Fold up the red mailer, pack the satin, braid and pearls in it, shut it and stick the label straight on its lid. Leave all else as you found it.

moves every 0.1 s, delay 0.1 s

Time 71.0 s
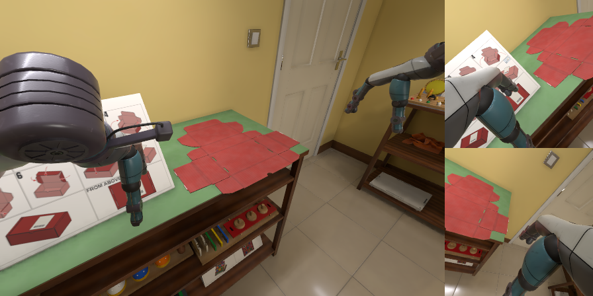C532 R609553380500600501470499595119t521486652i530630654m506630655e668552269 L455571325500600500531500405119t522514652i530370654m506370654e356536261 E482533

hold
R500498500 L500498500e501503501
R500493500e500496500 L500494500e503509502
R500487499e500490500 L500488500e504511503
R500482499e500484499 L500482500e505506503
R500478499500500500500e500479499 L500477499e506502503
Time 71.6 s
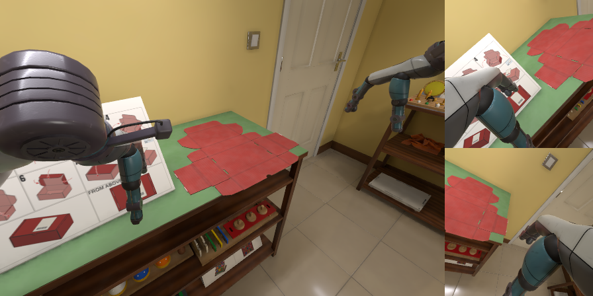C532 R609552381499600501470499595119t521486652i530630654m506630655e668553270 L454570326500600500531500405119t522514652i530370654m506370654e356542262 E482533

R500472500e501473499 L501472500e507497503
R500473500e501472499 L500474500e506494502
R500477500e501476498 L500478500501500501500e505492501
R500480500e501478498 L500480500e505491500
R501478501e501477498 L500479500e504489500
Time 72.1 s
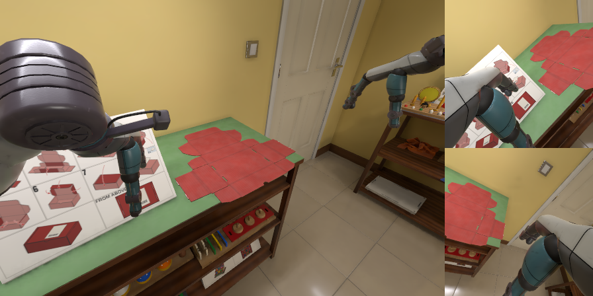C532 R608550383499600501470499595119t521486652i530630654m506630655e667551272 L454568329500600501531501405119t522514652i530370654m506370654e359552266 E482533

R501480500e501478498 L500480500e504489500
R500481500501500500500e501479498 L500481500e504489500
R499481500e501479498 L500481500e504489500
R500481500e501479498 L500481500e504489500
R500481500e501479498 L500482500e504489499
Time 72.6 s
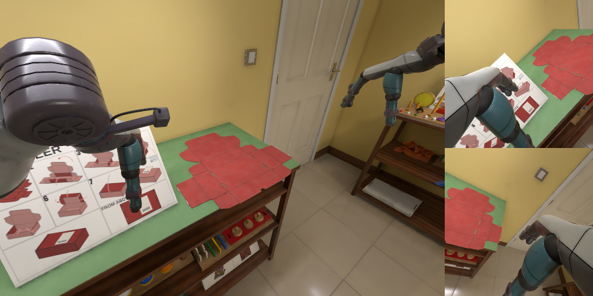C532 R607550386500600502470498595119t521486652i530630654m506630655e667549273 L453568331499600501531501405119t522514652i530370654m506370654e360556268 E482533

R500480500e501477498 L500480500e504488499
R500479500e501475498 L500479500e504488499
R500479500e501475498 L500479500e505488499
R500479500e501474497 L500480500e505487498
R500479500e501472496 L500479500e505486498
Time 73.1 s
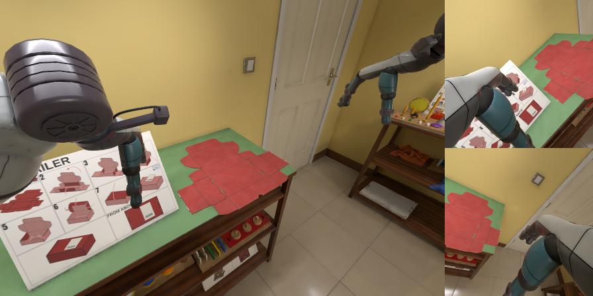C532 R606550389499600502469498595119t521486652i530630654m506630655e666548275 L452568334499600501531501405119t522514652i530370654m506370654e361562270 E482533

R501480500e502472496 L500480500e505489498
R500482500e502472495 L500482500e507492498
R500485500e502473495 L501485501e507494496
R500491500499500500500e501477495 L500490501e507497494
R500497501 L500498500499500500500e506505497
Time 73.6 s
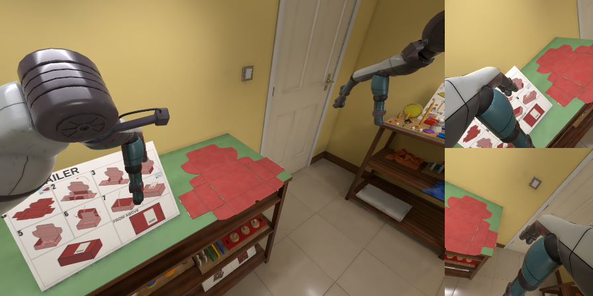C532 R605554393500600501470499595119t521486652i530630654m506630655e666545277 L451572338499600501531501405119t522514652i530370654m506370654e363569273 E482533

R500502501 Le504509500
L500502500
hold
hold
R500498499
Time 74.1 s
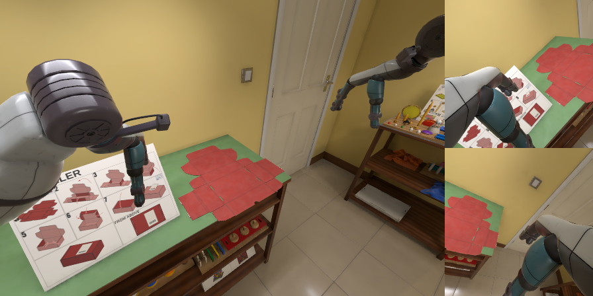C532 R605556394499600501469499595119t521486652i530630654m506630655e666545277 L450574339500600500531500405119t522514652i530370654m506370654e364573273 E482533

B500499500
B500497501
B500495502
B500492503
B501489503
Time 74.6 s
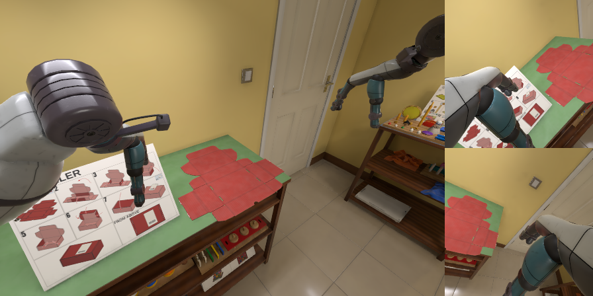C532 R605556394500600501469499595119t521486652i530630654m506630655e666544277 L450574339500600500531500405119t522514652i530370654m506370654e364573273 E482533

B501486504
B501484504
B501482505
B501480506
B501477507
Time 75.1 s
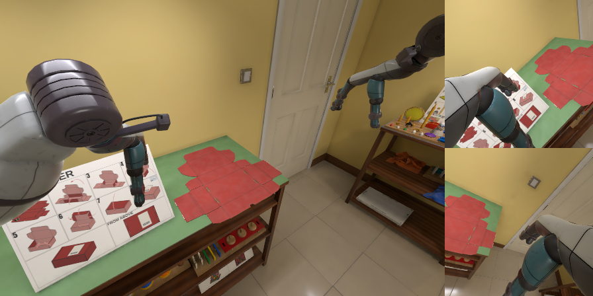C532 R605556394499600501469499595119t521486652i530630654m506630655e665544277 L450574339500600500531500405119t522514652i530370654m506370654e364573273 E482533

B501475508
B501473509
B502471509
B502469509
B502468510
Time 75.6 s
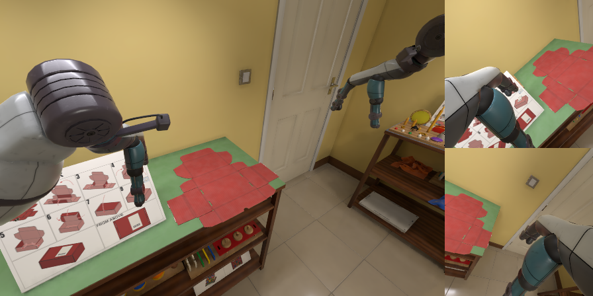C532 R605556394500600501469499595119t521486652i530630654m506630655e665544276 L450574339500600500531501405119t522514652i530370654m506370654e363573273 E482533

B502466511
B502465511
B502463511
B502462511
B502461512
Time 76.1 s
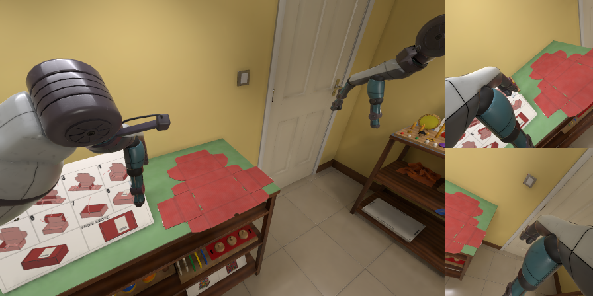C532 R605556394500600501469499595119t521486652i530630654m506630655e664544276 L450574339500600500531501405119t522514652i530370654m506370654e363573273 E482533

B502460512
B502460512
B502459512
B502459513
B502458513
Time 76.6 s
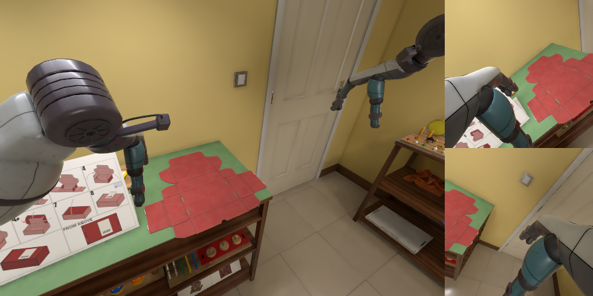C532 R605556394500600501469499595119t521486652i530630654m506630655e664544276 L450574339500600500531501405119t522514652i530370654m506370654e363573273 E482533

B502459513
B503459512
B503459512
B502459512
B502460512
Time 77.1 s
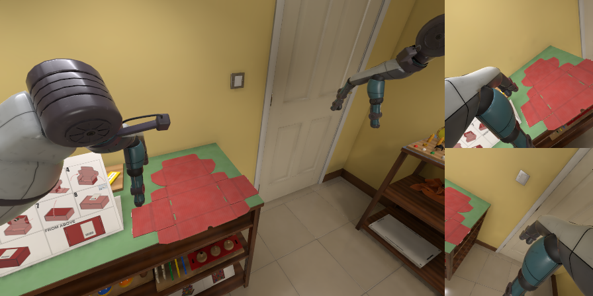C532 R605556394499600501469499595119t521486652i530630654m506630655e664544276 L450574339500600500531501405119t522514652i530370654m506370654e363573273 E482533

B502461512
B502463512
B502464512
B502465511
B502466510
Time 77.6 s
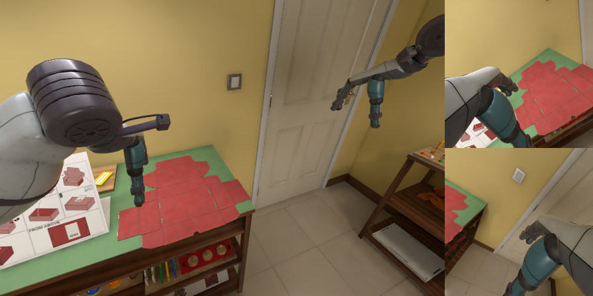C532 R605556394499600501469499595119t521486652i530630654m506630655e664544276 L450574339499600500531501405119t522514652i530370654m506370654e363573273 E482533

B502467509
B502469509
B501471509
B501474508
B501476508
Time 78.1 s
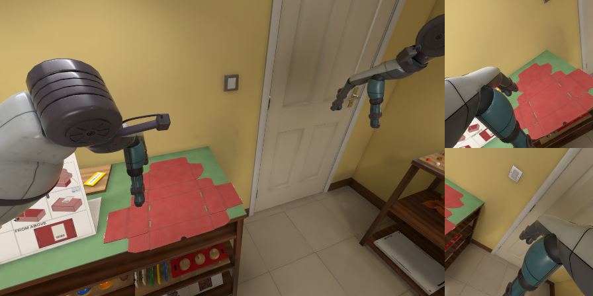C532 R605556394499600501469499595119t521486652i530630654m506630655e664544276 L450574339499600500531500405119t522514652i530370654m506370654e363573273 E482533

B501478507
B501479506
B501482505
B501485505
B501487504
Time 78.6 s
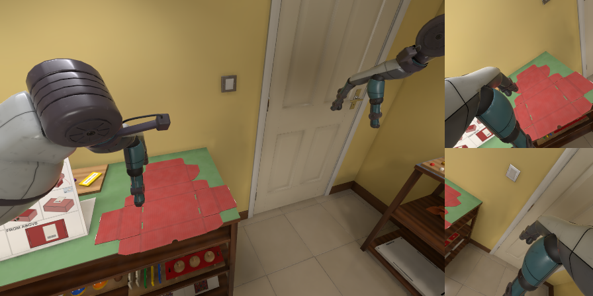C532 R605556394499600501469499595119t521486652i530630654m506630655e665544277 L450574339499600500531500405119t522514652i530370654m506370654e364573273 E482533

B500489503
B500492502
B500495502
hold
hold
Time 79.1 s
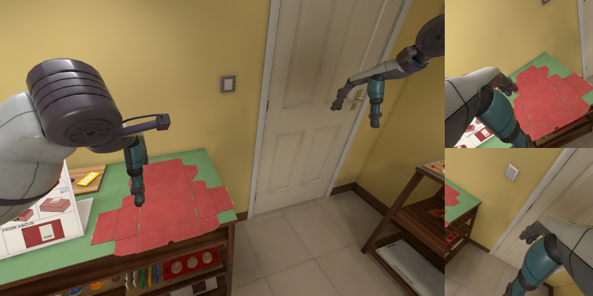C532 R605556394499600501469499595119t521486652i530630654m506630655e665544277 L450574339499600500531501405119t522514652i530370654m506370654e364573273 E482533

hold
hold
hold
hold
hold
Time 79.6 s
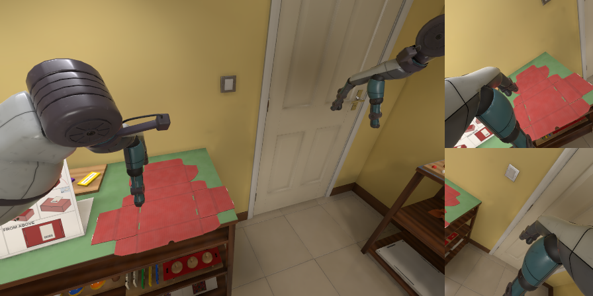C532 R605556394499600501469499595119t521486652i530630654m506630655e666544277 L450574339500600500531501405119t522514652i530370654m506370654e365573273 E482533

R500502500
R499505500499500501500
R499510501498501501500
R499515501497502501500e498510504
R497520501497502502500e497520505
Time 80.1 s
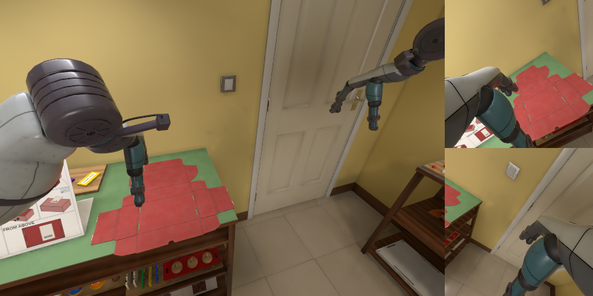C532 R604559394499600499470501596119t521486652i530630654m506630655e666545277 L450574339500600500531501405119t522514652i530370654m506370654e365573273 E482533

R494524502496501503500e495524508
R491528502495501502500e494522509
R487531502495502503500e492525511
R483534503494501503500e491526512
R478535503494501503500e488528515
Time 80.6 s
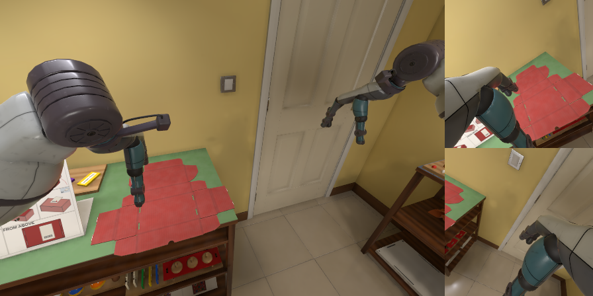C532 R599573395493599491473507596119t521486652i530630654m506630655e663557282 L450574339499600500531501405119t522514652i530370654m506370654e365573273 E482533

R472536504494500502500
R466536504493499502500
R460535504493499501500
R453533504494498501500e476527526
R448529503494497500500e473523528
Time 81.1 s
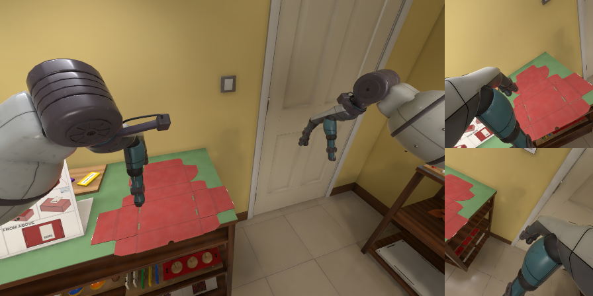C532 R582591396490597478472518594119t521486652i530630654m506630655e654573292 L450574339499600500531501405119t522514652i530370654m506370654e364573273 E482533

R445526502494496500500e470521530
R442522501495496499500e468518531
R440519500496496498500e466515532
R439514499497495497500e465511532
R440510498498495497500e464508531
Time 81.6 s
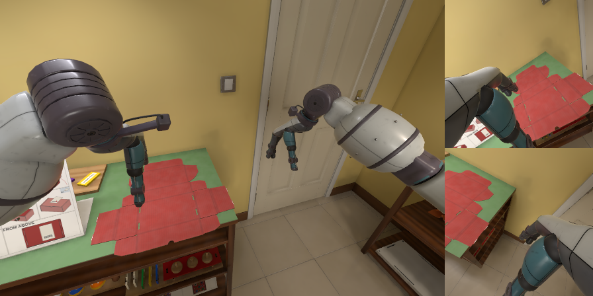C532 R552603397494595468466528590119t521486652i530630654m506630655e638584308 L450574339499600500531500405119t522514652i530370654m506370654e365573273 E482533

R441507496499495496500e464505530
R444504495499495496500e465501528
R448502494500495496500e466498526
R453499495501495495500e468496524
R457498494501495495500e470495521
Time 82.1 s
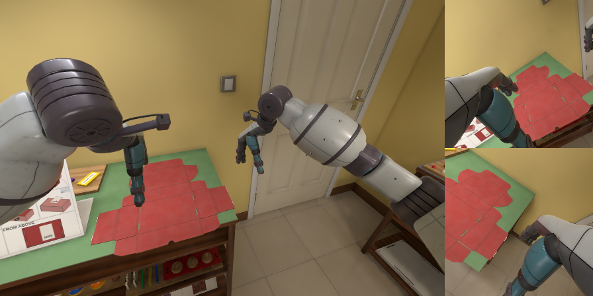C532 R523606394505594466460533585119t521486652i530630654m506630655e619585324 L450574339499600500531500405119t522514652i530370654m506370654e365573273 E482533

R462498494501496496500e473494518
R467497494502497497500e477494515
R474498494502497497500e481495512
R480497496501497497500e485495510
R485497497501498498500e489495507
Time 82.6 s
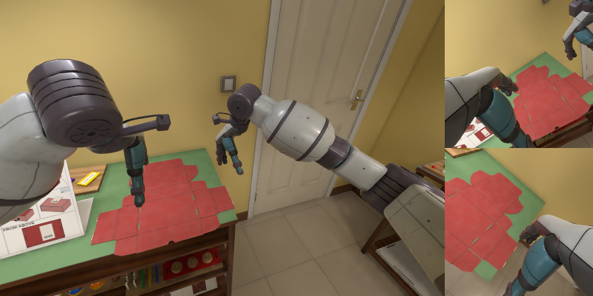C532 R505605391514594469457534583119t521486652i530630654m506630655e605583333 L450574339499600500531500405119t522514652i530370654m506370654e365573273 E482533

R491499498
R496499499
R499500500500500500500
R500500500
hold
hold
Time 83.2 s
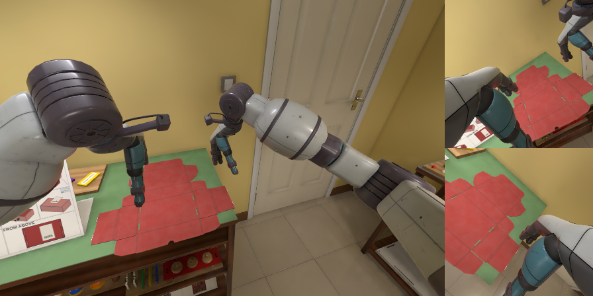C532 R502604391516594470456534583119t521486652i530630654m506630655e601581335 L450574339499600500531500405119t522514652i530370654m506370654e364573273 E482533

L496502501499500500500e494494496
L490505503498501500500e485486488
L479511507497502499500e477480477
L468515510495503498500e473482469
L460520512494503498500e476493467
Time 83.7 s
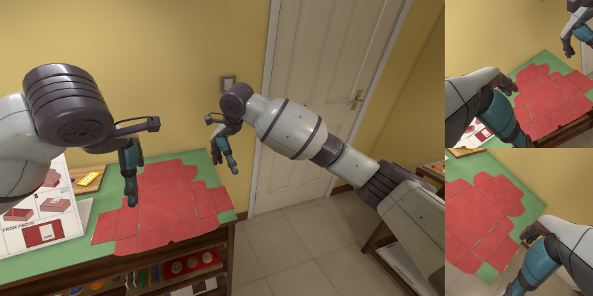C532 R502604391516594470456534583119t521486652i530630654m506630655e601581335 L444577341500600497529497404119t522514652i530370654m506370654e359568269 E482533

L456522513493503498500
L455524514493503498500
L456523515493504497500
L456524514493504498500
L455523514494503498500
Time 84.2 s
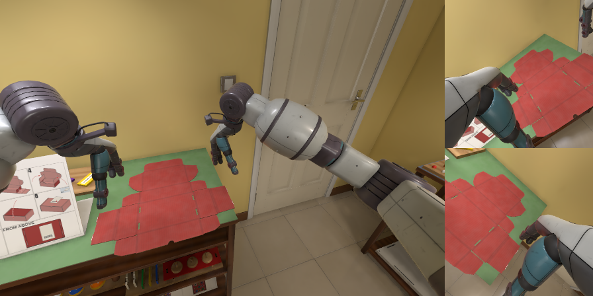C532 R502604391516594470456534583119t521486652i530630654m506630655e602581335 L422589347503598483522483404119t522514652i530370654m506370654e350568254 E482533

L455523514494503498500
L456523514493504498500e495500490
L458523513494504499500
L461521512494503499500
L469517510495502499500
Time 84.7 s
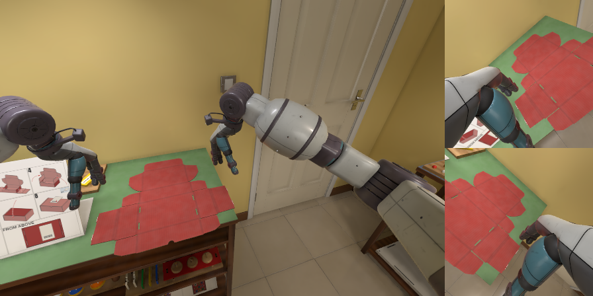C532 R502604391516594470456534583119t521486652i530630654m506630655e602581335 L399600354504595470514470406119t522514652i530370654m506370654e347569247 E482533

L479512507497502500500
L489506503
hold
hold
hold
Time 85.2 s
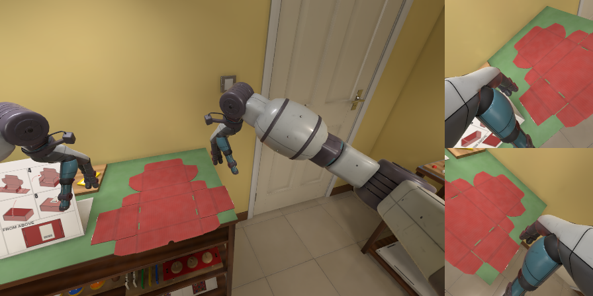C532 R502604391516594470456534583119t521486652i530630654m506630655e602581335 L391605356504594466512466407119t522514652i530370654m506370654e348570247 E482533

hold
E512511
E535532
E560555
E569563
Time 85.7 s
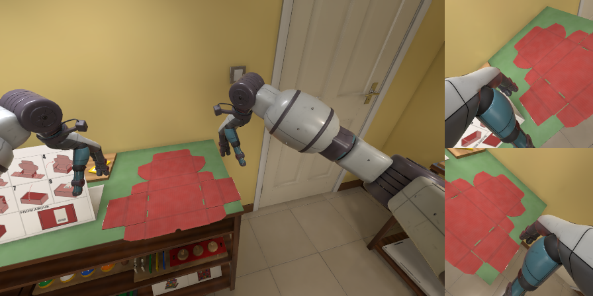C536 R514603391513594468463534586119t521486652i530630654m506630655e609580328 L401603365502594466505466406119t522514652i530370654m506370654e349568259 E486537

E556550
hold
hold
hold
hold
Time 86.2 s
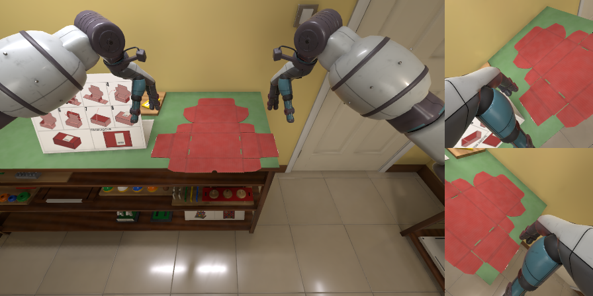C548 R550599386506594466483534592119t521486652i530630654m506630655e629576303 L434599386494594467484466407119t522514652i530370654m506370654e360565295 E499548

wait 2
R500506503 L500506503
R499514506 L501514506
R498527511 L502527511
R497536515 L503535516
R497543518 L504543518e511514506
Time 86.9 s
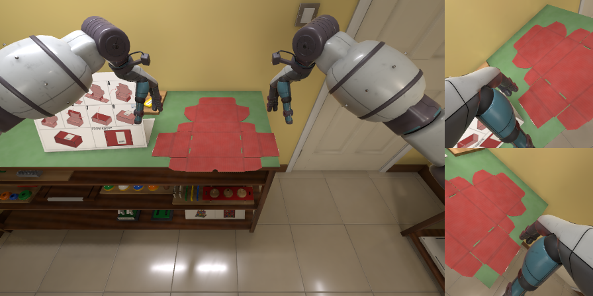C548 R550604389506594466483534592119t521486652i530630654m506630655e627578303 L435605389494594467484466407119t522514652i530370654m506370654e361567296 E500548

R497545519 L504545519e512514506
R497546518 L504546518e513516506
R497545516 L504546516
R498540513e492512499 L502540512
R499534508 L501533508
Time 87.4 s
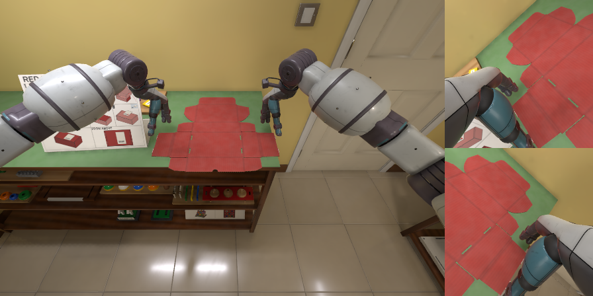C548 R548627398506594465483535592119t521486652i530630654m506630655e621587304 L437628398494594466484465408119t522514652i530370654m506370654e368575300 E500548

R500523504 L500523504
R500516501 L501517501
R500510500 L500510500
R500506500501500500500 L500506500
hold
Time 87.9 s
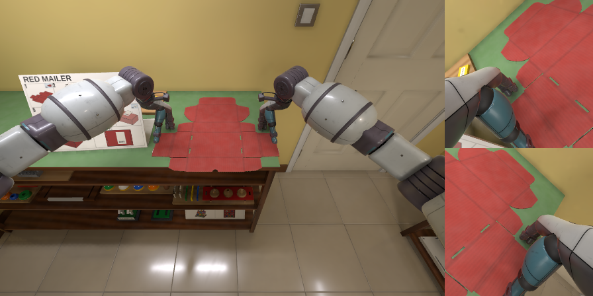C548 R548639401506594466483534592119t521486652i530630654m506630654e619591304 L437640401494594467484466407119t522514652i530370654m506371654e371580300 E500548

R500504500 Lm500498500
Lm500497500
hold
L500505499
R499503498m500502501 L501504498m500496501
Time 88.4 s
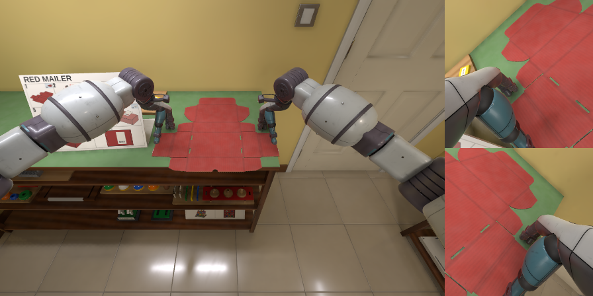C548 R548640401506595468483533593119t521486652i530630654m506629654e619591303 L437640401494595468484468407119t522514652i530370654m506372654e371581300 E500548

R498503496 L502504496
R496503493 L504504493m501496501
R494504490 L507504489m501496500
R496504486m502499500 L509504485m502498500
R500504482 L509504482
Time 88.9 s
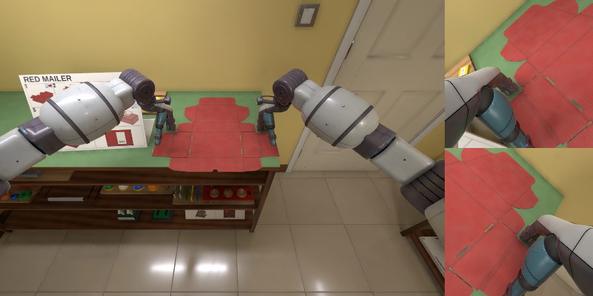C548 R546639398506595469484532593119t521486652i530630654m505633654e620592302 L439640398494595469484469406119t522514652i530370654m504366654e370581299 E500548

R505504479m502497500 L510504480m503502501
R508504478 L510504478m503504501
R510503478m500496501 L510504477m502505501e495499495
R510503478 L511503477m502506501
R510503478m500496502 L510503477m501506501
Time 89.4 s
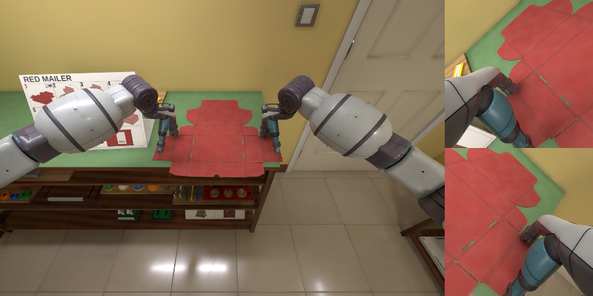C548 R549640387506595469483532593119t521486652i530630654m507632654e627593295 L444640388494595469484469406119t522514652i530370654m506367654e366582295 E500548

R510503478 L510503478
R510503478m499497501e515496488 L509503479
R509503481m499497501 L509503481
R507503486 L506502485m500502501
R505503491m499498501 L504502490m500501501
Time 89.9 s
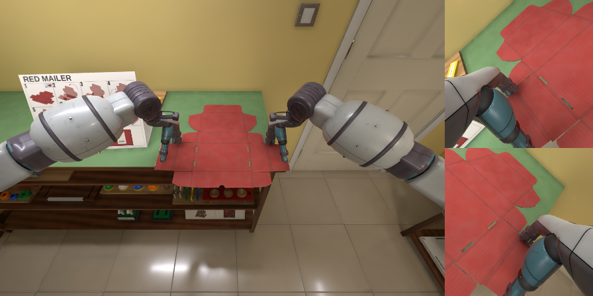C548 R554639377506595469483532593119t521486652i530630654m507630655e635591288 L449640378494595469484468407119t522514652i530370654m507371654e364582291 E500548

R503503495
Lm499500501
Rm499498500 L500503499
hold
R501503499m498498500 L500502499m500499500
R501497499 L500497498m500499500
R502490500498499500500 L500490498m500499500
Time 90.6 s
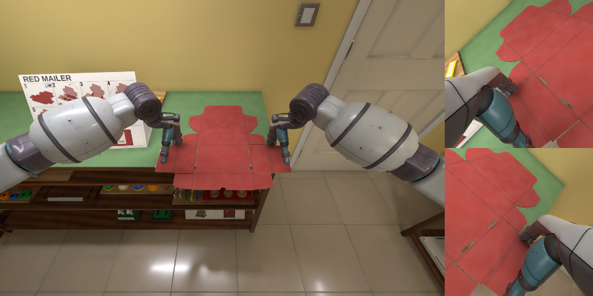C548 R555639376506595468483532593119t521486652i530630654m506630654e637591286 L450639376494595468484468407119t522514652i530370654m506371655e363583291 E500548

R506483503500496501500 L504483495500503499500m500499500
R511481507501491502500m501501500 L509480489502507498500e494490498
R517487512503486503500m501502500 L514487482504512497500
R522495518504481504500 L519494478506515496500m500500499
R524502522505479505500 L522502476506517495500
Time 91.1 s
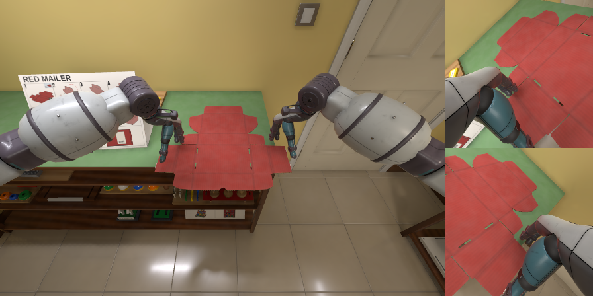C548 R559632379508595471471530591119t521486652i530630654m505629655e639587286 L453632372493596471474471408119t522514652i530370654m506370655e361580290 E500548

R525503525506478505500 L523502477507518495500
R524504527506477506500 L524503478507518495500
R524505529505477506500 L524503479507518495500
R522505532505477505500 L524504481507518495500
R520505534506477505500 L525505483507517495500
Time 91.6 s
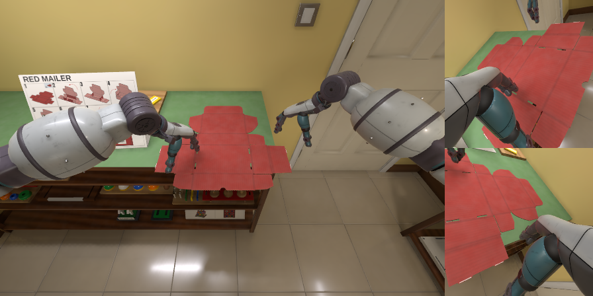C548 R572634392508598483434518573119t521486652i530630654m505630655e640586285 L465633360494599487444485419119t522514652i530370654m506370654e358582284 E500548

R518505535506477505500 L524504486506516495500
R517505536506478505500 L522503488506515495500e500503498
R515504537506479504500 L516502492504511496500
R513505534505481503500 L510501495502507498500
R508503526504485502500 L505501497501503499500
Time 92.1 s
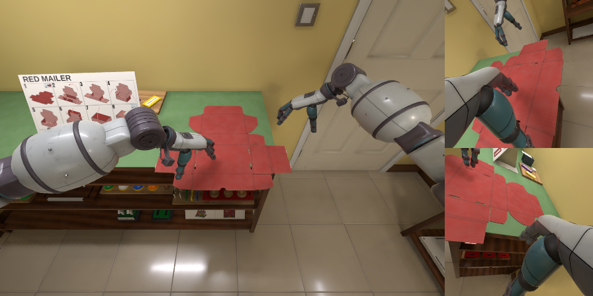C548 R581636411503600496409504541119t521486652i530630654m505630655e629586297 L477635354499600499423499436119t522514652i530370654m506370654e357585282 E500548

R505502517503490501500
R502500508502495500500 L500500499500500499500
R501500502
L500500500
hold
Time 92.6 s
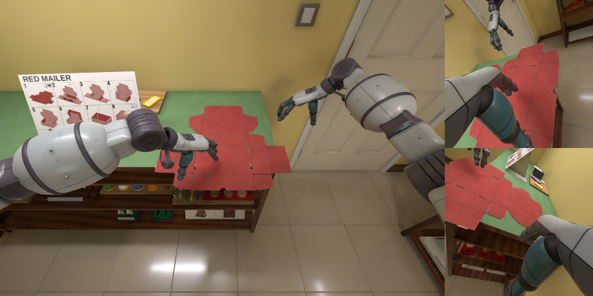C548 R583637419500600500403500526119t521486652i530630654m505630655e620584306 L478635353500600500421500439119t522514652i530370654m506370654e358585282 E500548

hold
hold
Lt506496501i500497499m500499500
Lt541471502i502484493m500490499
Lt570435487i505467481m500470493
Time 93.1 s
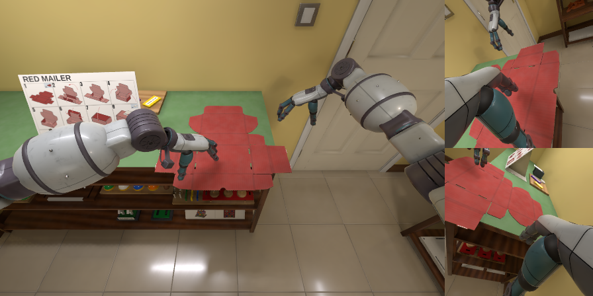C548 R583637419500600500403500526119t521486652i530630654m505630655e620584306 L478635353500600500421500439119t525511653i530369653m506369654e358585282 E500548

Lt567403462i507459470m500458485
Lt522392443i505471477m501460481
Lt481417451m501475484
Lt470454473i501494493m500487489
Lt483485492i501496496m500491490
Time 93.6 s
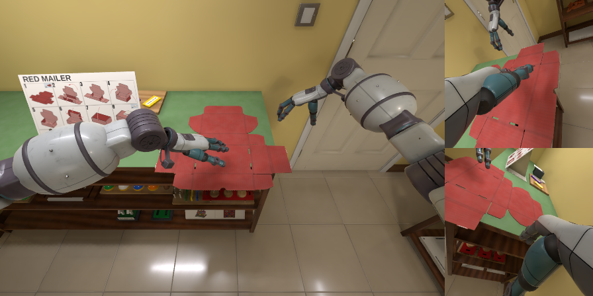C548 R583637419500600500403500526119t521486652i530630654m505630655e620584306 L478635353500600500421500438039t585381597i537327625m506318634e358585282 E500548

Lt492496498i501496495
Rt506503501i500503499m500501500 Li501496495m500496496
Rt541529502i502516493m500511499 Lt498499500i501496496
Rt570565487i505533481m500527493 Lt500499499i500497496
Rt567598462i507541470m501545482 Li500497496
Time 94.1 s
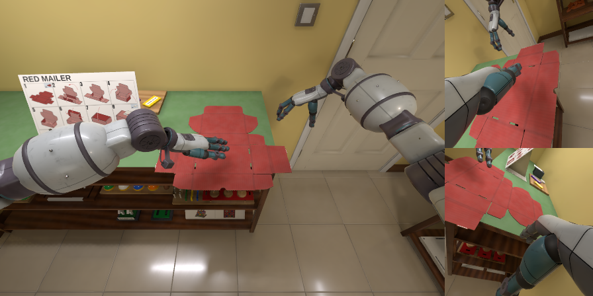C548 R583637419500600500403500526118t546500655i531639650m505637654e620584306 L478635353500600500421500439035t573373593i538324622m506310626e358585282 E500548

Rt522608443i505529477m501540479
Rt481583451i503516485m501529480
Rm500515487
Rt483516492i501504496m500508492 Li500501500
Rt493505498i500500499
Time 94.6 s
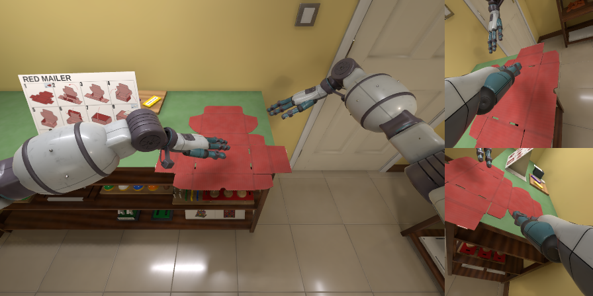C548 R583637419500600500403500526035t577625594i537673625m506688628e620584306 L478635353500600500421500439035t573372592i537322619m506310626e358585282 E500548

R500503500500500502500i500500499 L500502501501500500500
R499509501501500504500t499500500i500503496e500503498 L500505501504500499500
R498520501502500508500t498501499e497510497 L501511503508501497500
R497531501503500512500t499501499e491518496 L502516505512501496500
R495540502504500516500e485524497 L502520506515502495500
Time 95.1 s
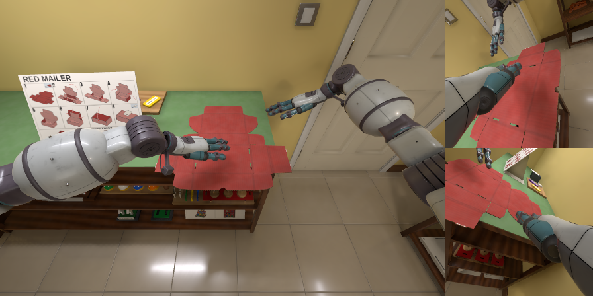C548 R582643420492600502404491526035t573627592i537677620m506689626e620586306 L479638355503600508421507439035t573372592i537323619m506310626e357587280 E500548

R494542503505500517500e479524500 L503521507518502494500
R493539502505500515500e477520504 L502522508519502494500
R493530502504500512500 L502521508519502494500
R495520502502500508500 L502521507519502494500
R498510501 L503521507519502493500
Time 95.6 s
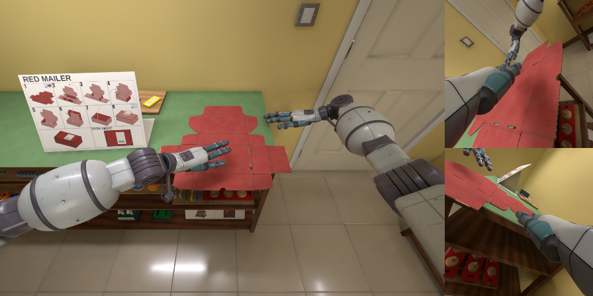C548 R578661421465593509410464524035t573628592i537677619m506689626e609596307 L481648360513592538421533448035t573372592i537323619m506310626e355596268 E500548

L503520508519502493500
R501500500500501500500 L503519508519501494500
L503519507517501495500
R500501500500500500500 L502518505514501496500
L501516504510500497500
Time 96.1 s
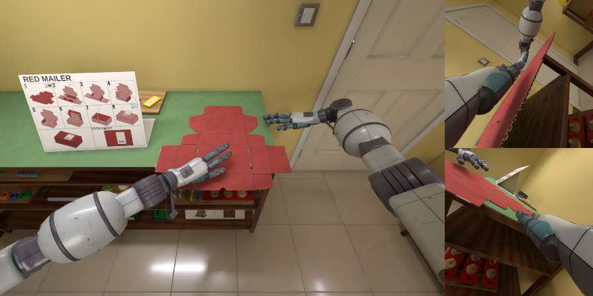C548 R577663422463593510411462525035t573628592i537677619m506689626e606597308 L483657365524574563424555465035t572372592i537323619m506310626e362615251 E500548

L500516502506500499500
R498500500 L500513501
R494500500 L500511500
R485501500 L501507500
R472500499 L500504501
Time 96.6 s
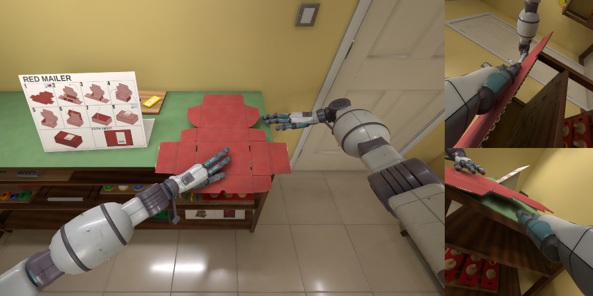C548 R575663422464593509411462524035t573628592i537677619m506689626e606597308 L483664366526569568425559469035t572372592i537323619m506310626e367623244 E500548

R465500499 L500502500499500500500
R464500500 L500501498496500500500
R472500501 L500501495492500500500
R483501500 L500502492487500500500
R491498500e503501498 L500501491484500500500t501501501
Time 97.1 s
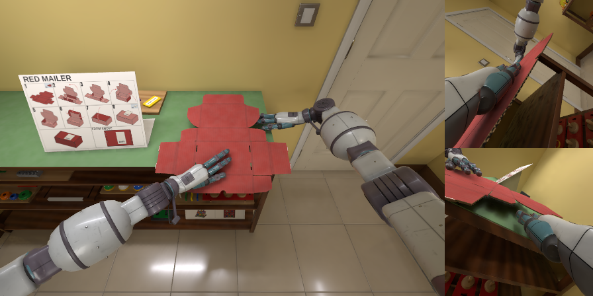C548 R560663422464593509410463524035t573628592i537677619m506689626e604602305 L483665364526574562425556464034t572371591i537323619m506310626e366621247 E500548

R491494498m500500501e506500496 L500501490482500501500
R489490497m500500501 L500500490481500501500
R486488496m500500501 L499498491481500500500i500499500
R488489496m500499500 L499500491480500500500
R493491497m500500499 L499500493481501501500i501501502m501501501
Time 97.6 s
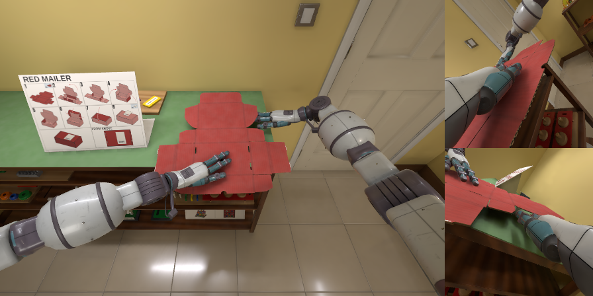C548 R554659420464593509410463524035t573628592i537677620m506690626e606603304 L483665358526590536426542448038t573372592i537321618m506308622e358605261 E500548

R498488495i501500499m500500499 L500500495483501501500m501504505
R499481490 L500502496487500501500m501506507
R499472482 L500504497491500502500
R500465475i501501499 Lm499508510
R500464470i502502498e534497475 L500505500m499510513
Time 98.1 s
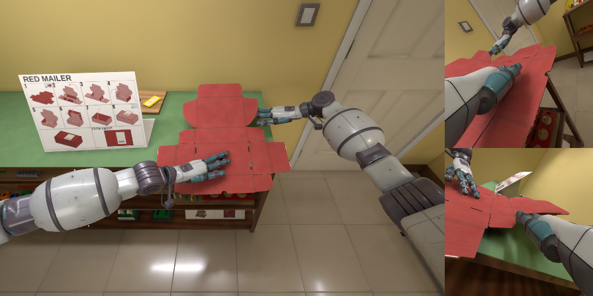C548 R553649414465593510410463525034t573628592i536676621m506689626e613604298 L483664355528594518427534441040t573372592i538321617m507303616e355593271 E500548

R500465466 Lm499512515
R499470463 Li500503503m499514517
R499474460i503503497 Li499503503m498513515
R499480457 Li499503503m498514516
R500487455i503503497e529495466 Lm498513515
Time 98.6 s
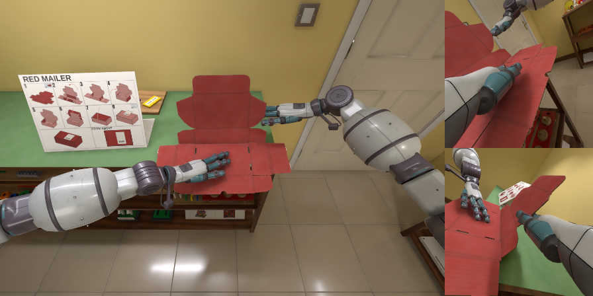C548 R553632395465593510410463525035t573628592i537677620m506689626e630602283 L483663355529594518426534441038t573372592i538323619m507306620e355593271 E500548

R500494455 Lm499513514
R500501456i502502497 Lm499513513
R499508460i502500499
R500514465 Lm499512513
R500518471i502499500
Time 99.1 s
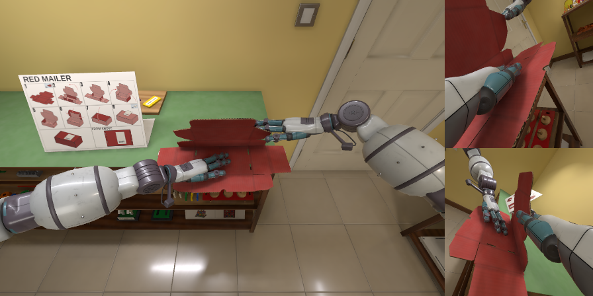C548 R553632373464593510411463525036t573628592i538679617m506689626e644600265 L483663355528594517426533441035t573372592i538324620m506310625e355592272 E500548

R500521476i502499501 Lm499512513
R499522480i501500501 Lm499513513
R500523485i501499501 Li499501501
R500517494i500498503e501502495 Li499500501
R501506506 Li499500501e502496507
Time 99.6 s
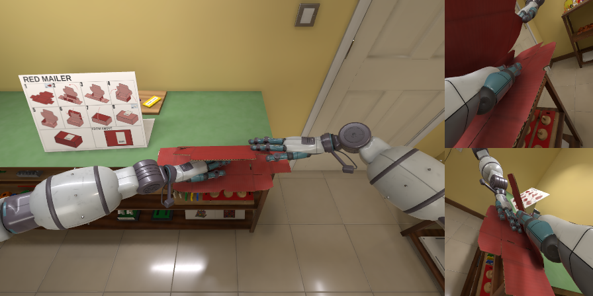C548 R553643361463592510411462525037t573628592i539680616m506689626e647602254 L483663355528594518426533441035t573372592i537324620m506310626e355592272 E500548

R503495521t499500500 Li499500500m500513512
R504489536i500496505 Li500500499
R503488546i500497503 Li500500499
R502492551i499498502 Lm500513513
R502500552i499498502e475502541 Li500500501m500514514
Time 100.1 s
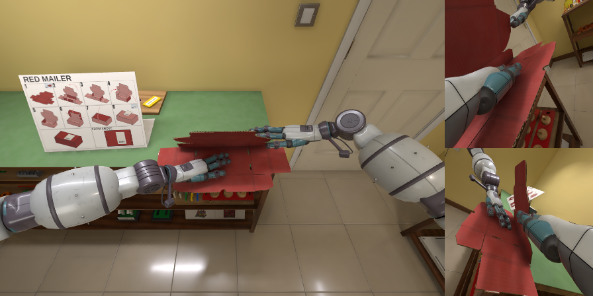C548 R554639377463592510411462524035t572628592i539677620m506689626e642604264 L483664355528594517426533441036t573372592i537323619m506310625e355592272 E500548

R504509550e474501539 Li500501502
R512513542 L499504500i500501501
R523515530i500501499 L499500500i500500499
R536513516 L499495495498499501500i501500500m499514514
R545509502 L499490488501499499500
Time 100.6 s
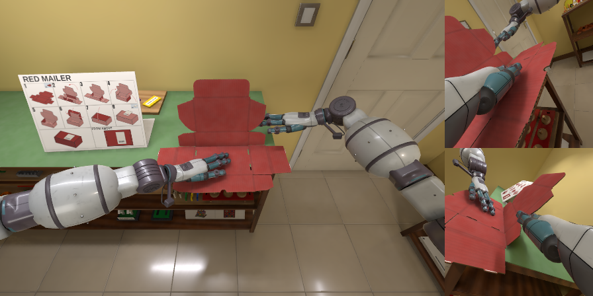C548 R561644397463592509411462524035t572628592i538676621m506689626e630605281 L483662355528595517426532441034t573372592i537323620m507312627e355591272 E500548

R543502493501500498500i500501499 L498492481504498496500m499511511
R530498489500499497500 L498498478506498495500m501509508e492514469
R520496487499498496500 L499503478507498494500i499500500m501495496e495518465
R516496488499498495500 L499505479507498493500m501490491e498523459
R511495487498498494500 L498506479507498493500m500489490e500527454
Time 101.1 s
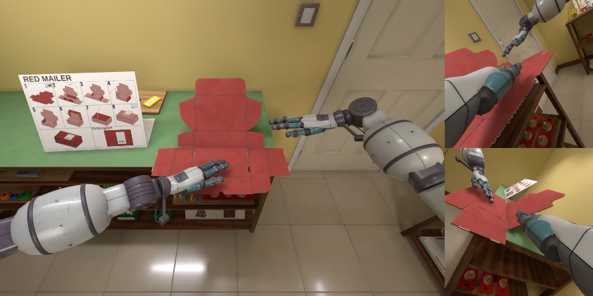C548 R579645393467594509409465522035t572628592i538677619m506689626e635602277 L483661345535590526431544442030t573372592i538323620m506321637e351596259 E500548

R504493484498497493500 L499506478508498493500m500492491e503529452
R500490483498497493500e514486493 L500506479508498493500
R499489483498497493500 L499506480508498493500
R493491485498497494500 L499506480508497492500
R485493488498497495500 L499507479508497492500
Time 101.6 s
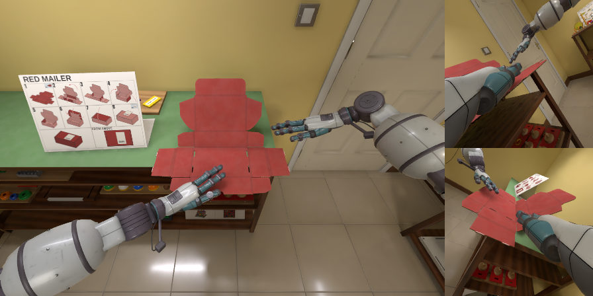C548 R581640385478598505404478519035t572628592i538677619m506689626e643595273 L482663335545580538440560446035t573372592i537323620m506311626e353609236 E500548

R481493491499497495500 L500507479509497492500
R477493492499496495500 L499506479509497492500
R464494494499496495500 L500506478509497492500
R451495496499495495500 L500506479508497492500
R445495497499495495500e481503524 L499505486506497495500
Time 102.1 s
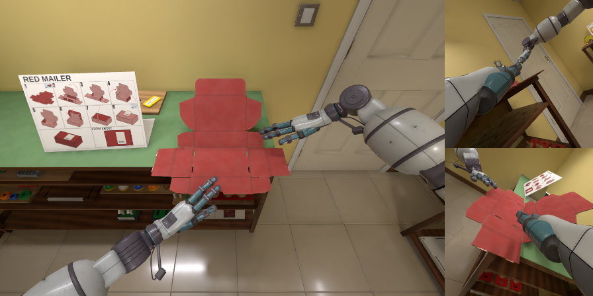C548 R567637381488599502402488513035t572628592i538677619m506689626e642594276 L483665324554566552453575454035t573372592i537323620m506311626e363622208 E500548

R444494498499495495500e479502526 L499502494503498498500
R445494498499495495500e477503527 L500501499
R445496497499495495500e474505527
R448496497500496495500e473504526 L500500500
R453495497500496496500e474502523
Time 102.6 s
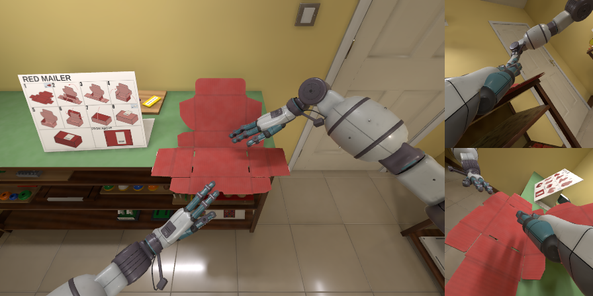C548 R538634379498600500400498504035t572628592i538677619m506689626e630596289 L483666322555562556456578456035t573372592i537323620m506311626e369626197 E500548

R464496497500497497500
R477498499500498499500
R490499500500499500500
R498500500
hold
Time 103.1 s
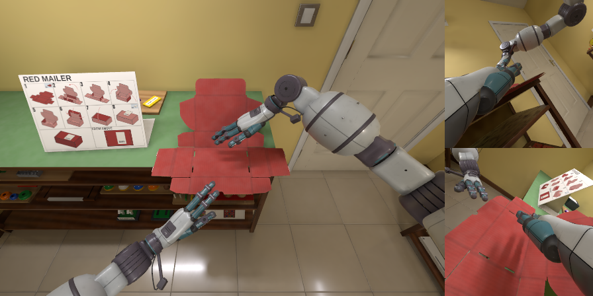C548 R525633378502600500400502500035t572628592i538677619m506689626e621597298 L483666322555562555456578456035t573372592i537323620m506311626e369626198 E500548

hold
hold
Rt515489507i498493508m500496504
Rt528457527i496484517m500483515
Rt515421549i494466528m500465524
Rt470395555i494465524m499458521
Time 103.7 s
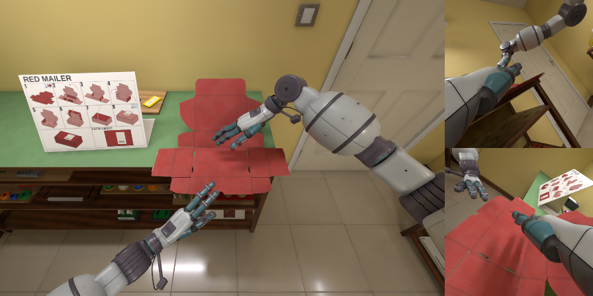C548 R525633378502600500400502500041t587616600i536671627m506684631e621597298 L483666322555562555456578456035t573372592i537323620m506311626e369626198 E500548

Rt431400537m499461514
Rt433432513i498484507m500475506
Rt464465499m500487503
Rt488486496
R499501499t493495498m500498500 L500501499
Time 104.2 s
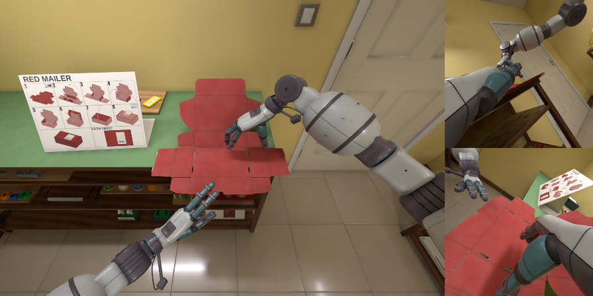C548 R525633378502600500400502500119t528491654i530629654m506632655e621597297 L483666322555562555456578456035t573372592i537323620m506311626e369626198 E500548

R496506498 L499504493501500499500
R492513495 L498509486502500498500
R490520493500499500500 L498519478502500498500
R490523493 L499528477503500497500
R493523495 L503537484503499497500
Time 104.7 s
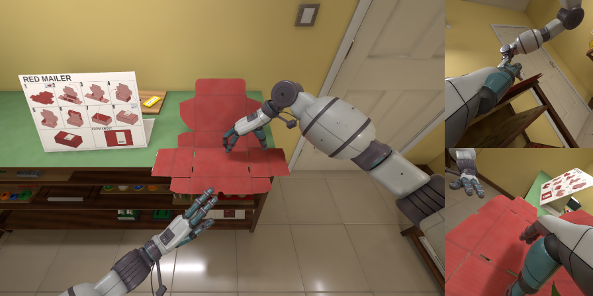C548 R522638376502600500400502500119t522486652i530628654m506630655e619599297 L482670317557560557458580458035t573372592i537323620m506311626e371626192 E500548

R496519498 L508538498503499497500
R499514500 L516529514
R500510500 L521516525500500499500
R501510500 L521501527
L517487523498500501500
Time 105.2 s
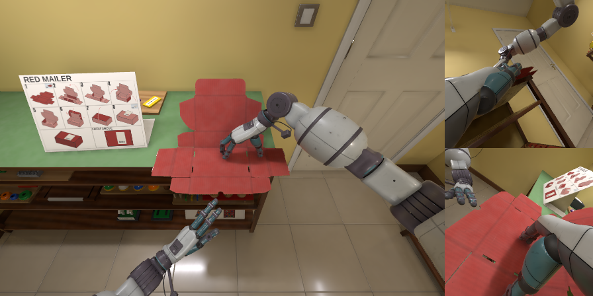C548 R519645376500600501400500499119t521486652i530628654m506630654e618603295 L488685318559554560462584461035t573372592i537323620m506311626e383636193 E500548

L508473515496500504500
L499466508494500507500
L493460506491500509500
Rm499501502 L490459508489501511500m499496496
L490463514488501512500
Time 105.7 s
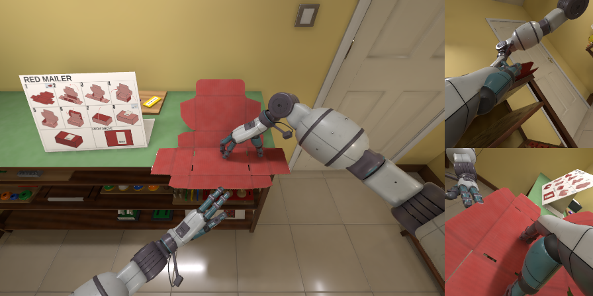C548 R520644376498600501400498500119t521486651i530628654m506630653e618604295 L491672325553565555455576454033t573372592i537323620m508315631e376633202 E500548

Ri501503499 L490468520487500512500m497494493
R500515499 L491475525487499511500m495491489
Rt502501501m500502502 L491481528488499510500m494489487e479473558
Ri502503499 L492491530489499509500m492487487e489480552
Rt502501500i503503499 L494498530490499508500m488486487e496486545
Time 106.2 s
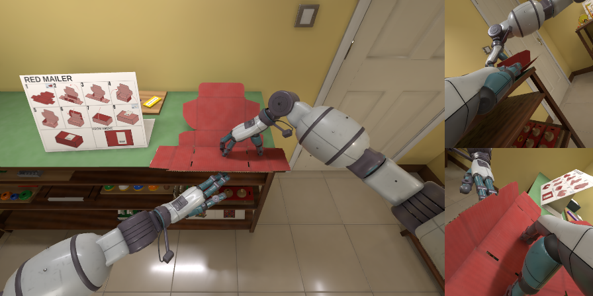C548 R519643377498600502400498501119t520486651i528629654m504630654e619603296 L486659332537584539440554441030t573372592i537323620m517321635e357616230 E500548

Ri504502499m503502501 L496501526491498505500m484485485
Rt503501500 L497500518493497503500m481485484
Ri506502500m504502500 L499492502495496501500m480485483
Rt503502500m505501500 L500485488m480485481
Ri507501500m506501500 L499483474m482484479
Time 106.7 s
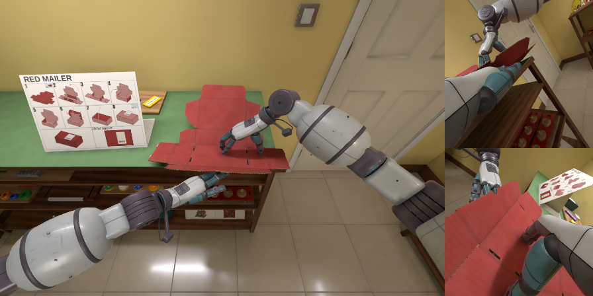C548 R519642377498600502400498502119t521486651i527630653m503631655e619603295 L483660337528592529433540438033t573372592i537323620m514316632e355610243 E500548

Rt503504501i507500501 L496484464500498498500m483486478
Rt503505502i506499501 L488484466501500499500m488484476
Rm504499501 L478484475500503502500m491486478
Rt502505501i504497501m504498501 L467480487498505505500m492488480
Rt502505501 L459474497496507508500m493493487
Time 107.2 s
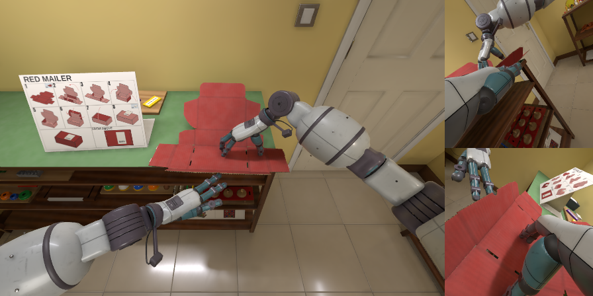C548 R520643377498600502400498502119t522487651i533632653m505633654e619603295 L478654320523594524430533437037t573372592i537323620m497308623e347602235 E500548

Ri500497501m504496502 L455472506495507509500m494493488
Rt500501500i497500500 L454473510494507510500m506498498
Ri496500500m501495502 L455474514493508511500m510505508
Rt499501500m501494502 L455474517493509512500m511508512
Ri498500500 L457475520493509512500m509507510
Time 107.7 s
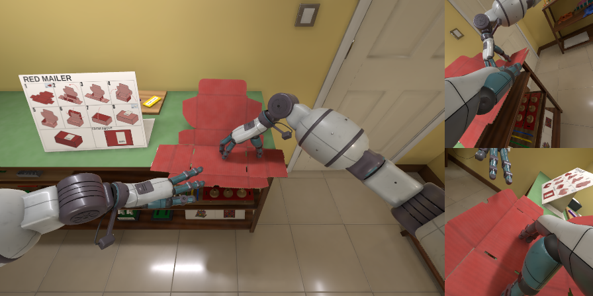C548 R519645376498600501400498500119t524491652i532630654m507633654e618604294 L455640321507599514417514445039t573372592i537323620m497303615e334571240 E500548

Rt499501500m501493502 L458476522492508512500
L461478527492508512500m503502502
Rt499501500m501493502 L464481533492509513500
Rt499499501m501492502 L468485540493510513500
Rt499497501m501492502 L471488545493510514500
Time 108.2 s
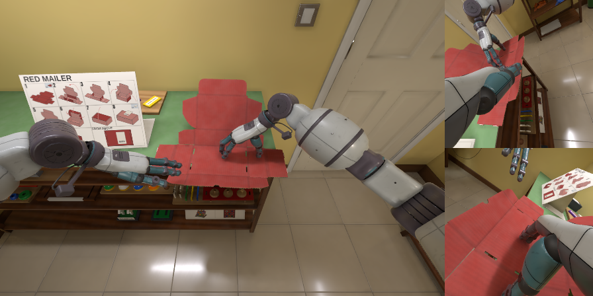C548 R519645376498600501400498500119t523491652i530630654m507632654e618604295 L433628332487599502409489460035t573372592i537323620m506311626e333563246 E500548

Rt499497500 L473490548492509515500
Rt499496499m500492502 L475490549492509515500e524511552
Rt499497499m500492502 L477491548493509514500
Rt499497499 L480492543494508513500
Rt500498499m500491502 L486496532496506510500
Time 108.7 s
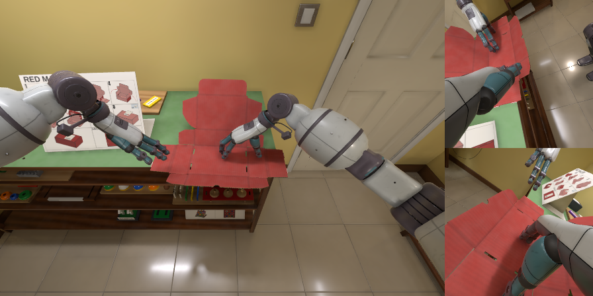C548 R519645376498600501400498500119t521487652i530630654m506632654e618604294 L418622354463593494409463479035t573372592i537323620m506311625e344569269 E500548

Rt500499500 L491497523498504507500
Rt500501500 L496499512499502504500
Rm500490502 L499500505
hold
hold
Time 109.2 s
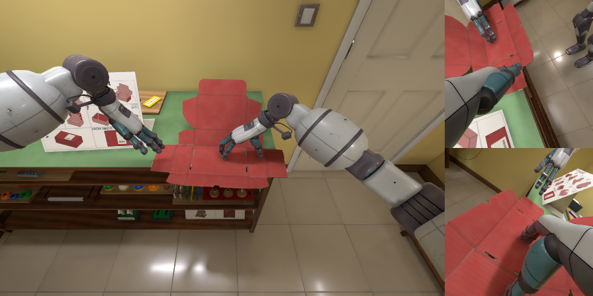C548 R519645376498600501400498500119t521486652i530630654m506632654e618604294 L413620364453588493413453487035t573372592i537323620m506311625e350570279 E500548

hold
Rm501490502
Rm501489502 L501502502
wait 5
Rm501488502
Rm501488503
hold
hold
hold
hold
Rm500488502
hold
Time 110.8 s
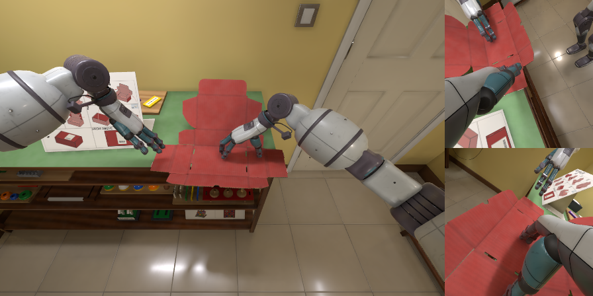C548 R519645376498600501400498499119t521486652i530630654m506631654e618604294 L413620364453588493413453487035t573372592i537323620m506311625e350571280 E500548

hold
hold
hold
hold
hold
Rm501488501
hold
hold
hold
hold
Rm501487502
hold
hold
hold
hold
Rm501487503
hold
hold
hold
hold
hold
hold
Rm501487502
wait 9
R501504500t500505501i500497501m501489501 L503503496501499498500
R497499500499501495500t500510502i500493501m500493500 L507505489502498495500
R487495501499502496500t500510502i500493501m500493500 L512509478505495491500
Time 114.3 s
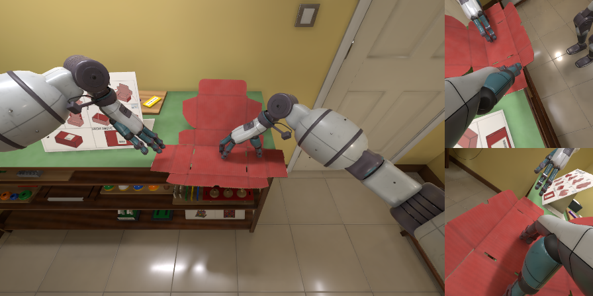C548 R519645376498600501400498500119t521487652i530629654m506629655e618604295 L414620363454589493412454486035t573372592i537323620m506311625e349571279 E500548

R478491502499503497500t500507501i500495500m499495500 L517512469507493487500
R473492502500503498500i500496500m500495500 L521514462508492484500
R477496501500503498500i500496500m500495500 L524516460508492483500e476490451
R486500500500502499500t500513501i500492501m500496500 L527517460508492482500
R495501501t500500499i500499500m500499500 L530518461509491482500
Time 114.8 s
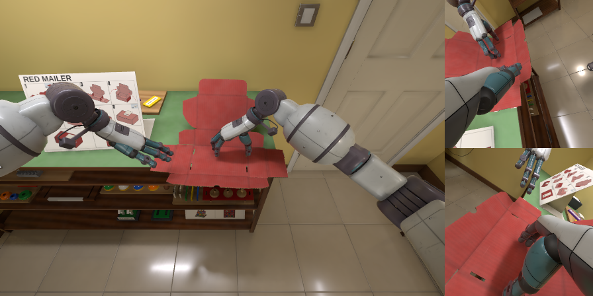C548 R509642376502600500400502504101t521498654i530619655m506619655e612604300 L424627348475597500407476471035t573372592i537323620m506311625e340569259 E500548

R499503500t500505500i500497500m500498500 L532520463509491482500
R500505500t500494499i500503499m499500500 L533521465508492482500
R502507500t500496500m499500500e503500499 L534523469508492483500
R503509501i500502500m500501500 L535525472508492484500
R507508502500499500500 L535525476508493485500
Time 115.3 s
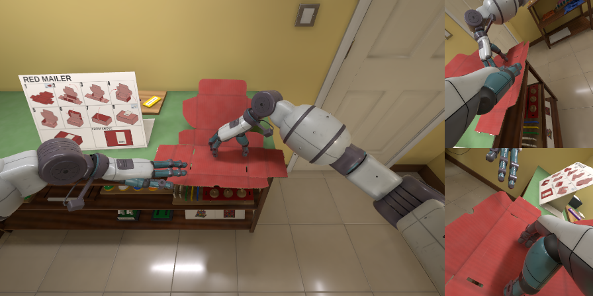C548 R508644376502600500400502505097t521500653i530617655m505617655e611604300 L442637330504599513411509455035t573372592i537323620m506311625e333565240 E500548

R511507502 L533522479507494486500
R513507503499498499500 L532521481506495487500e505525487
R515507504m500495501 L532520482506495488500e508531486
R517506504499498498500m500492501 L532519483506495488500e512539481
R516506503m499490501 L532520485506494488500e517548474
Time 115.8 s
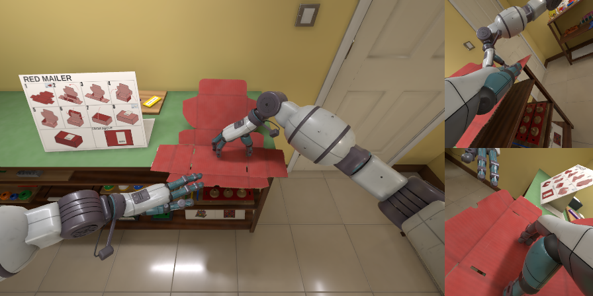C548 R512645378500600500400500502103t521498653i530618655m506624654e613604299 L460648320525593526422535448035t573372592i537323620m506311625e335576233 E500548

R514507503499499498500m499489501 L532522486506494489500e523555467
R512507502499499497500m499488502 L532522487507494489500e529559460
R509508502 L532524489507494489500
R507509501m500489502 L531525491506494490500
R506509501499500497500m500488501 L524520494505495492500
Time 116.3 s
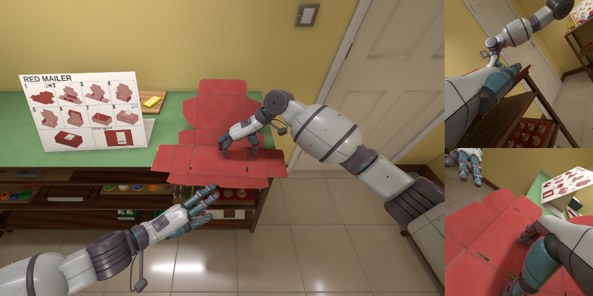C548 R517645379499600501400499500101t521498653i530618655m506622654e616603298 L478659313540583539438556446035t573372592i537323620m506311625e348604215 E500548

Rm500487501 L516513496503497495500
Rm500487501 L508507499502498498500
hold
R503509500m500488501
hold
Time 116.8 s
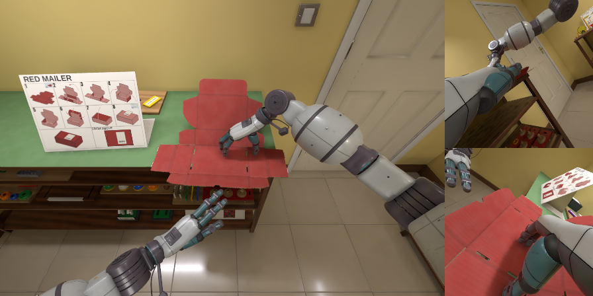C548 R518645379499600501400499499100t522498653i530618655m506619654e616603298 L485664311545577546446564446035t573372592i537323620m506311625e361619200 E500548

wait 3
Rm500488501 L501499501
hold
hold
L500501501
hold
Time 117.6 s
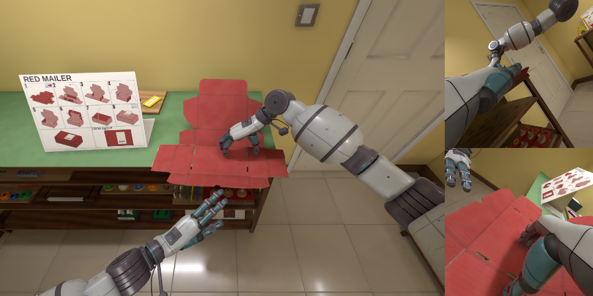C548 R518645379499600501400499499099t521498653i530618655m506616654e616603298 L485664312545577546446564446035t573372592i537323620m506311625e361619201 E500548

Rt499501499m500493501
R501505499m500495501 L495504502500501499500
R498501498499501496500 L489509503500502499500
R489497496499502497500t500499500m501497501 L482517506500503499500
R480495493499503498500m501499501 L477522510500503499500
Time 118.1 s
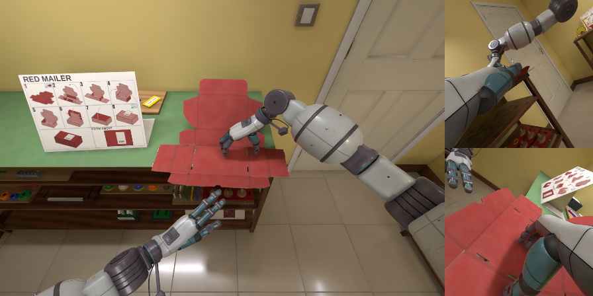C548 R517644379500600501400500500096t521499653i530618655m505612655e615602298 L483666312546576545445564446035t573372592i537323620m506311625e360618200 E500548

R476499492500503498500m501505500 L480522516500503499500
R480506493500503499500m500507500 L488518520501502500500
R488511496500502500500m500506499 L496510520
R497512498m500506500 L501503515
R500512499m499509500 L502494509499500501500
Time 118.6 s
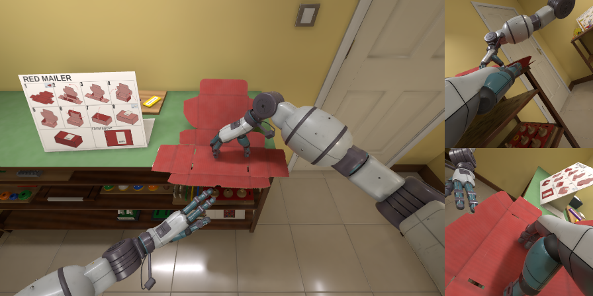C548 R508644376501600500400501505096t521498653i530618655m506611654e612604299 L476675320549575544444566450035t573372592i537323620m506311625e358617208 E500548

Rm499510501 L500485507
Rm499512501 L498478509498500501500
Rm499513502 L498474512497500503500m500501501
Rm499514502 L498473517496500504500
Rt501501501m500514502 L498475520495500504500m499499500
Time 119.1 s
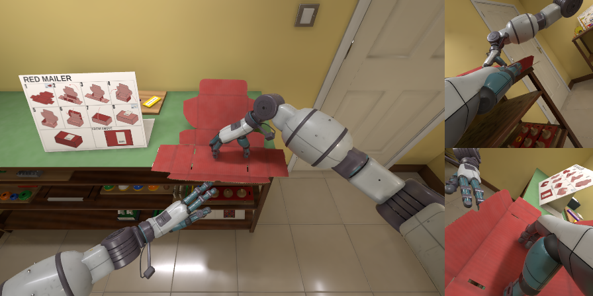C548 R508645376499600501400499505097t521498653i530618655m506612653e612605298 L475667325546578542442563448034t573372592i537323620m507313628e352611217 E500548

Rm500514501 L497480524495500505500m498497497
Rm500515501 L497484526494500506500m497495495
Rm500515501 L497490527493500506500m496493493e492474546
Rm500514501 L497495527493500506500m495493493e497480541
Rm501513501 L497502525493500506500m495493492e500485536
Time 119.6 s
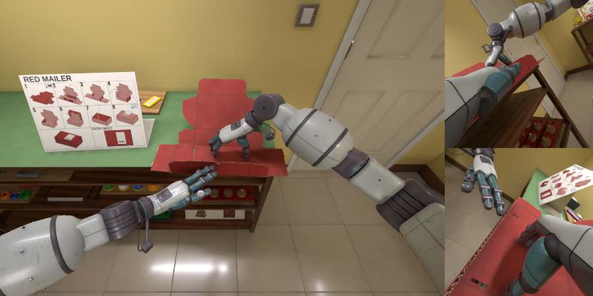C548 R508645376499600502400499506099t521499654i530618655m505618654e612605298 L474657336538585535436552443034t573372592i537323620m509314629e345597239 E500548

Rt500499500 L496507523494500506500m494495494e502487532
Rt500499499m501512501 L497508517495499505500e503491524
L498507510496499503500m494498497
L499500498
Rm501509501 L498492487
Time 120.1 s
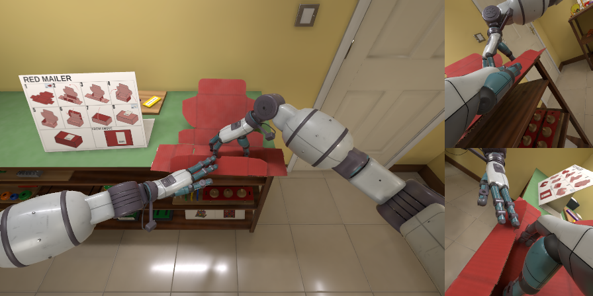C548 R508645376499600502400499506101t521498653i530618655m506620654e612605298 L472659344531591529432542440039t573372592i537323620m508304618e345591253 E500548

Rm501508501 L498490472m495501501
L496491462498499501500m497501501
Rt500500501m500507501 L491493460497500503500m499502501
L484492466496502505500m500502502
Rm501506501 L474485478495504507500m502499498e482459492
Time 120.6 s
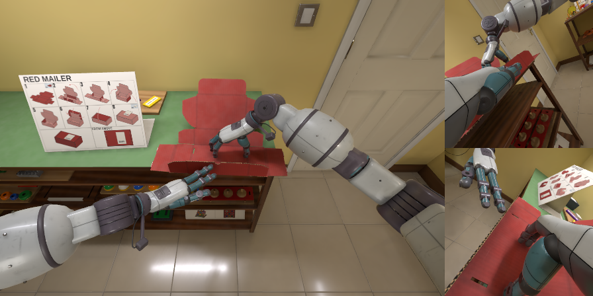C548 R508645376498600502400498506101t521498653i530618655m506620655e612605298 L470654329529592527431540439036t573372592i537323620m502309625e340587243 E500548

L466477490493505510500m503498497e482454495
L461473501492506512500m503497496e485456497
Rm501506501 L462473508492507512500e489462500
L461472515492507512500m501497496e492467503
Rm501505501 L460471519492507512500
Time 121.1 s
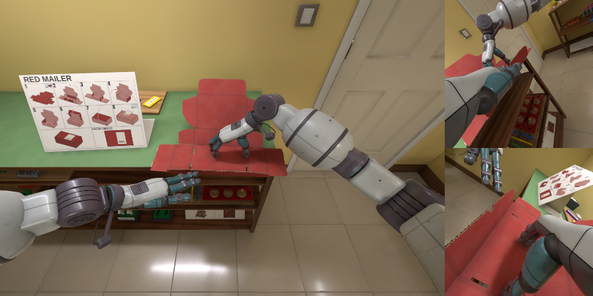C548 R508645376499600502400498506101t522498654i530618655m506620655e612605298 L453643323514598516420520443034t573372592i537323620m506313629e332566240 E500548

L460472524492507512500
Rt500501499m501504500 L462475528491507513500
L466479535491507514500
L470483542491507515500
Rm501503501 L473486547491508515500
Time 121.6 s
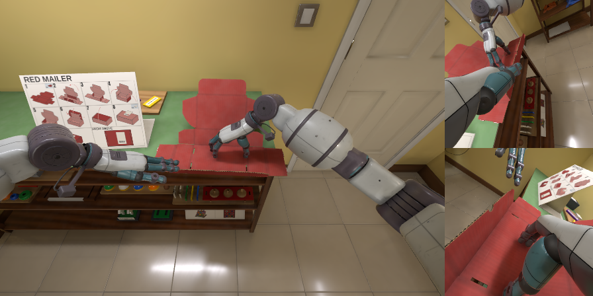C548 R508645376499600502400499506101t521497653i530618655m506620654e612605298 L432630334492600502412494453034t573372592i537323620m506313630e332559246 E500548

L475487549491508516500
Rm501502502 L478488549491507515500
L480489548492507515500e526507554
L484492540493506513500e523502545
Rt499501501 L489494529495504509500
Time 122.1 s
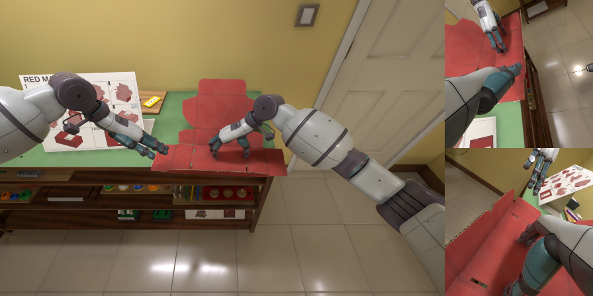C548 R507645376499600502400499506100t522498653i530618655m506619654e612605298 L418623357467594489412465468034t573372592i537323620m506313630e343566270 E500548

Rm500502502 L494497517498503505500
Rt499501501
hold
Rm501502502 L500500501500500501500
hold
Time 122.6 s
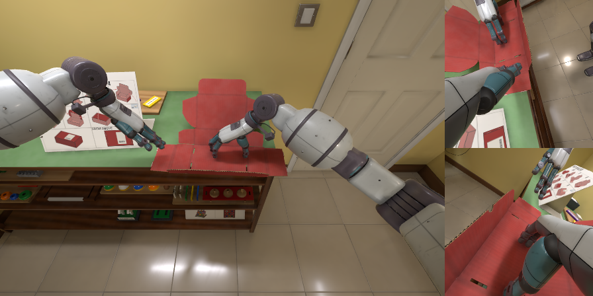C548 R507645376499600502400499506100t521498654i530618655m505619654e612605298 L415621364458590487414457474034t573372592i537323620m506313630e348566279 E500548

L501501502
Rm501501501 L500502506
L500503513
L501506526500500499500
L501508539
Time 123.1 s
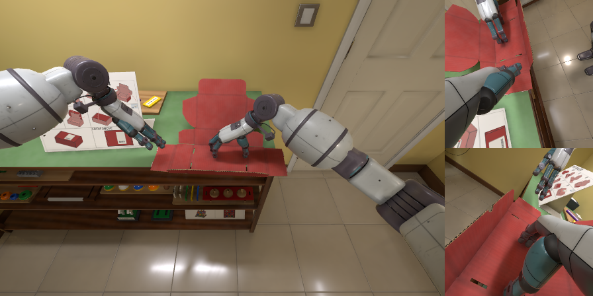C548 R507645376499600502400498506099t521498654i530618655m506619655e612605298 L415621367458590487414456474034t573372592i537323620m506313630e349567281 E500548

Rt500501499 L502510548
L503510553501500499500e528504533
L504514551e529504532
L505518547e530506530
Rm501500501 L511525536501500500500e527510524
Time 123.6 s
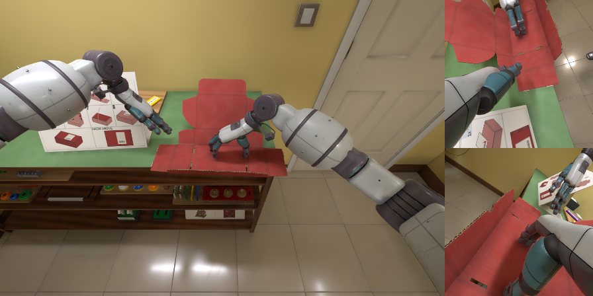C548 R507645376498600502400498506099t521499653i530618655m506619654e612605298 L416625390460591487413458474034t573372592i537323620m506313630e362570296 E500548

Rt501500500 L519527525
Rt501500501 L523524512502500500500
Rt501500501 L525516501
L518508490501501500500
L508503481500503501500
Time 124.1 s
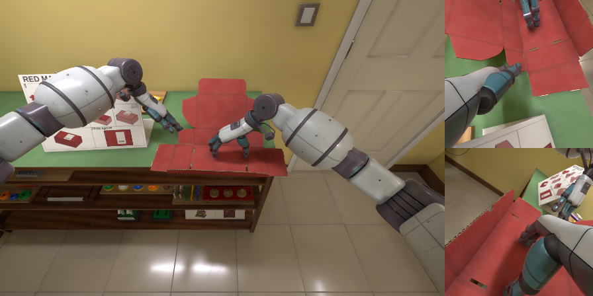C548 R507644376499600502400499506099t521499653i530618655m506618654e612605298 L425636400461591487413458473034t573372592i537323620m506313630e373575305 E500548

L500497477499507503500i502500499
Rt500499500 L499492478499510506500
Rm501500502 L505486483498513508500
L513480488498515510500i502500500
Rt501499500 L521477492498515510500i502501501e512485516
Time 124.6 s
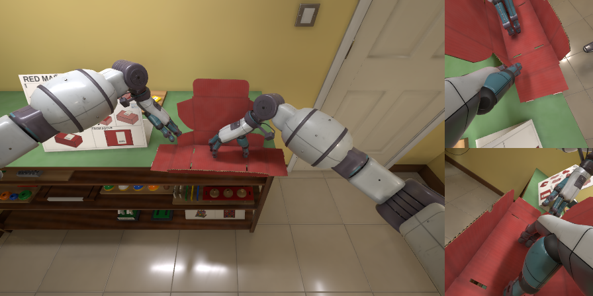C548 R507644376499600502400499506099t521498654i530618655m506618654e612605298 L428633390452588492414452485034t573372592i537323619m506313630e370574302 E500548

L528478495498513509500e516486518
L533483497499510506500e520491519
L535490498499506504500i500500501e520497517
L534498501499503502500
L535505505i499499499m501493492
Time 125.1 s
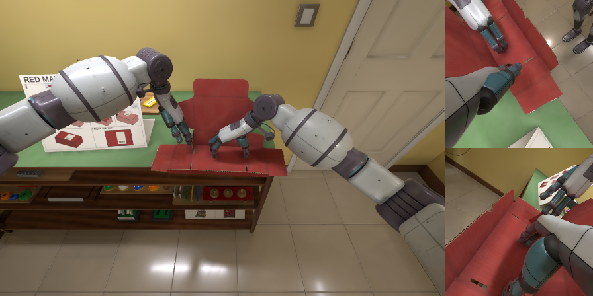C548 R507645376499600502400498506100t522498654i530618655m506618655e612605298 L441623388440580503420440502032t573372592i539324620m505317634e377569310 E500548

L528507508m500493491
Rt500501499 L516507508m499494492
L497503504m499495493
L480496499m499495492
Rt499500500 L466494498m499496492
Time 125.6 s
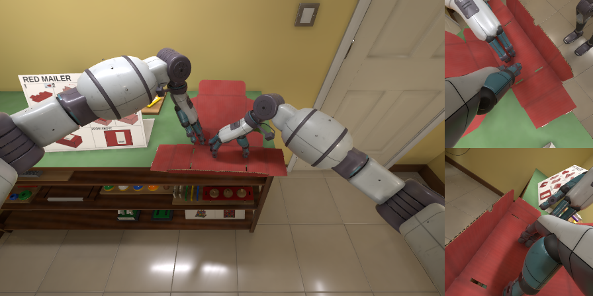C548 R507645376498600502400498506100t522498653i530618655m506619655e612605298 L451625390439579502421439504034t573372592i538323619m507313629e385570315 E500548

L458498498m499496492
L457504493e471495480
Rm501500501 L460508486m500500501e469496476
L464510475
Rt500500501 L467511465m500502504
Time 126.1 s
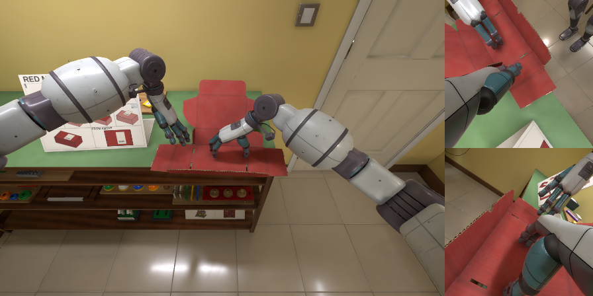C548 R507645376498600502400498506100t521498653i530618655m506618655e612605298 L432625386440580503420440504037t573372592i538323619m506308621e371568306 E500548

L471510457m500502503
L474508455
L480507453
L486505451e472493464
L496503452e478492470
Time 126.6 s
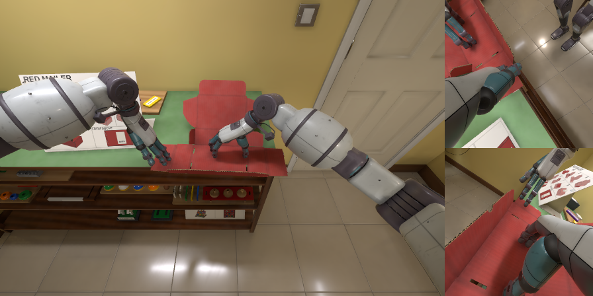C548 R507645376499600502400499506099t521498654i530618655m506618654e612605298 L417629364440580504420439503035t573372592i538323619m506310626e353568286 E500548

L506502457
Rt500500499 L517503468
L526502482
L526502500
Rm501500501 L518502515
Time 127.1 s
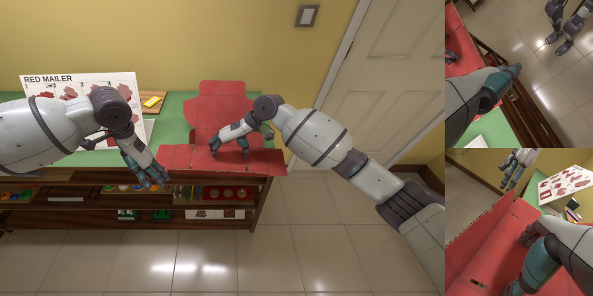C548 R507645376499600502400499506099t521498653i530618655m506618654e612606298 L422630344439579504421439503035t573372592i538323619m506310626e348568278 E500548

L508501527
L502499535
L505496537e515499522
L512493535
Rt500500501 L521492529
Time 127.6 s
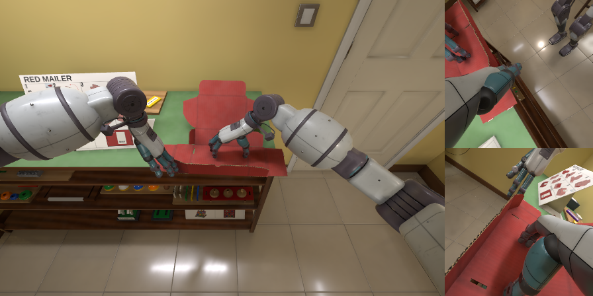C548 R507645376499600502400499506100t521498653i530618655m506618654e612605298 L427630357440580502420440504035t573372592i538323619m507311626e355570288 E500548

L527492523
L532495514m499499499
L536498507m499499498
Rm501500502 L535502498
L531505490
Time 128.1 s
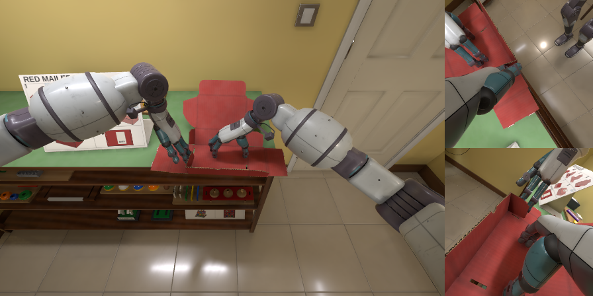C548 R507645376499600502400499506099t522498654i530618655m506618654e612605298 L441626366439580502421439504035t573372592i538324620m506311626e367571301 E500548

L522505488m501500500
Rt499500499 L511503492m500500501e502500502
L494499500
L477496508i500499499
Rm501499502 L465496510i500499499
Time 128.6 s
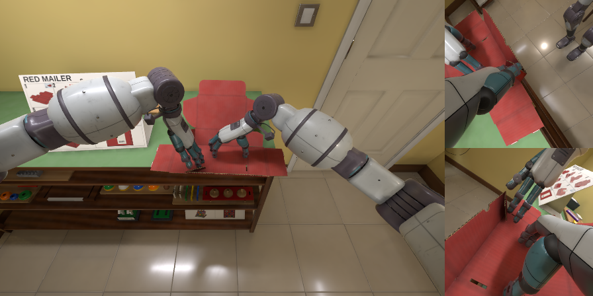C548 R507645376499600502400498506099t521498653i530618655m506618654e612605298 L450627363439579503421439503036t573372592i537323620m506310625e371573304 E500548

L459498507
L464501502
L474502498i500500501
L486502498
L495501500
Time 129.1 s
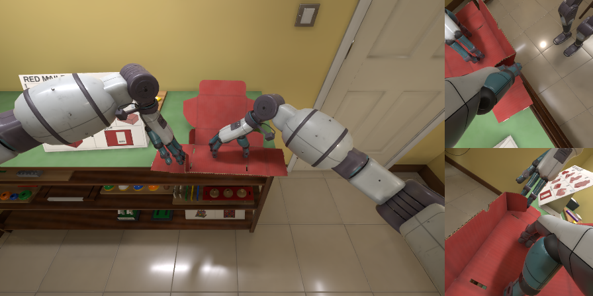C548 R507645376498600502400498506099t521498653i530618655m506618655e612606298 L433626365440580503420440504036t573372592i537322619m506310626e362570295 E500548

Rm501500501 Li500499499
Rt501500501 Li501498498
hold
hold
Li500501501
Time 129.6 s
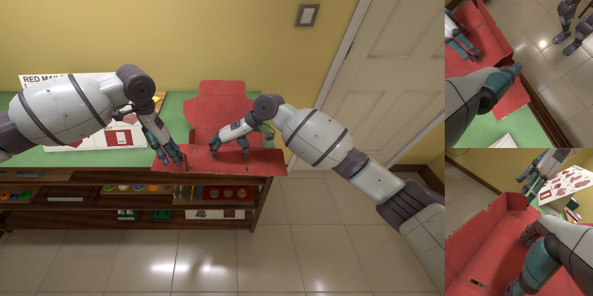C548 R507645376499600502400498506099t521499654i530618655m506618655e612605298 L431626364440580503420440504036t573372592i538321618m506310626e360570294 E500548

L499502501
Rt501499500 Li499502502
hold
Rt501499499
hold
L499501500500500499500
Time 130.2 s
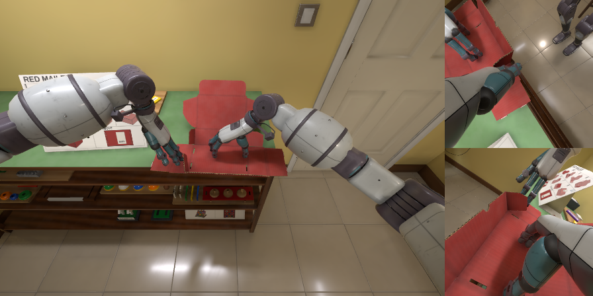C548 R507645376499600502400499505099t521498654i530618655m506618654e612605298 L431626364440580503420439504035t573372592i537323620m506310626e360570294 E500548

L495501497501499497500
Rt500499500 L490502492501498494500
L482503485503496490500
L476504480504494487500e465492455
L472505477505493484500e462488446
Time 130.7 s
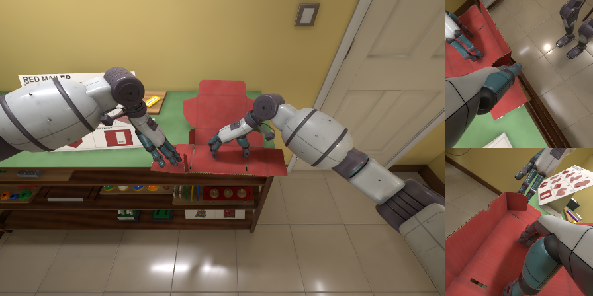C548 R507645376498600502400498505100t522498653i530618655m506618654e612605298 L427627360446584503416446500035t573372592i537323620m506310626e354569286 E500548

L473506475505493483500
L474507475505493483500
L475507475505492483500
Rt500501500 L476507475505492482500
L478508476505493482500
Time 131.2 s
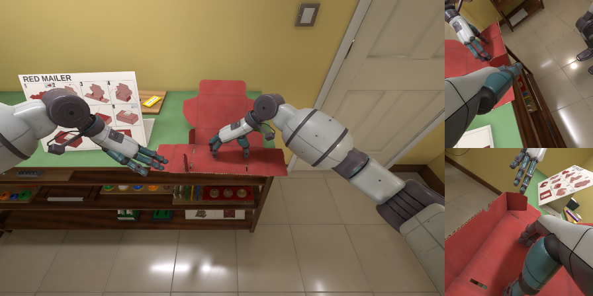C548 R507644376498600502400498506100t522497653i530618655m506618654e612605298 L415630348472596506405473484035t573372592i537323620m506310626e336562257 E500548

L480510477505493482500
L483514479505493482500
Rt499501501 L487523483505493483500
L492532487505493483500
L496540491505492483500
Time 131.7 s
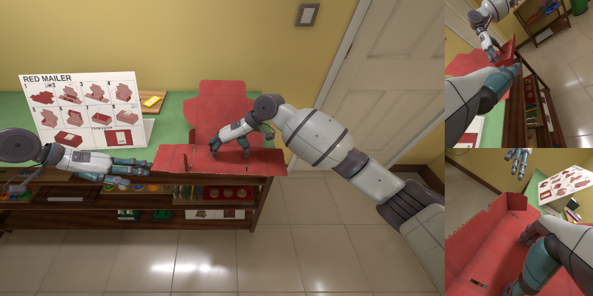C548 R507645376498600502400498506100t521498653i530618655m506618654e612605298 L407636336502599514405506471035t573372592i537323620m506310626e328549232 E500548

L498544494505493484500
L500544496505493486500
L501542496504493486500
L502534497504495489500
L503522500503497493500
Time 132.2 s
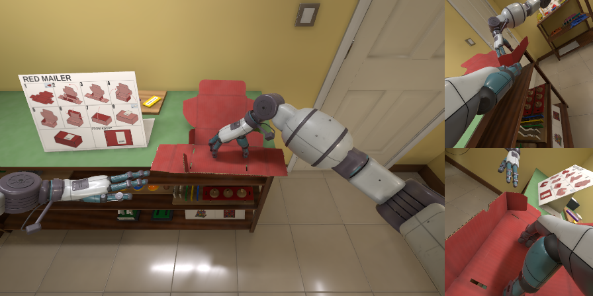C548 R507644376499600502400499506099t521498654i530618655m506618654e612605298 L408657333527593523415535461035t573372592i537323620m506310626e329553229 E500548

Rt500501499m502499501 L503512501502498496500e503518494
L501509500501498497500e503519489
L501510498501499497500e503520488
L501511499501499497500e504520491
L500509501501498497500e504518492
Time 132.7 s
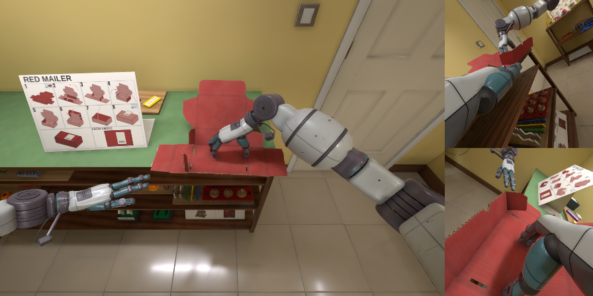C548 R507645376499600502400498506100t521498653i530618655m506618654e612605298 L409664333535590528420544459035t573372592i537323620m506310626e330563226 E500548

L501509501501498497500e504516492
Rm501499502 L502510499501498497500e504517493
Rt500500501 L501509501501498497500e504516493
L502513501501498495500e507523491
Rm501499502 L508522505503496491500e516546484
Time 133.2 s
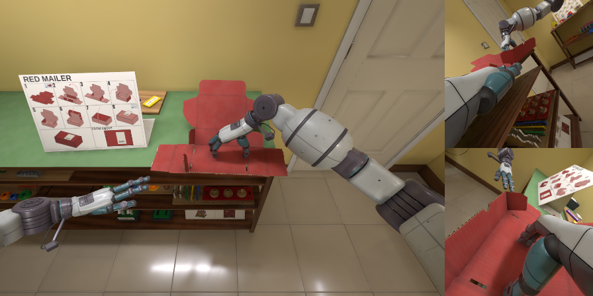C548 R507645376499600502400498506099t521498653i530618655m506618654e612605298 L410669332539587530424549457035t573372592i537323620m506310626e332572222 E500548

L514532508504494487500e528568479
L519531514504494487500e535572483
L519518521504495490500e534560491
L515500522502498495500e522535498
L509484519500500499500e508512503
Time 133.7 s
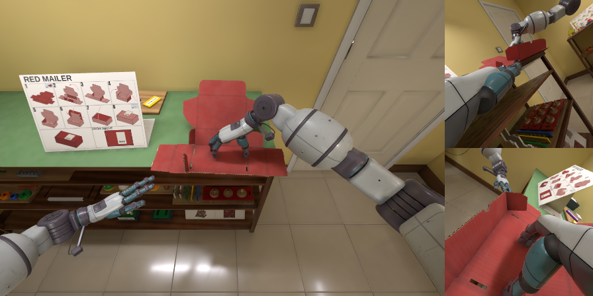C548 R507645376498600502400498506099t521498654i530618655m506618655e612605298 L417680339552576539439565455035t573372592i537323620m506310626e346602215 E500548

Rm501499501 L502468516498504502500e496494508
L498461513497508504500e490486513
L496458517496513506500m500499498e487478526
L497459521496515508500e487475538
Rt501500499 L500461526496516509500e494485543
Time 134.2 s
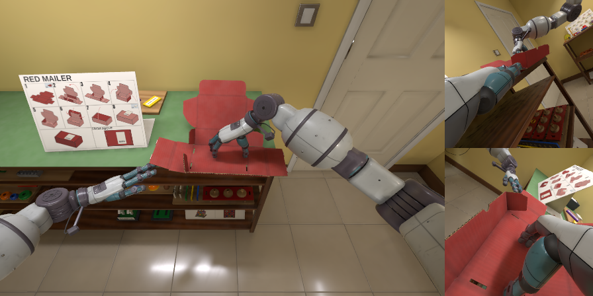C548 R507645376499600502400499506099t521498654i530618655m506618654e612605298 L419665347553579531432561460035t573372592i537323620m506311627e345600221 E500548

L504464528495517509500e505501544
Rm500500501 L508465530496517508500e516514546
L512465531497516509500e525521549
L519469531497516509500e528518554
Rt500500501 L525471530497516509500m500499499e525507559
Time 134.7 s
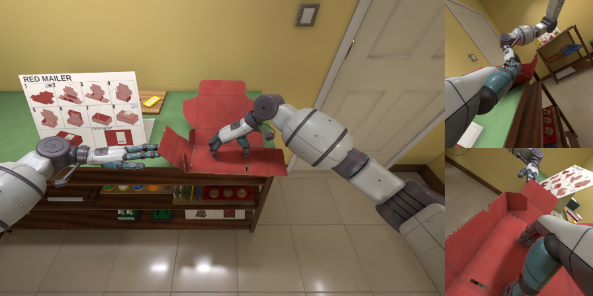C548 R507645376499600502400498506100t521498653i530618655m506618654e612605298 L421646359545588512414547480035t573372592i537323620m506311626e349601244 E500548

L531475528498514509500
L535478523499512510500
Rm501500502 L536483515499508512500m500499499
L535486508499504514500
L531491503500502516500
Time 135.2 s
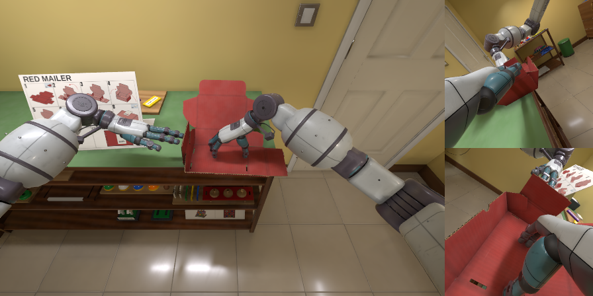C548 R507645376499600501400499505099t522498654i530618655m506618654e612605298 L436633371530596500404530500036t573372592i537323620m507310625e360601271 E500548

L526494501500501517500
L520499500500500518500m500500501
L516502500500500519500m499501502
L512504501500500520500m499502503
Rt499500499 L508504501500500519500m499505506e509487521
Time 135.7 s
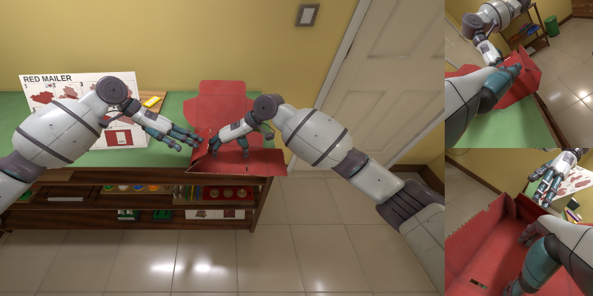C548 R507645376499600502400499506099t522498654i530618655m506618654e612605298 L447631371499600500400499502038t573372592i537323620m507306620e365596283 E500548

L504504501500500516500m499507508
R500511499 L502507500499500514500m498509510
R502509499498499495500t500498500m502498501 L499505501499500507500
R506506499m502497501 L495501501498500502500m497512515
R517498499498499493500t501498500m502496501 L484492502498500498500m497512515
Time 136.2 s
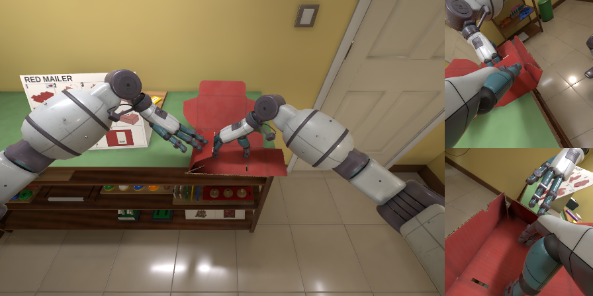C548 R508645376498600501400498506099t520499653i530618655m505620655e612606298 L448629372485599501401485501039t573372592i537323620m507304617e366592288 E500548

R528489498498499491500t501500500 L473482503499500496500m498509511
R538479497499499490500m501493500 L463477502500500495500
R542472498499499491500m500499499e524473501 L458477501500500496500m500502502
R545472500499500492500m499501499 L455481502499500497500m501498498
R546475502499500492500 L457486503499500497500m502495494
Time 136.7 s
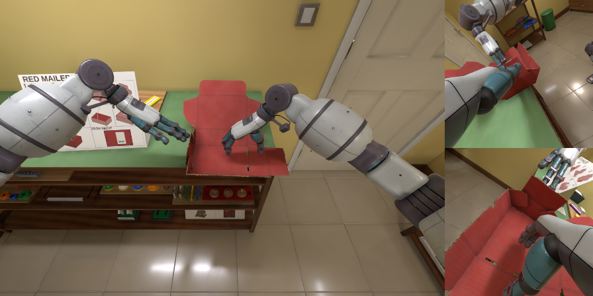C548 R523637374510599500401510505099t521498653i530618655m507616655e621597297 L434620372494600501400494502032t573372592i537323620m504317633e359588281 E500548

R548478505499500492500 L467490503m501494493
R549479507499500492500 L478494501500500499500
R550481506498500492500 L491497500
R550482506498500492500 L497500500
R548483506499500492500
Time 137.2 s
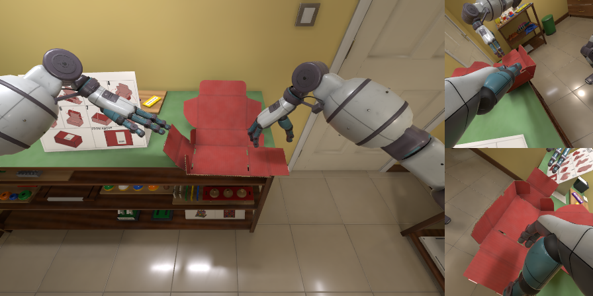C548 R549625376523597499403523505099t521498653i530618655m506617655e632586295 L419614373499600500400499502035t573372592i537323620m506311626e354584277 E500548

R542484506499500493500
R531487505499500494500
R520492503e506489499
R509497501500500498500
hold
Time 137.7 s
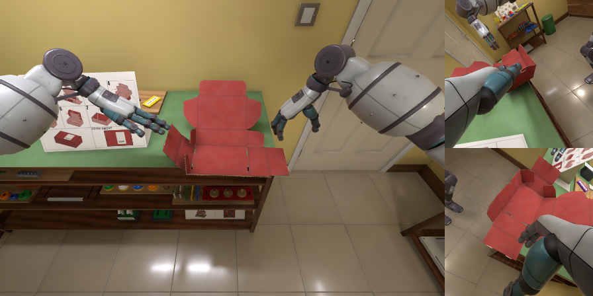C548 R568617379533594498406533505099t521498653i530618655m506617655e637578293 L419614373498600500400498502035t573372592i537323620m506311626e354584277 E500548

hold
hold
R500500500
hold
L500500499
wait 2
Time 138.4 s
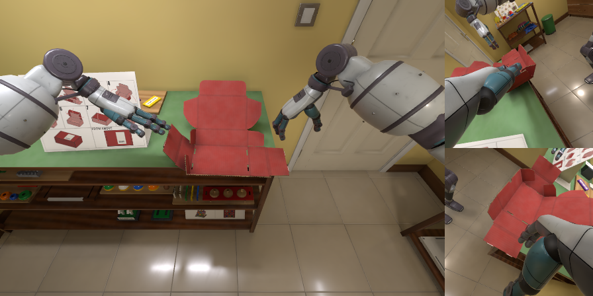C548 R569617379534594498406534505099t521498653i530618655m506617655e638578293 L419614373498600500400498502035t573372592i537323620m506311626e354584277 E500548

hold
Rt508505502i500505499m500502500
Rt544530499i502521494m500515500
Rt569563482i504537485m500539494
Rt562591458i506546473m500555483
Rt517598443i506539471m500548478
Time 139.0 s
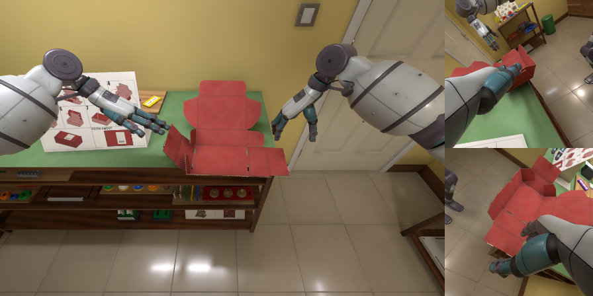C548 R569617379534594498406534505087t579538647i533646645m506645653e638578293 L419614372498600500400498502035t573372592i537323620m506311626e354584277 E500548

Rt486572453m500532479
Rt477539475i502510490m500516486
Rt485514492m500508492
Rt491505499
Rt495502500i500500499 Lt505503501i500502503m500500501
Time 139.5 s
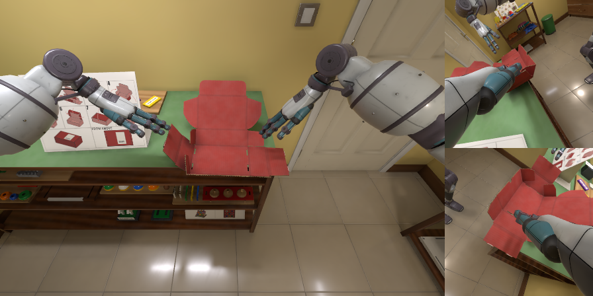C548 R569617379534594498406534505036t577626592i538678620m506689627e638578293 L419615372498600500400498502035t573372592i537323620m506311626e354584277 E500548

Rt499501500i500501499 Lt523525515i498513514m500509509
Rt499501499i500500499 Lt525560538i495525523m500525520
Lt497594554i494535526m500543524
Rt500500499 Lt443610548i495533520m500542517
Rt501500500 Lt426587525m500533509
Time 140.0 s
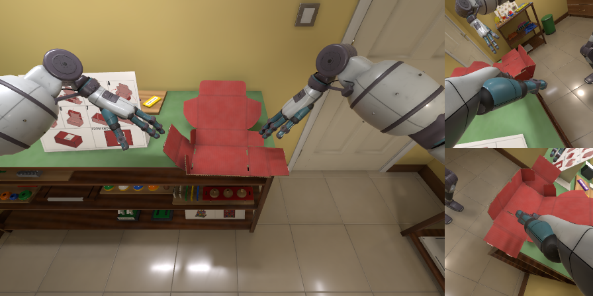C548 R569617379534594498406534505035t574628591i537677619m506689626e638578293 L419615372498600500400498502075t591444639i532352645m506345649e354584277 E500548

Rt499500500 Lt449547505i499512505m500518503
Lt475521496
Lt490504499i500506502
R502501505 L505499500500499500500t494497500i500507502m500504501
R505503512500499499500 L513498500500498500500t497491500i500510501m500507500
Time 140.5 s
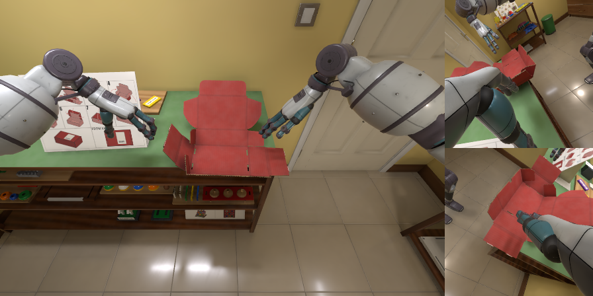C548 R569617379534594498406534505035t572628591i538677619m506689626e638578293 L419614372498600500400498502119t523512653i530372654m506370654e354584277 E500548

R511507523 L526497501500496500500t499488500i500511500m500510500
R517511534500499498500 L539495502500495500500t500490500i500510499m500511500e509503511
R521513542 L549493502500494500500i500504500m500511500
R522514546501500497500 L554492503500493499500t500498498i500504500m500505500
R518518543501499497500 L555493502500493499500t500500499m500505500
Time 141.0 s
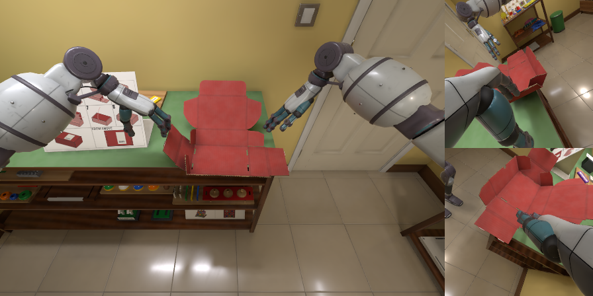C548 R577622395536593498407536504035t572628591i538677619m506689626e631578300 L437612373497600500400497493092t522498653i530385655m506385654e358586282 E500548

R511523536501499497500 L554492502500493499500t500498500i500501500m500501500
R502527524501499497500 L554492502500493499500t500493500i500504500m500503500
R495527513502499497500 L555492502501493499500t500499500i500501500
R493521505 L555492501501493500500e524504522
R495512502e498502501 L553494501500493500500e525503522
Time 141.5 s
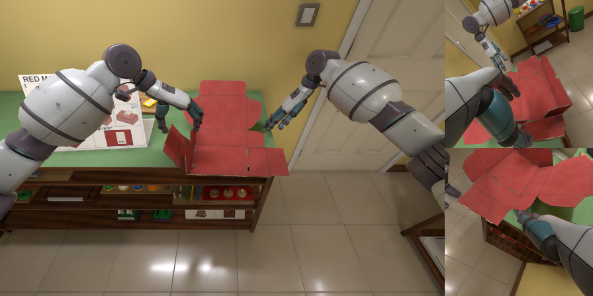C548 R579635409540592498408540503035t572628591i538677619m506689626e620579309 L467608374498600499402498480084t522494653i530390655m506388654e370590293 E500548

R498504501 L547502501501494499500
L537516501501496499500
L524532501
L513545501500499499500
L507553500
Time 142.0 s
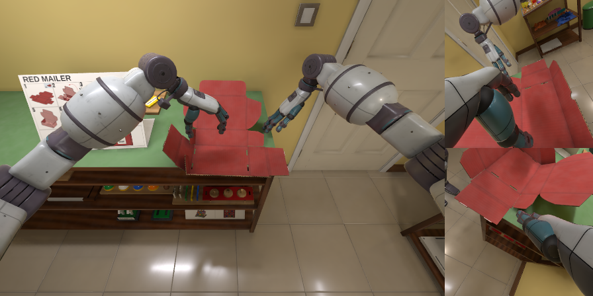C548 R578636409540592499409540503035t572628591i538677619m506689626e619580309 L486616375498600499404498472086t521495653i530389655m506389654e382595300 E500548

L505554499
L505549499501500500500
L504542499
L502532500
L501523500
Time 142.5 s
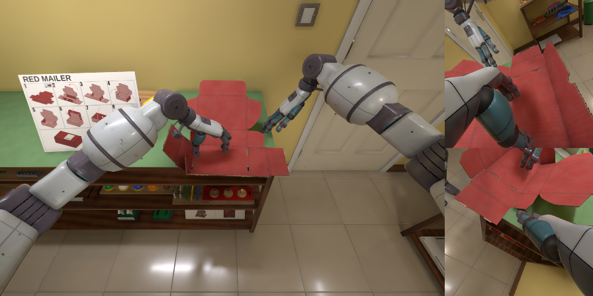C548 R579636409540592499409540503035t572628591i538677619m506689626e619580309 L489641375499600498404498472086t522496653i530389655m506389654e385606294 E500548

R497500500 L500515500
R493501499 L500510500
R486502498 L499511500m499498501
R480504496 Li500499500
R482503489499500499500
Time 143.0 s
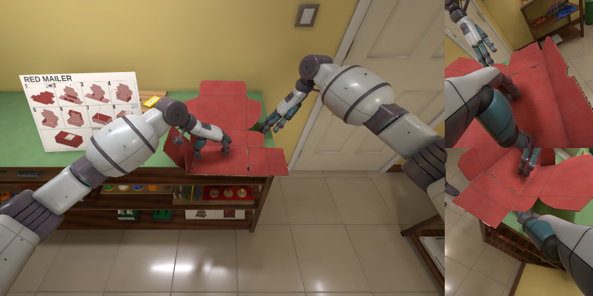C548 R574637409540592500409540503035t572628591i538677619m506689626e618580310 L489645376500600500404500472086t521496653i530389654m506390654e386609293 E500548

R489502479
R496497471500500497500i500500501 Lt500500501m499497502
R497494465500500495500
R492486467499500493500 Li500498501m499496502
R484480471498499491500i502501499 Li500498500m499495502
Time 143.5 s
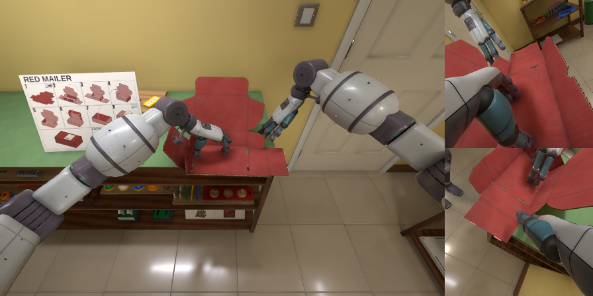C548 R570635395546589500411546503035t572628591i536678620m506689626e624583304 L489645376500600500404500472086t521496654i530389655m506391654e385608293 E500548

R474475478498499489500e496488509
R467475484499500490500 Lm499494502
R463480491499500493500i502500500 Li500501500
R462489496498500496500i501501499 Li500501500m499494502
R464498503i500501498m501502498 Lt500500499m499493502
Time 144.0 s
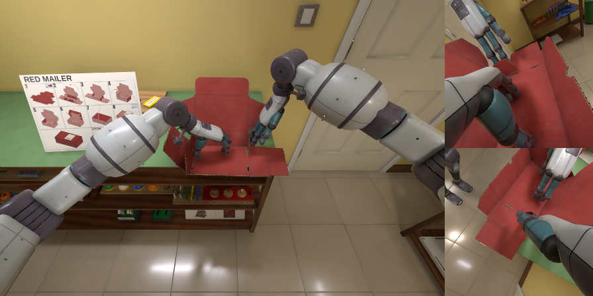C548 R556623385560580499420560503034t572628591i539678619m505686629e622579308 L489645376500600500404500472086t521495654i530388655m506390654e386608293 E500548

R466507509m501504495
R477509511m500504495 Lm499492502
R491506508i500502498
R510500503i500502498
R527495498i500502497m499501499 Lt499501500
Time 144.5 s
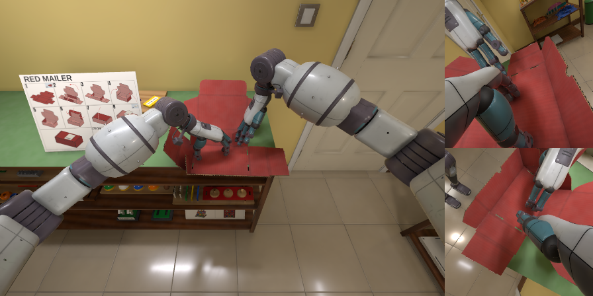C548 R544625387560580498420560502036t572628591i538677620m507691624e611580315 L490645376501600501404501472086t522495653i530388655m506389654e386609292 E500548

R539495495i500501498 Lm499492501
R543500494m499500501e531493481
R541506487i500502498m499499502
R536510477i500503497m500498502 Lt499501501m498491502
R531512466m500499500
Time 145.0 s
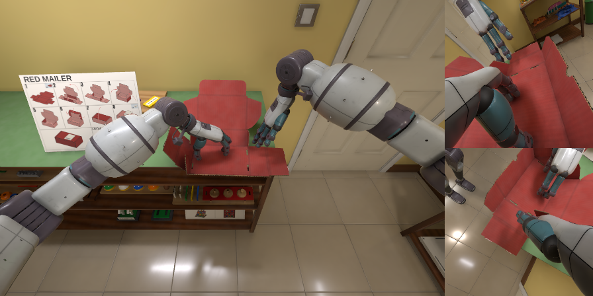C548 R564624382560580499420560502035t572628591i538677621m506691625e625578306 L489645376501600500404501472086t521495653i530388655m506389654e385609292 E500548

R528511458i500502497m500499500
R524510453 Lm498490502
R521509451
R515507451i500502498 Lt500502499
R508505449e526491467 Lt500500499i500502500m500497500
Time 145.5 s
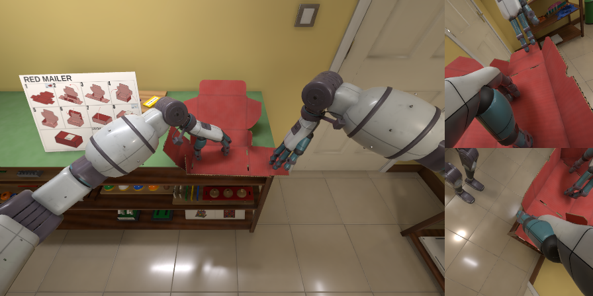C548 R577629358560580500420560502035t572628591i538677621m506689626e643578287 L489645376500600500404501472085t521495654i530388655m506390655e385608293 E500548

R498503451i500502497 Lt500496500i500505500m500501500
R489502456i500501498 Lt500493500i500506500
R480502469i500499500 Lt500494501i500503501
R473502485i500499501 Lt500495501i500501501m500500501
R474502504 Lt500497500
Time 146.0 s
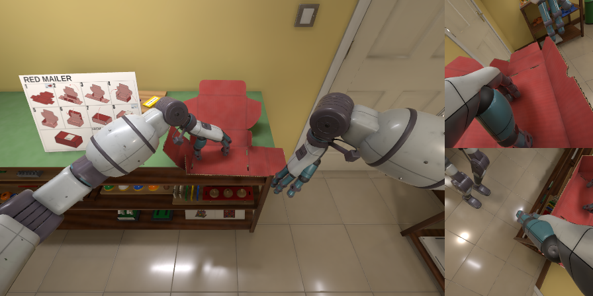C548 R572630336560580500420560502035t572628591i538678618m506689626e652576275 L489645376500600500404500472083t521494653i530391655m506391654e386609293 E500548

R482502519 Lt500499500i500499500m500499501
R493501530
R500499536m500499501 Lt501500500m500499500
R498496537
R492492536m499499502
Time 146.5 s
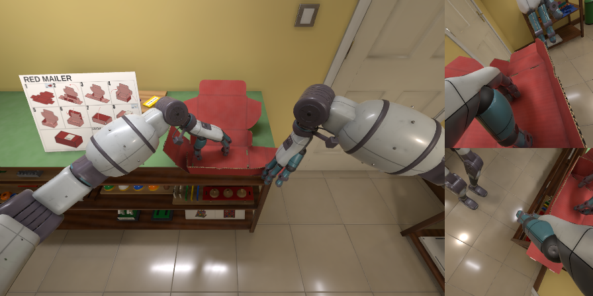C548 R567630347560580498420560502035t572628591i538678619m507689626e644581284 L489645376500600500404500472083t521494653i530390655m506390654e386608293 E500548

R483489531e480498526 Lt500501500
R475487525m499500500 Li500499500
R469490517m499502498
R465496509m499503497
R465502501m499503497
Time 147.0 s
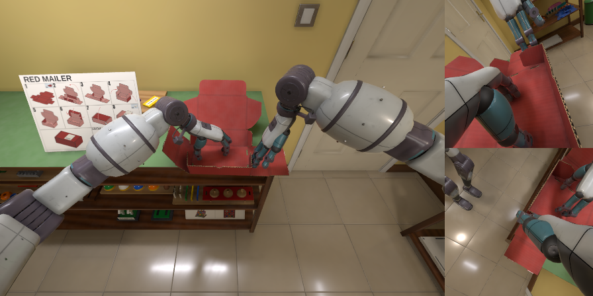C548 R555624359560580498420560502034t572628591i538677619m507688628e633581297 L490645376500600500404500472083t521494653i530390655m506390654e386608293 E500548

R466507494
R475509491
R487507493i501502498m500499500
R505501499
R522495505i501501499
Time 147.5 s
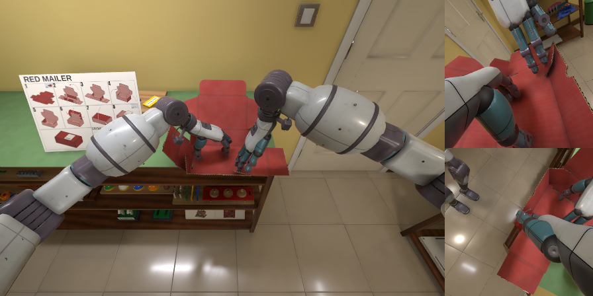C548 R543626356560580498420560502035t572628591i537678619m506689626e625585303 L490645376500600500404500472083t521494653i530390655m506390654e386608293 E500548

R535493507i501501499
R541496505500500500500i500500499
R536500501i500499500
R526502498i500499501
R514503498
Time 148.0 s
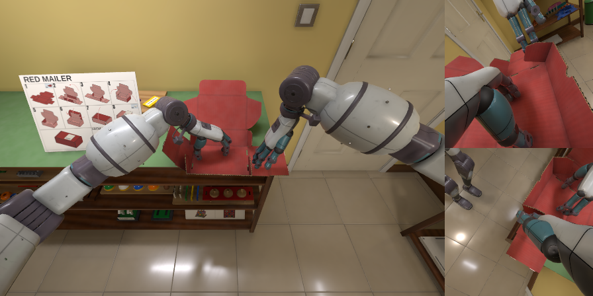C548 R560624358560580499420560502035t572628591i538678619m506689625e635581295 L489645376500600500404500472083t521494653i530390655m506390654e386608293 E500548

hold
hold
hold
hold
hold
R500502503
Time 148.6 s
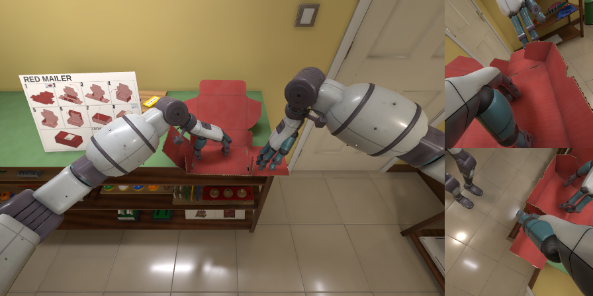C548 R562625357560580499420560502035t572628591i538678619m506689625e637580293 L490645376500600500404500472083t521494653i530390655m506390654e386608293 E500548

Re501497501
hold
hold
hold
R504502497501501503500
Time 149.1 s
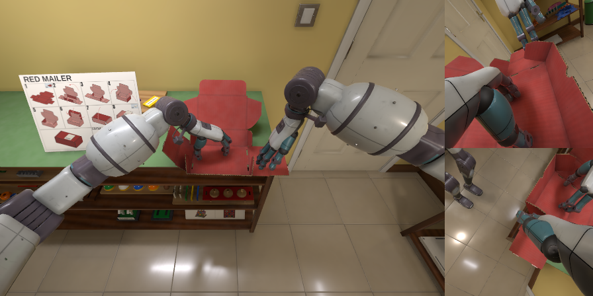C548 R562625357560580499420560502035t572628591i538678619m506689625e637580293 L490645376500600500404500472083t521494653i530390655m506390654e386608293 E500548

R510502492502503506500
R518503485503505510500
R523504479505506513500
R526505475506507515500
R526506474506507517500
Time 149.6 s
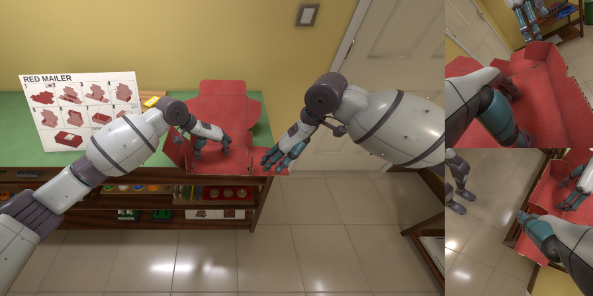C548 R568626351549587500414549510035t572628591i538678619m506689625e648578280 L490645376500600500404500472083t522494653i530390655m506390654e386608293 E500548

R525507474506507517500
R524507474506507517500
R522507475507508518500
R521508476507508518500
R518512477506507518500
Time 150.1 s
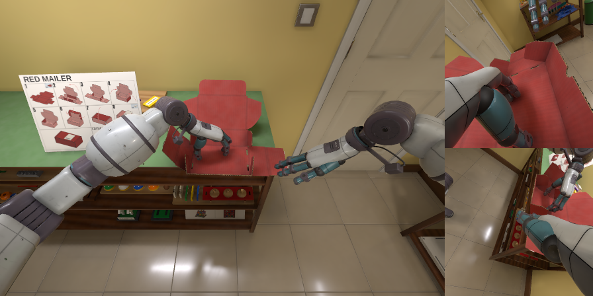C548 R579629337522597506406520526035t572628591i538678619m506689625e667563247 L489645376500600500404500472083t521494653i530390655m506390654e386608293 E500548

R515518480506507518500
R510529486507508517500
R506537490507508517500
R503537494506506514500
R502532497504505511500
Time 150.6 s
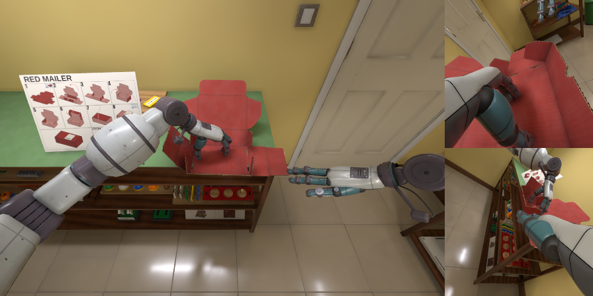C548 R584640328492598517409486539035t572628591i538678619m506689625e672543228 L490645376500600500404500472083t521494653i530390655m506390654e386608293 E500548

R499529498504504509500
R500526499503504508500
R500520499502503506500
R499514500502502504500
R498511500502502503500
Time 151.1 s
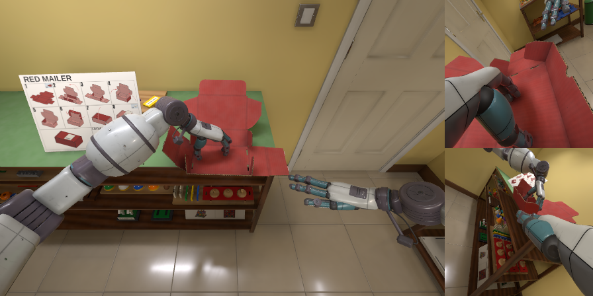C548 R584654327478595524416469544035t572628591i538678619m506689625e672548228 L489645376500600500404500472083t521494653i530390655m506390654e386608293 E500548

R499511500502502503500
R499511501501501504500
R498512501501501504500e499516493
R498512501502502504500e498520490
R499513499502502503500e497523487
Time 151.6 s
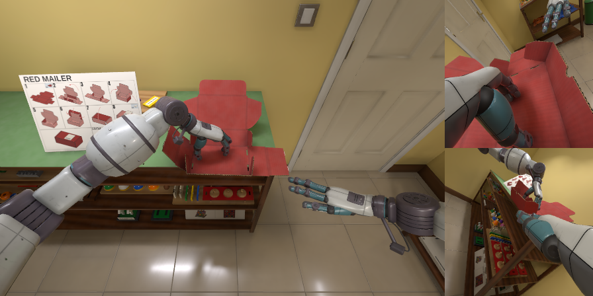C548 R583659327472592527419462546035t572628591i538678619m506689625e672553227 L489645376500600500404500472083t521494653i530390655m506390654e386608293 E500548

R498515500502502505500e496529483
R496522501503503508500e491545476
R495529501504505510500e485558468
R493533502505506512500
R488534508506507513500
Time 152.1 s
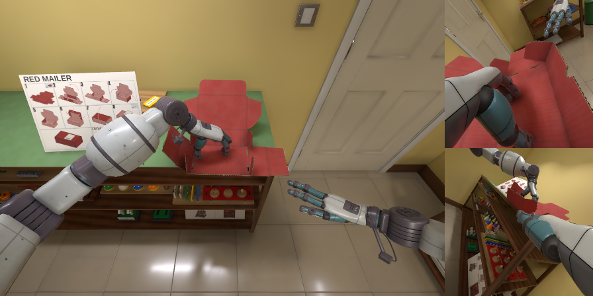C548 R581668326463587533427451548035t572628591i538678619m506689625e668572217 L490645376500600500404500472083t521494653i530390655m506390654e386608293 E500548

R484533516505507513500
R482524524504505511500e462565489
R484510528503503507500e468549498
R490495525e482527503
R496479521499499500500e498505508
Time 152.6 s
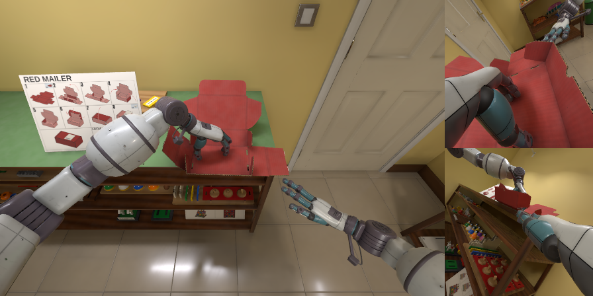C548 R573681335450575544443433549035t572628591i538678619m506689625e650607208 L489645376500600500404500472083t521494653i530390655m506390654e386608293 E500548

R501467515498495497500e511487512
R505458515497491495500e518476520
R505457516495487493500e521469531
R504459519494484493500m500501500e519469540
R502462521495483492500e511478543
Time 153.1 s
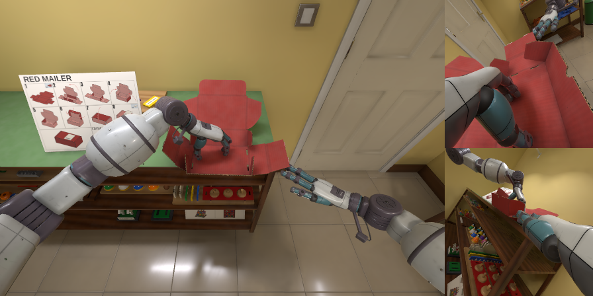C548 R573664344450579535434439544035t572628591i538678619m506688626e655600217 L489645376500600500404500472083t521494653i530390655m506390654e386608293 E500548

R498464524495483492500m501501500e501493542
R493465527495483491500i499500500m501502498e491507545
R488466530496483491500e482518549
R482468532496484491500m500500499e472527554
R475472532497485491500m499500499e466527558
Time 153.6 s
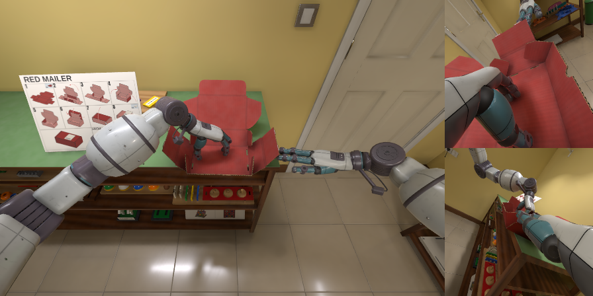C548 R572645355456589514415454524035t572628591i538678619m507689627e654599240 L489645376500600500404500472083t521494653i530390655m506390654e386608293 E500548

R469476530497486490500m499502497e469514559
R465480524498489489500
R464484516498494487500
R467489509498497485500
R472492504499499483500
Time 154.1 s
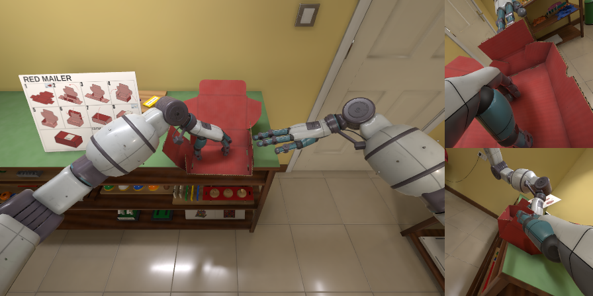C548 R557633367473596502404473507036t572628591i538678619m507690625e640604267 L490645376500600500404500472083t522494653i530390655m506390654e386608293 E500548

R476496502499500482500m499500500
R481500502499500481500
R485503502499500481500m499498502
R490505502498500480500
R495504501498500482500m499497504
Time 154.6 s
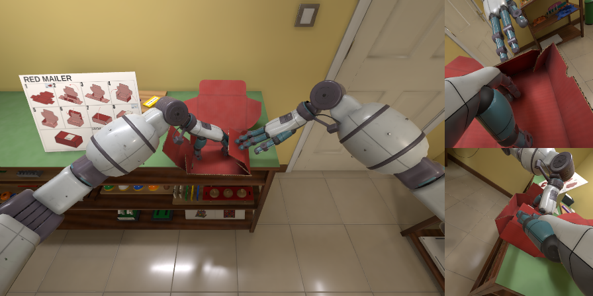C548 R546631368504600500400504506037t572628591i538678619m506693621e634599282 L490645376500600500404500472083t521494653i530390655m506390654e386608293 E500548

R497506501498500485500m498496506
R499506501m498494508
R502502501498499496500m498493510
R510495501499499502500m498491512
R523486501499500504500m499491512
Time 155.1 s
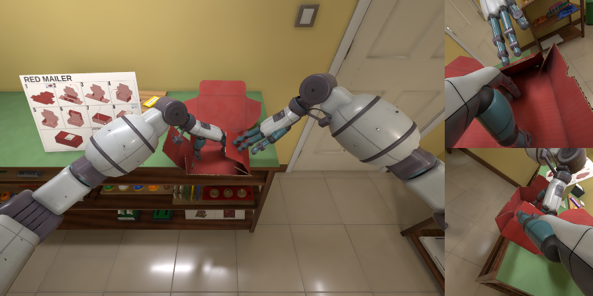C548 R547628368515599500401515507038t572628591i538678619m506696618e633597286 L489645376500600499404500471083t521493653i530390655m506389654e386608293 E500548

R535479500499500505500m500492510
R543478500500500505500m500494506
R544480500500501504500m500498502
R541484500499504503500m501501498
R530489498498509503500m501505494e519486481
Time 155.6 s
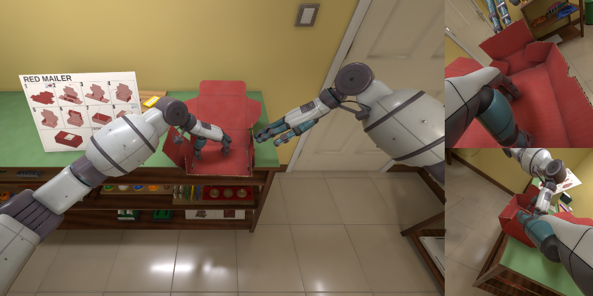C548 R564618367504600501400504507032t572628591i538678619m505684632e643591277 L489645376500600500404500472083t521494653i530390655m506390654e386608293 E500548

R512494496498516503500
R495497495497522503500m500503496
R482500495496526502500
R475501496496528502500m500501499
R470501496497528503500
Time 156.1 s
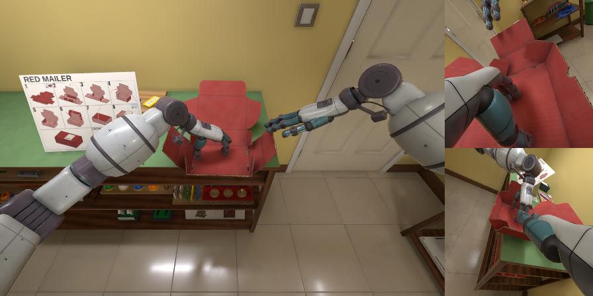C548 R568614365499600496407500537035t572628591i538678619m506689626e650588268 L489645376500600500404500472083t521494653i530391655m506390654e386608293 E500548

R468500498497529503500
R467499500497529503500
R465499503497529503500
R463499505497529502500
R461499507497529502500
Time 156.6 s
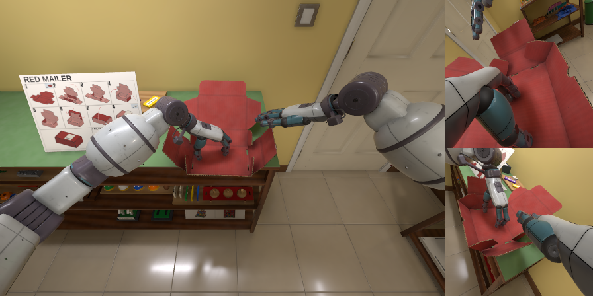C548 R551614363490599491439501579035t572628591i538678619m506690625e648592268 L489645376500600500404500472083t521494653i530391655m506390654e386608293 E500548

R461498510498529502500
R461497513498528502500
R462498515497527502500
R466498515498524502500e462515532
R475499512499518501500e474504526 Le499499500
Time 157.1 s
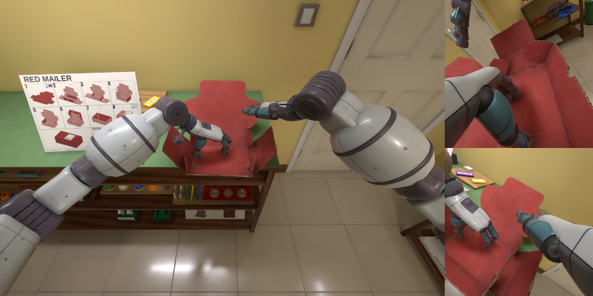C548 R531612368481598492487505599035t572628591i538678619m506690625e631603282 L489645376500600500404500472083t521494653i530391655m506390654e386608293 E500548

R485499508499511500500e484499517
R494500505
hold
hold
hold
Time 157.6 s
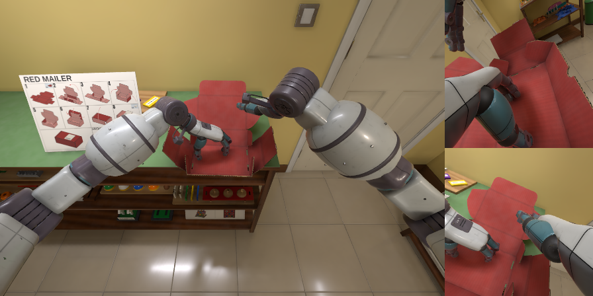C548 R524611372478597495505507600035t572628591i538678619m506690625e623605290 L489645376500600500404500472083t521494653i530390655m506390654e385608293 E500548

Rt502499501i500499501
Rt525480508i498496503m500497502
Rt537443527i495490507m500489506
Rt519402544i493489507m500482506
Rt469377543i494487507m500477503
Rt419382517m500486499
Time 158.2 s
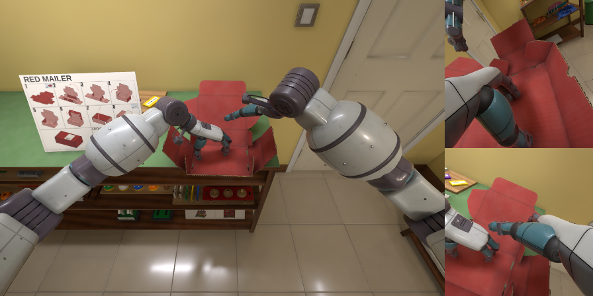C548 R524611371479598495505506600093t606557627i532666627m506674633e623604290 L489645376500600500404500472083t521494653i530390655m506390654e385608293 E500548

Rt426425498
Rt454462486m499496499
Rt483485489
Rt496493492
R499503502t496497496
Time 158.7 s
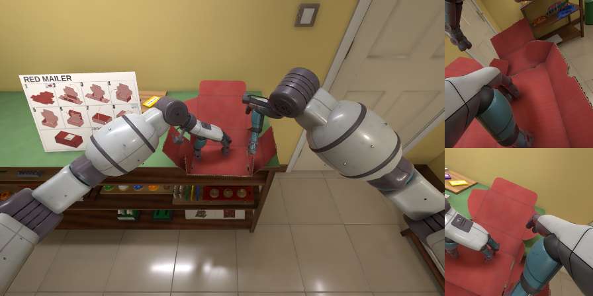C548 R524611371479598495505506600119t523457632i530660630m506660631e623604290 L489645376500600500404500472083t521494653i530390655m506390654e385608293 E500548

R499509505t499499498
R499517508t499499499
R499529511
R498537512500501500500
R498537507
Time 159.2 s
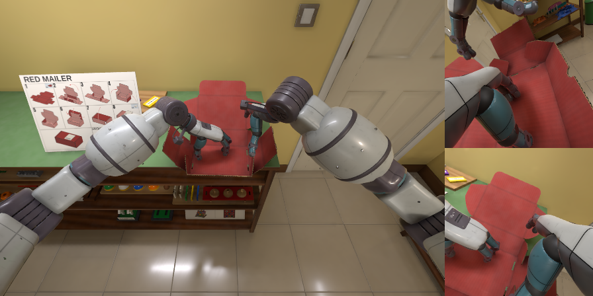C548 R523620375479598494505507600119t521456630i530660630m505660631e622607288 L489645376500600500404500472083t521494653i530390655m506390654e385608293 E500548

R498530501
R498520493500500500500
R498511487
R498505483e506501492
R497502482
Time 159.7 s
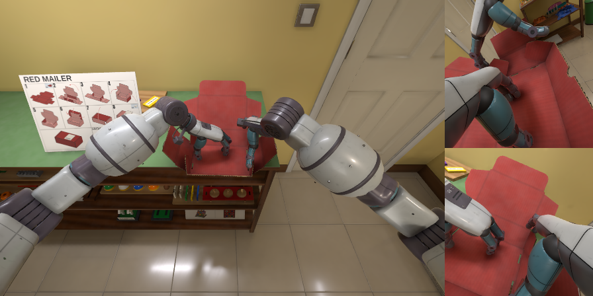C548 R522631372479598494505507600119t521455630i530660630m505661631e621612283 L489645376500600500404500472083t521494653i530390655m506390654e385608293 E500548

R497502481500500500500
R496504480500500500500m501499501
R497506480500500500500
R497508482500500500500m500497502
R498511485500500500500
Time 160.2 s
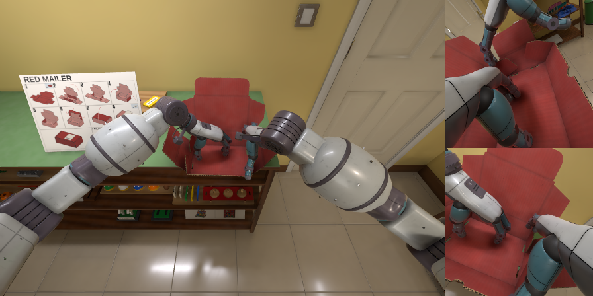C548 R521631361479598497506504600119t521455630i530660630m506663630e624614278 L489645376500600500404500472083t521494653i530390655m506390654e385608293 E500548

R499511489m500496503
R500510494498500500500m499496503
R500509498
Rm499496503
hold
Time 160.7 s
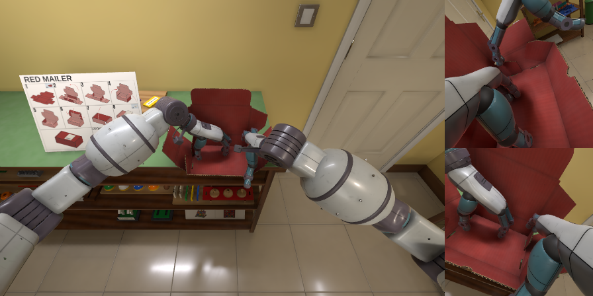C548 R520634357479598501506501600119t521455630i530660630m507661630e626615274 L489645376500600500404500472083t521494653i530390655m506390654e385608293 E500548

Rm499496504
Rm498496504
Rt505503506
Rt507514514
Rt508524518
Rt497518512
Rt490527511
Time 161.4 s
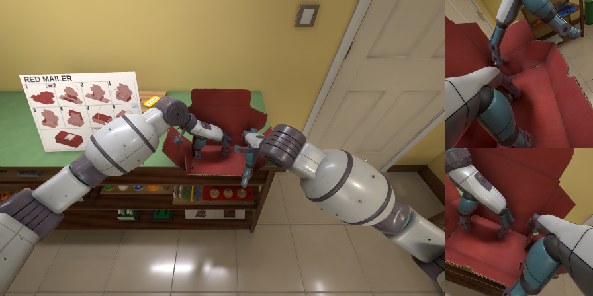C548 R520634357480598501506500600119t529472645i530660630m506661631e626616274 L489645376500600500404500472083t521494653i530390655m506390654e385608294 E500548

Rt488541510
Rt493541508
Rt500541503
Rt503540499
Rt509539496
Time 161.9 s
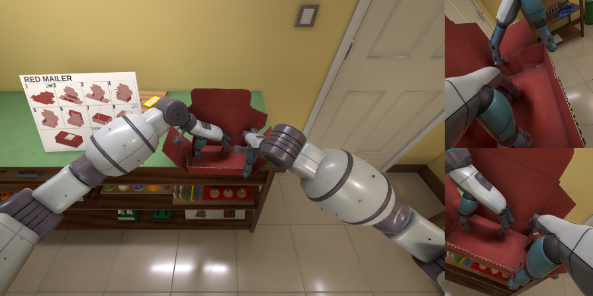C548 R520634357480598501506500600117t517523657i530660630m506662631e626615274 L489645376500600500404500472083t521494653i530390655m506390654e385608294 E500548

Rt509536493
Rt505519496
Rt500497501
R500505505496501501500t499493501 L499509500t501499500i500503500m500504501
Rt499493501 L499503500t501493500i500507500m500506500
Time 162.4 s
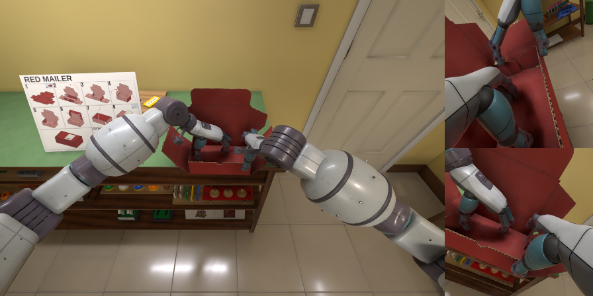C548 R520634357480598501506500600100t521541656i530660630m507663630e626616274 L489645376500600500404500472083t521494653i529390655m506390654e385608294 E500548

R500506503t499493500 L499494500t501487500i500511500m500508500
Rt498493500 L499478500t501483500i500512500m500510500
Rt498493500 L500462501500501500500t500484499i500512499m500509500
Rt497493500 L500456500500504498500t500486498i500511499m500510499
L499457498500507496500t499505500i501500500m500501500
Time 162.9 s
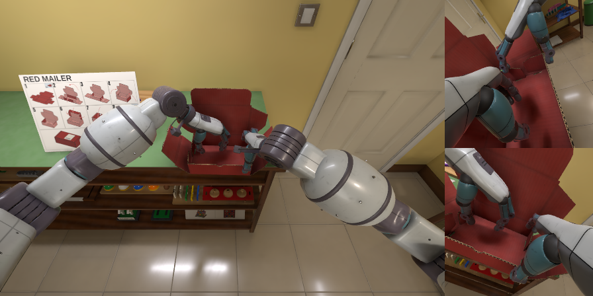C548 R520634357480598502507500600110t518529657i530660630m506660631e626616273 L489634375500600500404500473051t522475653i529406654m506401654e385605295 E500548

L498460497500510493500t499505501i500500501m500501501
L498467497500511492500t499503501i500501501m500503501
L498482499500507495500t500497500m500504500
L499496500m500505500
Lt501493499i500504499m500502500
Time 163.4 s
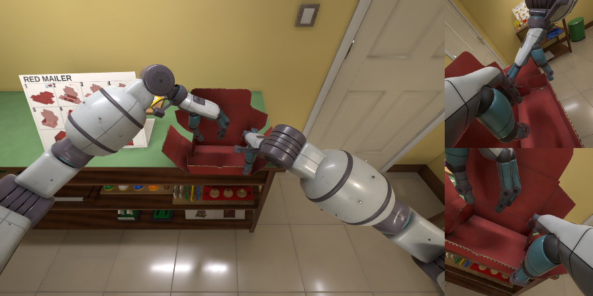C548 R520634357480598502507500600115t517525656i530660630m506661631e626616273 L489617374509600501401509487047t521476653i530409655m506407654e383600298 E500548

R500501501500500500500 L500500501500500500500t501488498i500508498m500503499
Lt501483497i500511498m500504499
Rt507500500 L500500501m500505499
Rt508500501 Li500504499m500505499
hold
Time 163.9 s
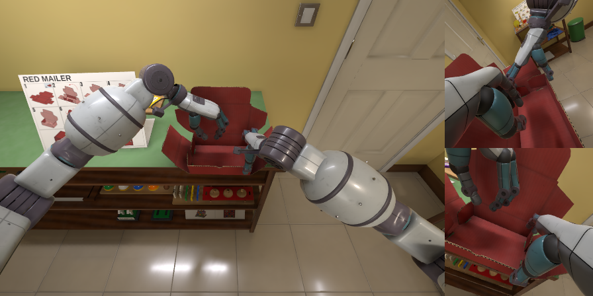C548 R520633357480598503507498600114t520525657i530660630m505659633e626616273 L489617373509600501401509487022t522459650i529421653m506413653e383600297 E500548

Rt506500501 L500500500t499514503i500491502m500499501
R501505500496500501500t503502500 L495490498500504495500t499517503i500489502m500495502
R501508499493499501500t499503500 L489477496501508490500
R501508499493499501500t494504499 L476474498502506485500
R500508500t492504499 L465479502502502482500
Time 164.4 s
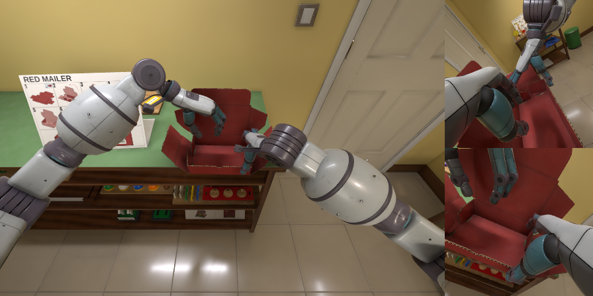C548 R520633357479598500506501600114t525525657i530660630m506660631e626615274 L486610373519598501402519494042t522473653i530410654m506410655e381600296 E500548

Rt492504499m499498502 L455487506501498479500
L450492507501496478500
Rt500502500 L448501506501494479500
Rt506500501 L449509505501494481500
Rt510499501m498498502 L451518504501494483500
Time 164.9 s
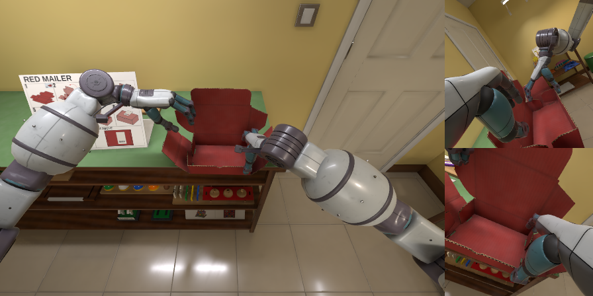C548 R521634356479598501506501600111t518528657i530660630m506660631e626615273 L463604374553585507416553491044t521474653i530410654m506410655e370607278 E500548

Rt508500501m499498503 L452525504502495484500e495519465
Rt504502500m500499501 L454527503502495486500e499518470
Rt498503500 L458526503502496488500e503517476
Rt494504500 L468521502501497490500
Rt492503499m499498502 L479515502500498493500
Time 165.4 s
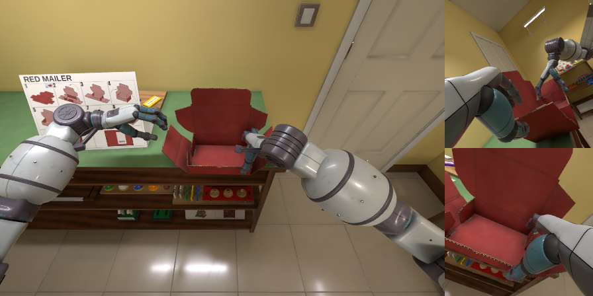C548 R521634356479598500506501600112t525528658i530660630m506661630e626615273 L441615376572567515434574487044t521474653i530410654m506410655e368617261 E500548

L490508502
L497504502500499500500
Rt502500500
Rt507499501m498499502
hold
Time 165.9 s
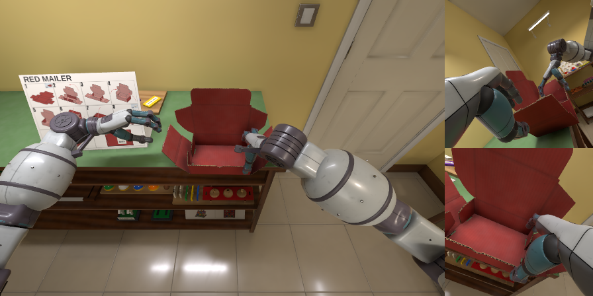C548 R520634356479598500506501600110t519530657i530660630m506661630e626615273 L437617376575564517437577486044t521474653i530410654m506410655e369619258 E500548

Rt501501500
Rt496503500 L501502502
Rt493504499
Rt493504499
hold
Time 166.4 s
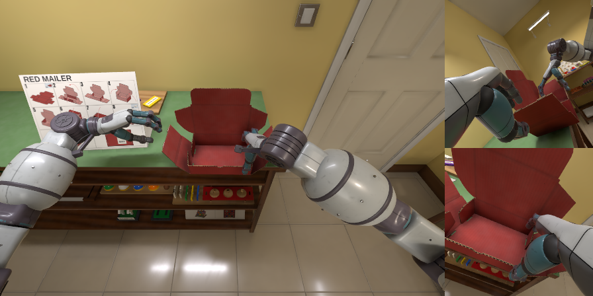C548 R520634356479598500506501600110t519530657i530660630m506662629e626615273 L437617376575564517437577486044t521474653i530410654m506410655e370619259 E500548

Rt501501500
Rt508500501m498497503
Rt512499501
Rt512499501
Rt505501500m499497503
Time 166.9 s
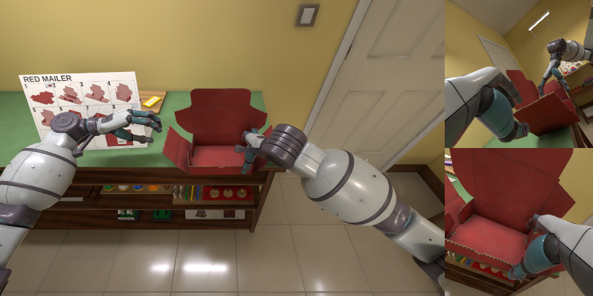C548 R520634356479598500506501600111t525530658i530660630m505663629e626615273 L437617376575564517437577486044t521474653i530410654m506410655e370619259 E500548

Rt497503500
Rt489505499
Rt485505498
Rt487504498
Rt499478500
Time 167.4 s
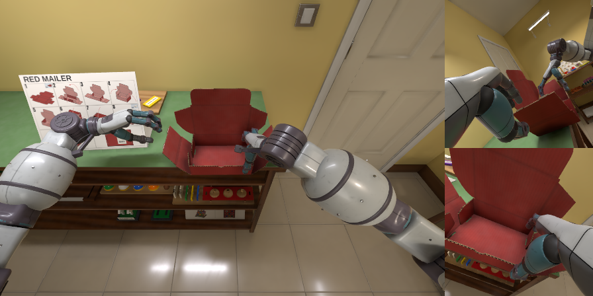C548 R520634356479598500506501600108t517533657i530660630m505663629e626615273 L437617376575564517437577486044t521474653i530410654m506410655e370619259 E500548

Rt512488501
Rt514489500
Rt503499499
Rt497522498
Rt495526498
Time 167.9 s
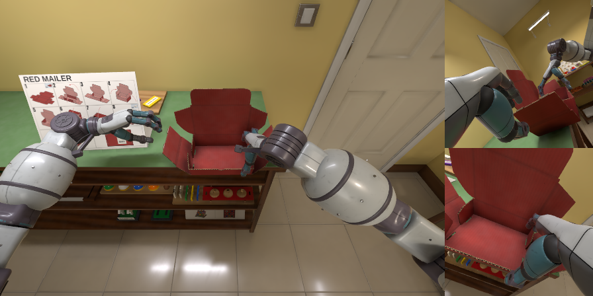C548 R520634356479598500506501600119t524519657i530660630m506663629e626615273 L437617376575564517437577486044t521474653i530410654m506410655e370619258 E500548

Rt496527498
Rt503518498
Rt502506500
Rt500491501
Rt499485501
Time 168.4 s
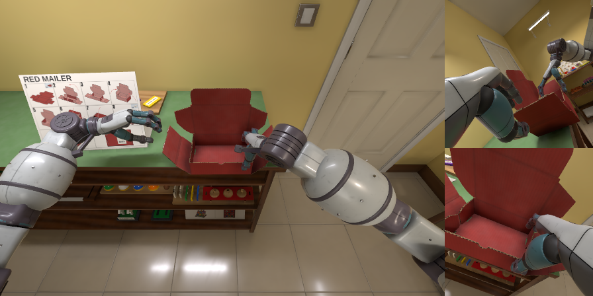C548 R520634356479598500506501600097t523545656i530660630m506664629e626615273 L437617376575564517437577486044t521474653i530410654m506410655e370619259 E500548

Rt498486501
Rt496486500
Rt494489499
Rt496500500
Rt500512500
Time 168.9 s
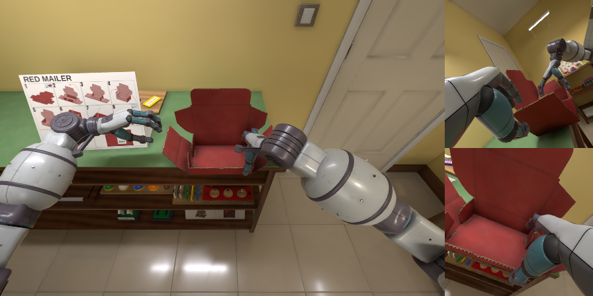C548 R520634356479598500506501600117t517524656i530660630m506663629e626615273 L437617376575564517437577486044t521474653i530410654m506410655e370619258 E500548

Rt503517500
Rt504519499
R500506501t504513499
Rt502503500
Rt500492501
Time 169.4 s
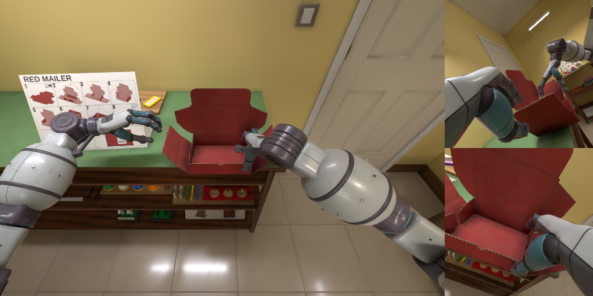C548 R520634356479598500506501600100t520542656i530660630m506664629e626615273 L437617376575564517437577486044t521474653i530410654m506410655e370619259 E500548

Rt501490501
Rt502494500 L500503501
Rt502497500 L500508500
Rt500498500 L501516499500499500500
Rt498497500 L502526498
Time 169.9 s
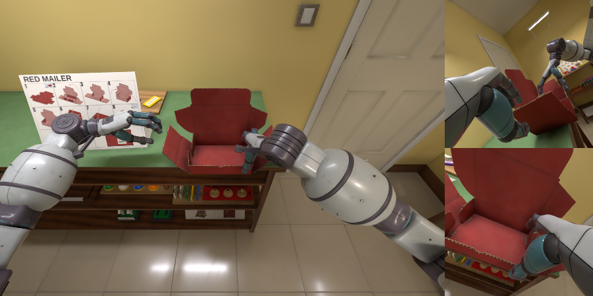C548 R520634356479598500506501600109t521532657i530660630m506663629e626615273 L437619376575564517437577486044t521474653i530410654m506410655e370620258 E500548

Rt496498500 L504530498500499500500
Rt496497499 L511527498499500500500e507507497
Rt498497500 L519518500499502501500
Rt498497500 L527507503500505501500
Rt493499499 L533500504500507501500
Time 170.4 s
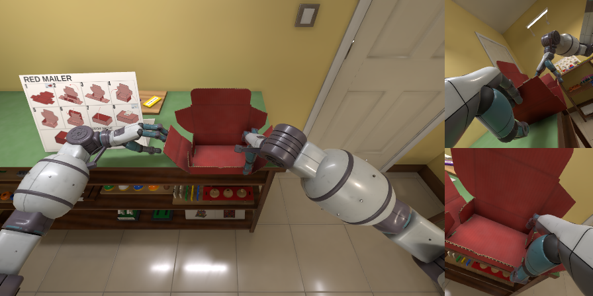C548 R520634357479598500506501600114t517527657i530660630m506663629e626616273 L443631375575565516437576486044t521474653i530410654m506410655e374624257 E500548

Rt491501498 L537496505500507501500
L537495505500507502500
Rt501498500 L537495505500508502500e513498524
Rt501497500 L535495505499508502500i500499500e512496524
Rt501497500 L532497505499506504500e511495522
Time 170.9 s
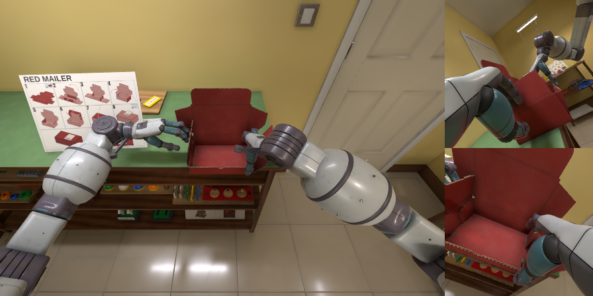C548 R520634357479598500506501600115t510526656i530660630m506664629e626615273 L462629377575566506434575496043t521474653i529412654m506410655e382625267 E500548

Rt499498500 L527498504500505507500
Rt497499500 L520501502500503512500i501496501
Rt501498501 L514503501500501515500i501495501m500499500
Rt501498500 L510505500500500518500i501495501
L509507500499500519500i500495501
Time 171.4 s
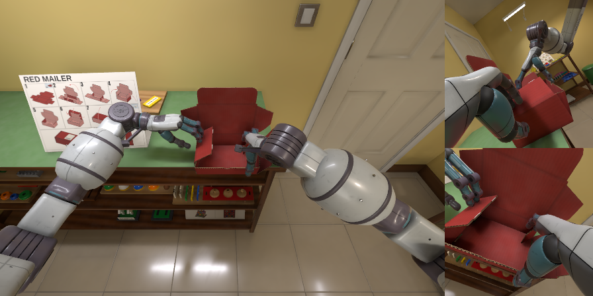C548 R521634357479598499506502600119t510523656i530660630m505665628e626615273 L472629378561579501421561500043t521474653i530411654m506410654e384620277 E500548

Rt498499499 L509510500499500520500i500495501m500498501
Rt497500499 L508512500500500520500i499499500
L507513500500500520500i500502500
Rt498500500 L507517500499500521500e498482518
Rt497500500 L506521500498500521500i500502500m500496504
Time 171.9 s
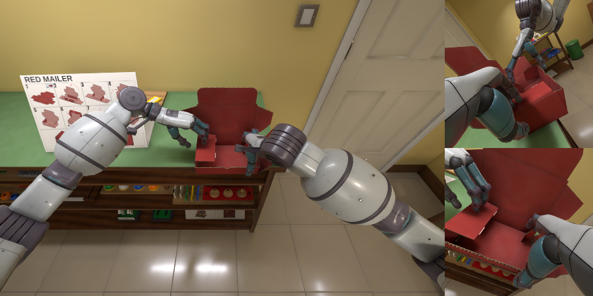C548 R521634357479598499506502600119t508523655i530660630m505665628e626616274 L474630378532595502405532499044t521475653i530408655m506413650e380611285 E500548

Rm500495503 L505524500498501519500i500502500
Rt499501500m500496503 L504527500498500515500m499493505
Rm500497502 L502529500498500512500m499491506
Rt501500500 Li500501501m499490506
Rt501500500 Lm500488507
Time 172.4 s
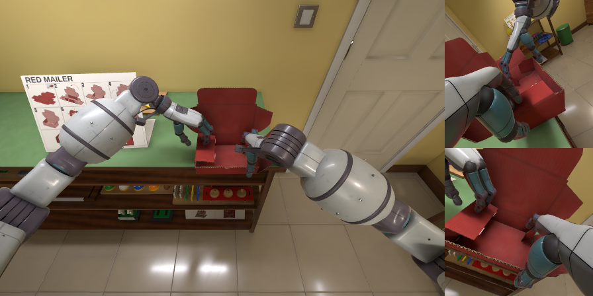C548 R520635357479598499506502600119t505523655i530660630m505665628e626616275 L475629379514599502401514499041t521475653i530410654m506416651e380604293 E500548

Lm500486507
Lm500485508
Rt502482499m499497503 Lm499484508
Rt506484500m499497502 Li500501501m499482508
Rt509488500m499498502 Li500501502m499481509
Rt508493500 L500531501m499480509
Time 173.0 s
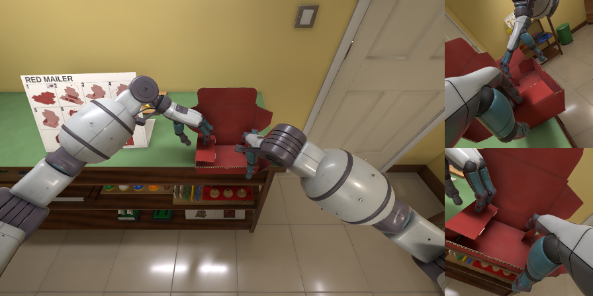C548 R520635357479598499506503600119t509511655i530660630m505666628e626616274 L475629379515599502401515499042t521475653i530409654m506415651e380604293 E500548

Rt505514502m500498502 Lm499479508
Lm499479508
Li500501500m499479508
Rt501508501m499498502 Lm499484505
Rm499498502 Lm500498500
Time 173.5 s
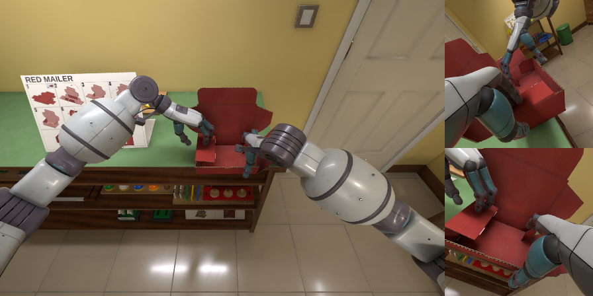C548 R520635357479598499506503600119t517520657i530660630m505666628e626616275 L475628379515599502401515499050t521475653i530411655m505397659e380604293 E500548

Lm500510497
Rt501504499 Lm501512497
Rt501504499 Li501498501m501510497
Lm501510497
Rt499498500 L498529500i501497502m500512497
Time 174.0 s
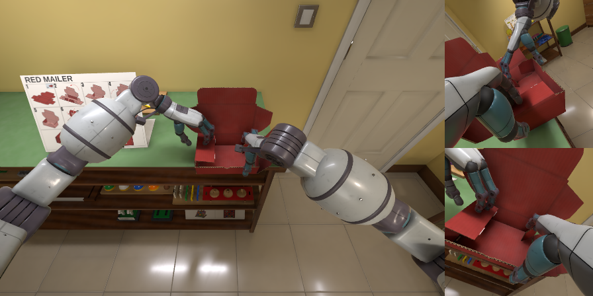C548 R520635357479598498506503600116t518527657i530660630m505666628e626616274 L475629379515599500401515499048t521475653i530412654m506400657e381604294 E500548

Rt499496500 L498526500m500513496
L497521500i500496503m500513496
Rt500497500 L498516500499500506500i500495502m500512496
L499512500500500502500i500495502
L500510500500500494500m500505499
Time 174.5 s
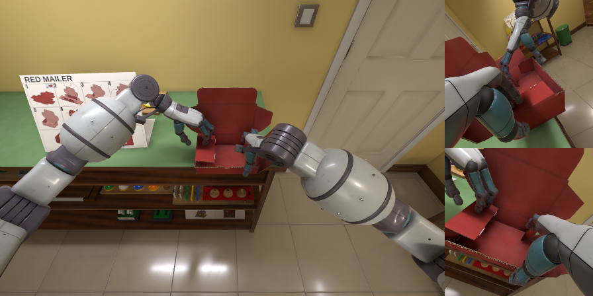C548 R520634357479598499506503600119t517524657i530660630m506666628e626616274 L475628378514599500401514499043t521475653i530411655m506412653e380604293 E500548

R501504502 L500509500500500487500m500502500
R501503502m499499501 L499507501500500482500
L499506501500500480500i500502499m501496503
Rm499499501 L500505501500500478500
L500505501500499479500i500502499m500495503
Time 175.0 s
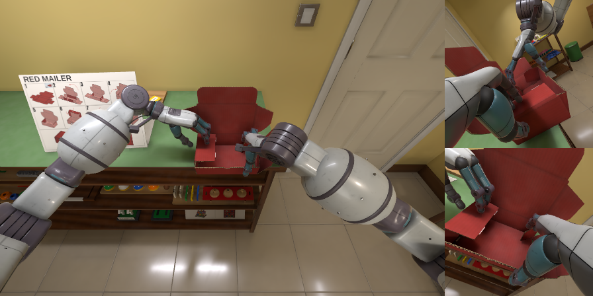C548 R520634356479598498505503600119t517522657i530660630m506666628e626615273 L476629378539592500408539500042t522474653i530407656m506416652e381612285 E500548

L499505501500499483500i500501499m500495502
L500504500500500489500m500495501
L500504500500500495500
L500503500m500498500
hold
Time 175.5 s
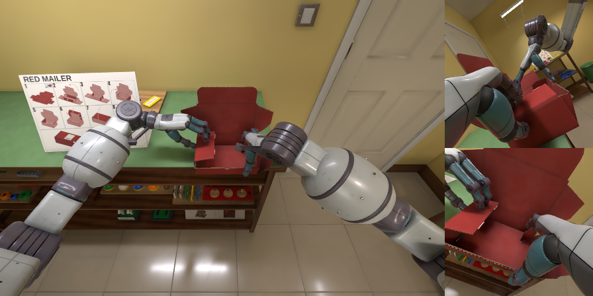C548 R520634356479598498505503600119t517523657i530660630m507665628e626615273 L477629378561579501421561500045t521474653i530410654m506409655e386620279 E500548

Rm499499501 Lm499499500
hold
Lm499500500
L501503500
L501503499m500501500e498499500
Le497499500
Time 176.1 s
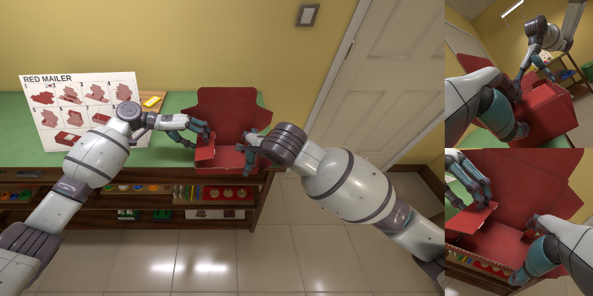C548 R520634356479598498506503600119t517523657i530660630m507666628e626615273 L477629378561579501421561500045t521474653i530410654m505408655e386620279 E500548

Rm499499502 L500502500m501502500
hold
hold
Lm500502500
Rm499498501
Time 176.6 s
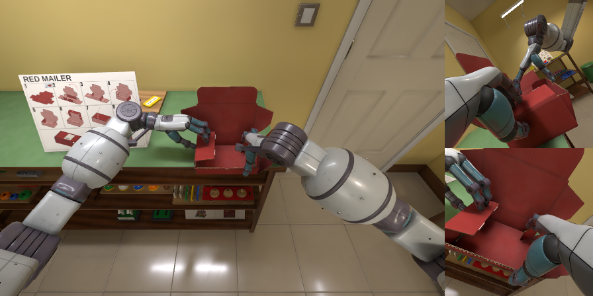C548 R520634356479598498505503600119t517522657i530660630m508666628e626615273 L477629378561579501421561500045t521475653i530410654m506409655e385620279 E500548

hold
hold
Rt506476498m499499502 Lm500502499
R500504500t506486500
Rt502491499m499499502
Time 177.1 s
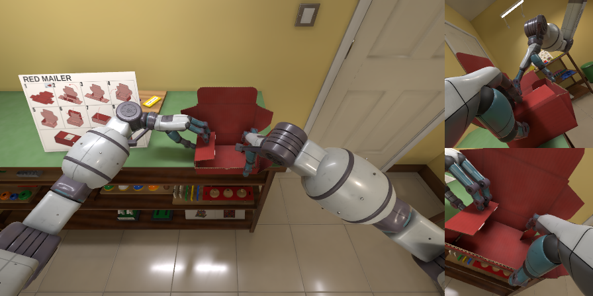C548 R520634356479598498506503600119t518518657i530660630m508666628e626615273 L477629377561579501421561500045t521475653i530410654m506409655e385620279 E500548

Rt495499499
Rt495522501
Rt497522501
Rt500520501m499498502
Rt501510500
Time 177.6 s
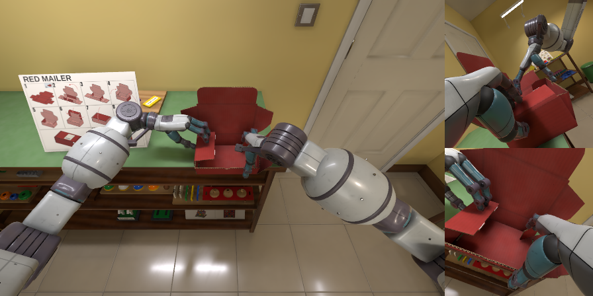C548 R520634356479598498506503600119t517522657i530660630m508667628e626615273 L477629377561579501421561500044t521475653i530410654m506410654e385620279 E500548

Rt501501500
Rt504497500 Lm499500500
Rt505496500m499499501
Rt501500500
Rt494502500m499499502 Lm501500500
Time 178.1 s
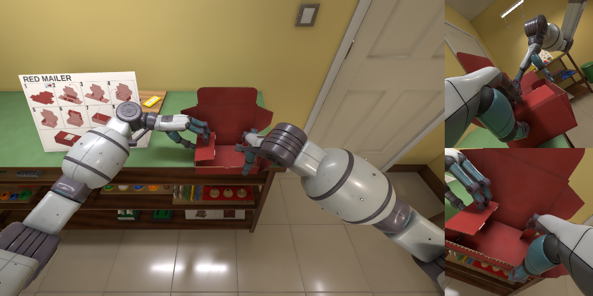C548 R520634356479598498506503600116t521527657i530660630m509667628e626615273 L477630377561579501421561500044t521475653i530410654m505410654e385620279 E500548

Rt501485500 Lt499500500m501500500
Rt508480500
Rt512493499
Rt502495498
Rt496496497
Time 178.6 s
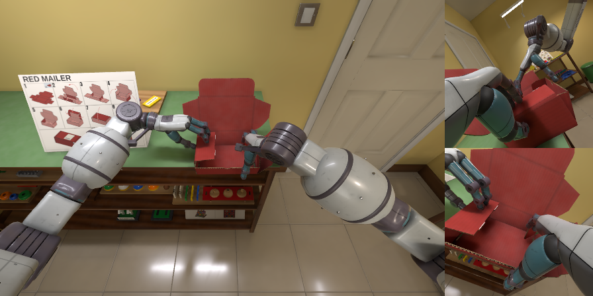C548 R520635356478598497506505600119t527512658i530660630m508666630e626615273 L477630377561579500421561500045t521475653i530410654m506410654e385620278 E500548

Rt494492498
Rt497490499 Lt501500500
Rt501489499
Rt500490499
Rt498491498
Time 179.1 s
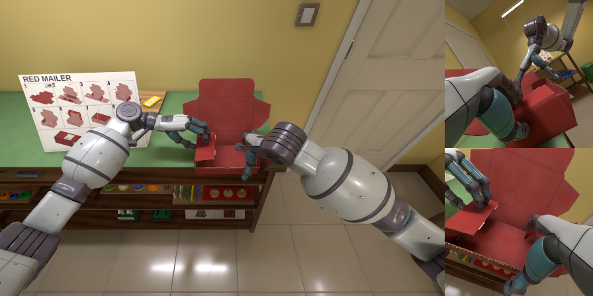C548 R520635356478598496506505600119t523504655i530660630m508666630e626615273 L477630377561579501421561500045t521475653i530410654m506410654e385620278 E500548

Rt496492498 Lm500500501
Rt497493498
Rt499495498
hold
Rt502499500
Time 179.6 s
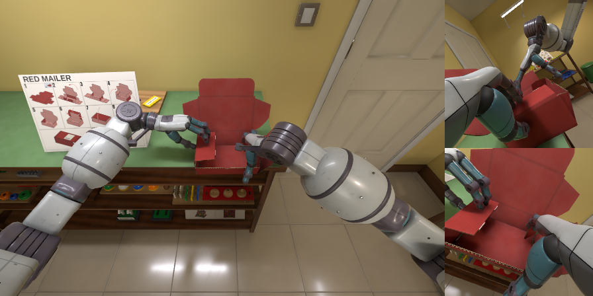C548 R520635356478598496506505600119t520492652i530660630m508666630e626615273 L477630377561579501421561500045t522475653i530410654m506410655e385620278 E500548

Rt504499500
R501501499 Lm499499500
Rt502500500
Rt501499500 Lm499499499
Lm500500499
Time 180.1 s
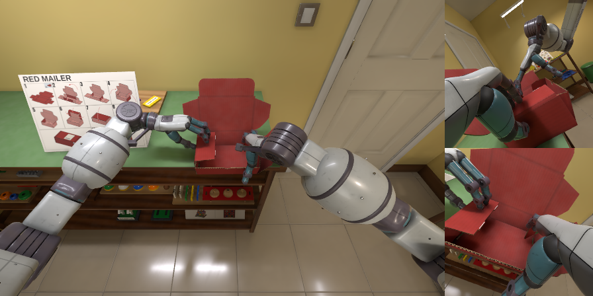C548 R521635356478598497506505600119t524490652i530660630m508666630e626615273 L477630377561579501421561500045t522475653i530410654m505409655e385620278 E500548

hold
Rt503491498
Rt501502501
Rt495506502 Lm501501500
Rt492525505
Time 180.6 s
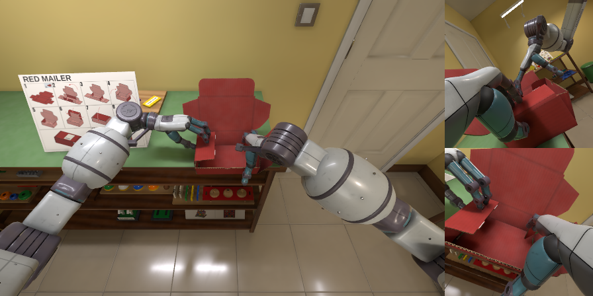C548 R521635356478598497506505600119t526485651i530660630m508666630e626615273 L477630377561579500421561500045t522475653i530410654m505409654e385620278 E500548

Rt493537505 Lt500499500
Rt497532504
Rt500521501 Lm500501500
Rt501510500
Rt500502500 Lt499499500
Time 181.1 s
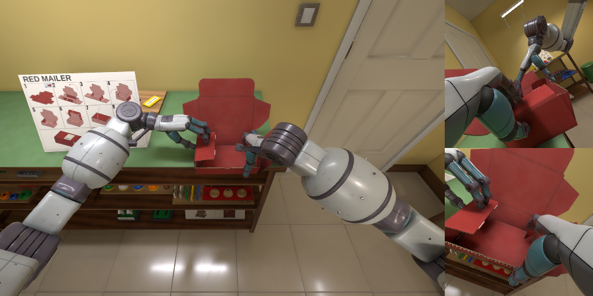C548 R521635356478598497506505600118t517525658i530660630m508666630e626615273 L477630377561579501421561500045t522475653i530410654m506409654e385620278 E500548

Rt500487500 Lm500502500
Rt503486500
Rt503489499
Rt496497499 Lm500501500
Rt497478495i500484514m498481514
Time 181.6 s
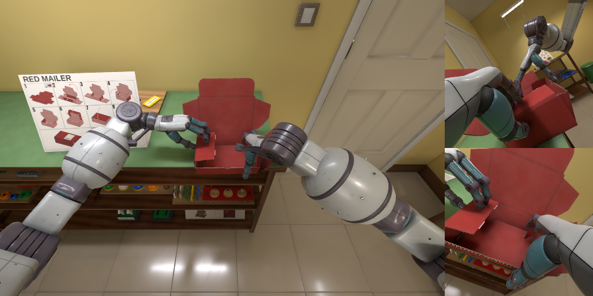C548 R521635356478598497506505600119t520515657i530660630m508666630e626615273 L477630377561579500421561500045t521475653i530410654m506409654e385620278 E500548

Rt502457486i500488512m498483512
Rt504461487i500489510m499493504
Rt500466482i500504496m500503496
Rt501478484i500509491m500507493
Rt501484487i500509491m500507493
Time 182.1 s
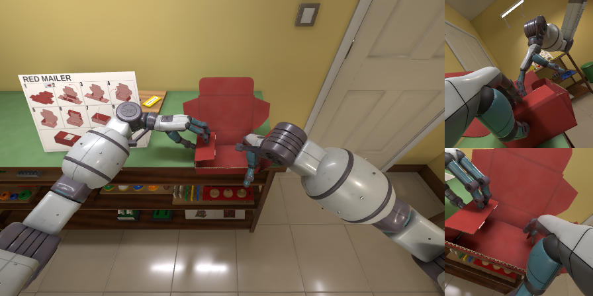C548 R521635356478598496506505600119t520472643i530649641m506654638e626615273 L477630377561579500421561500045t521474653i530410654m506409654e385620278 E500548

Ri500507493m500504495
Rm500505495 Lm499501500
hold
Rt500499499m500501500
R500496500 Lt501500500m500501500
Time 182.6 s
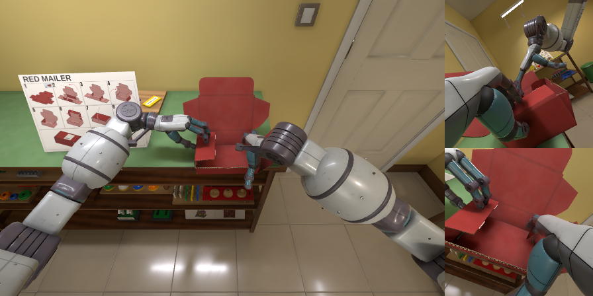C548 R521635356478598496506505600119t521456631i530659630m505661630e626615273 L477630377561579500421561500044t521474653i530410654m505409655e385620278 E500548

R500491500
R502484504
R505479509500499500500
R509478515499498500500 Lm501501500
R513481520
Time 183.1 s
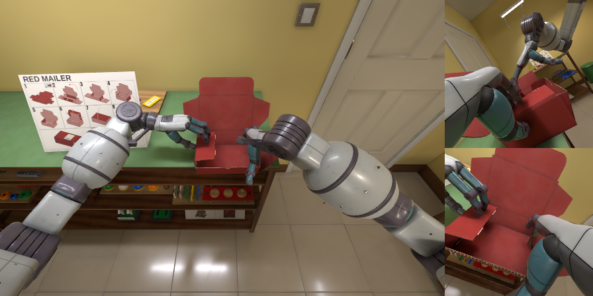C548 R522629357478598496505505600119t521455630i530659630m505661631e626613276 L477630377561579501421561500045t521475653i530410654m505410655e385620278 E500548

R513487521499498500500
R511493517e505489507
R507496510e504492504
R503498504500500500500
hold
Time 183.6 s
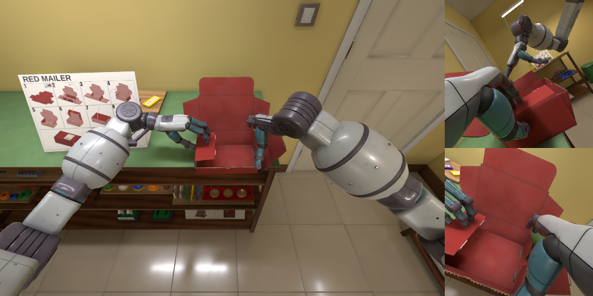C548 R527623366479598494503507600119t521455630i530659630m505661631e628608280 L477630377561579501421561500044t522475653i530410654m506410655e385620278 E500548

Lt499500500
Lm499500500
R501502500
R503505500500499500500
R504509499500498500500
R504513498
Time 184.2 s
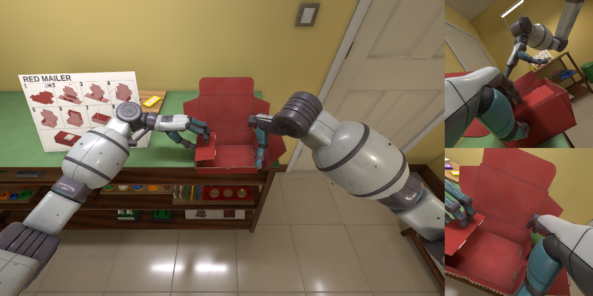C548 R528623366479598494502507600119t521455630i530659630m505661631e629608279 L477630377561579500421561500045t521475653i530410654m505410655e385620278 E500548

R502515495500499500500 Lm501500499
R500515492
R498512489501500500500 Lt501500500
R497511487
R497511487502500500500
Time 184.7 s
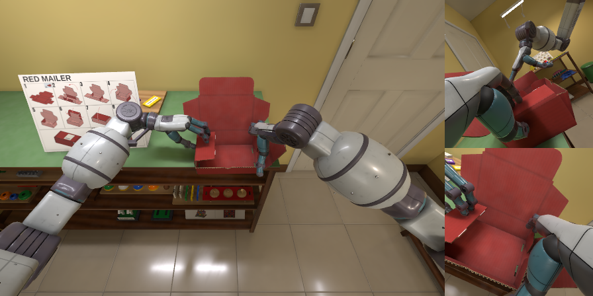C548 R528630363479598494500506600119t521455630i530659630m506662631e630610274 L477630377561579500421561500045t521475653i530410654m506409654e385620278 E500548

R498512489m500497502 Lm500500501
R499511493500500500500
R499509497m500496503
R499508499m500496503
Rm499496504
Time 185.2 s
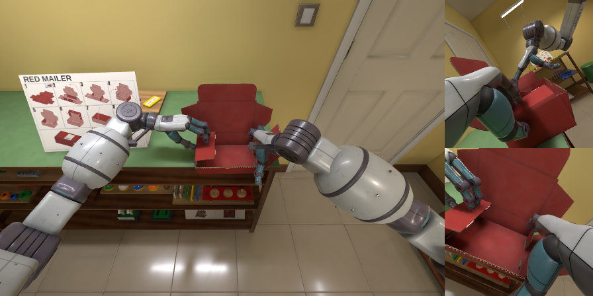C548 R528633359479598500501500600119t521455630i530659630m506662629e632612270 L477630378561579501421561500045t522475653i530410654m506409655e385620279 E500548

Rm499496504
R501505501496500500500m498496504
Lm499500500
R500506501
R500506501
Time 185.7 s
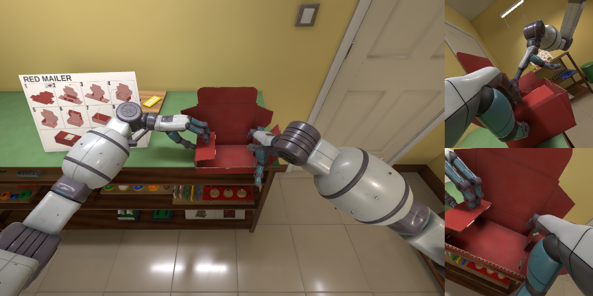C548 R527633359480598501501500600119t521455630i530659630m507659632e632612270 L477630378561579501421561500045t522475653i530410654m506409655e385620279 E500548

Rt502501503m498499502
Rt506511512
Rt508522517
Rt501517513
Rt493523511 Lm501501500
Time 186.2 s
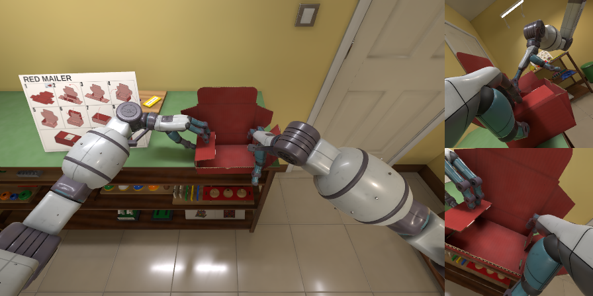C548 R527633359480598501501499600119t527469643i530659630m506659632e632612270 L477630378561579501421561500045t522475653i530410654m505409655e385620279 E500548

Rt490539511
Rt491541509
Rt497541505 Lm500501499
Rt502535501
Rt506526500
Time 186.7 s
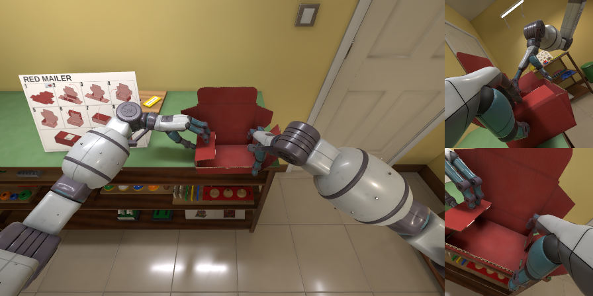C548 R527633359480598501501499600119t516520657i530659630m506660632e632612270 L477630378561579501421561500045t522475653i530410654m506410654e385620279 E500548

Rt505518499
Rt503502500
Rt506496500
Rt509494501 Lt499500500
Rt509497501m499499502 L501501501500500501500m500500501
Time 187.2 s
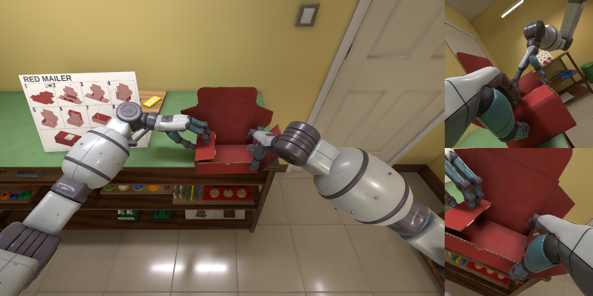C548 R527633359480598501501499600105t523534657i530659630m506660631e632612270 L477630378561579501421561500045t522475653i530410654m506410654e385620279 E500548

L501502501500500503500
L503503502499499507500
L504504502499499511500
L505504502500499513500
L506504501500499514500
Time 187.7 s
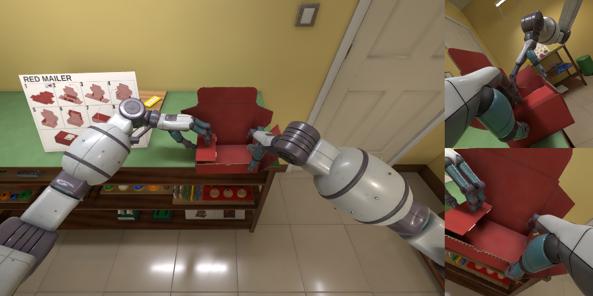C548 R527633359480598501501499600108t530531658i530659630m506660631e632612270 L478631378552586501414552499045t521475653i530410654m506409655e384618281 E500548

L506505501500500515500
L505505502500500515500
L505506501499500515500
L504507501499500515500t501499500
L504506501500500514500
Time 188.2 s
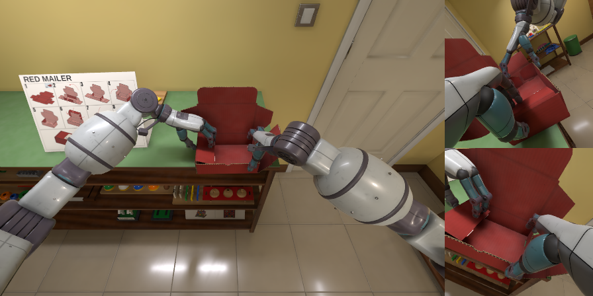C548 R527633359480598501501499600108t530531658i530659630m506660631e632612270 L480634378527596500404527498045t521475653i530410654m506409655e382610288 E500548

L504505501500500513500
L503505501499500510500
L502504502499500507500
Lm500500499
hold
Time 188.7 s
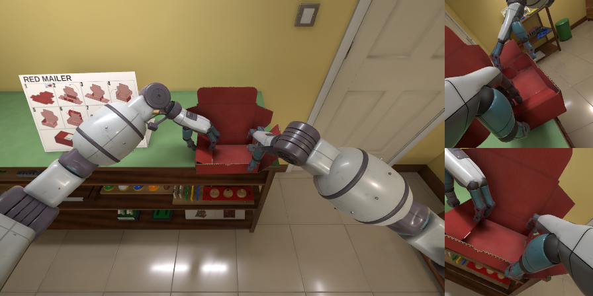C548 R527633359480598501501499600108t530531658i530659630m506660632e632612270 L480636378509600500400509498045t522475653i530410654m506409655e384606294 E500548

hold
Lt500499500
Lm500501500
Lt499499499
hold
L500501502
hold
Lt500499500
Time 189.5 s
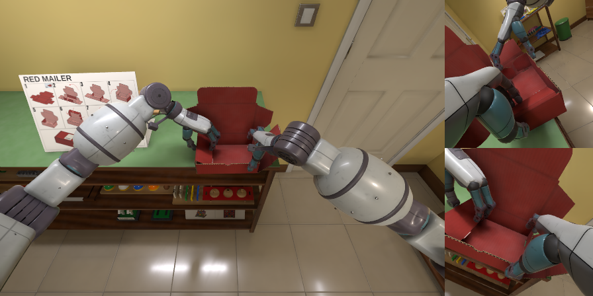C548 R527633359480598501501499600108t530531658i530659630m506660631e632612270 L480636378509600500400509498045t521475653i530410654m506409654e384605294 E500548

hold
Lm500502501
Rt486509498m500500501
Rt483506498
Rt481502498m500499500 Lt500498501
Rt482498497
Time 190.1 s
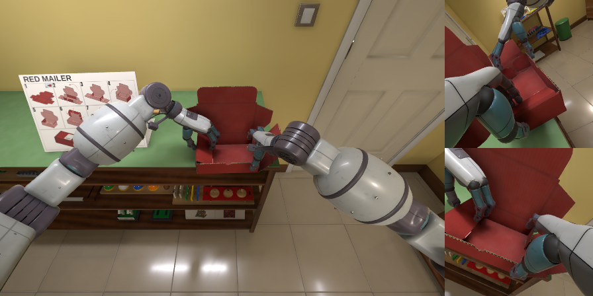C548 R527634359480598500501500600105t517536656i530659630m506663630e632612270 L480636378509600500400509498045t521475653i530410654m506410655e384605294 E500548

Rt489493499
Rt500489501 Lt500499500
Rt514493503 Lm500501499
Rt516509501
Rt512518499
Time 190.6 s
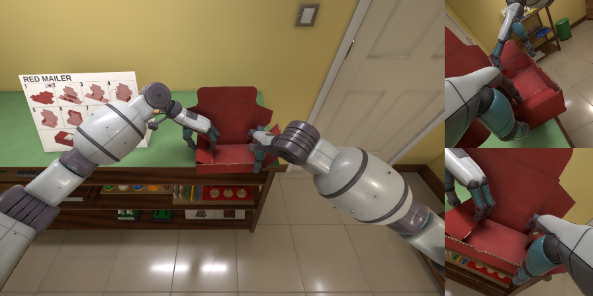C548 R527634359480598500501500600115t513526657i530659630m506662629e632612270 L480636378509600500400509498044t521474654i530410654m506410655e384605294 E500548

Rt506518498 Lm500501499
Rt502509499
Rt500497501 Lt500499499
Rt499485501
Rt500485501 Li500502500m500499500
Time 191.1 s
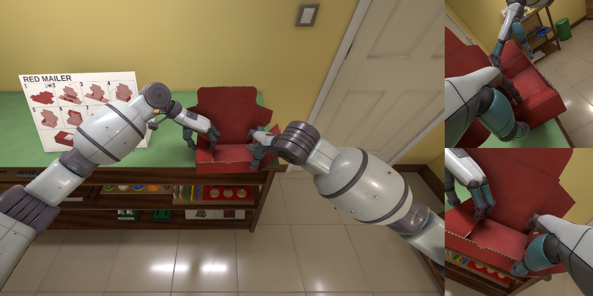C548 R527634359480598500501500600102t520538657i530659630m506663629e632612270 L480636378509600500400509498045t521475653i530410654m506409654e384605294 E500548

Rt500485500 L499503501500500501500i500505500
Rt500502500 L499505501500500502500t500500501
Rt500512499 L498507501500499502500t500494499i500503499m500502500
Rt501516499 L498509501500499502500
Rt501512499 L497510501t501494499i500502500m500503500
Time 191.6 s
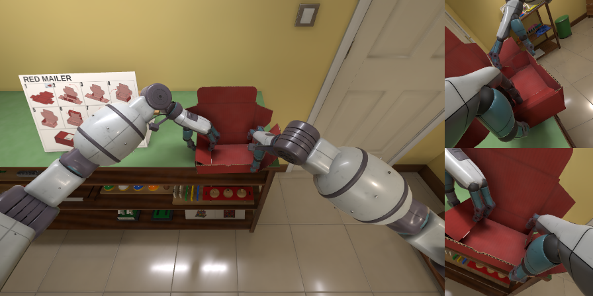C548 R527634359480598500501501600109t520531657i530659630m506663629e632612270 L480637378507600501400507497041t521473653i530412654m506409654e384605294 E500548

Rt500505500 L496511501499500502500i500503500
Rt503503500m499496503 L495513501e498498499
Rt505502500 L495514501t500498500
Rt505503500 L494516501t500497500
L494518501i500503500
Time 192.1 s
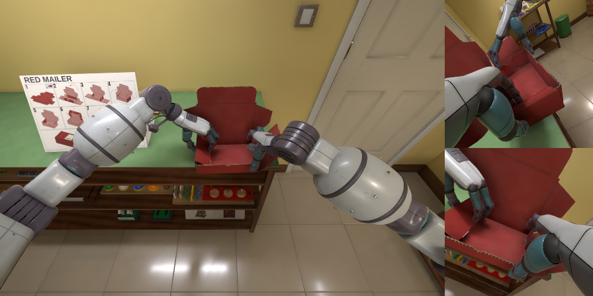C548 R527634359479598499501501600108t522533657i530659630m506664629e631612270 L479639379507600501400507497040t522470653i530412654m506409654e383605294 E500548

Rt501503500 L493519501
L493520501
L492521501
L492521501
hold
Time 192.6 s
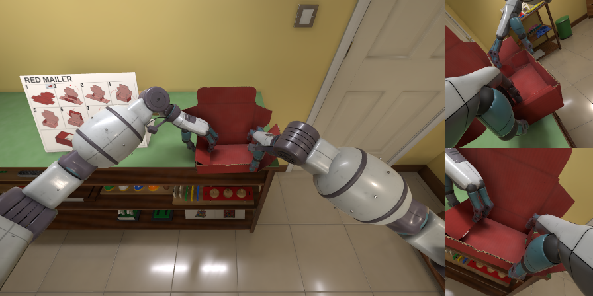C548 R527634359479598499501501600108t523533657i530659630m506664629e631612271 L478639379509600501400509497040t522469653i530410654m506407654e383606294 E500548

L493520501
L493519501
hold
L493518501
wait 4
L493513501
L492509501
L493505501
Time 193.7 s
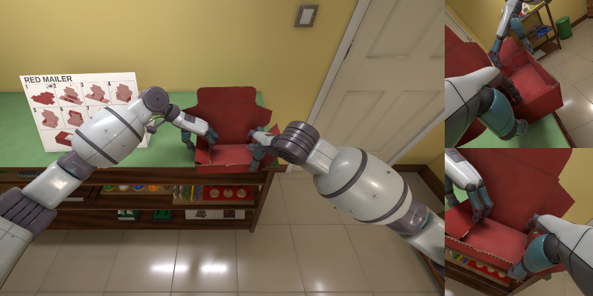C548 R527634359479598499501501600108t523533657i530659630m506664629e631612270 L478639379509600501400509497040t522468653i530409654m506406655e382606293 E500548

Rt497502499 L495501501
Rt495502499 L498501500m500503499
Rt493502499m499498502
L499502500
Rt499501500m498498502 Li500504500m500502500
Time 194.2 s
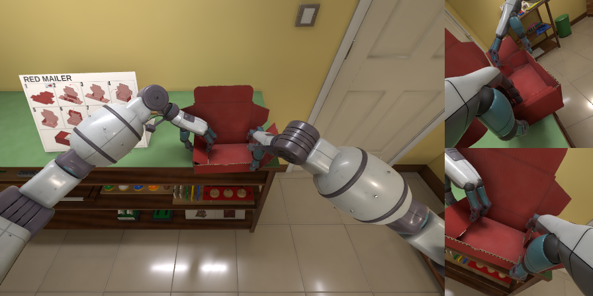C548 R527634359479598499501501600105t520536657i530659630m507663630e632612270 L477638378506600500400506497040t521470653i530410655m506409654e382605293 E500548

Rt504501501
Lt501497499
Li500504499
L499502500
L499501500
hold
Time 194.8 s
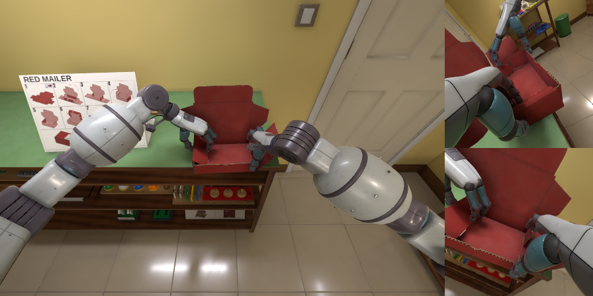C548 R527634359479598499500501600106t521535658i530659630m507663630e632612270 L477638378506600500400506497040t522470653i530410655m506409655e382605293 E500548

L498500500
hold
Lt500497500
Rt499501500 Lt500494499i500505499
Rt497503499 L501501500t500493499
Rt494504499 Lt500492498i500506499m500502499
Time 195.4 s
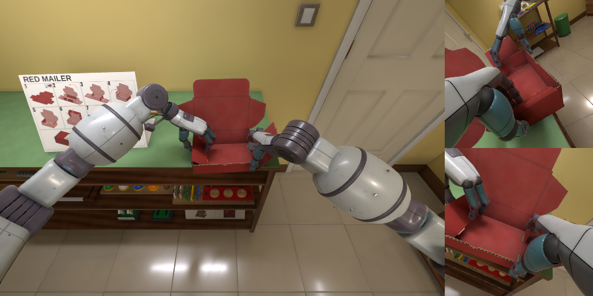C548 R527635359479598497501503600104t521536657i530659630m505661632e631612270 L476638378505600500400505497040t522471653i530411654m506410655e382604293 E500548

Rt495504499 Lt500491498m500503499
Rt497503499 Lt500491498i500507499
Rt501503500 Lt499490498
Rt505503500 L500500499i500508499
Rt507502500 Lt500488498i500508499m500503500
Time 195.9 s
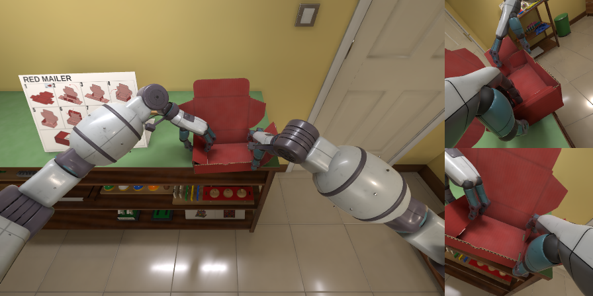C548 R527635359479598497501503600099t516541656i530659630m505661632e631612270 L476638378505600500400505497038t522470653i530412654m506411654e382604293 E500548

Rt509503500 Lt500487497i500509498
Rt507503500 L500501499t500486497i500510498m500504499
Rt504503500 Lt500485497i500511498m500505499
Rt499503499
Rt495504499 Lt500483496i500512498
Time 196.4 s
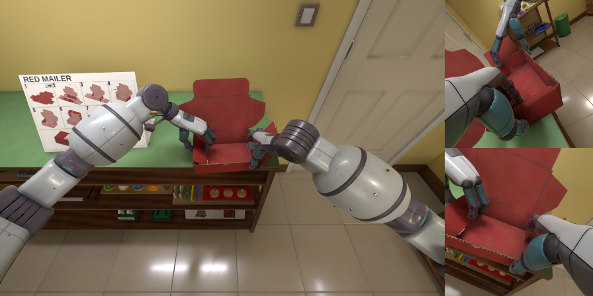C548 R527635359479598497501503600098t525542657i530659630m505661632e631612270 L476638378505600500400505496036t522469653i530413654m505412654e382604293 E500548

Rt491505498 L500500500
Rt490505498 L499499500t500481495i500514496m501506498
Rt492504498
Rt497502499 Lt500479494i500516496m501507498
Rt503501500
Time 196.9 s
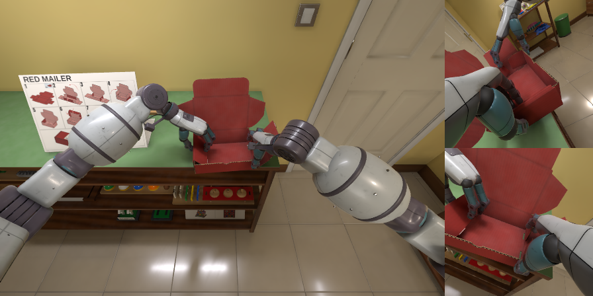C548 R527635359479598497501503600093t514546655i530659630m505661632e631612270 L476638378506600500400506496034t522468653i530414654m506413654e381604293 E500548

Rt509500501 Lt500477494
Rt511499501 L500500500
Rt511499501 Lt500476493i499517496m500507498
Rt508500501 Lt501475492m500508498
Rt503501500
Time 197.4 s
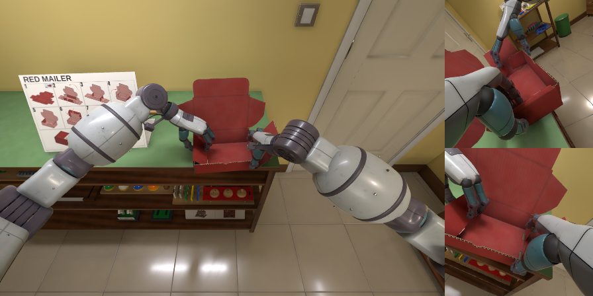C548 R527635359479598497501503600095t524545656i530659630m505661632e631612270 L476638378506600500400506496034t522467653i530414654m506413654e381604293 E500548

Rt497502500 Lt501473492i500518495
Rt491504499 L500499500
Rt487505498 L499499500t501472491i500520494m501509497
Rt488506497 L499499500
Rt492506498 Lt502471490i500521494
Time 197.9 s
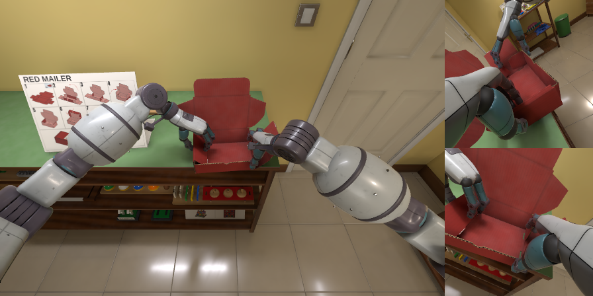C548 R527635359479598497501503600094t519546656i530659630m505661632e631612270 L476637378506600500400506496033t522467653i529414655m506413654e381604293 E500548

Rt499504499
Rt506503500 Lt502469489i500522493m500510497
Rt509502500
Rt510502500 Lt502468489i500523493
Rt510502500 Lt502467488i500524493
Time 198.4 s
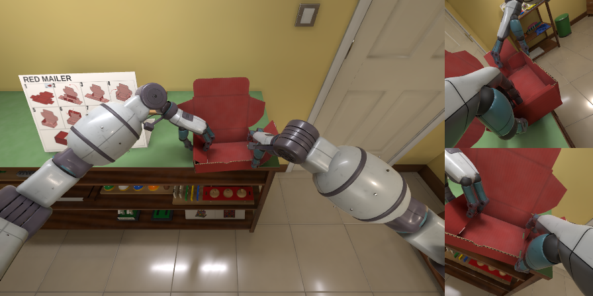C548 R528635359479598497501503600090t516550655i530659630m505661632e631612270 L476637378506600500400506496032t522466653i530414654m506413654e381604293 E500548

Rt509502500
Rt503457500i500468520m501466520
Rt499432493i500465523m501462522
Rt497443495i500468520m501471517
Rt497473496i500490507m500492505
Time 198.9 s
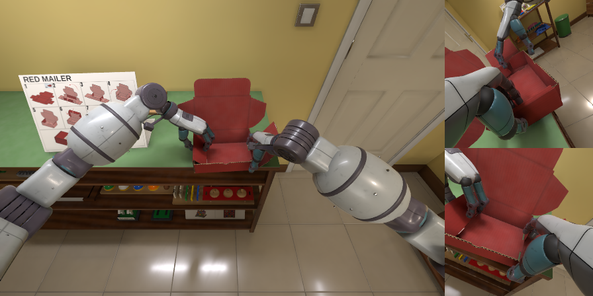C548 R527635359479598497501503600100t525516656i530637647m506636648e631612270 L476637378506600500400506496032t521466653i530415655m506413654e381604293 E500548

Rt498495500m500501503 L500500500
Rt499496499i500507498m500505501
Rt499491496i500509496m500508498
Rt500490495i500511495m500510495
Rt500490495i500508495m500511493
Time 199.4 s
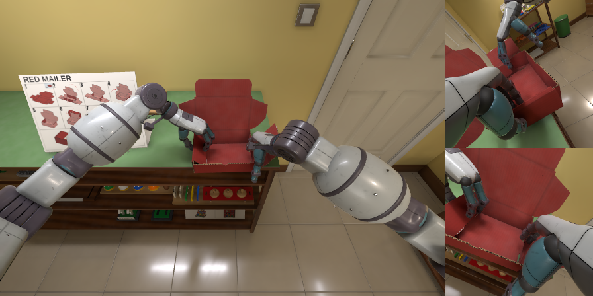C548 R527635359479598497501503600119t522484651i530631652m506632654e631612270 L476637378506600500400506497031t520466653i530415655m506413654e381604293 E500548

R500499500t500495497i500500501m500499500 Lt503472491i499519494m500509497
R500494500t500501501i500499501m500499501 L500500500500499500500t501489497i500507498m500503499
R500488500t499502501m500497502 L501500501t500501500i500499500m500499500
R500480502t500503501 L502499502500498499500
R500474504502500500500 L502498502500497499500m500499500
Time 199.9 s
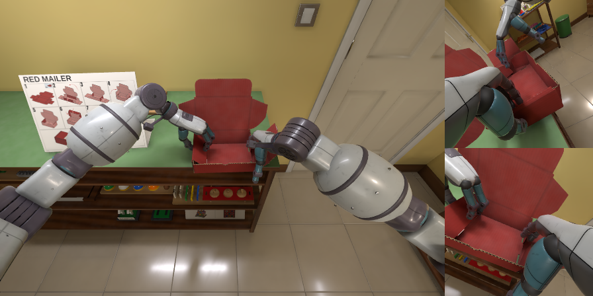C548 R527633359479598497501503600119t521478648i530636650m506637651e631612271 L476637378507600500400507496034t520468653i530414655m506413654e381604292 E500548

R499474514506499500500 L502498502500497498500t500499500i500499500m500499500
R498481525510498500500e499495509 L502498502501497498500t501501500i500498500m500497500
R498488529511498501500e499497506 L502499501501497498500t501505500i500495500m500494500
R498492527511498501500 L501499501t502506500i500495500m500494500
R499496517507498500500 L501499500
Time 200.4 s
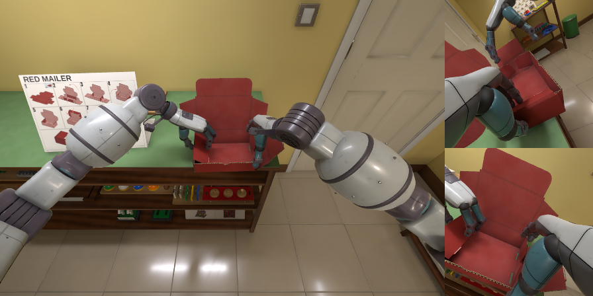C548 R527622368479597508499491600119t521479648i530636650m506637651e631609276 L477636379510600501401510491042t520472653i530410655m506408654e381605291 E500548

R500499507504499500500 Lt501502500m500498500
Lt500499500
Lt500499500i499500500
Lm500501500
Li499501500
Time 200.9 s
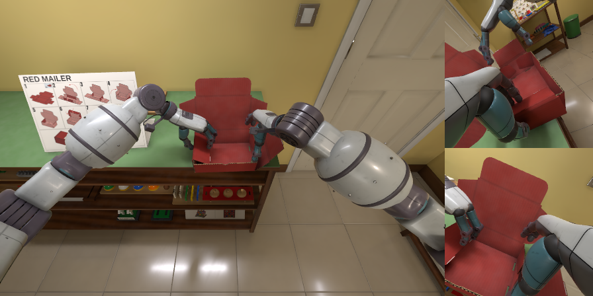C548 R527620373479597515497484599119t521479648i530636650m506637651e630609276 L477636379510599501401510490049t522475653i530407655m506404654e381605291 E500548

Lm500502500
hold
Li500501500m500502500
Lt500495499i501504499
R500501499
R500506498500502500500 Lt500495499i500504499
R500513496500504500500 Lm500502500
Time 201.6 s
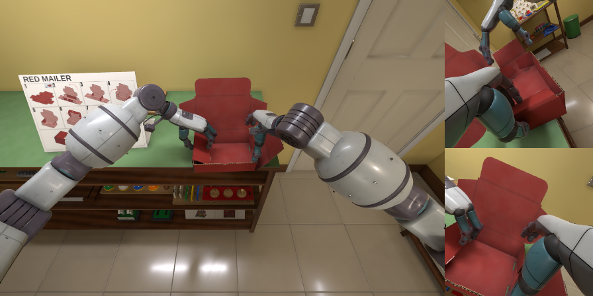C548 R527621372479597515497484599119t521479648i530636650m506637651e630609275 L477636379510599501401510490045t522473653i530410654m506406655e381605291 E500548

R500519495500504500500 Lt500496500i500502500m500502499
R500521497500503500500 Li500502500
R499520499 Lt500495499i500503500m500502499
R497516500500501500500 Lt500494499i500504500m500502500
R497512499 Lt500493499i500505500m500503500
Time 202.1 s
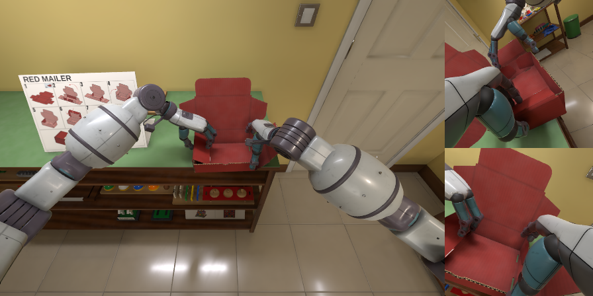C548 R526630371479597516503484599119t521479648i530636650m506637651e629614271 L477636379510599501401510490043t522472653i530410654m506407654e381605291 E500548

R498509499
Lt501492499i500505499
Rm500496502 Lt500494499i500504499
Rm500495502 Lt500496500i500503500
Rm500494502 Lt500498500i500501500m500501500
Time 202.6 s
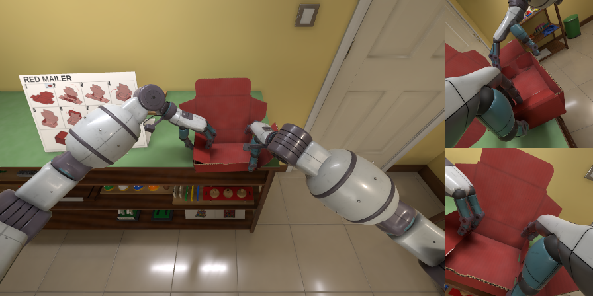C548 R526632371480596518503482598119t521479648i530636650m506640649e628616270 L477636379510599501401511490041t522471653i530412654m506408654e381605291 E500548

Ri500499500m499495501 Lt500499500
Rt500504502i500495503m499494503 Li500500499m500500501
R499506501t500507504i500492504m499491505 Lt500499500
Rt500510505i500490504m499487505
Rt500511503i500489502m499486504 Li500500501
Rt500499499i500491501m499485503 Lt500499500
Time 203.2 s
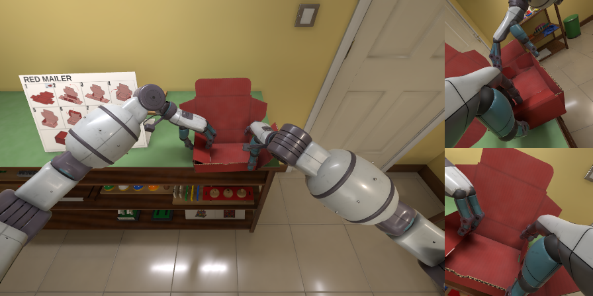C548 R526631371480596519503481598119t521484651i530629654m506638652e628616270 L477635379510599502401510490042t521472653i530411654m506408655e381605291 E500548

Rm499488502 Lm500500499
Ri500497500
R500507501t500499500i500499500m500497501
Rt500516504i500490501m500492502
Rt501531506i500481502m500486502
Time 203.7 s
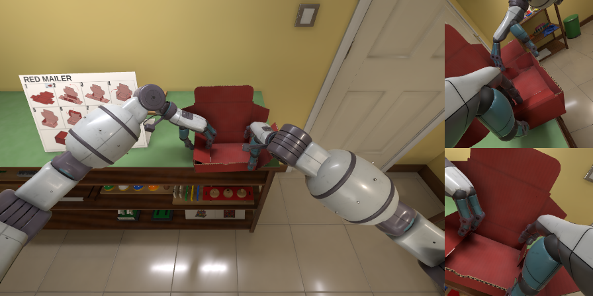C548 R526631371480596519503481598119t521483650i530619655m506626653e628616270 L477636379510599501401510490042t521472653i530411655m506408654e381605291 E500548

Rt501540505i499475501m499482502
Rt501528502i499484500m499484501
Rt501524502i500490498m499481500
Rt500484497i501520499m500502500
R500499501t500471496i501525499m500509500
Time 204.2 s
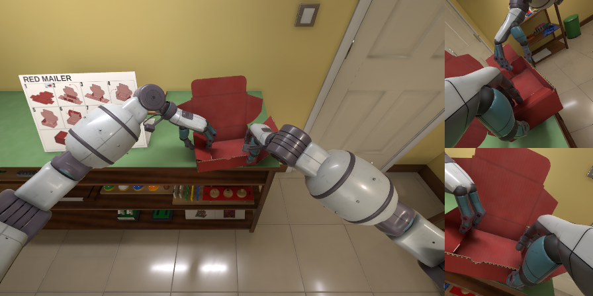C548 R525633371480596517503483599060t522521656i529593656m506609654e628616270 L477636379510599501401510490043t522473653i530411655m506408654e381605291 E500548

Rt500471495m500511500
Rt500489498
Rt500501500m500502500
Ri500501500 L500500500
L500500500
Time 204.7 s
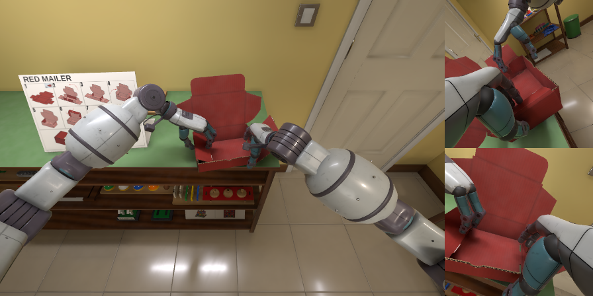C548 R525633371479597516503484599104t521494652i530618655m506619654e628616270 L477636379510599501401510490043t522473653i530411655m506408654e381605291 E500548

hold
hold
R500497500t500498500i500502500m500502500 L499499500500499498500
R500492500t500495500i500505500m500505500 L499498501501499495500
R500484500t500492500i500507500m500508500 L497497501502498491500
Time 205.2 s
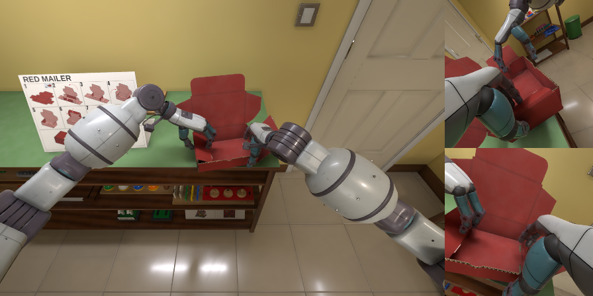C548 R525632371479597516503484599104t521496653i530620655m506620654e627616270 L477635379512599501401512489043t522473654i530410655m506408654e380605290 E500548

R500480500499499500500t500490499i500509499m500510500 L496496501502496488500
R500480501t500490497i500510497m500511498 L495495500502496485500
R500485502498498500500t500490495i500510495m500511496 L495496500502496484500
R500491504497498500500t500489494i500514493m500511494 L495497501502496484500
R501496505496497499500t500488493i500514491m500511492 L495496501502497484500
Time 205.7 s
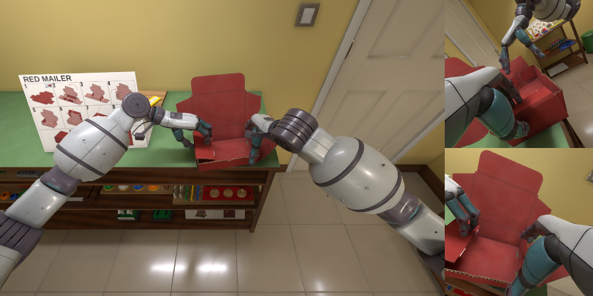C548 R525623371479597514501486599119t521480649i530631653m506636652e628613274 L476632380536593507408536485043t522473654i530410655m506408654e378612282 E500548

R502499505495496499500t500488493i500514491m500511492 L495496500503498484500
R502500505495496500500t501488493i500512489m500512491 L495497499503499485500
R502501504495496500500t499490491i500513489m500512491 L496498499502500488500
R502500505496496500500t499490489i500512488m500511490 L498499499502500491500
R502500506496496500500t500492491i500509491m500508492 L499500500501500495500i500502499m500501500
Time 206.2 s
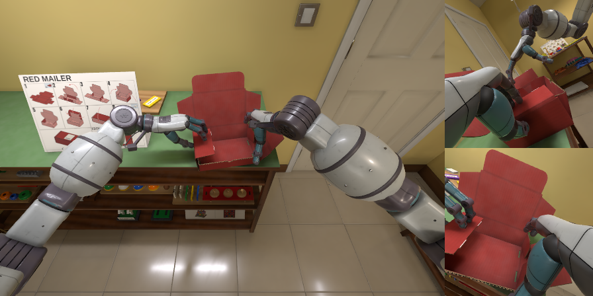C548 R526623373479598504494495600119t521462638i530653638m506654638e628610279 L475629380558581511421559485043t522473654i530411655m506408654e380620272 E500548

R501501505495496499500t500495494 L500501500500500498500
R501500505495496499500
R501500506495496500500m500501499
R502500506496497500500
R501499505497497500500
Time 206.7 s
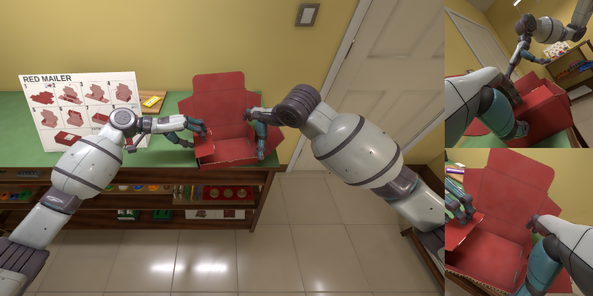C548 R527623376480598494486503599119t521456630i530659631m506660632e627607283 L475629380560579512422561485042t521472653i530412654m506409654e381622271 E500548

R501500504497497500500
hold
hold
hold
hold
R502503502
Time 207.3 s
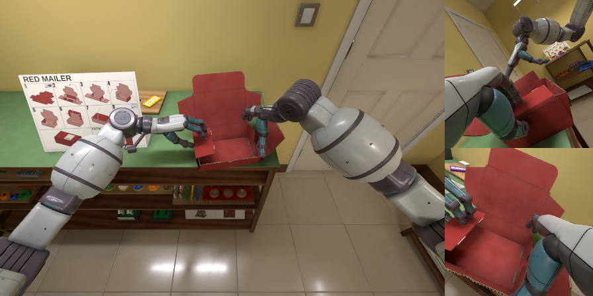C548 R527623377480598490483506598119t521456630i530659631m506660632e626605285 L475629380560579512422561485041t521472653i530412654m506409654e381622271 E500548

R504506503e503498499
R504511502499501500500e503499497
R504513500
R502514495
R501514491
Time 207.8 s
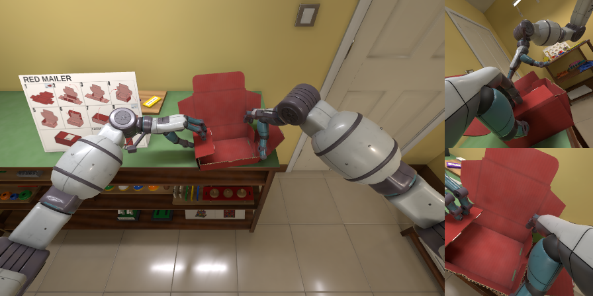C548 R529628378480598490484507598119t521456630i530659631m506660632e627606284 L474630380560579512422561485041t521472653i530412654m506409654e381622271 E500548

R499512487502500500500
R499511485502501500500
R500512485501501500500
R500512489500500500500m500496503
R500511494499500500500
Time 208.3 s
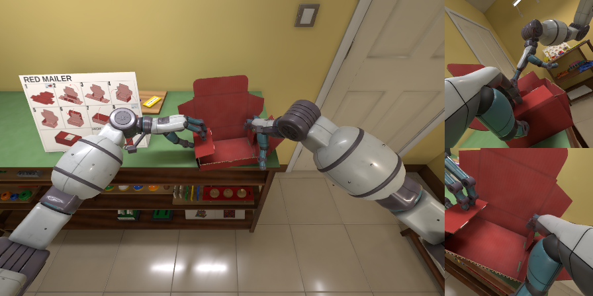C548 R529633372480598495485502599119t521456630i530659631m506663629e630608277 L475630380560579512422561485041t521472653i530412654m506409654e381622271 E500548

R500509498
R500508500497500500500m499496504
hold
Rm498496504
hold
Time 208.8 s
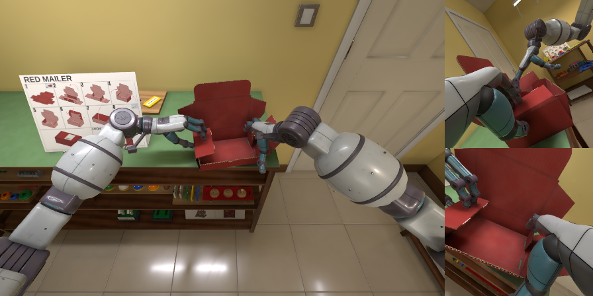C548 R529634371480598498486499599119t521456630i530659631m507660631e631610275 L475630380560579512422561485041t521472653i530412654m506409654e381622271 E500548

hold
Rt503500503
Rt506510512
Rt508521517
Rt500517513
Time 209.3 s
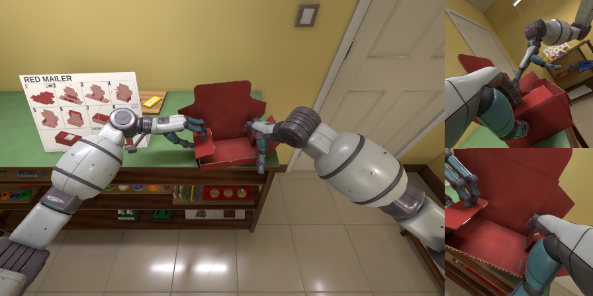C548 R529634371480598498485499599119t525461638i530659631m506660631e631610275 L475630380560579512422561485041t521472653i530412654m506409654e381622271 E500548

Rt491524511
Rt490540511
Rt492541509
Rt499541505
Rt503539500
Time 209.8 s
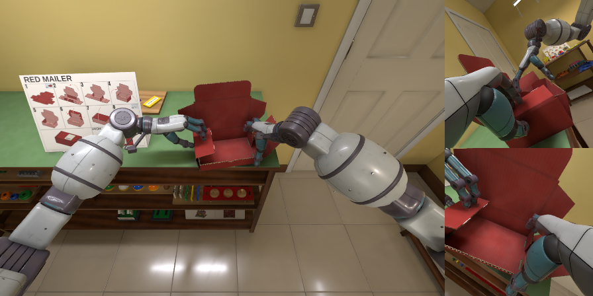C548 R529634371480598498485499599119t517510657i530659631m506660631e631610275 L475630380560579512422561485041t521472653i530412654m506409654e381622271 E500548

Rt505535497
Rt507531495
Rt504514498
Rt500491501
Rt499486502
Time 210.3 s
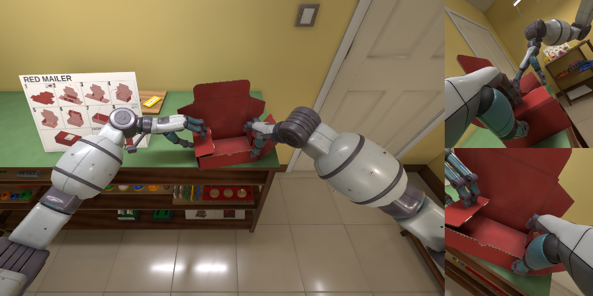C548 R529634370480598497485500599094t521547655i530659631m506663630e631610274 L474630380560579512422561485041t521472653i530412654m506409654e381622271 E500548

Rt499485502 Lt500496499i500502500m500501500
Rt498486501 L500501500500500498500t501493499i500503500m500502500
Rt496486500 L499501500501500497500
Rt497497500 L498502500501500496500i500503500
Rt500508500 L498502500501500495500i500503499m500501500
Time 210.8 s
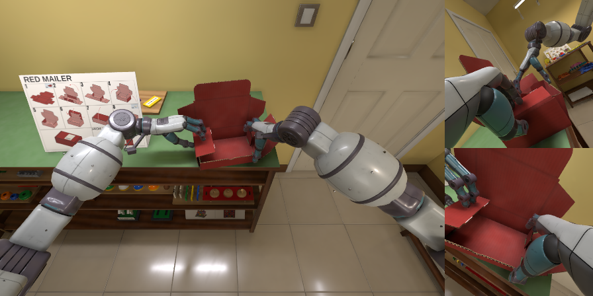C548 R529634371480598497485500599117t518524657i530659631m506663630e631610275 L474629380562577513424564486037t521469653i530414654m506411654e381623270 E500548

Rt502513500 L498502500500500494500t500496499i500504499m500501500
Rt502512500 L498502500501500494500
Rt501505500 L498502500501500495500m500501500
Rt502500500 L498502500501501495500t500497500
Rt503498501 L498501500501501495500
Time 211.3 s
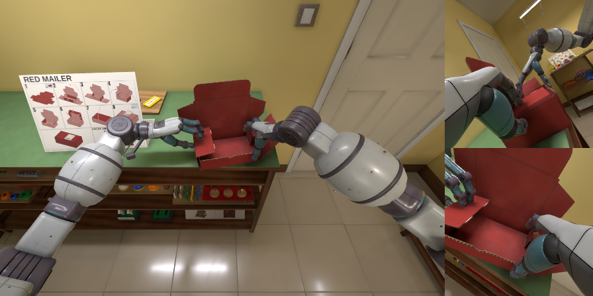C548 R529634371480598497485500599106t519535657i530659631m506663630e631610275 L473630379570570514431571487032t521467652i530417654m506412654e384627267 E500548

Rt505500500 L498502500501500495500t500497500m500501500
Rt504502500 L498502500501500494500i500501500e503506495
Rt502504500 L498503500501500494500t500497499m500501500
Rt499503500 L498505500500500496500i500501500m500501500
Rt497501500 L500506500500500498500i500501500m500501500
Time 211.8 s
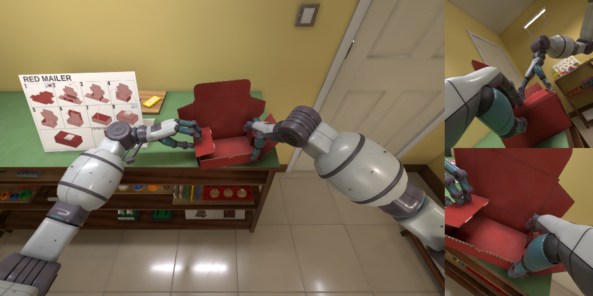C548 R529634370480598497485500599106t523535658i530659631m506663630e631609275 L472630379577563515438578489028t521464652i530418653m506413654e387629265 E500548

Rt495501500 L501508501
Rt494502499 L502510501
Rt494502499 L502509501i500502500
L502506501
Lt500500501
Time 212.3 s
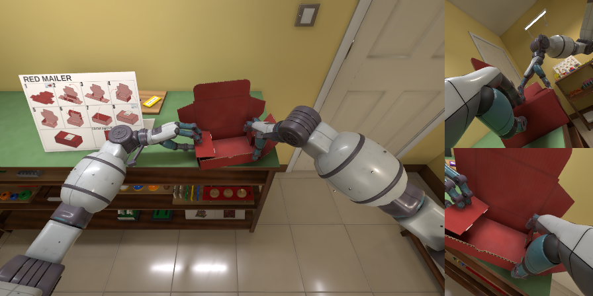C548 R529634371480598497485500599105t516536657i530659631m506663630e631609275 L472633379577562515439579489026t521462652i530417654m506414654e388631264 E500548

hold
hold
Lt500499500i500504500m500502500
Li500503500m500501500
Li500501500
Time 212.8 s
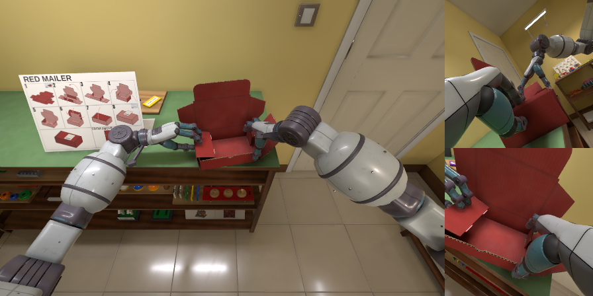C548 R529634371480598497485500599105t515536657i530659631m506663630e631609275 L472633379577562515439579489026t521462652i530418654m506415654e388631264 E500548

L502501501t500501500i500499500m500498500
L502500501
L502498502500500501500t500502500i500498500m500497500
L503497503499500504500t500502500
L505496504499500507500t500503500i500496500m500496500
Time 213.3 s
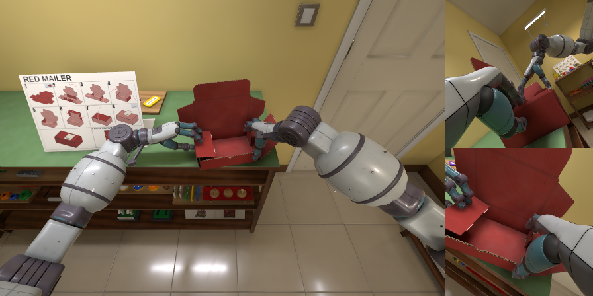C548 R529634370480598497485500599105t515536657i530659631m506663630e631609275 L473632379577563515438578489030t522464653i530416655m506413654e388631265 E500548

L506496505498500509500t500509500i500495500m500495500
L506497505498499509500t499510500i500495500m500496500
L506496505498499509500t499510500m500499500
L506496504498500509500m500501500
L505496505499500509500t500504500
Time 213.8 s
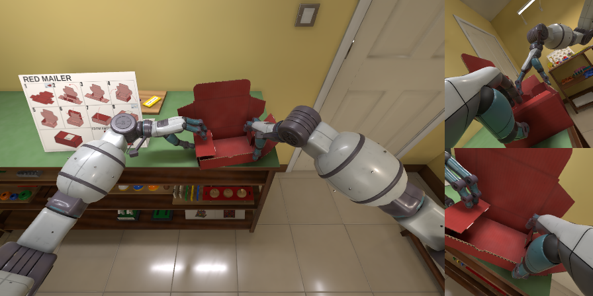C548 R529634371480598497485500599105t515536657i530659631m506663630e631609275 L475631381565575513427567486047t521476653i530410655m506408654e384625270 E500548

L505497505499500509500t500499500
L504497504499499508500t500497501
L503498503499499505500t500495501
L502499502499500503500e496493504
Lt500495500
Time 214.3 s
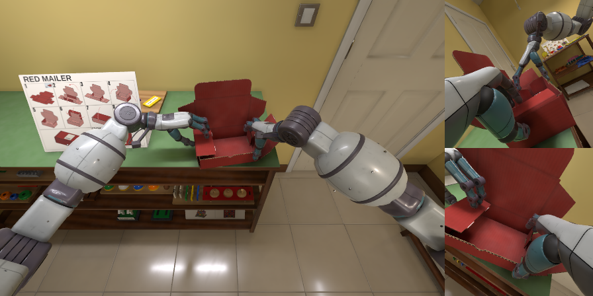C548 R529634371480598497485500599105t515536657i530659631m506663630e631609275 L477629383555583511419556484048t521478654i530410655m506409654e381620275 E500548

L501500501500500500500t500495499
Lt500495499
hold
L501500501500500499500t500498500i500503500m500502501
L501500501501500498500t500499500i500507500m500506501
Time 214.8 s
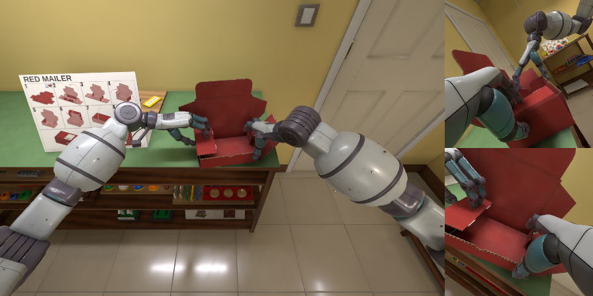C548 R529634371480598497485500599105t515536657i530659631m506663630e631609275 L477629383554583511418555484045t521475653i530410655m506409654e380618276 E500548

L501499501501501497500i500510500m500509500
L500498500501501496500t500499500i500505500m500507500
L499498501501501495500i500505500m500499500
L499500501501501494500t500491499i500503499m500501499
L498501501500500494500
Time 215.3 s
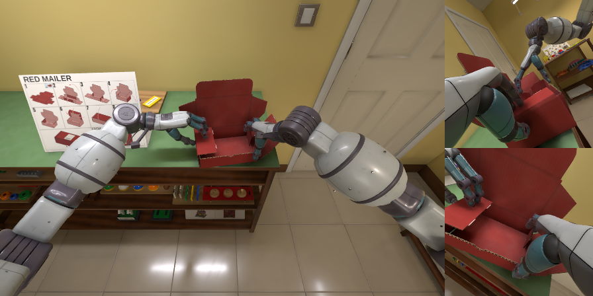C548 R529634371480598497485500599105t515536657i530659631m506663630e631609275 L477628383560579512422561486040t521477654i530419655m506415655e382620275 E500548

L497503501500500495500t500491499i500503499m500503499
L498504501501500495500m500502500
L498504501501500494500i500504499m500502500
L497504501501500495500
L498504502501500495500t500494499m500502500
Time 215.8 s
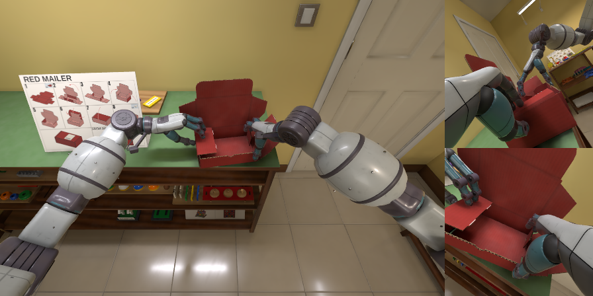C548 R529634371480598497485500599105t515536657i530659631m506663630e631610275 L475629383567573513429569486032t522472653i530421654m506418654e384624272 E500548

L499504502501500496500i500503500
hold
hold
hold
Rt513490501 L501501501t499494499i500504499m500502500
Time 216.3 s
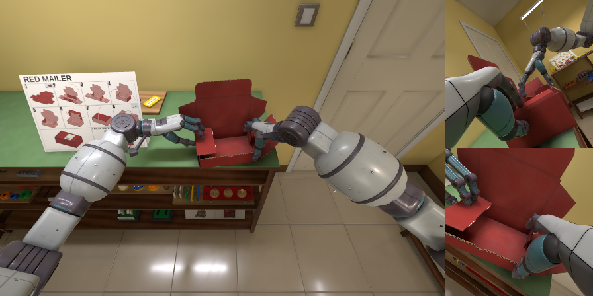C548 R529634371480598497485500599105t515536657i530659631m506663630e631610275 L475630383570570514432572487030t522471653i530422654m506420654e386626271 E500548

Rt515491500
Rt514488501 Lm500501500
Rt498504500
Rt493517499
Rt492519498
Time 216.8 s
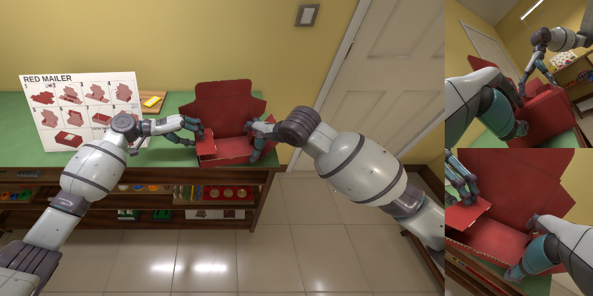C548 R529634371480598497485500599113t526528658i530659631m506663630e631610275 L475630383570570514431572487029t522471653i530423654m506421654e386626271 E500548

Rt492516497
Rt490506498
Rt488494499
Rt491487500
Rt499485501
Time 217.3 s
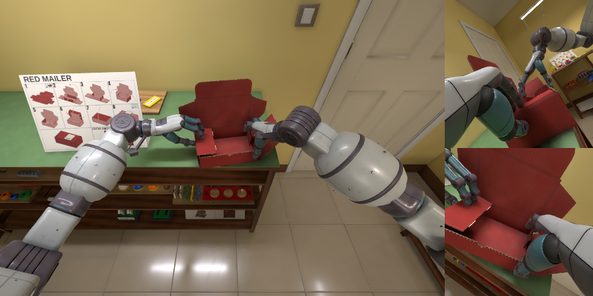C548 R529634371480598497485500599102t512539655i530659631m506663630e631610275 L475630383570570514431572487029t522471653i530423654m506421654e386626271 E500548

Rt502485501
Rt510504501 Lm500501499
Rt509515500
Rt507518499 Lt500497500i500501500
Rt504514499 Lt501500500i500499500m500499501
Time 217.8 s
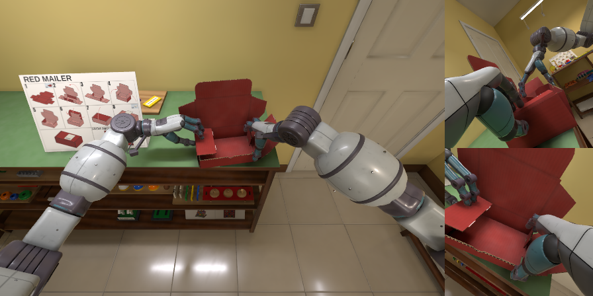C548 R529634371480598497485500599106t518535657i530659631m506663630e631610275 L475630383570570514431572487029t522471653i530423654m506421653e386626271 E500548

Rt502505500 L501500501t500501500
Rt501493501
Rt500487501 L501499501
Rt500490500 L501500501500501501500
Rt500494500 L501500501500501502500t500498500
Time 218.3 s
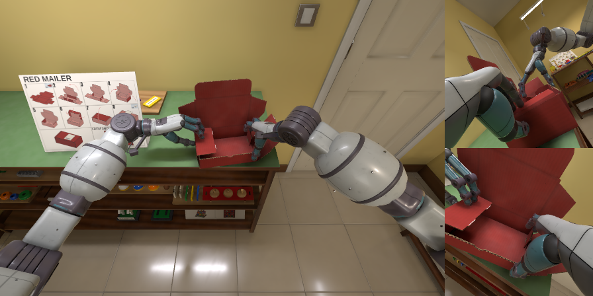C548 R529634371480598497485500599108t520533657i530659631m506663630e631609275 L475629383570570514431572487032t522474653i530422654m506420654e386626271 E500548

Rt492499499 L501501501
Rt490501499 L502501501499500502500t500497500
Rt490502499 L502501502499500502500t500497499
Rt497499499
Rt505496500 L501501501500500501500t500496499
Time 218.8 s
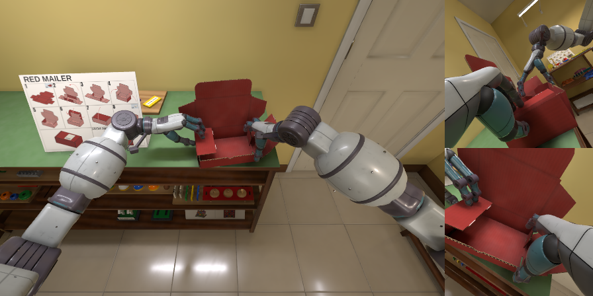C548 R529634371480598497485500599111t510530656i530659631m506663630e631610275 L475629383568572512429569487032t522474653i530422654m506420654e386625272 E500548

Rt505494500
Rt502494500 Lm500499499
Rt495497500 L501501501t499496499
Rt494500499
Rt496495499m500497501 Lt499496499
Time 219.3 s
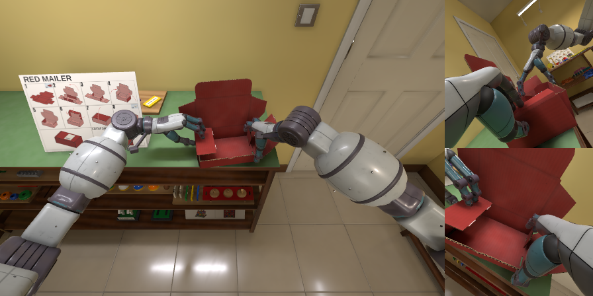C548 R529634371480598497485500599117t512523656i530659631m506663630e631610275 L475629383567573513428568487032t522473653i530422654m506419654e385624272 E500548

R500503499t511460495i500496504m500494505 Lt499496500i500499500m500499501
R500501499t512463496i500493507m500490508 Lt500494500i500502500m500500501
R500495500t510476497i500490509m500486512 Lt500493499
R500490500t503497499i500489509m500484512 Li500504499m500502499
R500485500t501500500i500489509m500485511 Lt500493499
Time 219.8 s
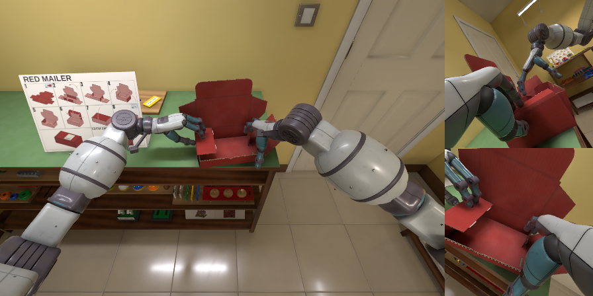C548 R529632370480598496485501599119t521489652i530651639m506656638e631609275 L475630383567573512428568487030t521471653i530421655m506419654e385624272 E500548

R500482501i500489509m500487509
R500479502i500489508m500489508 Lt500498500i500501500
R500479501i500488507m500489507 Lt500500501
R500483504500499500500i500488506m500489506 Li500500501m500500501
R501490508501498499500t500495499i500489505m500489504 Lt500501500
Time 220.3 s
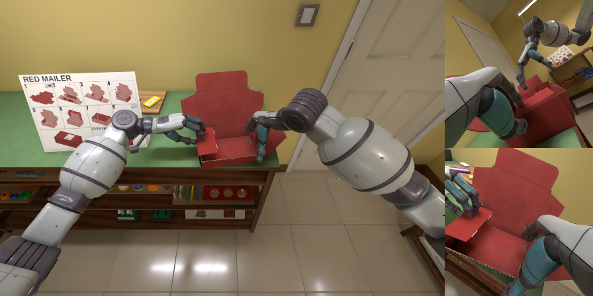C548 R529622370480598494485503599119t522490653i530634651m506636652e630606279 L475629383567573513428569487025t521467653i530423654m506420653e385624272 E500548

R501497511502498498500i500495502m500490502 Lt500499500i500501500m500501501
R501499513503497498500i500497501m500496501 Li500502500m500502500
R501500513503497498500t500499500i500498500e499495507
R502501513503497498500t500511503i500493502m500498500 Li500501500
R502501513503497497500t500502501i500499500m500498500 Lt500501500
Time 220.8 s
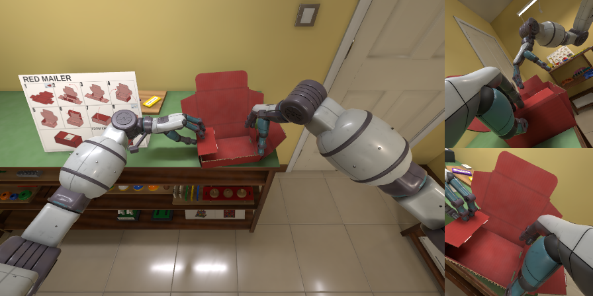C548 R529620377484599497480500598119t521485651i530625655m506626655e629604283 L475629383567573513428569487024t521467653i530424655m506421655e385624272 E500548

R501500514503497497500t500504501i500500499
R501500514503497498500t500504501i499500500m500499500 Lm500501500
R501501514503497498500t500519504i500491502m500494500
R502501513503497498500t500501500i500501500m500499500
R501500511503497498500t500501500i500498500m500499500
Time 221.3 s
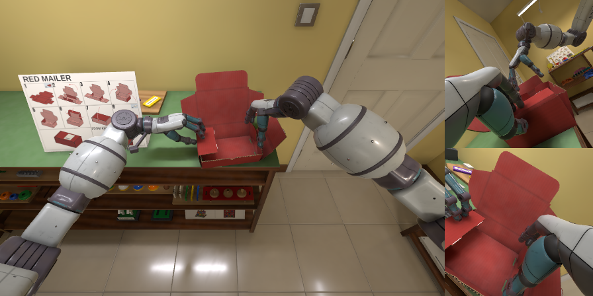C548 R530620384488599501475496597100t522500655i530619656m506621655e628602286 L475629383567573513428569487025t521468653i530424655m506421655e385624272 E500548

R501500508t500491498i500505498m500503500
hold
hold
R501501500
R503505500
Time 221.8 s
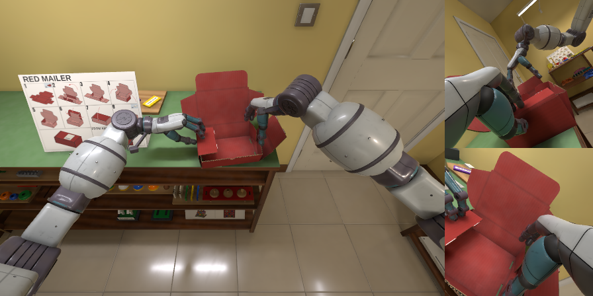C548 R531620387490599503473494596111t522492654i530623654m506624655e627602287 L475629383567573513428569487025t521468653i530424655m506421655e385624272 E500548

R504509500
R504513500500501500500
R504515500
R503513500
R501509500
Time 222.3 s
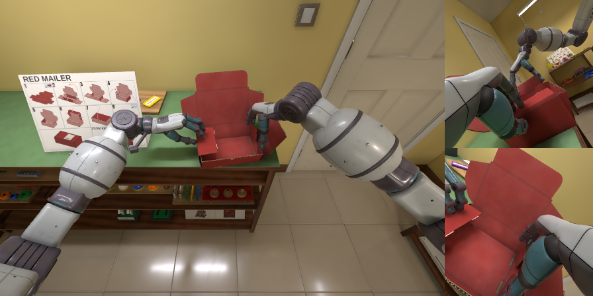C548 R533626387490599503473494596111t522492654i530623654m506624655e628603285 L475629383567573513428569487025t521468653i530424655m506421655e385624272 E500548

R500504500
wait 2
R500504500i500498500m500498500
R499505500t500504500i500494500m500495500
R499507499500499500500t500507500i500491500m500491500
R499508498t500511500i500490500m500489500
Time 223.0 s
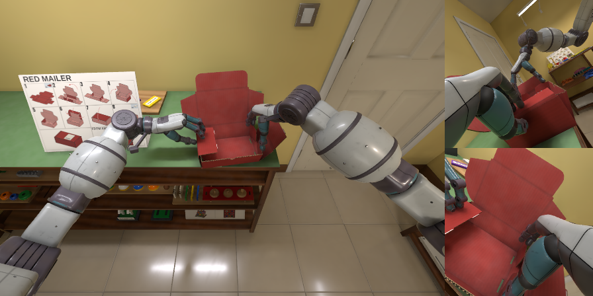C548 R533627387490599503473494596110t521492653i530621655m506623654e628604284 L475629383567573513428569487025t521468653i530424655m506421655e385624272 E500548

R499509499500498500500t500512500i500490500m500488500
R499509500t500513500i500495500m500488500
R499510500501498500500t501514500i500495500m500495500
R499511500t501513500i500495500m500495500
R499512500501498501500t501507501m500496500
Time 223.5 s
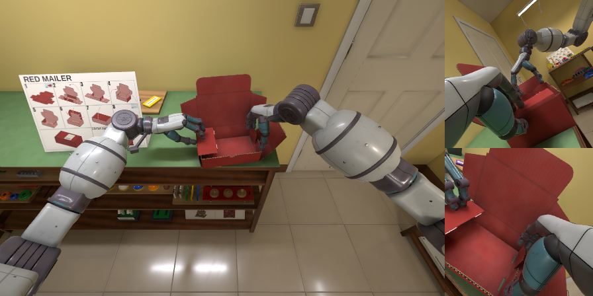C548 R532627386491600502470496595085t520503653i530608655m506608654e628604285 L475629383567573513428569487025t521468653i530424655m506421655e385625273 E500548

R498512500i500499500m500499500
R499513500501499501500t502514500i500491500m500495500
R499513499501499500500t502525498i500484499m500492499
Rt503525498m500492500
R499513501t502517499i500495500m500496500 Lt500499500
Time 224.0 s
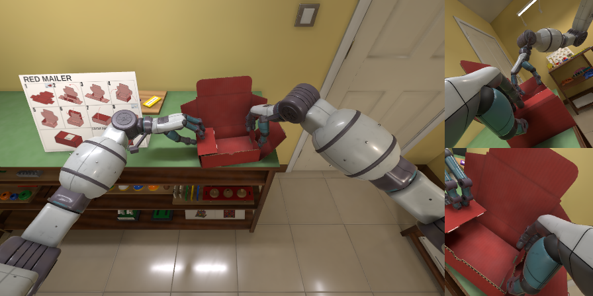C548 R532628386491600500467497595065t520514653i530597654m506602654e628603286 L475629383567573513428569487025t521468653i530424655m506422655e385625273 E500548

Rt501502501i500505501m500501501
Rt500492501i500508500m500505501
Rt500490501i500507500
Rt500489501i500506500m500506501
Rt500488502i500505501
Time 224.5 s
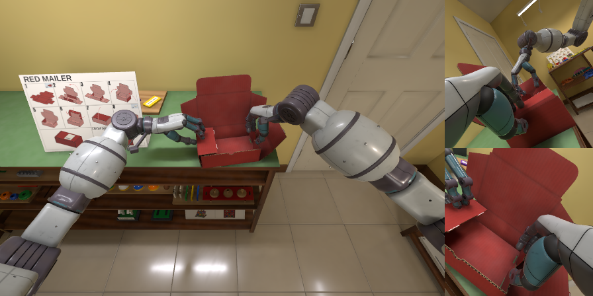C548 R532628386491600501468496595048t522528652i530597654m506596653e628604285 L475629383567573513428569487025t521468653i530424655m506422655e385625273 E500548

R500511499499500500500t500487502m500507502
R500511499498500500500i500502500
R500511498496500500500
R500511498495499500500t499487501
R500511498496499500500i500501500
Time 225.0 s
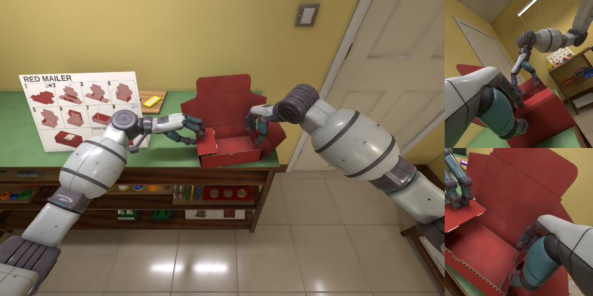C548 R532628386491600499468498595053t522526652i530602655m506597653e628603286 L475629383567573513428569487025t521468653i530424655m506422655e385625273 E500548

R500511498497500500500
Rm500507501
hold
R500512499499500500500t501490501
hold
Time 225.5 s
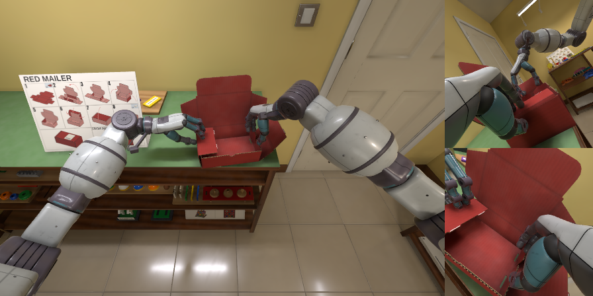C548 R532628386492600495468502595058t520522652i530603655m506598653e627603287 L475629383567573513428569487025t521468653i530424655m506422655e385625273 E500548

hold
Rt501499501i500494500m499499502 L501501502499501501500
Rt502505500i500491499m500497501 L502502502
Rt502514499i500487499m500495501 L503502502500501502500
Rt502518498i500487499m500495500 L504503501500500504500
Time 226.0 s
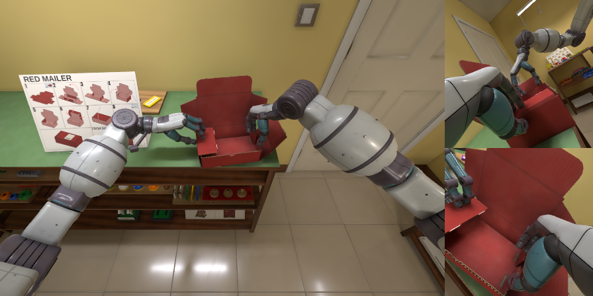C548 R532628386492600494467503595056t520521653i530598655m506596653e627602288 L475629384567573512428568488025t521468653i530424655m506422655e385624274 E500548

Rt501508499i500494499m500499500 L505503501499500507500
Rt501502500i500501500m500501500 L505504502498500511500
Rt500495501i500505501m500503501 L505504503497501516500e488478517
Rt500493501i500506501 L505504502496500519500e487474520
Rt500493501i500504500m500504501 L506506502496500520500e491475521
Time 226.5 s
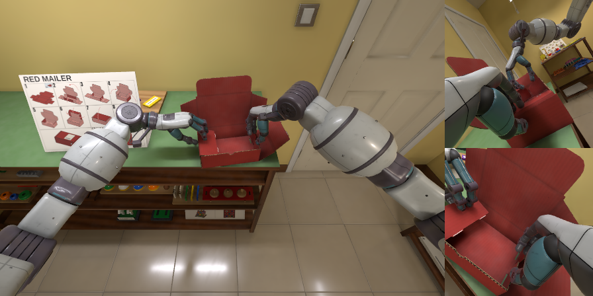C548 R532629385492600494468503595040t522530652i530590654m506592653e627603287 L477631384554584509417555487024t521468653i530424655m506422655e382618278 E500548

Rt500492501i500504500 L506507502497500520500i500492500m500495500
Rm500505501 L506507502497500520500i500490500
Rt500492502 L505507502497500519500i500491500m500495500
Rt500492502m500506502 L504505502497500516500
Rt500492501i500501500 L503504502498500512500i500501500m500499500
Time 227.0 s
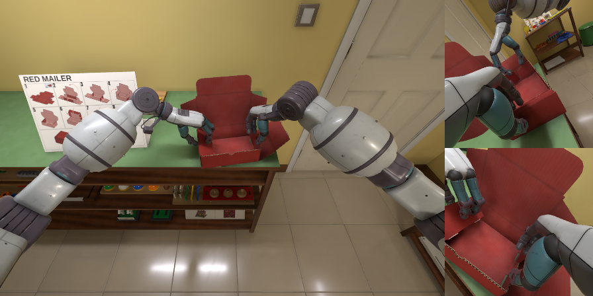C548 R532629386492600495468502595045t521529652i530595654m506591653e627603287 L479634384521598504404521484032t521467653i530415655m506416655e381607290 E500548

Rt500491501
hold
Li500501500
Li500501500
Ri500501500 Lm499501500
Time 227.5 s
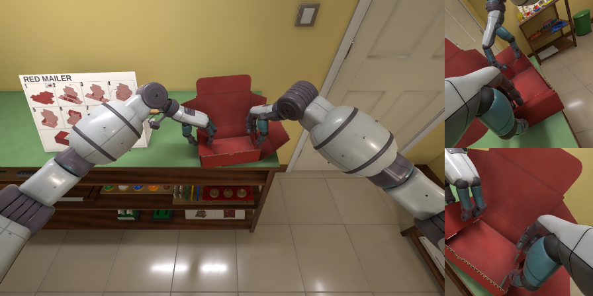C548 R532629386492600495468502595047t521527652i530596654m506592653e627603287 L479635384511599502402511484032t521468653i530415655m506415655e382604294 E500548

Rt500500501i500494500m500499501
Rt501506500i500490499m500497501 L499500500500500496500i500501500
Rt501512498i500486498m500495500 L498499500501500491500m500502499
Rt501510499i500491499 L497498500502500486500
Rt500504500i500499500m500499500 L496496500503500483500m501502499
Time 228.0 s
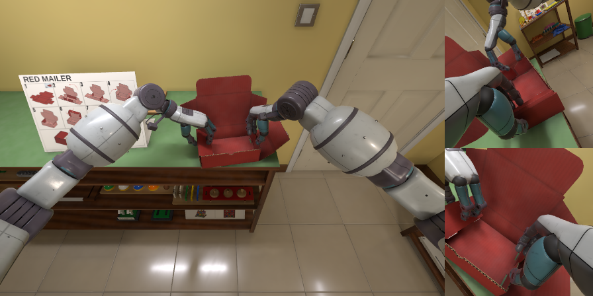C548 R532629385492599494468503595037t522530652i530587653m506589654e627603287 L479635384517599503403517484032t521468653i530416655m505415655e381606291 E500548

Rt500498501i500504501m500502501 L495496500503500482500
R499508501499500500500t500495501i500505501m500503501 L495497500503500482500t501499500
R500508500497500500500t500494501i500504501 L496498501503500481500
R500508499496500500500t500493501i500503500m499505501 L497499501502500482500t501498500
R499508498495500500500t499492501i500503500 L497499501502500483500
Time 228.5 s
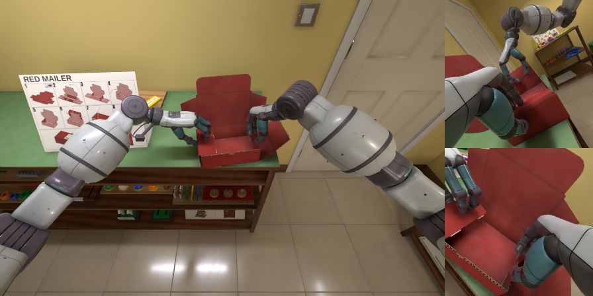C548 R532629385492599493468505595032t522534651i530588654m506586653e626603288 L478631383547588508413548486032t521469654i530416655m506417654e381615280 E500548

R499508498495500499500 L498499500502500486500m500500501
R500508498495500499500t500492502m500505502 L499501500502500491500t500497499e506510491
Rt500492502 L501501501501500495500
R500508499498500500500m500505502 Lm500501500
L502502501
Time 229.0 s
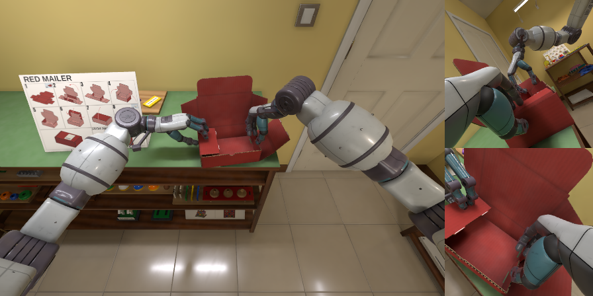C548 R532629385493599486468511594036t521532652i530591654m506587653e625602290 L477630384564576511425565488031t522468653i530416655m506416655e385622275 E500548

Ri500501500
Rt500493501 L501501501t499498500
hold
Lt499497500m500500499
hold
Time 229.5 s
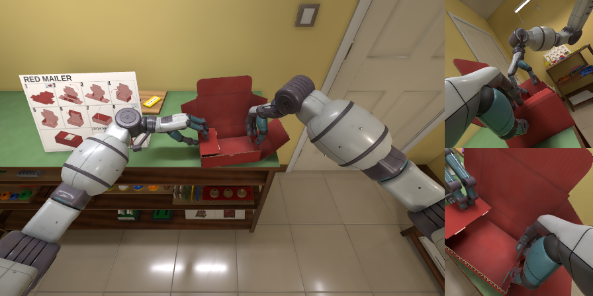C548 R532629385493599485468512594037t521532652i530591654m506587653e625602291 L477630384565575511426566488032t522469653i530416655m506416655e385623275 E500548

L502501501499500502500
L503502502499500506500t500497499
L505502503498500510500
L506503503497500514500
L507503503497500517500t500497499
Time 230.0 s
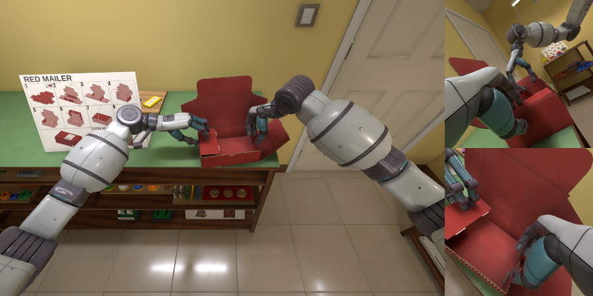C548 R532629385494599485468512594037t521531652i530591654m506587653e625602291 L478631384559580510421559487031t521468653i530416655m506416654e383620277 E500548

L507504503497501519500
L507506502497501519500
R501509499499500501500 L507509502497500518500t500497500e499479522
L507511502497500518500m499501501
L507511502497500518500
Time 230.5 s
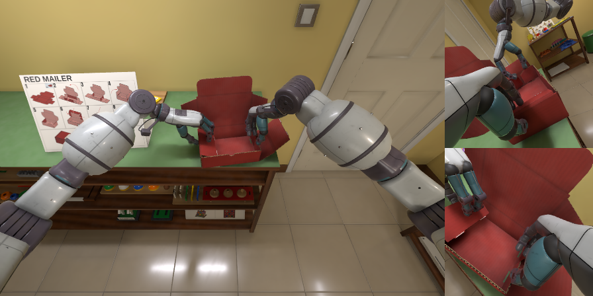C548 R532629385493599485468512594039t520530652i530591654m506587653e625602291 L480633385530595505406530485031t521468653i530416655m506416654e381609288 E500548

L506510502497500515500t500497500
L504509502498500511500
L502507501499500506500
Lm501500500
L501503501t501495500
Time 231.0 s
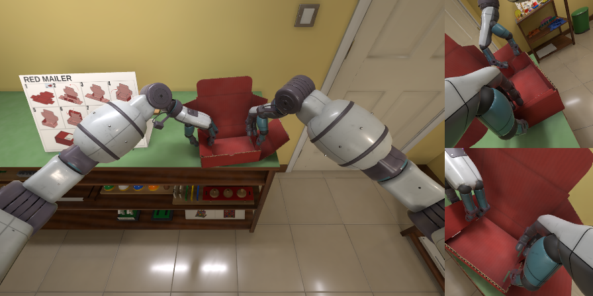C548 R532629385493599484468513594041t520528652i530591654m506587653e624602291 L480637385507600502402508484032t521469653i530416655m505417655e383603296 E500548

hold
hold
Lm500500499
Lt501488498i500505499m500503499
L500505501500500501500t502476493i499514496m500508497
L500507501t504464487i499522493m500513496
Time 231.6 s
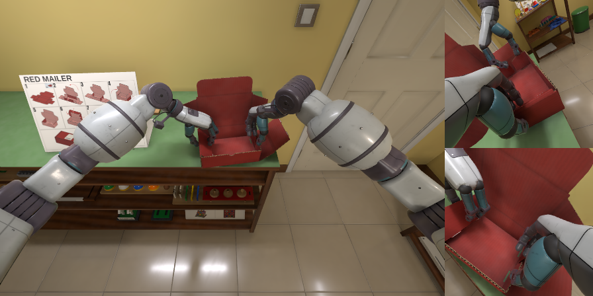C548 R532629385493599484468513594041t520528652i530591654m506587653e625602291 L480637385507600502402507484031t521468654i530417655m506416654e384603296 E500548

R500508500 L500509500499500501500t504462486i499521493m500511496
L500510500i500517494m500508498
L499511500t504474490i500517494m501507498
L499513500500501501500
L498515500m501507497
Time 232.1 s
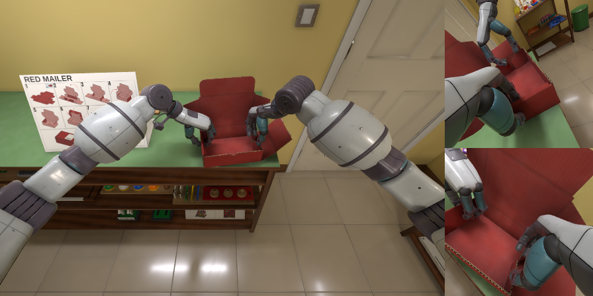C548 R532629385493599485468512594041t520528652i530591654m506587653e625602291 L479639385506600502402506484007t521453650i529426653m506425652e383603296 E500548

L498517500t504476490
L499518500
L499518500
L500518500
L500519500
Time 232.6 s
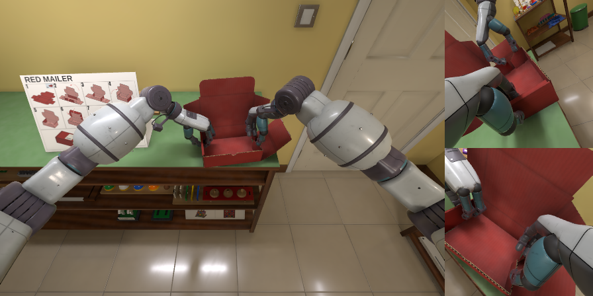C548 R532630385493599485468512594041t521528652i530591654m506588653e625602291 L478640385506600502401506484003t521449648i529427652m507426652e383603296 E500548

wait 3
R500503501t501496501m500504501 L500518500
R500496501t501490502i500506501m500510502e503495502 L500517500
R500485502500498500500t500483501i500514501m500516501 L500516500
R500476501501496500500t500480500i500519500m500520500 L500515500
R499480498501490501500 L500514500
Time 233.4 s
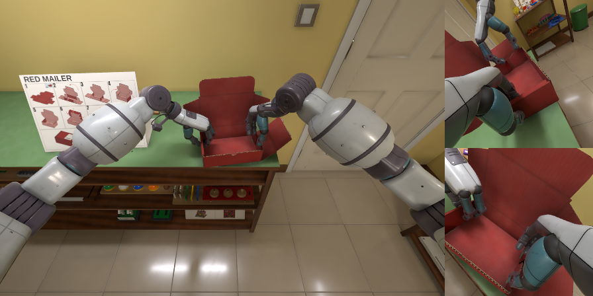C548 R532626384493599484467513594058t521519654i530598655m506597655e625600292 L478639385506600502401506484003t521450649i529427652m507426652e383603295 E500548

R499488495501483501500
R499496493502477501500 L500513500
R498499492503474502500
R498501492503473502500
R498501493503473502500
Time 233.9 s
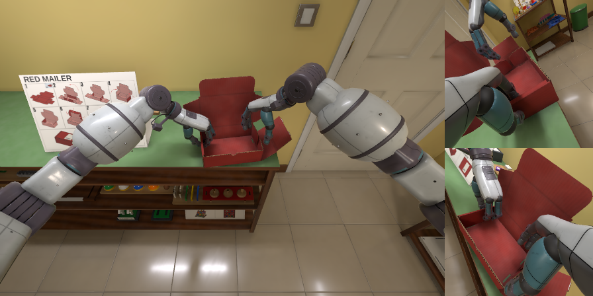C548 R531620380497599488439508579086t521505653i530611654m506611654e628596292 L478639385506600502401506484003t521450649i529427652m507426652e383603295 E500548

R496501494503472501500
R495501495502472501500
R493501496502472501500 L500513500
R493501496503472502500
R492501497503473502500
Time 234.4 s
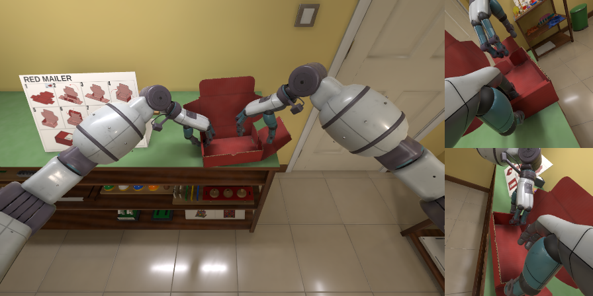C548 R529619377500600494408503539086t521505653i530611654m506611654e628595294 L478639385506600502401506484003t521450649i529427652m507426652e383603295 E500548

R490501497502473501500
R485501497502475500500
R479502497502479500500
R467505496501486500500e477502517
R456507495500492500500e474504517
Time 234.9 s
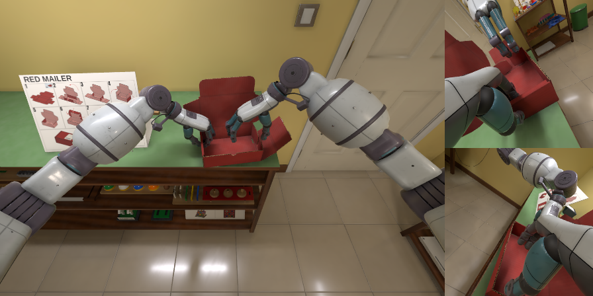C548 R522619374500600500400500494086t521505653i530611654m506611654e620595300 L478639385506600502401506484003t521450649i529427652m507426652e383603295 E500548

R451508494500496500500
R452509494
R462507496500499500500
R474505497
R487503499
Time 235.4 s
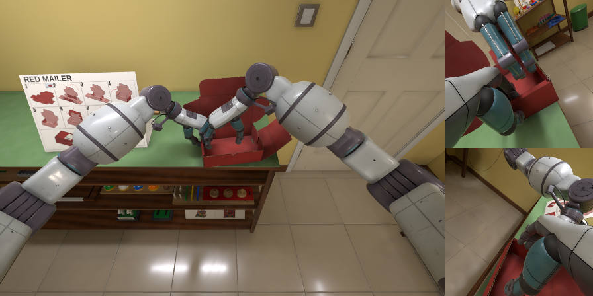C548 R499622371501600500401501485086t521505653i530611654m506611654e606598308 L478639385506600502401506484003t521450649i529427652m507426652e383603295 E500548

hold
hold
hold
hold
hold
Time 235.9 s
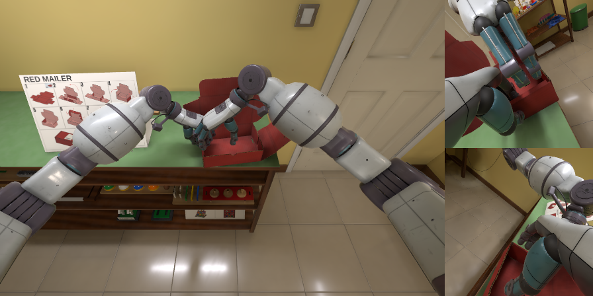C548 R496622370500600500401500485086t521505653i530611654m506611654e603599309 L478639385506600502401506484003t521450649i529427652m507426652e383603295 E500548

R500502503
hold
R500502503
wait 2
R500506502
R500510502
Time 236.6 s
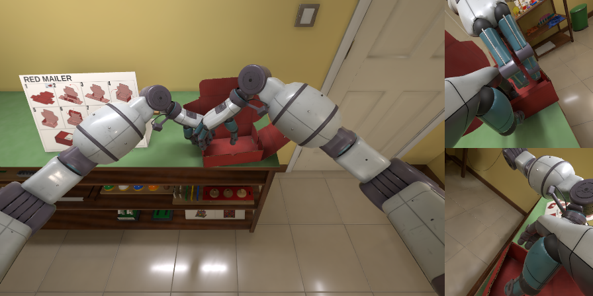C548 R496623371500600500401500485086t521505653i530611654m506611654e603599309 L478639385506600502401506484003t521450649i529427652m507426652e383603295 E500548

R500513501
R500513501
R500514502
R501514502
R501516502
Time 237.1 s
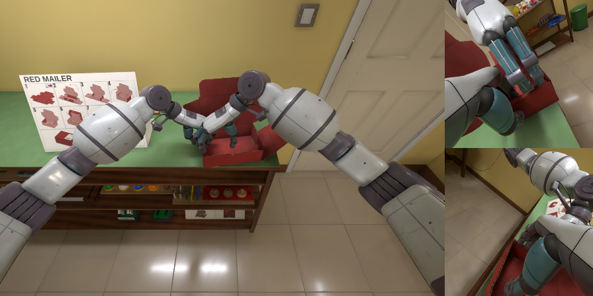C548 R495627371499600500401499485086t521505653i530612654m506611654e603601308 L478639385506600502401506484003t521450649i529427652m507426652e383603295 E500548

R501517502499500498500m500501501
Ri500499501
Rm500502501
hold
Rm500502501
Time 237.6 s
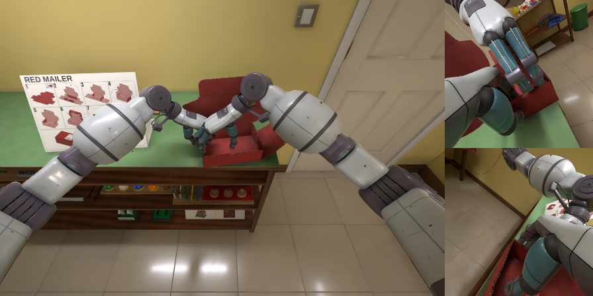C548 R495628371495600500401495485087t521504653i530612654m506611654e603602307 L478640385506600502401506484003t521450649i529427652m507426652e383603296 E500548

hold
Rm500502502
hold
R501517502i499498501
R501518502m499503501
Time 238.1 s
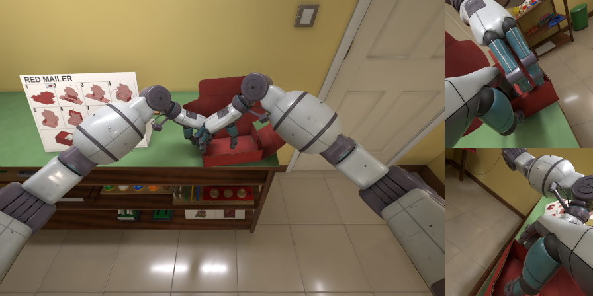C548 R495628371495600499401495485087t521504653i530612655m506611654e603602307 L478640385506600502401506484003t521450649i529427653m507426652e383603296 E500548

R501520501
R501521502
R501521502i500496500
hold
R500520502m500501501
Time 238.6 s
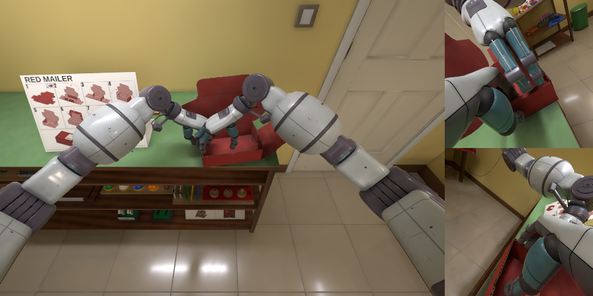C548 R496628371493600499401493485089t521504653i530614655m505613654e604603306 L478640385505600502401506484003t521450649i529426653m507425652e383603296 E500548

Ri500494501
hold
Ri500493501 Lt503484494i500512495m500505498
L502510501t501495498i500504498m500502499
Ri500492501 L502508501t500501500i500499500m500499500
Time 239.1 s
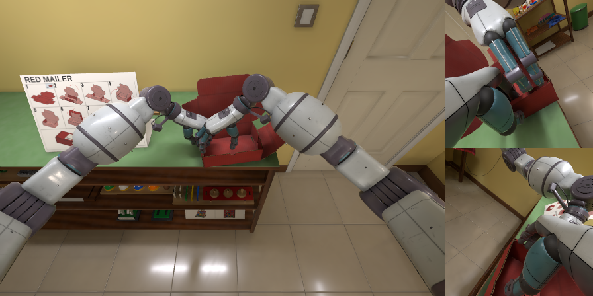C548 R496628371493600499401493485088t521504653i530614654m506612654e604603306 L478640385505600502401506484003t521450649i529426653m506425652e383603296 E500548

L502505501
L501502501499500500500
Ri499491501 L501499501t501499499i500499500m500498500
L501498502t501501499i500497500m500497500
R501515501i499490501m499501501 L500498502t501509501i500492501m500492501
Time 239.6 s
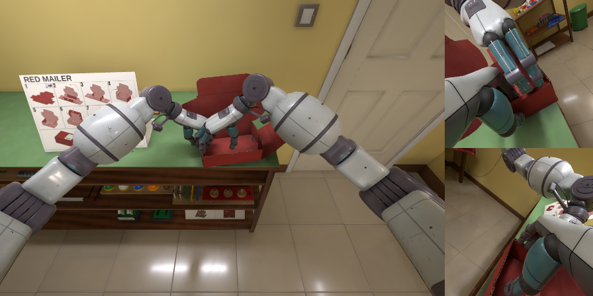C548 R496628371493600499401493485088t521504653i530614654m506612655e604603306 L478640384505600501401505484009t520454649i529425653m506424652e383603295 E500548

R501510501 L500499502t501518503i500487502m500488502
R501501501i499490501 L500499502t501519504i500488502
R502493501i499490501 L500499502t500512503i501493501
R503486502m500503500
R503483501i500502500m500500499 Lm499499500
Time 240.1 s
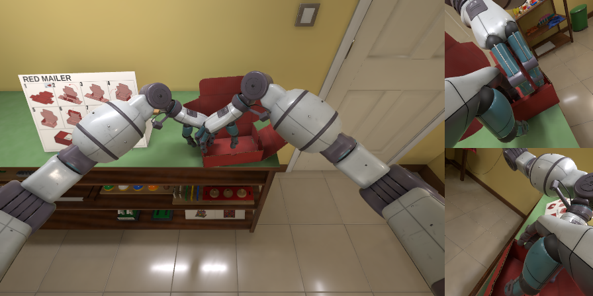C548 R496626370497600499401497485084t521504653i529606655m505612655e604601306 L478638384505600501401505484041t522473653i529411655m506411654e383602295 E500548

R501489499i501507499
Ri501508499
hold
R500502501
hold
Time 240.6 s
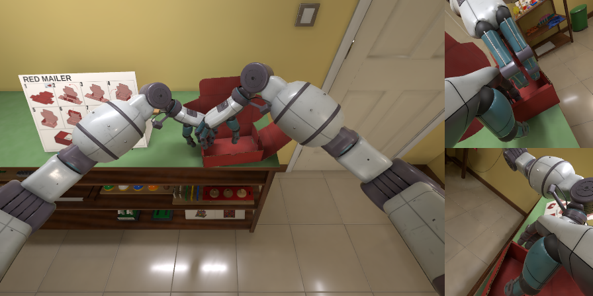C548 R497622370500600500401500485087t521504653i530611655m505612655e604599308 L478638384505600501401505484043t521474653i530411655m505411654e383602295 E500548

hold
R500501499
R500501498
hold
hold
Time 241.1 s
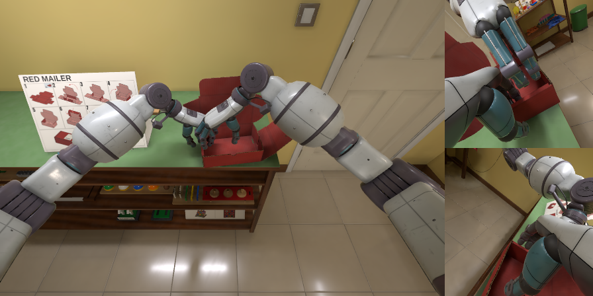C548 R497622370500600500401500485087t521504653i530612655m505612655e604599308 L478638384505600501401505484043t521474653i530411655m505411654e383603295 E500548

hold
R506498501t500505500i500496500m500497500 Lt500496500i500504500m500503500
R513495503t500508500i500493500m500493500e510494498 Lt500494500i500505500m500504500
R523491505t500511500i500490500m500490500e516491496 Li500505500m500504500
R532488507500502501500t500511500i500489500m500489500e521491493 Lt500495500i500505500m500504500
R539487510500507502500t500511500i500489500m500489500 Lt500496500i500505500m500504500
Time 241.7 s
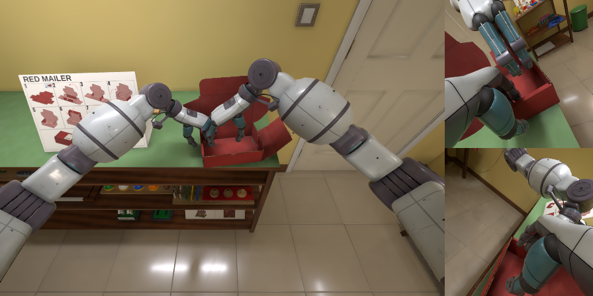C548 R504619372500600500401500485070t521513653i530603654m505604655e608596307 L478638384505600501401505484033t522468653i530416655m505414654e383603295 E500548

R543488512501512504500t500510500i500489500m500489500 Lt500496500i500505500m500504500
R544489513501517506500t500502500i500498500m500499500 L501500500t500496500i500506500m500504500
R544491514501520507500t501513498i500491499m500495499 Lt500496500i500506500m500504500
R543492515502522507500t500499500i500498500m500497500 L501501500t500496500i500506500m500504501
R543492515502523507500t500501500 L501501500t500495500i500506500m500504501
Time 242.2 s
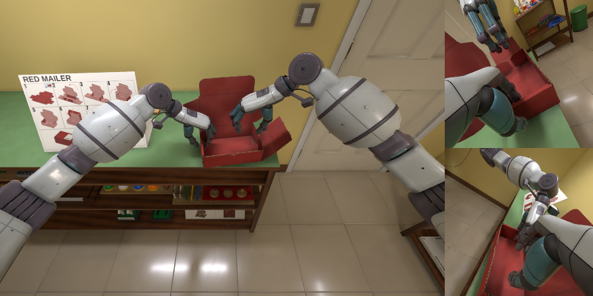C548 R526612379491600503401490513045t522527652i530590654m505594654e624595297 L479638384505600501401505484019t522462653i530424655m506421654e383603295 E500548

R542492516502523507500t500506500i500495500m500497500 Lt499495500i500506500m500505500
R540492516502522507500t501520496i500487497m500494498 L501500500t499495500i500506500m500506500
R534493514502519506500t500500501i500501500m500499500 Lt500495500i500501500m500506500
R527495512502515505500t499492501m500502501 Lt500500499m500506500
R515497513501510503500e507497492 Lt500500499m500506499
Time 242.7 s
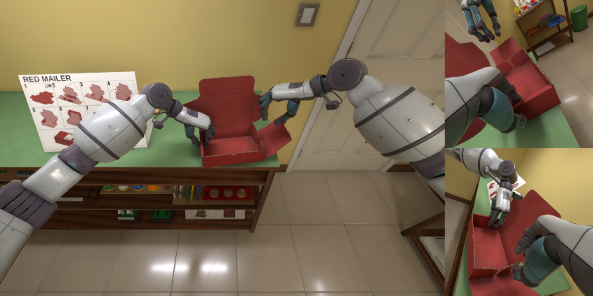C548 R546608387481598511415478548032t522534652i530585653m505588654e637594282 L479638384505600501401505484008t521457654i530429655m505428655e383603295 E500548

R506500517e499498504 Lt501492498i499507498m500503499
R499502523500502500500 Lt502477493i499516495m501506497
R496504527 L500503500t504464486i499522491m501509495
R496502526501500500500 Lt505462483i499524489m501511494
R499502519 L500503500i499525488m501512494
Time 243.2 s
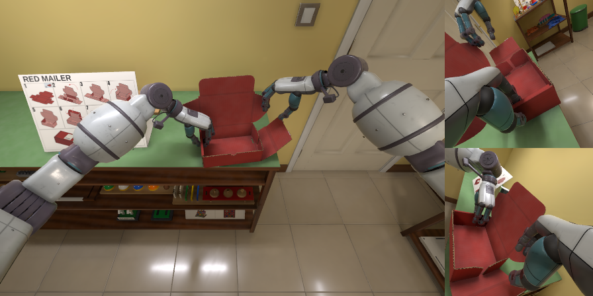C548 R548608398480597513419476554045t521525653i530590654m506591655e636594284 L479638384505600501401505484003t522455653i530432655m506431654e383603295 E500548

R507502504
R515500490501499502500 L500504500
R523502483502496506500m500500499
R527506484504492510500
R528511491505487515500
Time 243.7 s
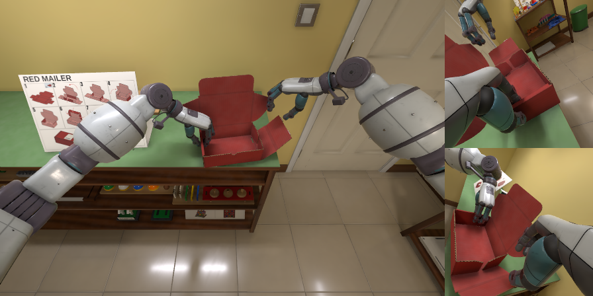C548 R554608396474595515418470550045t521525653i530590654m506591654e637595282 L479638385505600501401506484003t522455653i529432655m506431654e383603296 E500548

R529514499506485519500 L500504500
R529517503506484521500
R529518504506483522500
R527517504507483521500
R525516505506485519500
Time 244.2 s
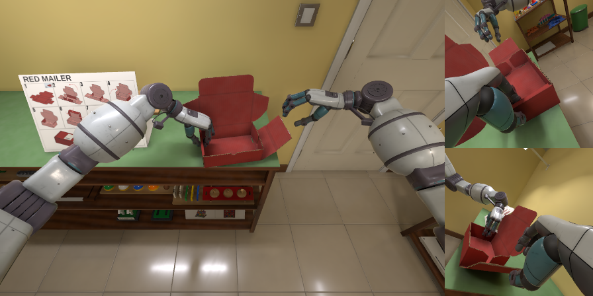C548 R568615395439578513425437521045t521525653i530590654m506591654e632606277 L479638384505600501401506484003t522455653i529432655m506431654e383603295 E500548

R518512504504489514500
R512508502503492509500
R505504501
R501502501500498501500
hold
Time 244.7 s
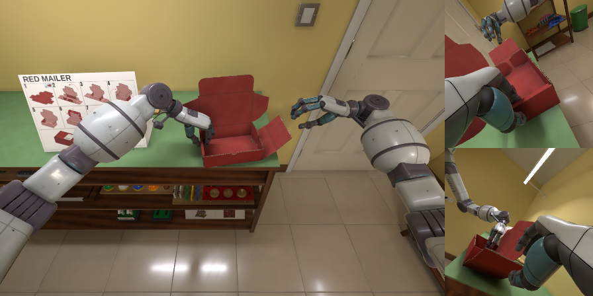C548 R575619396423564508436423506045t521525653i530590654m506591654e623609285 L479638384505600501401505484003t522455653i529432655m506431654e383603295 E500548

hold
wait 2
R500500501
R501499502
hold
R500500501
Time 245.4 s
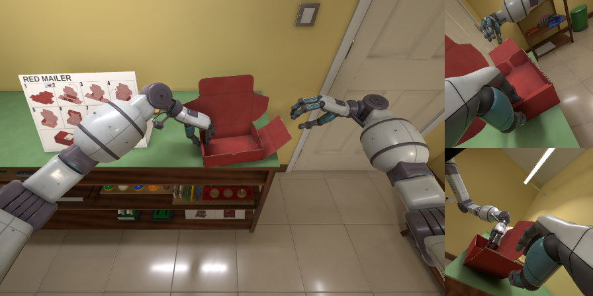C548 R575619396423564507436423506045t521525653i530590654m506591654e622609286 L479638384505600501401506484003t522455653i529432655m506431654e383603295 E500548

hold
hold
R500506501
R500513501
R500524503500499500500e494500505
R499531504
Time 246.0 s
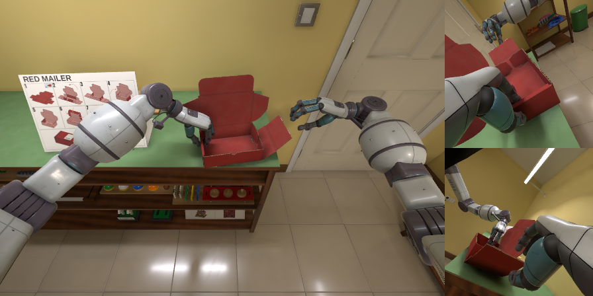C548 R575622397423564507436423506045t521525653i530590654m506591654e622609286 L479638384505600501401506484003t522455653i529432655m506431654e383603296 E500548

R494530504500498499500
R487524502500497499500
R478511501500495499500
R470503499499494499500
R466496498500494498500
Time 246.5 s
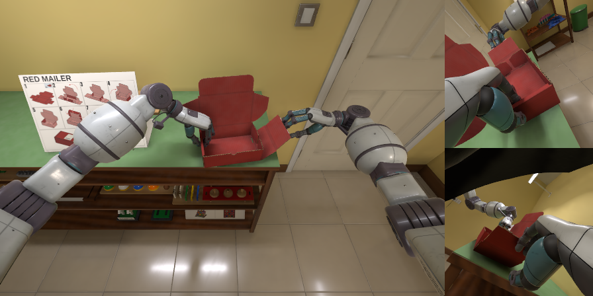C548 R568634397423564503436423502045t521525653i530590654m506591654e615610291 L479638384505600501401505484003t522455653i529432655m506431654e383603296 E500548

R464494497500494499500e491502505
R464493497500494499500
R465493498500494499500
R464493498500494499500m500500501
R464494498500494499500
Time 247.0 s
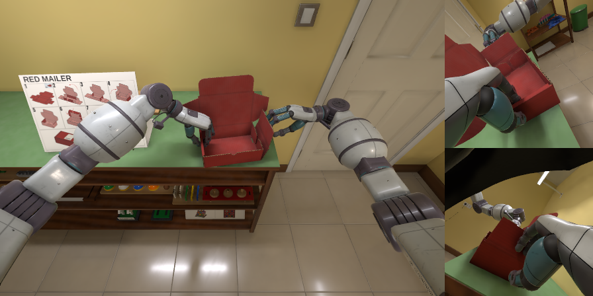C548 R549630396425566494434425495045t521525653i530590654m506591654e609612294 L479638385505600501401505484003t522455653i529432655m506431654e383603296 E500548

R466495498500494498500
R469495498500495497500e491497508 Lt504464484i499526487m500511494
R475498498501497492500i500504501
R481501498502498488500
R488504499503499484500
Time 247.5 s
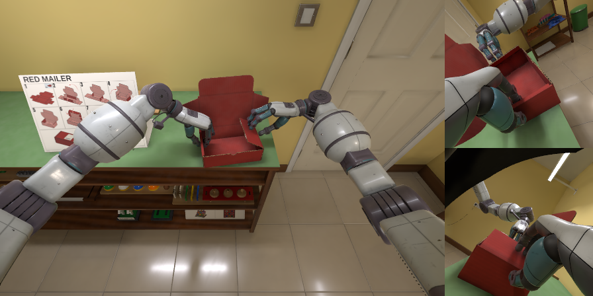C548 R534628394432573489428431488044t521525653i530590655m506589654e604611298 L479638385505600501401505484003t522455653i531432655m506431654e383603295 E500548

R492505499503500482500m500503500
R494505499503500483500
R494505499502500484500i500499500
R496505500502500488500m500501501
R497503500502500492500
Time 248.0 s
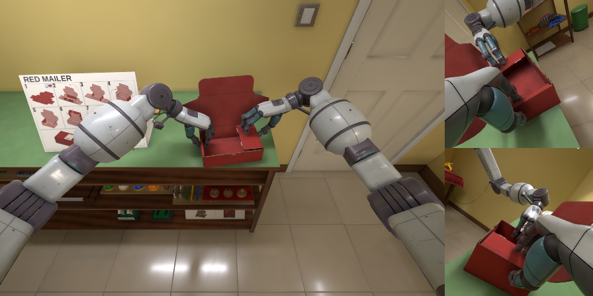C548 R531631394457590493411456485046t521525653i530591655m506591654e608606300 L479638385505600501401505484003t522455653i531432655m506431654e383603296 E500548

R498502500501500496500t501501500
hold
R500501501
hold
hold
R499502500500500497500m500499501
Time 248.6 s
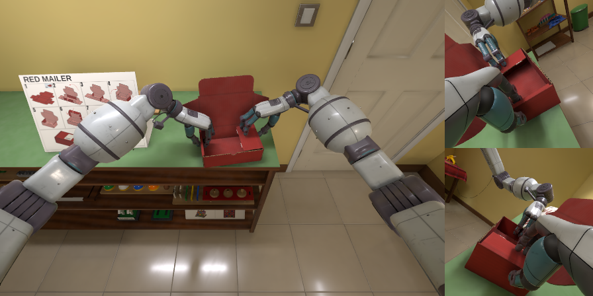C548 R531631394461592494409461484046t521525653i530590655m506592655e608605301 L479638385505600501401505484003t522455653i531432655m506431654e383603296 E500548

R498503500500500494500
R496504500501500491500m500499500
R496506500502500488500
R495506500502500486500
R496506500502500486500e503489507
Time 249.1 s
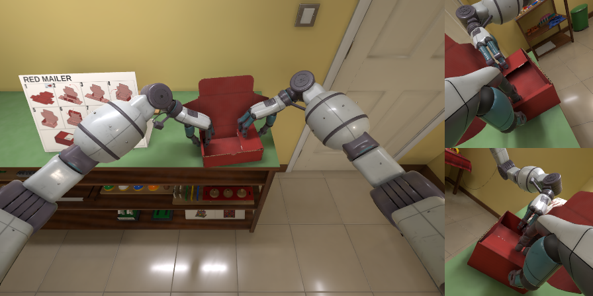C548 R530633394475597496405475484045t522525653i530590655m506591655e609603302 L479638385505600501401505484003t522455653i531432655m506431654e383603296 E500548

R496505499502500489500t500502500
R498504500501500493500
R499503500501500496500
hold
Rm501500500
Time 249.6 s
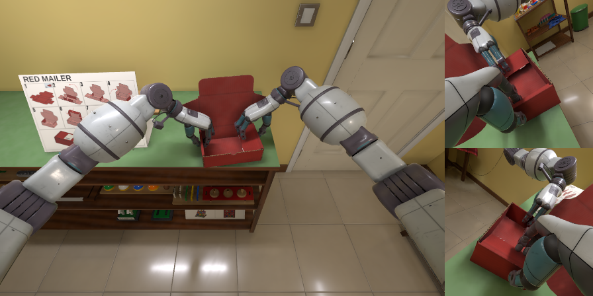C548 R529634393490599499402490484045t521524653i530590655m506591655e609599305 L479638385505600501401505484003t522455653i531432655m506431654e383603296 E500548

hold
R500502501t500501500i500498500 Lm501510495
R501505501500500499500i500494500
R502508501500500498500m499500500
R504511501500500497500i500499500
R505512501500500497500t500507499i500497499m499498500
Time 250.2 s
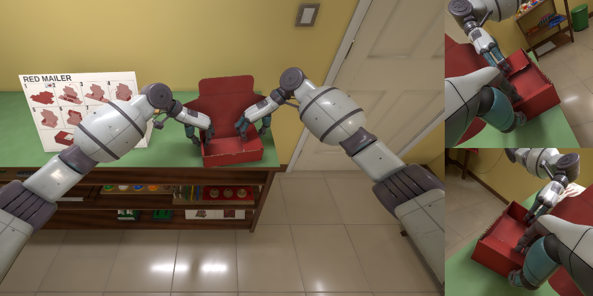C548 R530636393492600499402492484043t521525653i530586655m506591654e609599305 L479638385505600501401505484003t522455653i531432655m507431654e383603296 E500548

R506513501500500497500t500507499i500497499m500497499
R505512501
R505510501t500503500i500497500m500498500
R504508501t500502500
R504506502t500502500i500497500m500499500
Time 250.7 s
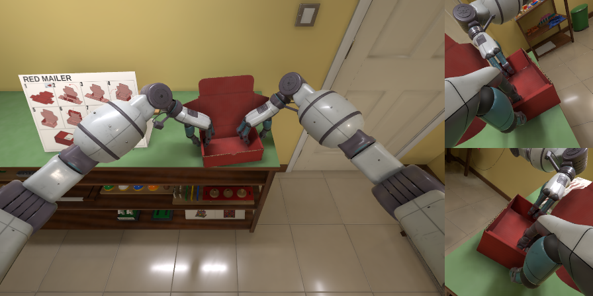C548 R532642394495600499401495484034t522532653i530584654m506588654e609600304 L479638385505600501401505484003t522455653i531432655m507431654e383603295 E500548

R504505501t500503500i500496500m500497500
R503502501t500504499i500495499
R503501501t500505499i500494499m500497500
Rt500506499i500492498m500497499
R503501501t500505499m500497499
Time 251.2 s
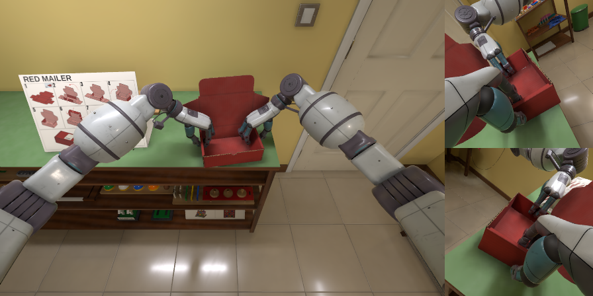C548 R533642394495600499402495484027t522537652i530584655m506585654e610600304 L479638385505600501401506484003t522455653i531432655m507431654e383603296 E500548

Rt500505499i500491498m500496499
Rt500505499i500491498
Rt500505499i499490498m500496499
Rt501507499i499489498
Rt501508498m500496499
Rt501509498i500488497m500495499
R502501501500500500500t501510497
R502501501500500502500i500487497
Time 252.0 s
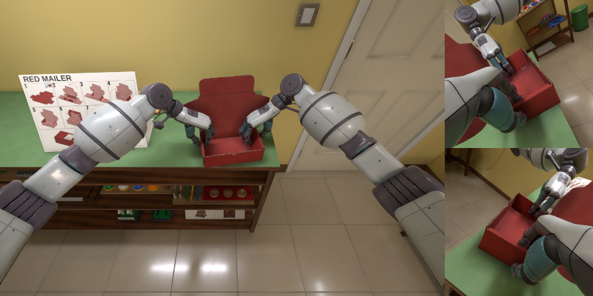C548 R534642394495600499402495483021t522540652i530582655m505582654e610600304 L479638385505600501401506484003t522455653i531432655m507431654e383603296 E500548

R503500502500500504500t501511496i500486496
R504500502499500505500t501512496m501495498
R504500501499500505500t501513496i499485495
Rm500494498
R502499501t501513496i499484495m500494498 Lt504465484i497527486
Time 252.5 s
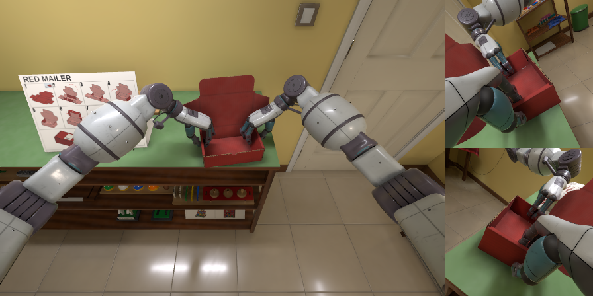C548 R534642394488599498402488483020t522541651i530581655m506582654e610601303 L479638384505600501401506484003t522455653i531432655m507431654e383603295 E500548

Rt502514496
Rt502516495i500482495m500492498
Rt502517495i500482495
Rt502518494i500482494m500493498
Rt502519493i499483494m501494498
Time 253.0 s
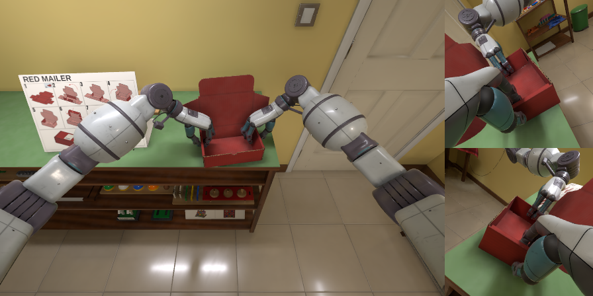C548 R534642394487599498402487483013t522544651i530577654m506578653e610601302 L479638384505600501401506484003t522455653i530432655m507431654e383603295 E500548

Rt502520493i499483494m501494498
R499500501500500502500
R500500501499500504500t502519493i500486495m500496499
R501500500499500505500t503521492i500485495m500495499
R501500500499500505500t503522491i500483494m500494498
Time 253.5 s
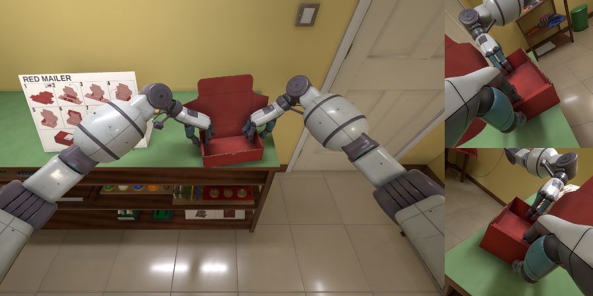C548 R535642394485599497403485484004t522548650i529571653m506573652e610602302 L479638384505600501401505484003t522455653i530432655m507431654e383603295 E500548

R501499500499500504500t503523491i500482494m500493498
Rt503524490i500480492m500492497
Rt503526490i499479492m500491497
Rt503527489i499478491m500490496
hold
Rt504529487i499477490m501490495
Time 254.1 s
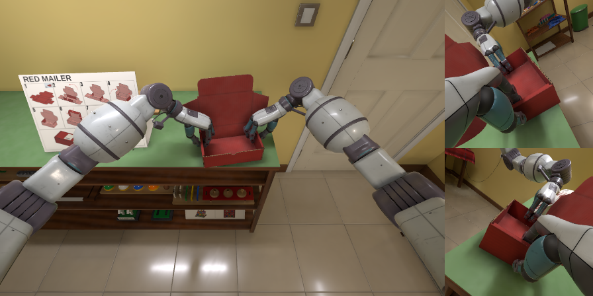C548 R535642394480598496403480484003t522548651i530571654m506572653e610603301 L479638384505600501401505484003t522455653i530432655m507431654e383603295 E500548

hold
R499501501500500498500
R499502501501500495500
R498502501502500491500
R498503500502500489500
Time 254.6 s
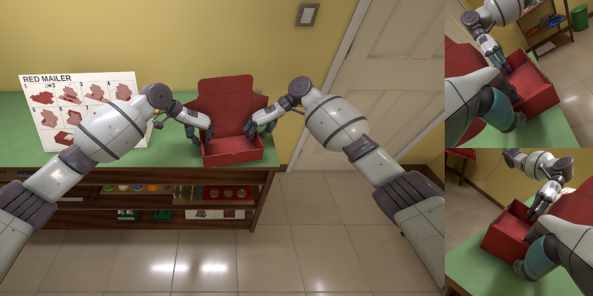C548 R535642394483599497403483484003t520548651i525571654m506572653e610602302 L479638385505600501401505484003t522455653i530432655m507431654e383603295 E500548

R497503500502500488500
R497504500502500488500e501490507
R498505500502500490500e501492505
R500505500501500494500
hold
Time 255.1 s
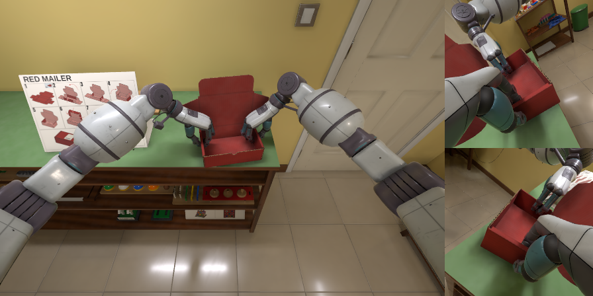C548 R535643394503600501401503483003t520547651i525570654m506571653e610598305 L479638385505600501401505484003t522455653i530432655m507431654e383603296 E500548

hold
R501504500t504522491i503483493m500494497
R501503500t501507498i501495499m500498499
R501501500t500499500i500501500m500501500
R501500500i499501500
R501498501500500501500i499501500m500501500
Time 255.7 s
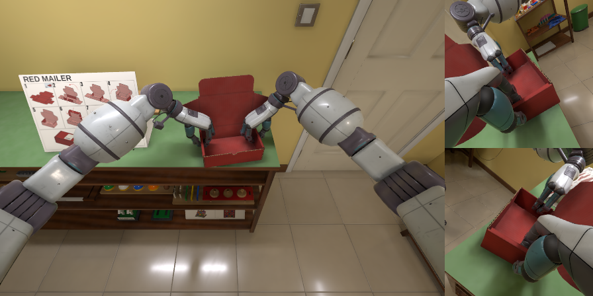C548 R535642394505600501402505483007t520545652i525572654m506573653e610597305 L479638385505600501401506484003t522455653i530432655m507431654e383603295 E500548

R501495501500499502500t500500499m500501500
R500494500499499503500t500497500i499503500m500503500
R500494500t501490500i501507499m500508500
R500496501499500502500t501487501i503512499m500513500
R500496501500500502500t501486501i503513500m500514501
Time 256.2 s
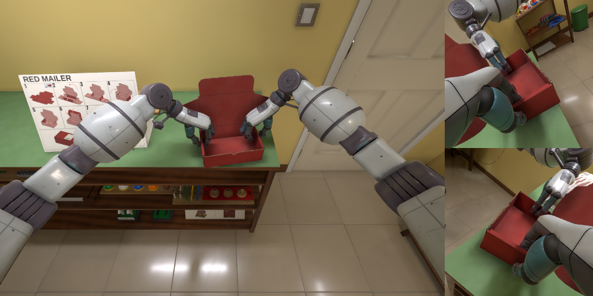C548 R535640394502600500402502482018t520539652i525577654m506579653e610597305 L479638384505600501401505484003t522455653i530432655m507431654e383603295 E500548

Rt501489501i504510501m500510501
Rm500504501
hold
hold
R500495500 Lt503473490i498521491m500507497
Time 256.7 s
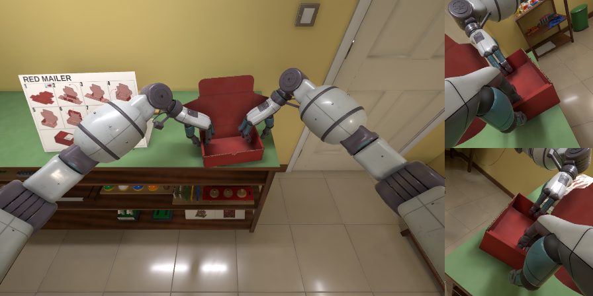C548 R534639394500600500402500482043t521526653i529589654m506590654e610597305 L479638385505600501401505484003t522455653i530432655m507431654e383603295 E500548

R500487500 Lt501491497i499507497m500503499
R501475500 L500503500t501500500i501500500m500499500
R503467499 L500502501t502501500i502499500
R511467494 L500498500i501499500m500499500
R518475488 L500492499t500500499i501499500m500499500
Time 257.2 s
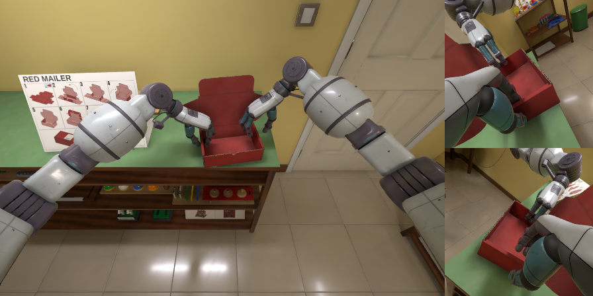C548 R535628393500600501402500482043t521526653i530589654m506590654e612594306 L479638384505600501401505484007t522457653i529430655m506430655e383603295 E500548

R520489486 L500480500t500502500i501498500m500497500
R516500489 L499469500t500506500i501493500m500493500e495486506
R509510494 L491465501501499498500t500510500i500488499m500490500e489485502
R503514498 L481468502501498494500t500511500i500488500m500489500
R500517499 L466479503502497490500t500510500i499489500m500489500
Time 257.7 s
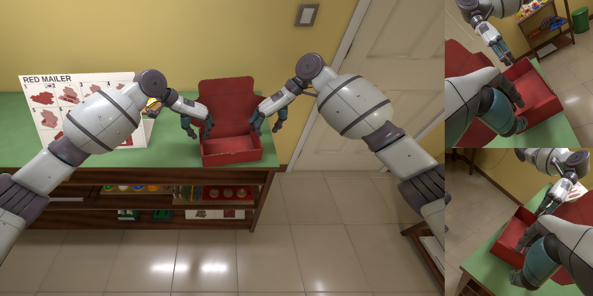C548 R543626389500600501402500482043t521526653i530589654m506590654e619593301 L477625385507600502402507483023t522465653i531420654m506421655e380598297 E500548

R499516500 L454487505503495486500t500510500i499490500m500489500
R500518500i500502501 L447494505503494484500t500510500i500490500m499489500
R501520500 L446498507504494483500i500493500
R502519501i501505502m500502501 L452501513504494482500
R502518501i501506502 L463503519504494483500m500499500
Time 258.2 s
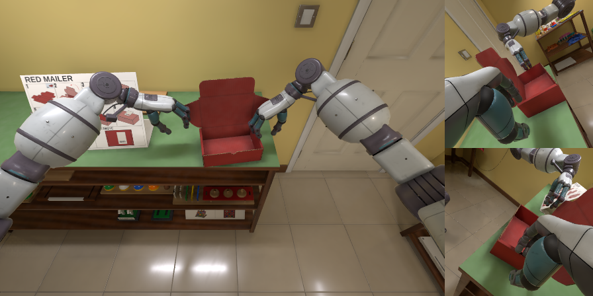C548 R543628389497600500402497483041t521526653i529586653m506588654e619595302 L454618388532594511409534476052t522478653i530406655m506405655e368601283 E500548

R502516501i501507502 L483507528504495484500
R502515501i501508503m500503502 L502510532503495486500e519518505
R502514501 L518511523502496490500
Ri501509503m499503502 L525508508502497495500
Rm499503501 L524507489501499498500
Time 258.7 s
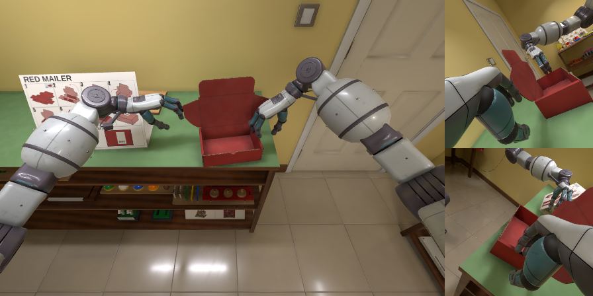C548 R543627389497600499402497483042t521526653i530587654m506589655e619595301 L452621398553583519422556472053t522479653i530406655m506405655e372609279 E500548

Ri500509502 L520507475
L517508470i500499500
Ri500509502 L520508470500499500500
Ri500510502 L526503475500498500500i501498500e492504482
L532499481500496500500e495502488
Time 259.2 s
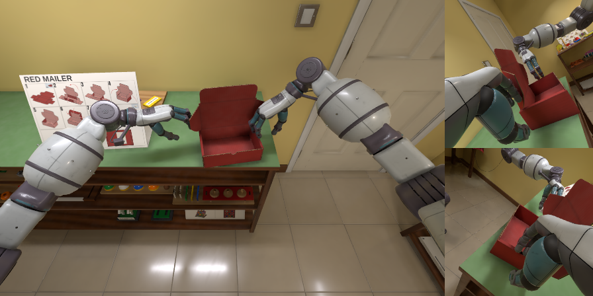C548 R543627389497600499402497483043t521526653i530588655m505590655e619595302 L462624385553582521423557471053t522479653i529406654m506405655e371614270 E500548

Ri500510501 L536495490500493500500e499502496
Ri500510501e502500498 L537494500500490500500e503502502
Ri500511501 L534495512500491499500i500500501e511503512
R500515500m501502500 L528496523500494499500i500501500
Ri500512502 L519500529500497500500m500497500
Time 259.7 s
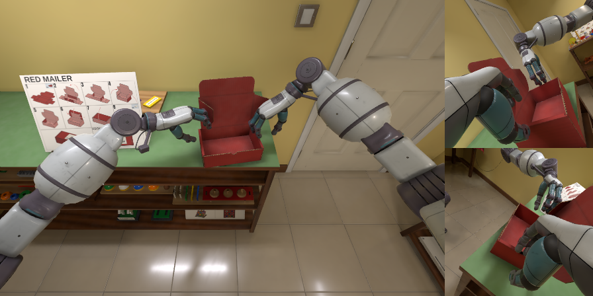C548 R543627389498600500402497482043t521526653i530589654m505591655e619594302 L480621384550582528428557460053t522479653i530404655m506407654e371615269 E500548

L509501530m500496500
Rm500499500 L502501517
Ri501511502 L497501501m500497501
L490502482
Rm500499500 L482501471
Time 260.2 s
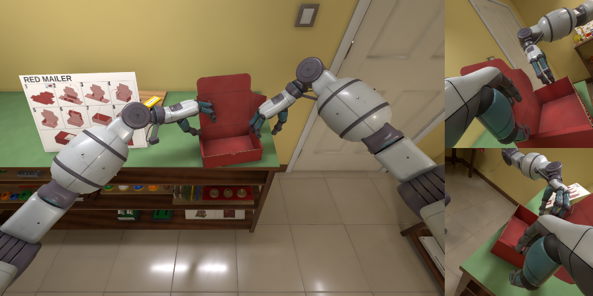C548 R543627389497600499402497482044t521526653i530590655m506591655e619594301 L482621391550582529429557459054t522479653i530405655m506403655e377616276 E500548

R499513500 L472501470
R499511500 L465500477
R499510500 L469500486m500501500
R499508500 L478500493m500502499
L489501498
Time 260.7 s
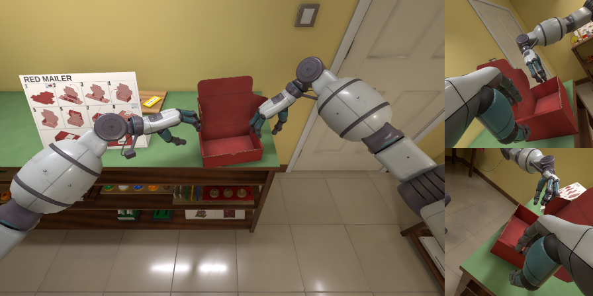C548 R543627389498600500402498483044t521526653i530590655m506590655e619594301 L468620378550582529429558459054t522479653i530405655m506403655e365613261 E500548

L496501500m500501500
Ri500510501
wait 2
Ri500510500
L499502502
hold
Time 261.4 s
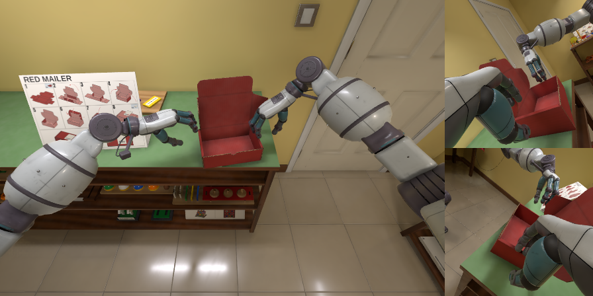C548 R543627389499600500402499482044t521526653i530591655m506590655e619594301 L466620377550582529429557459054t522479653i530405655m506405655e363612259 E500548

Ri500509501
hold
Ri500508501
hold
R498506500 L498500498
R498502500i500508502 L495499493
R493498501i500507502 L488497483
R486495503 L480494471499499501500e474482473
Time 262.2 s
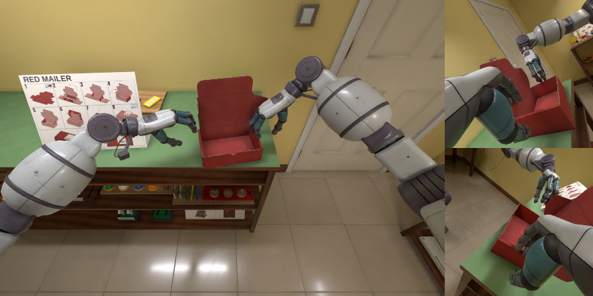C548 R543627389499600500402499482045t521526653i530593655m506590655e619594301 L465620376550582529429557459054t522479653i530405655m506405655e362612257 E500548

R480499505500499499500i500498500 L471494462498498503500
R479510506i500494499 L465495457497498504500
R484523504500499500500i500493499 L463498455496498505500
R493530502i500495499 L461498455496498505500
R499526501 L464499459496498505500
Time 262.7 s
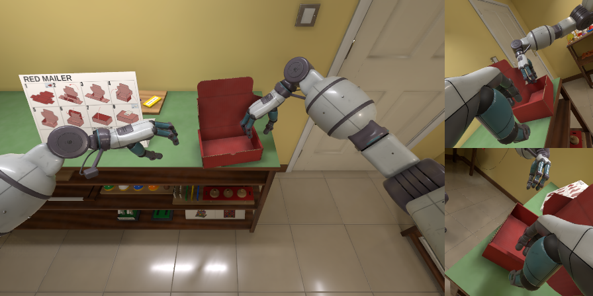C548 R535630391500600499402500481045t521526653i530592655m506590655e613595305 L450617356544586528427552455054t522479653i530405655m506405655e345597238 E500548

R500517500 L471499467496498504500
R500509500 L476500473497499503500e481452477
R500506500 L477500476497499503500e482443483
R500504500 L482500481497499503500e485445489
L488500487
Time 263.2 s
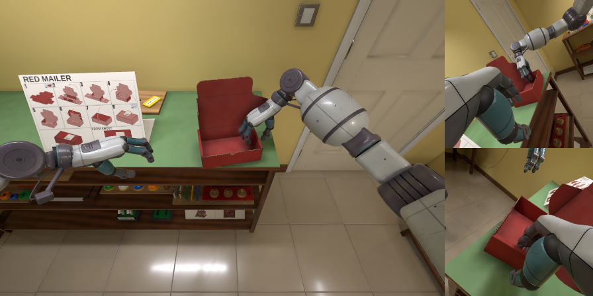C548 R534638391500600500402500481044t521526653i530590655m506590655e612598304 L435616339537590525426544450054t522479653i530405655m506405655e331568222 E500548

L491501490499500502500e496480493
L491501490e498492488
L491500489498500501500e501503486
L491500489498499501500e503513482
L491499490499499502500e504518480
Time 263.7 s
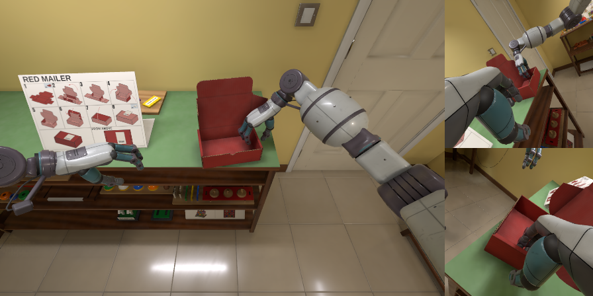C548 R534639391500600500402500481044t521526653i530590655m506590655e612598303 L429617332534591523425541448054t522479653i530405655m506405655e329558216 E500548

R500501500 L491500490499499502500
L489499487
L480499477497499503500
L470499466496498505500
L463499459496497506500
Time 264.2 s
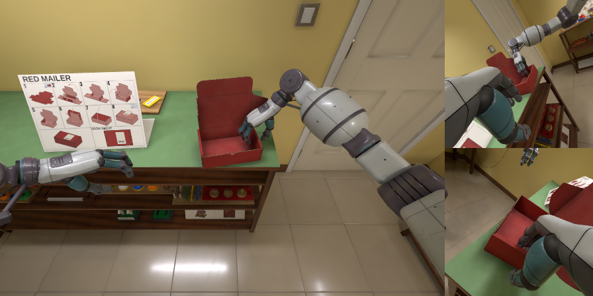C548 R534639391500600500402500481044t521526653i530590655m506590655e612598303 L422616325531593521425537446054t522479653i530405654m506405655e333569201 E500548

L461499456496497506500e523521441
L460498455495497506500e524514445
L460498456495498506500e523507449
L462499458495498506500
L465499460495498506500
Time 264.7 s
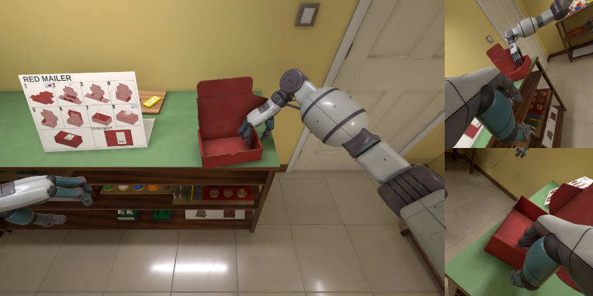C548 R534639391500600500402500481044t521526653i530590655m506590655e612598303 L401615302520597517425526440054t522479653i530405654m506405655e345581171 E500548

L473499469495498504500
L482499479496499503500
L491500490
hold
hold
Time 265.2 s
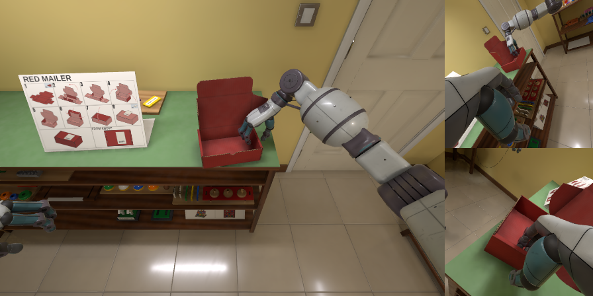C548 R534638391500600500402500481044t521526653i530590655m506590655e612598304 L389615288513598512425518436054t522479653i530405654m506405655e354581157 E500548

hold
hold
hold
L500500499
R500500499 L500499499
hold
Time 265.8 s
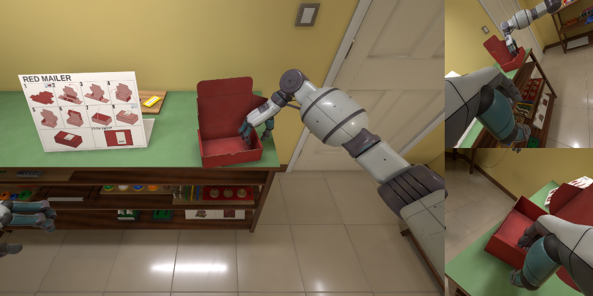C548 R534639391500600500402500481044t521526653i530590655m506590655e612598303 L389615287513598511425517436054t522479653i530405654m506405655e353581157 E500548

hold
hold
Rt500501501i500497500m500497500
Rt500504501i500494500m500495500
R499500500t500504500m500495500
Rt500506500i500494500m500495500
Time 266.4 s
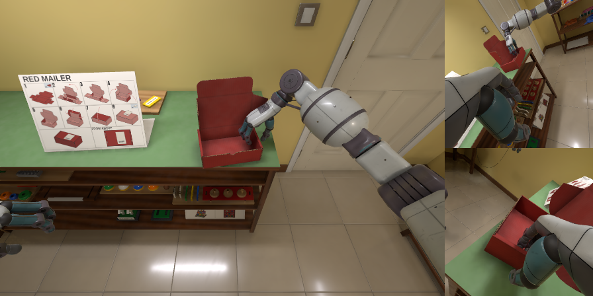C548 R534639391500600500402500481038t521528654i530586655m506587655e612598303 L389614287513598511425517436054t522479653i530405654m506405655e353581157 E500548

Rt500506500i500494500m500495500
Ri500494500m500495500
Rt500505500i500494500m500495500
Rt500505500i500494500m500495500
Rt500505500i500494500m500495500
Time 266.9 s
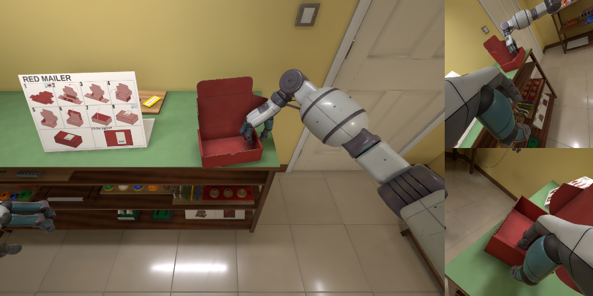C548 R534639391500600500402500481022t521535654i530577655m506579655e612598303 L389614287513598511425517436054t522479653i530405654m506405655e353581157 E500548

Rt500506500i500494500m500495500
Rt500506500i500499500m500494500
Rt500506500m500494500
Rt500506500m500494500
Rt500501499i500498499m500499499
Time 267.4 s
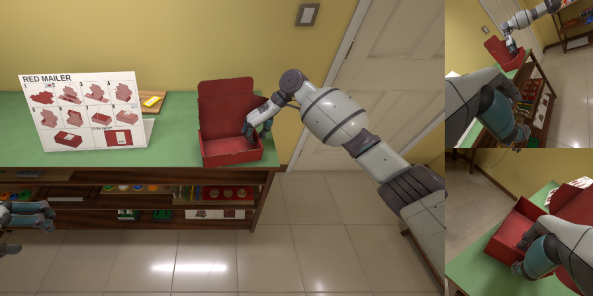C548 R534638391500600500402500481009t522543654i530573655m506572655e612598303 L389614287513598511425517436054t522479653i530405654m506405655e353581157 E500548

Rt501512496i500491497m500496497
Rt503525490i499482494m500491495
Rt504536484i499477490m501487494
hold
Ri499478490
Rm500488494
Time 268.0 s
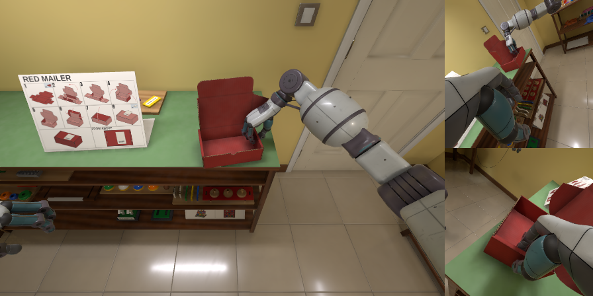C548 R534639391500600500402500481003t522546653i530569654m507570654e612598303 L389614287513598511425517436054t522479653i530405654m506405655e353581157 E500548

hold
hold
R499500500
hold
hold
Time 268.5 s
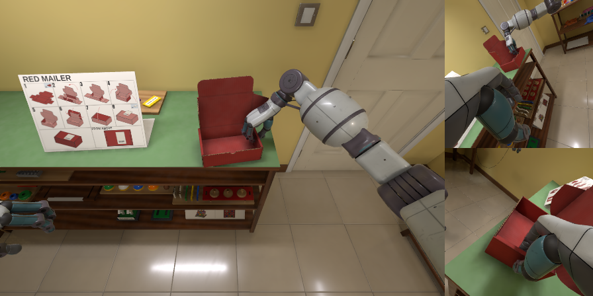C548 R534639391500600499402500481003t519546653i525569653m506570654e612598303 L389614287513598511425517436054t522479653i530405654m506405655e353581157 E500548

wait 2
R500499500
R502499499
R507499498500502500500
R512500497500504500500
R517500497501505500500
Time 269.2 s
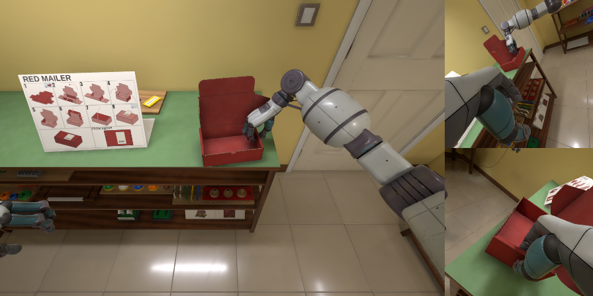C548 R536638390500600499401500483003t519546653i525569654m506570654e613598303 L389615287513598511425517436054t522479653i530405654m506405655e354581157 E500548

R520500496501506500500i504477490m501489495e518497487
R522500495500507500500
R522499495500507500500
R521501495500506500500
R518500496500505500500
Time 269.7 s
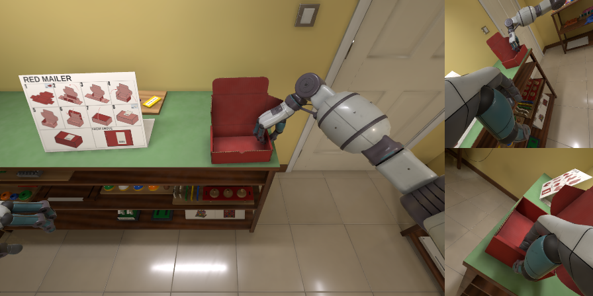C548 R546639388500600500400500494003t519546653i525569654m506570654e621598296 L389615287513598511425517436054t522479653i530405654m506405655e353581157 E500548

R513499497500504500500
R507500498500503500500
R503500499
hold
R500500500
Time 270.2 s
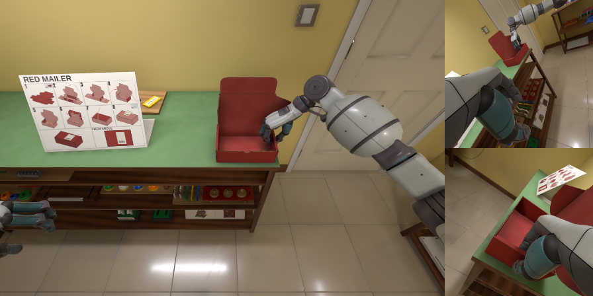C548 R551639387500600500400500500003t519546653i525569654m506570654e626598292 L389615287513598511425517436054t522479653i530405654m506405655e353581157 E500548

hold
B502500500
B509501500
B520503500
B533506500
B544507500
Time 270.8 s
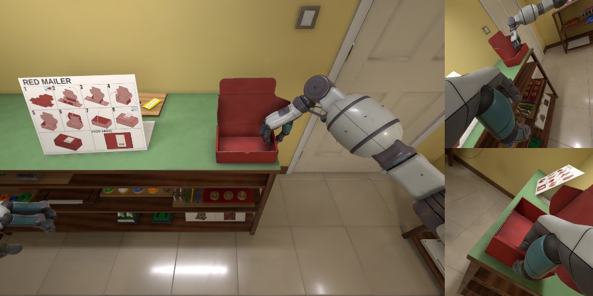C548 R551638388500600500400500500003t519546653i525569654m506570654e626598292 L388615288513598512425518436054t522479653i530405654m506405655e353582157 E500548

B553509500
B560510500
Ri504476489 B564510500
B566510500
B565510500
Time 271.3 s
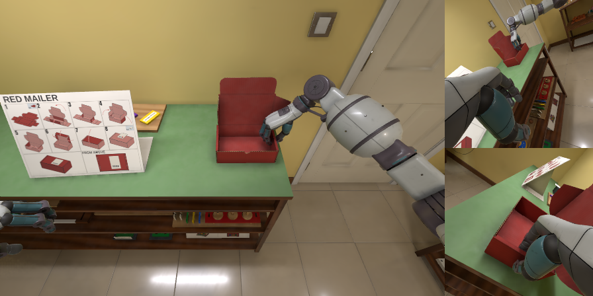C548 R551639387500600500400500500003t519546653i526569654m506570654e626598289 L389615287513598511425517436054t522479653i530405654m506405655e354581154 E500548

B562510500
B556509499
B548508499
B538506500
B527504501
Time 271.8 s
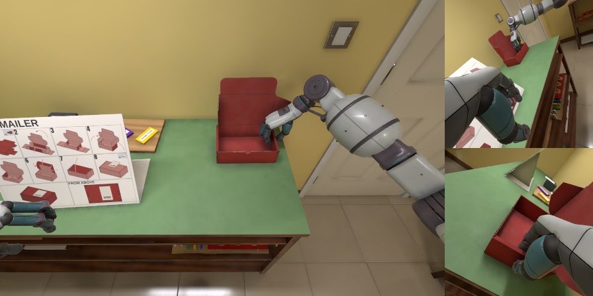C548 R551639387500600499400500500003t520546653i527569654m506570654e626598289 L389615287513599511425517436054t522479653i530405654m506405655e354581154 E500548

B516502500
hold
hold
hold
hold
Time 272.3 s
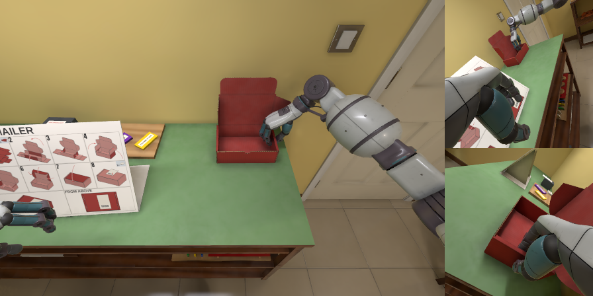C548 R551639387500600500400500500003t520546653i527569654m506570654e626598292 L389615287513599511425517436054t522479653i530405654m506405655e353581157 E500548

hold
hold
hold
hold
hold
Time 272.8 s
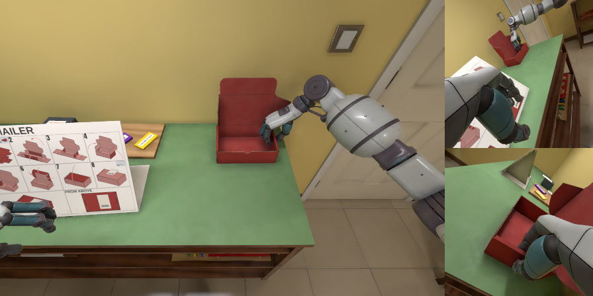C548 R551639387500600500400500500003t520546653i527569654m506570654e626598292 L389615287513599511425517436054t522479653i530405654m506405655e353581157 E500548

hold
E501500
E515498
E540494
E563490
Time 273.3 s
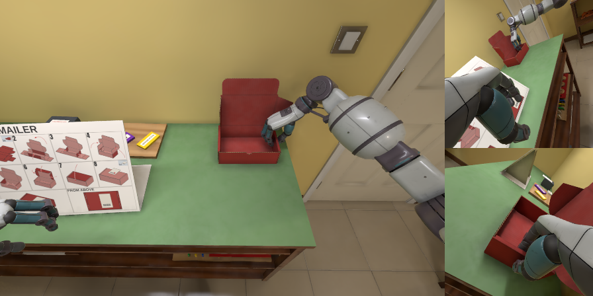C548 R555639385500600500400500502003t520546653i527569654m506570654e627598288 L390615290513598511423517438054t522479653i530405654m506405655e351581161 E501548

E569489
E553492
hold
hold
hold
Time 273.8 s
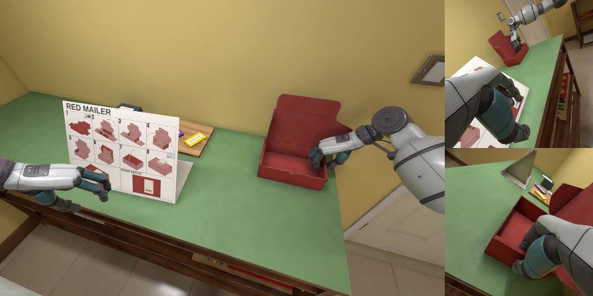C545 R595639364500600500404500529003t520546653i527569654m506570654e638599251 L410616317516598507409517462054t522479653i530405654m506405655e338582203 E517546

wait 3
Rt506530487i502480491m500490495
Rt502513496i501491497m500496498
Rt500499500i499500500m501500500
Ri499501500m500501500
Rm500501500
Rt500500499i500501500m500501500
Rt500499500i500502500m500502500
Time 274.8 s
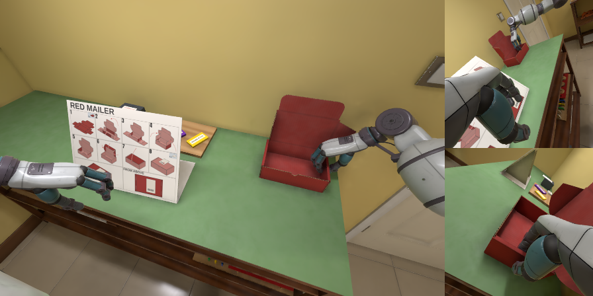C545 R596639363500600500405500530008t520543653i526571654m506572655e638599250 L411616318516598507409517462054t522479653i530405654m506405655e337582205 E517546

Rt501494500i500506500m500506500
Rt501490500i501512500m500509500
Rt501488500i502513500m500511500
Rt501489500i503512500m500511500
Rt501490500i502511500m499511500
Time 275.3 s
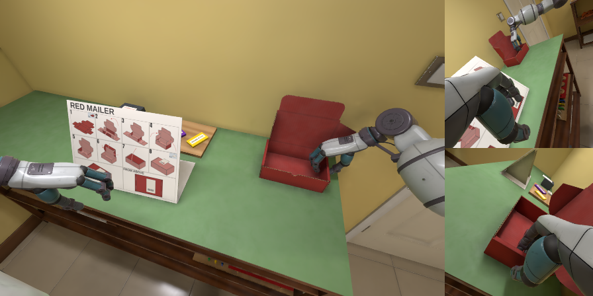C545 R596639363500600500405500530030t520532653i528584654m506582655e638599250 L411616318516598507409517462054t522479653i530405654m506405655e337582205 E517546

Rt501490500i501511500m500511500
Rt500489500i501511500m500511500
Rt500488500i500511500m500511500
Rt500488500i500511500m500511500
Rt500491500m500509500
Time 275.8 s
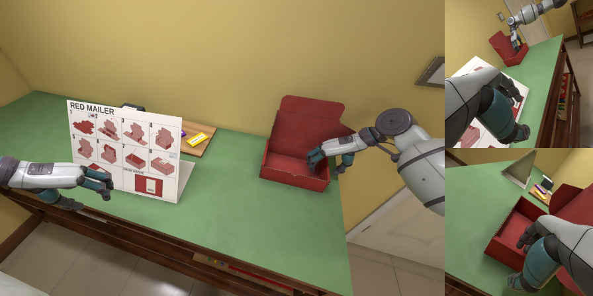C545 R596639363500600500405500530064t521516653i530601654m506600655e638599250 L411616318516598507409517462054t522479653i530405654m506405655e337582205 E517546

hold
hold
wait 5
R500499500
R500493500
R500484500
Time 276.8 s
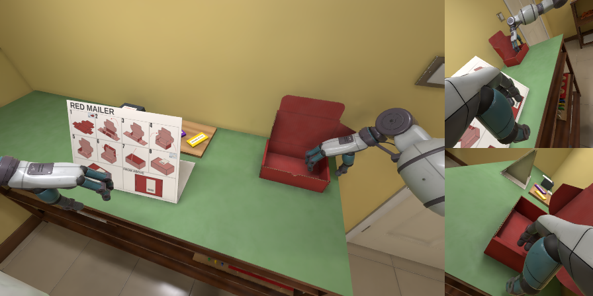C545 R596639363500600500405500530077t521510653i530607654m506607655e638599250 L411616318516598507409517462054t522479653i530405654m506405655e337582205 E517546

R498473499
R494465498
R482464495
R469469491
R455478489
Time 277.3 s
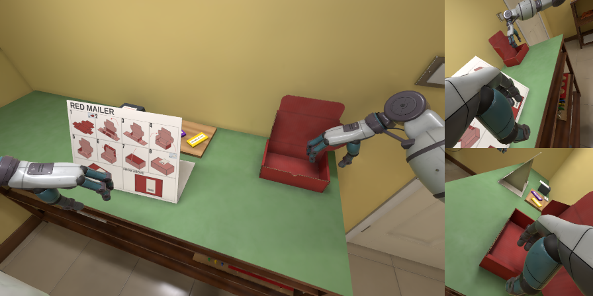C545 R591624362500600500405500530077t521510653i530607654m506607655e640595252 L411616318516598507409517462054t522479653i530405654m506405655e337582205 E517546

R447484490499501501500
R442492497499503501500e488506514
R441497507499504501500e483507521
R440500514499505501500
R440501518500505502500
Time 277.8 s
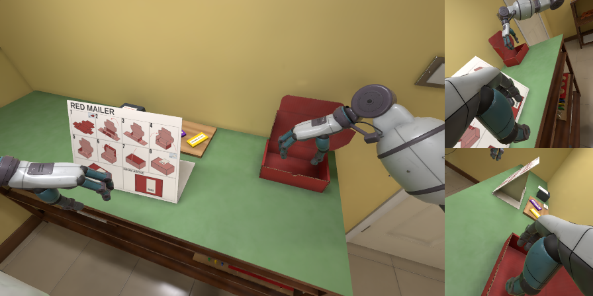C545 R562618361500600499406500535077t521510653i530607654m506607655e635597258 L411616318516599507409517462054t522479653i530405654m506405655e337582205 E517546

R441501519500505502500
R441502519500506502500
R441502520500506501500
R441502521500506501500
R444503525500506501500
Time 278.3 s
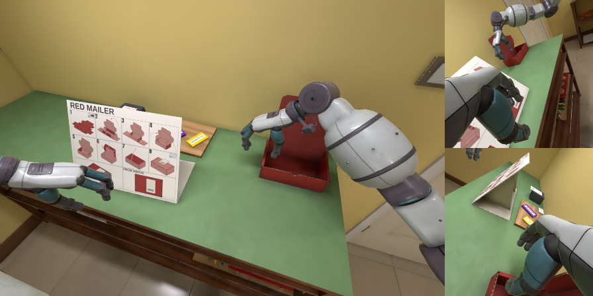C545 R530619371497600497410499544077t521510653i530607654m506607655e618602274 L411616318516599507409517462054t522479653i530405654m506405655e337582205 E517546

R448505530500506501500
R454505537501506501500
R458506544501506502500e460493530
R461508548500506502500
R462508550501506501500
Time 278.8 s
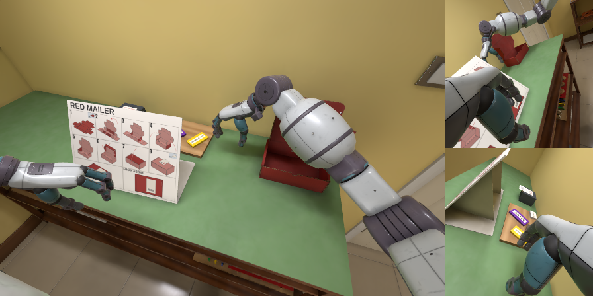C545 R505621389495600496416498554077t521510653i530607654m506607655e597601291 L411616318516599507409517462054t522479653i530405654m506405655e337582205 E517546

R460509546501507501500
R457507541501507501500
R452506533501506501500
R446505525501506501500e460480521
R442506519501506501500e470467523
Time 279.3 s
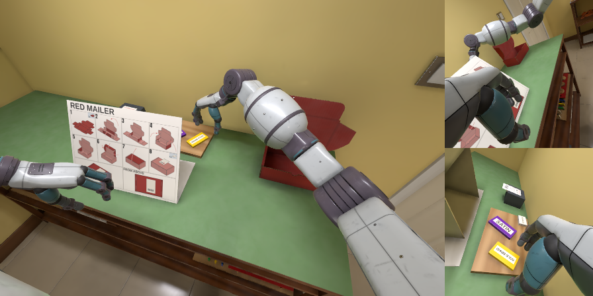C545 R481625410492600494422497562077t521510653i529607654m506607655e571595305 L411616318516599507409517462054t522479653i530405654m506405655e337582205 E517546

R442505517501507500500e472458523
R445505516501506501500e467458521
R448505515501506501500e462462516
R460504513501505501500e466471511
R473502509501503501500e475480506
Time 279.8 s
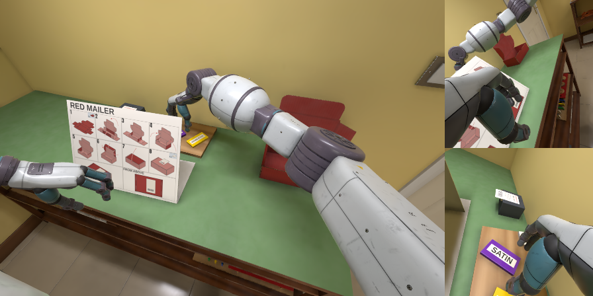C545 R451627418491599495429498570077t521509653i530607654m506607655e552574316 L411616318516599507409517462054t522479653i530405654m506405655e337582205 E517546

R488502505501502501500e489489503
hold
R502501501
hold
hold
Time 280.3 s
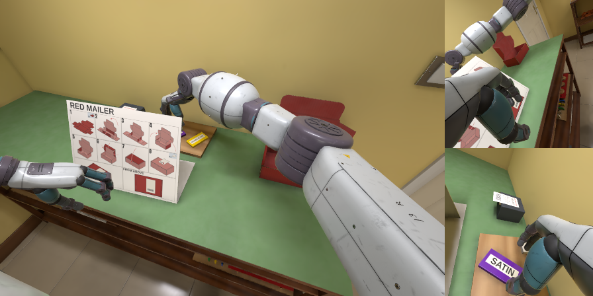C545 R446628420490599495431496572077t521509653i530607654m506607655e544569318 L411616318516599507409517462054t522479653i530405654m506405655e337582205 E517546

R499505499
R499511498e501501500
R498518497500501500500e500500500
R498523497500502500500e499503499
R497524497
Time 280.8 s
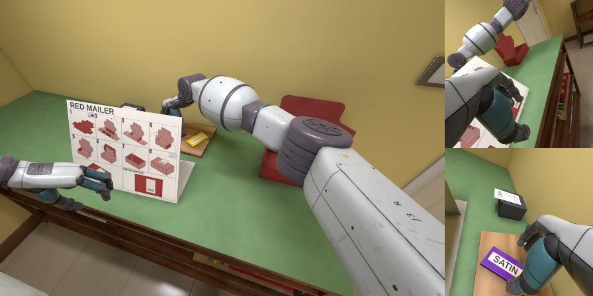C545 R445633419490599496431496573077t521509653i530607654m506607655e544569318 L411616318516598507409517462054t522479653i530405654m506405655e337582205 E517546

R498522497500501500500
R499517499
R500513500
R500509500
R500507499
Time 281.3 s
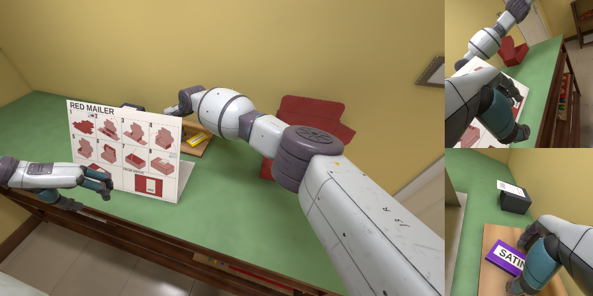C545 R444642418490599496432496573077t521509653i530607654m506607655e542573317 L411616318516598507409517462054t522479653i530405654m506405655e337582205 E517546

R500508500
hold
hold
R500506500t501504500i500498500m500499500
R501505500t501508500i500494500m500496500
R501504500t501511500i500491500m500492500
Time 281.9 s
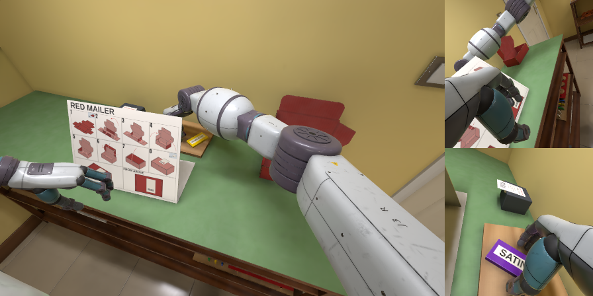C545 R444642418491599496432497574077t521509653i530607654m506607654e541573317 L411616318516598507409517462054t522479653i530405654m506405655e337582205 E517546

R500502500t500514500i500490500m500489500
Rt500513500i500489500m500488500
R499501500t500511500i500490500m500489500
Rt500508500i500496500m500495500
Rt500497500i500502500m500495500
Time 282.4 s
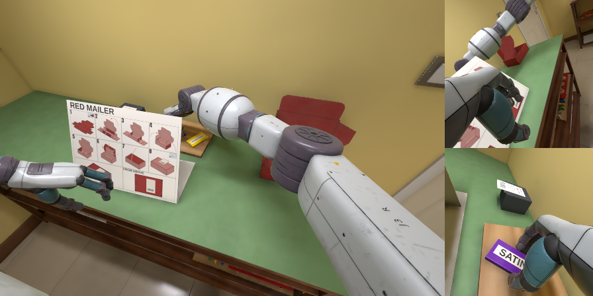C545 R445642418490599495432497573052t521520653i529593654m506593654e542573317 L411616318516598507409517462054t522479653i530405654m506405655e337582205 E517546

R500497500t501511499i500492499m500497499
R500491501t502525495i500482497m500492498
R502480502t503538490i500476494m500489496
R506471503e511483504
R515466501t504537490i500475494m500485496e522481505
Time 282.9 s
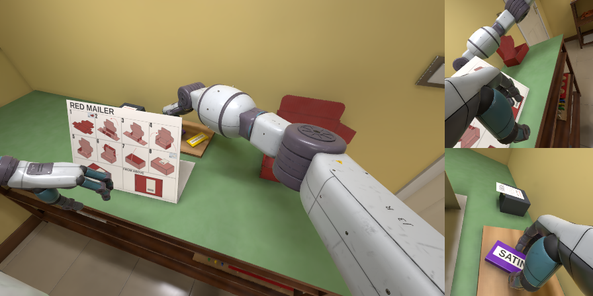C545 R445638418490599496432496573048t521523653i530591654m506591654e544572317 L411616318516598507409517462054t522479653i530405654m506405655e337582204 E517546

R525468497t503532491i500481495m501482495e533484503
R539478492499499501500t503529493i500483496e547492499
R549486488499498501500t503525494i499486496m501486496e556496495
R556494484499498500500t502521496i499489498m500488497e561501490
R558496482499498500500t502517497i500492498m500489497e560502486
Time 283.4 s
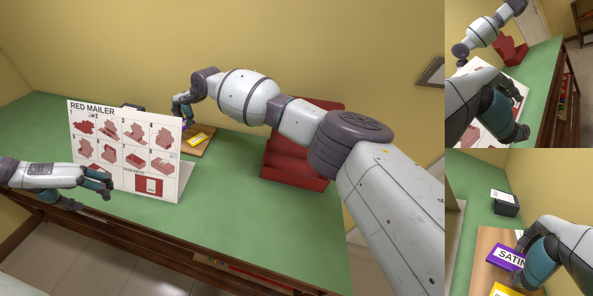C545 R460624416490599496431496573044t521526653i530586654m506593655e564565318 L411616318516598507409517462054t522479653i530405654m506405655e338582204 E517546

R558497480499498500500t501514498i500493499m500490498e559502483
R555497477499498500500t501512499i500495499e557501480
R550497469499498500500t501511498m501489497e555501478
R544496462499498500500i500496499e554500474
R538497455499498500500t499497501i500505501m500501500e553499472
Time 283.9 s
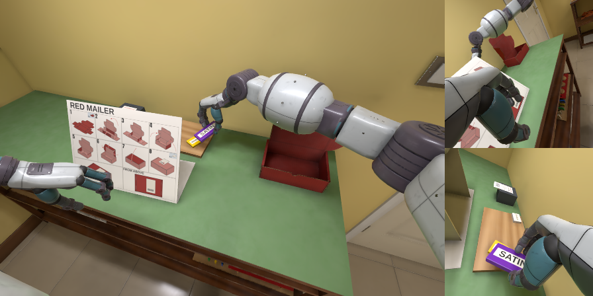C545 R489622404490599497429495570035t522530653i529583654m506588654e595565308 L411616318516598507409518462054t522479653i530405654m506405655e337582204 E517546

R535497450t499493502e551499470
R531498453498498500500e544499470
R519498472
hold
hold
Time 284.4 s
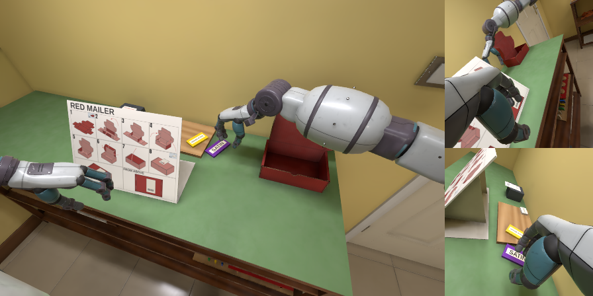C545 R506621383491600497427495569040t521528653i529588655m506588654e618565295 L411616318516598507409517462054t522479653i530405654m506405655e337582205 E517546

hold
hold
hold
R499504505
R496509512501500499500t500496500i500504500m500504500
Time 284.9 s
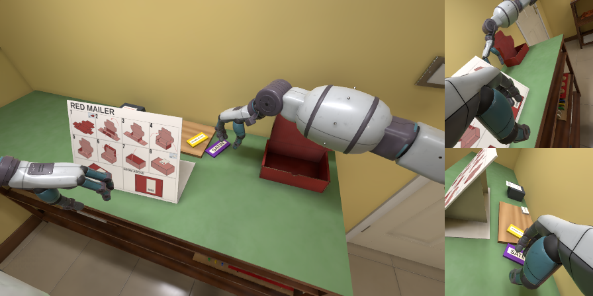C545 R506621383491599495427496568040t521528653i529588655m506588654e618565295 L411616318516598507409517462054t522479653i530405654m506405655e337582205 E517546

R492517521502499498500t500492500i500508500m500507500
R490522529503499497500t500489500i500510500m500510500
R489526533503499496500t500489500i500511500m500511500
R489525534503499496500t500492500e469507517
R490522529503499497500e472505514
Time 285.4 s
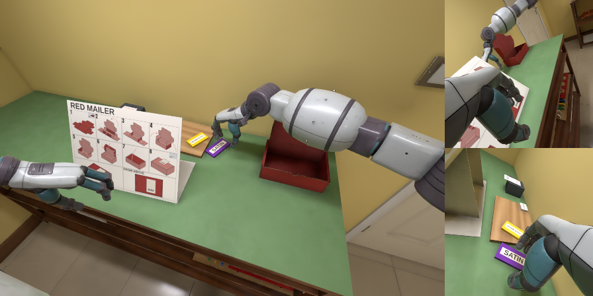C545 R502630395495600498426497567061t521518653i530599655m506599654e608569301 L411616318516599507409517462054t522479653i530405654m506405655e337582205 E517546

R493517523503500498500
R496509513
R498505505502500499500
R500501502
hold
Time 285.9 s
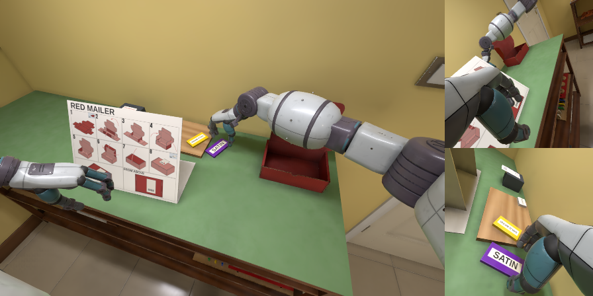C545 R499638405498600501426498567069t521513653i530603655m506603654e598571305 L411616318516599507409517462054t522479653i530405654m506405655e337582205 E517546

R500500500
hold
R500501500
R500505500
R500510500499501500500
R500515501
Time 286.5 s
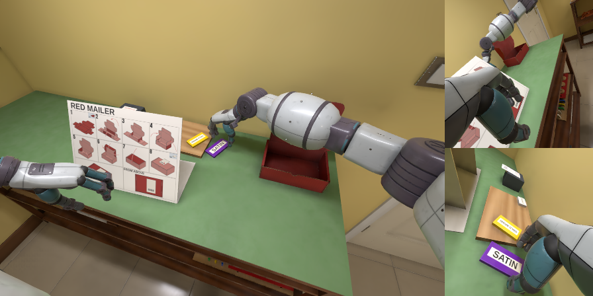C545 R499639405498600502426498567069t521513653i530603655m506603654e598572306 L411616318516598507409517462054t522479653i530405654m506405655e337582205 E517546

R500516501499501500500
R500515501
R500512500
R500509500
R500506500
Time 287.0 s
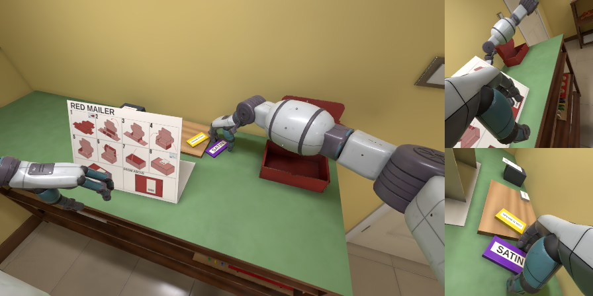C545 R499646405498600500426499568069t521513653i530603655m506603654e596576305 L411616318516598507409517462054t522479653i530405654m506405655e337582205 E517546

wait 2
Rt501500500
hold
Rt501504500i500499500m500499501
Rt501508500i500495500m500495500
Rt501511500i500492500m500492500
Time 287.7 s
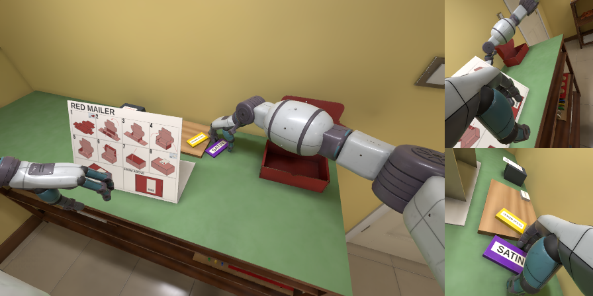C545 R499647406499600500426499568069t521513653i530602655m506603654e595576305 L411616318516598507409517462054t522479653i530405654m506405655e337582205 E517546

Rt500512500i500489500m500489500
Rt500512500i500494500m500490500
Rt500511500i500495500m500495500
Rt501500500i500499500m500501500
Rt501514498i500491498m500497499
Rt502528494i500482496m500492497
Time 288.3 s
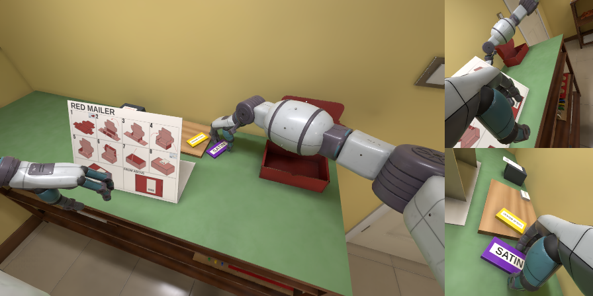C545 R499646405499600500426499568053t521519654i529592655m506592655e595576306 L411616318516598507409517462054t522479653i530405654m506405655e337582205 E517546

Rt503539490i500477494m501488496
hold
R500503501t504538490i500476494m500487497
hold
Rt504537490m500487497
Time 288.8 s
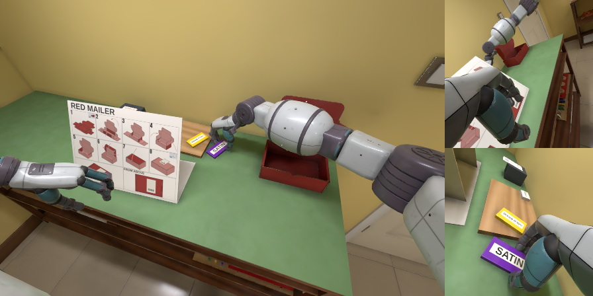C545 R499647405499600500426499568048t521522653i530590654m506590654e595576306 L411616318516598507409517462054t522479653i530405654m506405655e337582205 E517546

R500503500t503534492i499478495m501489497
Rt503530493i499481495m501490497
Rt502527494i499483496m500491498
R500502500t502524495i500485497m500492498
R501501500t502523496i500486497
R502496500t502522496e504495501
R503489499m500492498
R505480497t503524496i499485497
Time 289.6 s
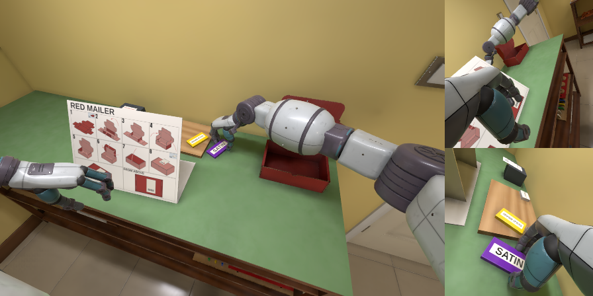C545 R499645405499600500426499568049t521521653i530590655m506590654e596575305 L411616318516598507409517462054t522479653i530405654m506405655e337582204 E517546

R506477494t503526495i499484497
R506479493t503527495m500491498
R505485493i500483496
R503492496t502526495
hold
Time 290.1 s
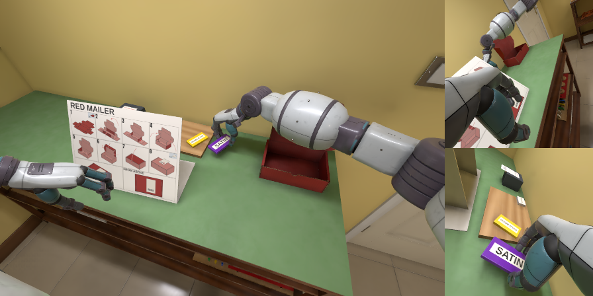C545 R502635402498600501426498568048t522521653i529590655m506590654e601570304 L411616318516598507409517462054t522479653i530405654m506405655e337582205 E517546

Rt501524496i500484497m501492498
hold
R500499499
R503496494500499500500
R506492488t502523496i500486497
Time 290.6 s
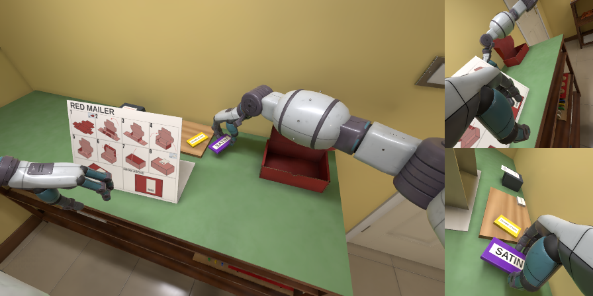C545 R502635402498600500426498568048t521521653i530590655m506590654e602570304 L411616318516598507409517462054t522479653i530405654m506405655e337582205 E517546

R511487478500498500500e522490490
R516481469500497499500t502522496m500493498
R520478464500497499500
R523479463500497500500
R528483466500496500500
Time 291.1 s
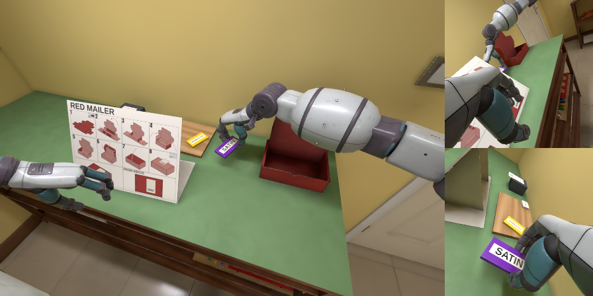C545 R510626388499600502424498564049t521521653i530590655m506590654e615565297 L411616318516598507409517462054t522479653i530405654m506405655e337582205 E517546

R534488471500496500500e535490473
R540493475499497500500
R544496477499497499500
R546498478500496499500
R546499480500496500500e529496466
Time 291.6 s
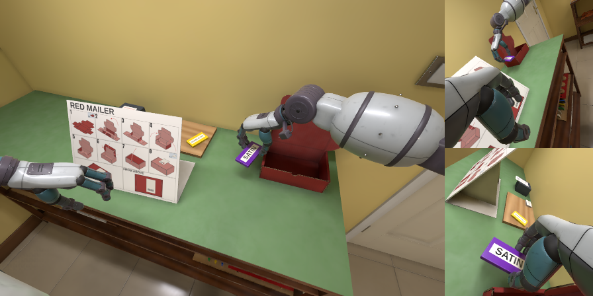C545 R530621373500600503420498560049t521521653i530590655m506590654e633562282 L411616318516598507409517462054t522479653i530405654m506405655e337582204 E517546

R547499484500497500500e526494468
R546499489500497499500e522495471
R546502498499496499500e516499477
R546502508500496499500e510500484
R544503515500497500500e505501491
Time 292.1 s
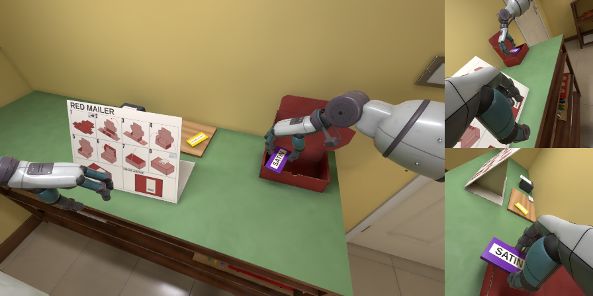C545 R554621368501600505416498554049t521521653i530590655m506590654e646560266 L411616318516598507409517462054t522479653i530405654m506405655e337582205 E517546

R541504517500497500500e502501496
R530503514
R520501509500499499500
R509501504
hold
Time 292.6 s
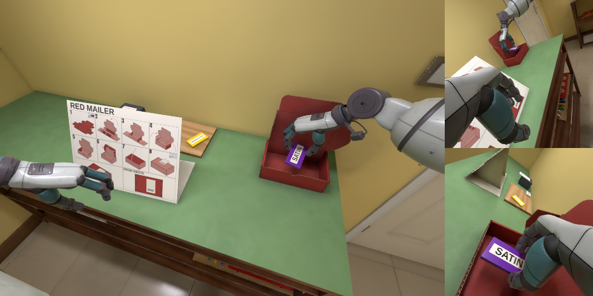C545 R570622375501600505414498551049t521521653i530590655m506590654e647561263 L411616318516598507409517462054t522479653i530405654m506405655e337582205 E517546

hold
hold
R500506500
R500515500
R501527500
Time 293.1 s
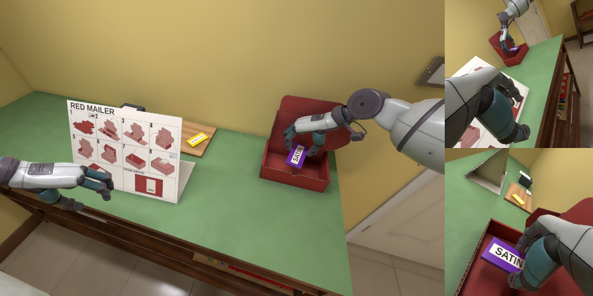C545 R571624375501600505414499551049t521521653i530590655m506590654e647561263 L411616318516598507409517462054t522479653i530405654m506405655e337582205 E517546

R501535501499500501500
R501538501e495516501
R500535500e495513501
R501526500e497510500
R500518499
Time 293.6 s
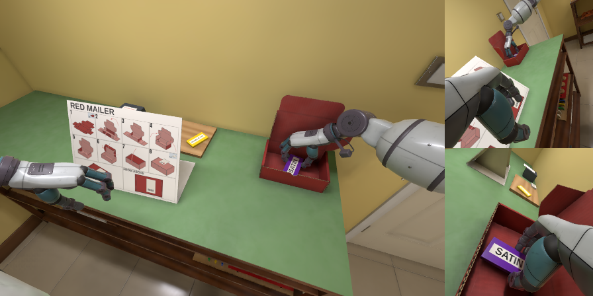C545 R571642375500600504414498551049t521521653i530590655m506590654e645569263 L411616318516598507409517462054t522479653i530405654m506405655e337582205 E517546

R500510500t503523496
R500505501
R500503500
hold
hold
Rt502517497i499489497m500494498
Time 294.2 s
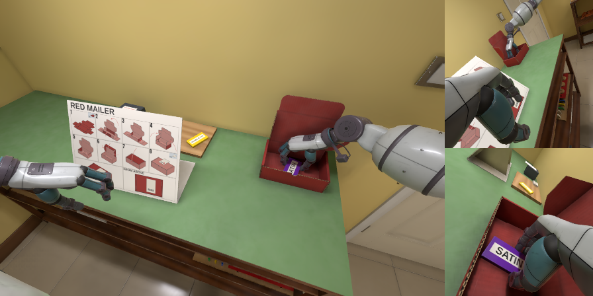C545 R571645375501600504414499551049t521521653i530590655m506590655e644571264 L411616318516598507409517462054t522479653i530405654m506405655e337582205 E517546

Rt501506499i500496499m500498499
Rt500499500i500501500m500501500
hold
Rt500499500i500501500m500501500
Rt500499500
Rt500497500i500503500m500503500
Rt500493500i500508500m500507500
Rt500490500i500513500m500511500
Rt501488500i500514500
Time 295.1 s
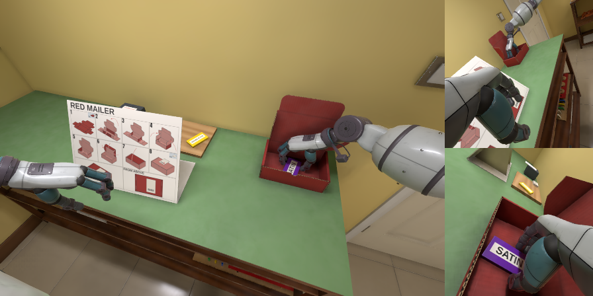C545 R571645375501600504414498551060t521517653i530597655m506597655e644571264 L411616318516598507409517462054t522479653i530405654m506405655e337582205 E517546

Rt501490500i499508500
Ri499500500m500501500
Ri500497500
Rt500498500i500497500
R500501500t500504500
R500498500t500507500i500497499m500498499
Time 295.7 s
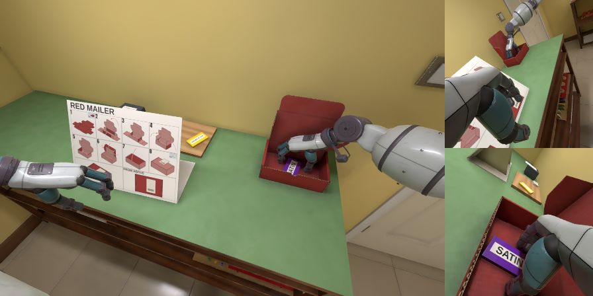C545 R571645375501600504414499551077t522507653i530604655m506604655e644571264 L411616318516598507409517462054t522479653i530405654m506405655e337582205 E517546

R500493499t500517500i500492500m500495499
R500480499t501525498i500485499m500492499
R499468498t500499500i500502500m500502500
R496459494e508479497
R492458488499501500500t499486501e509478494
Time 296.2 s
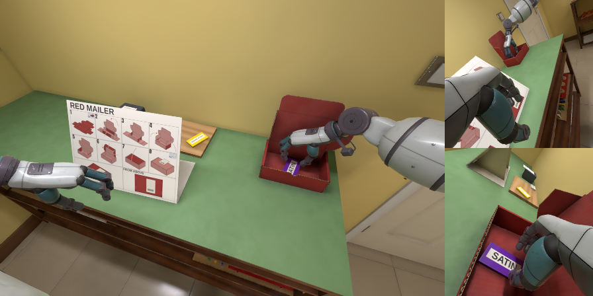C545 R570636374500600504414498551056t522522653i530597654m506600654e645569263 L411616318516598507409517462054t522479653i530405654m506405655e337582205 E517546

R483463478499502501500e510481490
R473473471499502501500e509486490
R463484475499503500500
R453489485499503500500
R445495499499503501500
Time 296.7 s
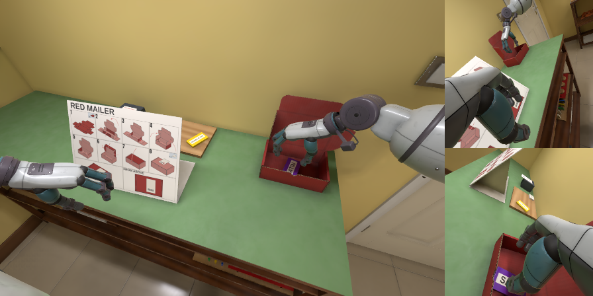C545 R557621364501600504416498554070t521513653i530603654m506603654e649560260 L411616318516598507409517462054t522479653i530405654m506405655e337582205 E517546

R441499511499503501500e476502536
R441501519500503501500e470501542
R443500525500503501500e466502543
R448503531500504501500e462505543
R452503538501504500500e459505542
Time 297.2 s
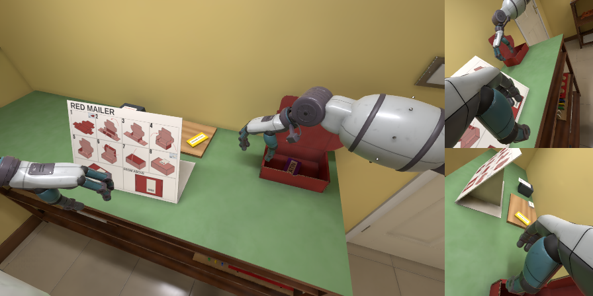C545 R527621371499600502419498559070t521513653i530603654m506603654e636561278 L411616318516599507409517462054t522479653i530405654m506405655e337582205 E517546

R454505542501503500500e455505541
R455506544501503500500e453505539
R455505546501504501500e450504536
R455506545501504501500e448505533
R454506542501504500500e446504530
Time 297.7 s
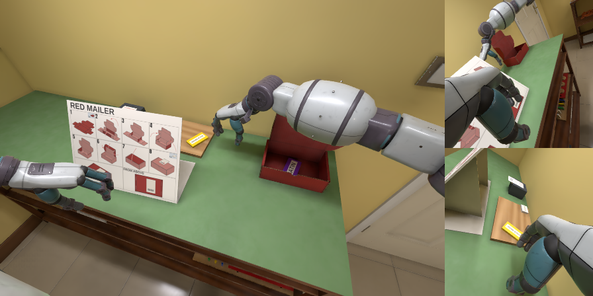C545 R502623393499600501424498564070t521513653i530603654m506603654e612563300 L411616318516599507409517462054t522479653i530405654m506405655e337582205 E517546

R453510538501504500500e445506527
R452511533501503500500e446506522
R454512527501503500500e449505518
R465510519e461504512
R478507513502502500500e475503507
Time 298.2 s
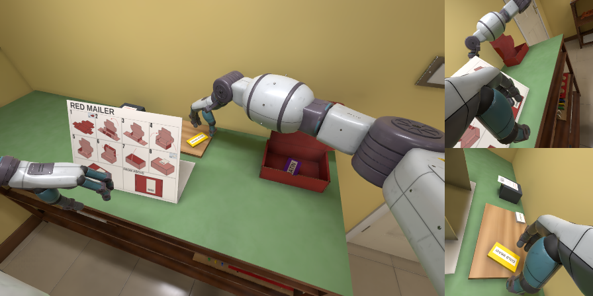C545 R478628410498600500427499569070t521513653i530603654m506604654e583565313 L411616318516599506409517462054t522479653i530405654m506405655e337582205 E517546

R490503507e489502502
Re497501500
hold
hold
hold
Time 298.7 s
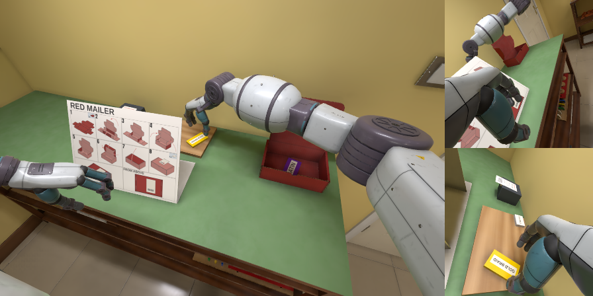C545 R473629413498600501428498570070t521513653i530603654m506604654e575566315 L411616318516599507409517462054t522479653i530405654m506405655e337582205 E517546

hold
R499508499
R498517498499501500500
R498524497499502500500
R498524498
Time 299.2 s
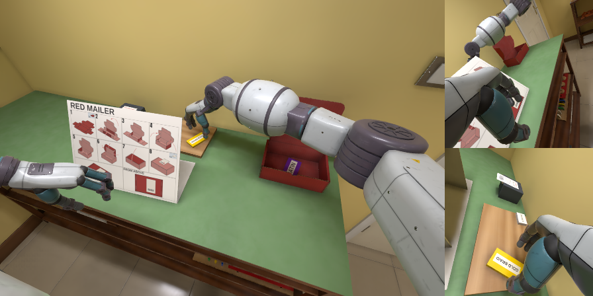C545 R473634412498600501429498570070t521513653i530603654m506604654e575568315 L411616318516599507409517462054t522479653i530405654m506405655e337582205 E517546

R499522499500501500500
R499516500e497506499
R500511500e498502500
R500507500
hold
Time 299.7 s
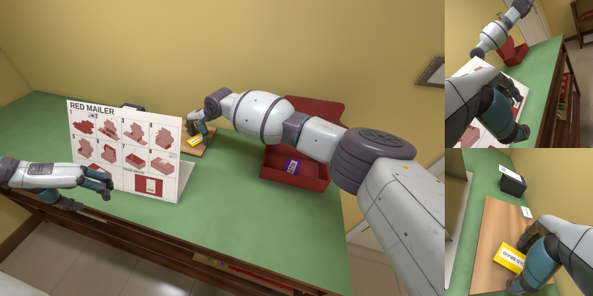C545 R472642412498600500430499571071t521512653i530603654m506604654e573572314 L411616318516598507409517462054t522479653i530405654m506405655e337582205 E517546

hold
hold
Rt500503500i500498501m500499501
Rt500506500i500494500m500495500
Rt500510500i500491500m500492500
Rt500512500i500489500m500489500
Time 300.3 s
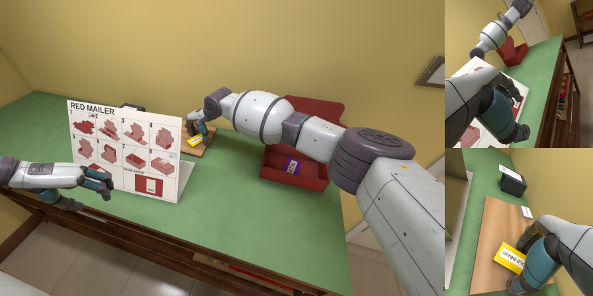C545 R472642412499600500430499571067t521513653i530599655m506601654e572572315 L411616318516598507409517462054t522479653i530405654m506405655e337582205 E517546

Rt500512500i500489500m500489500
Rt500511500i500495500m500490500
Rt500511500i500495500m500495500
Rt501505499i500496499m500499500
Rt502519496i500487497m500496498
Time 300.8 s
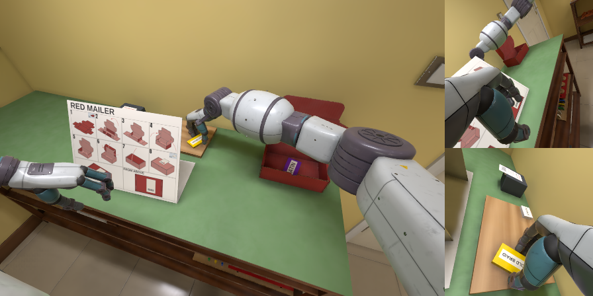C545 R473642412499600500430499571047t521521654i530589655m506588655e572572315 L411616318516598507409517462054t522479653i530405654m506405655e337582205 E517546

Rt503532492i500479494m500491497
Rt504537490i500478494m500490497
Rt504538490i499475493m500487497
R500503500i499475493
hold
Rt503534491i500478493m500489496
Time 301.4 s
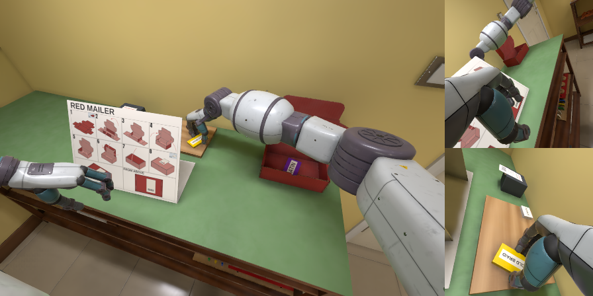C545 R472642412499600500430499571043t521523653i529586654m506586654e572572314 L411616318516598507409517462054t522479653i530405654m506405655e337582205 E517546

Rt503530493i500481495m500491497
Rt503525495i500484496m500493498
Rt502518497i500488498m501495499
hold
R500501500i500488497
R500498501
R501491501t502519497i500487497m500494498
R503482501t502521497i499487497m500493498
R508472501t502522496i499486497
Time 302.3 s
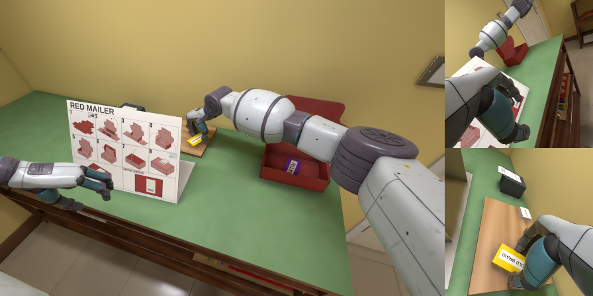C545 R473640412498600501430499571044t521522653i530586655m506587655e573572314 L411616318516598507409517462054t522479653i530405654m506405655e337582204 E517546

R514467499
R524468493500498500500e528482496
R532475485499497500500e537485491
R540482479499497501500e546491485
R544489473499496501500t502520497i500487497e550497480
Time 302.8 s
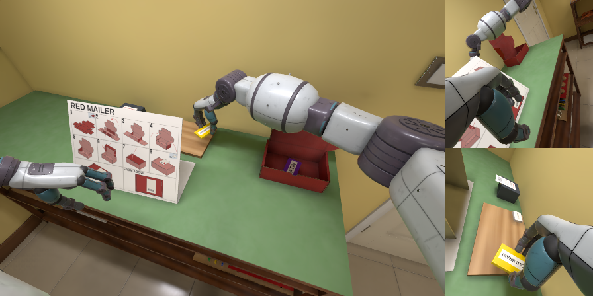C545 R484625408499600501428498569044t521522653i529586655m506587655e585564313 L411616318516598507409517462054t522479653i530405654m506405655e338582205 E517546

R545494467499495500500e551499476
R542495464499495500500e549499474
R540497461499496500500e547500472
R539498460499496500500m500494498e545500470
R539498460499495500500t502519497e543499468
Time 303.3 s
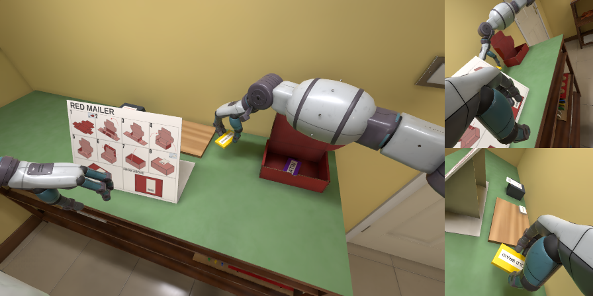C545 R506621390498600502423497564044t521522654i530586655m506586655e611563300 L411616318516598507409518462054t522479653i530405654m506405655e337582204 E517546

R539499460498495500500i500488497e540499466
R539499461498496500500e538498465
R540498463499496500500e537497463
R544500468499495500500e535498463
R547500474499495500500e531498463
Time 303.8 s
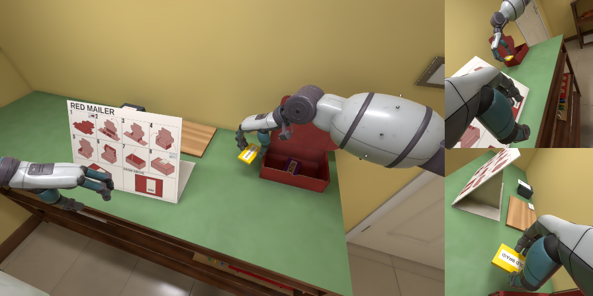C545 R527620370498600502418497558044t521522654i530586655m506586654e633562282 L411616318516598507409517462054t522479653i530405654m506405655e338582205 E517546

R551501480498496500500e528498463
R552501485499496500500e525497465
R552503491499496500500e520499469
R549503498499495500500e514500477
R544503512499496500500e506500490
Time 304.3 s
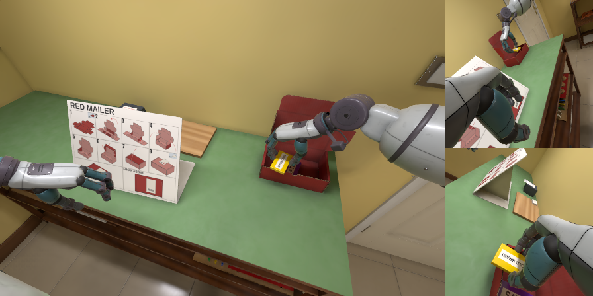C545 R554621362498600502414497551044t521522654i530586655m506586654e647561263 L411616318516598507409517462054t522479653i530405654m506405655e337582205 E517546

R537506521499496500500t501520496i499487497e499503501
R526504523499497500500e495503507
R516503517e495501508
R508502509
Rt502521496
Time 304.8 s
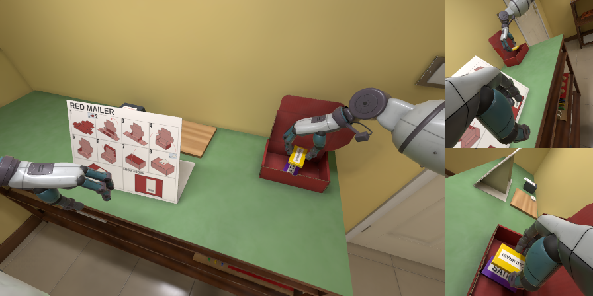C545 R569622370497600500411497546044t521522653i529586655m506586654e648562261 L411616318516599507409517462054t522479653i530405654m506405655e337582204 E517546

Rt502522496i500486497
Rm500493498
R500501500i500486496
R500506500t502521496
R500513501
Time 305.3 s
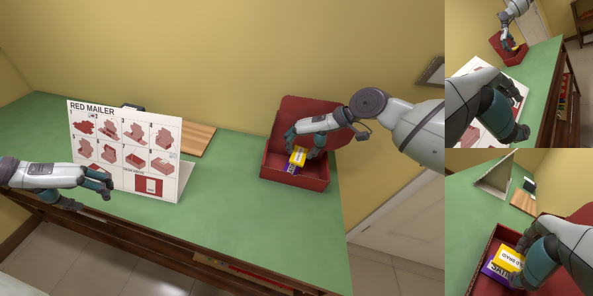C545 R569623371498600501412498547044t521522653i530586655m506586654e648562262 L411616318516598507409517462054t522479653i530405654m506405655e337582205 E517546

R500523501
R501530502t502523496
R501533502500501500500
R500530501t502524495i500485496e497511500
R500522500e498506500
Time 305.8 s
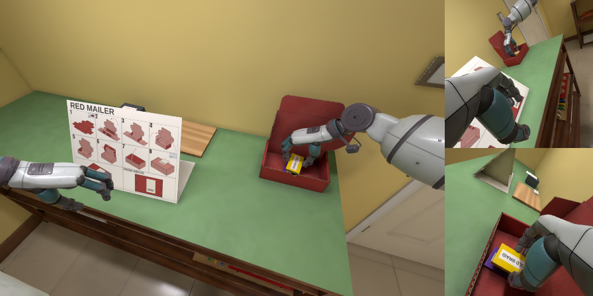C545 R569636372497600500412498547044t521522653i530586655m506586654e646568262 L411616318516599507409517462054t522479653i530405654m506405655e337582205 E517546

R501515500
R500509500
R500506500
R500503500
hold
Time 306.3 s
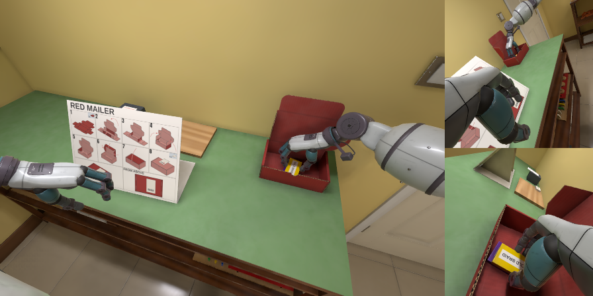C545 R569642372498600501412498547043t521522653i530586655m506586654e645571263 L411616318516598507409517462054t522479653i530405654m506405655e337582205 E517546

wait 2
Rt501512499i500492499m500496499
Rt500499500i500499500m500499500
Ri500501500m500501500
hold
Rt500501500i500501500m500501500
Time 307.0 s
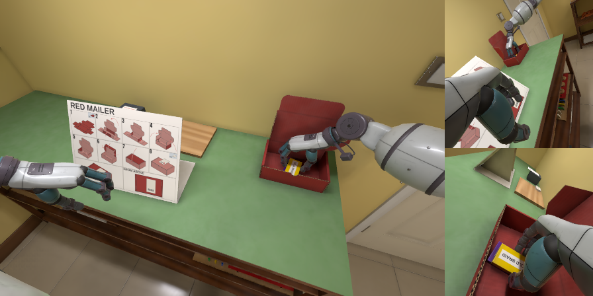C545 R569643372498600501412498547047t521520653i530587655m506588655e645571263 L411616318516598507409517462054t522479653i530405654m506405655e337582205 E517546

Rt500499500i500501500m500501500
Rt500496500i500505500m500506500
Rt500493499i500512499m500512499
Rt501492499i500513499m500517499
Rt501491500i500512500m500513500
Rt500491500i500510500m500510500
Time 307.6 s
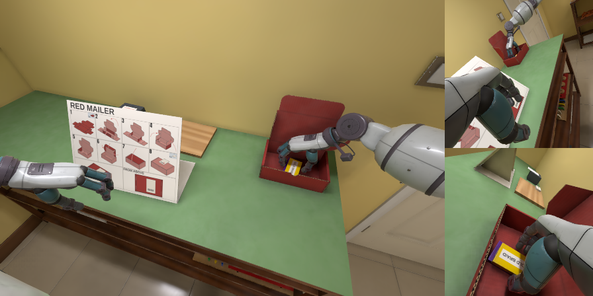C545 R569643372498600501412498547065t521514653i530598654m506599654e645571262 L411616318516598507409517462054t522479653i530405654m506405655e337582205 E517546

Ri500507500
Rt500498500m500503500
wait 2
Rt500501500
R500498500
R500494500
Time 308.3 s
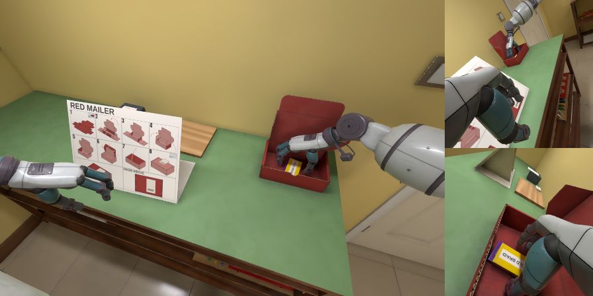C545 R569643372498600501412498547082t521506653i530609654m506609654e645571262 L411616318516598507409517462054t522479653i530405654m506405655e337582205 E517546

R500483499
R499470498
R497462493e508481495
R494461484e511479491
R490465475
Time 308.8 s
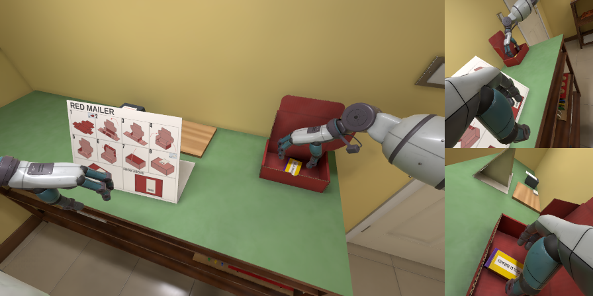C545 R569632370498600501412498547082t521507653i530609654m506609654e647566261 L411616318516598507409517462054t522479653i530405654m506405655e337582205 E517546

R487474466500499500500
R486481467
R490488474499499500500
R494494486
R497498495
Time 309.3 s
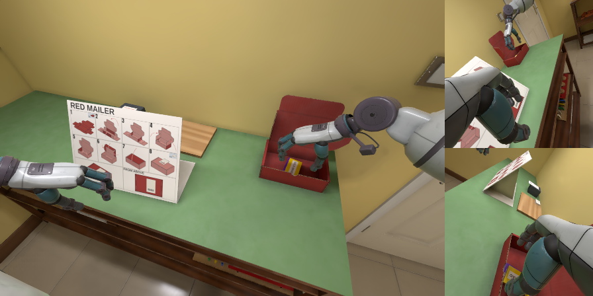C545 R563619356499600502412498547082t521507653i530609654m506609654e653560253 L411616318516598507409517462054t522479653i530405654m506405655e337582205 E517546

hold
hold
hold
B501502501
B503507505
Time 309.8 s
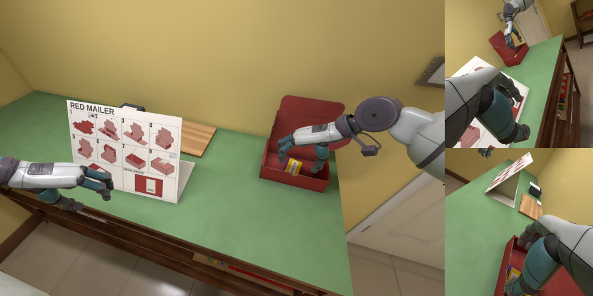C545 R562618354498600501411498546082t521507653i530609654m506609654e653560252 L411616318516598507409517462054t522479653i530405654m506405655e337582205 E517546

B505513510
B508520515
B511526520
B512531523
B513534525
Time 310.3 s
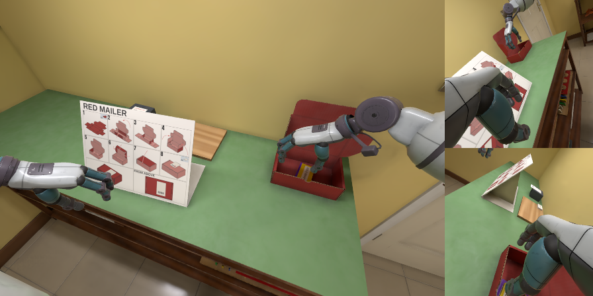C545 R562618354498600501411498546082t521507653i530609654m506609654e653560253 L411616318516599507409517462054t522479653i530405654m506405655e337582205 E517546

B514536526
B514535527
B513533525
B511529522
B510525519
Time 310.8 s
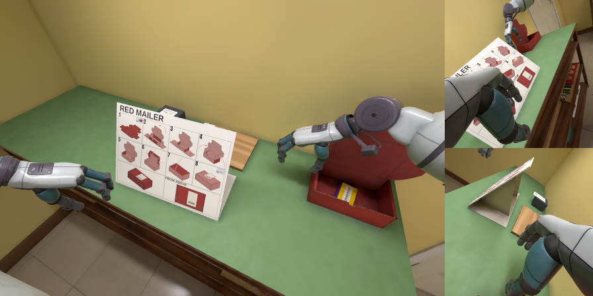C545 R562618354498600501411498546082t521507653i530609654m506609654e653560252 L411616318516598507409517462054t522479653i530405654m506405655e338582204 E517546

B508519515
B505512509
hold
hold
hold
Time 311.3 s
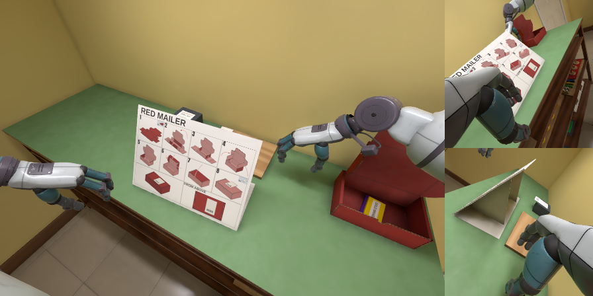C546 R562618354499600500411499546082t521507653i530609654m506609654e654560252 L411616318516598506409518462054t522479653i530405654m506405655e338582204 E517546

hold
hold
hold
R495501507
R491502514500501500500
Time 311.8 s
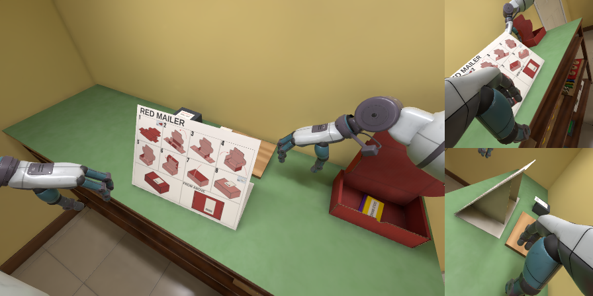C545 R562618354498600501411498546082t521507653i530609654m506609654e653560252 L411616318516598507409517462054t522479653i530405654m506405655e338582204 E517546

R482503527500502500500
R476504538501503499500
R469505545501504499500e473502543
R467505548501504499500e469501545
R466504550502504499500e465502545
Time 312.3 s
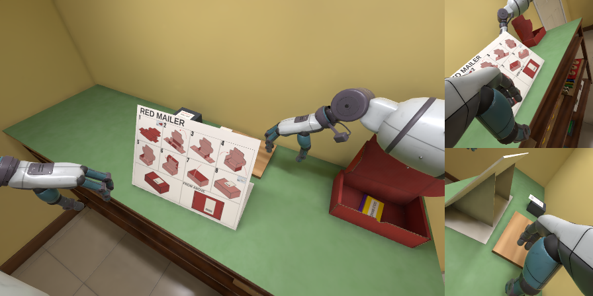C545 R552620369499600500413499550082t521507653i530609654m506609654e644562268 L411616318516599507409517462054t522479653i530405654m506405655e337582205 E517546

R466506550502504499500e463503543
R466506549502504499500e461503541
R465506547502504499500e459503539
R461506545502504499500e457502536
R457507542502504499500e454502535
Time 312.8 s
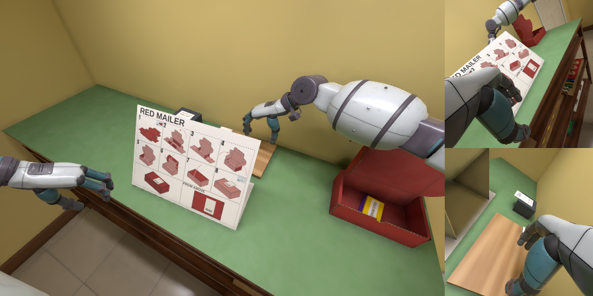C545 R534623395500600501417499556082t521507653i530609654m506609654e624563290 L411616318516599507409517462054t522479653i530405654m506405655e337582205 E517546

R454508538502504499500e453502532
R453509536502505499500e452502529
R455509533502504499500e451502526
R459508530502503500500e454501522
R470505523502503500500
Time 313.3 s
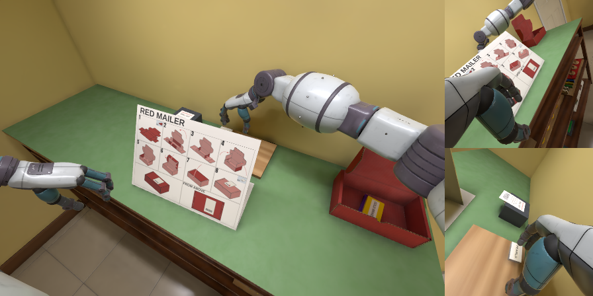C545 R511627414501600501421500562082t521507653i530609654m506609654e598565307 L411616318516599507409517462054t522479653i530405654m506405655e337582205 E517546

R480504515
R491501507502501499500
hold
hold
hold
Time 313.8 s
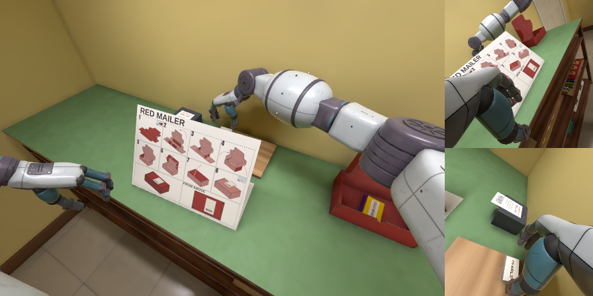C545 R501629421502600503423499564082t521507653i530609654m506609654e586565312 L411616318516599507409517462054t522479653i530405654m506405655e337582205 E517546

R500508502501500501500
R500515504502501501500
R501523505502501501500
R502523505502501500500
R502523502502501500500
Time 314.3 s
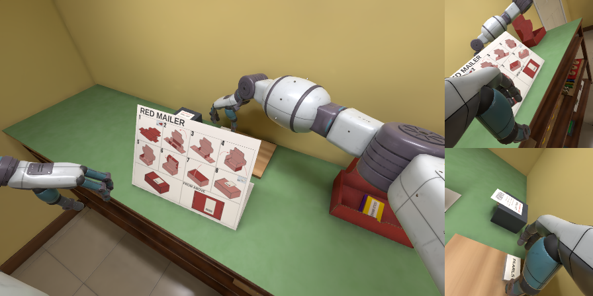C545 R501634423500600505424497565082t521507653i530609654m506609654e585568312 L411616318516598507409517462054t522479653i530405654m506405655e337582205 E517546

R500516501
R500512500
R500508500
R501505500
hold
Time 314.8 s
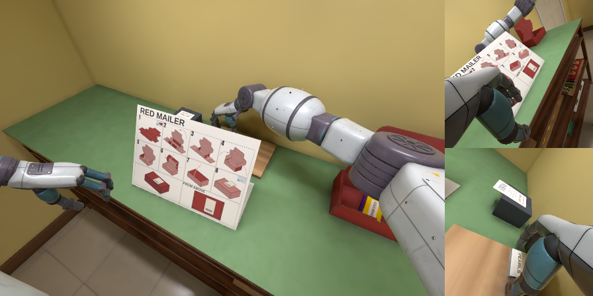C545 R502642424501600507424496565082t521507653i530609654m506609654e584573311 L411616318516598507409517462054t522479653i530405654m506405655e337582205 E517546

hold
R501504500t501503500i500497500m500498500
Rt500507500i500494500m500495500e503499499
R501503500t500510500i500490500m500491500
R501502500t500513500i500489500m500490500
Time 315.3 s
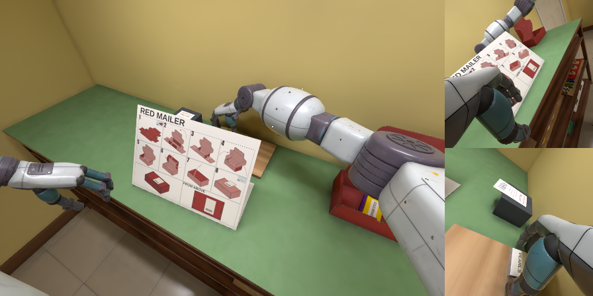C545 R502642424501600506424497565078t521508653i530606654m506607654e583572311 L411616318516598507409517462054t522479653i530405654m506405655e337582205 E517546

R501502500t500513500i500489500m500489500
Rt500512500i500495500m500490500
Rt500498500i500495500m500501500
Rt501512499i500494499m500498499
Rt502526496i500485497m501493498
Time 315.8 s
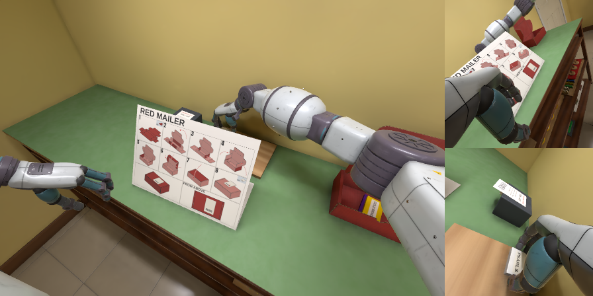C545 R502642424501600507424496565058t521516653i530594654m505596655e584572311 L411616318516598507409517462054t522479653i530405654m506405655e337582205 E517546

Rt503539492i499479495m501488497
R500501500
R500500499t504538491i499476495m500486497
R500495499
R501489498
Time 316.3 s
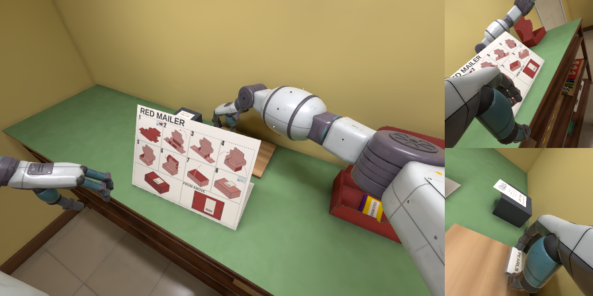C545 R502642423501600507424496565054t521520653i530592654m506596654e584572311 L411616318516598507409517462054t522479653i530405654m506405655e337582205 E517546

R503480495t503535491i500477494
R504474491t502532493i500479495m500488497
R509472486t501529494i500481496m500489498
R516474481499499501500t501527495i500483497m500490498e530485491
R525481475499498501500t501525495i500484497m501491498
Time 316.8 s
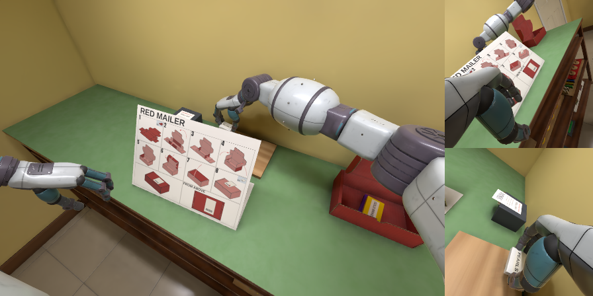C545 R505630419501600507424496565054t522520653i530592654m505595654e592567309 L411616318516598507409517462054t522479653i530405654m506405655e338582205 E517546

R533486471499498501500t501524496i500485497
R538491468499497500500t501522496
R539493467499497500500t501523496e543495473
R538494465498497500500t501526496i499484497e541495472
R537494463498497501500t501527495i499483497m500490498e540496470
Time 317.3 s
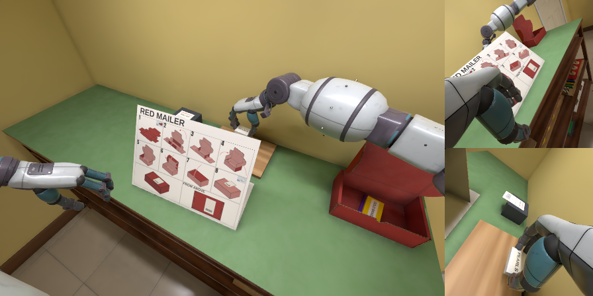C545 R523624403500600508422495562054t522519653i530592655m506595654e614564298 L411616318516598507409517462054t522479653i530405654m506405655e337582205 E517546

R534496461498497501500t501528495
R532495459498497500500
R529496457498496500500i500482496
R528496456e533496464
R528497456499497500500e532495462
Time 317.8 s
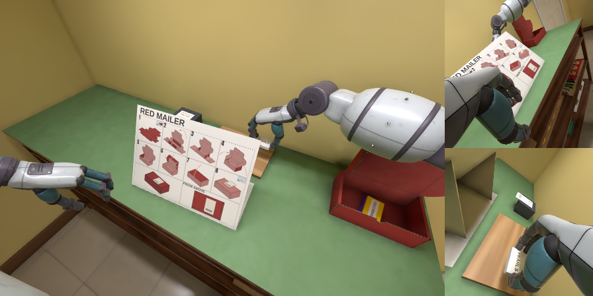C545 R540621382499600507418496557054t521519653i530592655m506595655e634562281 L411616318516598507409517462054t522479653i530405654m506405655e337582204 E517546

R528497456498497500500t501527495i500483497e529495461
R527497458498497501500e526496462
R524497461498497501500e523495464
R519500470
R512499481499498500500
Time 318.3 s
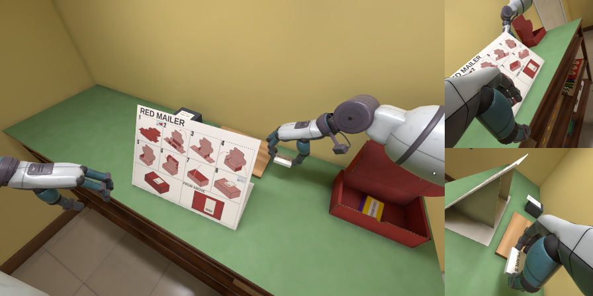C545 R553619360499600506416496553054t521519653i530592655m506595655e649560260 L411616318516598507409517462054t522479653i530405654m506405655e337582205 E517546

R506501491t501526496i499484497
hold
hold
hold
hold
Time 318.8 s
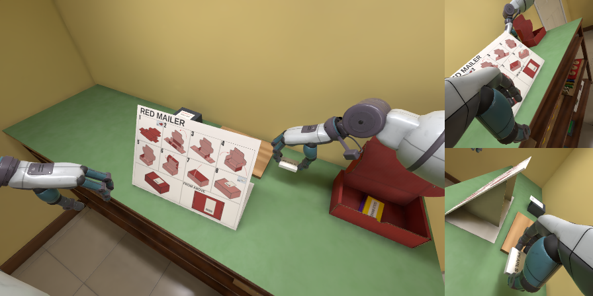C545 R556619357499600505415496552054t521519653i530592655m506595655e652559255 L411616318516598507409517462054t522479653i530405654m506405655e337582205 E517546

hold
hold
R501500499
hold
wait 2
B499498499
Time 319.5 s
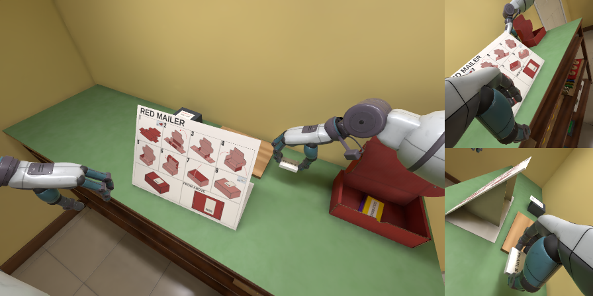C545 R556619356499600505415496552054t521519653i530592655m506595655e652559255 L411616318516598507409517462054t522479653i530405654m506405655e337582205 E517546

B498495498
B497491497
B495487495
B493482493
B491478492
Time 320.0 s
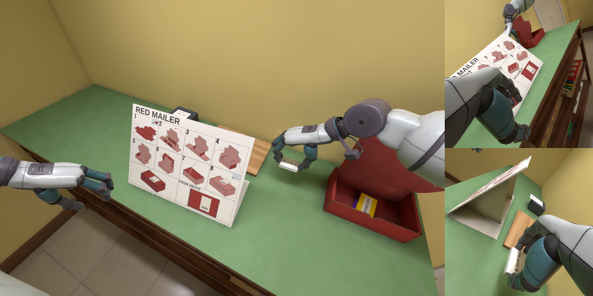C545 R556619356499600505415497552054t521519653i530592655m506595655e651559256 L411616318516598507409517462054t522479653i530405654m506405655e337582204 E517546

B489474491
B488471489
B487468488
B486466487
B485464487
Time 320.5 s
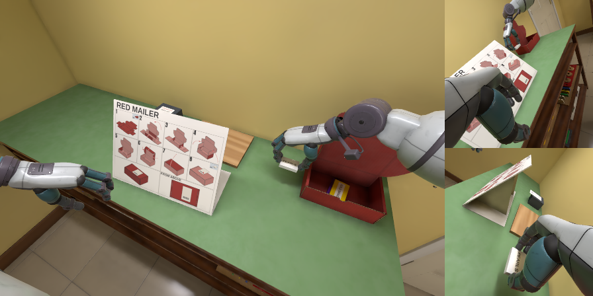C545 R556619356499600505415496552054t521519653i530592655m506595655e650559257 L411616318516598507409517462054t522479653i530405654m506405655e336582205 E517546

B484462486
B484461486
B484461485
B484462485
B485463486
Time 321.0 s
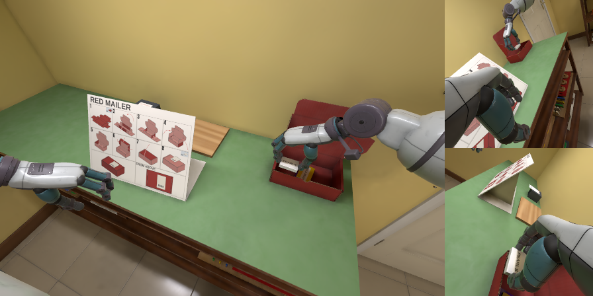C545 R556619356499600505415496552054t521519653i530592655m506595655e650559257 L411616318516599507409517462054t522479653i530405654m506405655e335582205 E517546

B486464487
B486466488
B487469488
B488472489
B490475490
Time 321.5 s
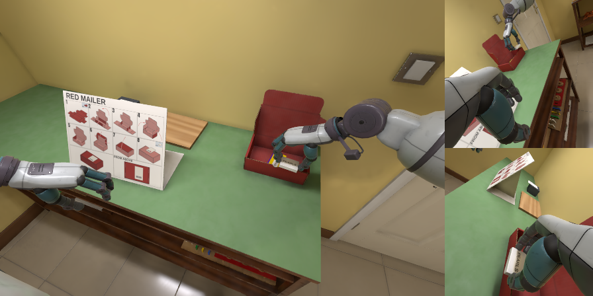C545 R556619356499600505415496552054t521519653i530592655m506595655e650559257 L411616318516599507409517462054t522479653i530405654m506405655e336582205 E517546

B491478492
B493483494
B495487496
B497492497
hold
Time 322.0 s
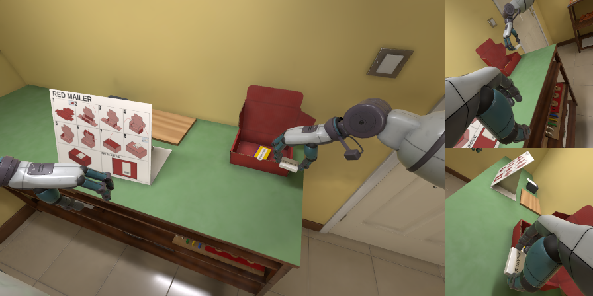C545 R556619356499600505415496552054t521519653i530592655m506595655e651559256 L411616318516599507409517462054t522479653i530405654m506405655e337582205 E517546

hold
hold
hold
hold
hold
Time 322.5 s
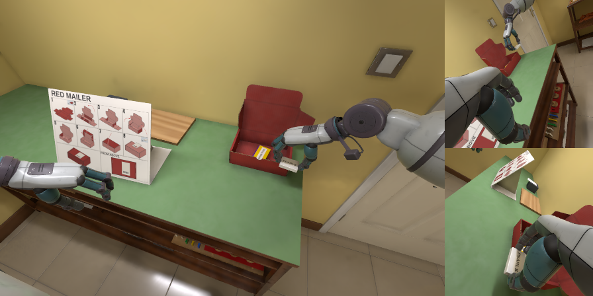C545 R556619356499600505415496552054t521519653i530592655m506595655e652559255 L411616318516598507409517462054t522479653i530405654m506405655e338582204 E517546

R497500506
R491501514500499500500
R484502525499497500500
R479503534499496500500
R477504541499496499500
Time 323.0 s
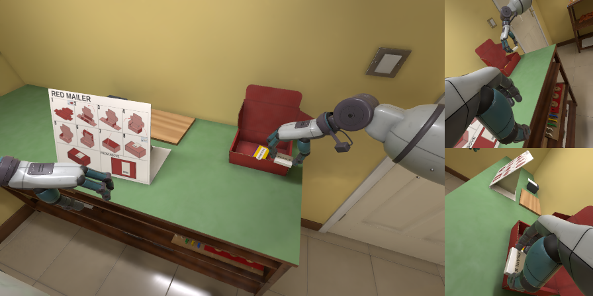C545 R552620364498600504413497550054t521519653i530592655m506595655e648561261 L411616318516599507409517462054t522479653i530405654m506405655e337582205 E517546

R477505543500496499500e470503542
R479508542500496500500e469504538
R483510538500497500500e470506533
R488510529500498500500
R493508519
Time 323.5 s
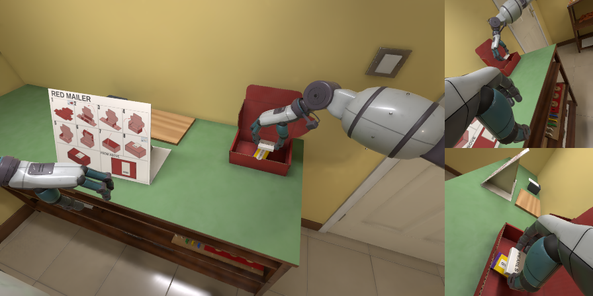C545 R541624385499600502410498544054t521519653i530592655m506595655e633564281 L411616318516599507409517462054t522479653i530405654m506405655e337582205 E517546

R497504509501499500500
hold
hold
hold
hold
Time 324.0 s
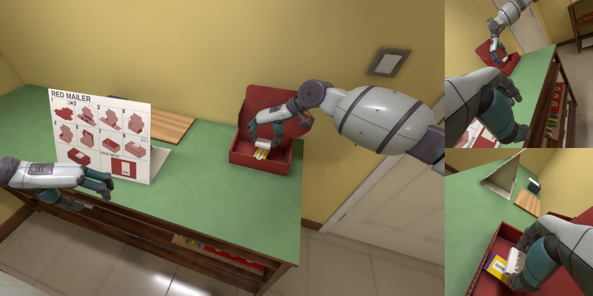C545 R540625388499600502410498543054t521519653i530592655m506595655e628565286 L411616318516598507409517462054t522479653i530405654m506405655e337582205 E517546

hold
R500500501
R499500501
R499500501t500526495i500484496m500491498
hold
hold
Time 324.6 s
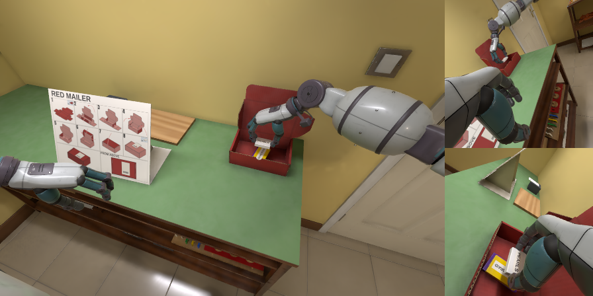C545 R539625389499600502410498543054t521519653i530592655m506595655e628565286 L411616318516598507409517462054t522479653i530405654m506405655e337582205 E517546

hold
R500506500t501529494i500482496m500490497 L506501504501500498500t500503500i500496500m500497500
R500513501500501500500 L514501509502500496500t500507500i500493500m500493500
R500522502 L525503517503500493500t500510500i500490500m500490500
R500526502501501499500t502529494m500490498 L534503523504500491500t500511500i500489500m500489500
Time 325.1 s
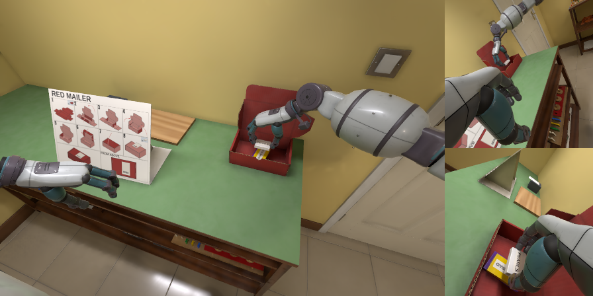C545 R539629389499600502410498543054t520519653i530592654m505596654e628567286 L415616321520598508410521463063t522483653i530400655m506400655e337583207 E517546

R501526501501501499500t502530494e498508500 L541505528504500489500t500512500i500489500m500489500e499512531
R501519501 L545505530505501487500t500511500i500489500m500490500e500513534
R501512501 L547505530506501486500e503516535
R500508500 L547505530507500486500
R500505500 L547506531506499487500
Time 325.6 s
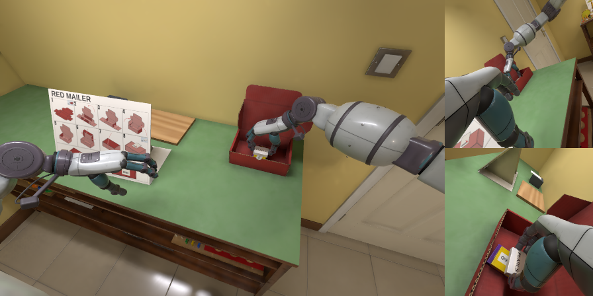C545 R540639390499600503410498544054t520519653i530592654m505596654e626571286 L438619336540591515416542466093t521499653i530385655m506386655e337589223 E517546

L547505531506500487500m500499500
R500502500 L544505529506500487500
L540505526506500488500
L530504520504500491500e520530518
L520502513503500494500e515520512
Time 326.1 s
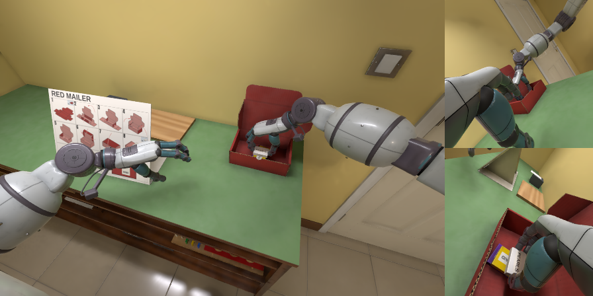C545 R540640390499600504410498544054t520519653i530592654m505596654e626571286 L462621351558578523427562472094t521499653i530384655m506385655e345604241 E517546

L510501506
L503500502501499498500
L500500501
hold
Rt503529494
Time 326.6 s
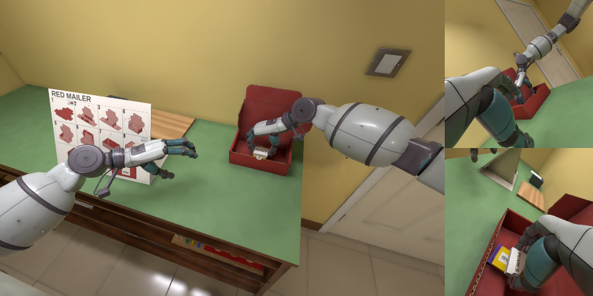C545 R540640390499600504410498544054t520519653i530592654m505596654e626572286 L465621354561575524430566472095t521499653i530384655m506385655e349609244 E517546

hold
hold
L499500501
hold
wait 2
Rt501515498i500491499m500495499 L508499504499501502500
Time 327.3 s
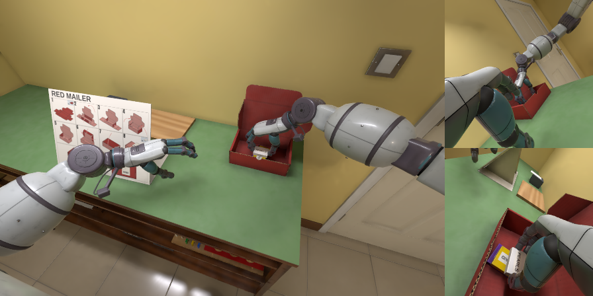C545 R540640390499600504410498544054t520519653i530592654m505596654e626572286 L465621354561575524430566472095t521499653i530384655m506385655e349609244 E517546

Rt499500500i500499500m500499500 L517498508499502504500
Rt500499500i500501500m500501500 L525496513498503506500
L530496515497503507500e500484550
Rt500501500i500501500m500501500 L533495517498503508500e514501548
Rt501500500i500501500m500501500 L535495517498504509500e530522543
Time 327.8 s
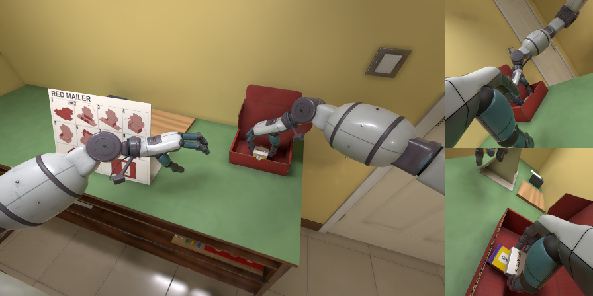C545 R539640389499600503410498544059t520516653i530594655m505597654e626571285 L476620359554582519423557473095t521499653i530384655m506385655e348603260 E517546

R500498500t500496500i500505500m500505500 L537494517498504509500e543534541
R500497500t501493500i500511500m500510500 L538494518497503509500e552537541
R500488500t501492500i500513500m501510500 L541494520497504509500e562537544
R501478499t501495500i500508500m501505500 L543493521497504510500e559523549
R504467497t500498500 L534494516498503508500
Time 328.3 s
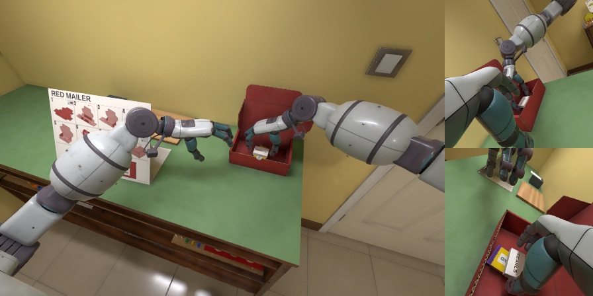C545 R539636389499600503410498544077t521510653i530606655m506607654e626571286 L496617368541590511413543477095t521499653i530384655m506385655e371619283 E517546

R508462495500501501500 L521496510499502506500
R518466490501502503500t500501500 L511499504
R531475486502502505500t500501500e527494473 L508500502500501502500
R545485482502502507500e531499463 L517501504500503505500
R553491480502502508500e532504456 L530502508499505509500
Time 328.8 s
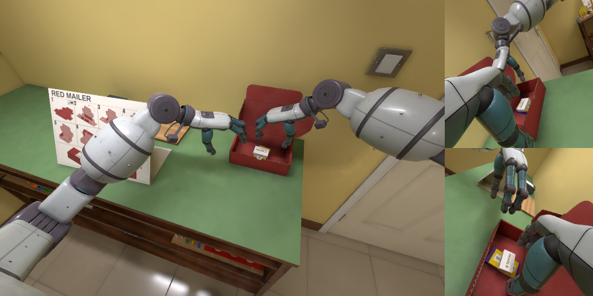C545 R549621385495600506412493546078t521509653i530607655m506607654e635564279 L505616373533594508408534479095t521499653i530384655m506385655e385620297 E517546

R557495480503503508500e531506453 L542503513498507513500
R555498479503503508500e528506453 L550506514498509515500
R552496480502503507500 L552505515499509516500
R547495481502502507500 L549507513499509515500
R535497485502501505500 L539515510499507512500
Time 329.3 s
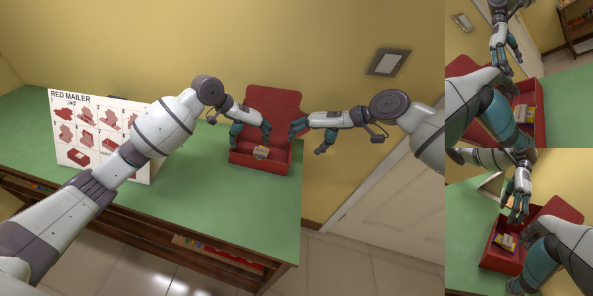C545 R577617374482598512416478550077t521509653i530607655m506607654e650567255 L527619379509600502401510492095t521499653i530384655m506385655e408614319 E517546

R523499491501501503500 L529525508499505509500
R510500496 L515537505500503505500
L505545503
L499545500
R499499500500500500500 L499537499
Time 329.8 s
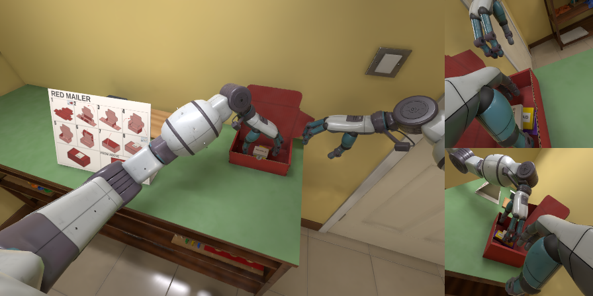C545 R585617371478597514418474550077t521509653i530607655m506607654e654568246 L537637382498600500400498499095t521499653i530384655m506385655e424613325 E517546

L500528499
R501500500 L500520499
L500512500
L499512500
hold
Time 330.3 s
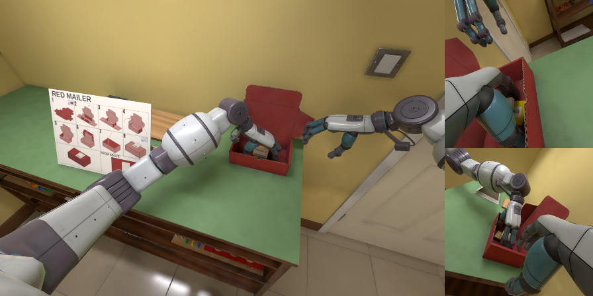C545 R585617371478597514418474550077t521509653i530607655m506607654e654569247 L538646383500600501400500499094t521499653i530384655m506386654e423618322 E517546

hold
L499511500i499501500m500498501
hold
Lm500497502
hold
Lm500497502
R501501503
Lm499496502
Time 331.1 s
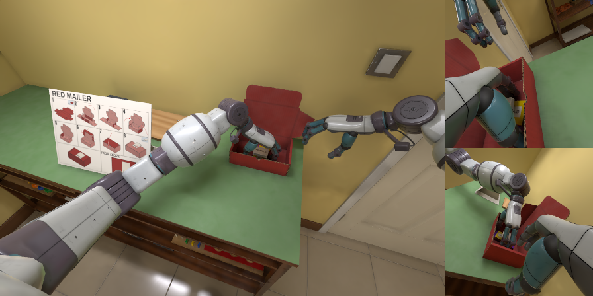C545 R585617371478597514418474550077t521509653i530607655m506607654e654569247 L538646383501600501400501499094t521500653i529385655m506386654e423618321 E517546

hold
hold
R507501506501500502500t500503500i500497500m500497500 Lm499495502
R515503512502500504500t500506500i500493500m500493500
R527505520504500507500t500509500i500490500m500490500e495511503 Lt500500501
R535507527506500510500t500501500i500499500m500499500e492516508
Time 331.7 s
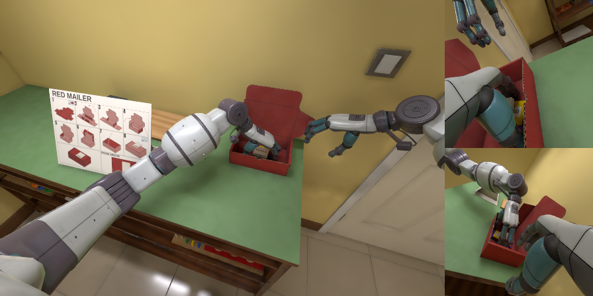C545 R588617373475596515418471550072t521512653i530604655m506604655e653570247 L538646383501600502400501499093t521499653i529385655m506386654e423618321 E517546

R536508533507500512500t500509499i500494499m500497499e486522515 Lm500495502
R528511537507500512500t500499500i500498500m500498500e479525524 Lm500494502
R512511541507500511500t500503500i500495500m500495500e475523531 Lt500502500m500496501
R495512539506500509500t500501500i500499500m500500501e473520532 Lt500497500i500504500m500499500
R481511525504500506500t501517498i500490499m500496499e481516519 Lt500492501i500507501m500502500
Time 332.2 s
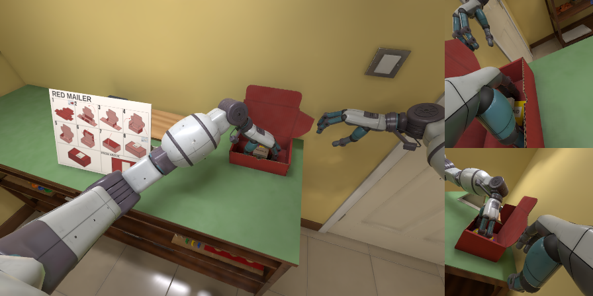C545 R601619390456586526426449544059t521518653i530597654m506597654e644581257 L538646383501600502400501499093t521499654i529385655m506386655e423618321 E517546

R476506508503501503500t500501500i500499500m500499500e494510502 Lt501488501i500509501m500504500
R477507488501501501500t500501500i500499500 Lt500489501i500506501m500503501
R480507476t500494501i500504501m500500501 Lt500491500
R479508472 Li500505500
R475507474t500498500i500502500m500499500e511504474 Lt500494500m500502500
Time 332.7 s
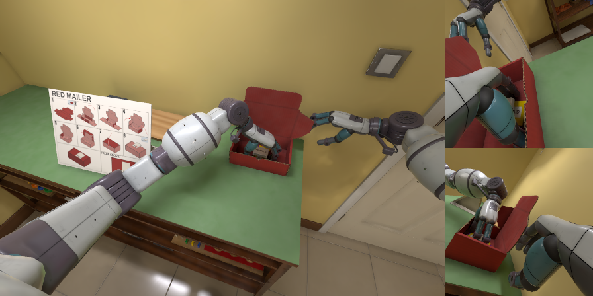C545 R591623391451582530430443543051t521523653i530593654m506596655e642587257 L538646383500600501400500499089t521496654i529388655m506387654e424618322 E517546

R470502481500501501500i500502500e509501480 Lt500497500i500502500m500500501
R466497488500503501500e507499487 Lt500498500i500501500
R464495497500504500500 Lt500499500i500500501m500499501
R465493507500505500500i501503500 Lt500501500i500499500
R470495519500505500500i500501500
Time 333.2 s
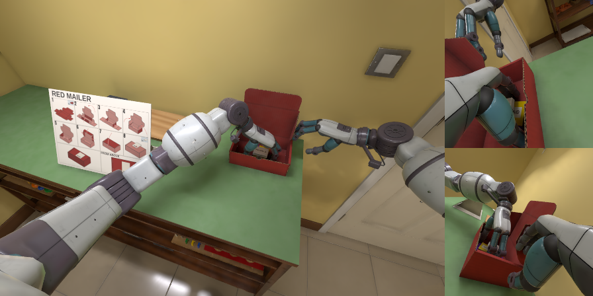C545 R575623382453582532432443546053t521521653i530595655m506592654e646587248 L538646383500600501400500499088t521495654i529388655m506387654e423618322 E517546

R477498528500503500500i500499500m500504500 Lt500502500i501498500
R487501531500502500500i500499500e486500527 Lm500499501
R496501529m500504501e488499524 Lt500503500
R501500515e494499511
R503502497500500500500e503499496 Lm500499500
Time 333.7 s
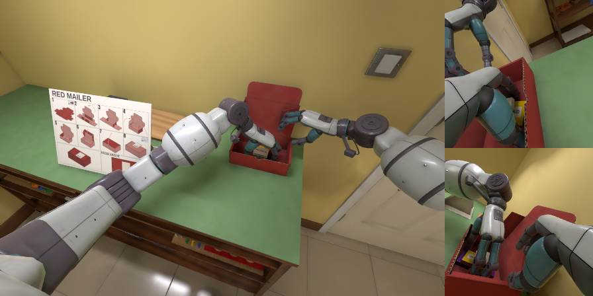C545 R565621394454582535435443549054t521521653i530595655m506595654e641587258 L538646382500600501400500499088t521495654i530387655m506386654e424618322 E517546

R509501480m499502500
R515502468m499501500
R525500467m499500500
R531500473e516495468
R529500482m500499500
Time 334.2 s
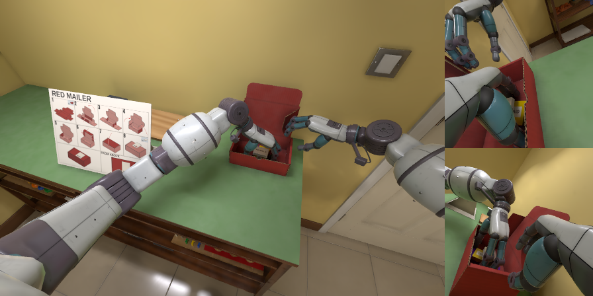C545 R571621384455582535435443549055t521521653i530595655m505597655e647587247 L538646383500600501400500499089t521495654i530387655m506386654e424618322 E517546

R521500491
R510501497m501498499
hold
R501502502m500499500
hold
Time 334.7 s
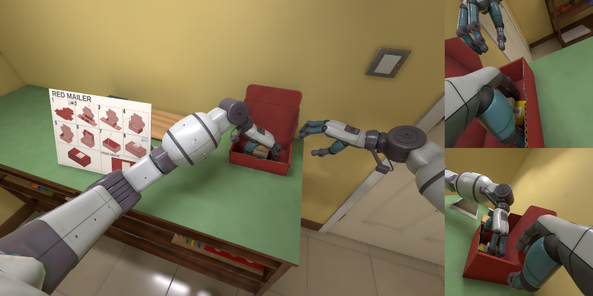C545 R580621378454582535435442549054t521521653i530595655m506595654e650586240 L538646383500600501400500499089t521495654i530387655m506386654e424618322 E517546

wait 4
R501502501
hold
hold
hold
L499504500t500495500i500507500m500506500
L499493500t501481500i500516500m500511500
L499475500t502467498i500525499m500516500
L500455501t502465495i500524498m500515499
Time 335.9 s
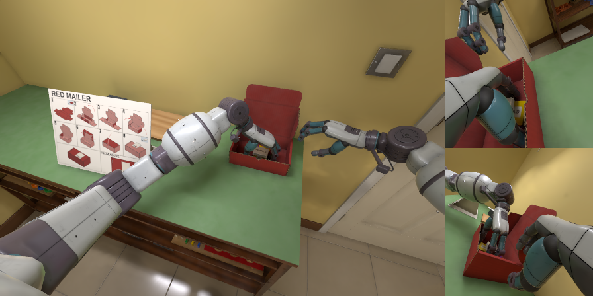C545 R580621378454582535435443549054t521521653i530595655m506595655e650585240 L537645382499600500400499499078t521490654i530393655m506391654e423617321 E517546

R499500499 L501445499500499501500t502468491i500524495m500519497
R499503499501498501500 L502444498500496500500t502475491i500523494m500521497
R498508499502495504500 L506447497501491498500t498514504i500496502m500497502
R496514499503491508500 L510450496502485497500t497519507i500491504m500494503
R495515499504490508500 L510462496502485497500m500495502
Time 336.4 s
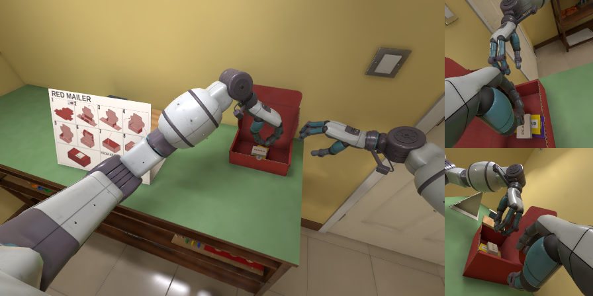C545 R580622378451580534435440546054t521521653i530595655m506595655e649588240 L538619381500600502400500492007t524449647i530427651m506416652e425609329 E517546

R498508500502494505500 L506482498m500504500
Lt500501500m500505500
R499500500500500500500 L500501500m500505500
Lm500505500
Lt501489497i500507498m500502499
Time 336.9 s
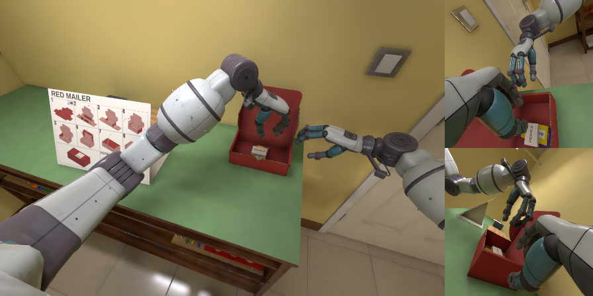C545 R578625377442575532436434538054t521521653i530595655m506595655e644595243 L541608380502600504402503479033t521468653i530416655m506413654e426607330 E517546

L501499500500499500500t500501500i500501500m500502500
R498506498502495504500 L504488498501493499500t500502500i500499500
R495513497504489509500 L509474495502485497500
R493520497505487511500 L514463495503479495500t500502501
R493521499506487511500e467531522 L517458498504475494500
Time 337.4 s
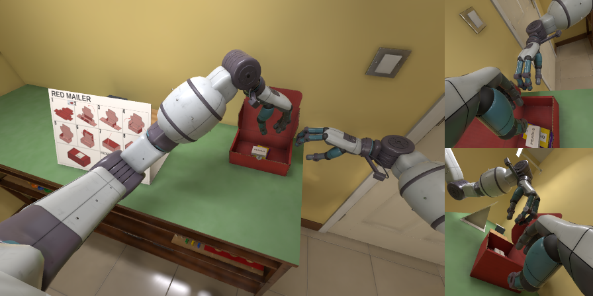C545 R577627376436570530437429532054t521521653i530595655m506595655e641599245 L543603380504600505405505469030t521467653i530417654m506416654e427607331 E517546

R494521500504490508500e467529519 L516458507505473494500
R494520500502494504500e473524513 L515461517505473495500
R497516500e484514507 L513464527505473495500
R498514500e492507503 L513467533505473495500
R499508501 L512474536505473495500
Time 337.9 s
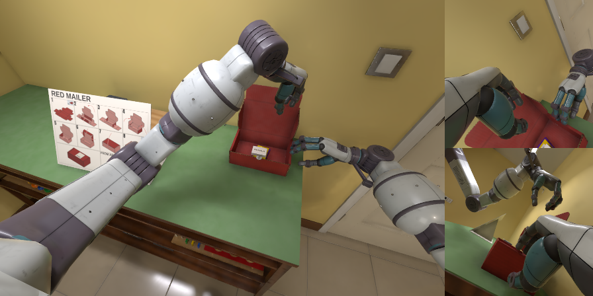C545 R574637376424560524442420518054t521521653i530595655m506595655e627612252 L551582386509598515431517430031t521468653i530416654m506416654e440602335 E517546

R499507500499500500500 L512483536505474495500
Ri500497500 L510502531505478496500
Rm500496499 L508519524504483497500
Ri500495500m501495499 L504532514503490499500
Rm501494499 L501534506502495500500
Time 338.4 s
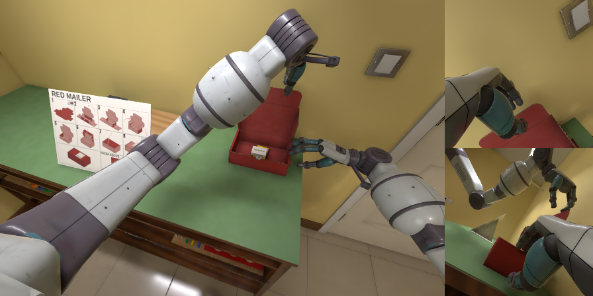C545 R574638376423559524443419517057t521521653i530598655m505599655e626613253 L557577402509596525467527409031t521467653i530416654m506416654e453599337 E517546

Ri500494499m500493499 L499527502
Ri499493499m500493499 L500518500
Rm500492499 L500508500
Ri499493500
Ri500493500m500492499
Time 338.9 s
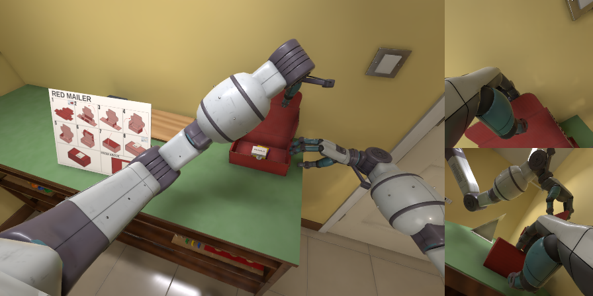C545 R574638376423559524443419517056t521521653i530597654m506597654e626613253 L557588404508596527471529409031t521467653i530416654m506416654e452606333 E517546

hold
Ri500493500m500492499
hold
Rm501491499 L501501501
L502501502
Ri500493499
hold
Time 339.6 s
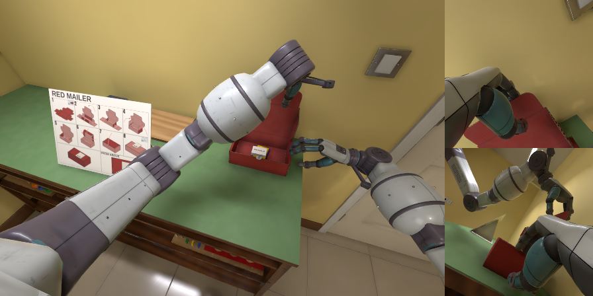C545 R574637376423559524444419517054t521521653i530595655m506596655e626613253 L557588404508596527471529409031t521467653i530416654m506416654e452606333 E517546

hold
Ri500494499 Lt500496499i500501500m500502500
Rm500491498 Lt500494499i500504500m500505500
Lt500494500
Li500504500m500505500
Lt500497500i500504500m500505500
Lt500496500i500504500m500505500
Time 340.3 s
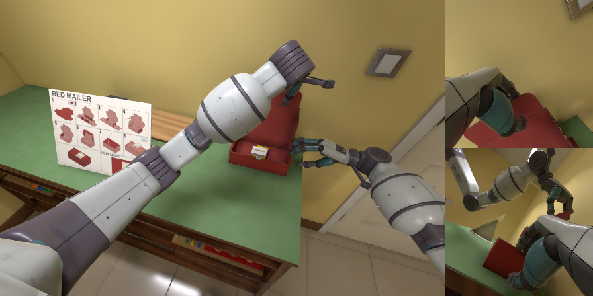C545 R574637376423559525444419517054t521521653i530594654m506595655e626613253 L557588404508596527471529409020t521462653i530420654m506422654e452606333 E517546

Lt500496500i500504500m500505500
Lt500496500i500504500m500505500
Lt500496500i500504500m500505500
Lt500496500i500504500m500505500
Ri500495500 Lt500496500i500504500m500505500
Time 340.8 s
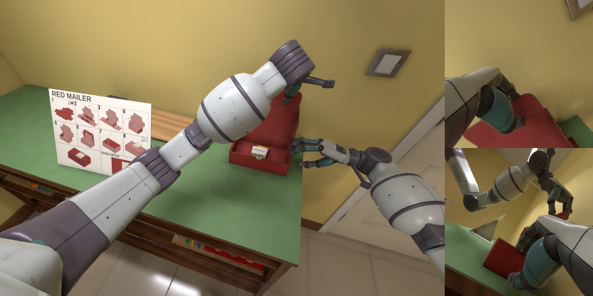C545 R574637376423559524444419517054t521521653i530594654m506595655e626613253 L557588404508596527471529409008t522456653i530426654m506429654e452606333 E517546

Lt500496500i500504500m500505500
Lt500501500i500504500m499500500
Li500505500m500499499
Rm500491498 Li500505500
Lt501487497i500505498m500506498
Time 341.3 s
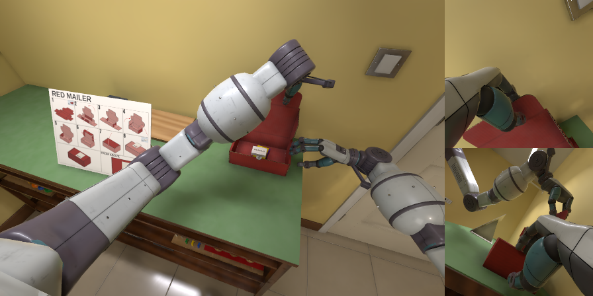C545 R574637376423559524444419517054t521521653i530595655m506595655e626613253 L557588404508596527471529409003t522455654i530432655m506432655e452605333 E517546

Ri500495499 Lt503473490i500513493m500510496
Lt504462483i499520489m501513494
Li499521489m501513493
hold
Li494520490m501513494
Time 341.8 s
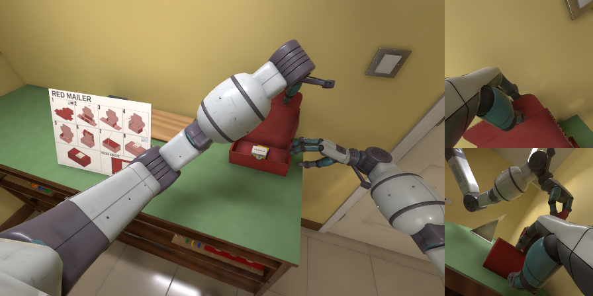C545 R574637376423559524444419517054t521521653i530594654m506595654e626613253 L557588404508596527471528409000t523451653i535435654m506434654e452605333 E517546

hold
hold
Ri500496500
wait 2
L501501500501500499500
L500501500503500499500e494502499
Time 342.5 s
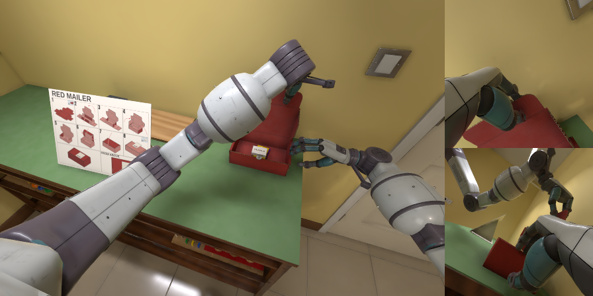C545 R574637376423559524444419517054t521521653i530595655m506595654e626613253 L557588404508596527471528409000t523451653i534434654m507434654e452605333 E517546

L500501499506500498500e489505497
Rm501491498 L499502497511500496500
L499503495515501494500
L498504494519501494500
L499504494520500493500t504466484i495521490m500514493
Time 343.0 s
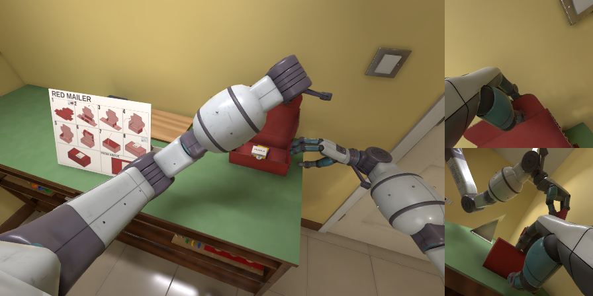C545 R574637376423559525444419517054t521521653i530595655m506595654e626613253 L557589403513590541473543414000t523451653i534434654m507434654e447610330 E517546

L499505494521500493500e478521482
L499505495521500493500e478520481
Rm500490498 L498506496521500493500i503521490m502515491e480521480
L498507498521500493500
L499509499522500493500
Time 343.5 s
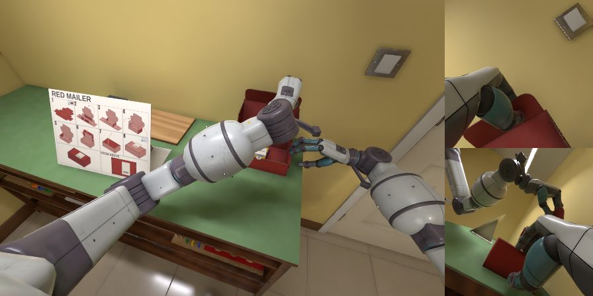C545 R574637376423559524444419517054t521521653i530595655m506595654e626613253 L556590401522568570480573435000t520451653i525433654m505433655e436620321 E517546

L500511501522500493500
L500514503521500493500e492518478
L501518506520500493500e496514482
L502523510519500494500
L503526511518500495500
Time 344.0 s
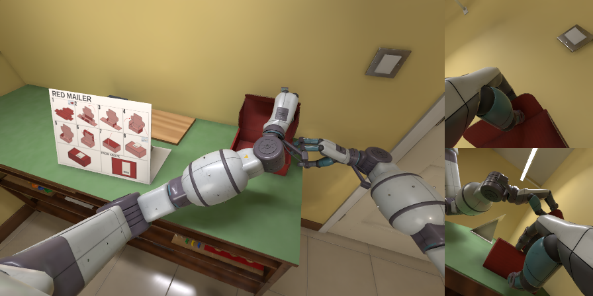C545 R574637376423559525443419517054t521521653i530595655m506595654e626613253 L557592401528535589490594466000t520450652i525433654m505433655e432630311 E517546

L503526511515500496500
L503522509510500496500
L502515507506500498500
L501511504502500499500
hold
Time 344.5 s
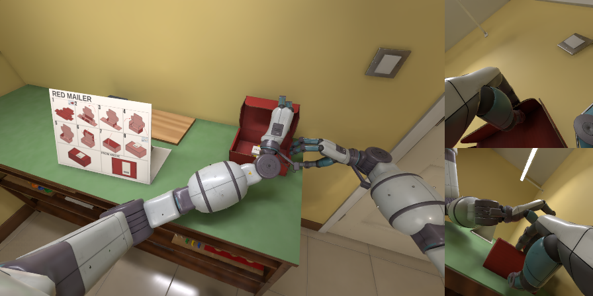C545 R574637376423559525444419517054t521521653i530595655m506595654e626613253 L558598405530510595496599490000t521451652i525434653m505433654e434632308 E517546

hold
hold
Ri500496499 Lt503479492i503514495m501510496
Lt500496499i501502499m500502499
Lt500501500i499500500m500499500
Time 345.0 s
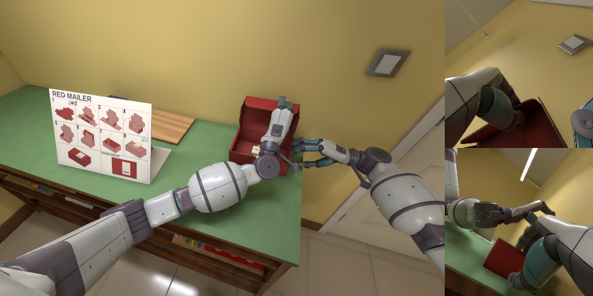C545 R574637376423559525444419517054t521521653i530594654m506595654e626613254 L558599405530509595497600491000t521451653i526433654m506433654e434632309 E517546

Li499499500
Ri499497500 Lm500500499
Lt500501500i500501499
Lt500504500i499498499m500498499
Ri500497500 Lt500509500i501493499m501494499
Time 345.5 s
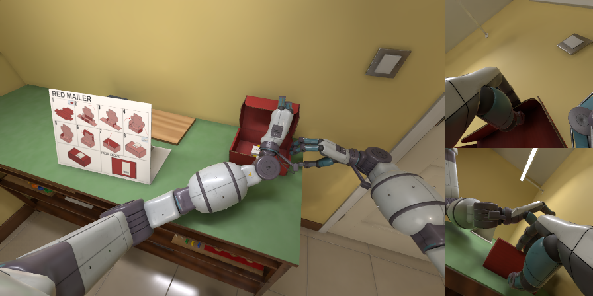C545 R574637376423559525444419517054t521521653i529595654m506595654e626613253 L558600405530510595497600491003t521452653i525429654m505429655e434632308 E517546

Lt501511500i502488499m501489499
Lt501513500i503485499m501486498
Lt501512501i505483500m501485499
Ri501496500 Lt500511500i505485500m501487499
Lt500511500m500493500
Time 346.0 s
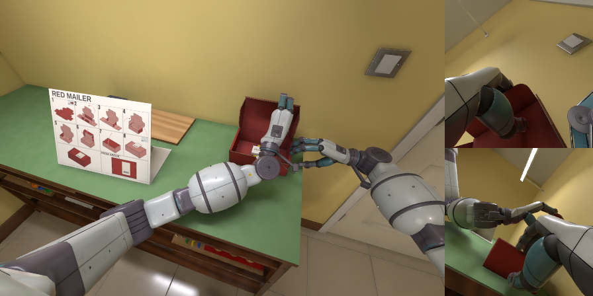C545 R574637376423559525443419517054t521521653i529595654m506595654e626613253 L558600405530510595497599490038t522467653i529408653m506410653e434632308 E517546

Lt500509500i503496500m499501501
Lt500504501i500499501m499501502
Lt500501501i498504501m500503501
L500501500499500501500t500498500i498501501m500499500
L499498498496500501500t501487498i498508500m500503499
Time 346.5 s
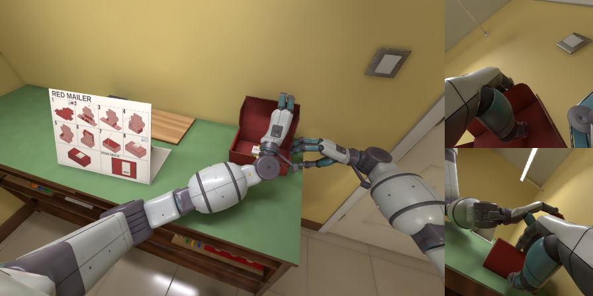C545 R574637376423559525443419517054t521521653i530595655m506595654e626613253 L558600405530511595497599490049t521474653i531403654m506407655e434632308 E517546

L498495494494500502500t502475494i499515498m500507498
Ri499497500m500490497 L497492490491500503500t502471492i499519497m500510498
L496491488489500503500t499511502i500501501m500500501
L496489486488500504500
L495488485487499504500e496499501
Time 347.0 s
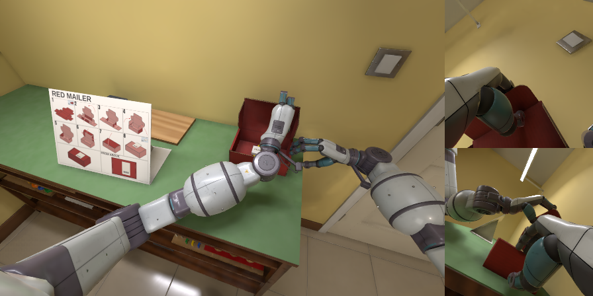C545 R574637376423559524444419517054t521521653i529595655m506595654e626613253 L556597400529526592492596475023t522458650i529415654m506413654e432634305 E517546

Rm501490498 L495483483486499504500
L495479482484500505500
Ri500496500 L495475482481500506500
L496471489479500507500e514481526
L501469501477500508500e524472535
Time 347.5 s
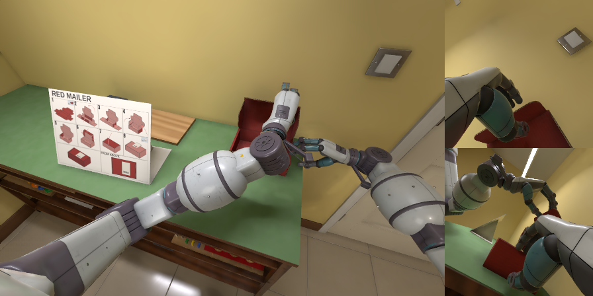C545 R574637376423559524444419517054t521521653i530595655m506595654e626612253 L553587390525554580484584448043t521473653i529410655m506410655e432632308 E517546

L505470515476500508500e534466539
L510475526475500508500e540462539
Ri500497499m500490498 L512485533475500508500e540462535
L511497535477500507500e536466527
L509508532480500506500e528474518
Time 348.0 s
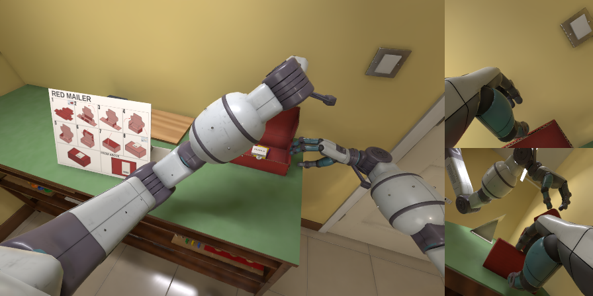C545 R574637376423559524444419517054t521521653i530595655m506595654e626612253 L556577399515586550474552419043t521474653i529410655m506410655e448614327 E517546

L507512524486500504500e516481512
Ri501496500 L505510515492499502500e505485510
L502507507496499501500e499492506
L500503503
Ri500496500
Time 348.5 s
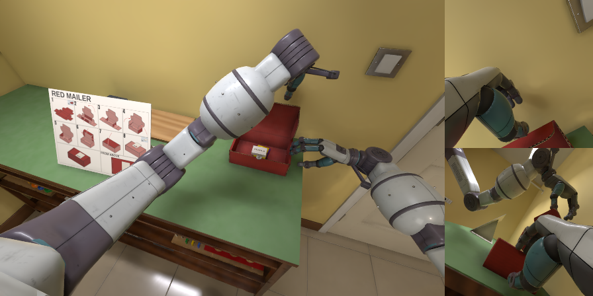C545 R574637376423559525444419517054t521521653i530595654m506595654e626613253 L558581407510594532472534410043t521474653i529410655m506410655e456605334 E517546

hold
L500503500
L499507495
L497512488500501500500
Ri499496500 L495518479
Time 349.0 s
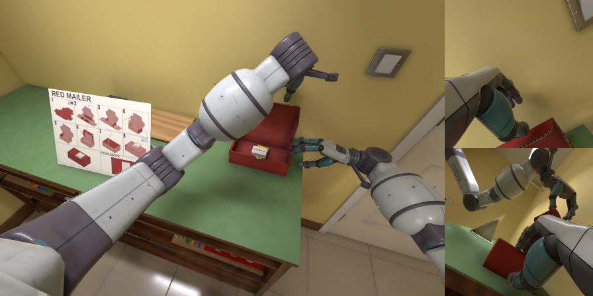C545 R574637376423559524444419517054t521521653i530595655m506595654e626613253 L558583405510594532472534410043t521474653i529410655m506410655e455605333 E517546

Rm500489498 L492521472501501500500
L490523467t500501500
L489524466501501500500e479522483
L489526466501500499500e478521481
L489528467502500499500t500503501e479522479
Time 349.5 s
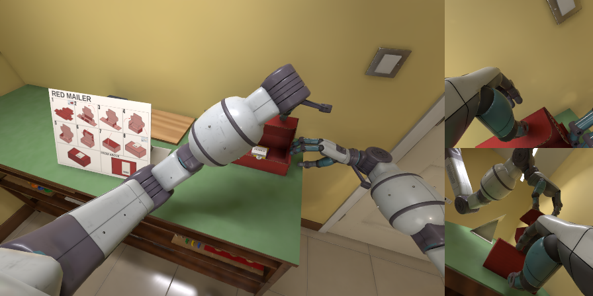C545 R574637376423559524444419517054t521521653i529595655m506595655e626613253 L553593389511593535471536412041t521472653i529410655m506410655e447616326 E517546

L490529469502500500500t500504501e479522478
L492531473503500500500e479521478
L493529479505500499500t500503500
L495528484506500498500
Ri501497499 L496524490508500497500
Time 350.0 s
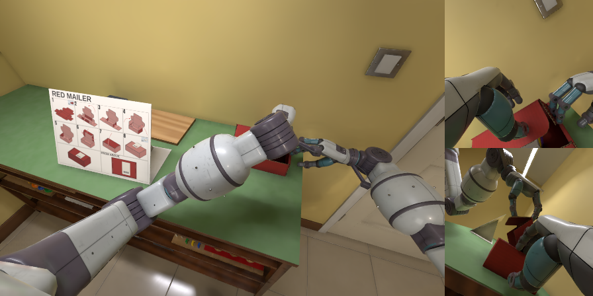C545 R574637376423559524444419517054t521521653i529595655m506595655e626613253 L548607375513590541471543414044t521475653i529410655m506410655e436627314 E517546

L498520494510500497500
L500517499513500496500t501501500
L501515502514500495500e482509484
Ri500497500 L502512505514500495500t501500500e484507486
L503508507513500496500t501499500
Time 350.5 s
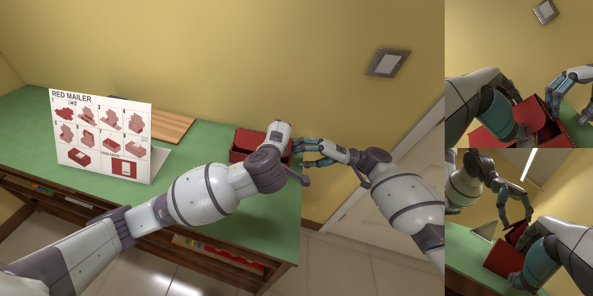C545 R574637376423559525444419517054t521521653i530595654m506595655e626612253 L548614373519579559476562425046t521476653i529410655m506410655e426634304 E517546

L503506507511500497500
L502505505507500498500
Lt501498500
hold
Ri499497500m501490497
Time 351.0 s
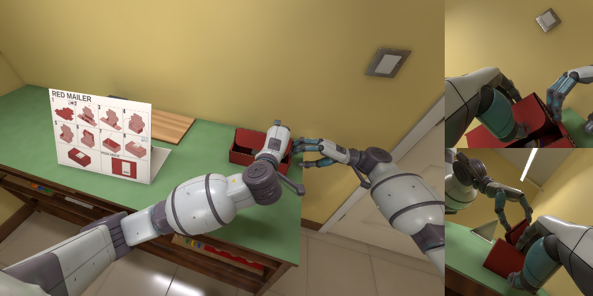C545 R574637376423559525444419517054t521521653i530595654m506595655e626613253 L548616375522570568478572434044t521475653i529410655m506410655e423636300 E517546

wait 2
Rm500490498 L501502504498500501500
Ri500497500 L502503505495500502500t500499500
L502503507492500502500t500499500
L502505507489499503500
L501506506488499504500e511494512
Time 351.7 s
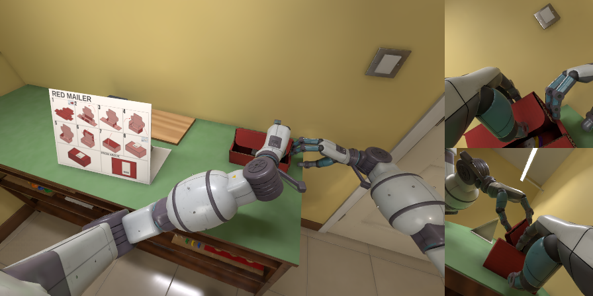C545 R574637376423559525443419517054t521521653i529595655m506595654e626613253 L548616376521575563477567429043t521473653i529410655m506410655e424635302 E517546

L501509505489499504500e508494511
L500513503491500503500
L500514501492500503500
L500513500492500503500t500499500i501501499m500501500
L500510498491500503500
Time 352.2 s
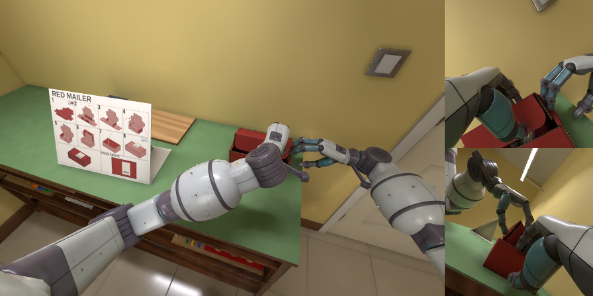C545 R574637376423559524443419517054t521521653i529595655m506595654e626613253 L548621375516586549474552418046t522476653i529409655m506409655e428634305 E517546

L499509494489500503500
Ri501496500 L499509490488500504500t500496500
L498511486487500505500t500499500m500503499
Rm501489498 L498511486487500504500m500504499
L498512490489500504500m500504499
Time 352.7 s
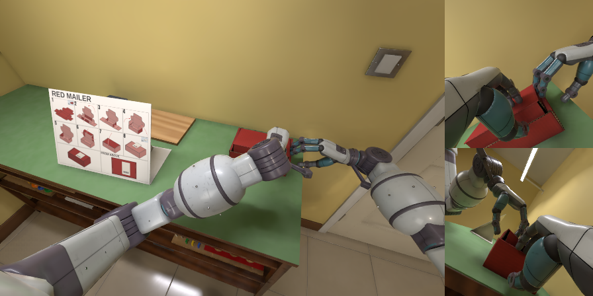C545 R574637376423559524444419517054t521521653i530595655m506595654e626613253 L547626370510594533471534411043t522473653i530410654m506408655e431634306 E517546

L499512494491499503500t499501500i499500501
L499511497m500503500e502500501
L500509499497500501500
Ri499496500m500489498 L500506500
L500503501
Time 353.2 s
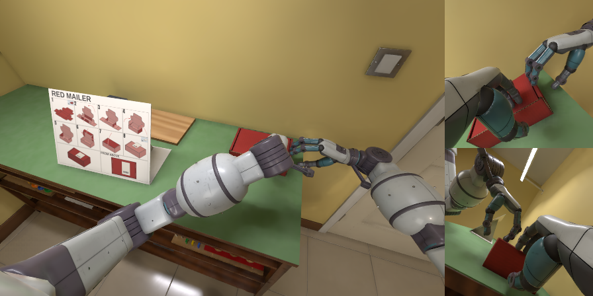C545 R574637376423559525444419517054t521521653i530595655m506595655e626613253 L546631366506598521470522407043t521474653i530410655m506411654e433634306 E517546

hold
Ri500497499 Li501500499m501501500
Lm501500500
hold
R500505500 L500501501t500497500i500503500m500503500
R502499500 L499495501t500495500m500504500
R505489497498500498500m500490497 L495484501t500495500i499503500
R510477491498502496500 L489470503t500495500i500504500m500505500
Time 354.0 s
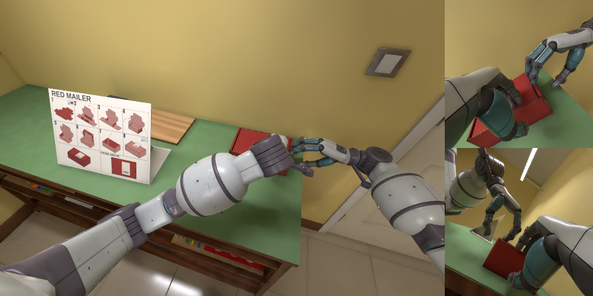C545 R574637376423559524443420517053t521521653i530594654m506594655e626612253 L546630365506598520470521407039t521472653i530412654m506413654e433634306 E517546

R516468481496504492500i500501500e532478472 L481461506500501499500t500496500e490486514
R521468469493506487500i500503500m500506501e544467458 L472458511500502498500i500504500
R523471460491508484500m500509502e549458449 L464458516500502497500i499500500m499500500
R524475454490510481500m500509502 L460459520500502497500t501492498i500504499m500502499
R526475451489511480500 L459459521500503497500t500499500i500501500m500501500
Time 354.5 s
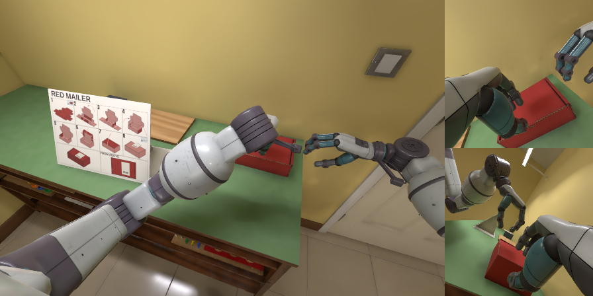C545 R583624364437574524432433530051t521521653i530594654m506590653e644599236 L534611370509598520469522408028t521466653i530417654m506418654e426627312 E517546

R526477450489511479500i500500501m500502501 L460460521500503497500t500497499i500502500
R525479451489510480500 L459460522500503497500t499504501i500499501m500499501
R523479455490509481500 L459460522500503497500
R520483463491508484500 L459460522500502497500
R514488474493506488500 L459460522500502497500i500501500e472477508
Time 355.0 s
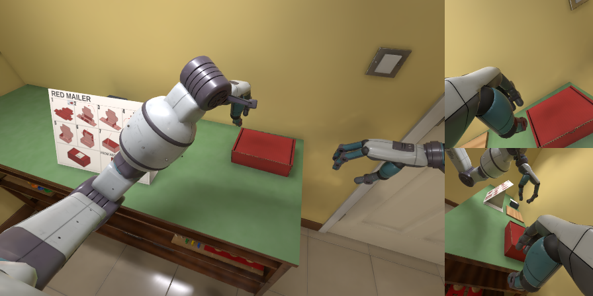C545 R598613339474595516422469554054t521521653i530595655m506595655e661570210 L513590381516597520465524410026t521465653i530418655m506418655e411618317 E517546

R509494484495503493500 L460461521500503497500i500501500
R504498493 L462463520500503497500
R501501498499500499500 L468469518500502497500
L477477513500501498500
L486487508
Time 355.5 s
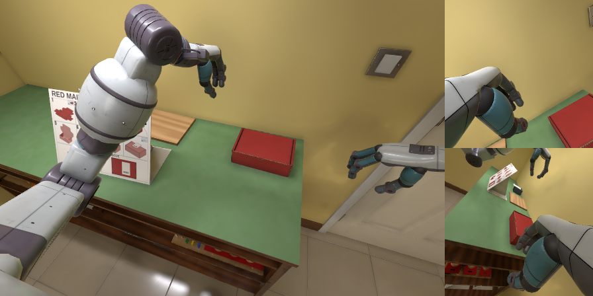C545 R603610330487598511422483561054t521521653i530595655m506595655e664563203 L493570391523595519462527412027t521466653i530418655m506418655e399607321 E517546

L494494503500500499500
hold
hold
hold
hold
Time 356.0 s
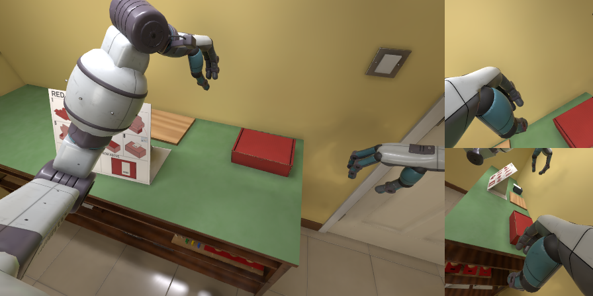C545 R603610331487599511422483561054t521521653i530595655m506595655e664563203 L489566393524595519462527412027t521466653i530418655m506418655e397605321 E517546

R500500500 L500500500
R500499499 L500500499
hold
hold
R500500499
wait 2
B500501500
B500503500
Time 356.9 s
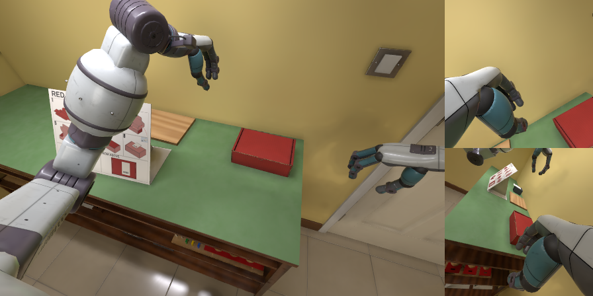C545 R603609330487599511422483561054t521521653i530595655m506595655e664562203 L489566393524595519462527412027t521466653i530418655m506418655e397605321 E517546

B499506500
B499508500
B499511500
B499514500
B498517500
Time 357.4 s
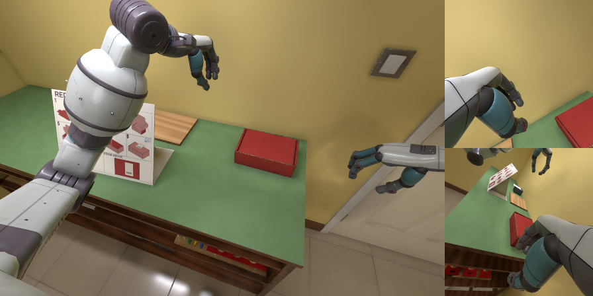C545 R603609330487599511422483561054t521521653i530595655m506595655e664562203 L489566393524595519462527412027t521466653i530418655m506418655e398605321 E517546

B498519500
B498521500
R499500500 B498524500
B497526500
B497528499
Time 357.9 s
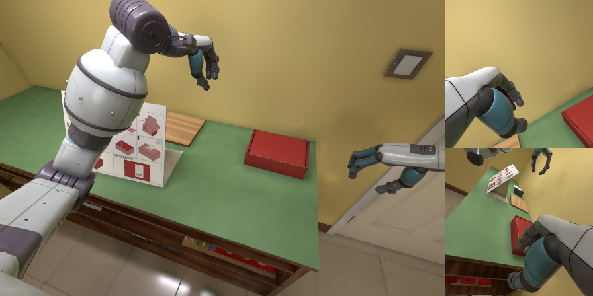C545 R602609330487598511422483561054t521521653i530595655m506595655e665562203 L489566393524595519462527412027t521466653i530418655m506418655e398605321 E517546

B497530499
B497532500
B496534500
B496535500
L499500500 B496537500
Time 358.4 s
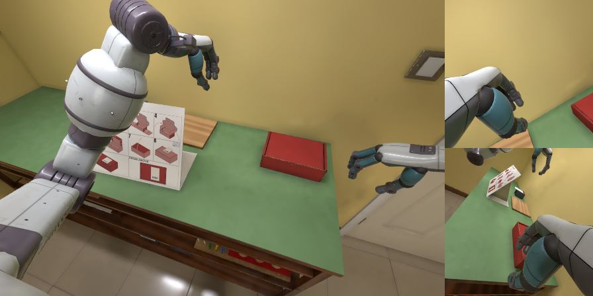C545 R602609330487599511422483561054t521521653i530595655m506595655e665562203 L489566393524595519462527412027t521466653i530418655m506418655e399605321 E517546

B497538500
B497539500
B496539499
B496540500
B496541500
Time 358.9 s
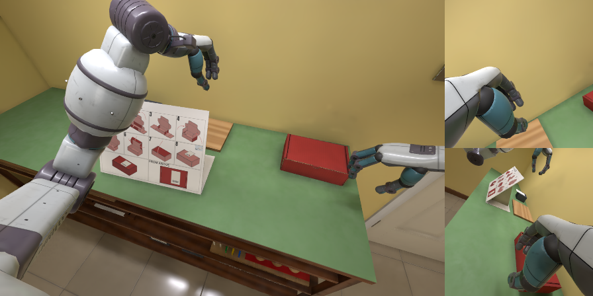C545 R602609330487599511422483561054t521521653i530595655m506595655e666562203 L489566393524595519462527412027t521466653i530418655m506418655e399605320 E517546

B496541500
B495541499
B495541499
B496541500
B496541500
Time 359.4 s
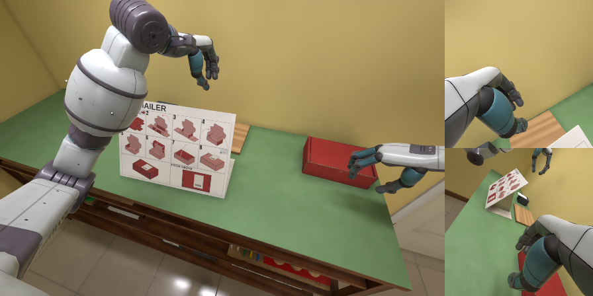C545 R602609330487599511422483561054t521521653i530595655m506595655e666562203 L489566393524595519462527412027t521466653i530418655m506418655e399605321 E517546

B496540500
B496539500
B496538500
B496537500
B497535499
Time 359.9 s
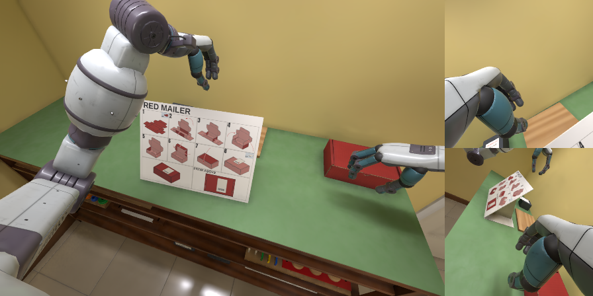C545 R602609330487599511422483561054t521521653i530595655m506595655e666562203 L489566393524595519462527412027t521466653i530418655m506418655e399605321 E517546

B497534499
B497533500
B497531500
B497528500
B497526500
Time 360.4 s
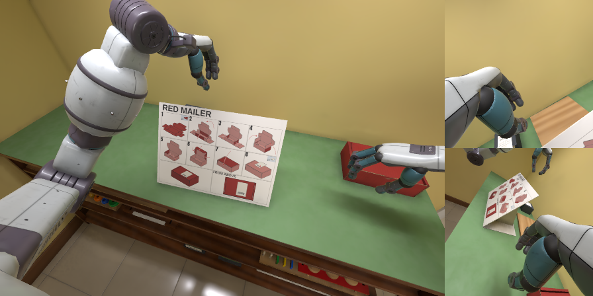C545 R603609330487599511422483561054t521521653i530595655m506595655e665562203 L489566393524595519462527412027t521466653i530418655m506418655e399605321 E517546

B497524500
B498522500
B498520500
B498518500
B499515500
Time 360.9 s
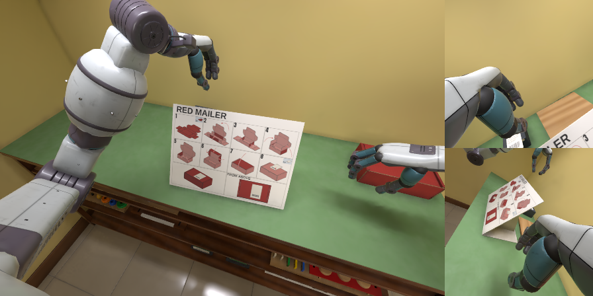C545 R603609330487599511422483561054t521521653i530595655m506595655e665562203 L489566393524595519462527412027t521466653i530418655m506418655e398605321 E517546

B499512500
B499509500
B499506500
B500504500
hold
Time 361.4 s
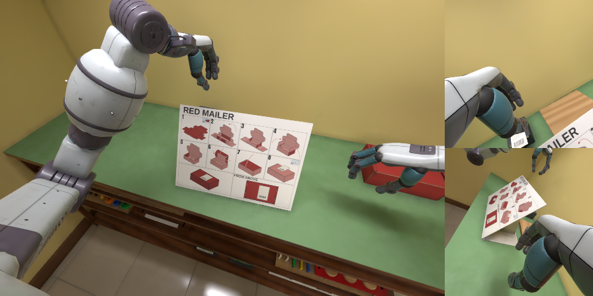C545 R603609330487599511422483561054t521521653i530595655m506595655e664562203 L489566393524595519462527412027t521466653i530418655m506418655e397605321 E517546

hold
hold
hold
hold
hold
L492501504500501499500
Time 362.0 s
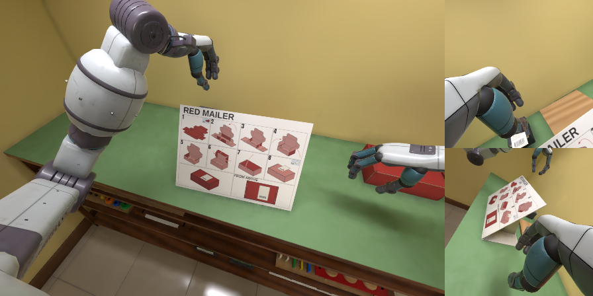C545 R602609330487599511422483561054t521521653i530595655m506595655e664562203 L489566393524595519462527412027t521466653i530418655m506418655e397605321 E517546

L483503509501501498500
L468506515501502496500
L456507520502503495500
L447508524503504494500
L444509526503504494500e474507473
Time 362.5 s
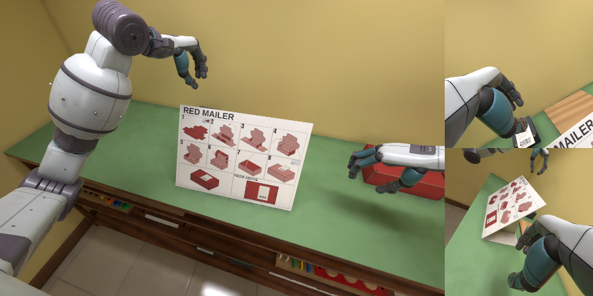C545 R602609330487598511422483561054t521521653i530595655m506595655e664562203 L478568398529594520460531413027t521466653i530418655m506418655e388607314 E517546

L444510527503504494500e479507476
L448512526503504493500e484507479
L458521520504504493500e491514477
L471530513504504493500
L488544504505503492500
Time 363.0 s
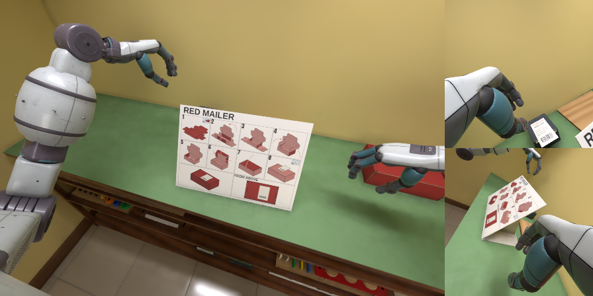C545 R602609330487598511422483561054t521521653i530595655m506595655e664562203 L451574411542588522458541419027t521466653i530418655m506418655e378611302 E517546

L502554497506503491500
L511560493507502491500e523544459
L514559493507502492500e527542461
L517556494506502493500e528536466
L519553495506502494500
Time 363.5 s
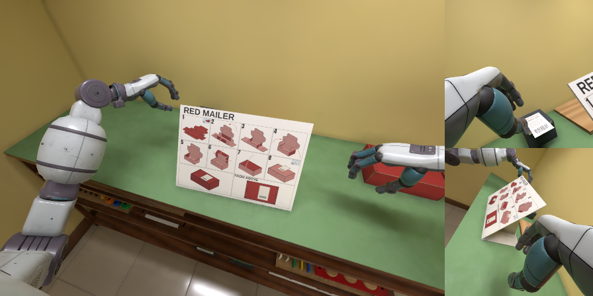C545 R603609330487599511422483561054t521521653i530595655m506595655e664562203 L452600411556577529461556427027t521466653i530418655m506418655e386631283 E517546

L521545497506501495500
L521539499506500496500
L517527500504500498500
L511518500503500499500
L505508500
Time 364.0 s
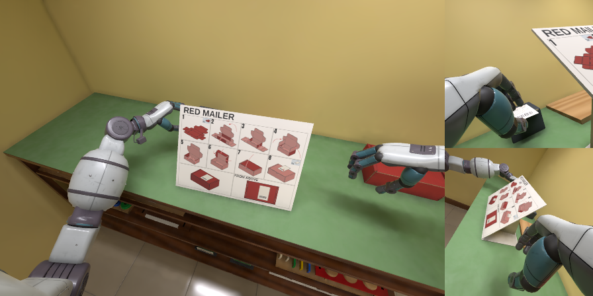C545 R602609330487599511422483561054t521521653i530595655m506595655e664562203 L462622410563569535465566434027t521466653i530418655m506418655e399642271 E517546

L501504499
hold
hold
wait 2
L500499500
hold
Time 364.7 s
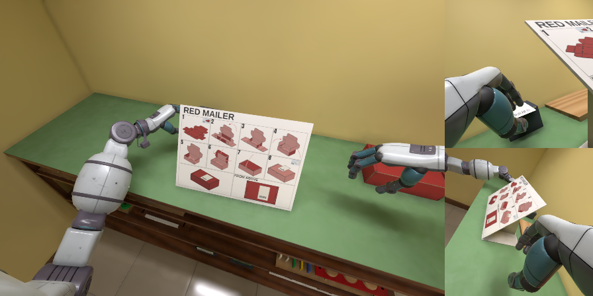C545 R602609330487599511422483561054t521521653i530595655m506595655e664562203 L463624410563568536465567435027t521466653i530418655m506418655e400643270 E517546

L501499500
hold
hold
hold
L502503503
L505506506501500499500
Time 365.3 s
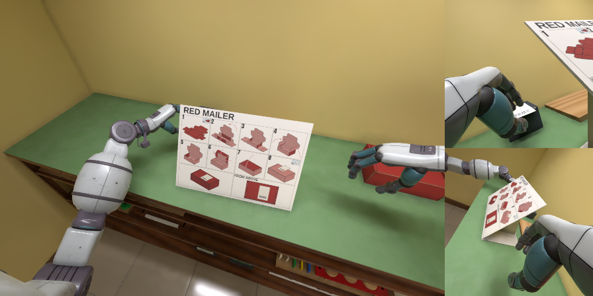C545 R602609330487599511422483561054t521521653i530595655m506595655e664562203 L463624410563568536465567435027t521466653i530418655m506418655e401643271 E517546

L510511511
L513515515502499499500
L514513518
L512510518
L508505518501500500500
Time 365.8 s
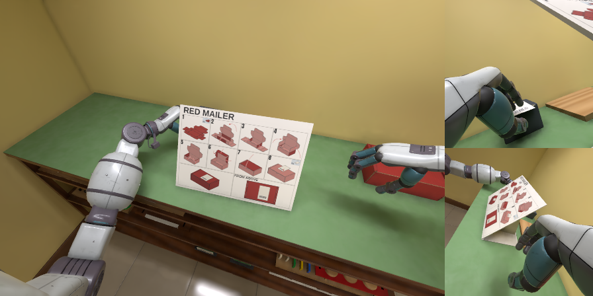C545 R602609330487599511422483561054t521521653i530595655m506595655e664562203 L469630417564567538466569436027t521466653i530418655m506418655e406644274 E517546

L506503516
L504501512
L503500508
hold
hold
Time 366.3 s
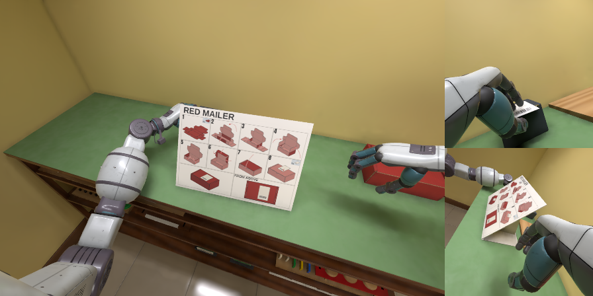C545 R602609330487599511422483561054t521521653i530595655m506595655e664562203 L472631424564566538466569436027t521466653i530418655m506418655e410643281 E517546

hold
Lt500496500i500504500m500504500
Lt500494500i500505500m500505500
Li500505500m500505500
Lt500495500i500506500m500506500
Lt500495500i500505500m500500499
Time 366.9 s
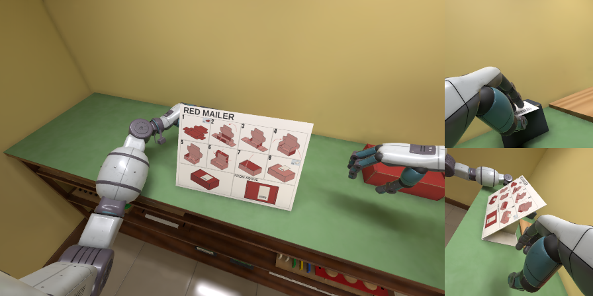C545 R602609330487599511422483561054t521521653i530595655m506595655e664562203 L472631424564566539466570437017t521460653i530423655m506422655e410643281 E517546

L500501500t500495500i500506500m500500499
Lt500495500i500506500
Lt500495500i500506500
Lt500495500i500506500
Lt500497499i500502499m500501500
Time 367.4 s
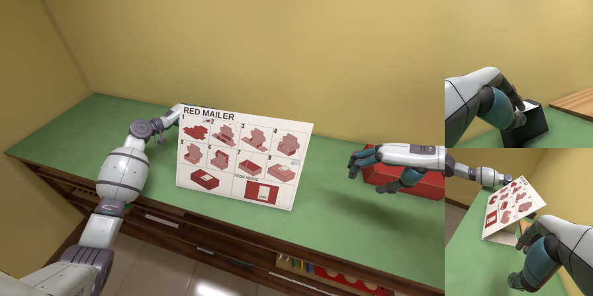C545 R602609330487599511422483561054t521521653i530595655m506595655e664562203 L472631424564566538466570437008t521455654i530431656m506422654e410643281 E517546

Lt500494497i500505497m500502499
hold
hold
Lt500497499
hold
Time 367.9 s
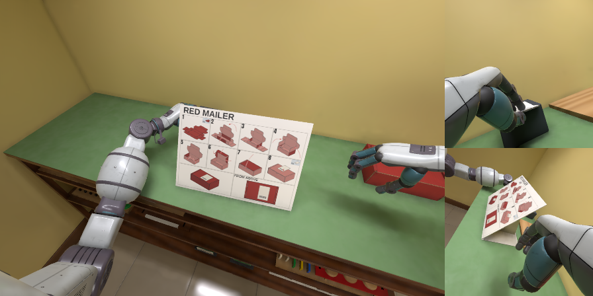C545 R602609330487599511422483561054t521521653i530595655m506595655e664562203 L472631424564566539467570437005t522452652i530431655m506423654e410643281 E517546

hold
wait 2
L500500500
L500500501
hold
hold
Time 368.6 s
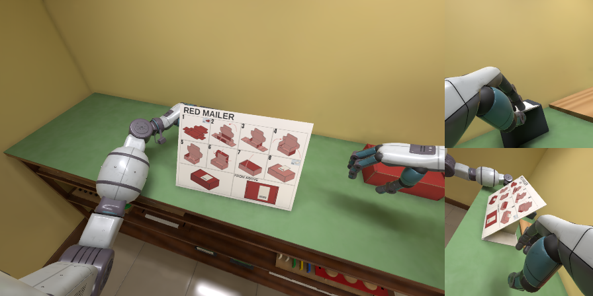C545 R602609330487599511422483561054t521521653i530595655m506595655e664562203 L472630424564566539467570437005t522452652i530431655m506423654e411643281 E517546

L500499501
Le504501500
hold
L500499500
L500495501
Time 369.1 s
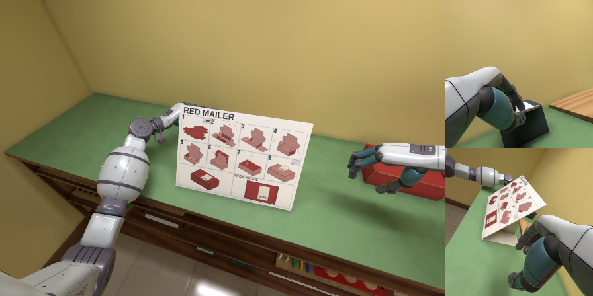C545 R602609330487599511422483561054t521521653i530595655m506595655e664562203 L472630424564566539467570436004t522452652i530431654m506423654e412643281 E517546

L500491502
L501487503t500499500
L501484504t500498499
L502481506t500499500i500501500
L502478509t499500500m500499500
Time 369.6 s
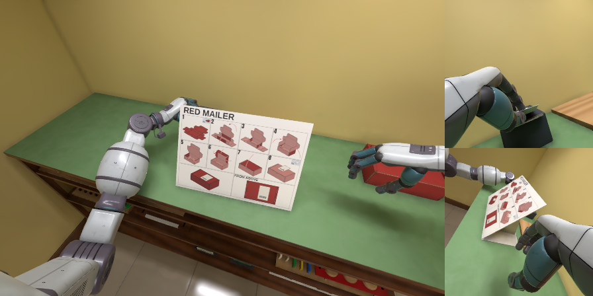C545 R602609330487599511422483561054t521521653i530595655m506595655e664562203 L472624426564566538466569436003t522452652i530433654m506424654e411642284 E517546

L501475511
L500473511
L497469509t500499500
L492465505
L489467502
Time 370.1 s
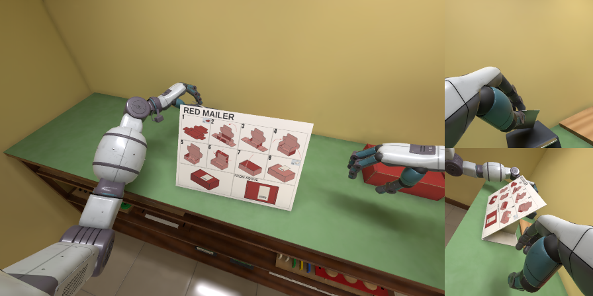C545 R602609330487599511422483561054t521521653i530595655m506595655e664562203 L472610431564566538466569436003t521452652i530434654m506423654e409637292 E517546

L490475500
L493485499
L497493499
L500499500
hold
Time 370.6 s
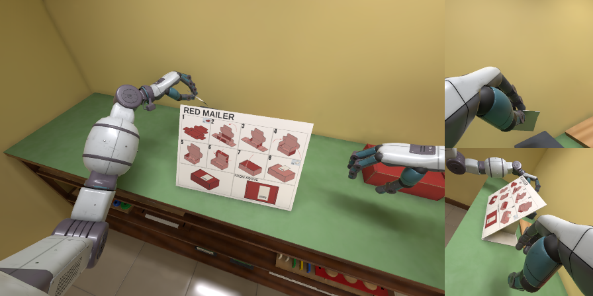C545 R602609330487599511422483561054t521521653i530595655m506595655e664562203 L468600431564566538466569436003t521451652i530434654m506423654e405633295 E517546

hold
L497493498
L493483497
L488469494
L484459492500500499500e488489507
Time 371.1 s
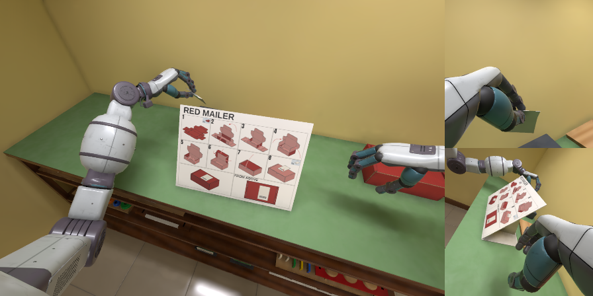C545 R602609330487599511422483561054t521521653i530595655m506595655e664562203 L466596430564566538466569436003t521451652i530434654m506423654e404632296 E517546

L483451490501499498500e489489508
L485450490501498496500e491491507
L490450489502496492500e498497504
L496452488503495488500e508504500
L501457487503494487500e516509497
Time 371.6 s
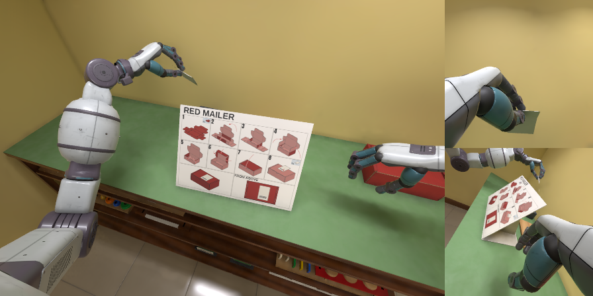C545 R602609330487599511422483561054t521521653i530595655m506595655e664562203 L460570424568560543475573437003t521451652i530434654m506423654e399628299 E517546

L503461488504494487500
L502470491503495489500
L502482494502497492500t500499500m500501501
L501491498
L500498500
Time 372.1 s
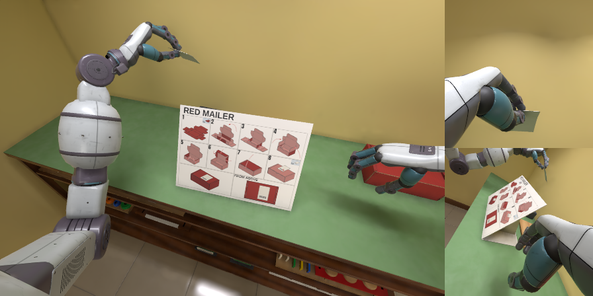C545 R602610330487599511422483561054t521521653i530595655m506595655e664562203 L461554420574544551495579439002t521451652i530434654m506423654e407632298 E517546

Li500501500
hold
hold
B500499500
Lm500501500 B500496500
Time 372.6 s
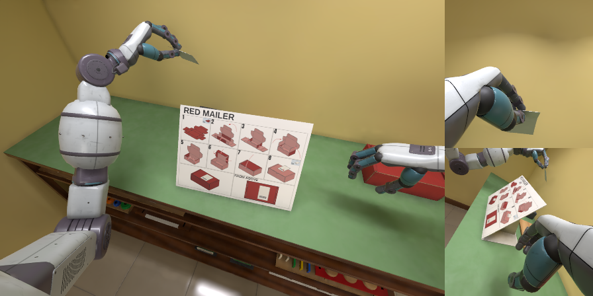C545 R603610330487599511422483561054t521521653i530595655m506595655e664562203 L460553420574544551495579439002t521451653i530434654m506423655e407632298 E517546

B500493500
B500491500
Lt500499500 B500489500
Li500501500 B500486500
B500483500
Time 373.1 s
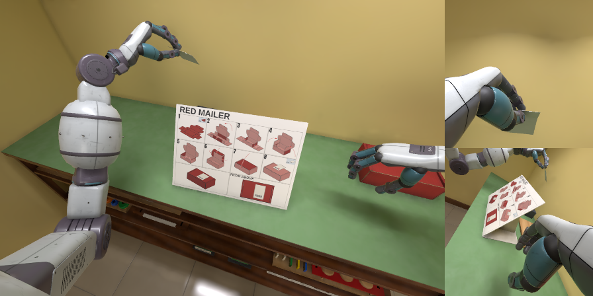C545 R603610330487599511422483561054t521521653i530595655m506595655e663562203 L460553420574544551495579439001t521451653i530434654m506424655e407632299 E517546

Lt500498500i500502500 B501481500
B501479500
Lt500498499m500501499 B500476499
Lt500497499i499503499 B500474499
B500472500
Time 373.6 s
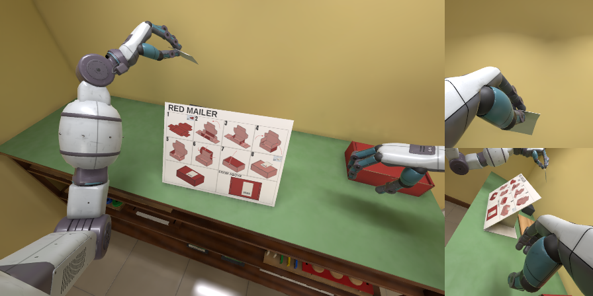C545 R603610330487599511422483561054t521521653i530595655m506595655e663562203 L460554420574544551495579439001t521451653i530434655m506425654e406632298 E517546

Lm500501500 B500470500
B500469500
B501467500
B501465500
B501464499
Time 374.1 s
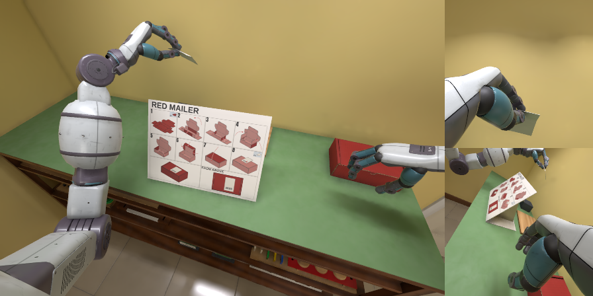C545 R603609330487599511422483561054t521521653i530595655m506595655e662562204 L461553420574544551495579439000t521450653i529435655m506426654e406632299 E517546

B500463499
B500462500
B500461500
B501460500
B501459500
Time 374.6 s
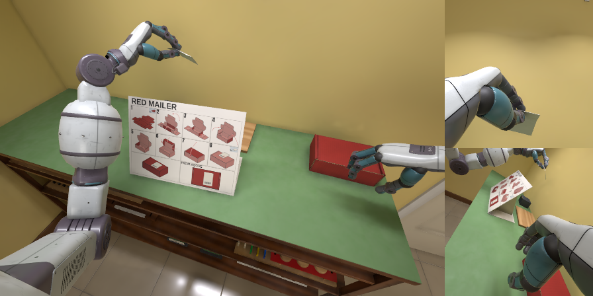C545 R603609330487599511422483561054t521521653i530595655m506595655e662562204 L460553420574544551495579439000t521450653i529435655m506426654e405632299 E517546

B500459500
B500459499
B500458499
B501458500
B501459500
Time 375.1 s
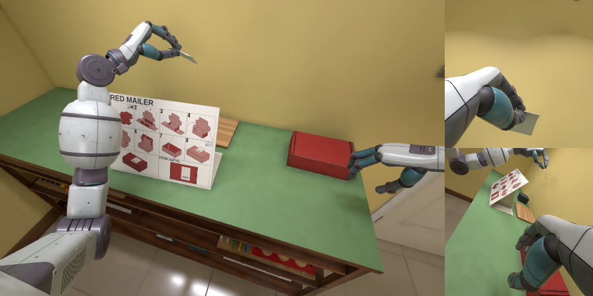C545 R603609330487599511422483561054t521521653i530595655m506595655e662562204 L461553420574544551495579439000t521450653i529435655m506426654e405632299 E517546

B501460500
B500460499
B500461500
B500462500
B501463500
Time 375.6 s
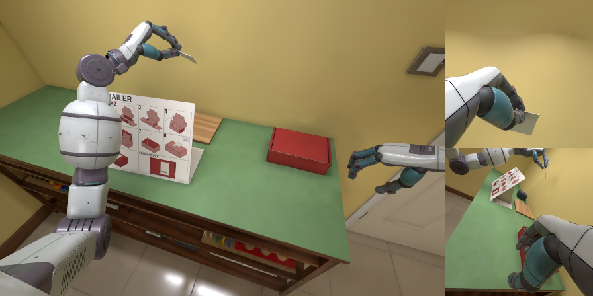C545 R602610330487599511422483561054t521521653i530595655m506595655e662562204 L460553420574544551495579439000t521450653i529435655m506426654e405632299 E517546

B501464499
B500465499
B500467500
B500469500
B500471500
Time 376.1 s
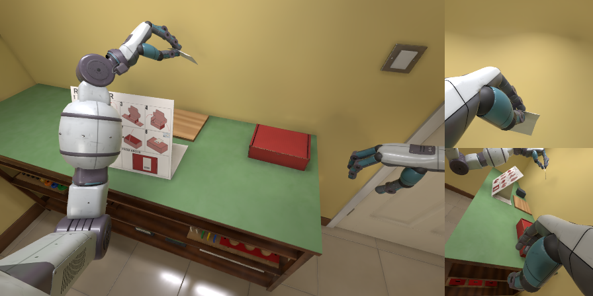C545 R602610330487599511422483561054t521521653i530595655m506595655e662562204 L460553420574544551495579439000t521450653i529435655m506426654e405632299 E517546

B500472500
B501474500
B501477500
B500479499
B500481500
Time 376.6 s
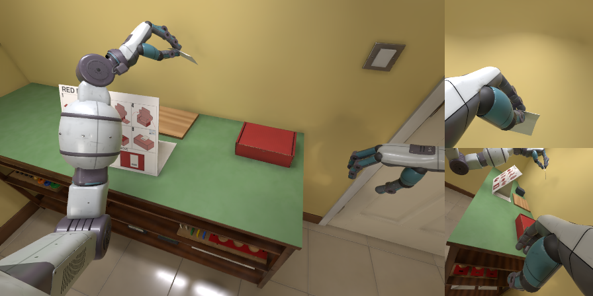C545 R602610330487598511422483561054t521521653i530595655m506595655e662562204 L460553420574544551495579439000t521450653i529435655m506426654e406632299 E517546

B500484500
B500486500
B500489499
B500491500
B500494500
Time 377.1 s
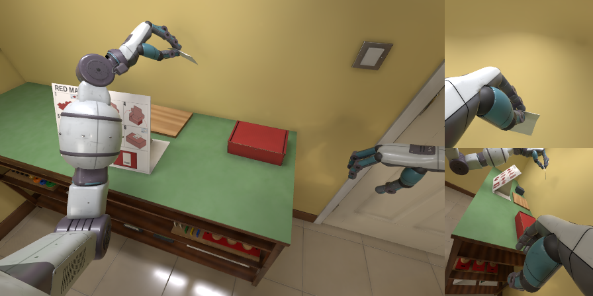C545 R602610330487599511422483561054t521521653i530595655m506595655e663562203 L460553420574544551495579439000t521450653i529435655m506426654e407632298 E517546

hold
hold
hold
hold
hold
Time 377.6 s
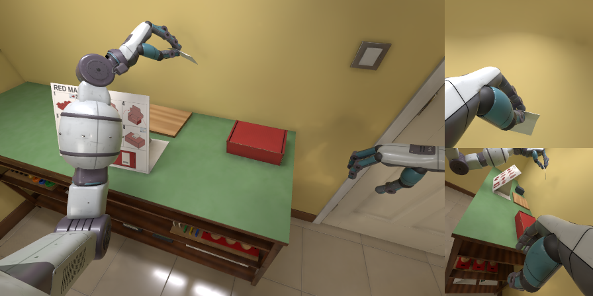C545 R603609330487599511422483561054t521521653i530595655m506595655e664562203 L460553420574544551495579439000t521450653i529435655m506426654e408632298 E517546

hold
R497500507499500499500 L508504498499500500500
R493501516499499498500 L516508496
R488502530498499496500 L529516494497499500500
R484502540496499495500 L540521493496499500500
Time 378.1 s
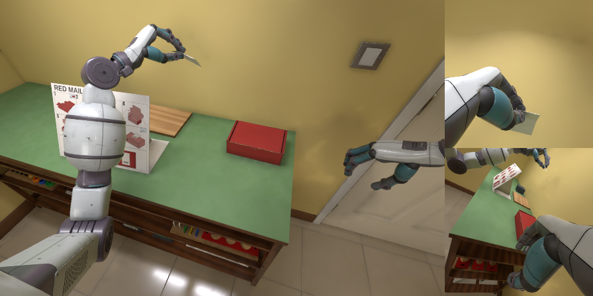C545 R601610335489599510422485560054t521521653i530595655m506595655e663565208 L465556419574545551495578438000t521450653i529435655m506426654e409633298 E517546

R480502548496498494500 L549525491495499500500e534517490
R479502551496498494500 L551526489495499499500e539518489
R479501551496498493500e480506566 L552526488495499499500e541517487
R479501550496499493500e477502564 L552526488495500500500e540514486
R478500551496499493500e474499563 L552525488495500500500t501497499i500504499e525509488
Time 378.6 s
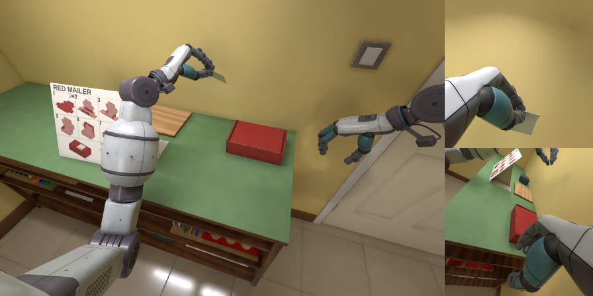C545 R591611359499600501419498558054t521521653i530595655m506595655e655572239 L491569413573549548497572431000t521450653i529435655m506426654e426642292 E517546

R478503551496498493500e470498562 L551527488494499500500e515508488
R478503552497498493500e467495560 L550527489495499500500t501496499e508506491
R479502551497498493500 L551527489495499500500t501495499m500501500e504504494
R479502550497499493500 L551528489495499500500e504503495
R480501548497499493500 L549528488495500499500e502501497
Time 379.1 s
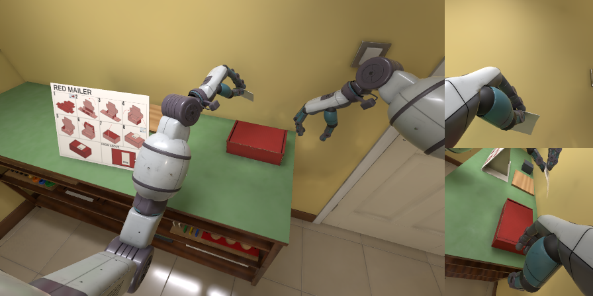C545 R580612386510599492418512555054t521521653i530595655m506595655e639571271 L518584408572553544498565424000t521450653i530435655m506426654e435646286 E517546

R484501539498499494500 L544532489495500499500i500505498e501502496
R489501528499499495500 L537538490495499500500e499503494
R494501515 L527539491496500500500e500505489
L517537491497500500500e496505487
R500500500 L507533491e492506485
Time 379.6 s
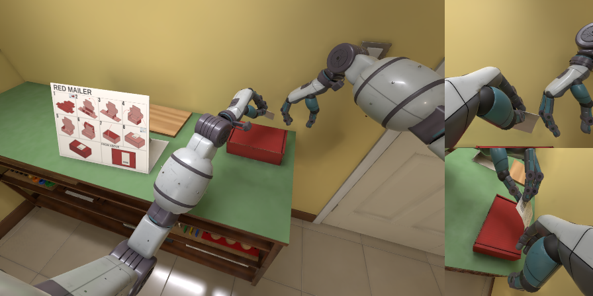C545 R574612401517598489418521554054t521521653i530595655m506595655e623566290 L537602402572556540499559419000t521450653i530435655m506427654e437647283 E517546

R498502500500500500500 L501527491
R491504503 L497522491
R482507506 L496520490
R471512510 L496519491
R463516513 L497518492
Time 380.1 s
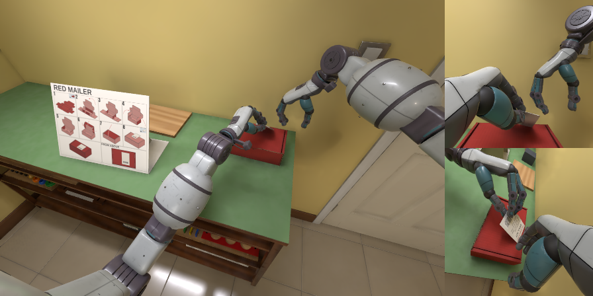C545 R569615402517598489418521554054t521521653i530595655m506595655e621567292 L537615397572557540500558419000t521450653i530435655m506427654e433651274 E517546

R461516513 L497517493
R467513511 L498515494
R479508506 L499511496
R490504502e495499504 L500507497
R497502501 L500503498
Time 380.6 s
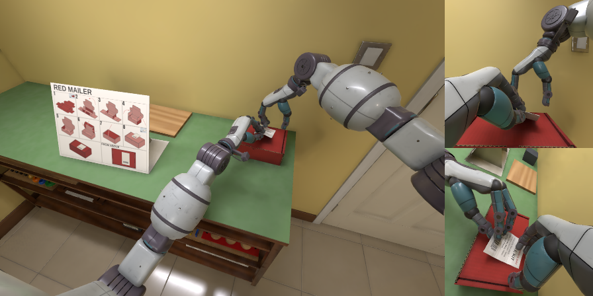C545 R553621407517598488418521554054t521521653i530595655m506595655e610570299 L537623394572557540500558419000t521450653i530435655m506427654e432652268 E517546

hold
hold
hold
hold
L500500500
hold
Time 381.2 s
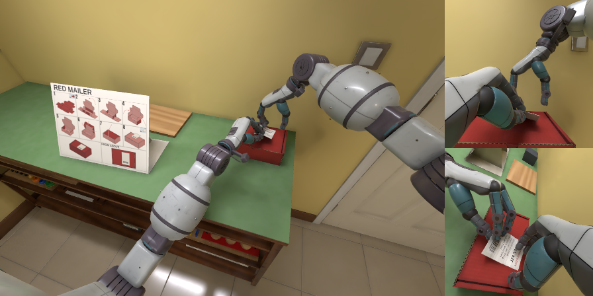C545 R552621408517598489418521554054t521521653i530595655m506595655e609570299 L536623394572557540499558418000t521450653i530435655m506427654e431653268 E517546

L500500500500499500500
L500500499500498500500
L501501498500496500500e510503492
L501501498500495500500e511503491
L501500498500495500500e513504490
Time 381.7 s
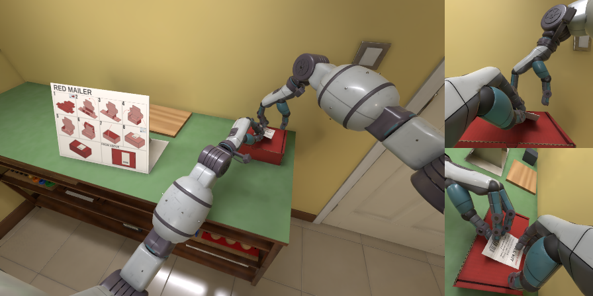C545 R552621408517598489418521554054t521521653i530595655m506595655e609570299 L536624394571557543503558418000t521450653i530435655m506427654e433653266 E517546

L501500499500495500500e514504490
L501500499500495500500e513503491
L501500499500495500500e509502493
Le504501496
L501501499500498500500e501501499
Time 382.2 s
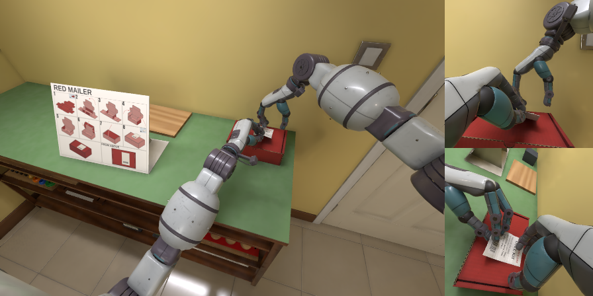C545 R552621408517598489418521554054t521521653i530595655m506595655e609570300 L536624394567557548510558419000t521450653i530435655m506427654e439655261 E517546

hold
L500500500
hold
hold
L500500500499500499500
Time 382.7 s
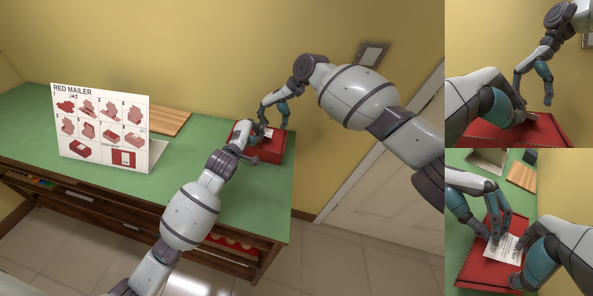C545 R552621408517598489418521554054t521521653i530595655m506595655e609570299 L537624393566556549511558419000t521450653i530435655m506427654e439655261 E517546

L499501500e496499501
L499502500498499497500e495499501
L499502500497498496500e496499501
L499503500496498496500
L499502500497499496500e498500500
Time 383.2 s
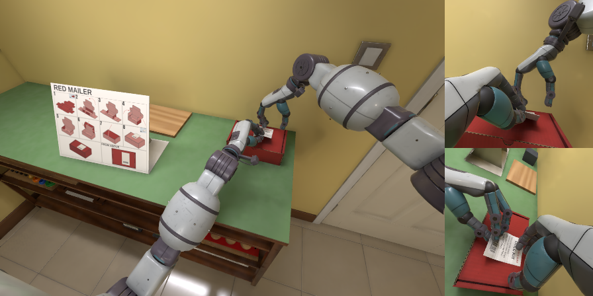C545 R552621408517598489418521554054t521521653i530595655m506595655e609570299 L536624394568555548515554417000t521450653i530435655m506427654e438655261 E517546

R501504500 L500502500497499496500e496500501
R501509499 L499502500497499496500e495499502
R500513499 Le495499503
R500514500 Le493499504
R500513500
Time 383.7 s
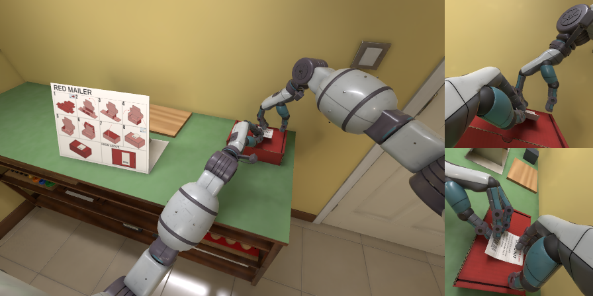C545 R553625408517598489418521554054t521521653i530595655m506595655e609571299 L536625393571553547519549415000t521450653i530435655m506427654e436655262 E517546

R500509500
hold
Ri500502500
Ri500503500
hold
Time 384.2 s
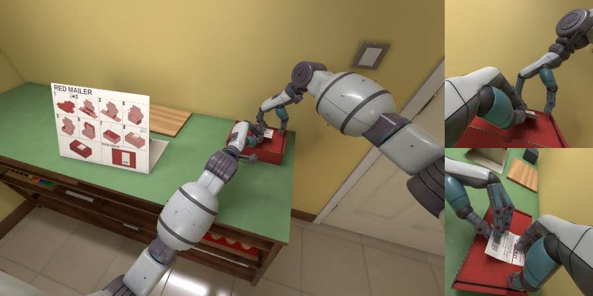C545 R552627408516598489418519554052t521521653i530593654m506594654e609573299 L536625394570553547519549415000t521450653i530435654m506427654e435654263 E517546

Ri500504500
hold
Ri500505501m500502501
hold
hold
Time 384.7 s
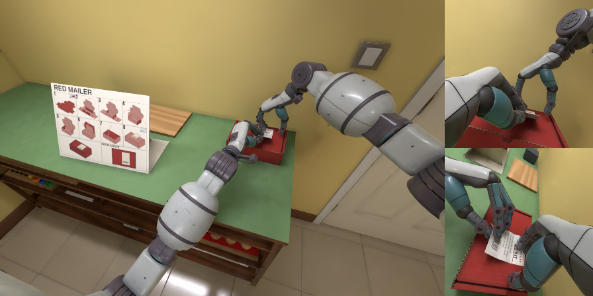C545 R552627408516598490418519554053t521521653i530593654m506594654e609573299 L536625394570553547519549415000t521450653i530435654m506427654e435654263 E517546

Ri500505501 L500500502t501497499i500502499e495498504
L500499502t501500500i500501500e491497507
R501507500i500506501 L500498501t500501500i500499500m500499500e490497508
L500498500e491497507
Rm499501501 L500497501t500501500i500499500m500498500e494498506
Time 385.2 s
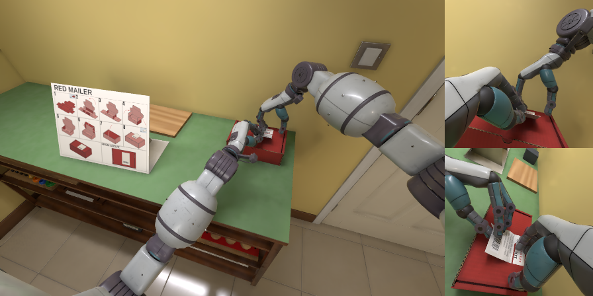C545 R552627408516598490418519554053t521521653i530593655m506595654e609573299 L536625394570553547519549415000t520451653i530435655m506426654e433654265 E517546

L500496501t501502500i500498500m500498500e497499504
Ri500507500 L500497500t501506500i500494500m500495500e499500502
Rm500502501 L500496500t501512500i500488500m500491501e500499501
L500496498t502517499i500486500m500489500e499499500
Ri500507501 L499496495t503518499i500488500m500490500e498500498
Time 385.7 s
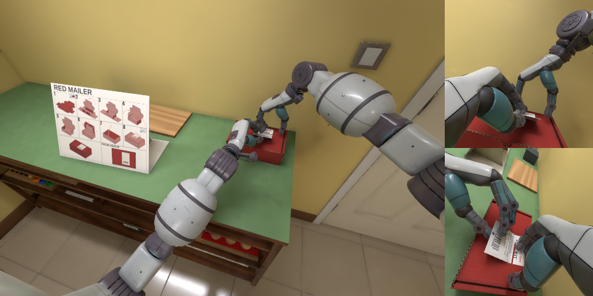C545 R552627408516598490418519554053t521521653i530594654m506594654e609573299 L536623394570553547519550415016t519459653i530426654m506419654e431653267 E517546

L497497488t504515499i500493500e495502491
L494497480t504511499m500498500e493503484
Ri499507501m500503501 L493498471t505507500m500501500e491505476
L494501464t504503501m500503501e491506470
L498507463500500501500t500494501e494506468
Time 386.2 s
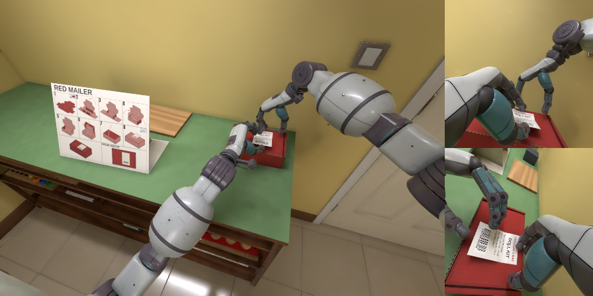C545 R552627408516598489418519554054t521521653i530596655m506595655e609573299 L534622385570553547519550415041t523476652i530417654m506412654e429654261 E517546

L503511467501501503500t498492501m500503500e495504470
Ri500505501m500501500 L504513476503502508500t498493501
L503513487505503512500m500502500e492499493
L501514496506503515500
Ri499504500m500500499 L501514500507504517500
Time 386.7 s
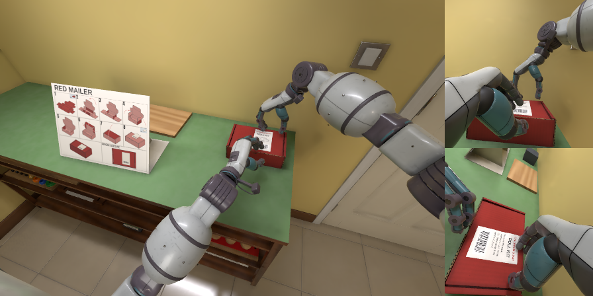C545 R552627408516598490418519554055t521521653i530596655m506596655e609573299 L534628371564559549510556418032t521468653i530417654m506416655e426656249 E517546

L500512502507504518500
Rm500499499 L499512502507504518500
Rm500499500 L499512502507504517500
Ri500504501 L500512501507504517500
L500512502506504517500e482490522
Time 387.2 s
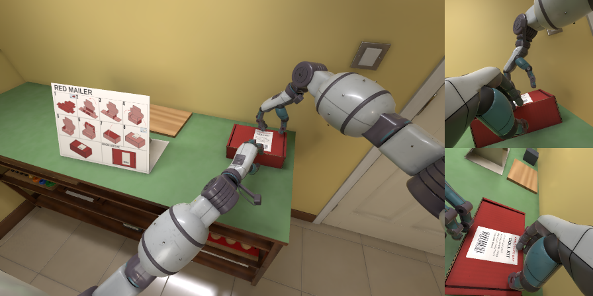C545 R552627408516598489418519554054t521521653i530595654m506595654e609573299 L533635372546570554485566427031t521468653i530417654m506416655e417653256 E517546

L500512503506504516500e484490523
L501511506505503513500
L502513510503502510500
R501508498i500503501 L503512512m499497501
R499508495 L503513512499501502500i500499500m499495502
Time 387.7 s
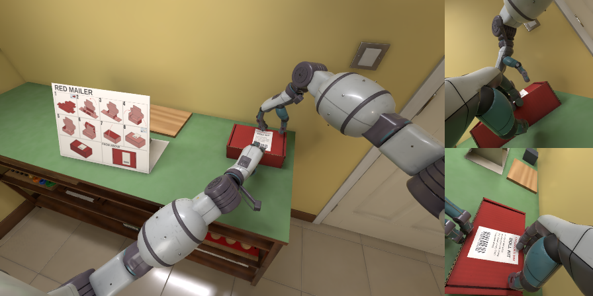C545 R552627409516598490418519554055t521521653i529597655m506595654e609573300 L533639374531573560466568435029t521468653i530417654m506420653e411649266 E517546

R497508489 L503508509m499494503
R496508484i501502500 Lm499491504
R495508482i502502500 Lm499491504
R495508481 Lm500491504
R494508480
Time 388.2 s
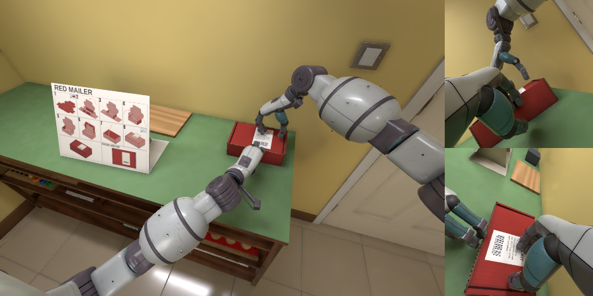C545 R550627401516598490418519554054t521521653i529596655m506595654e613575296 L533640375532573560465568436030t521468654i530416654m505419653e412649267 E517546

R494507480i502501500 Lm500491503
R494507480e510501492 Lm500491503
R494506481
R495506483i501502501
R496505486i500502501
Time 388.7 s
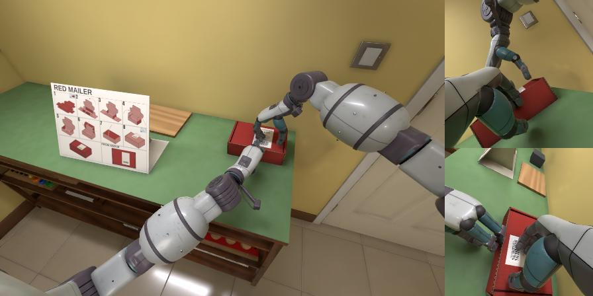C545 R547627391517598490418519554054t521521653i531595654m506595654e619576290 L533641375531574560465568435032t521468653i530416654m506415655e412649267 E517546

R498505491 Lm500495501
R499505495
hold
Lm500496501
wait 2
R500499500 L499498497
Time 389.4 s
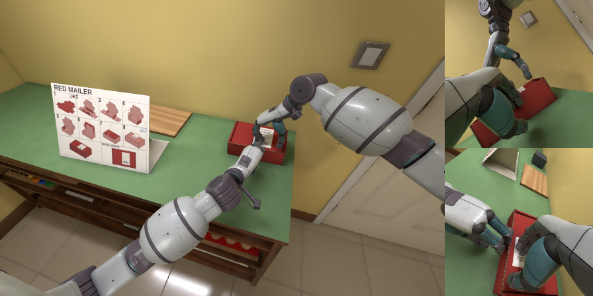C545 R546627388516598490418520554054t521521653i530595655m506595654e621577288 L533641375531574560465568435032t521468653i530416654m506415655e412649267 E517546

R501491500 L495493492m500497501
R505480499 L488485486498501500500m500501500
R512471496i500499499 L480478482m500504499
R522472492 L471472482498501501500e464484506
R533478489 L466470484497502502500
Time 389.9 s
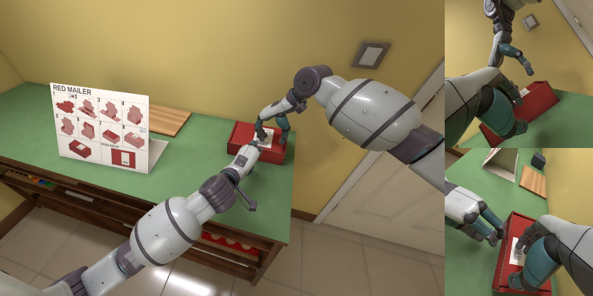C545 R548620387517598489418520554055t521521653i530596655m506595654e623574287 L528635370532575558464566434033t521468653i530416654m506414656e405647265 E517546

R542484488i499499500e525488480 L464469487497502502500m500501499
R545487486 L465472488497502501500
R546487486 L470476489497502501500
R545487486 L476480492
R543488487 L486488496499501501500
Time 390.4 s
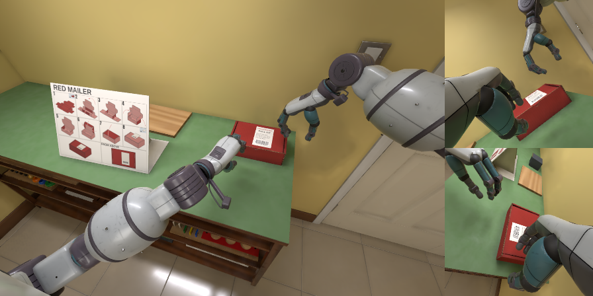C545 R569610380517598489418520554054t521521653i530595654m506595654e635569277 L511620362532578554460563433032t521468653i530416654m506416654e384635270 E517546

R539490488e517491480 L494495499
R529493491 L498499500
R519494495
R509498497
hold
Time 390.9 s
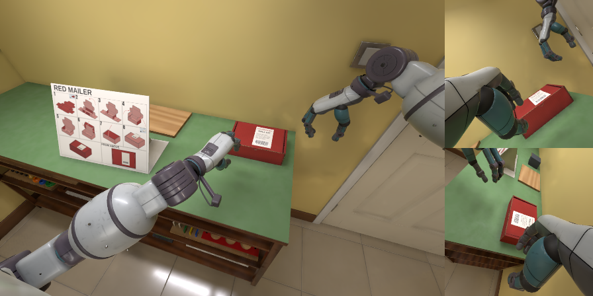C545 R587606375517598489418520554054t521521653i529595654m506595654e643566268 L507617361532579553459562433032t521468653i530416654m506416654e379631271 E517546

hold
hold
hold
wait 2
L500500499
hold
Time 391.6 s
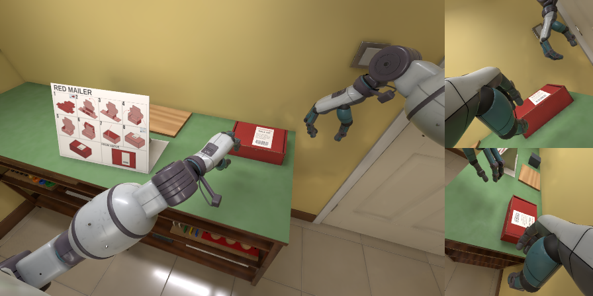C545 R588605375517598489418521554054t521521653i529595654m506595654e643565267 L507617361532579553459562433032t521468653i530416654m506416654e379631271 E517546

hold
hold
hold
hold
hold
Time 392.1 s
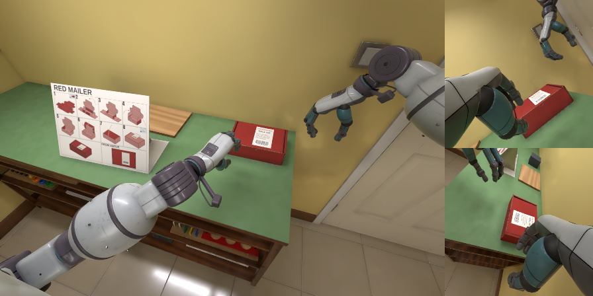C545 R587605375517598489418521554054t521521653i529595654m506595654e643565267 L507617361532579553459562433032t521468653i530416654m506416654e379631271 E517546

hold
hold
hold
hold
hold
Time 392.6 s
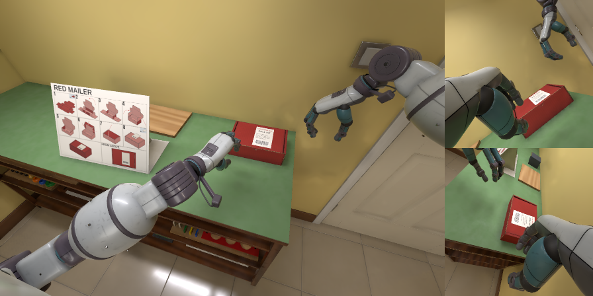C545 R587605375517598489418521554054t521521653i529595654m506595654e643565267 L507617361532579553459562433032t521468653i530416654m506416654e379631271 E517546

done
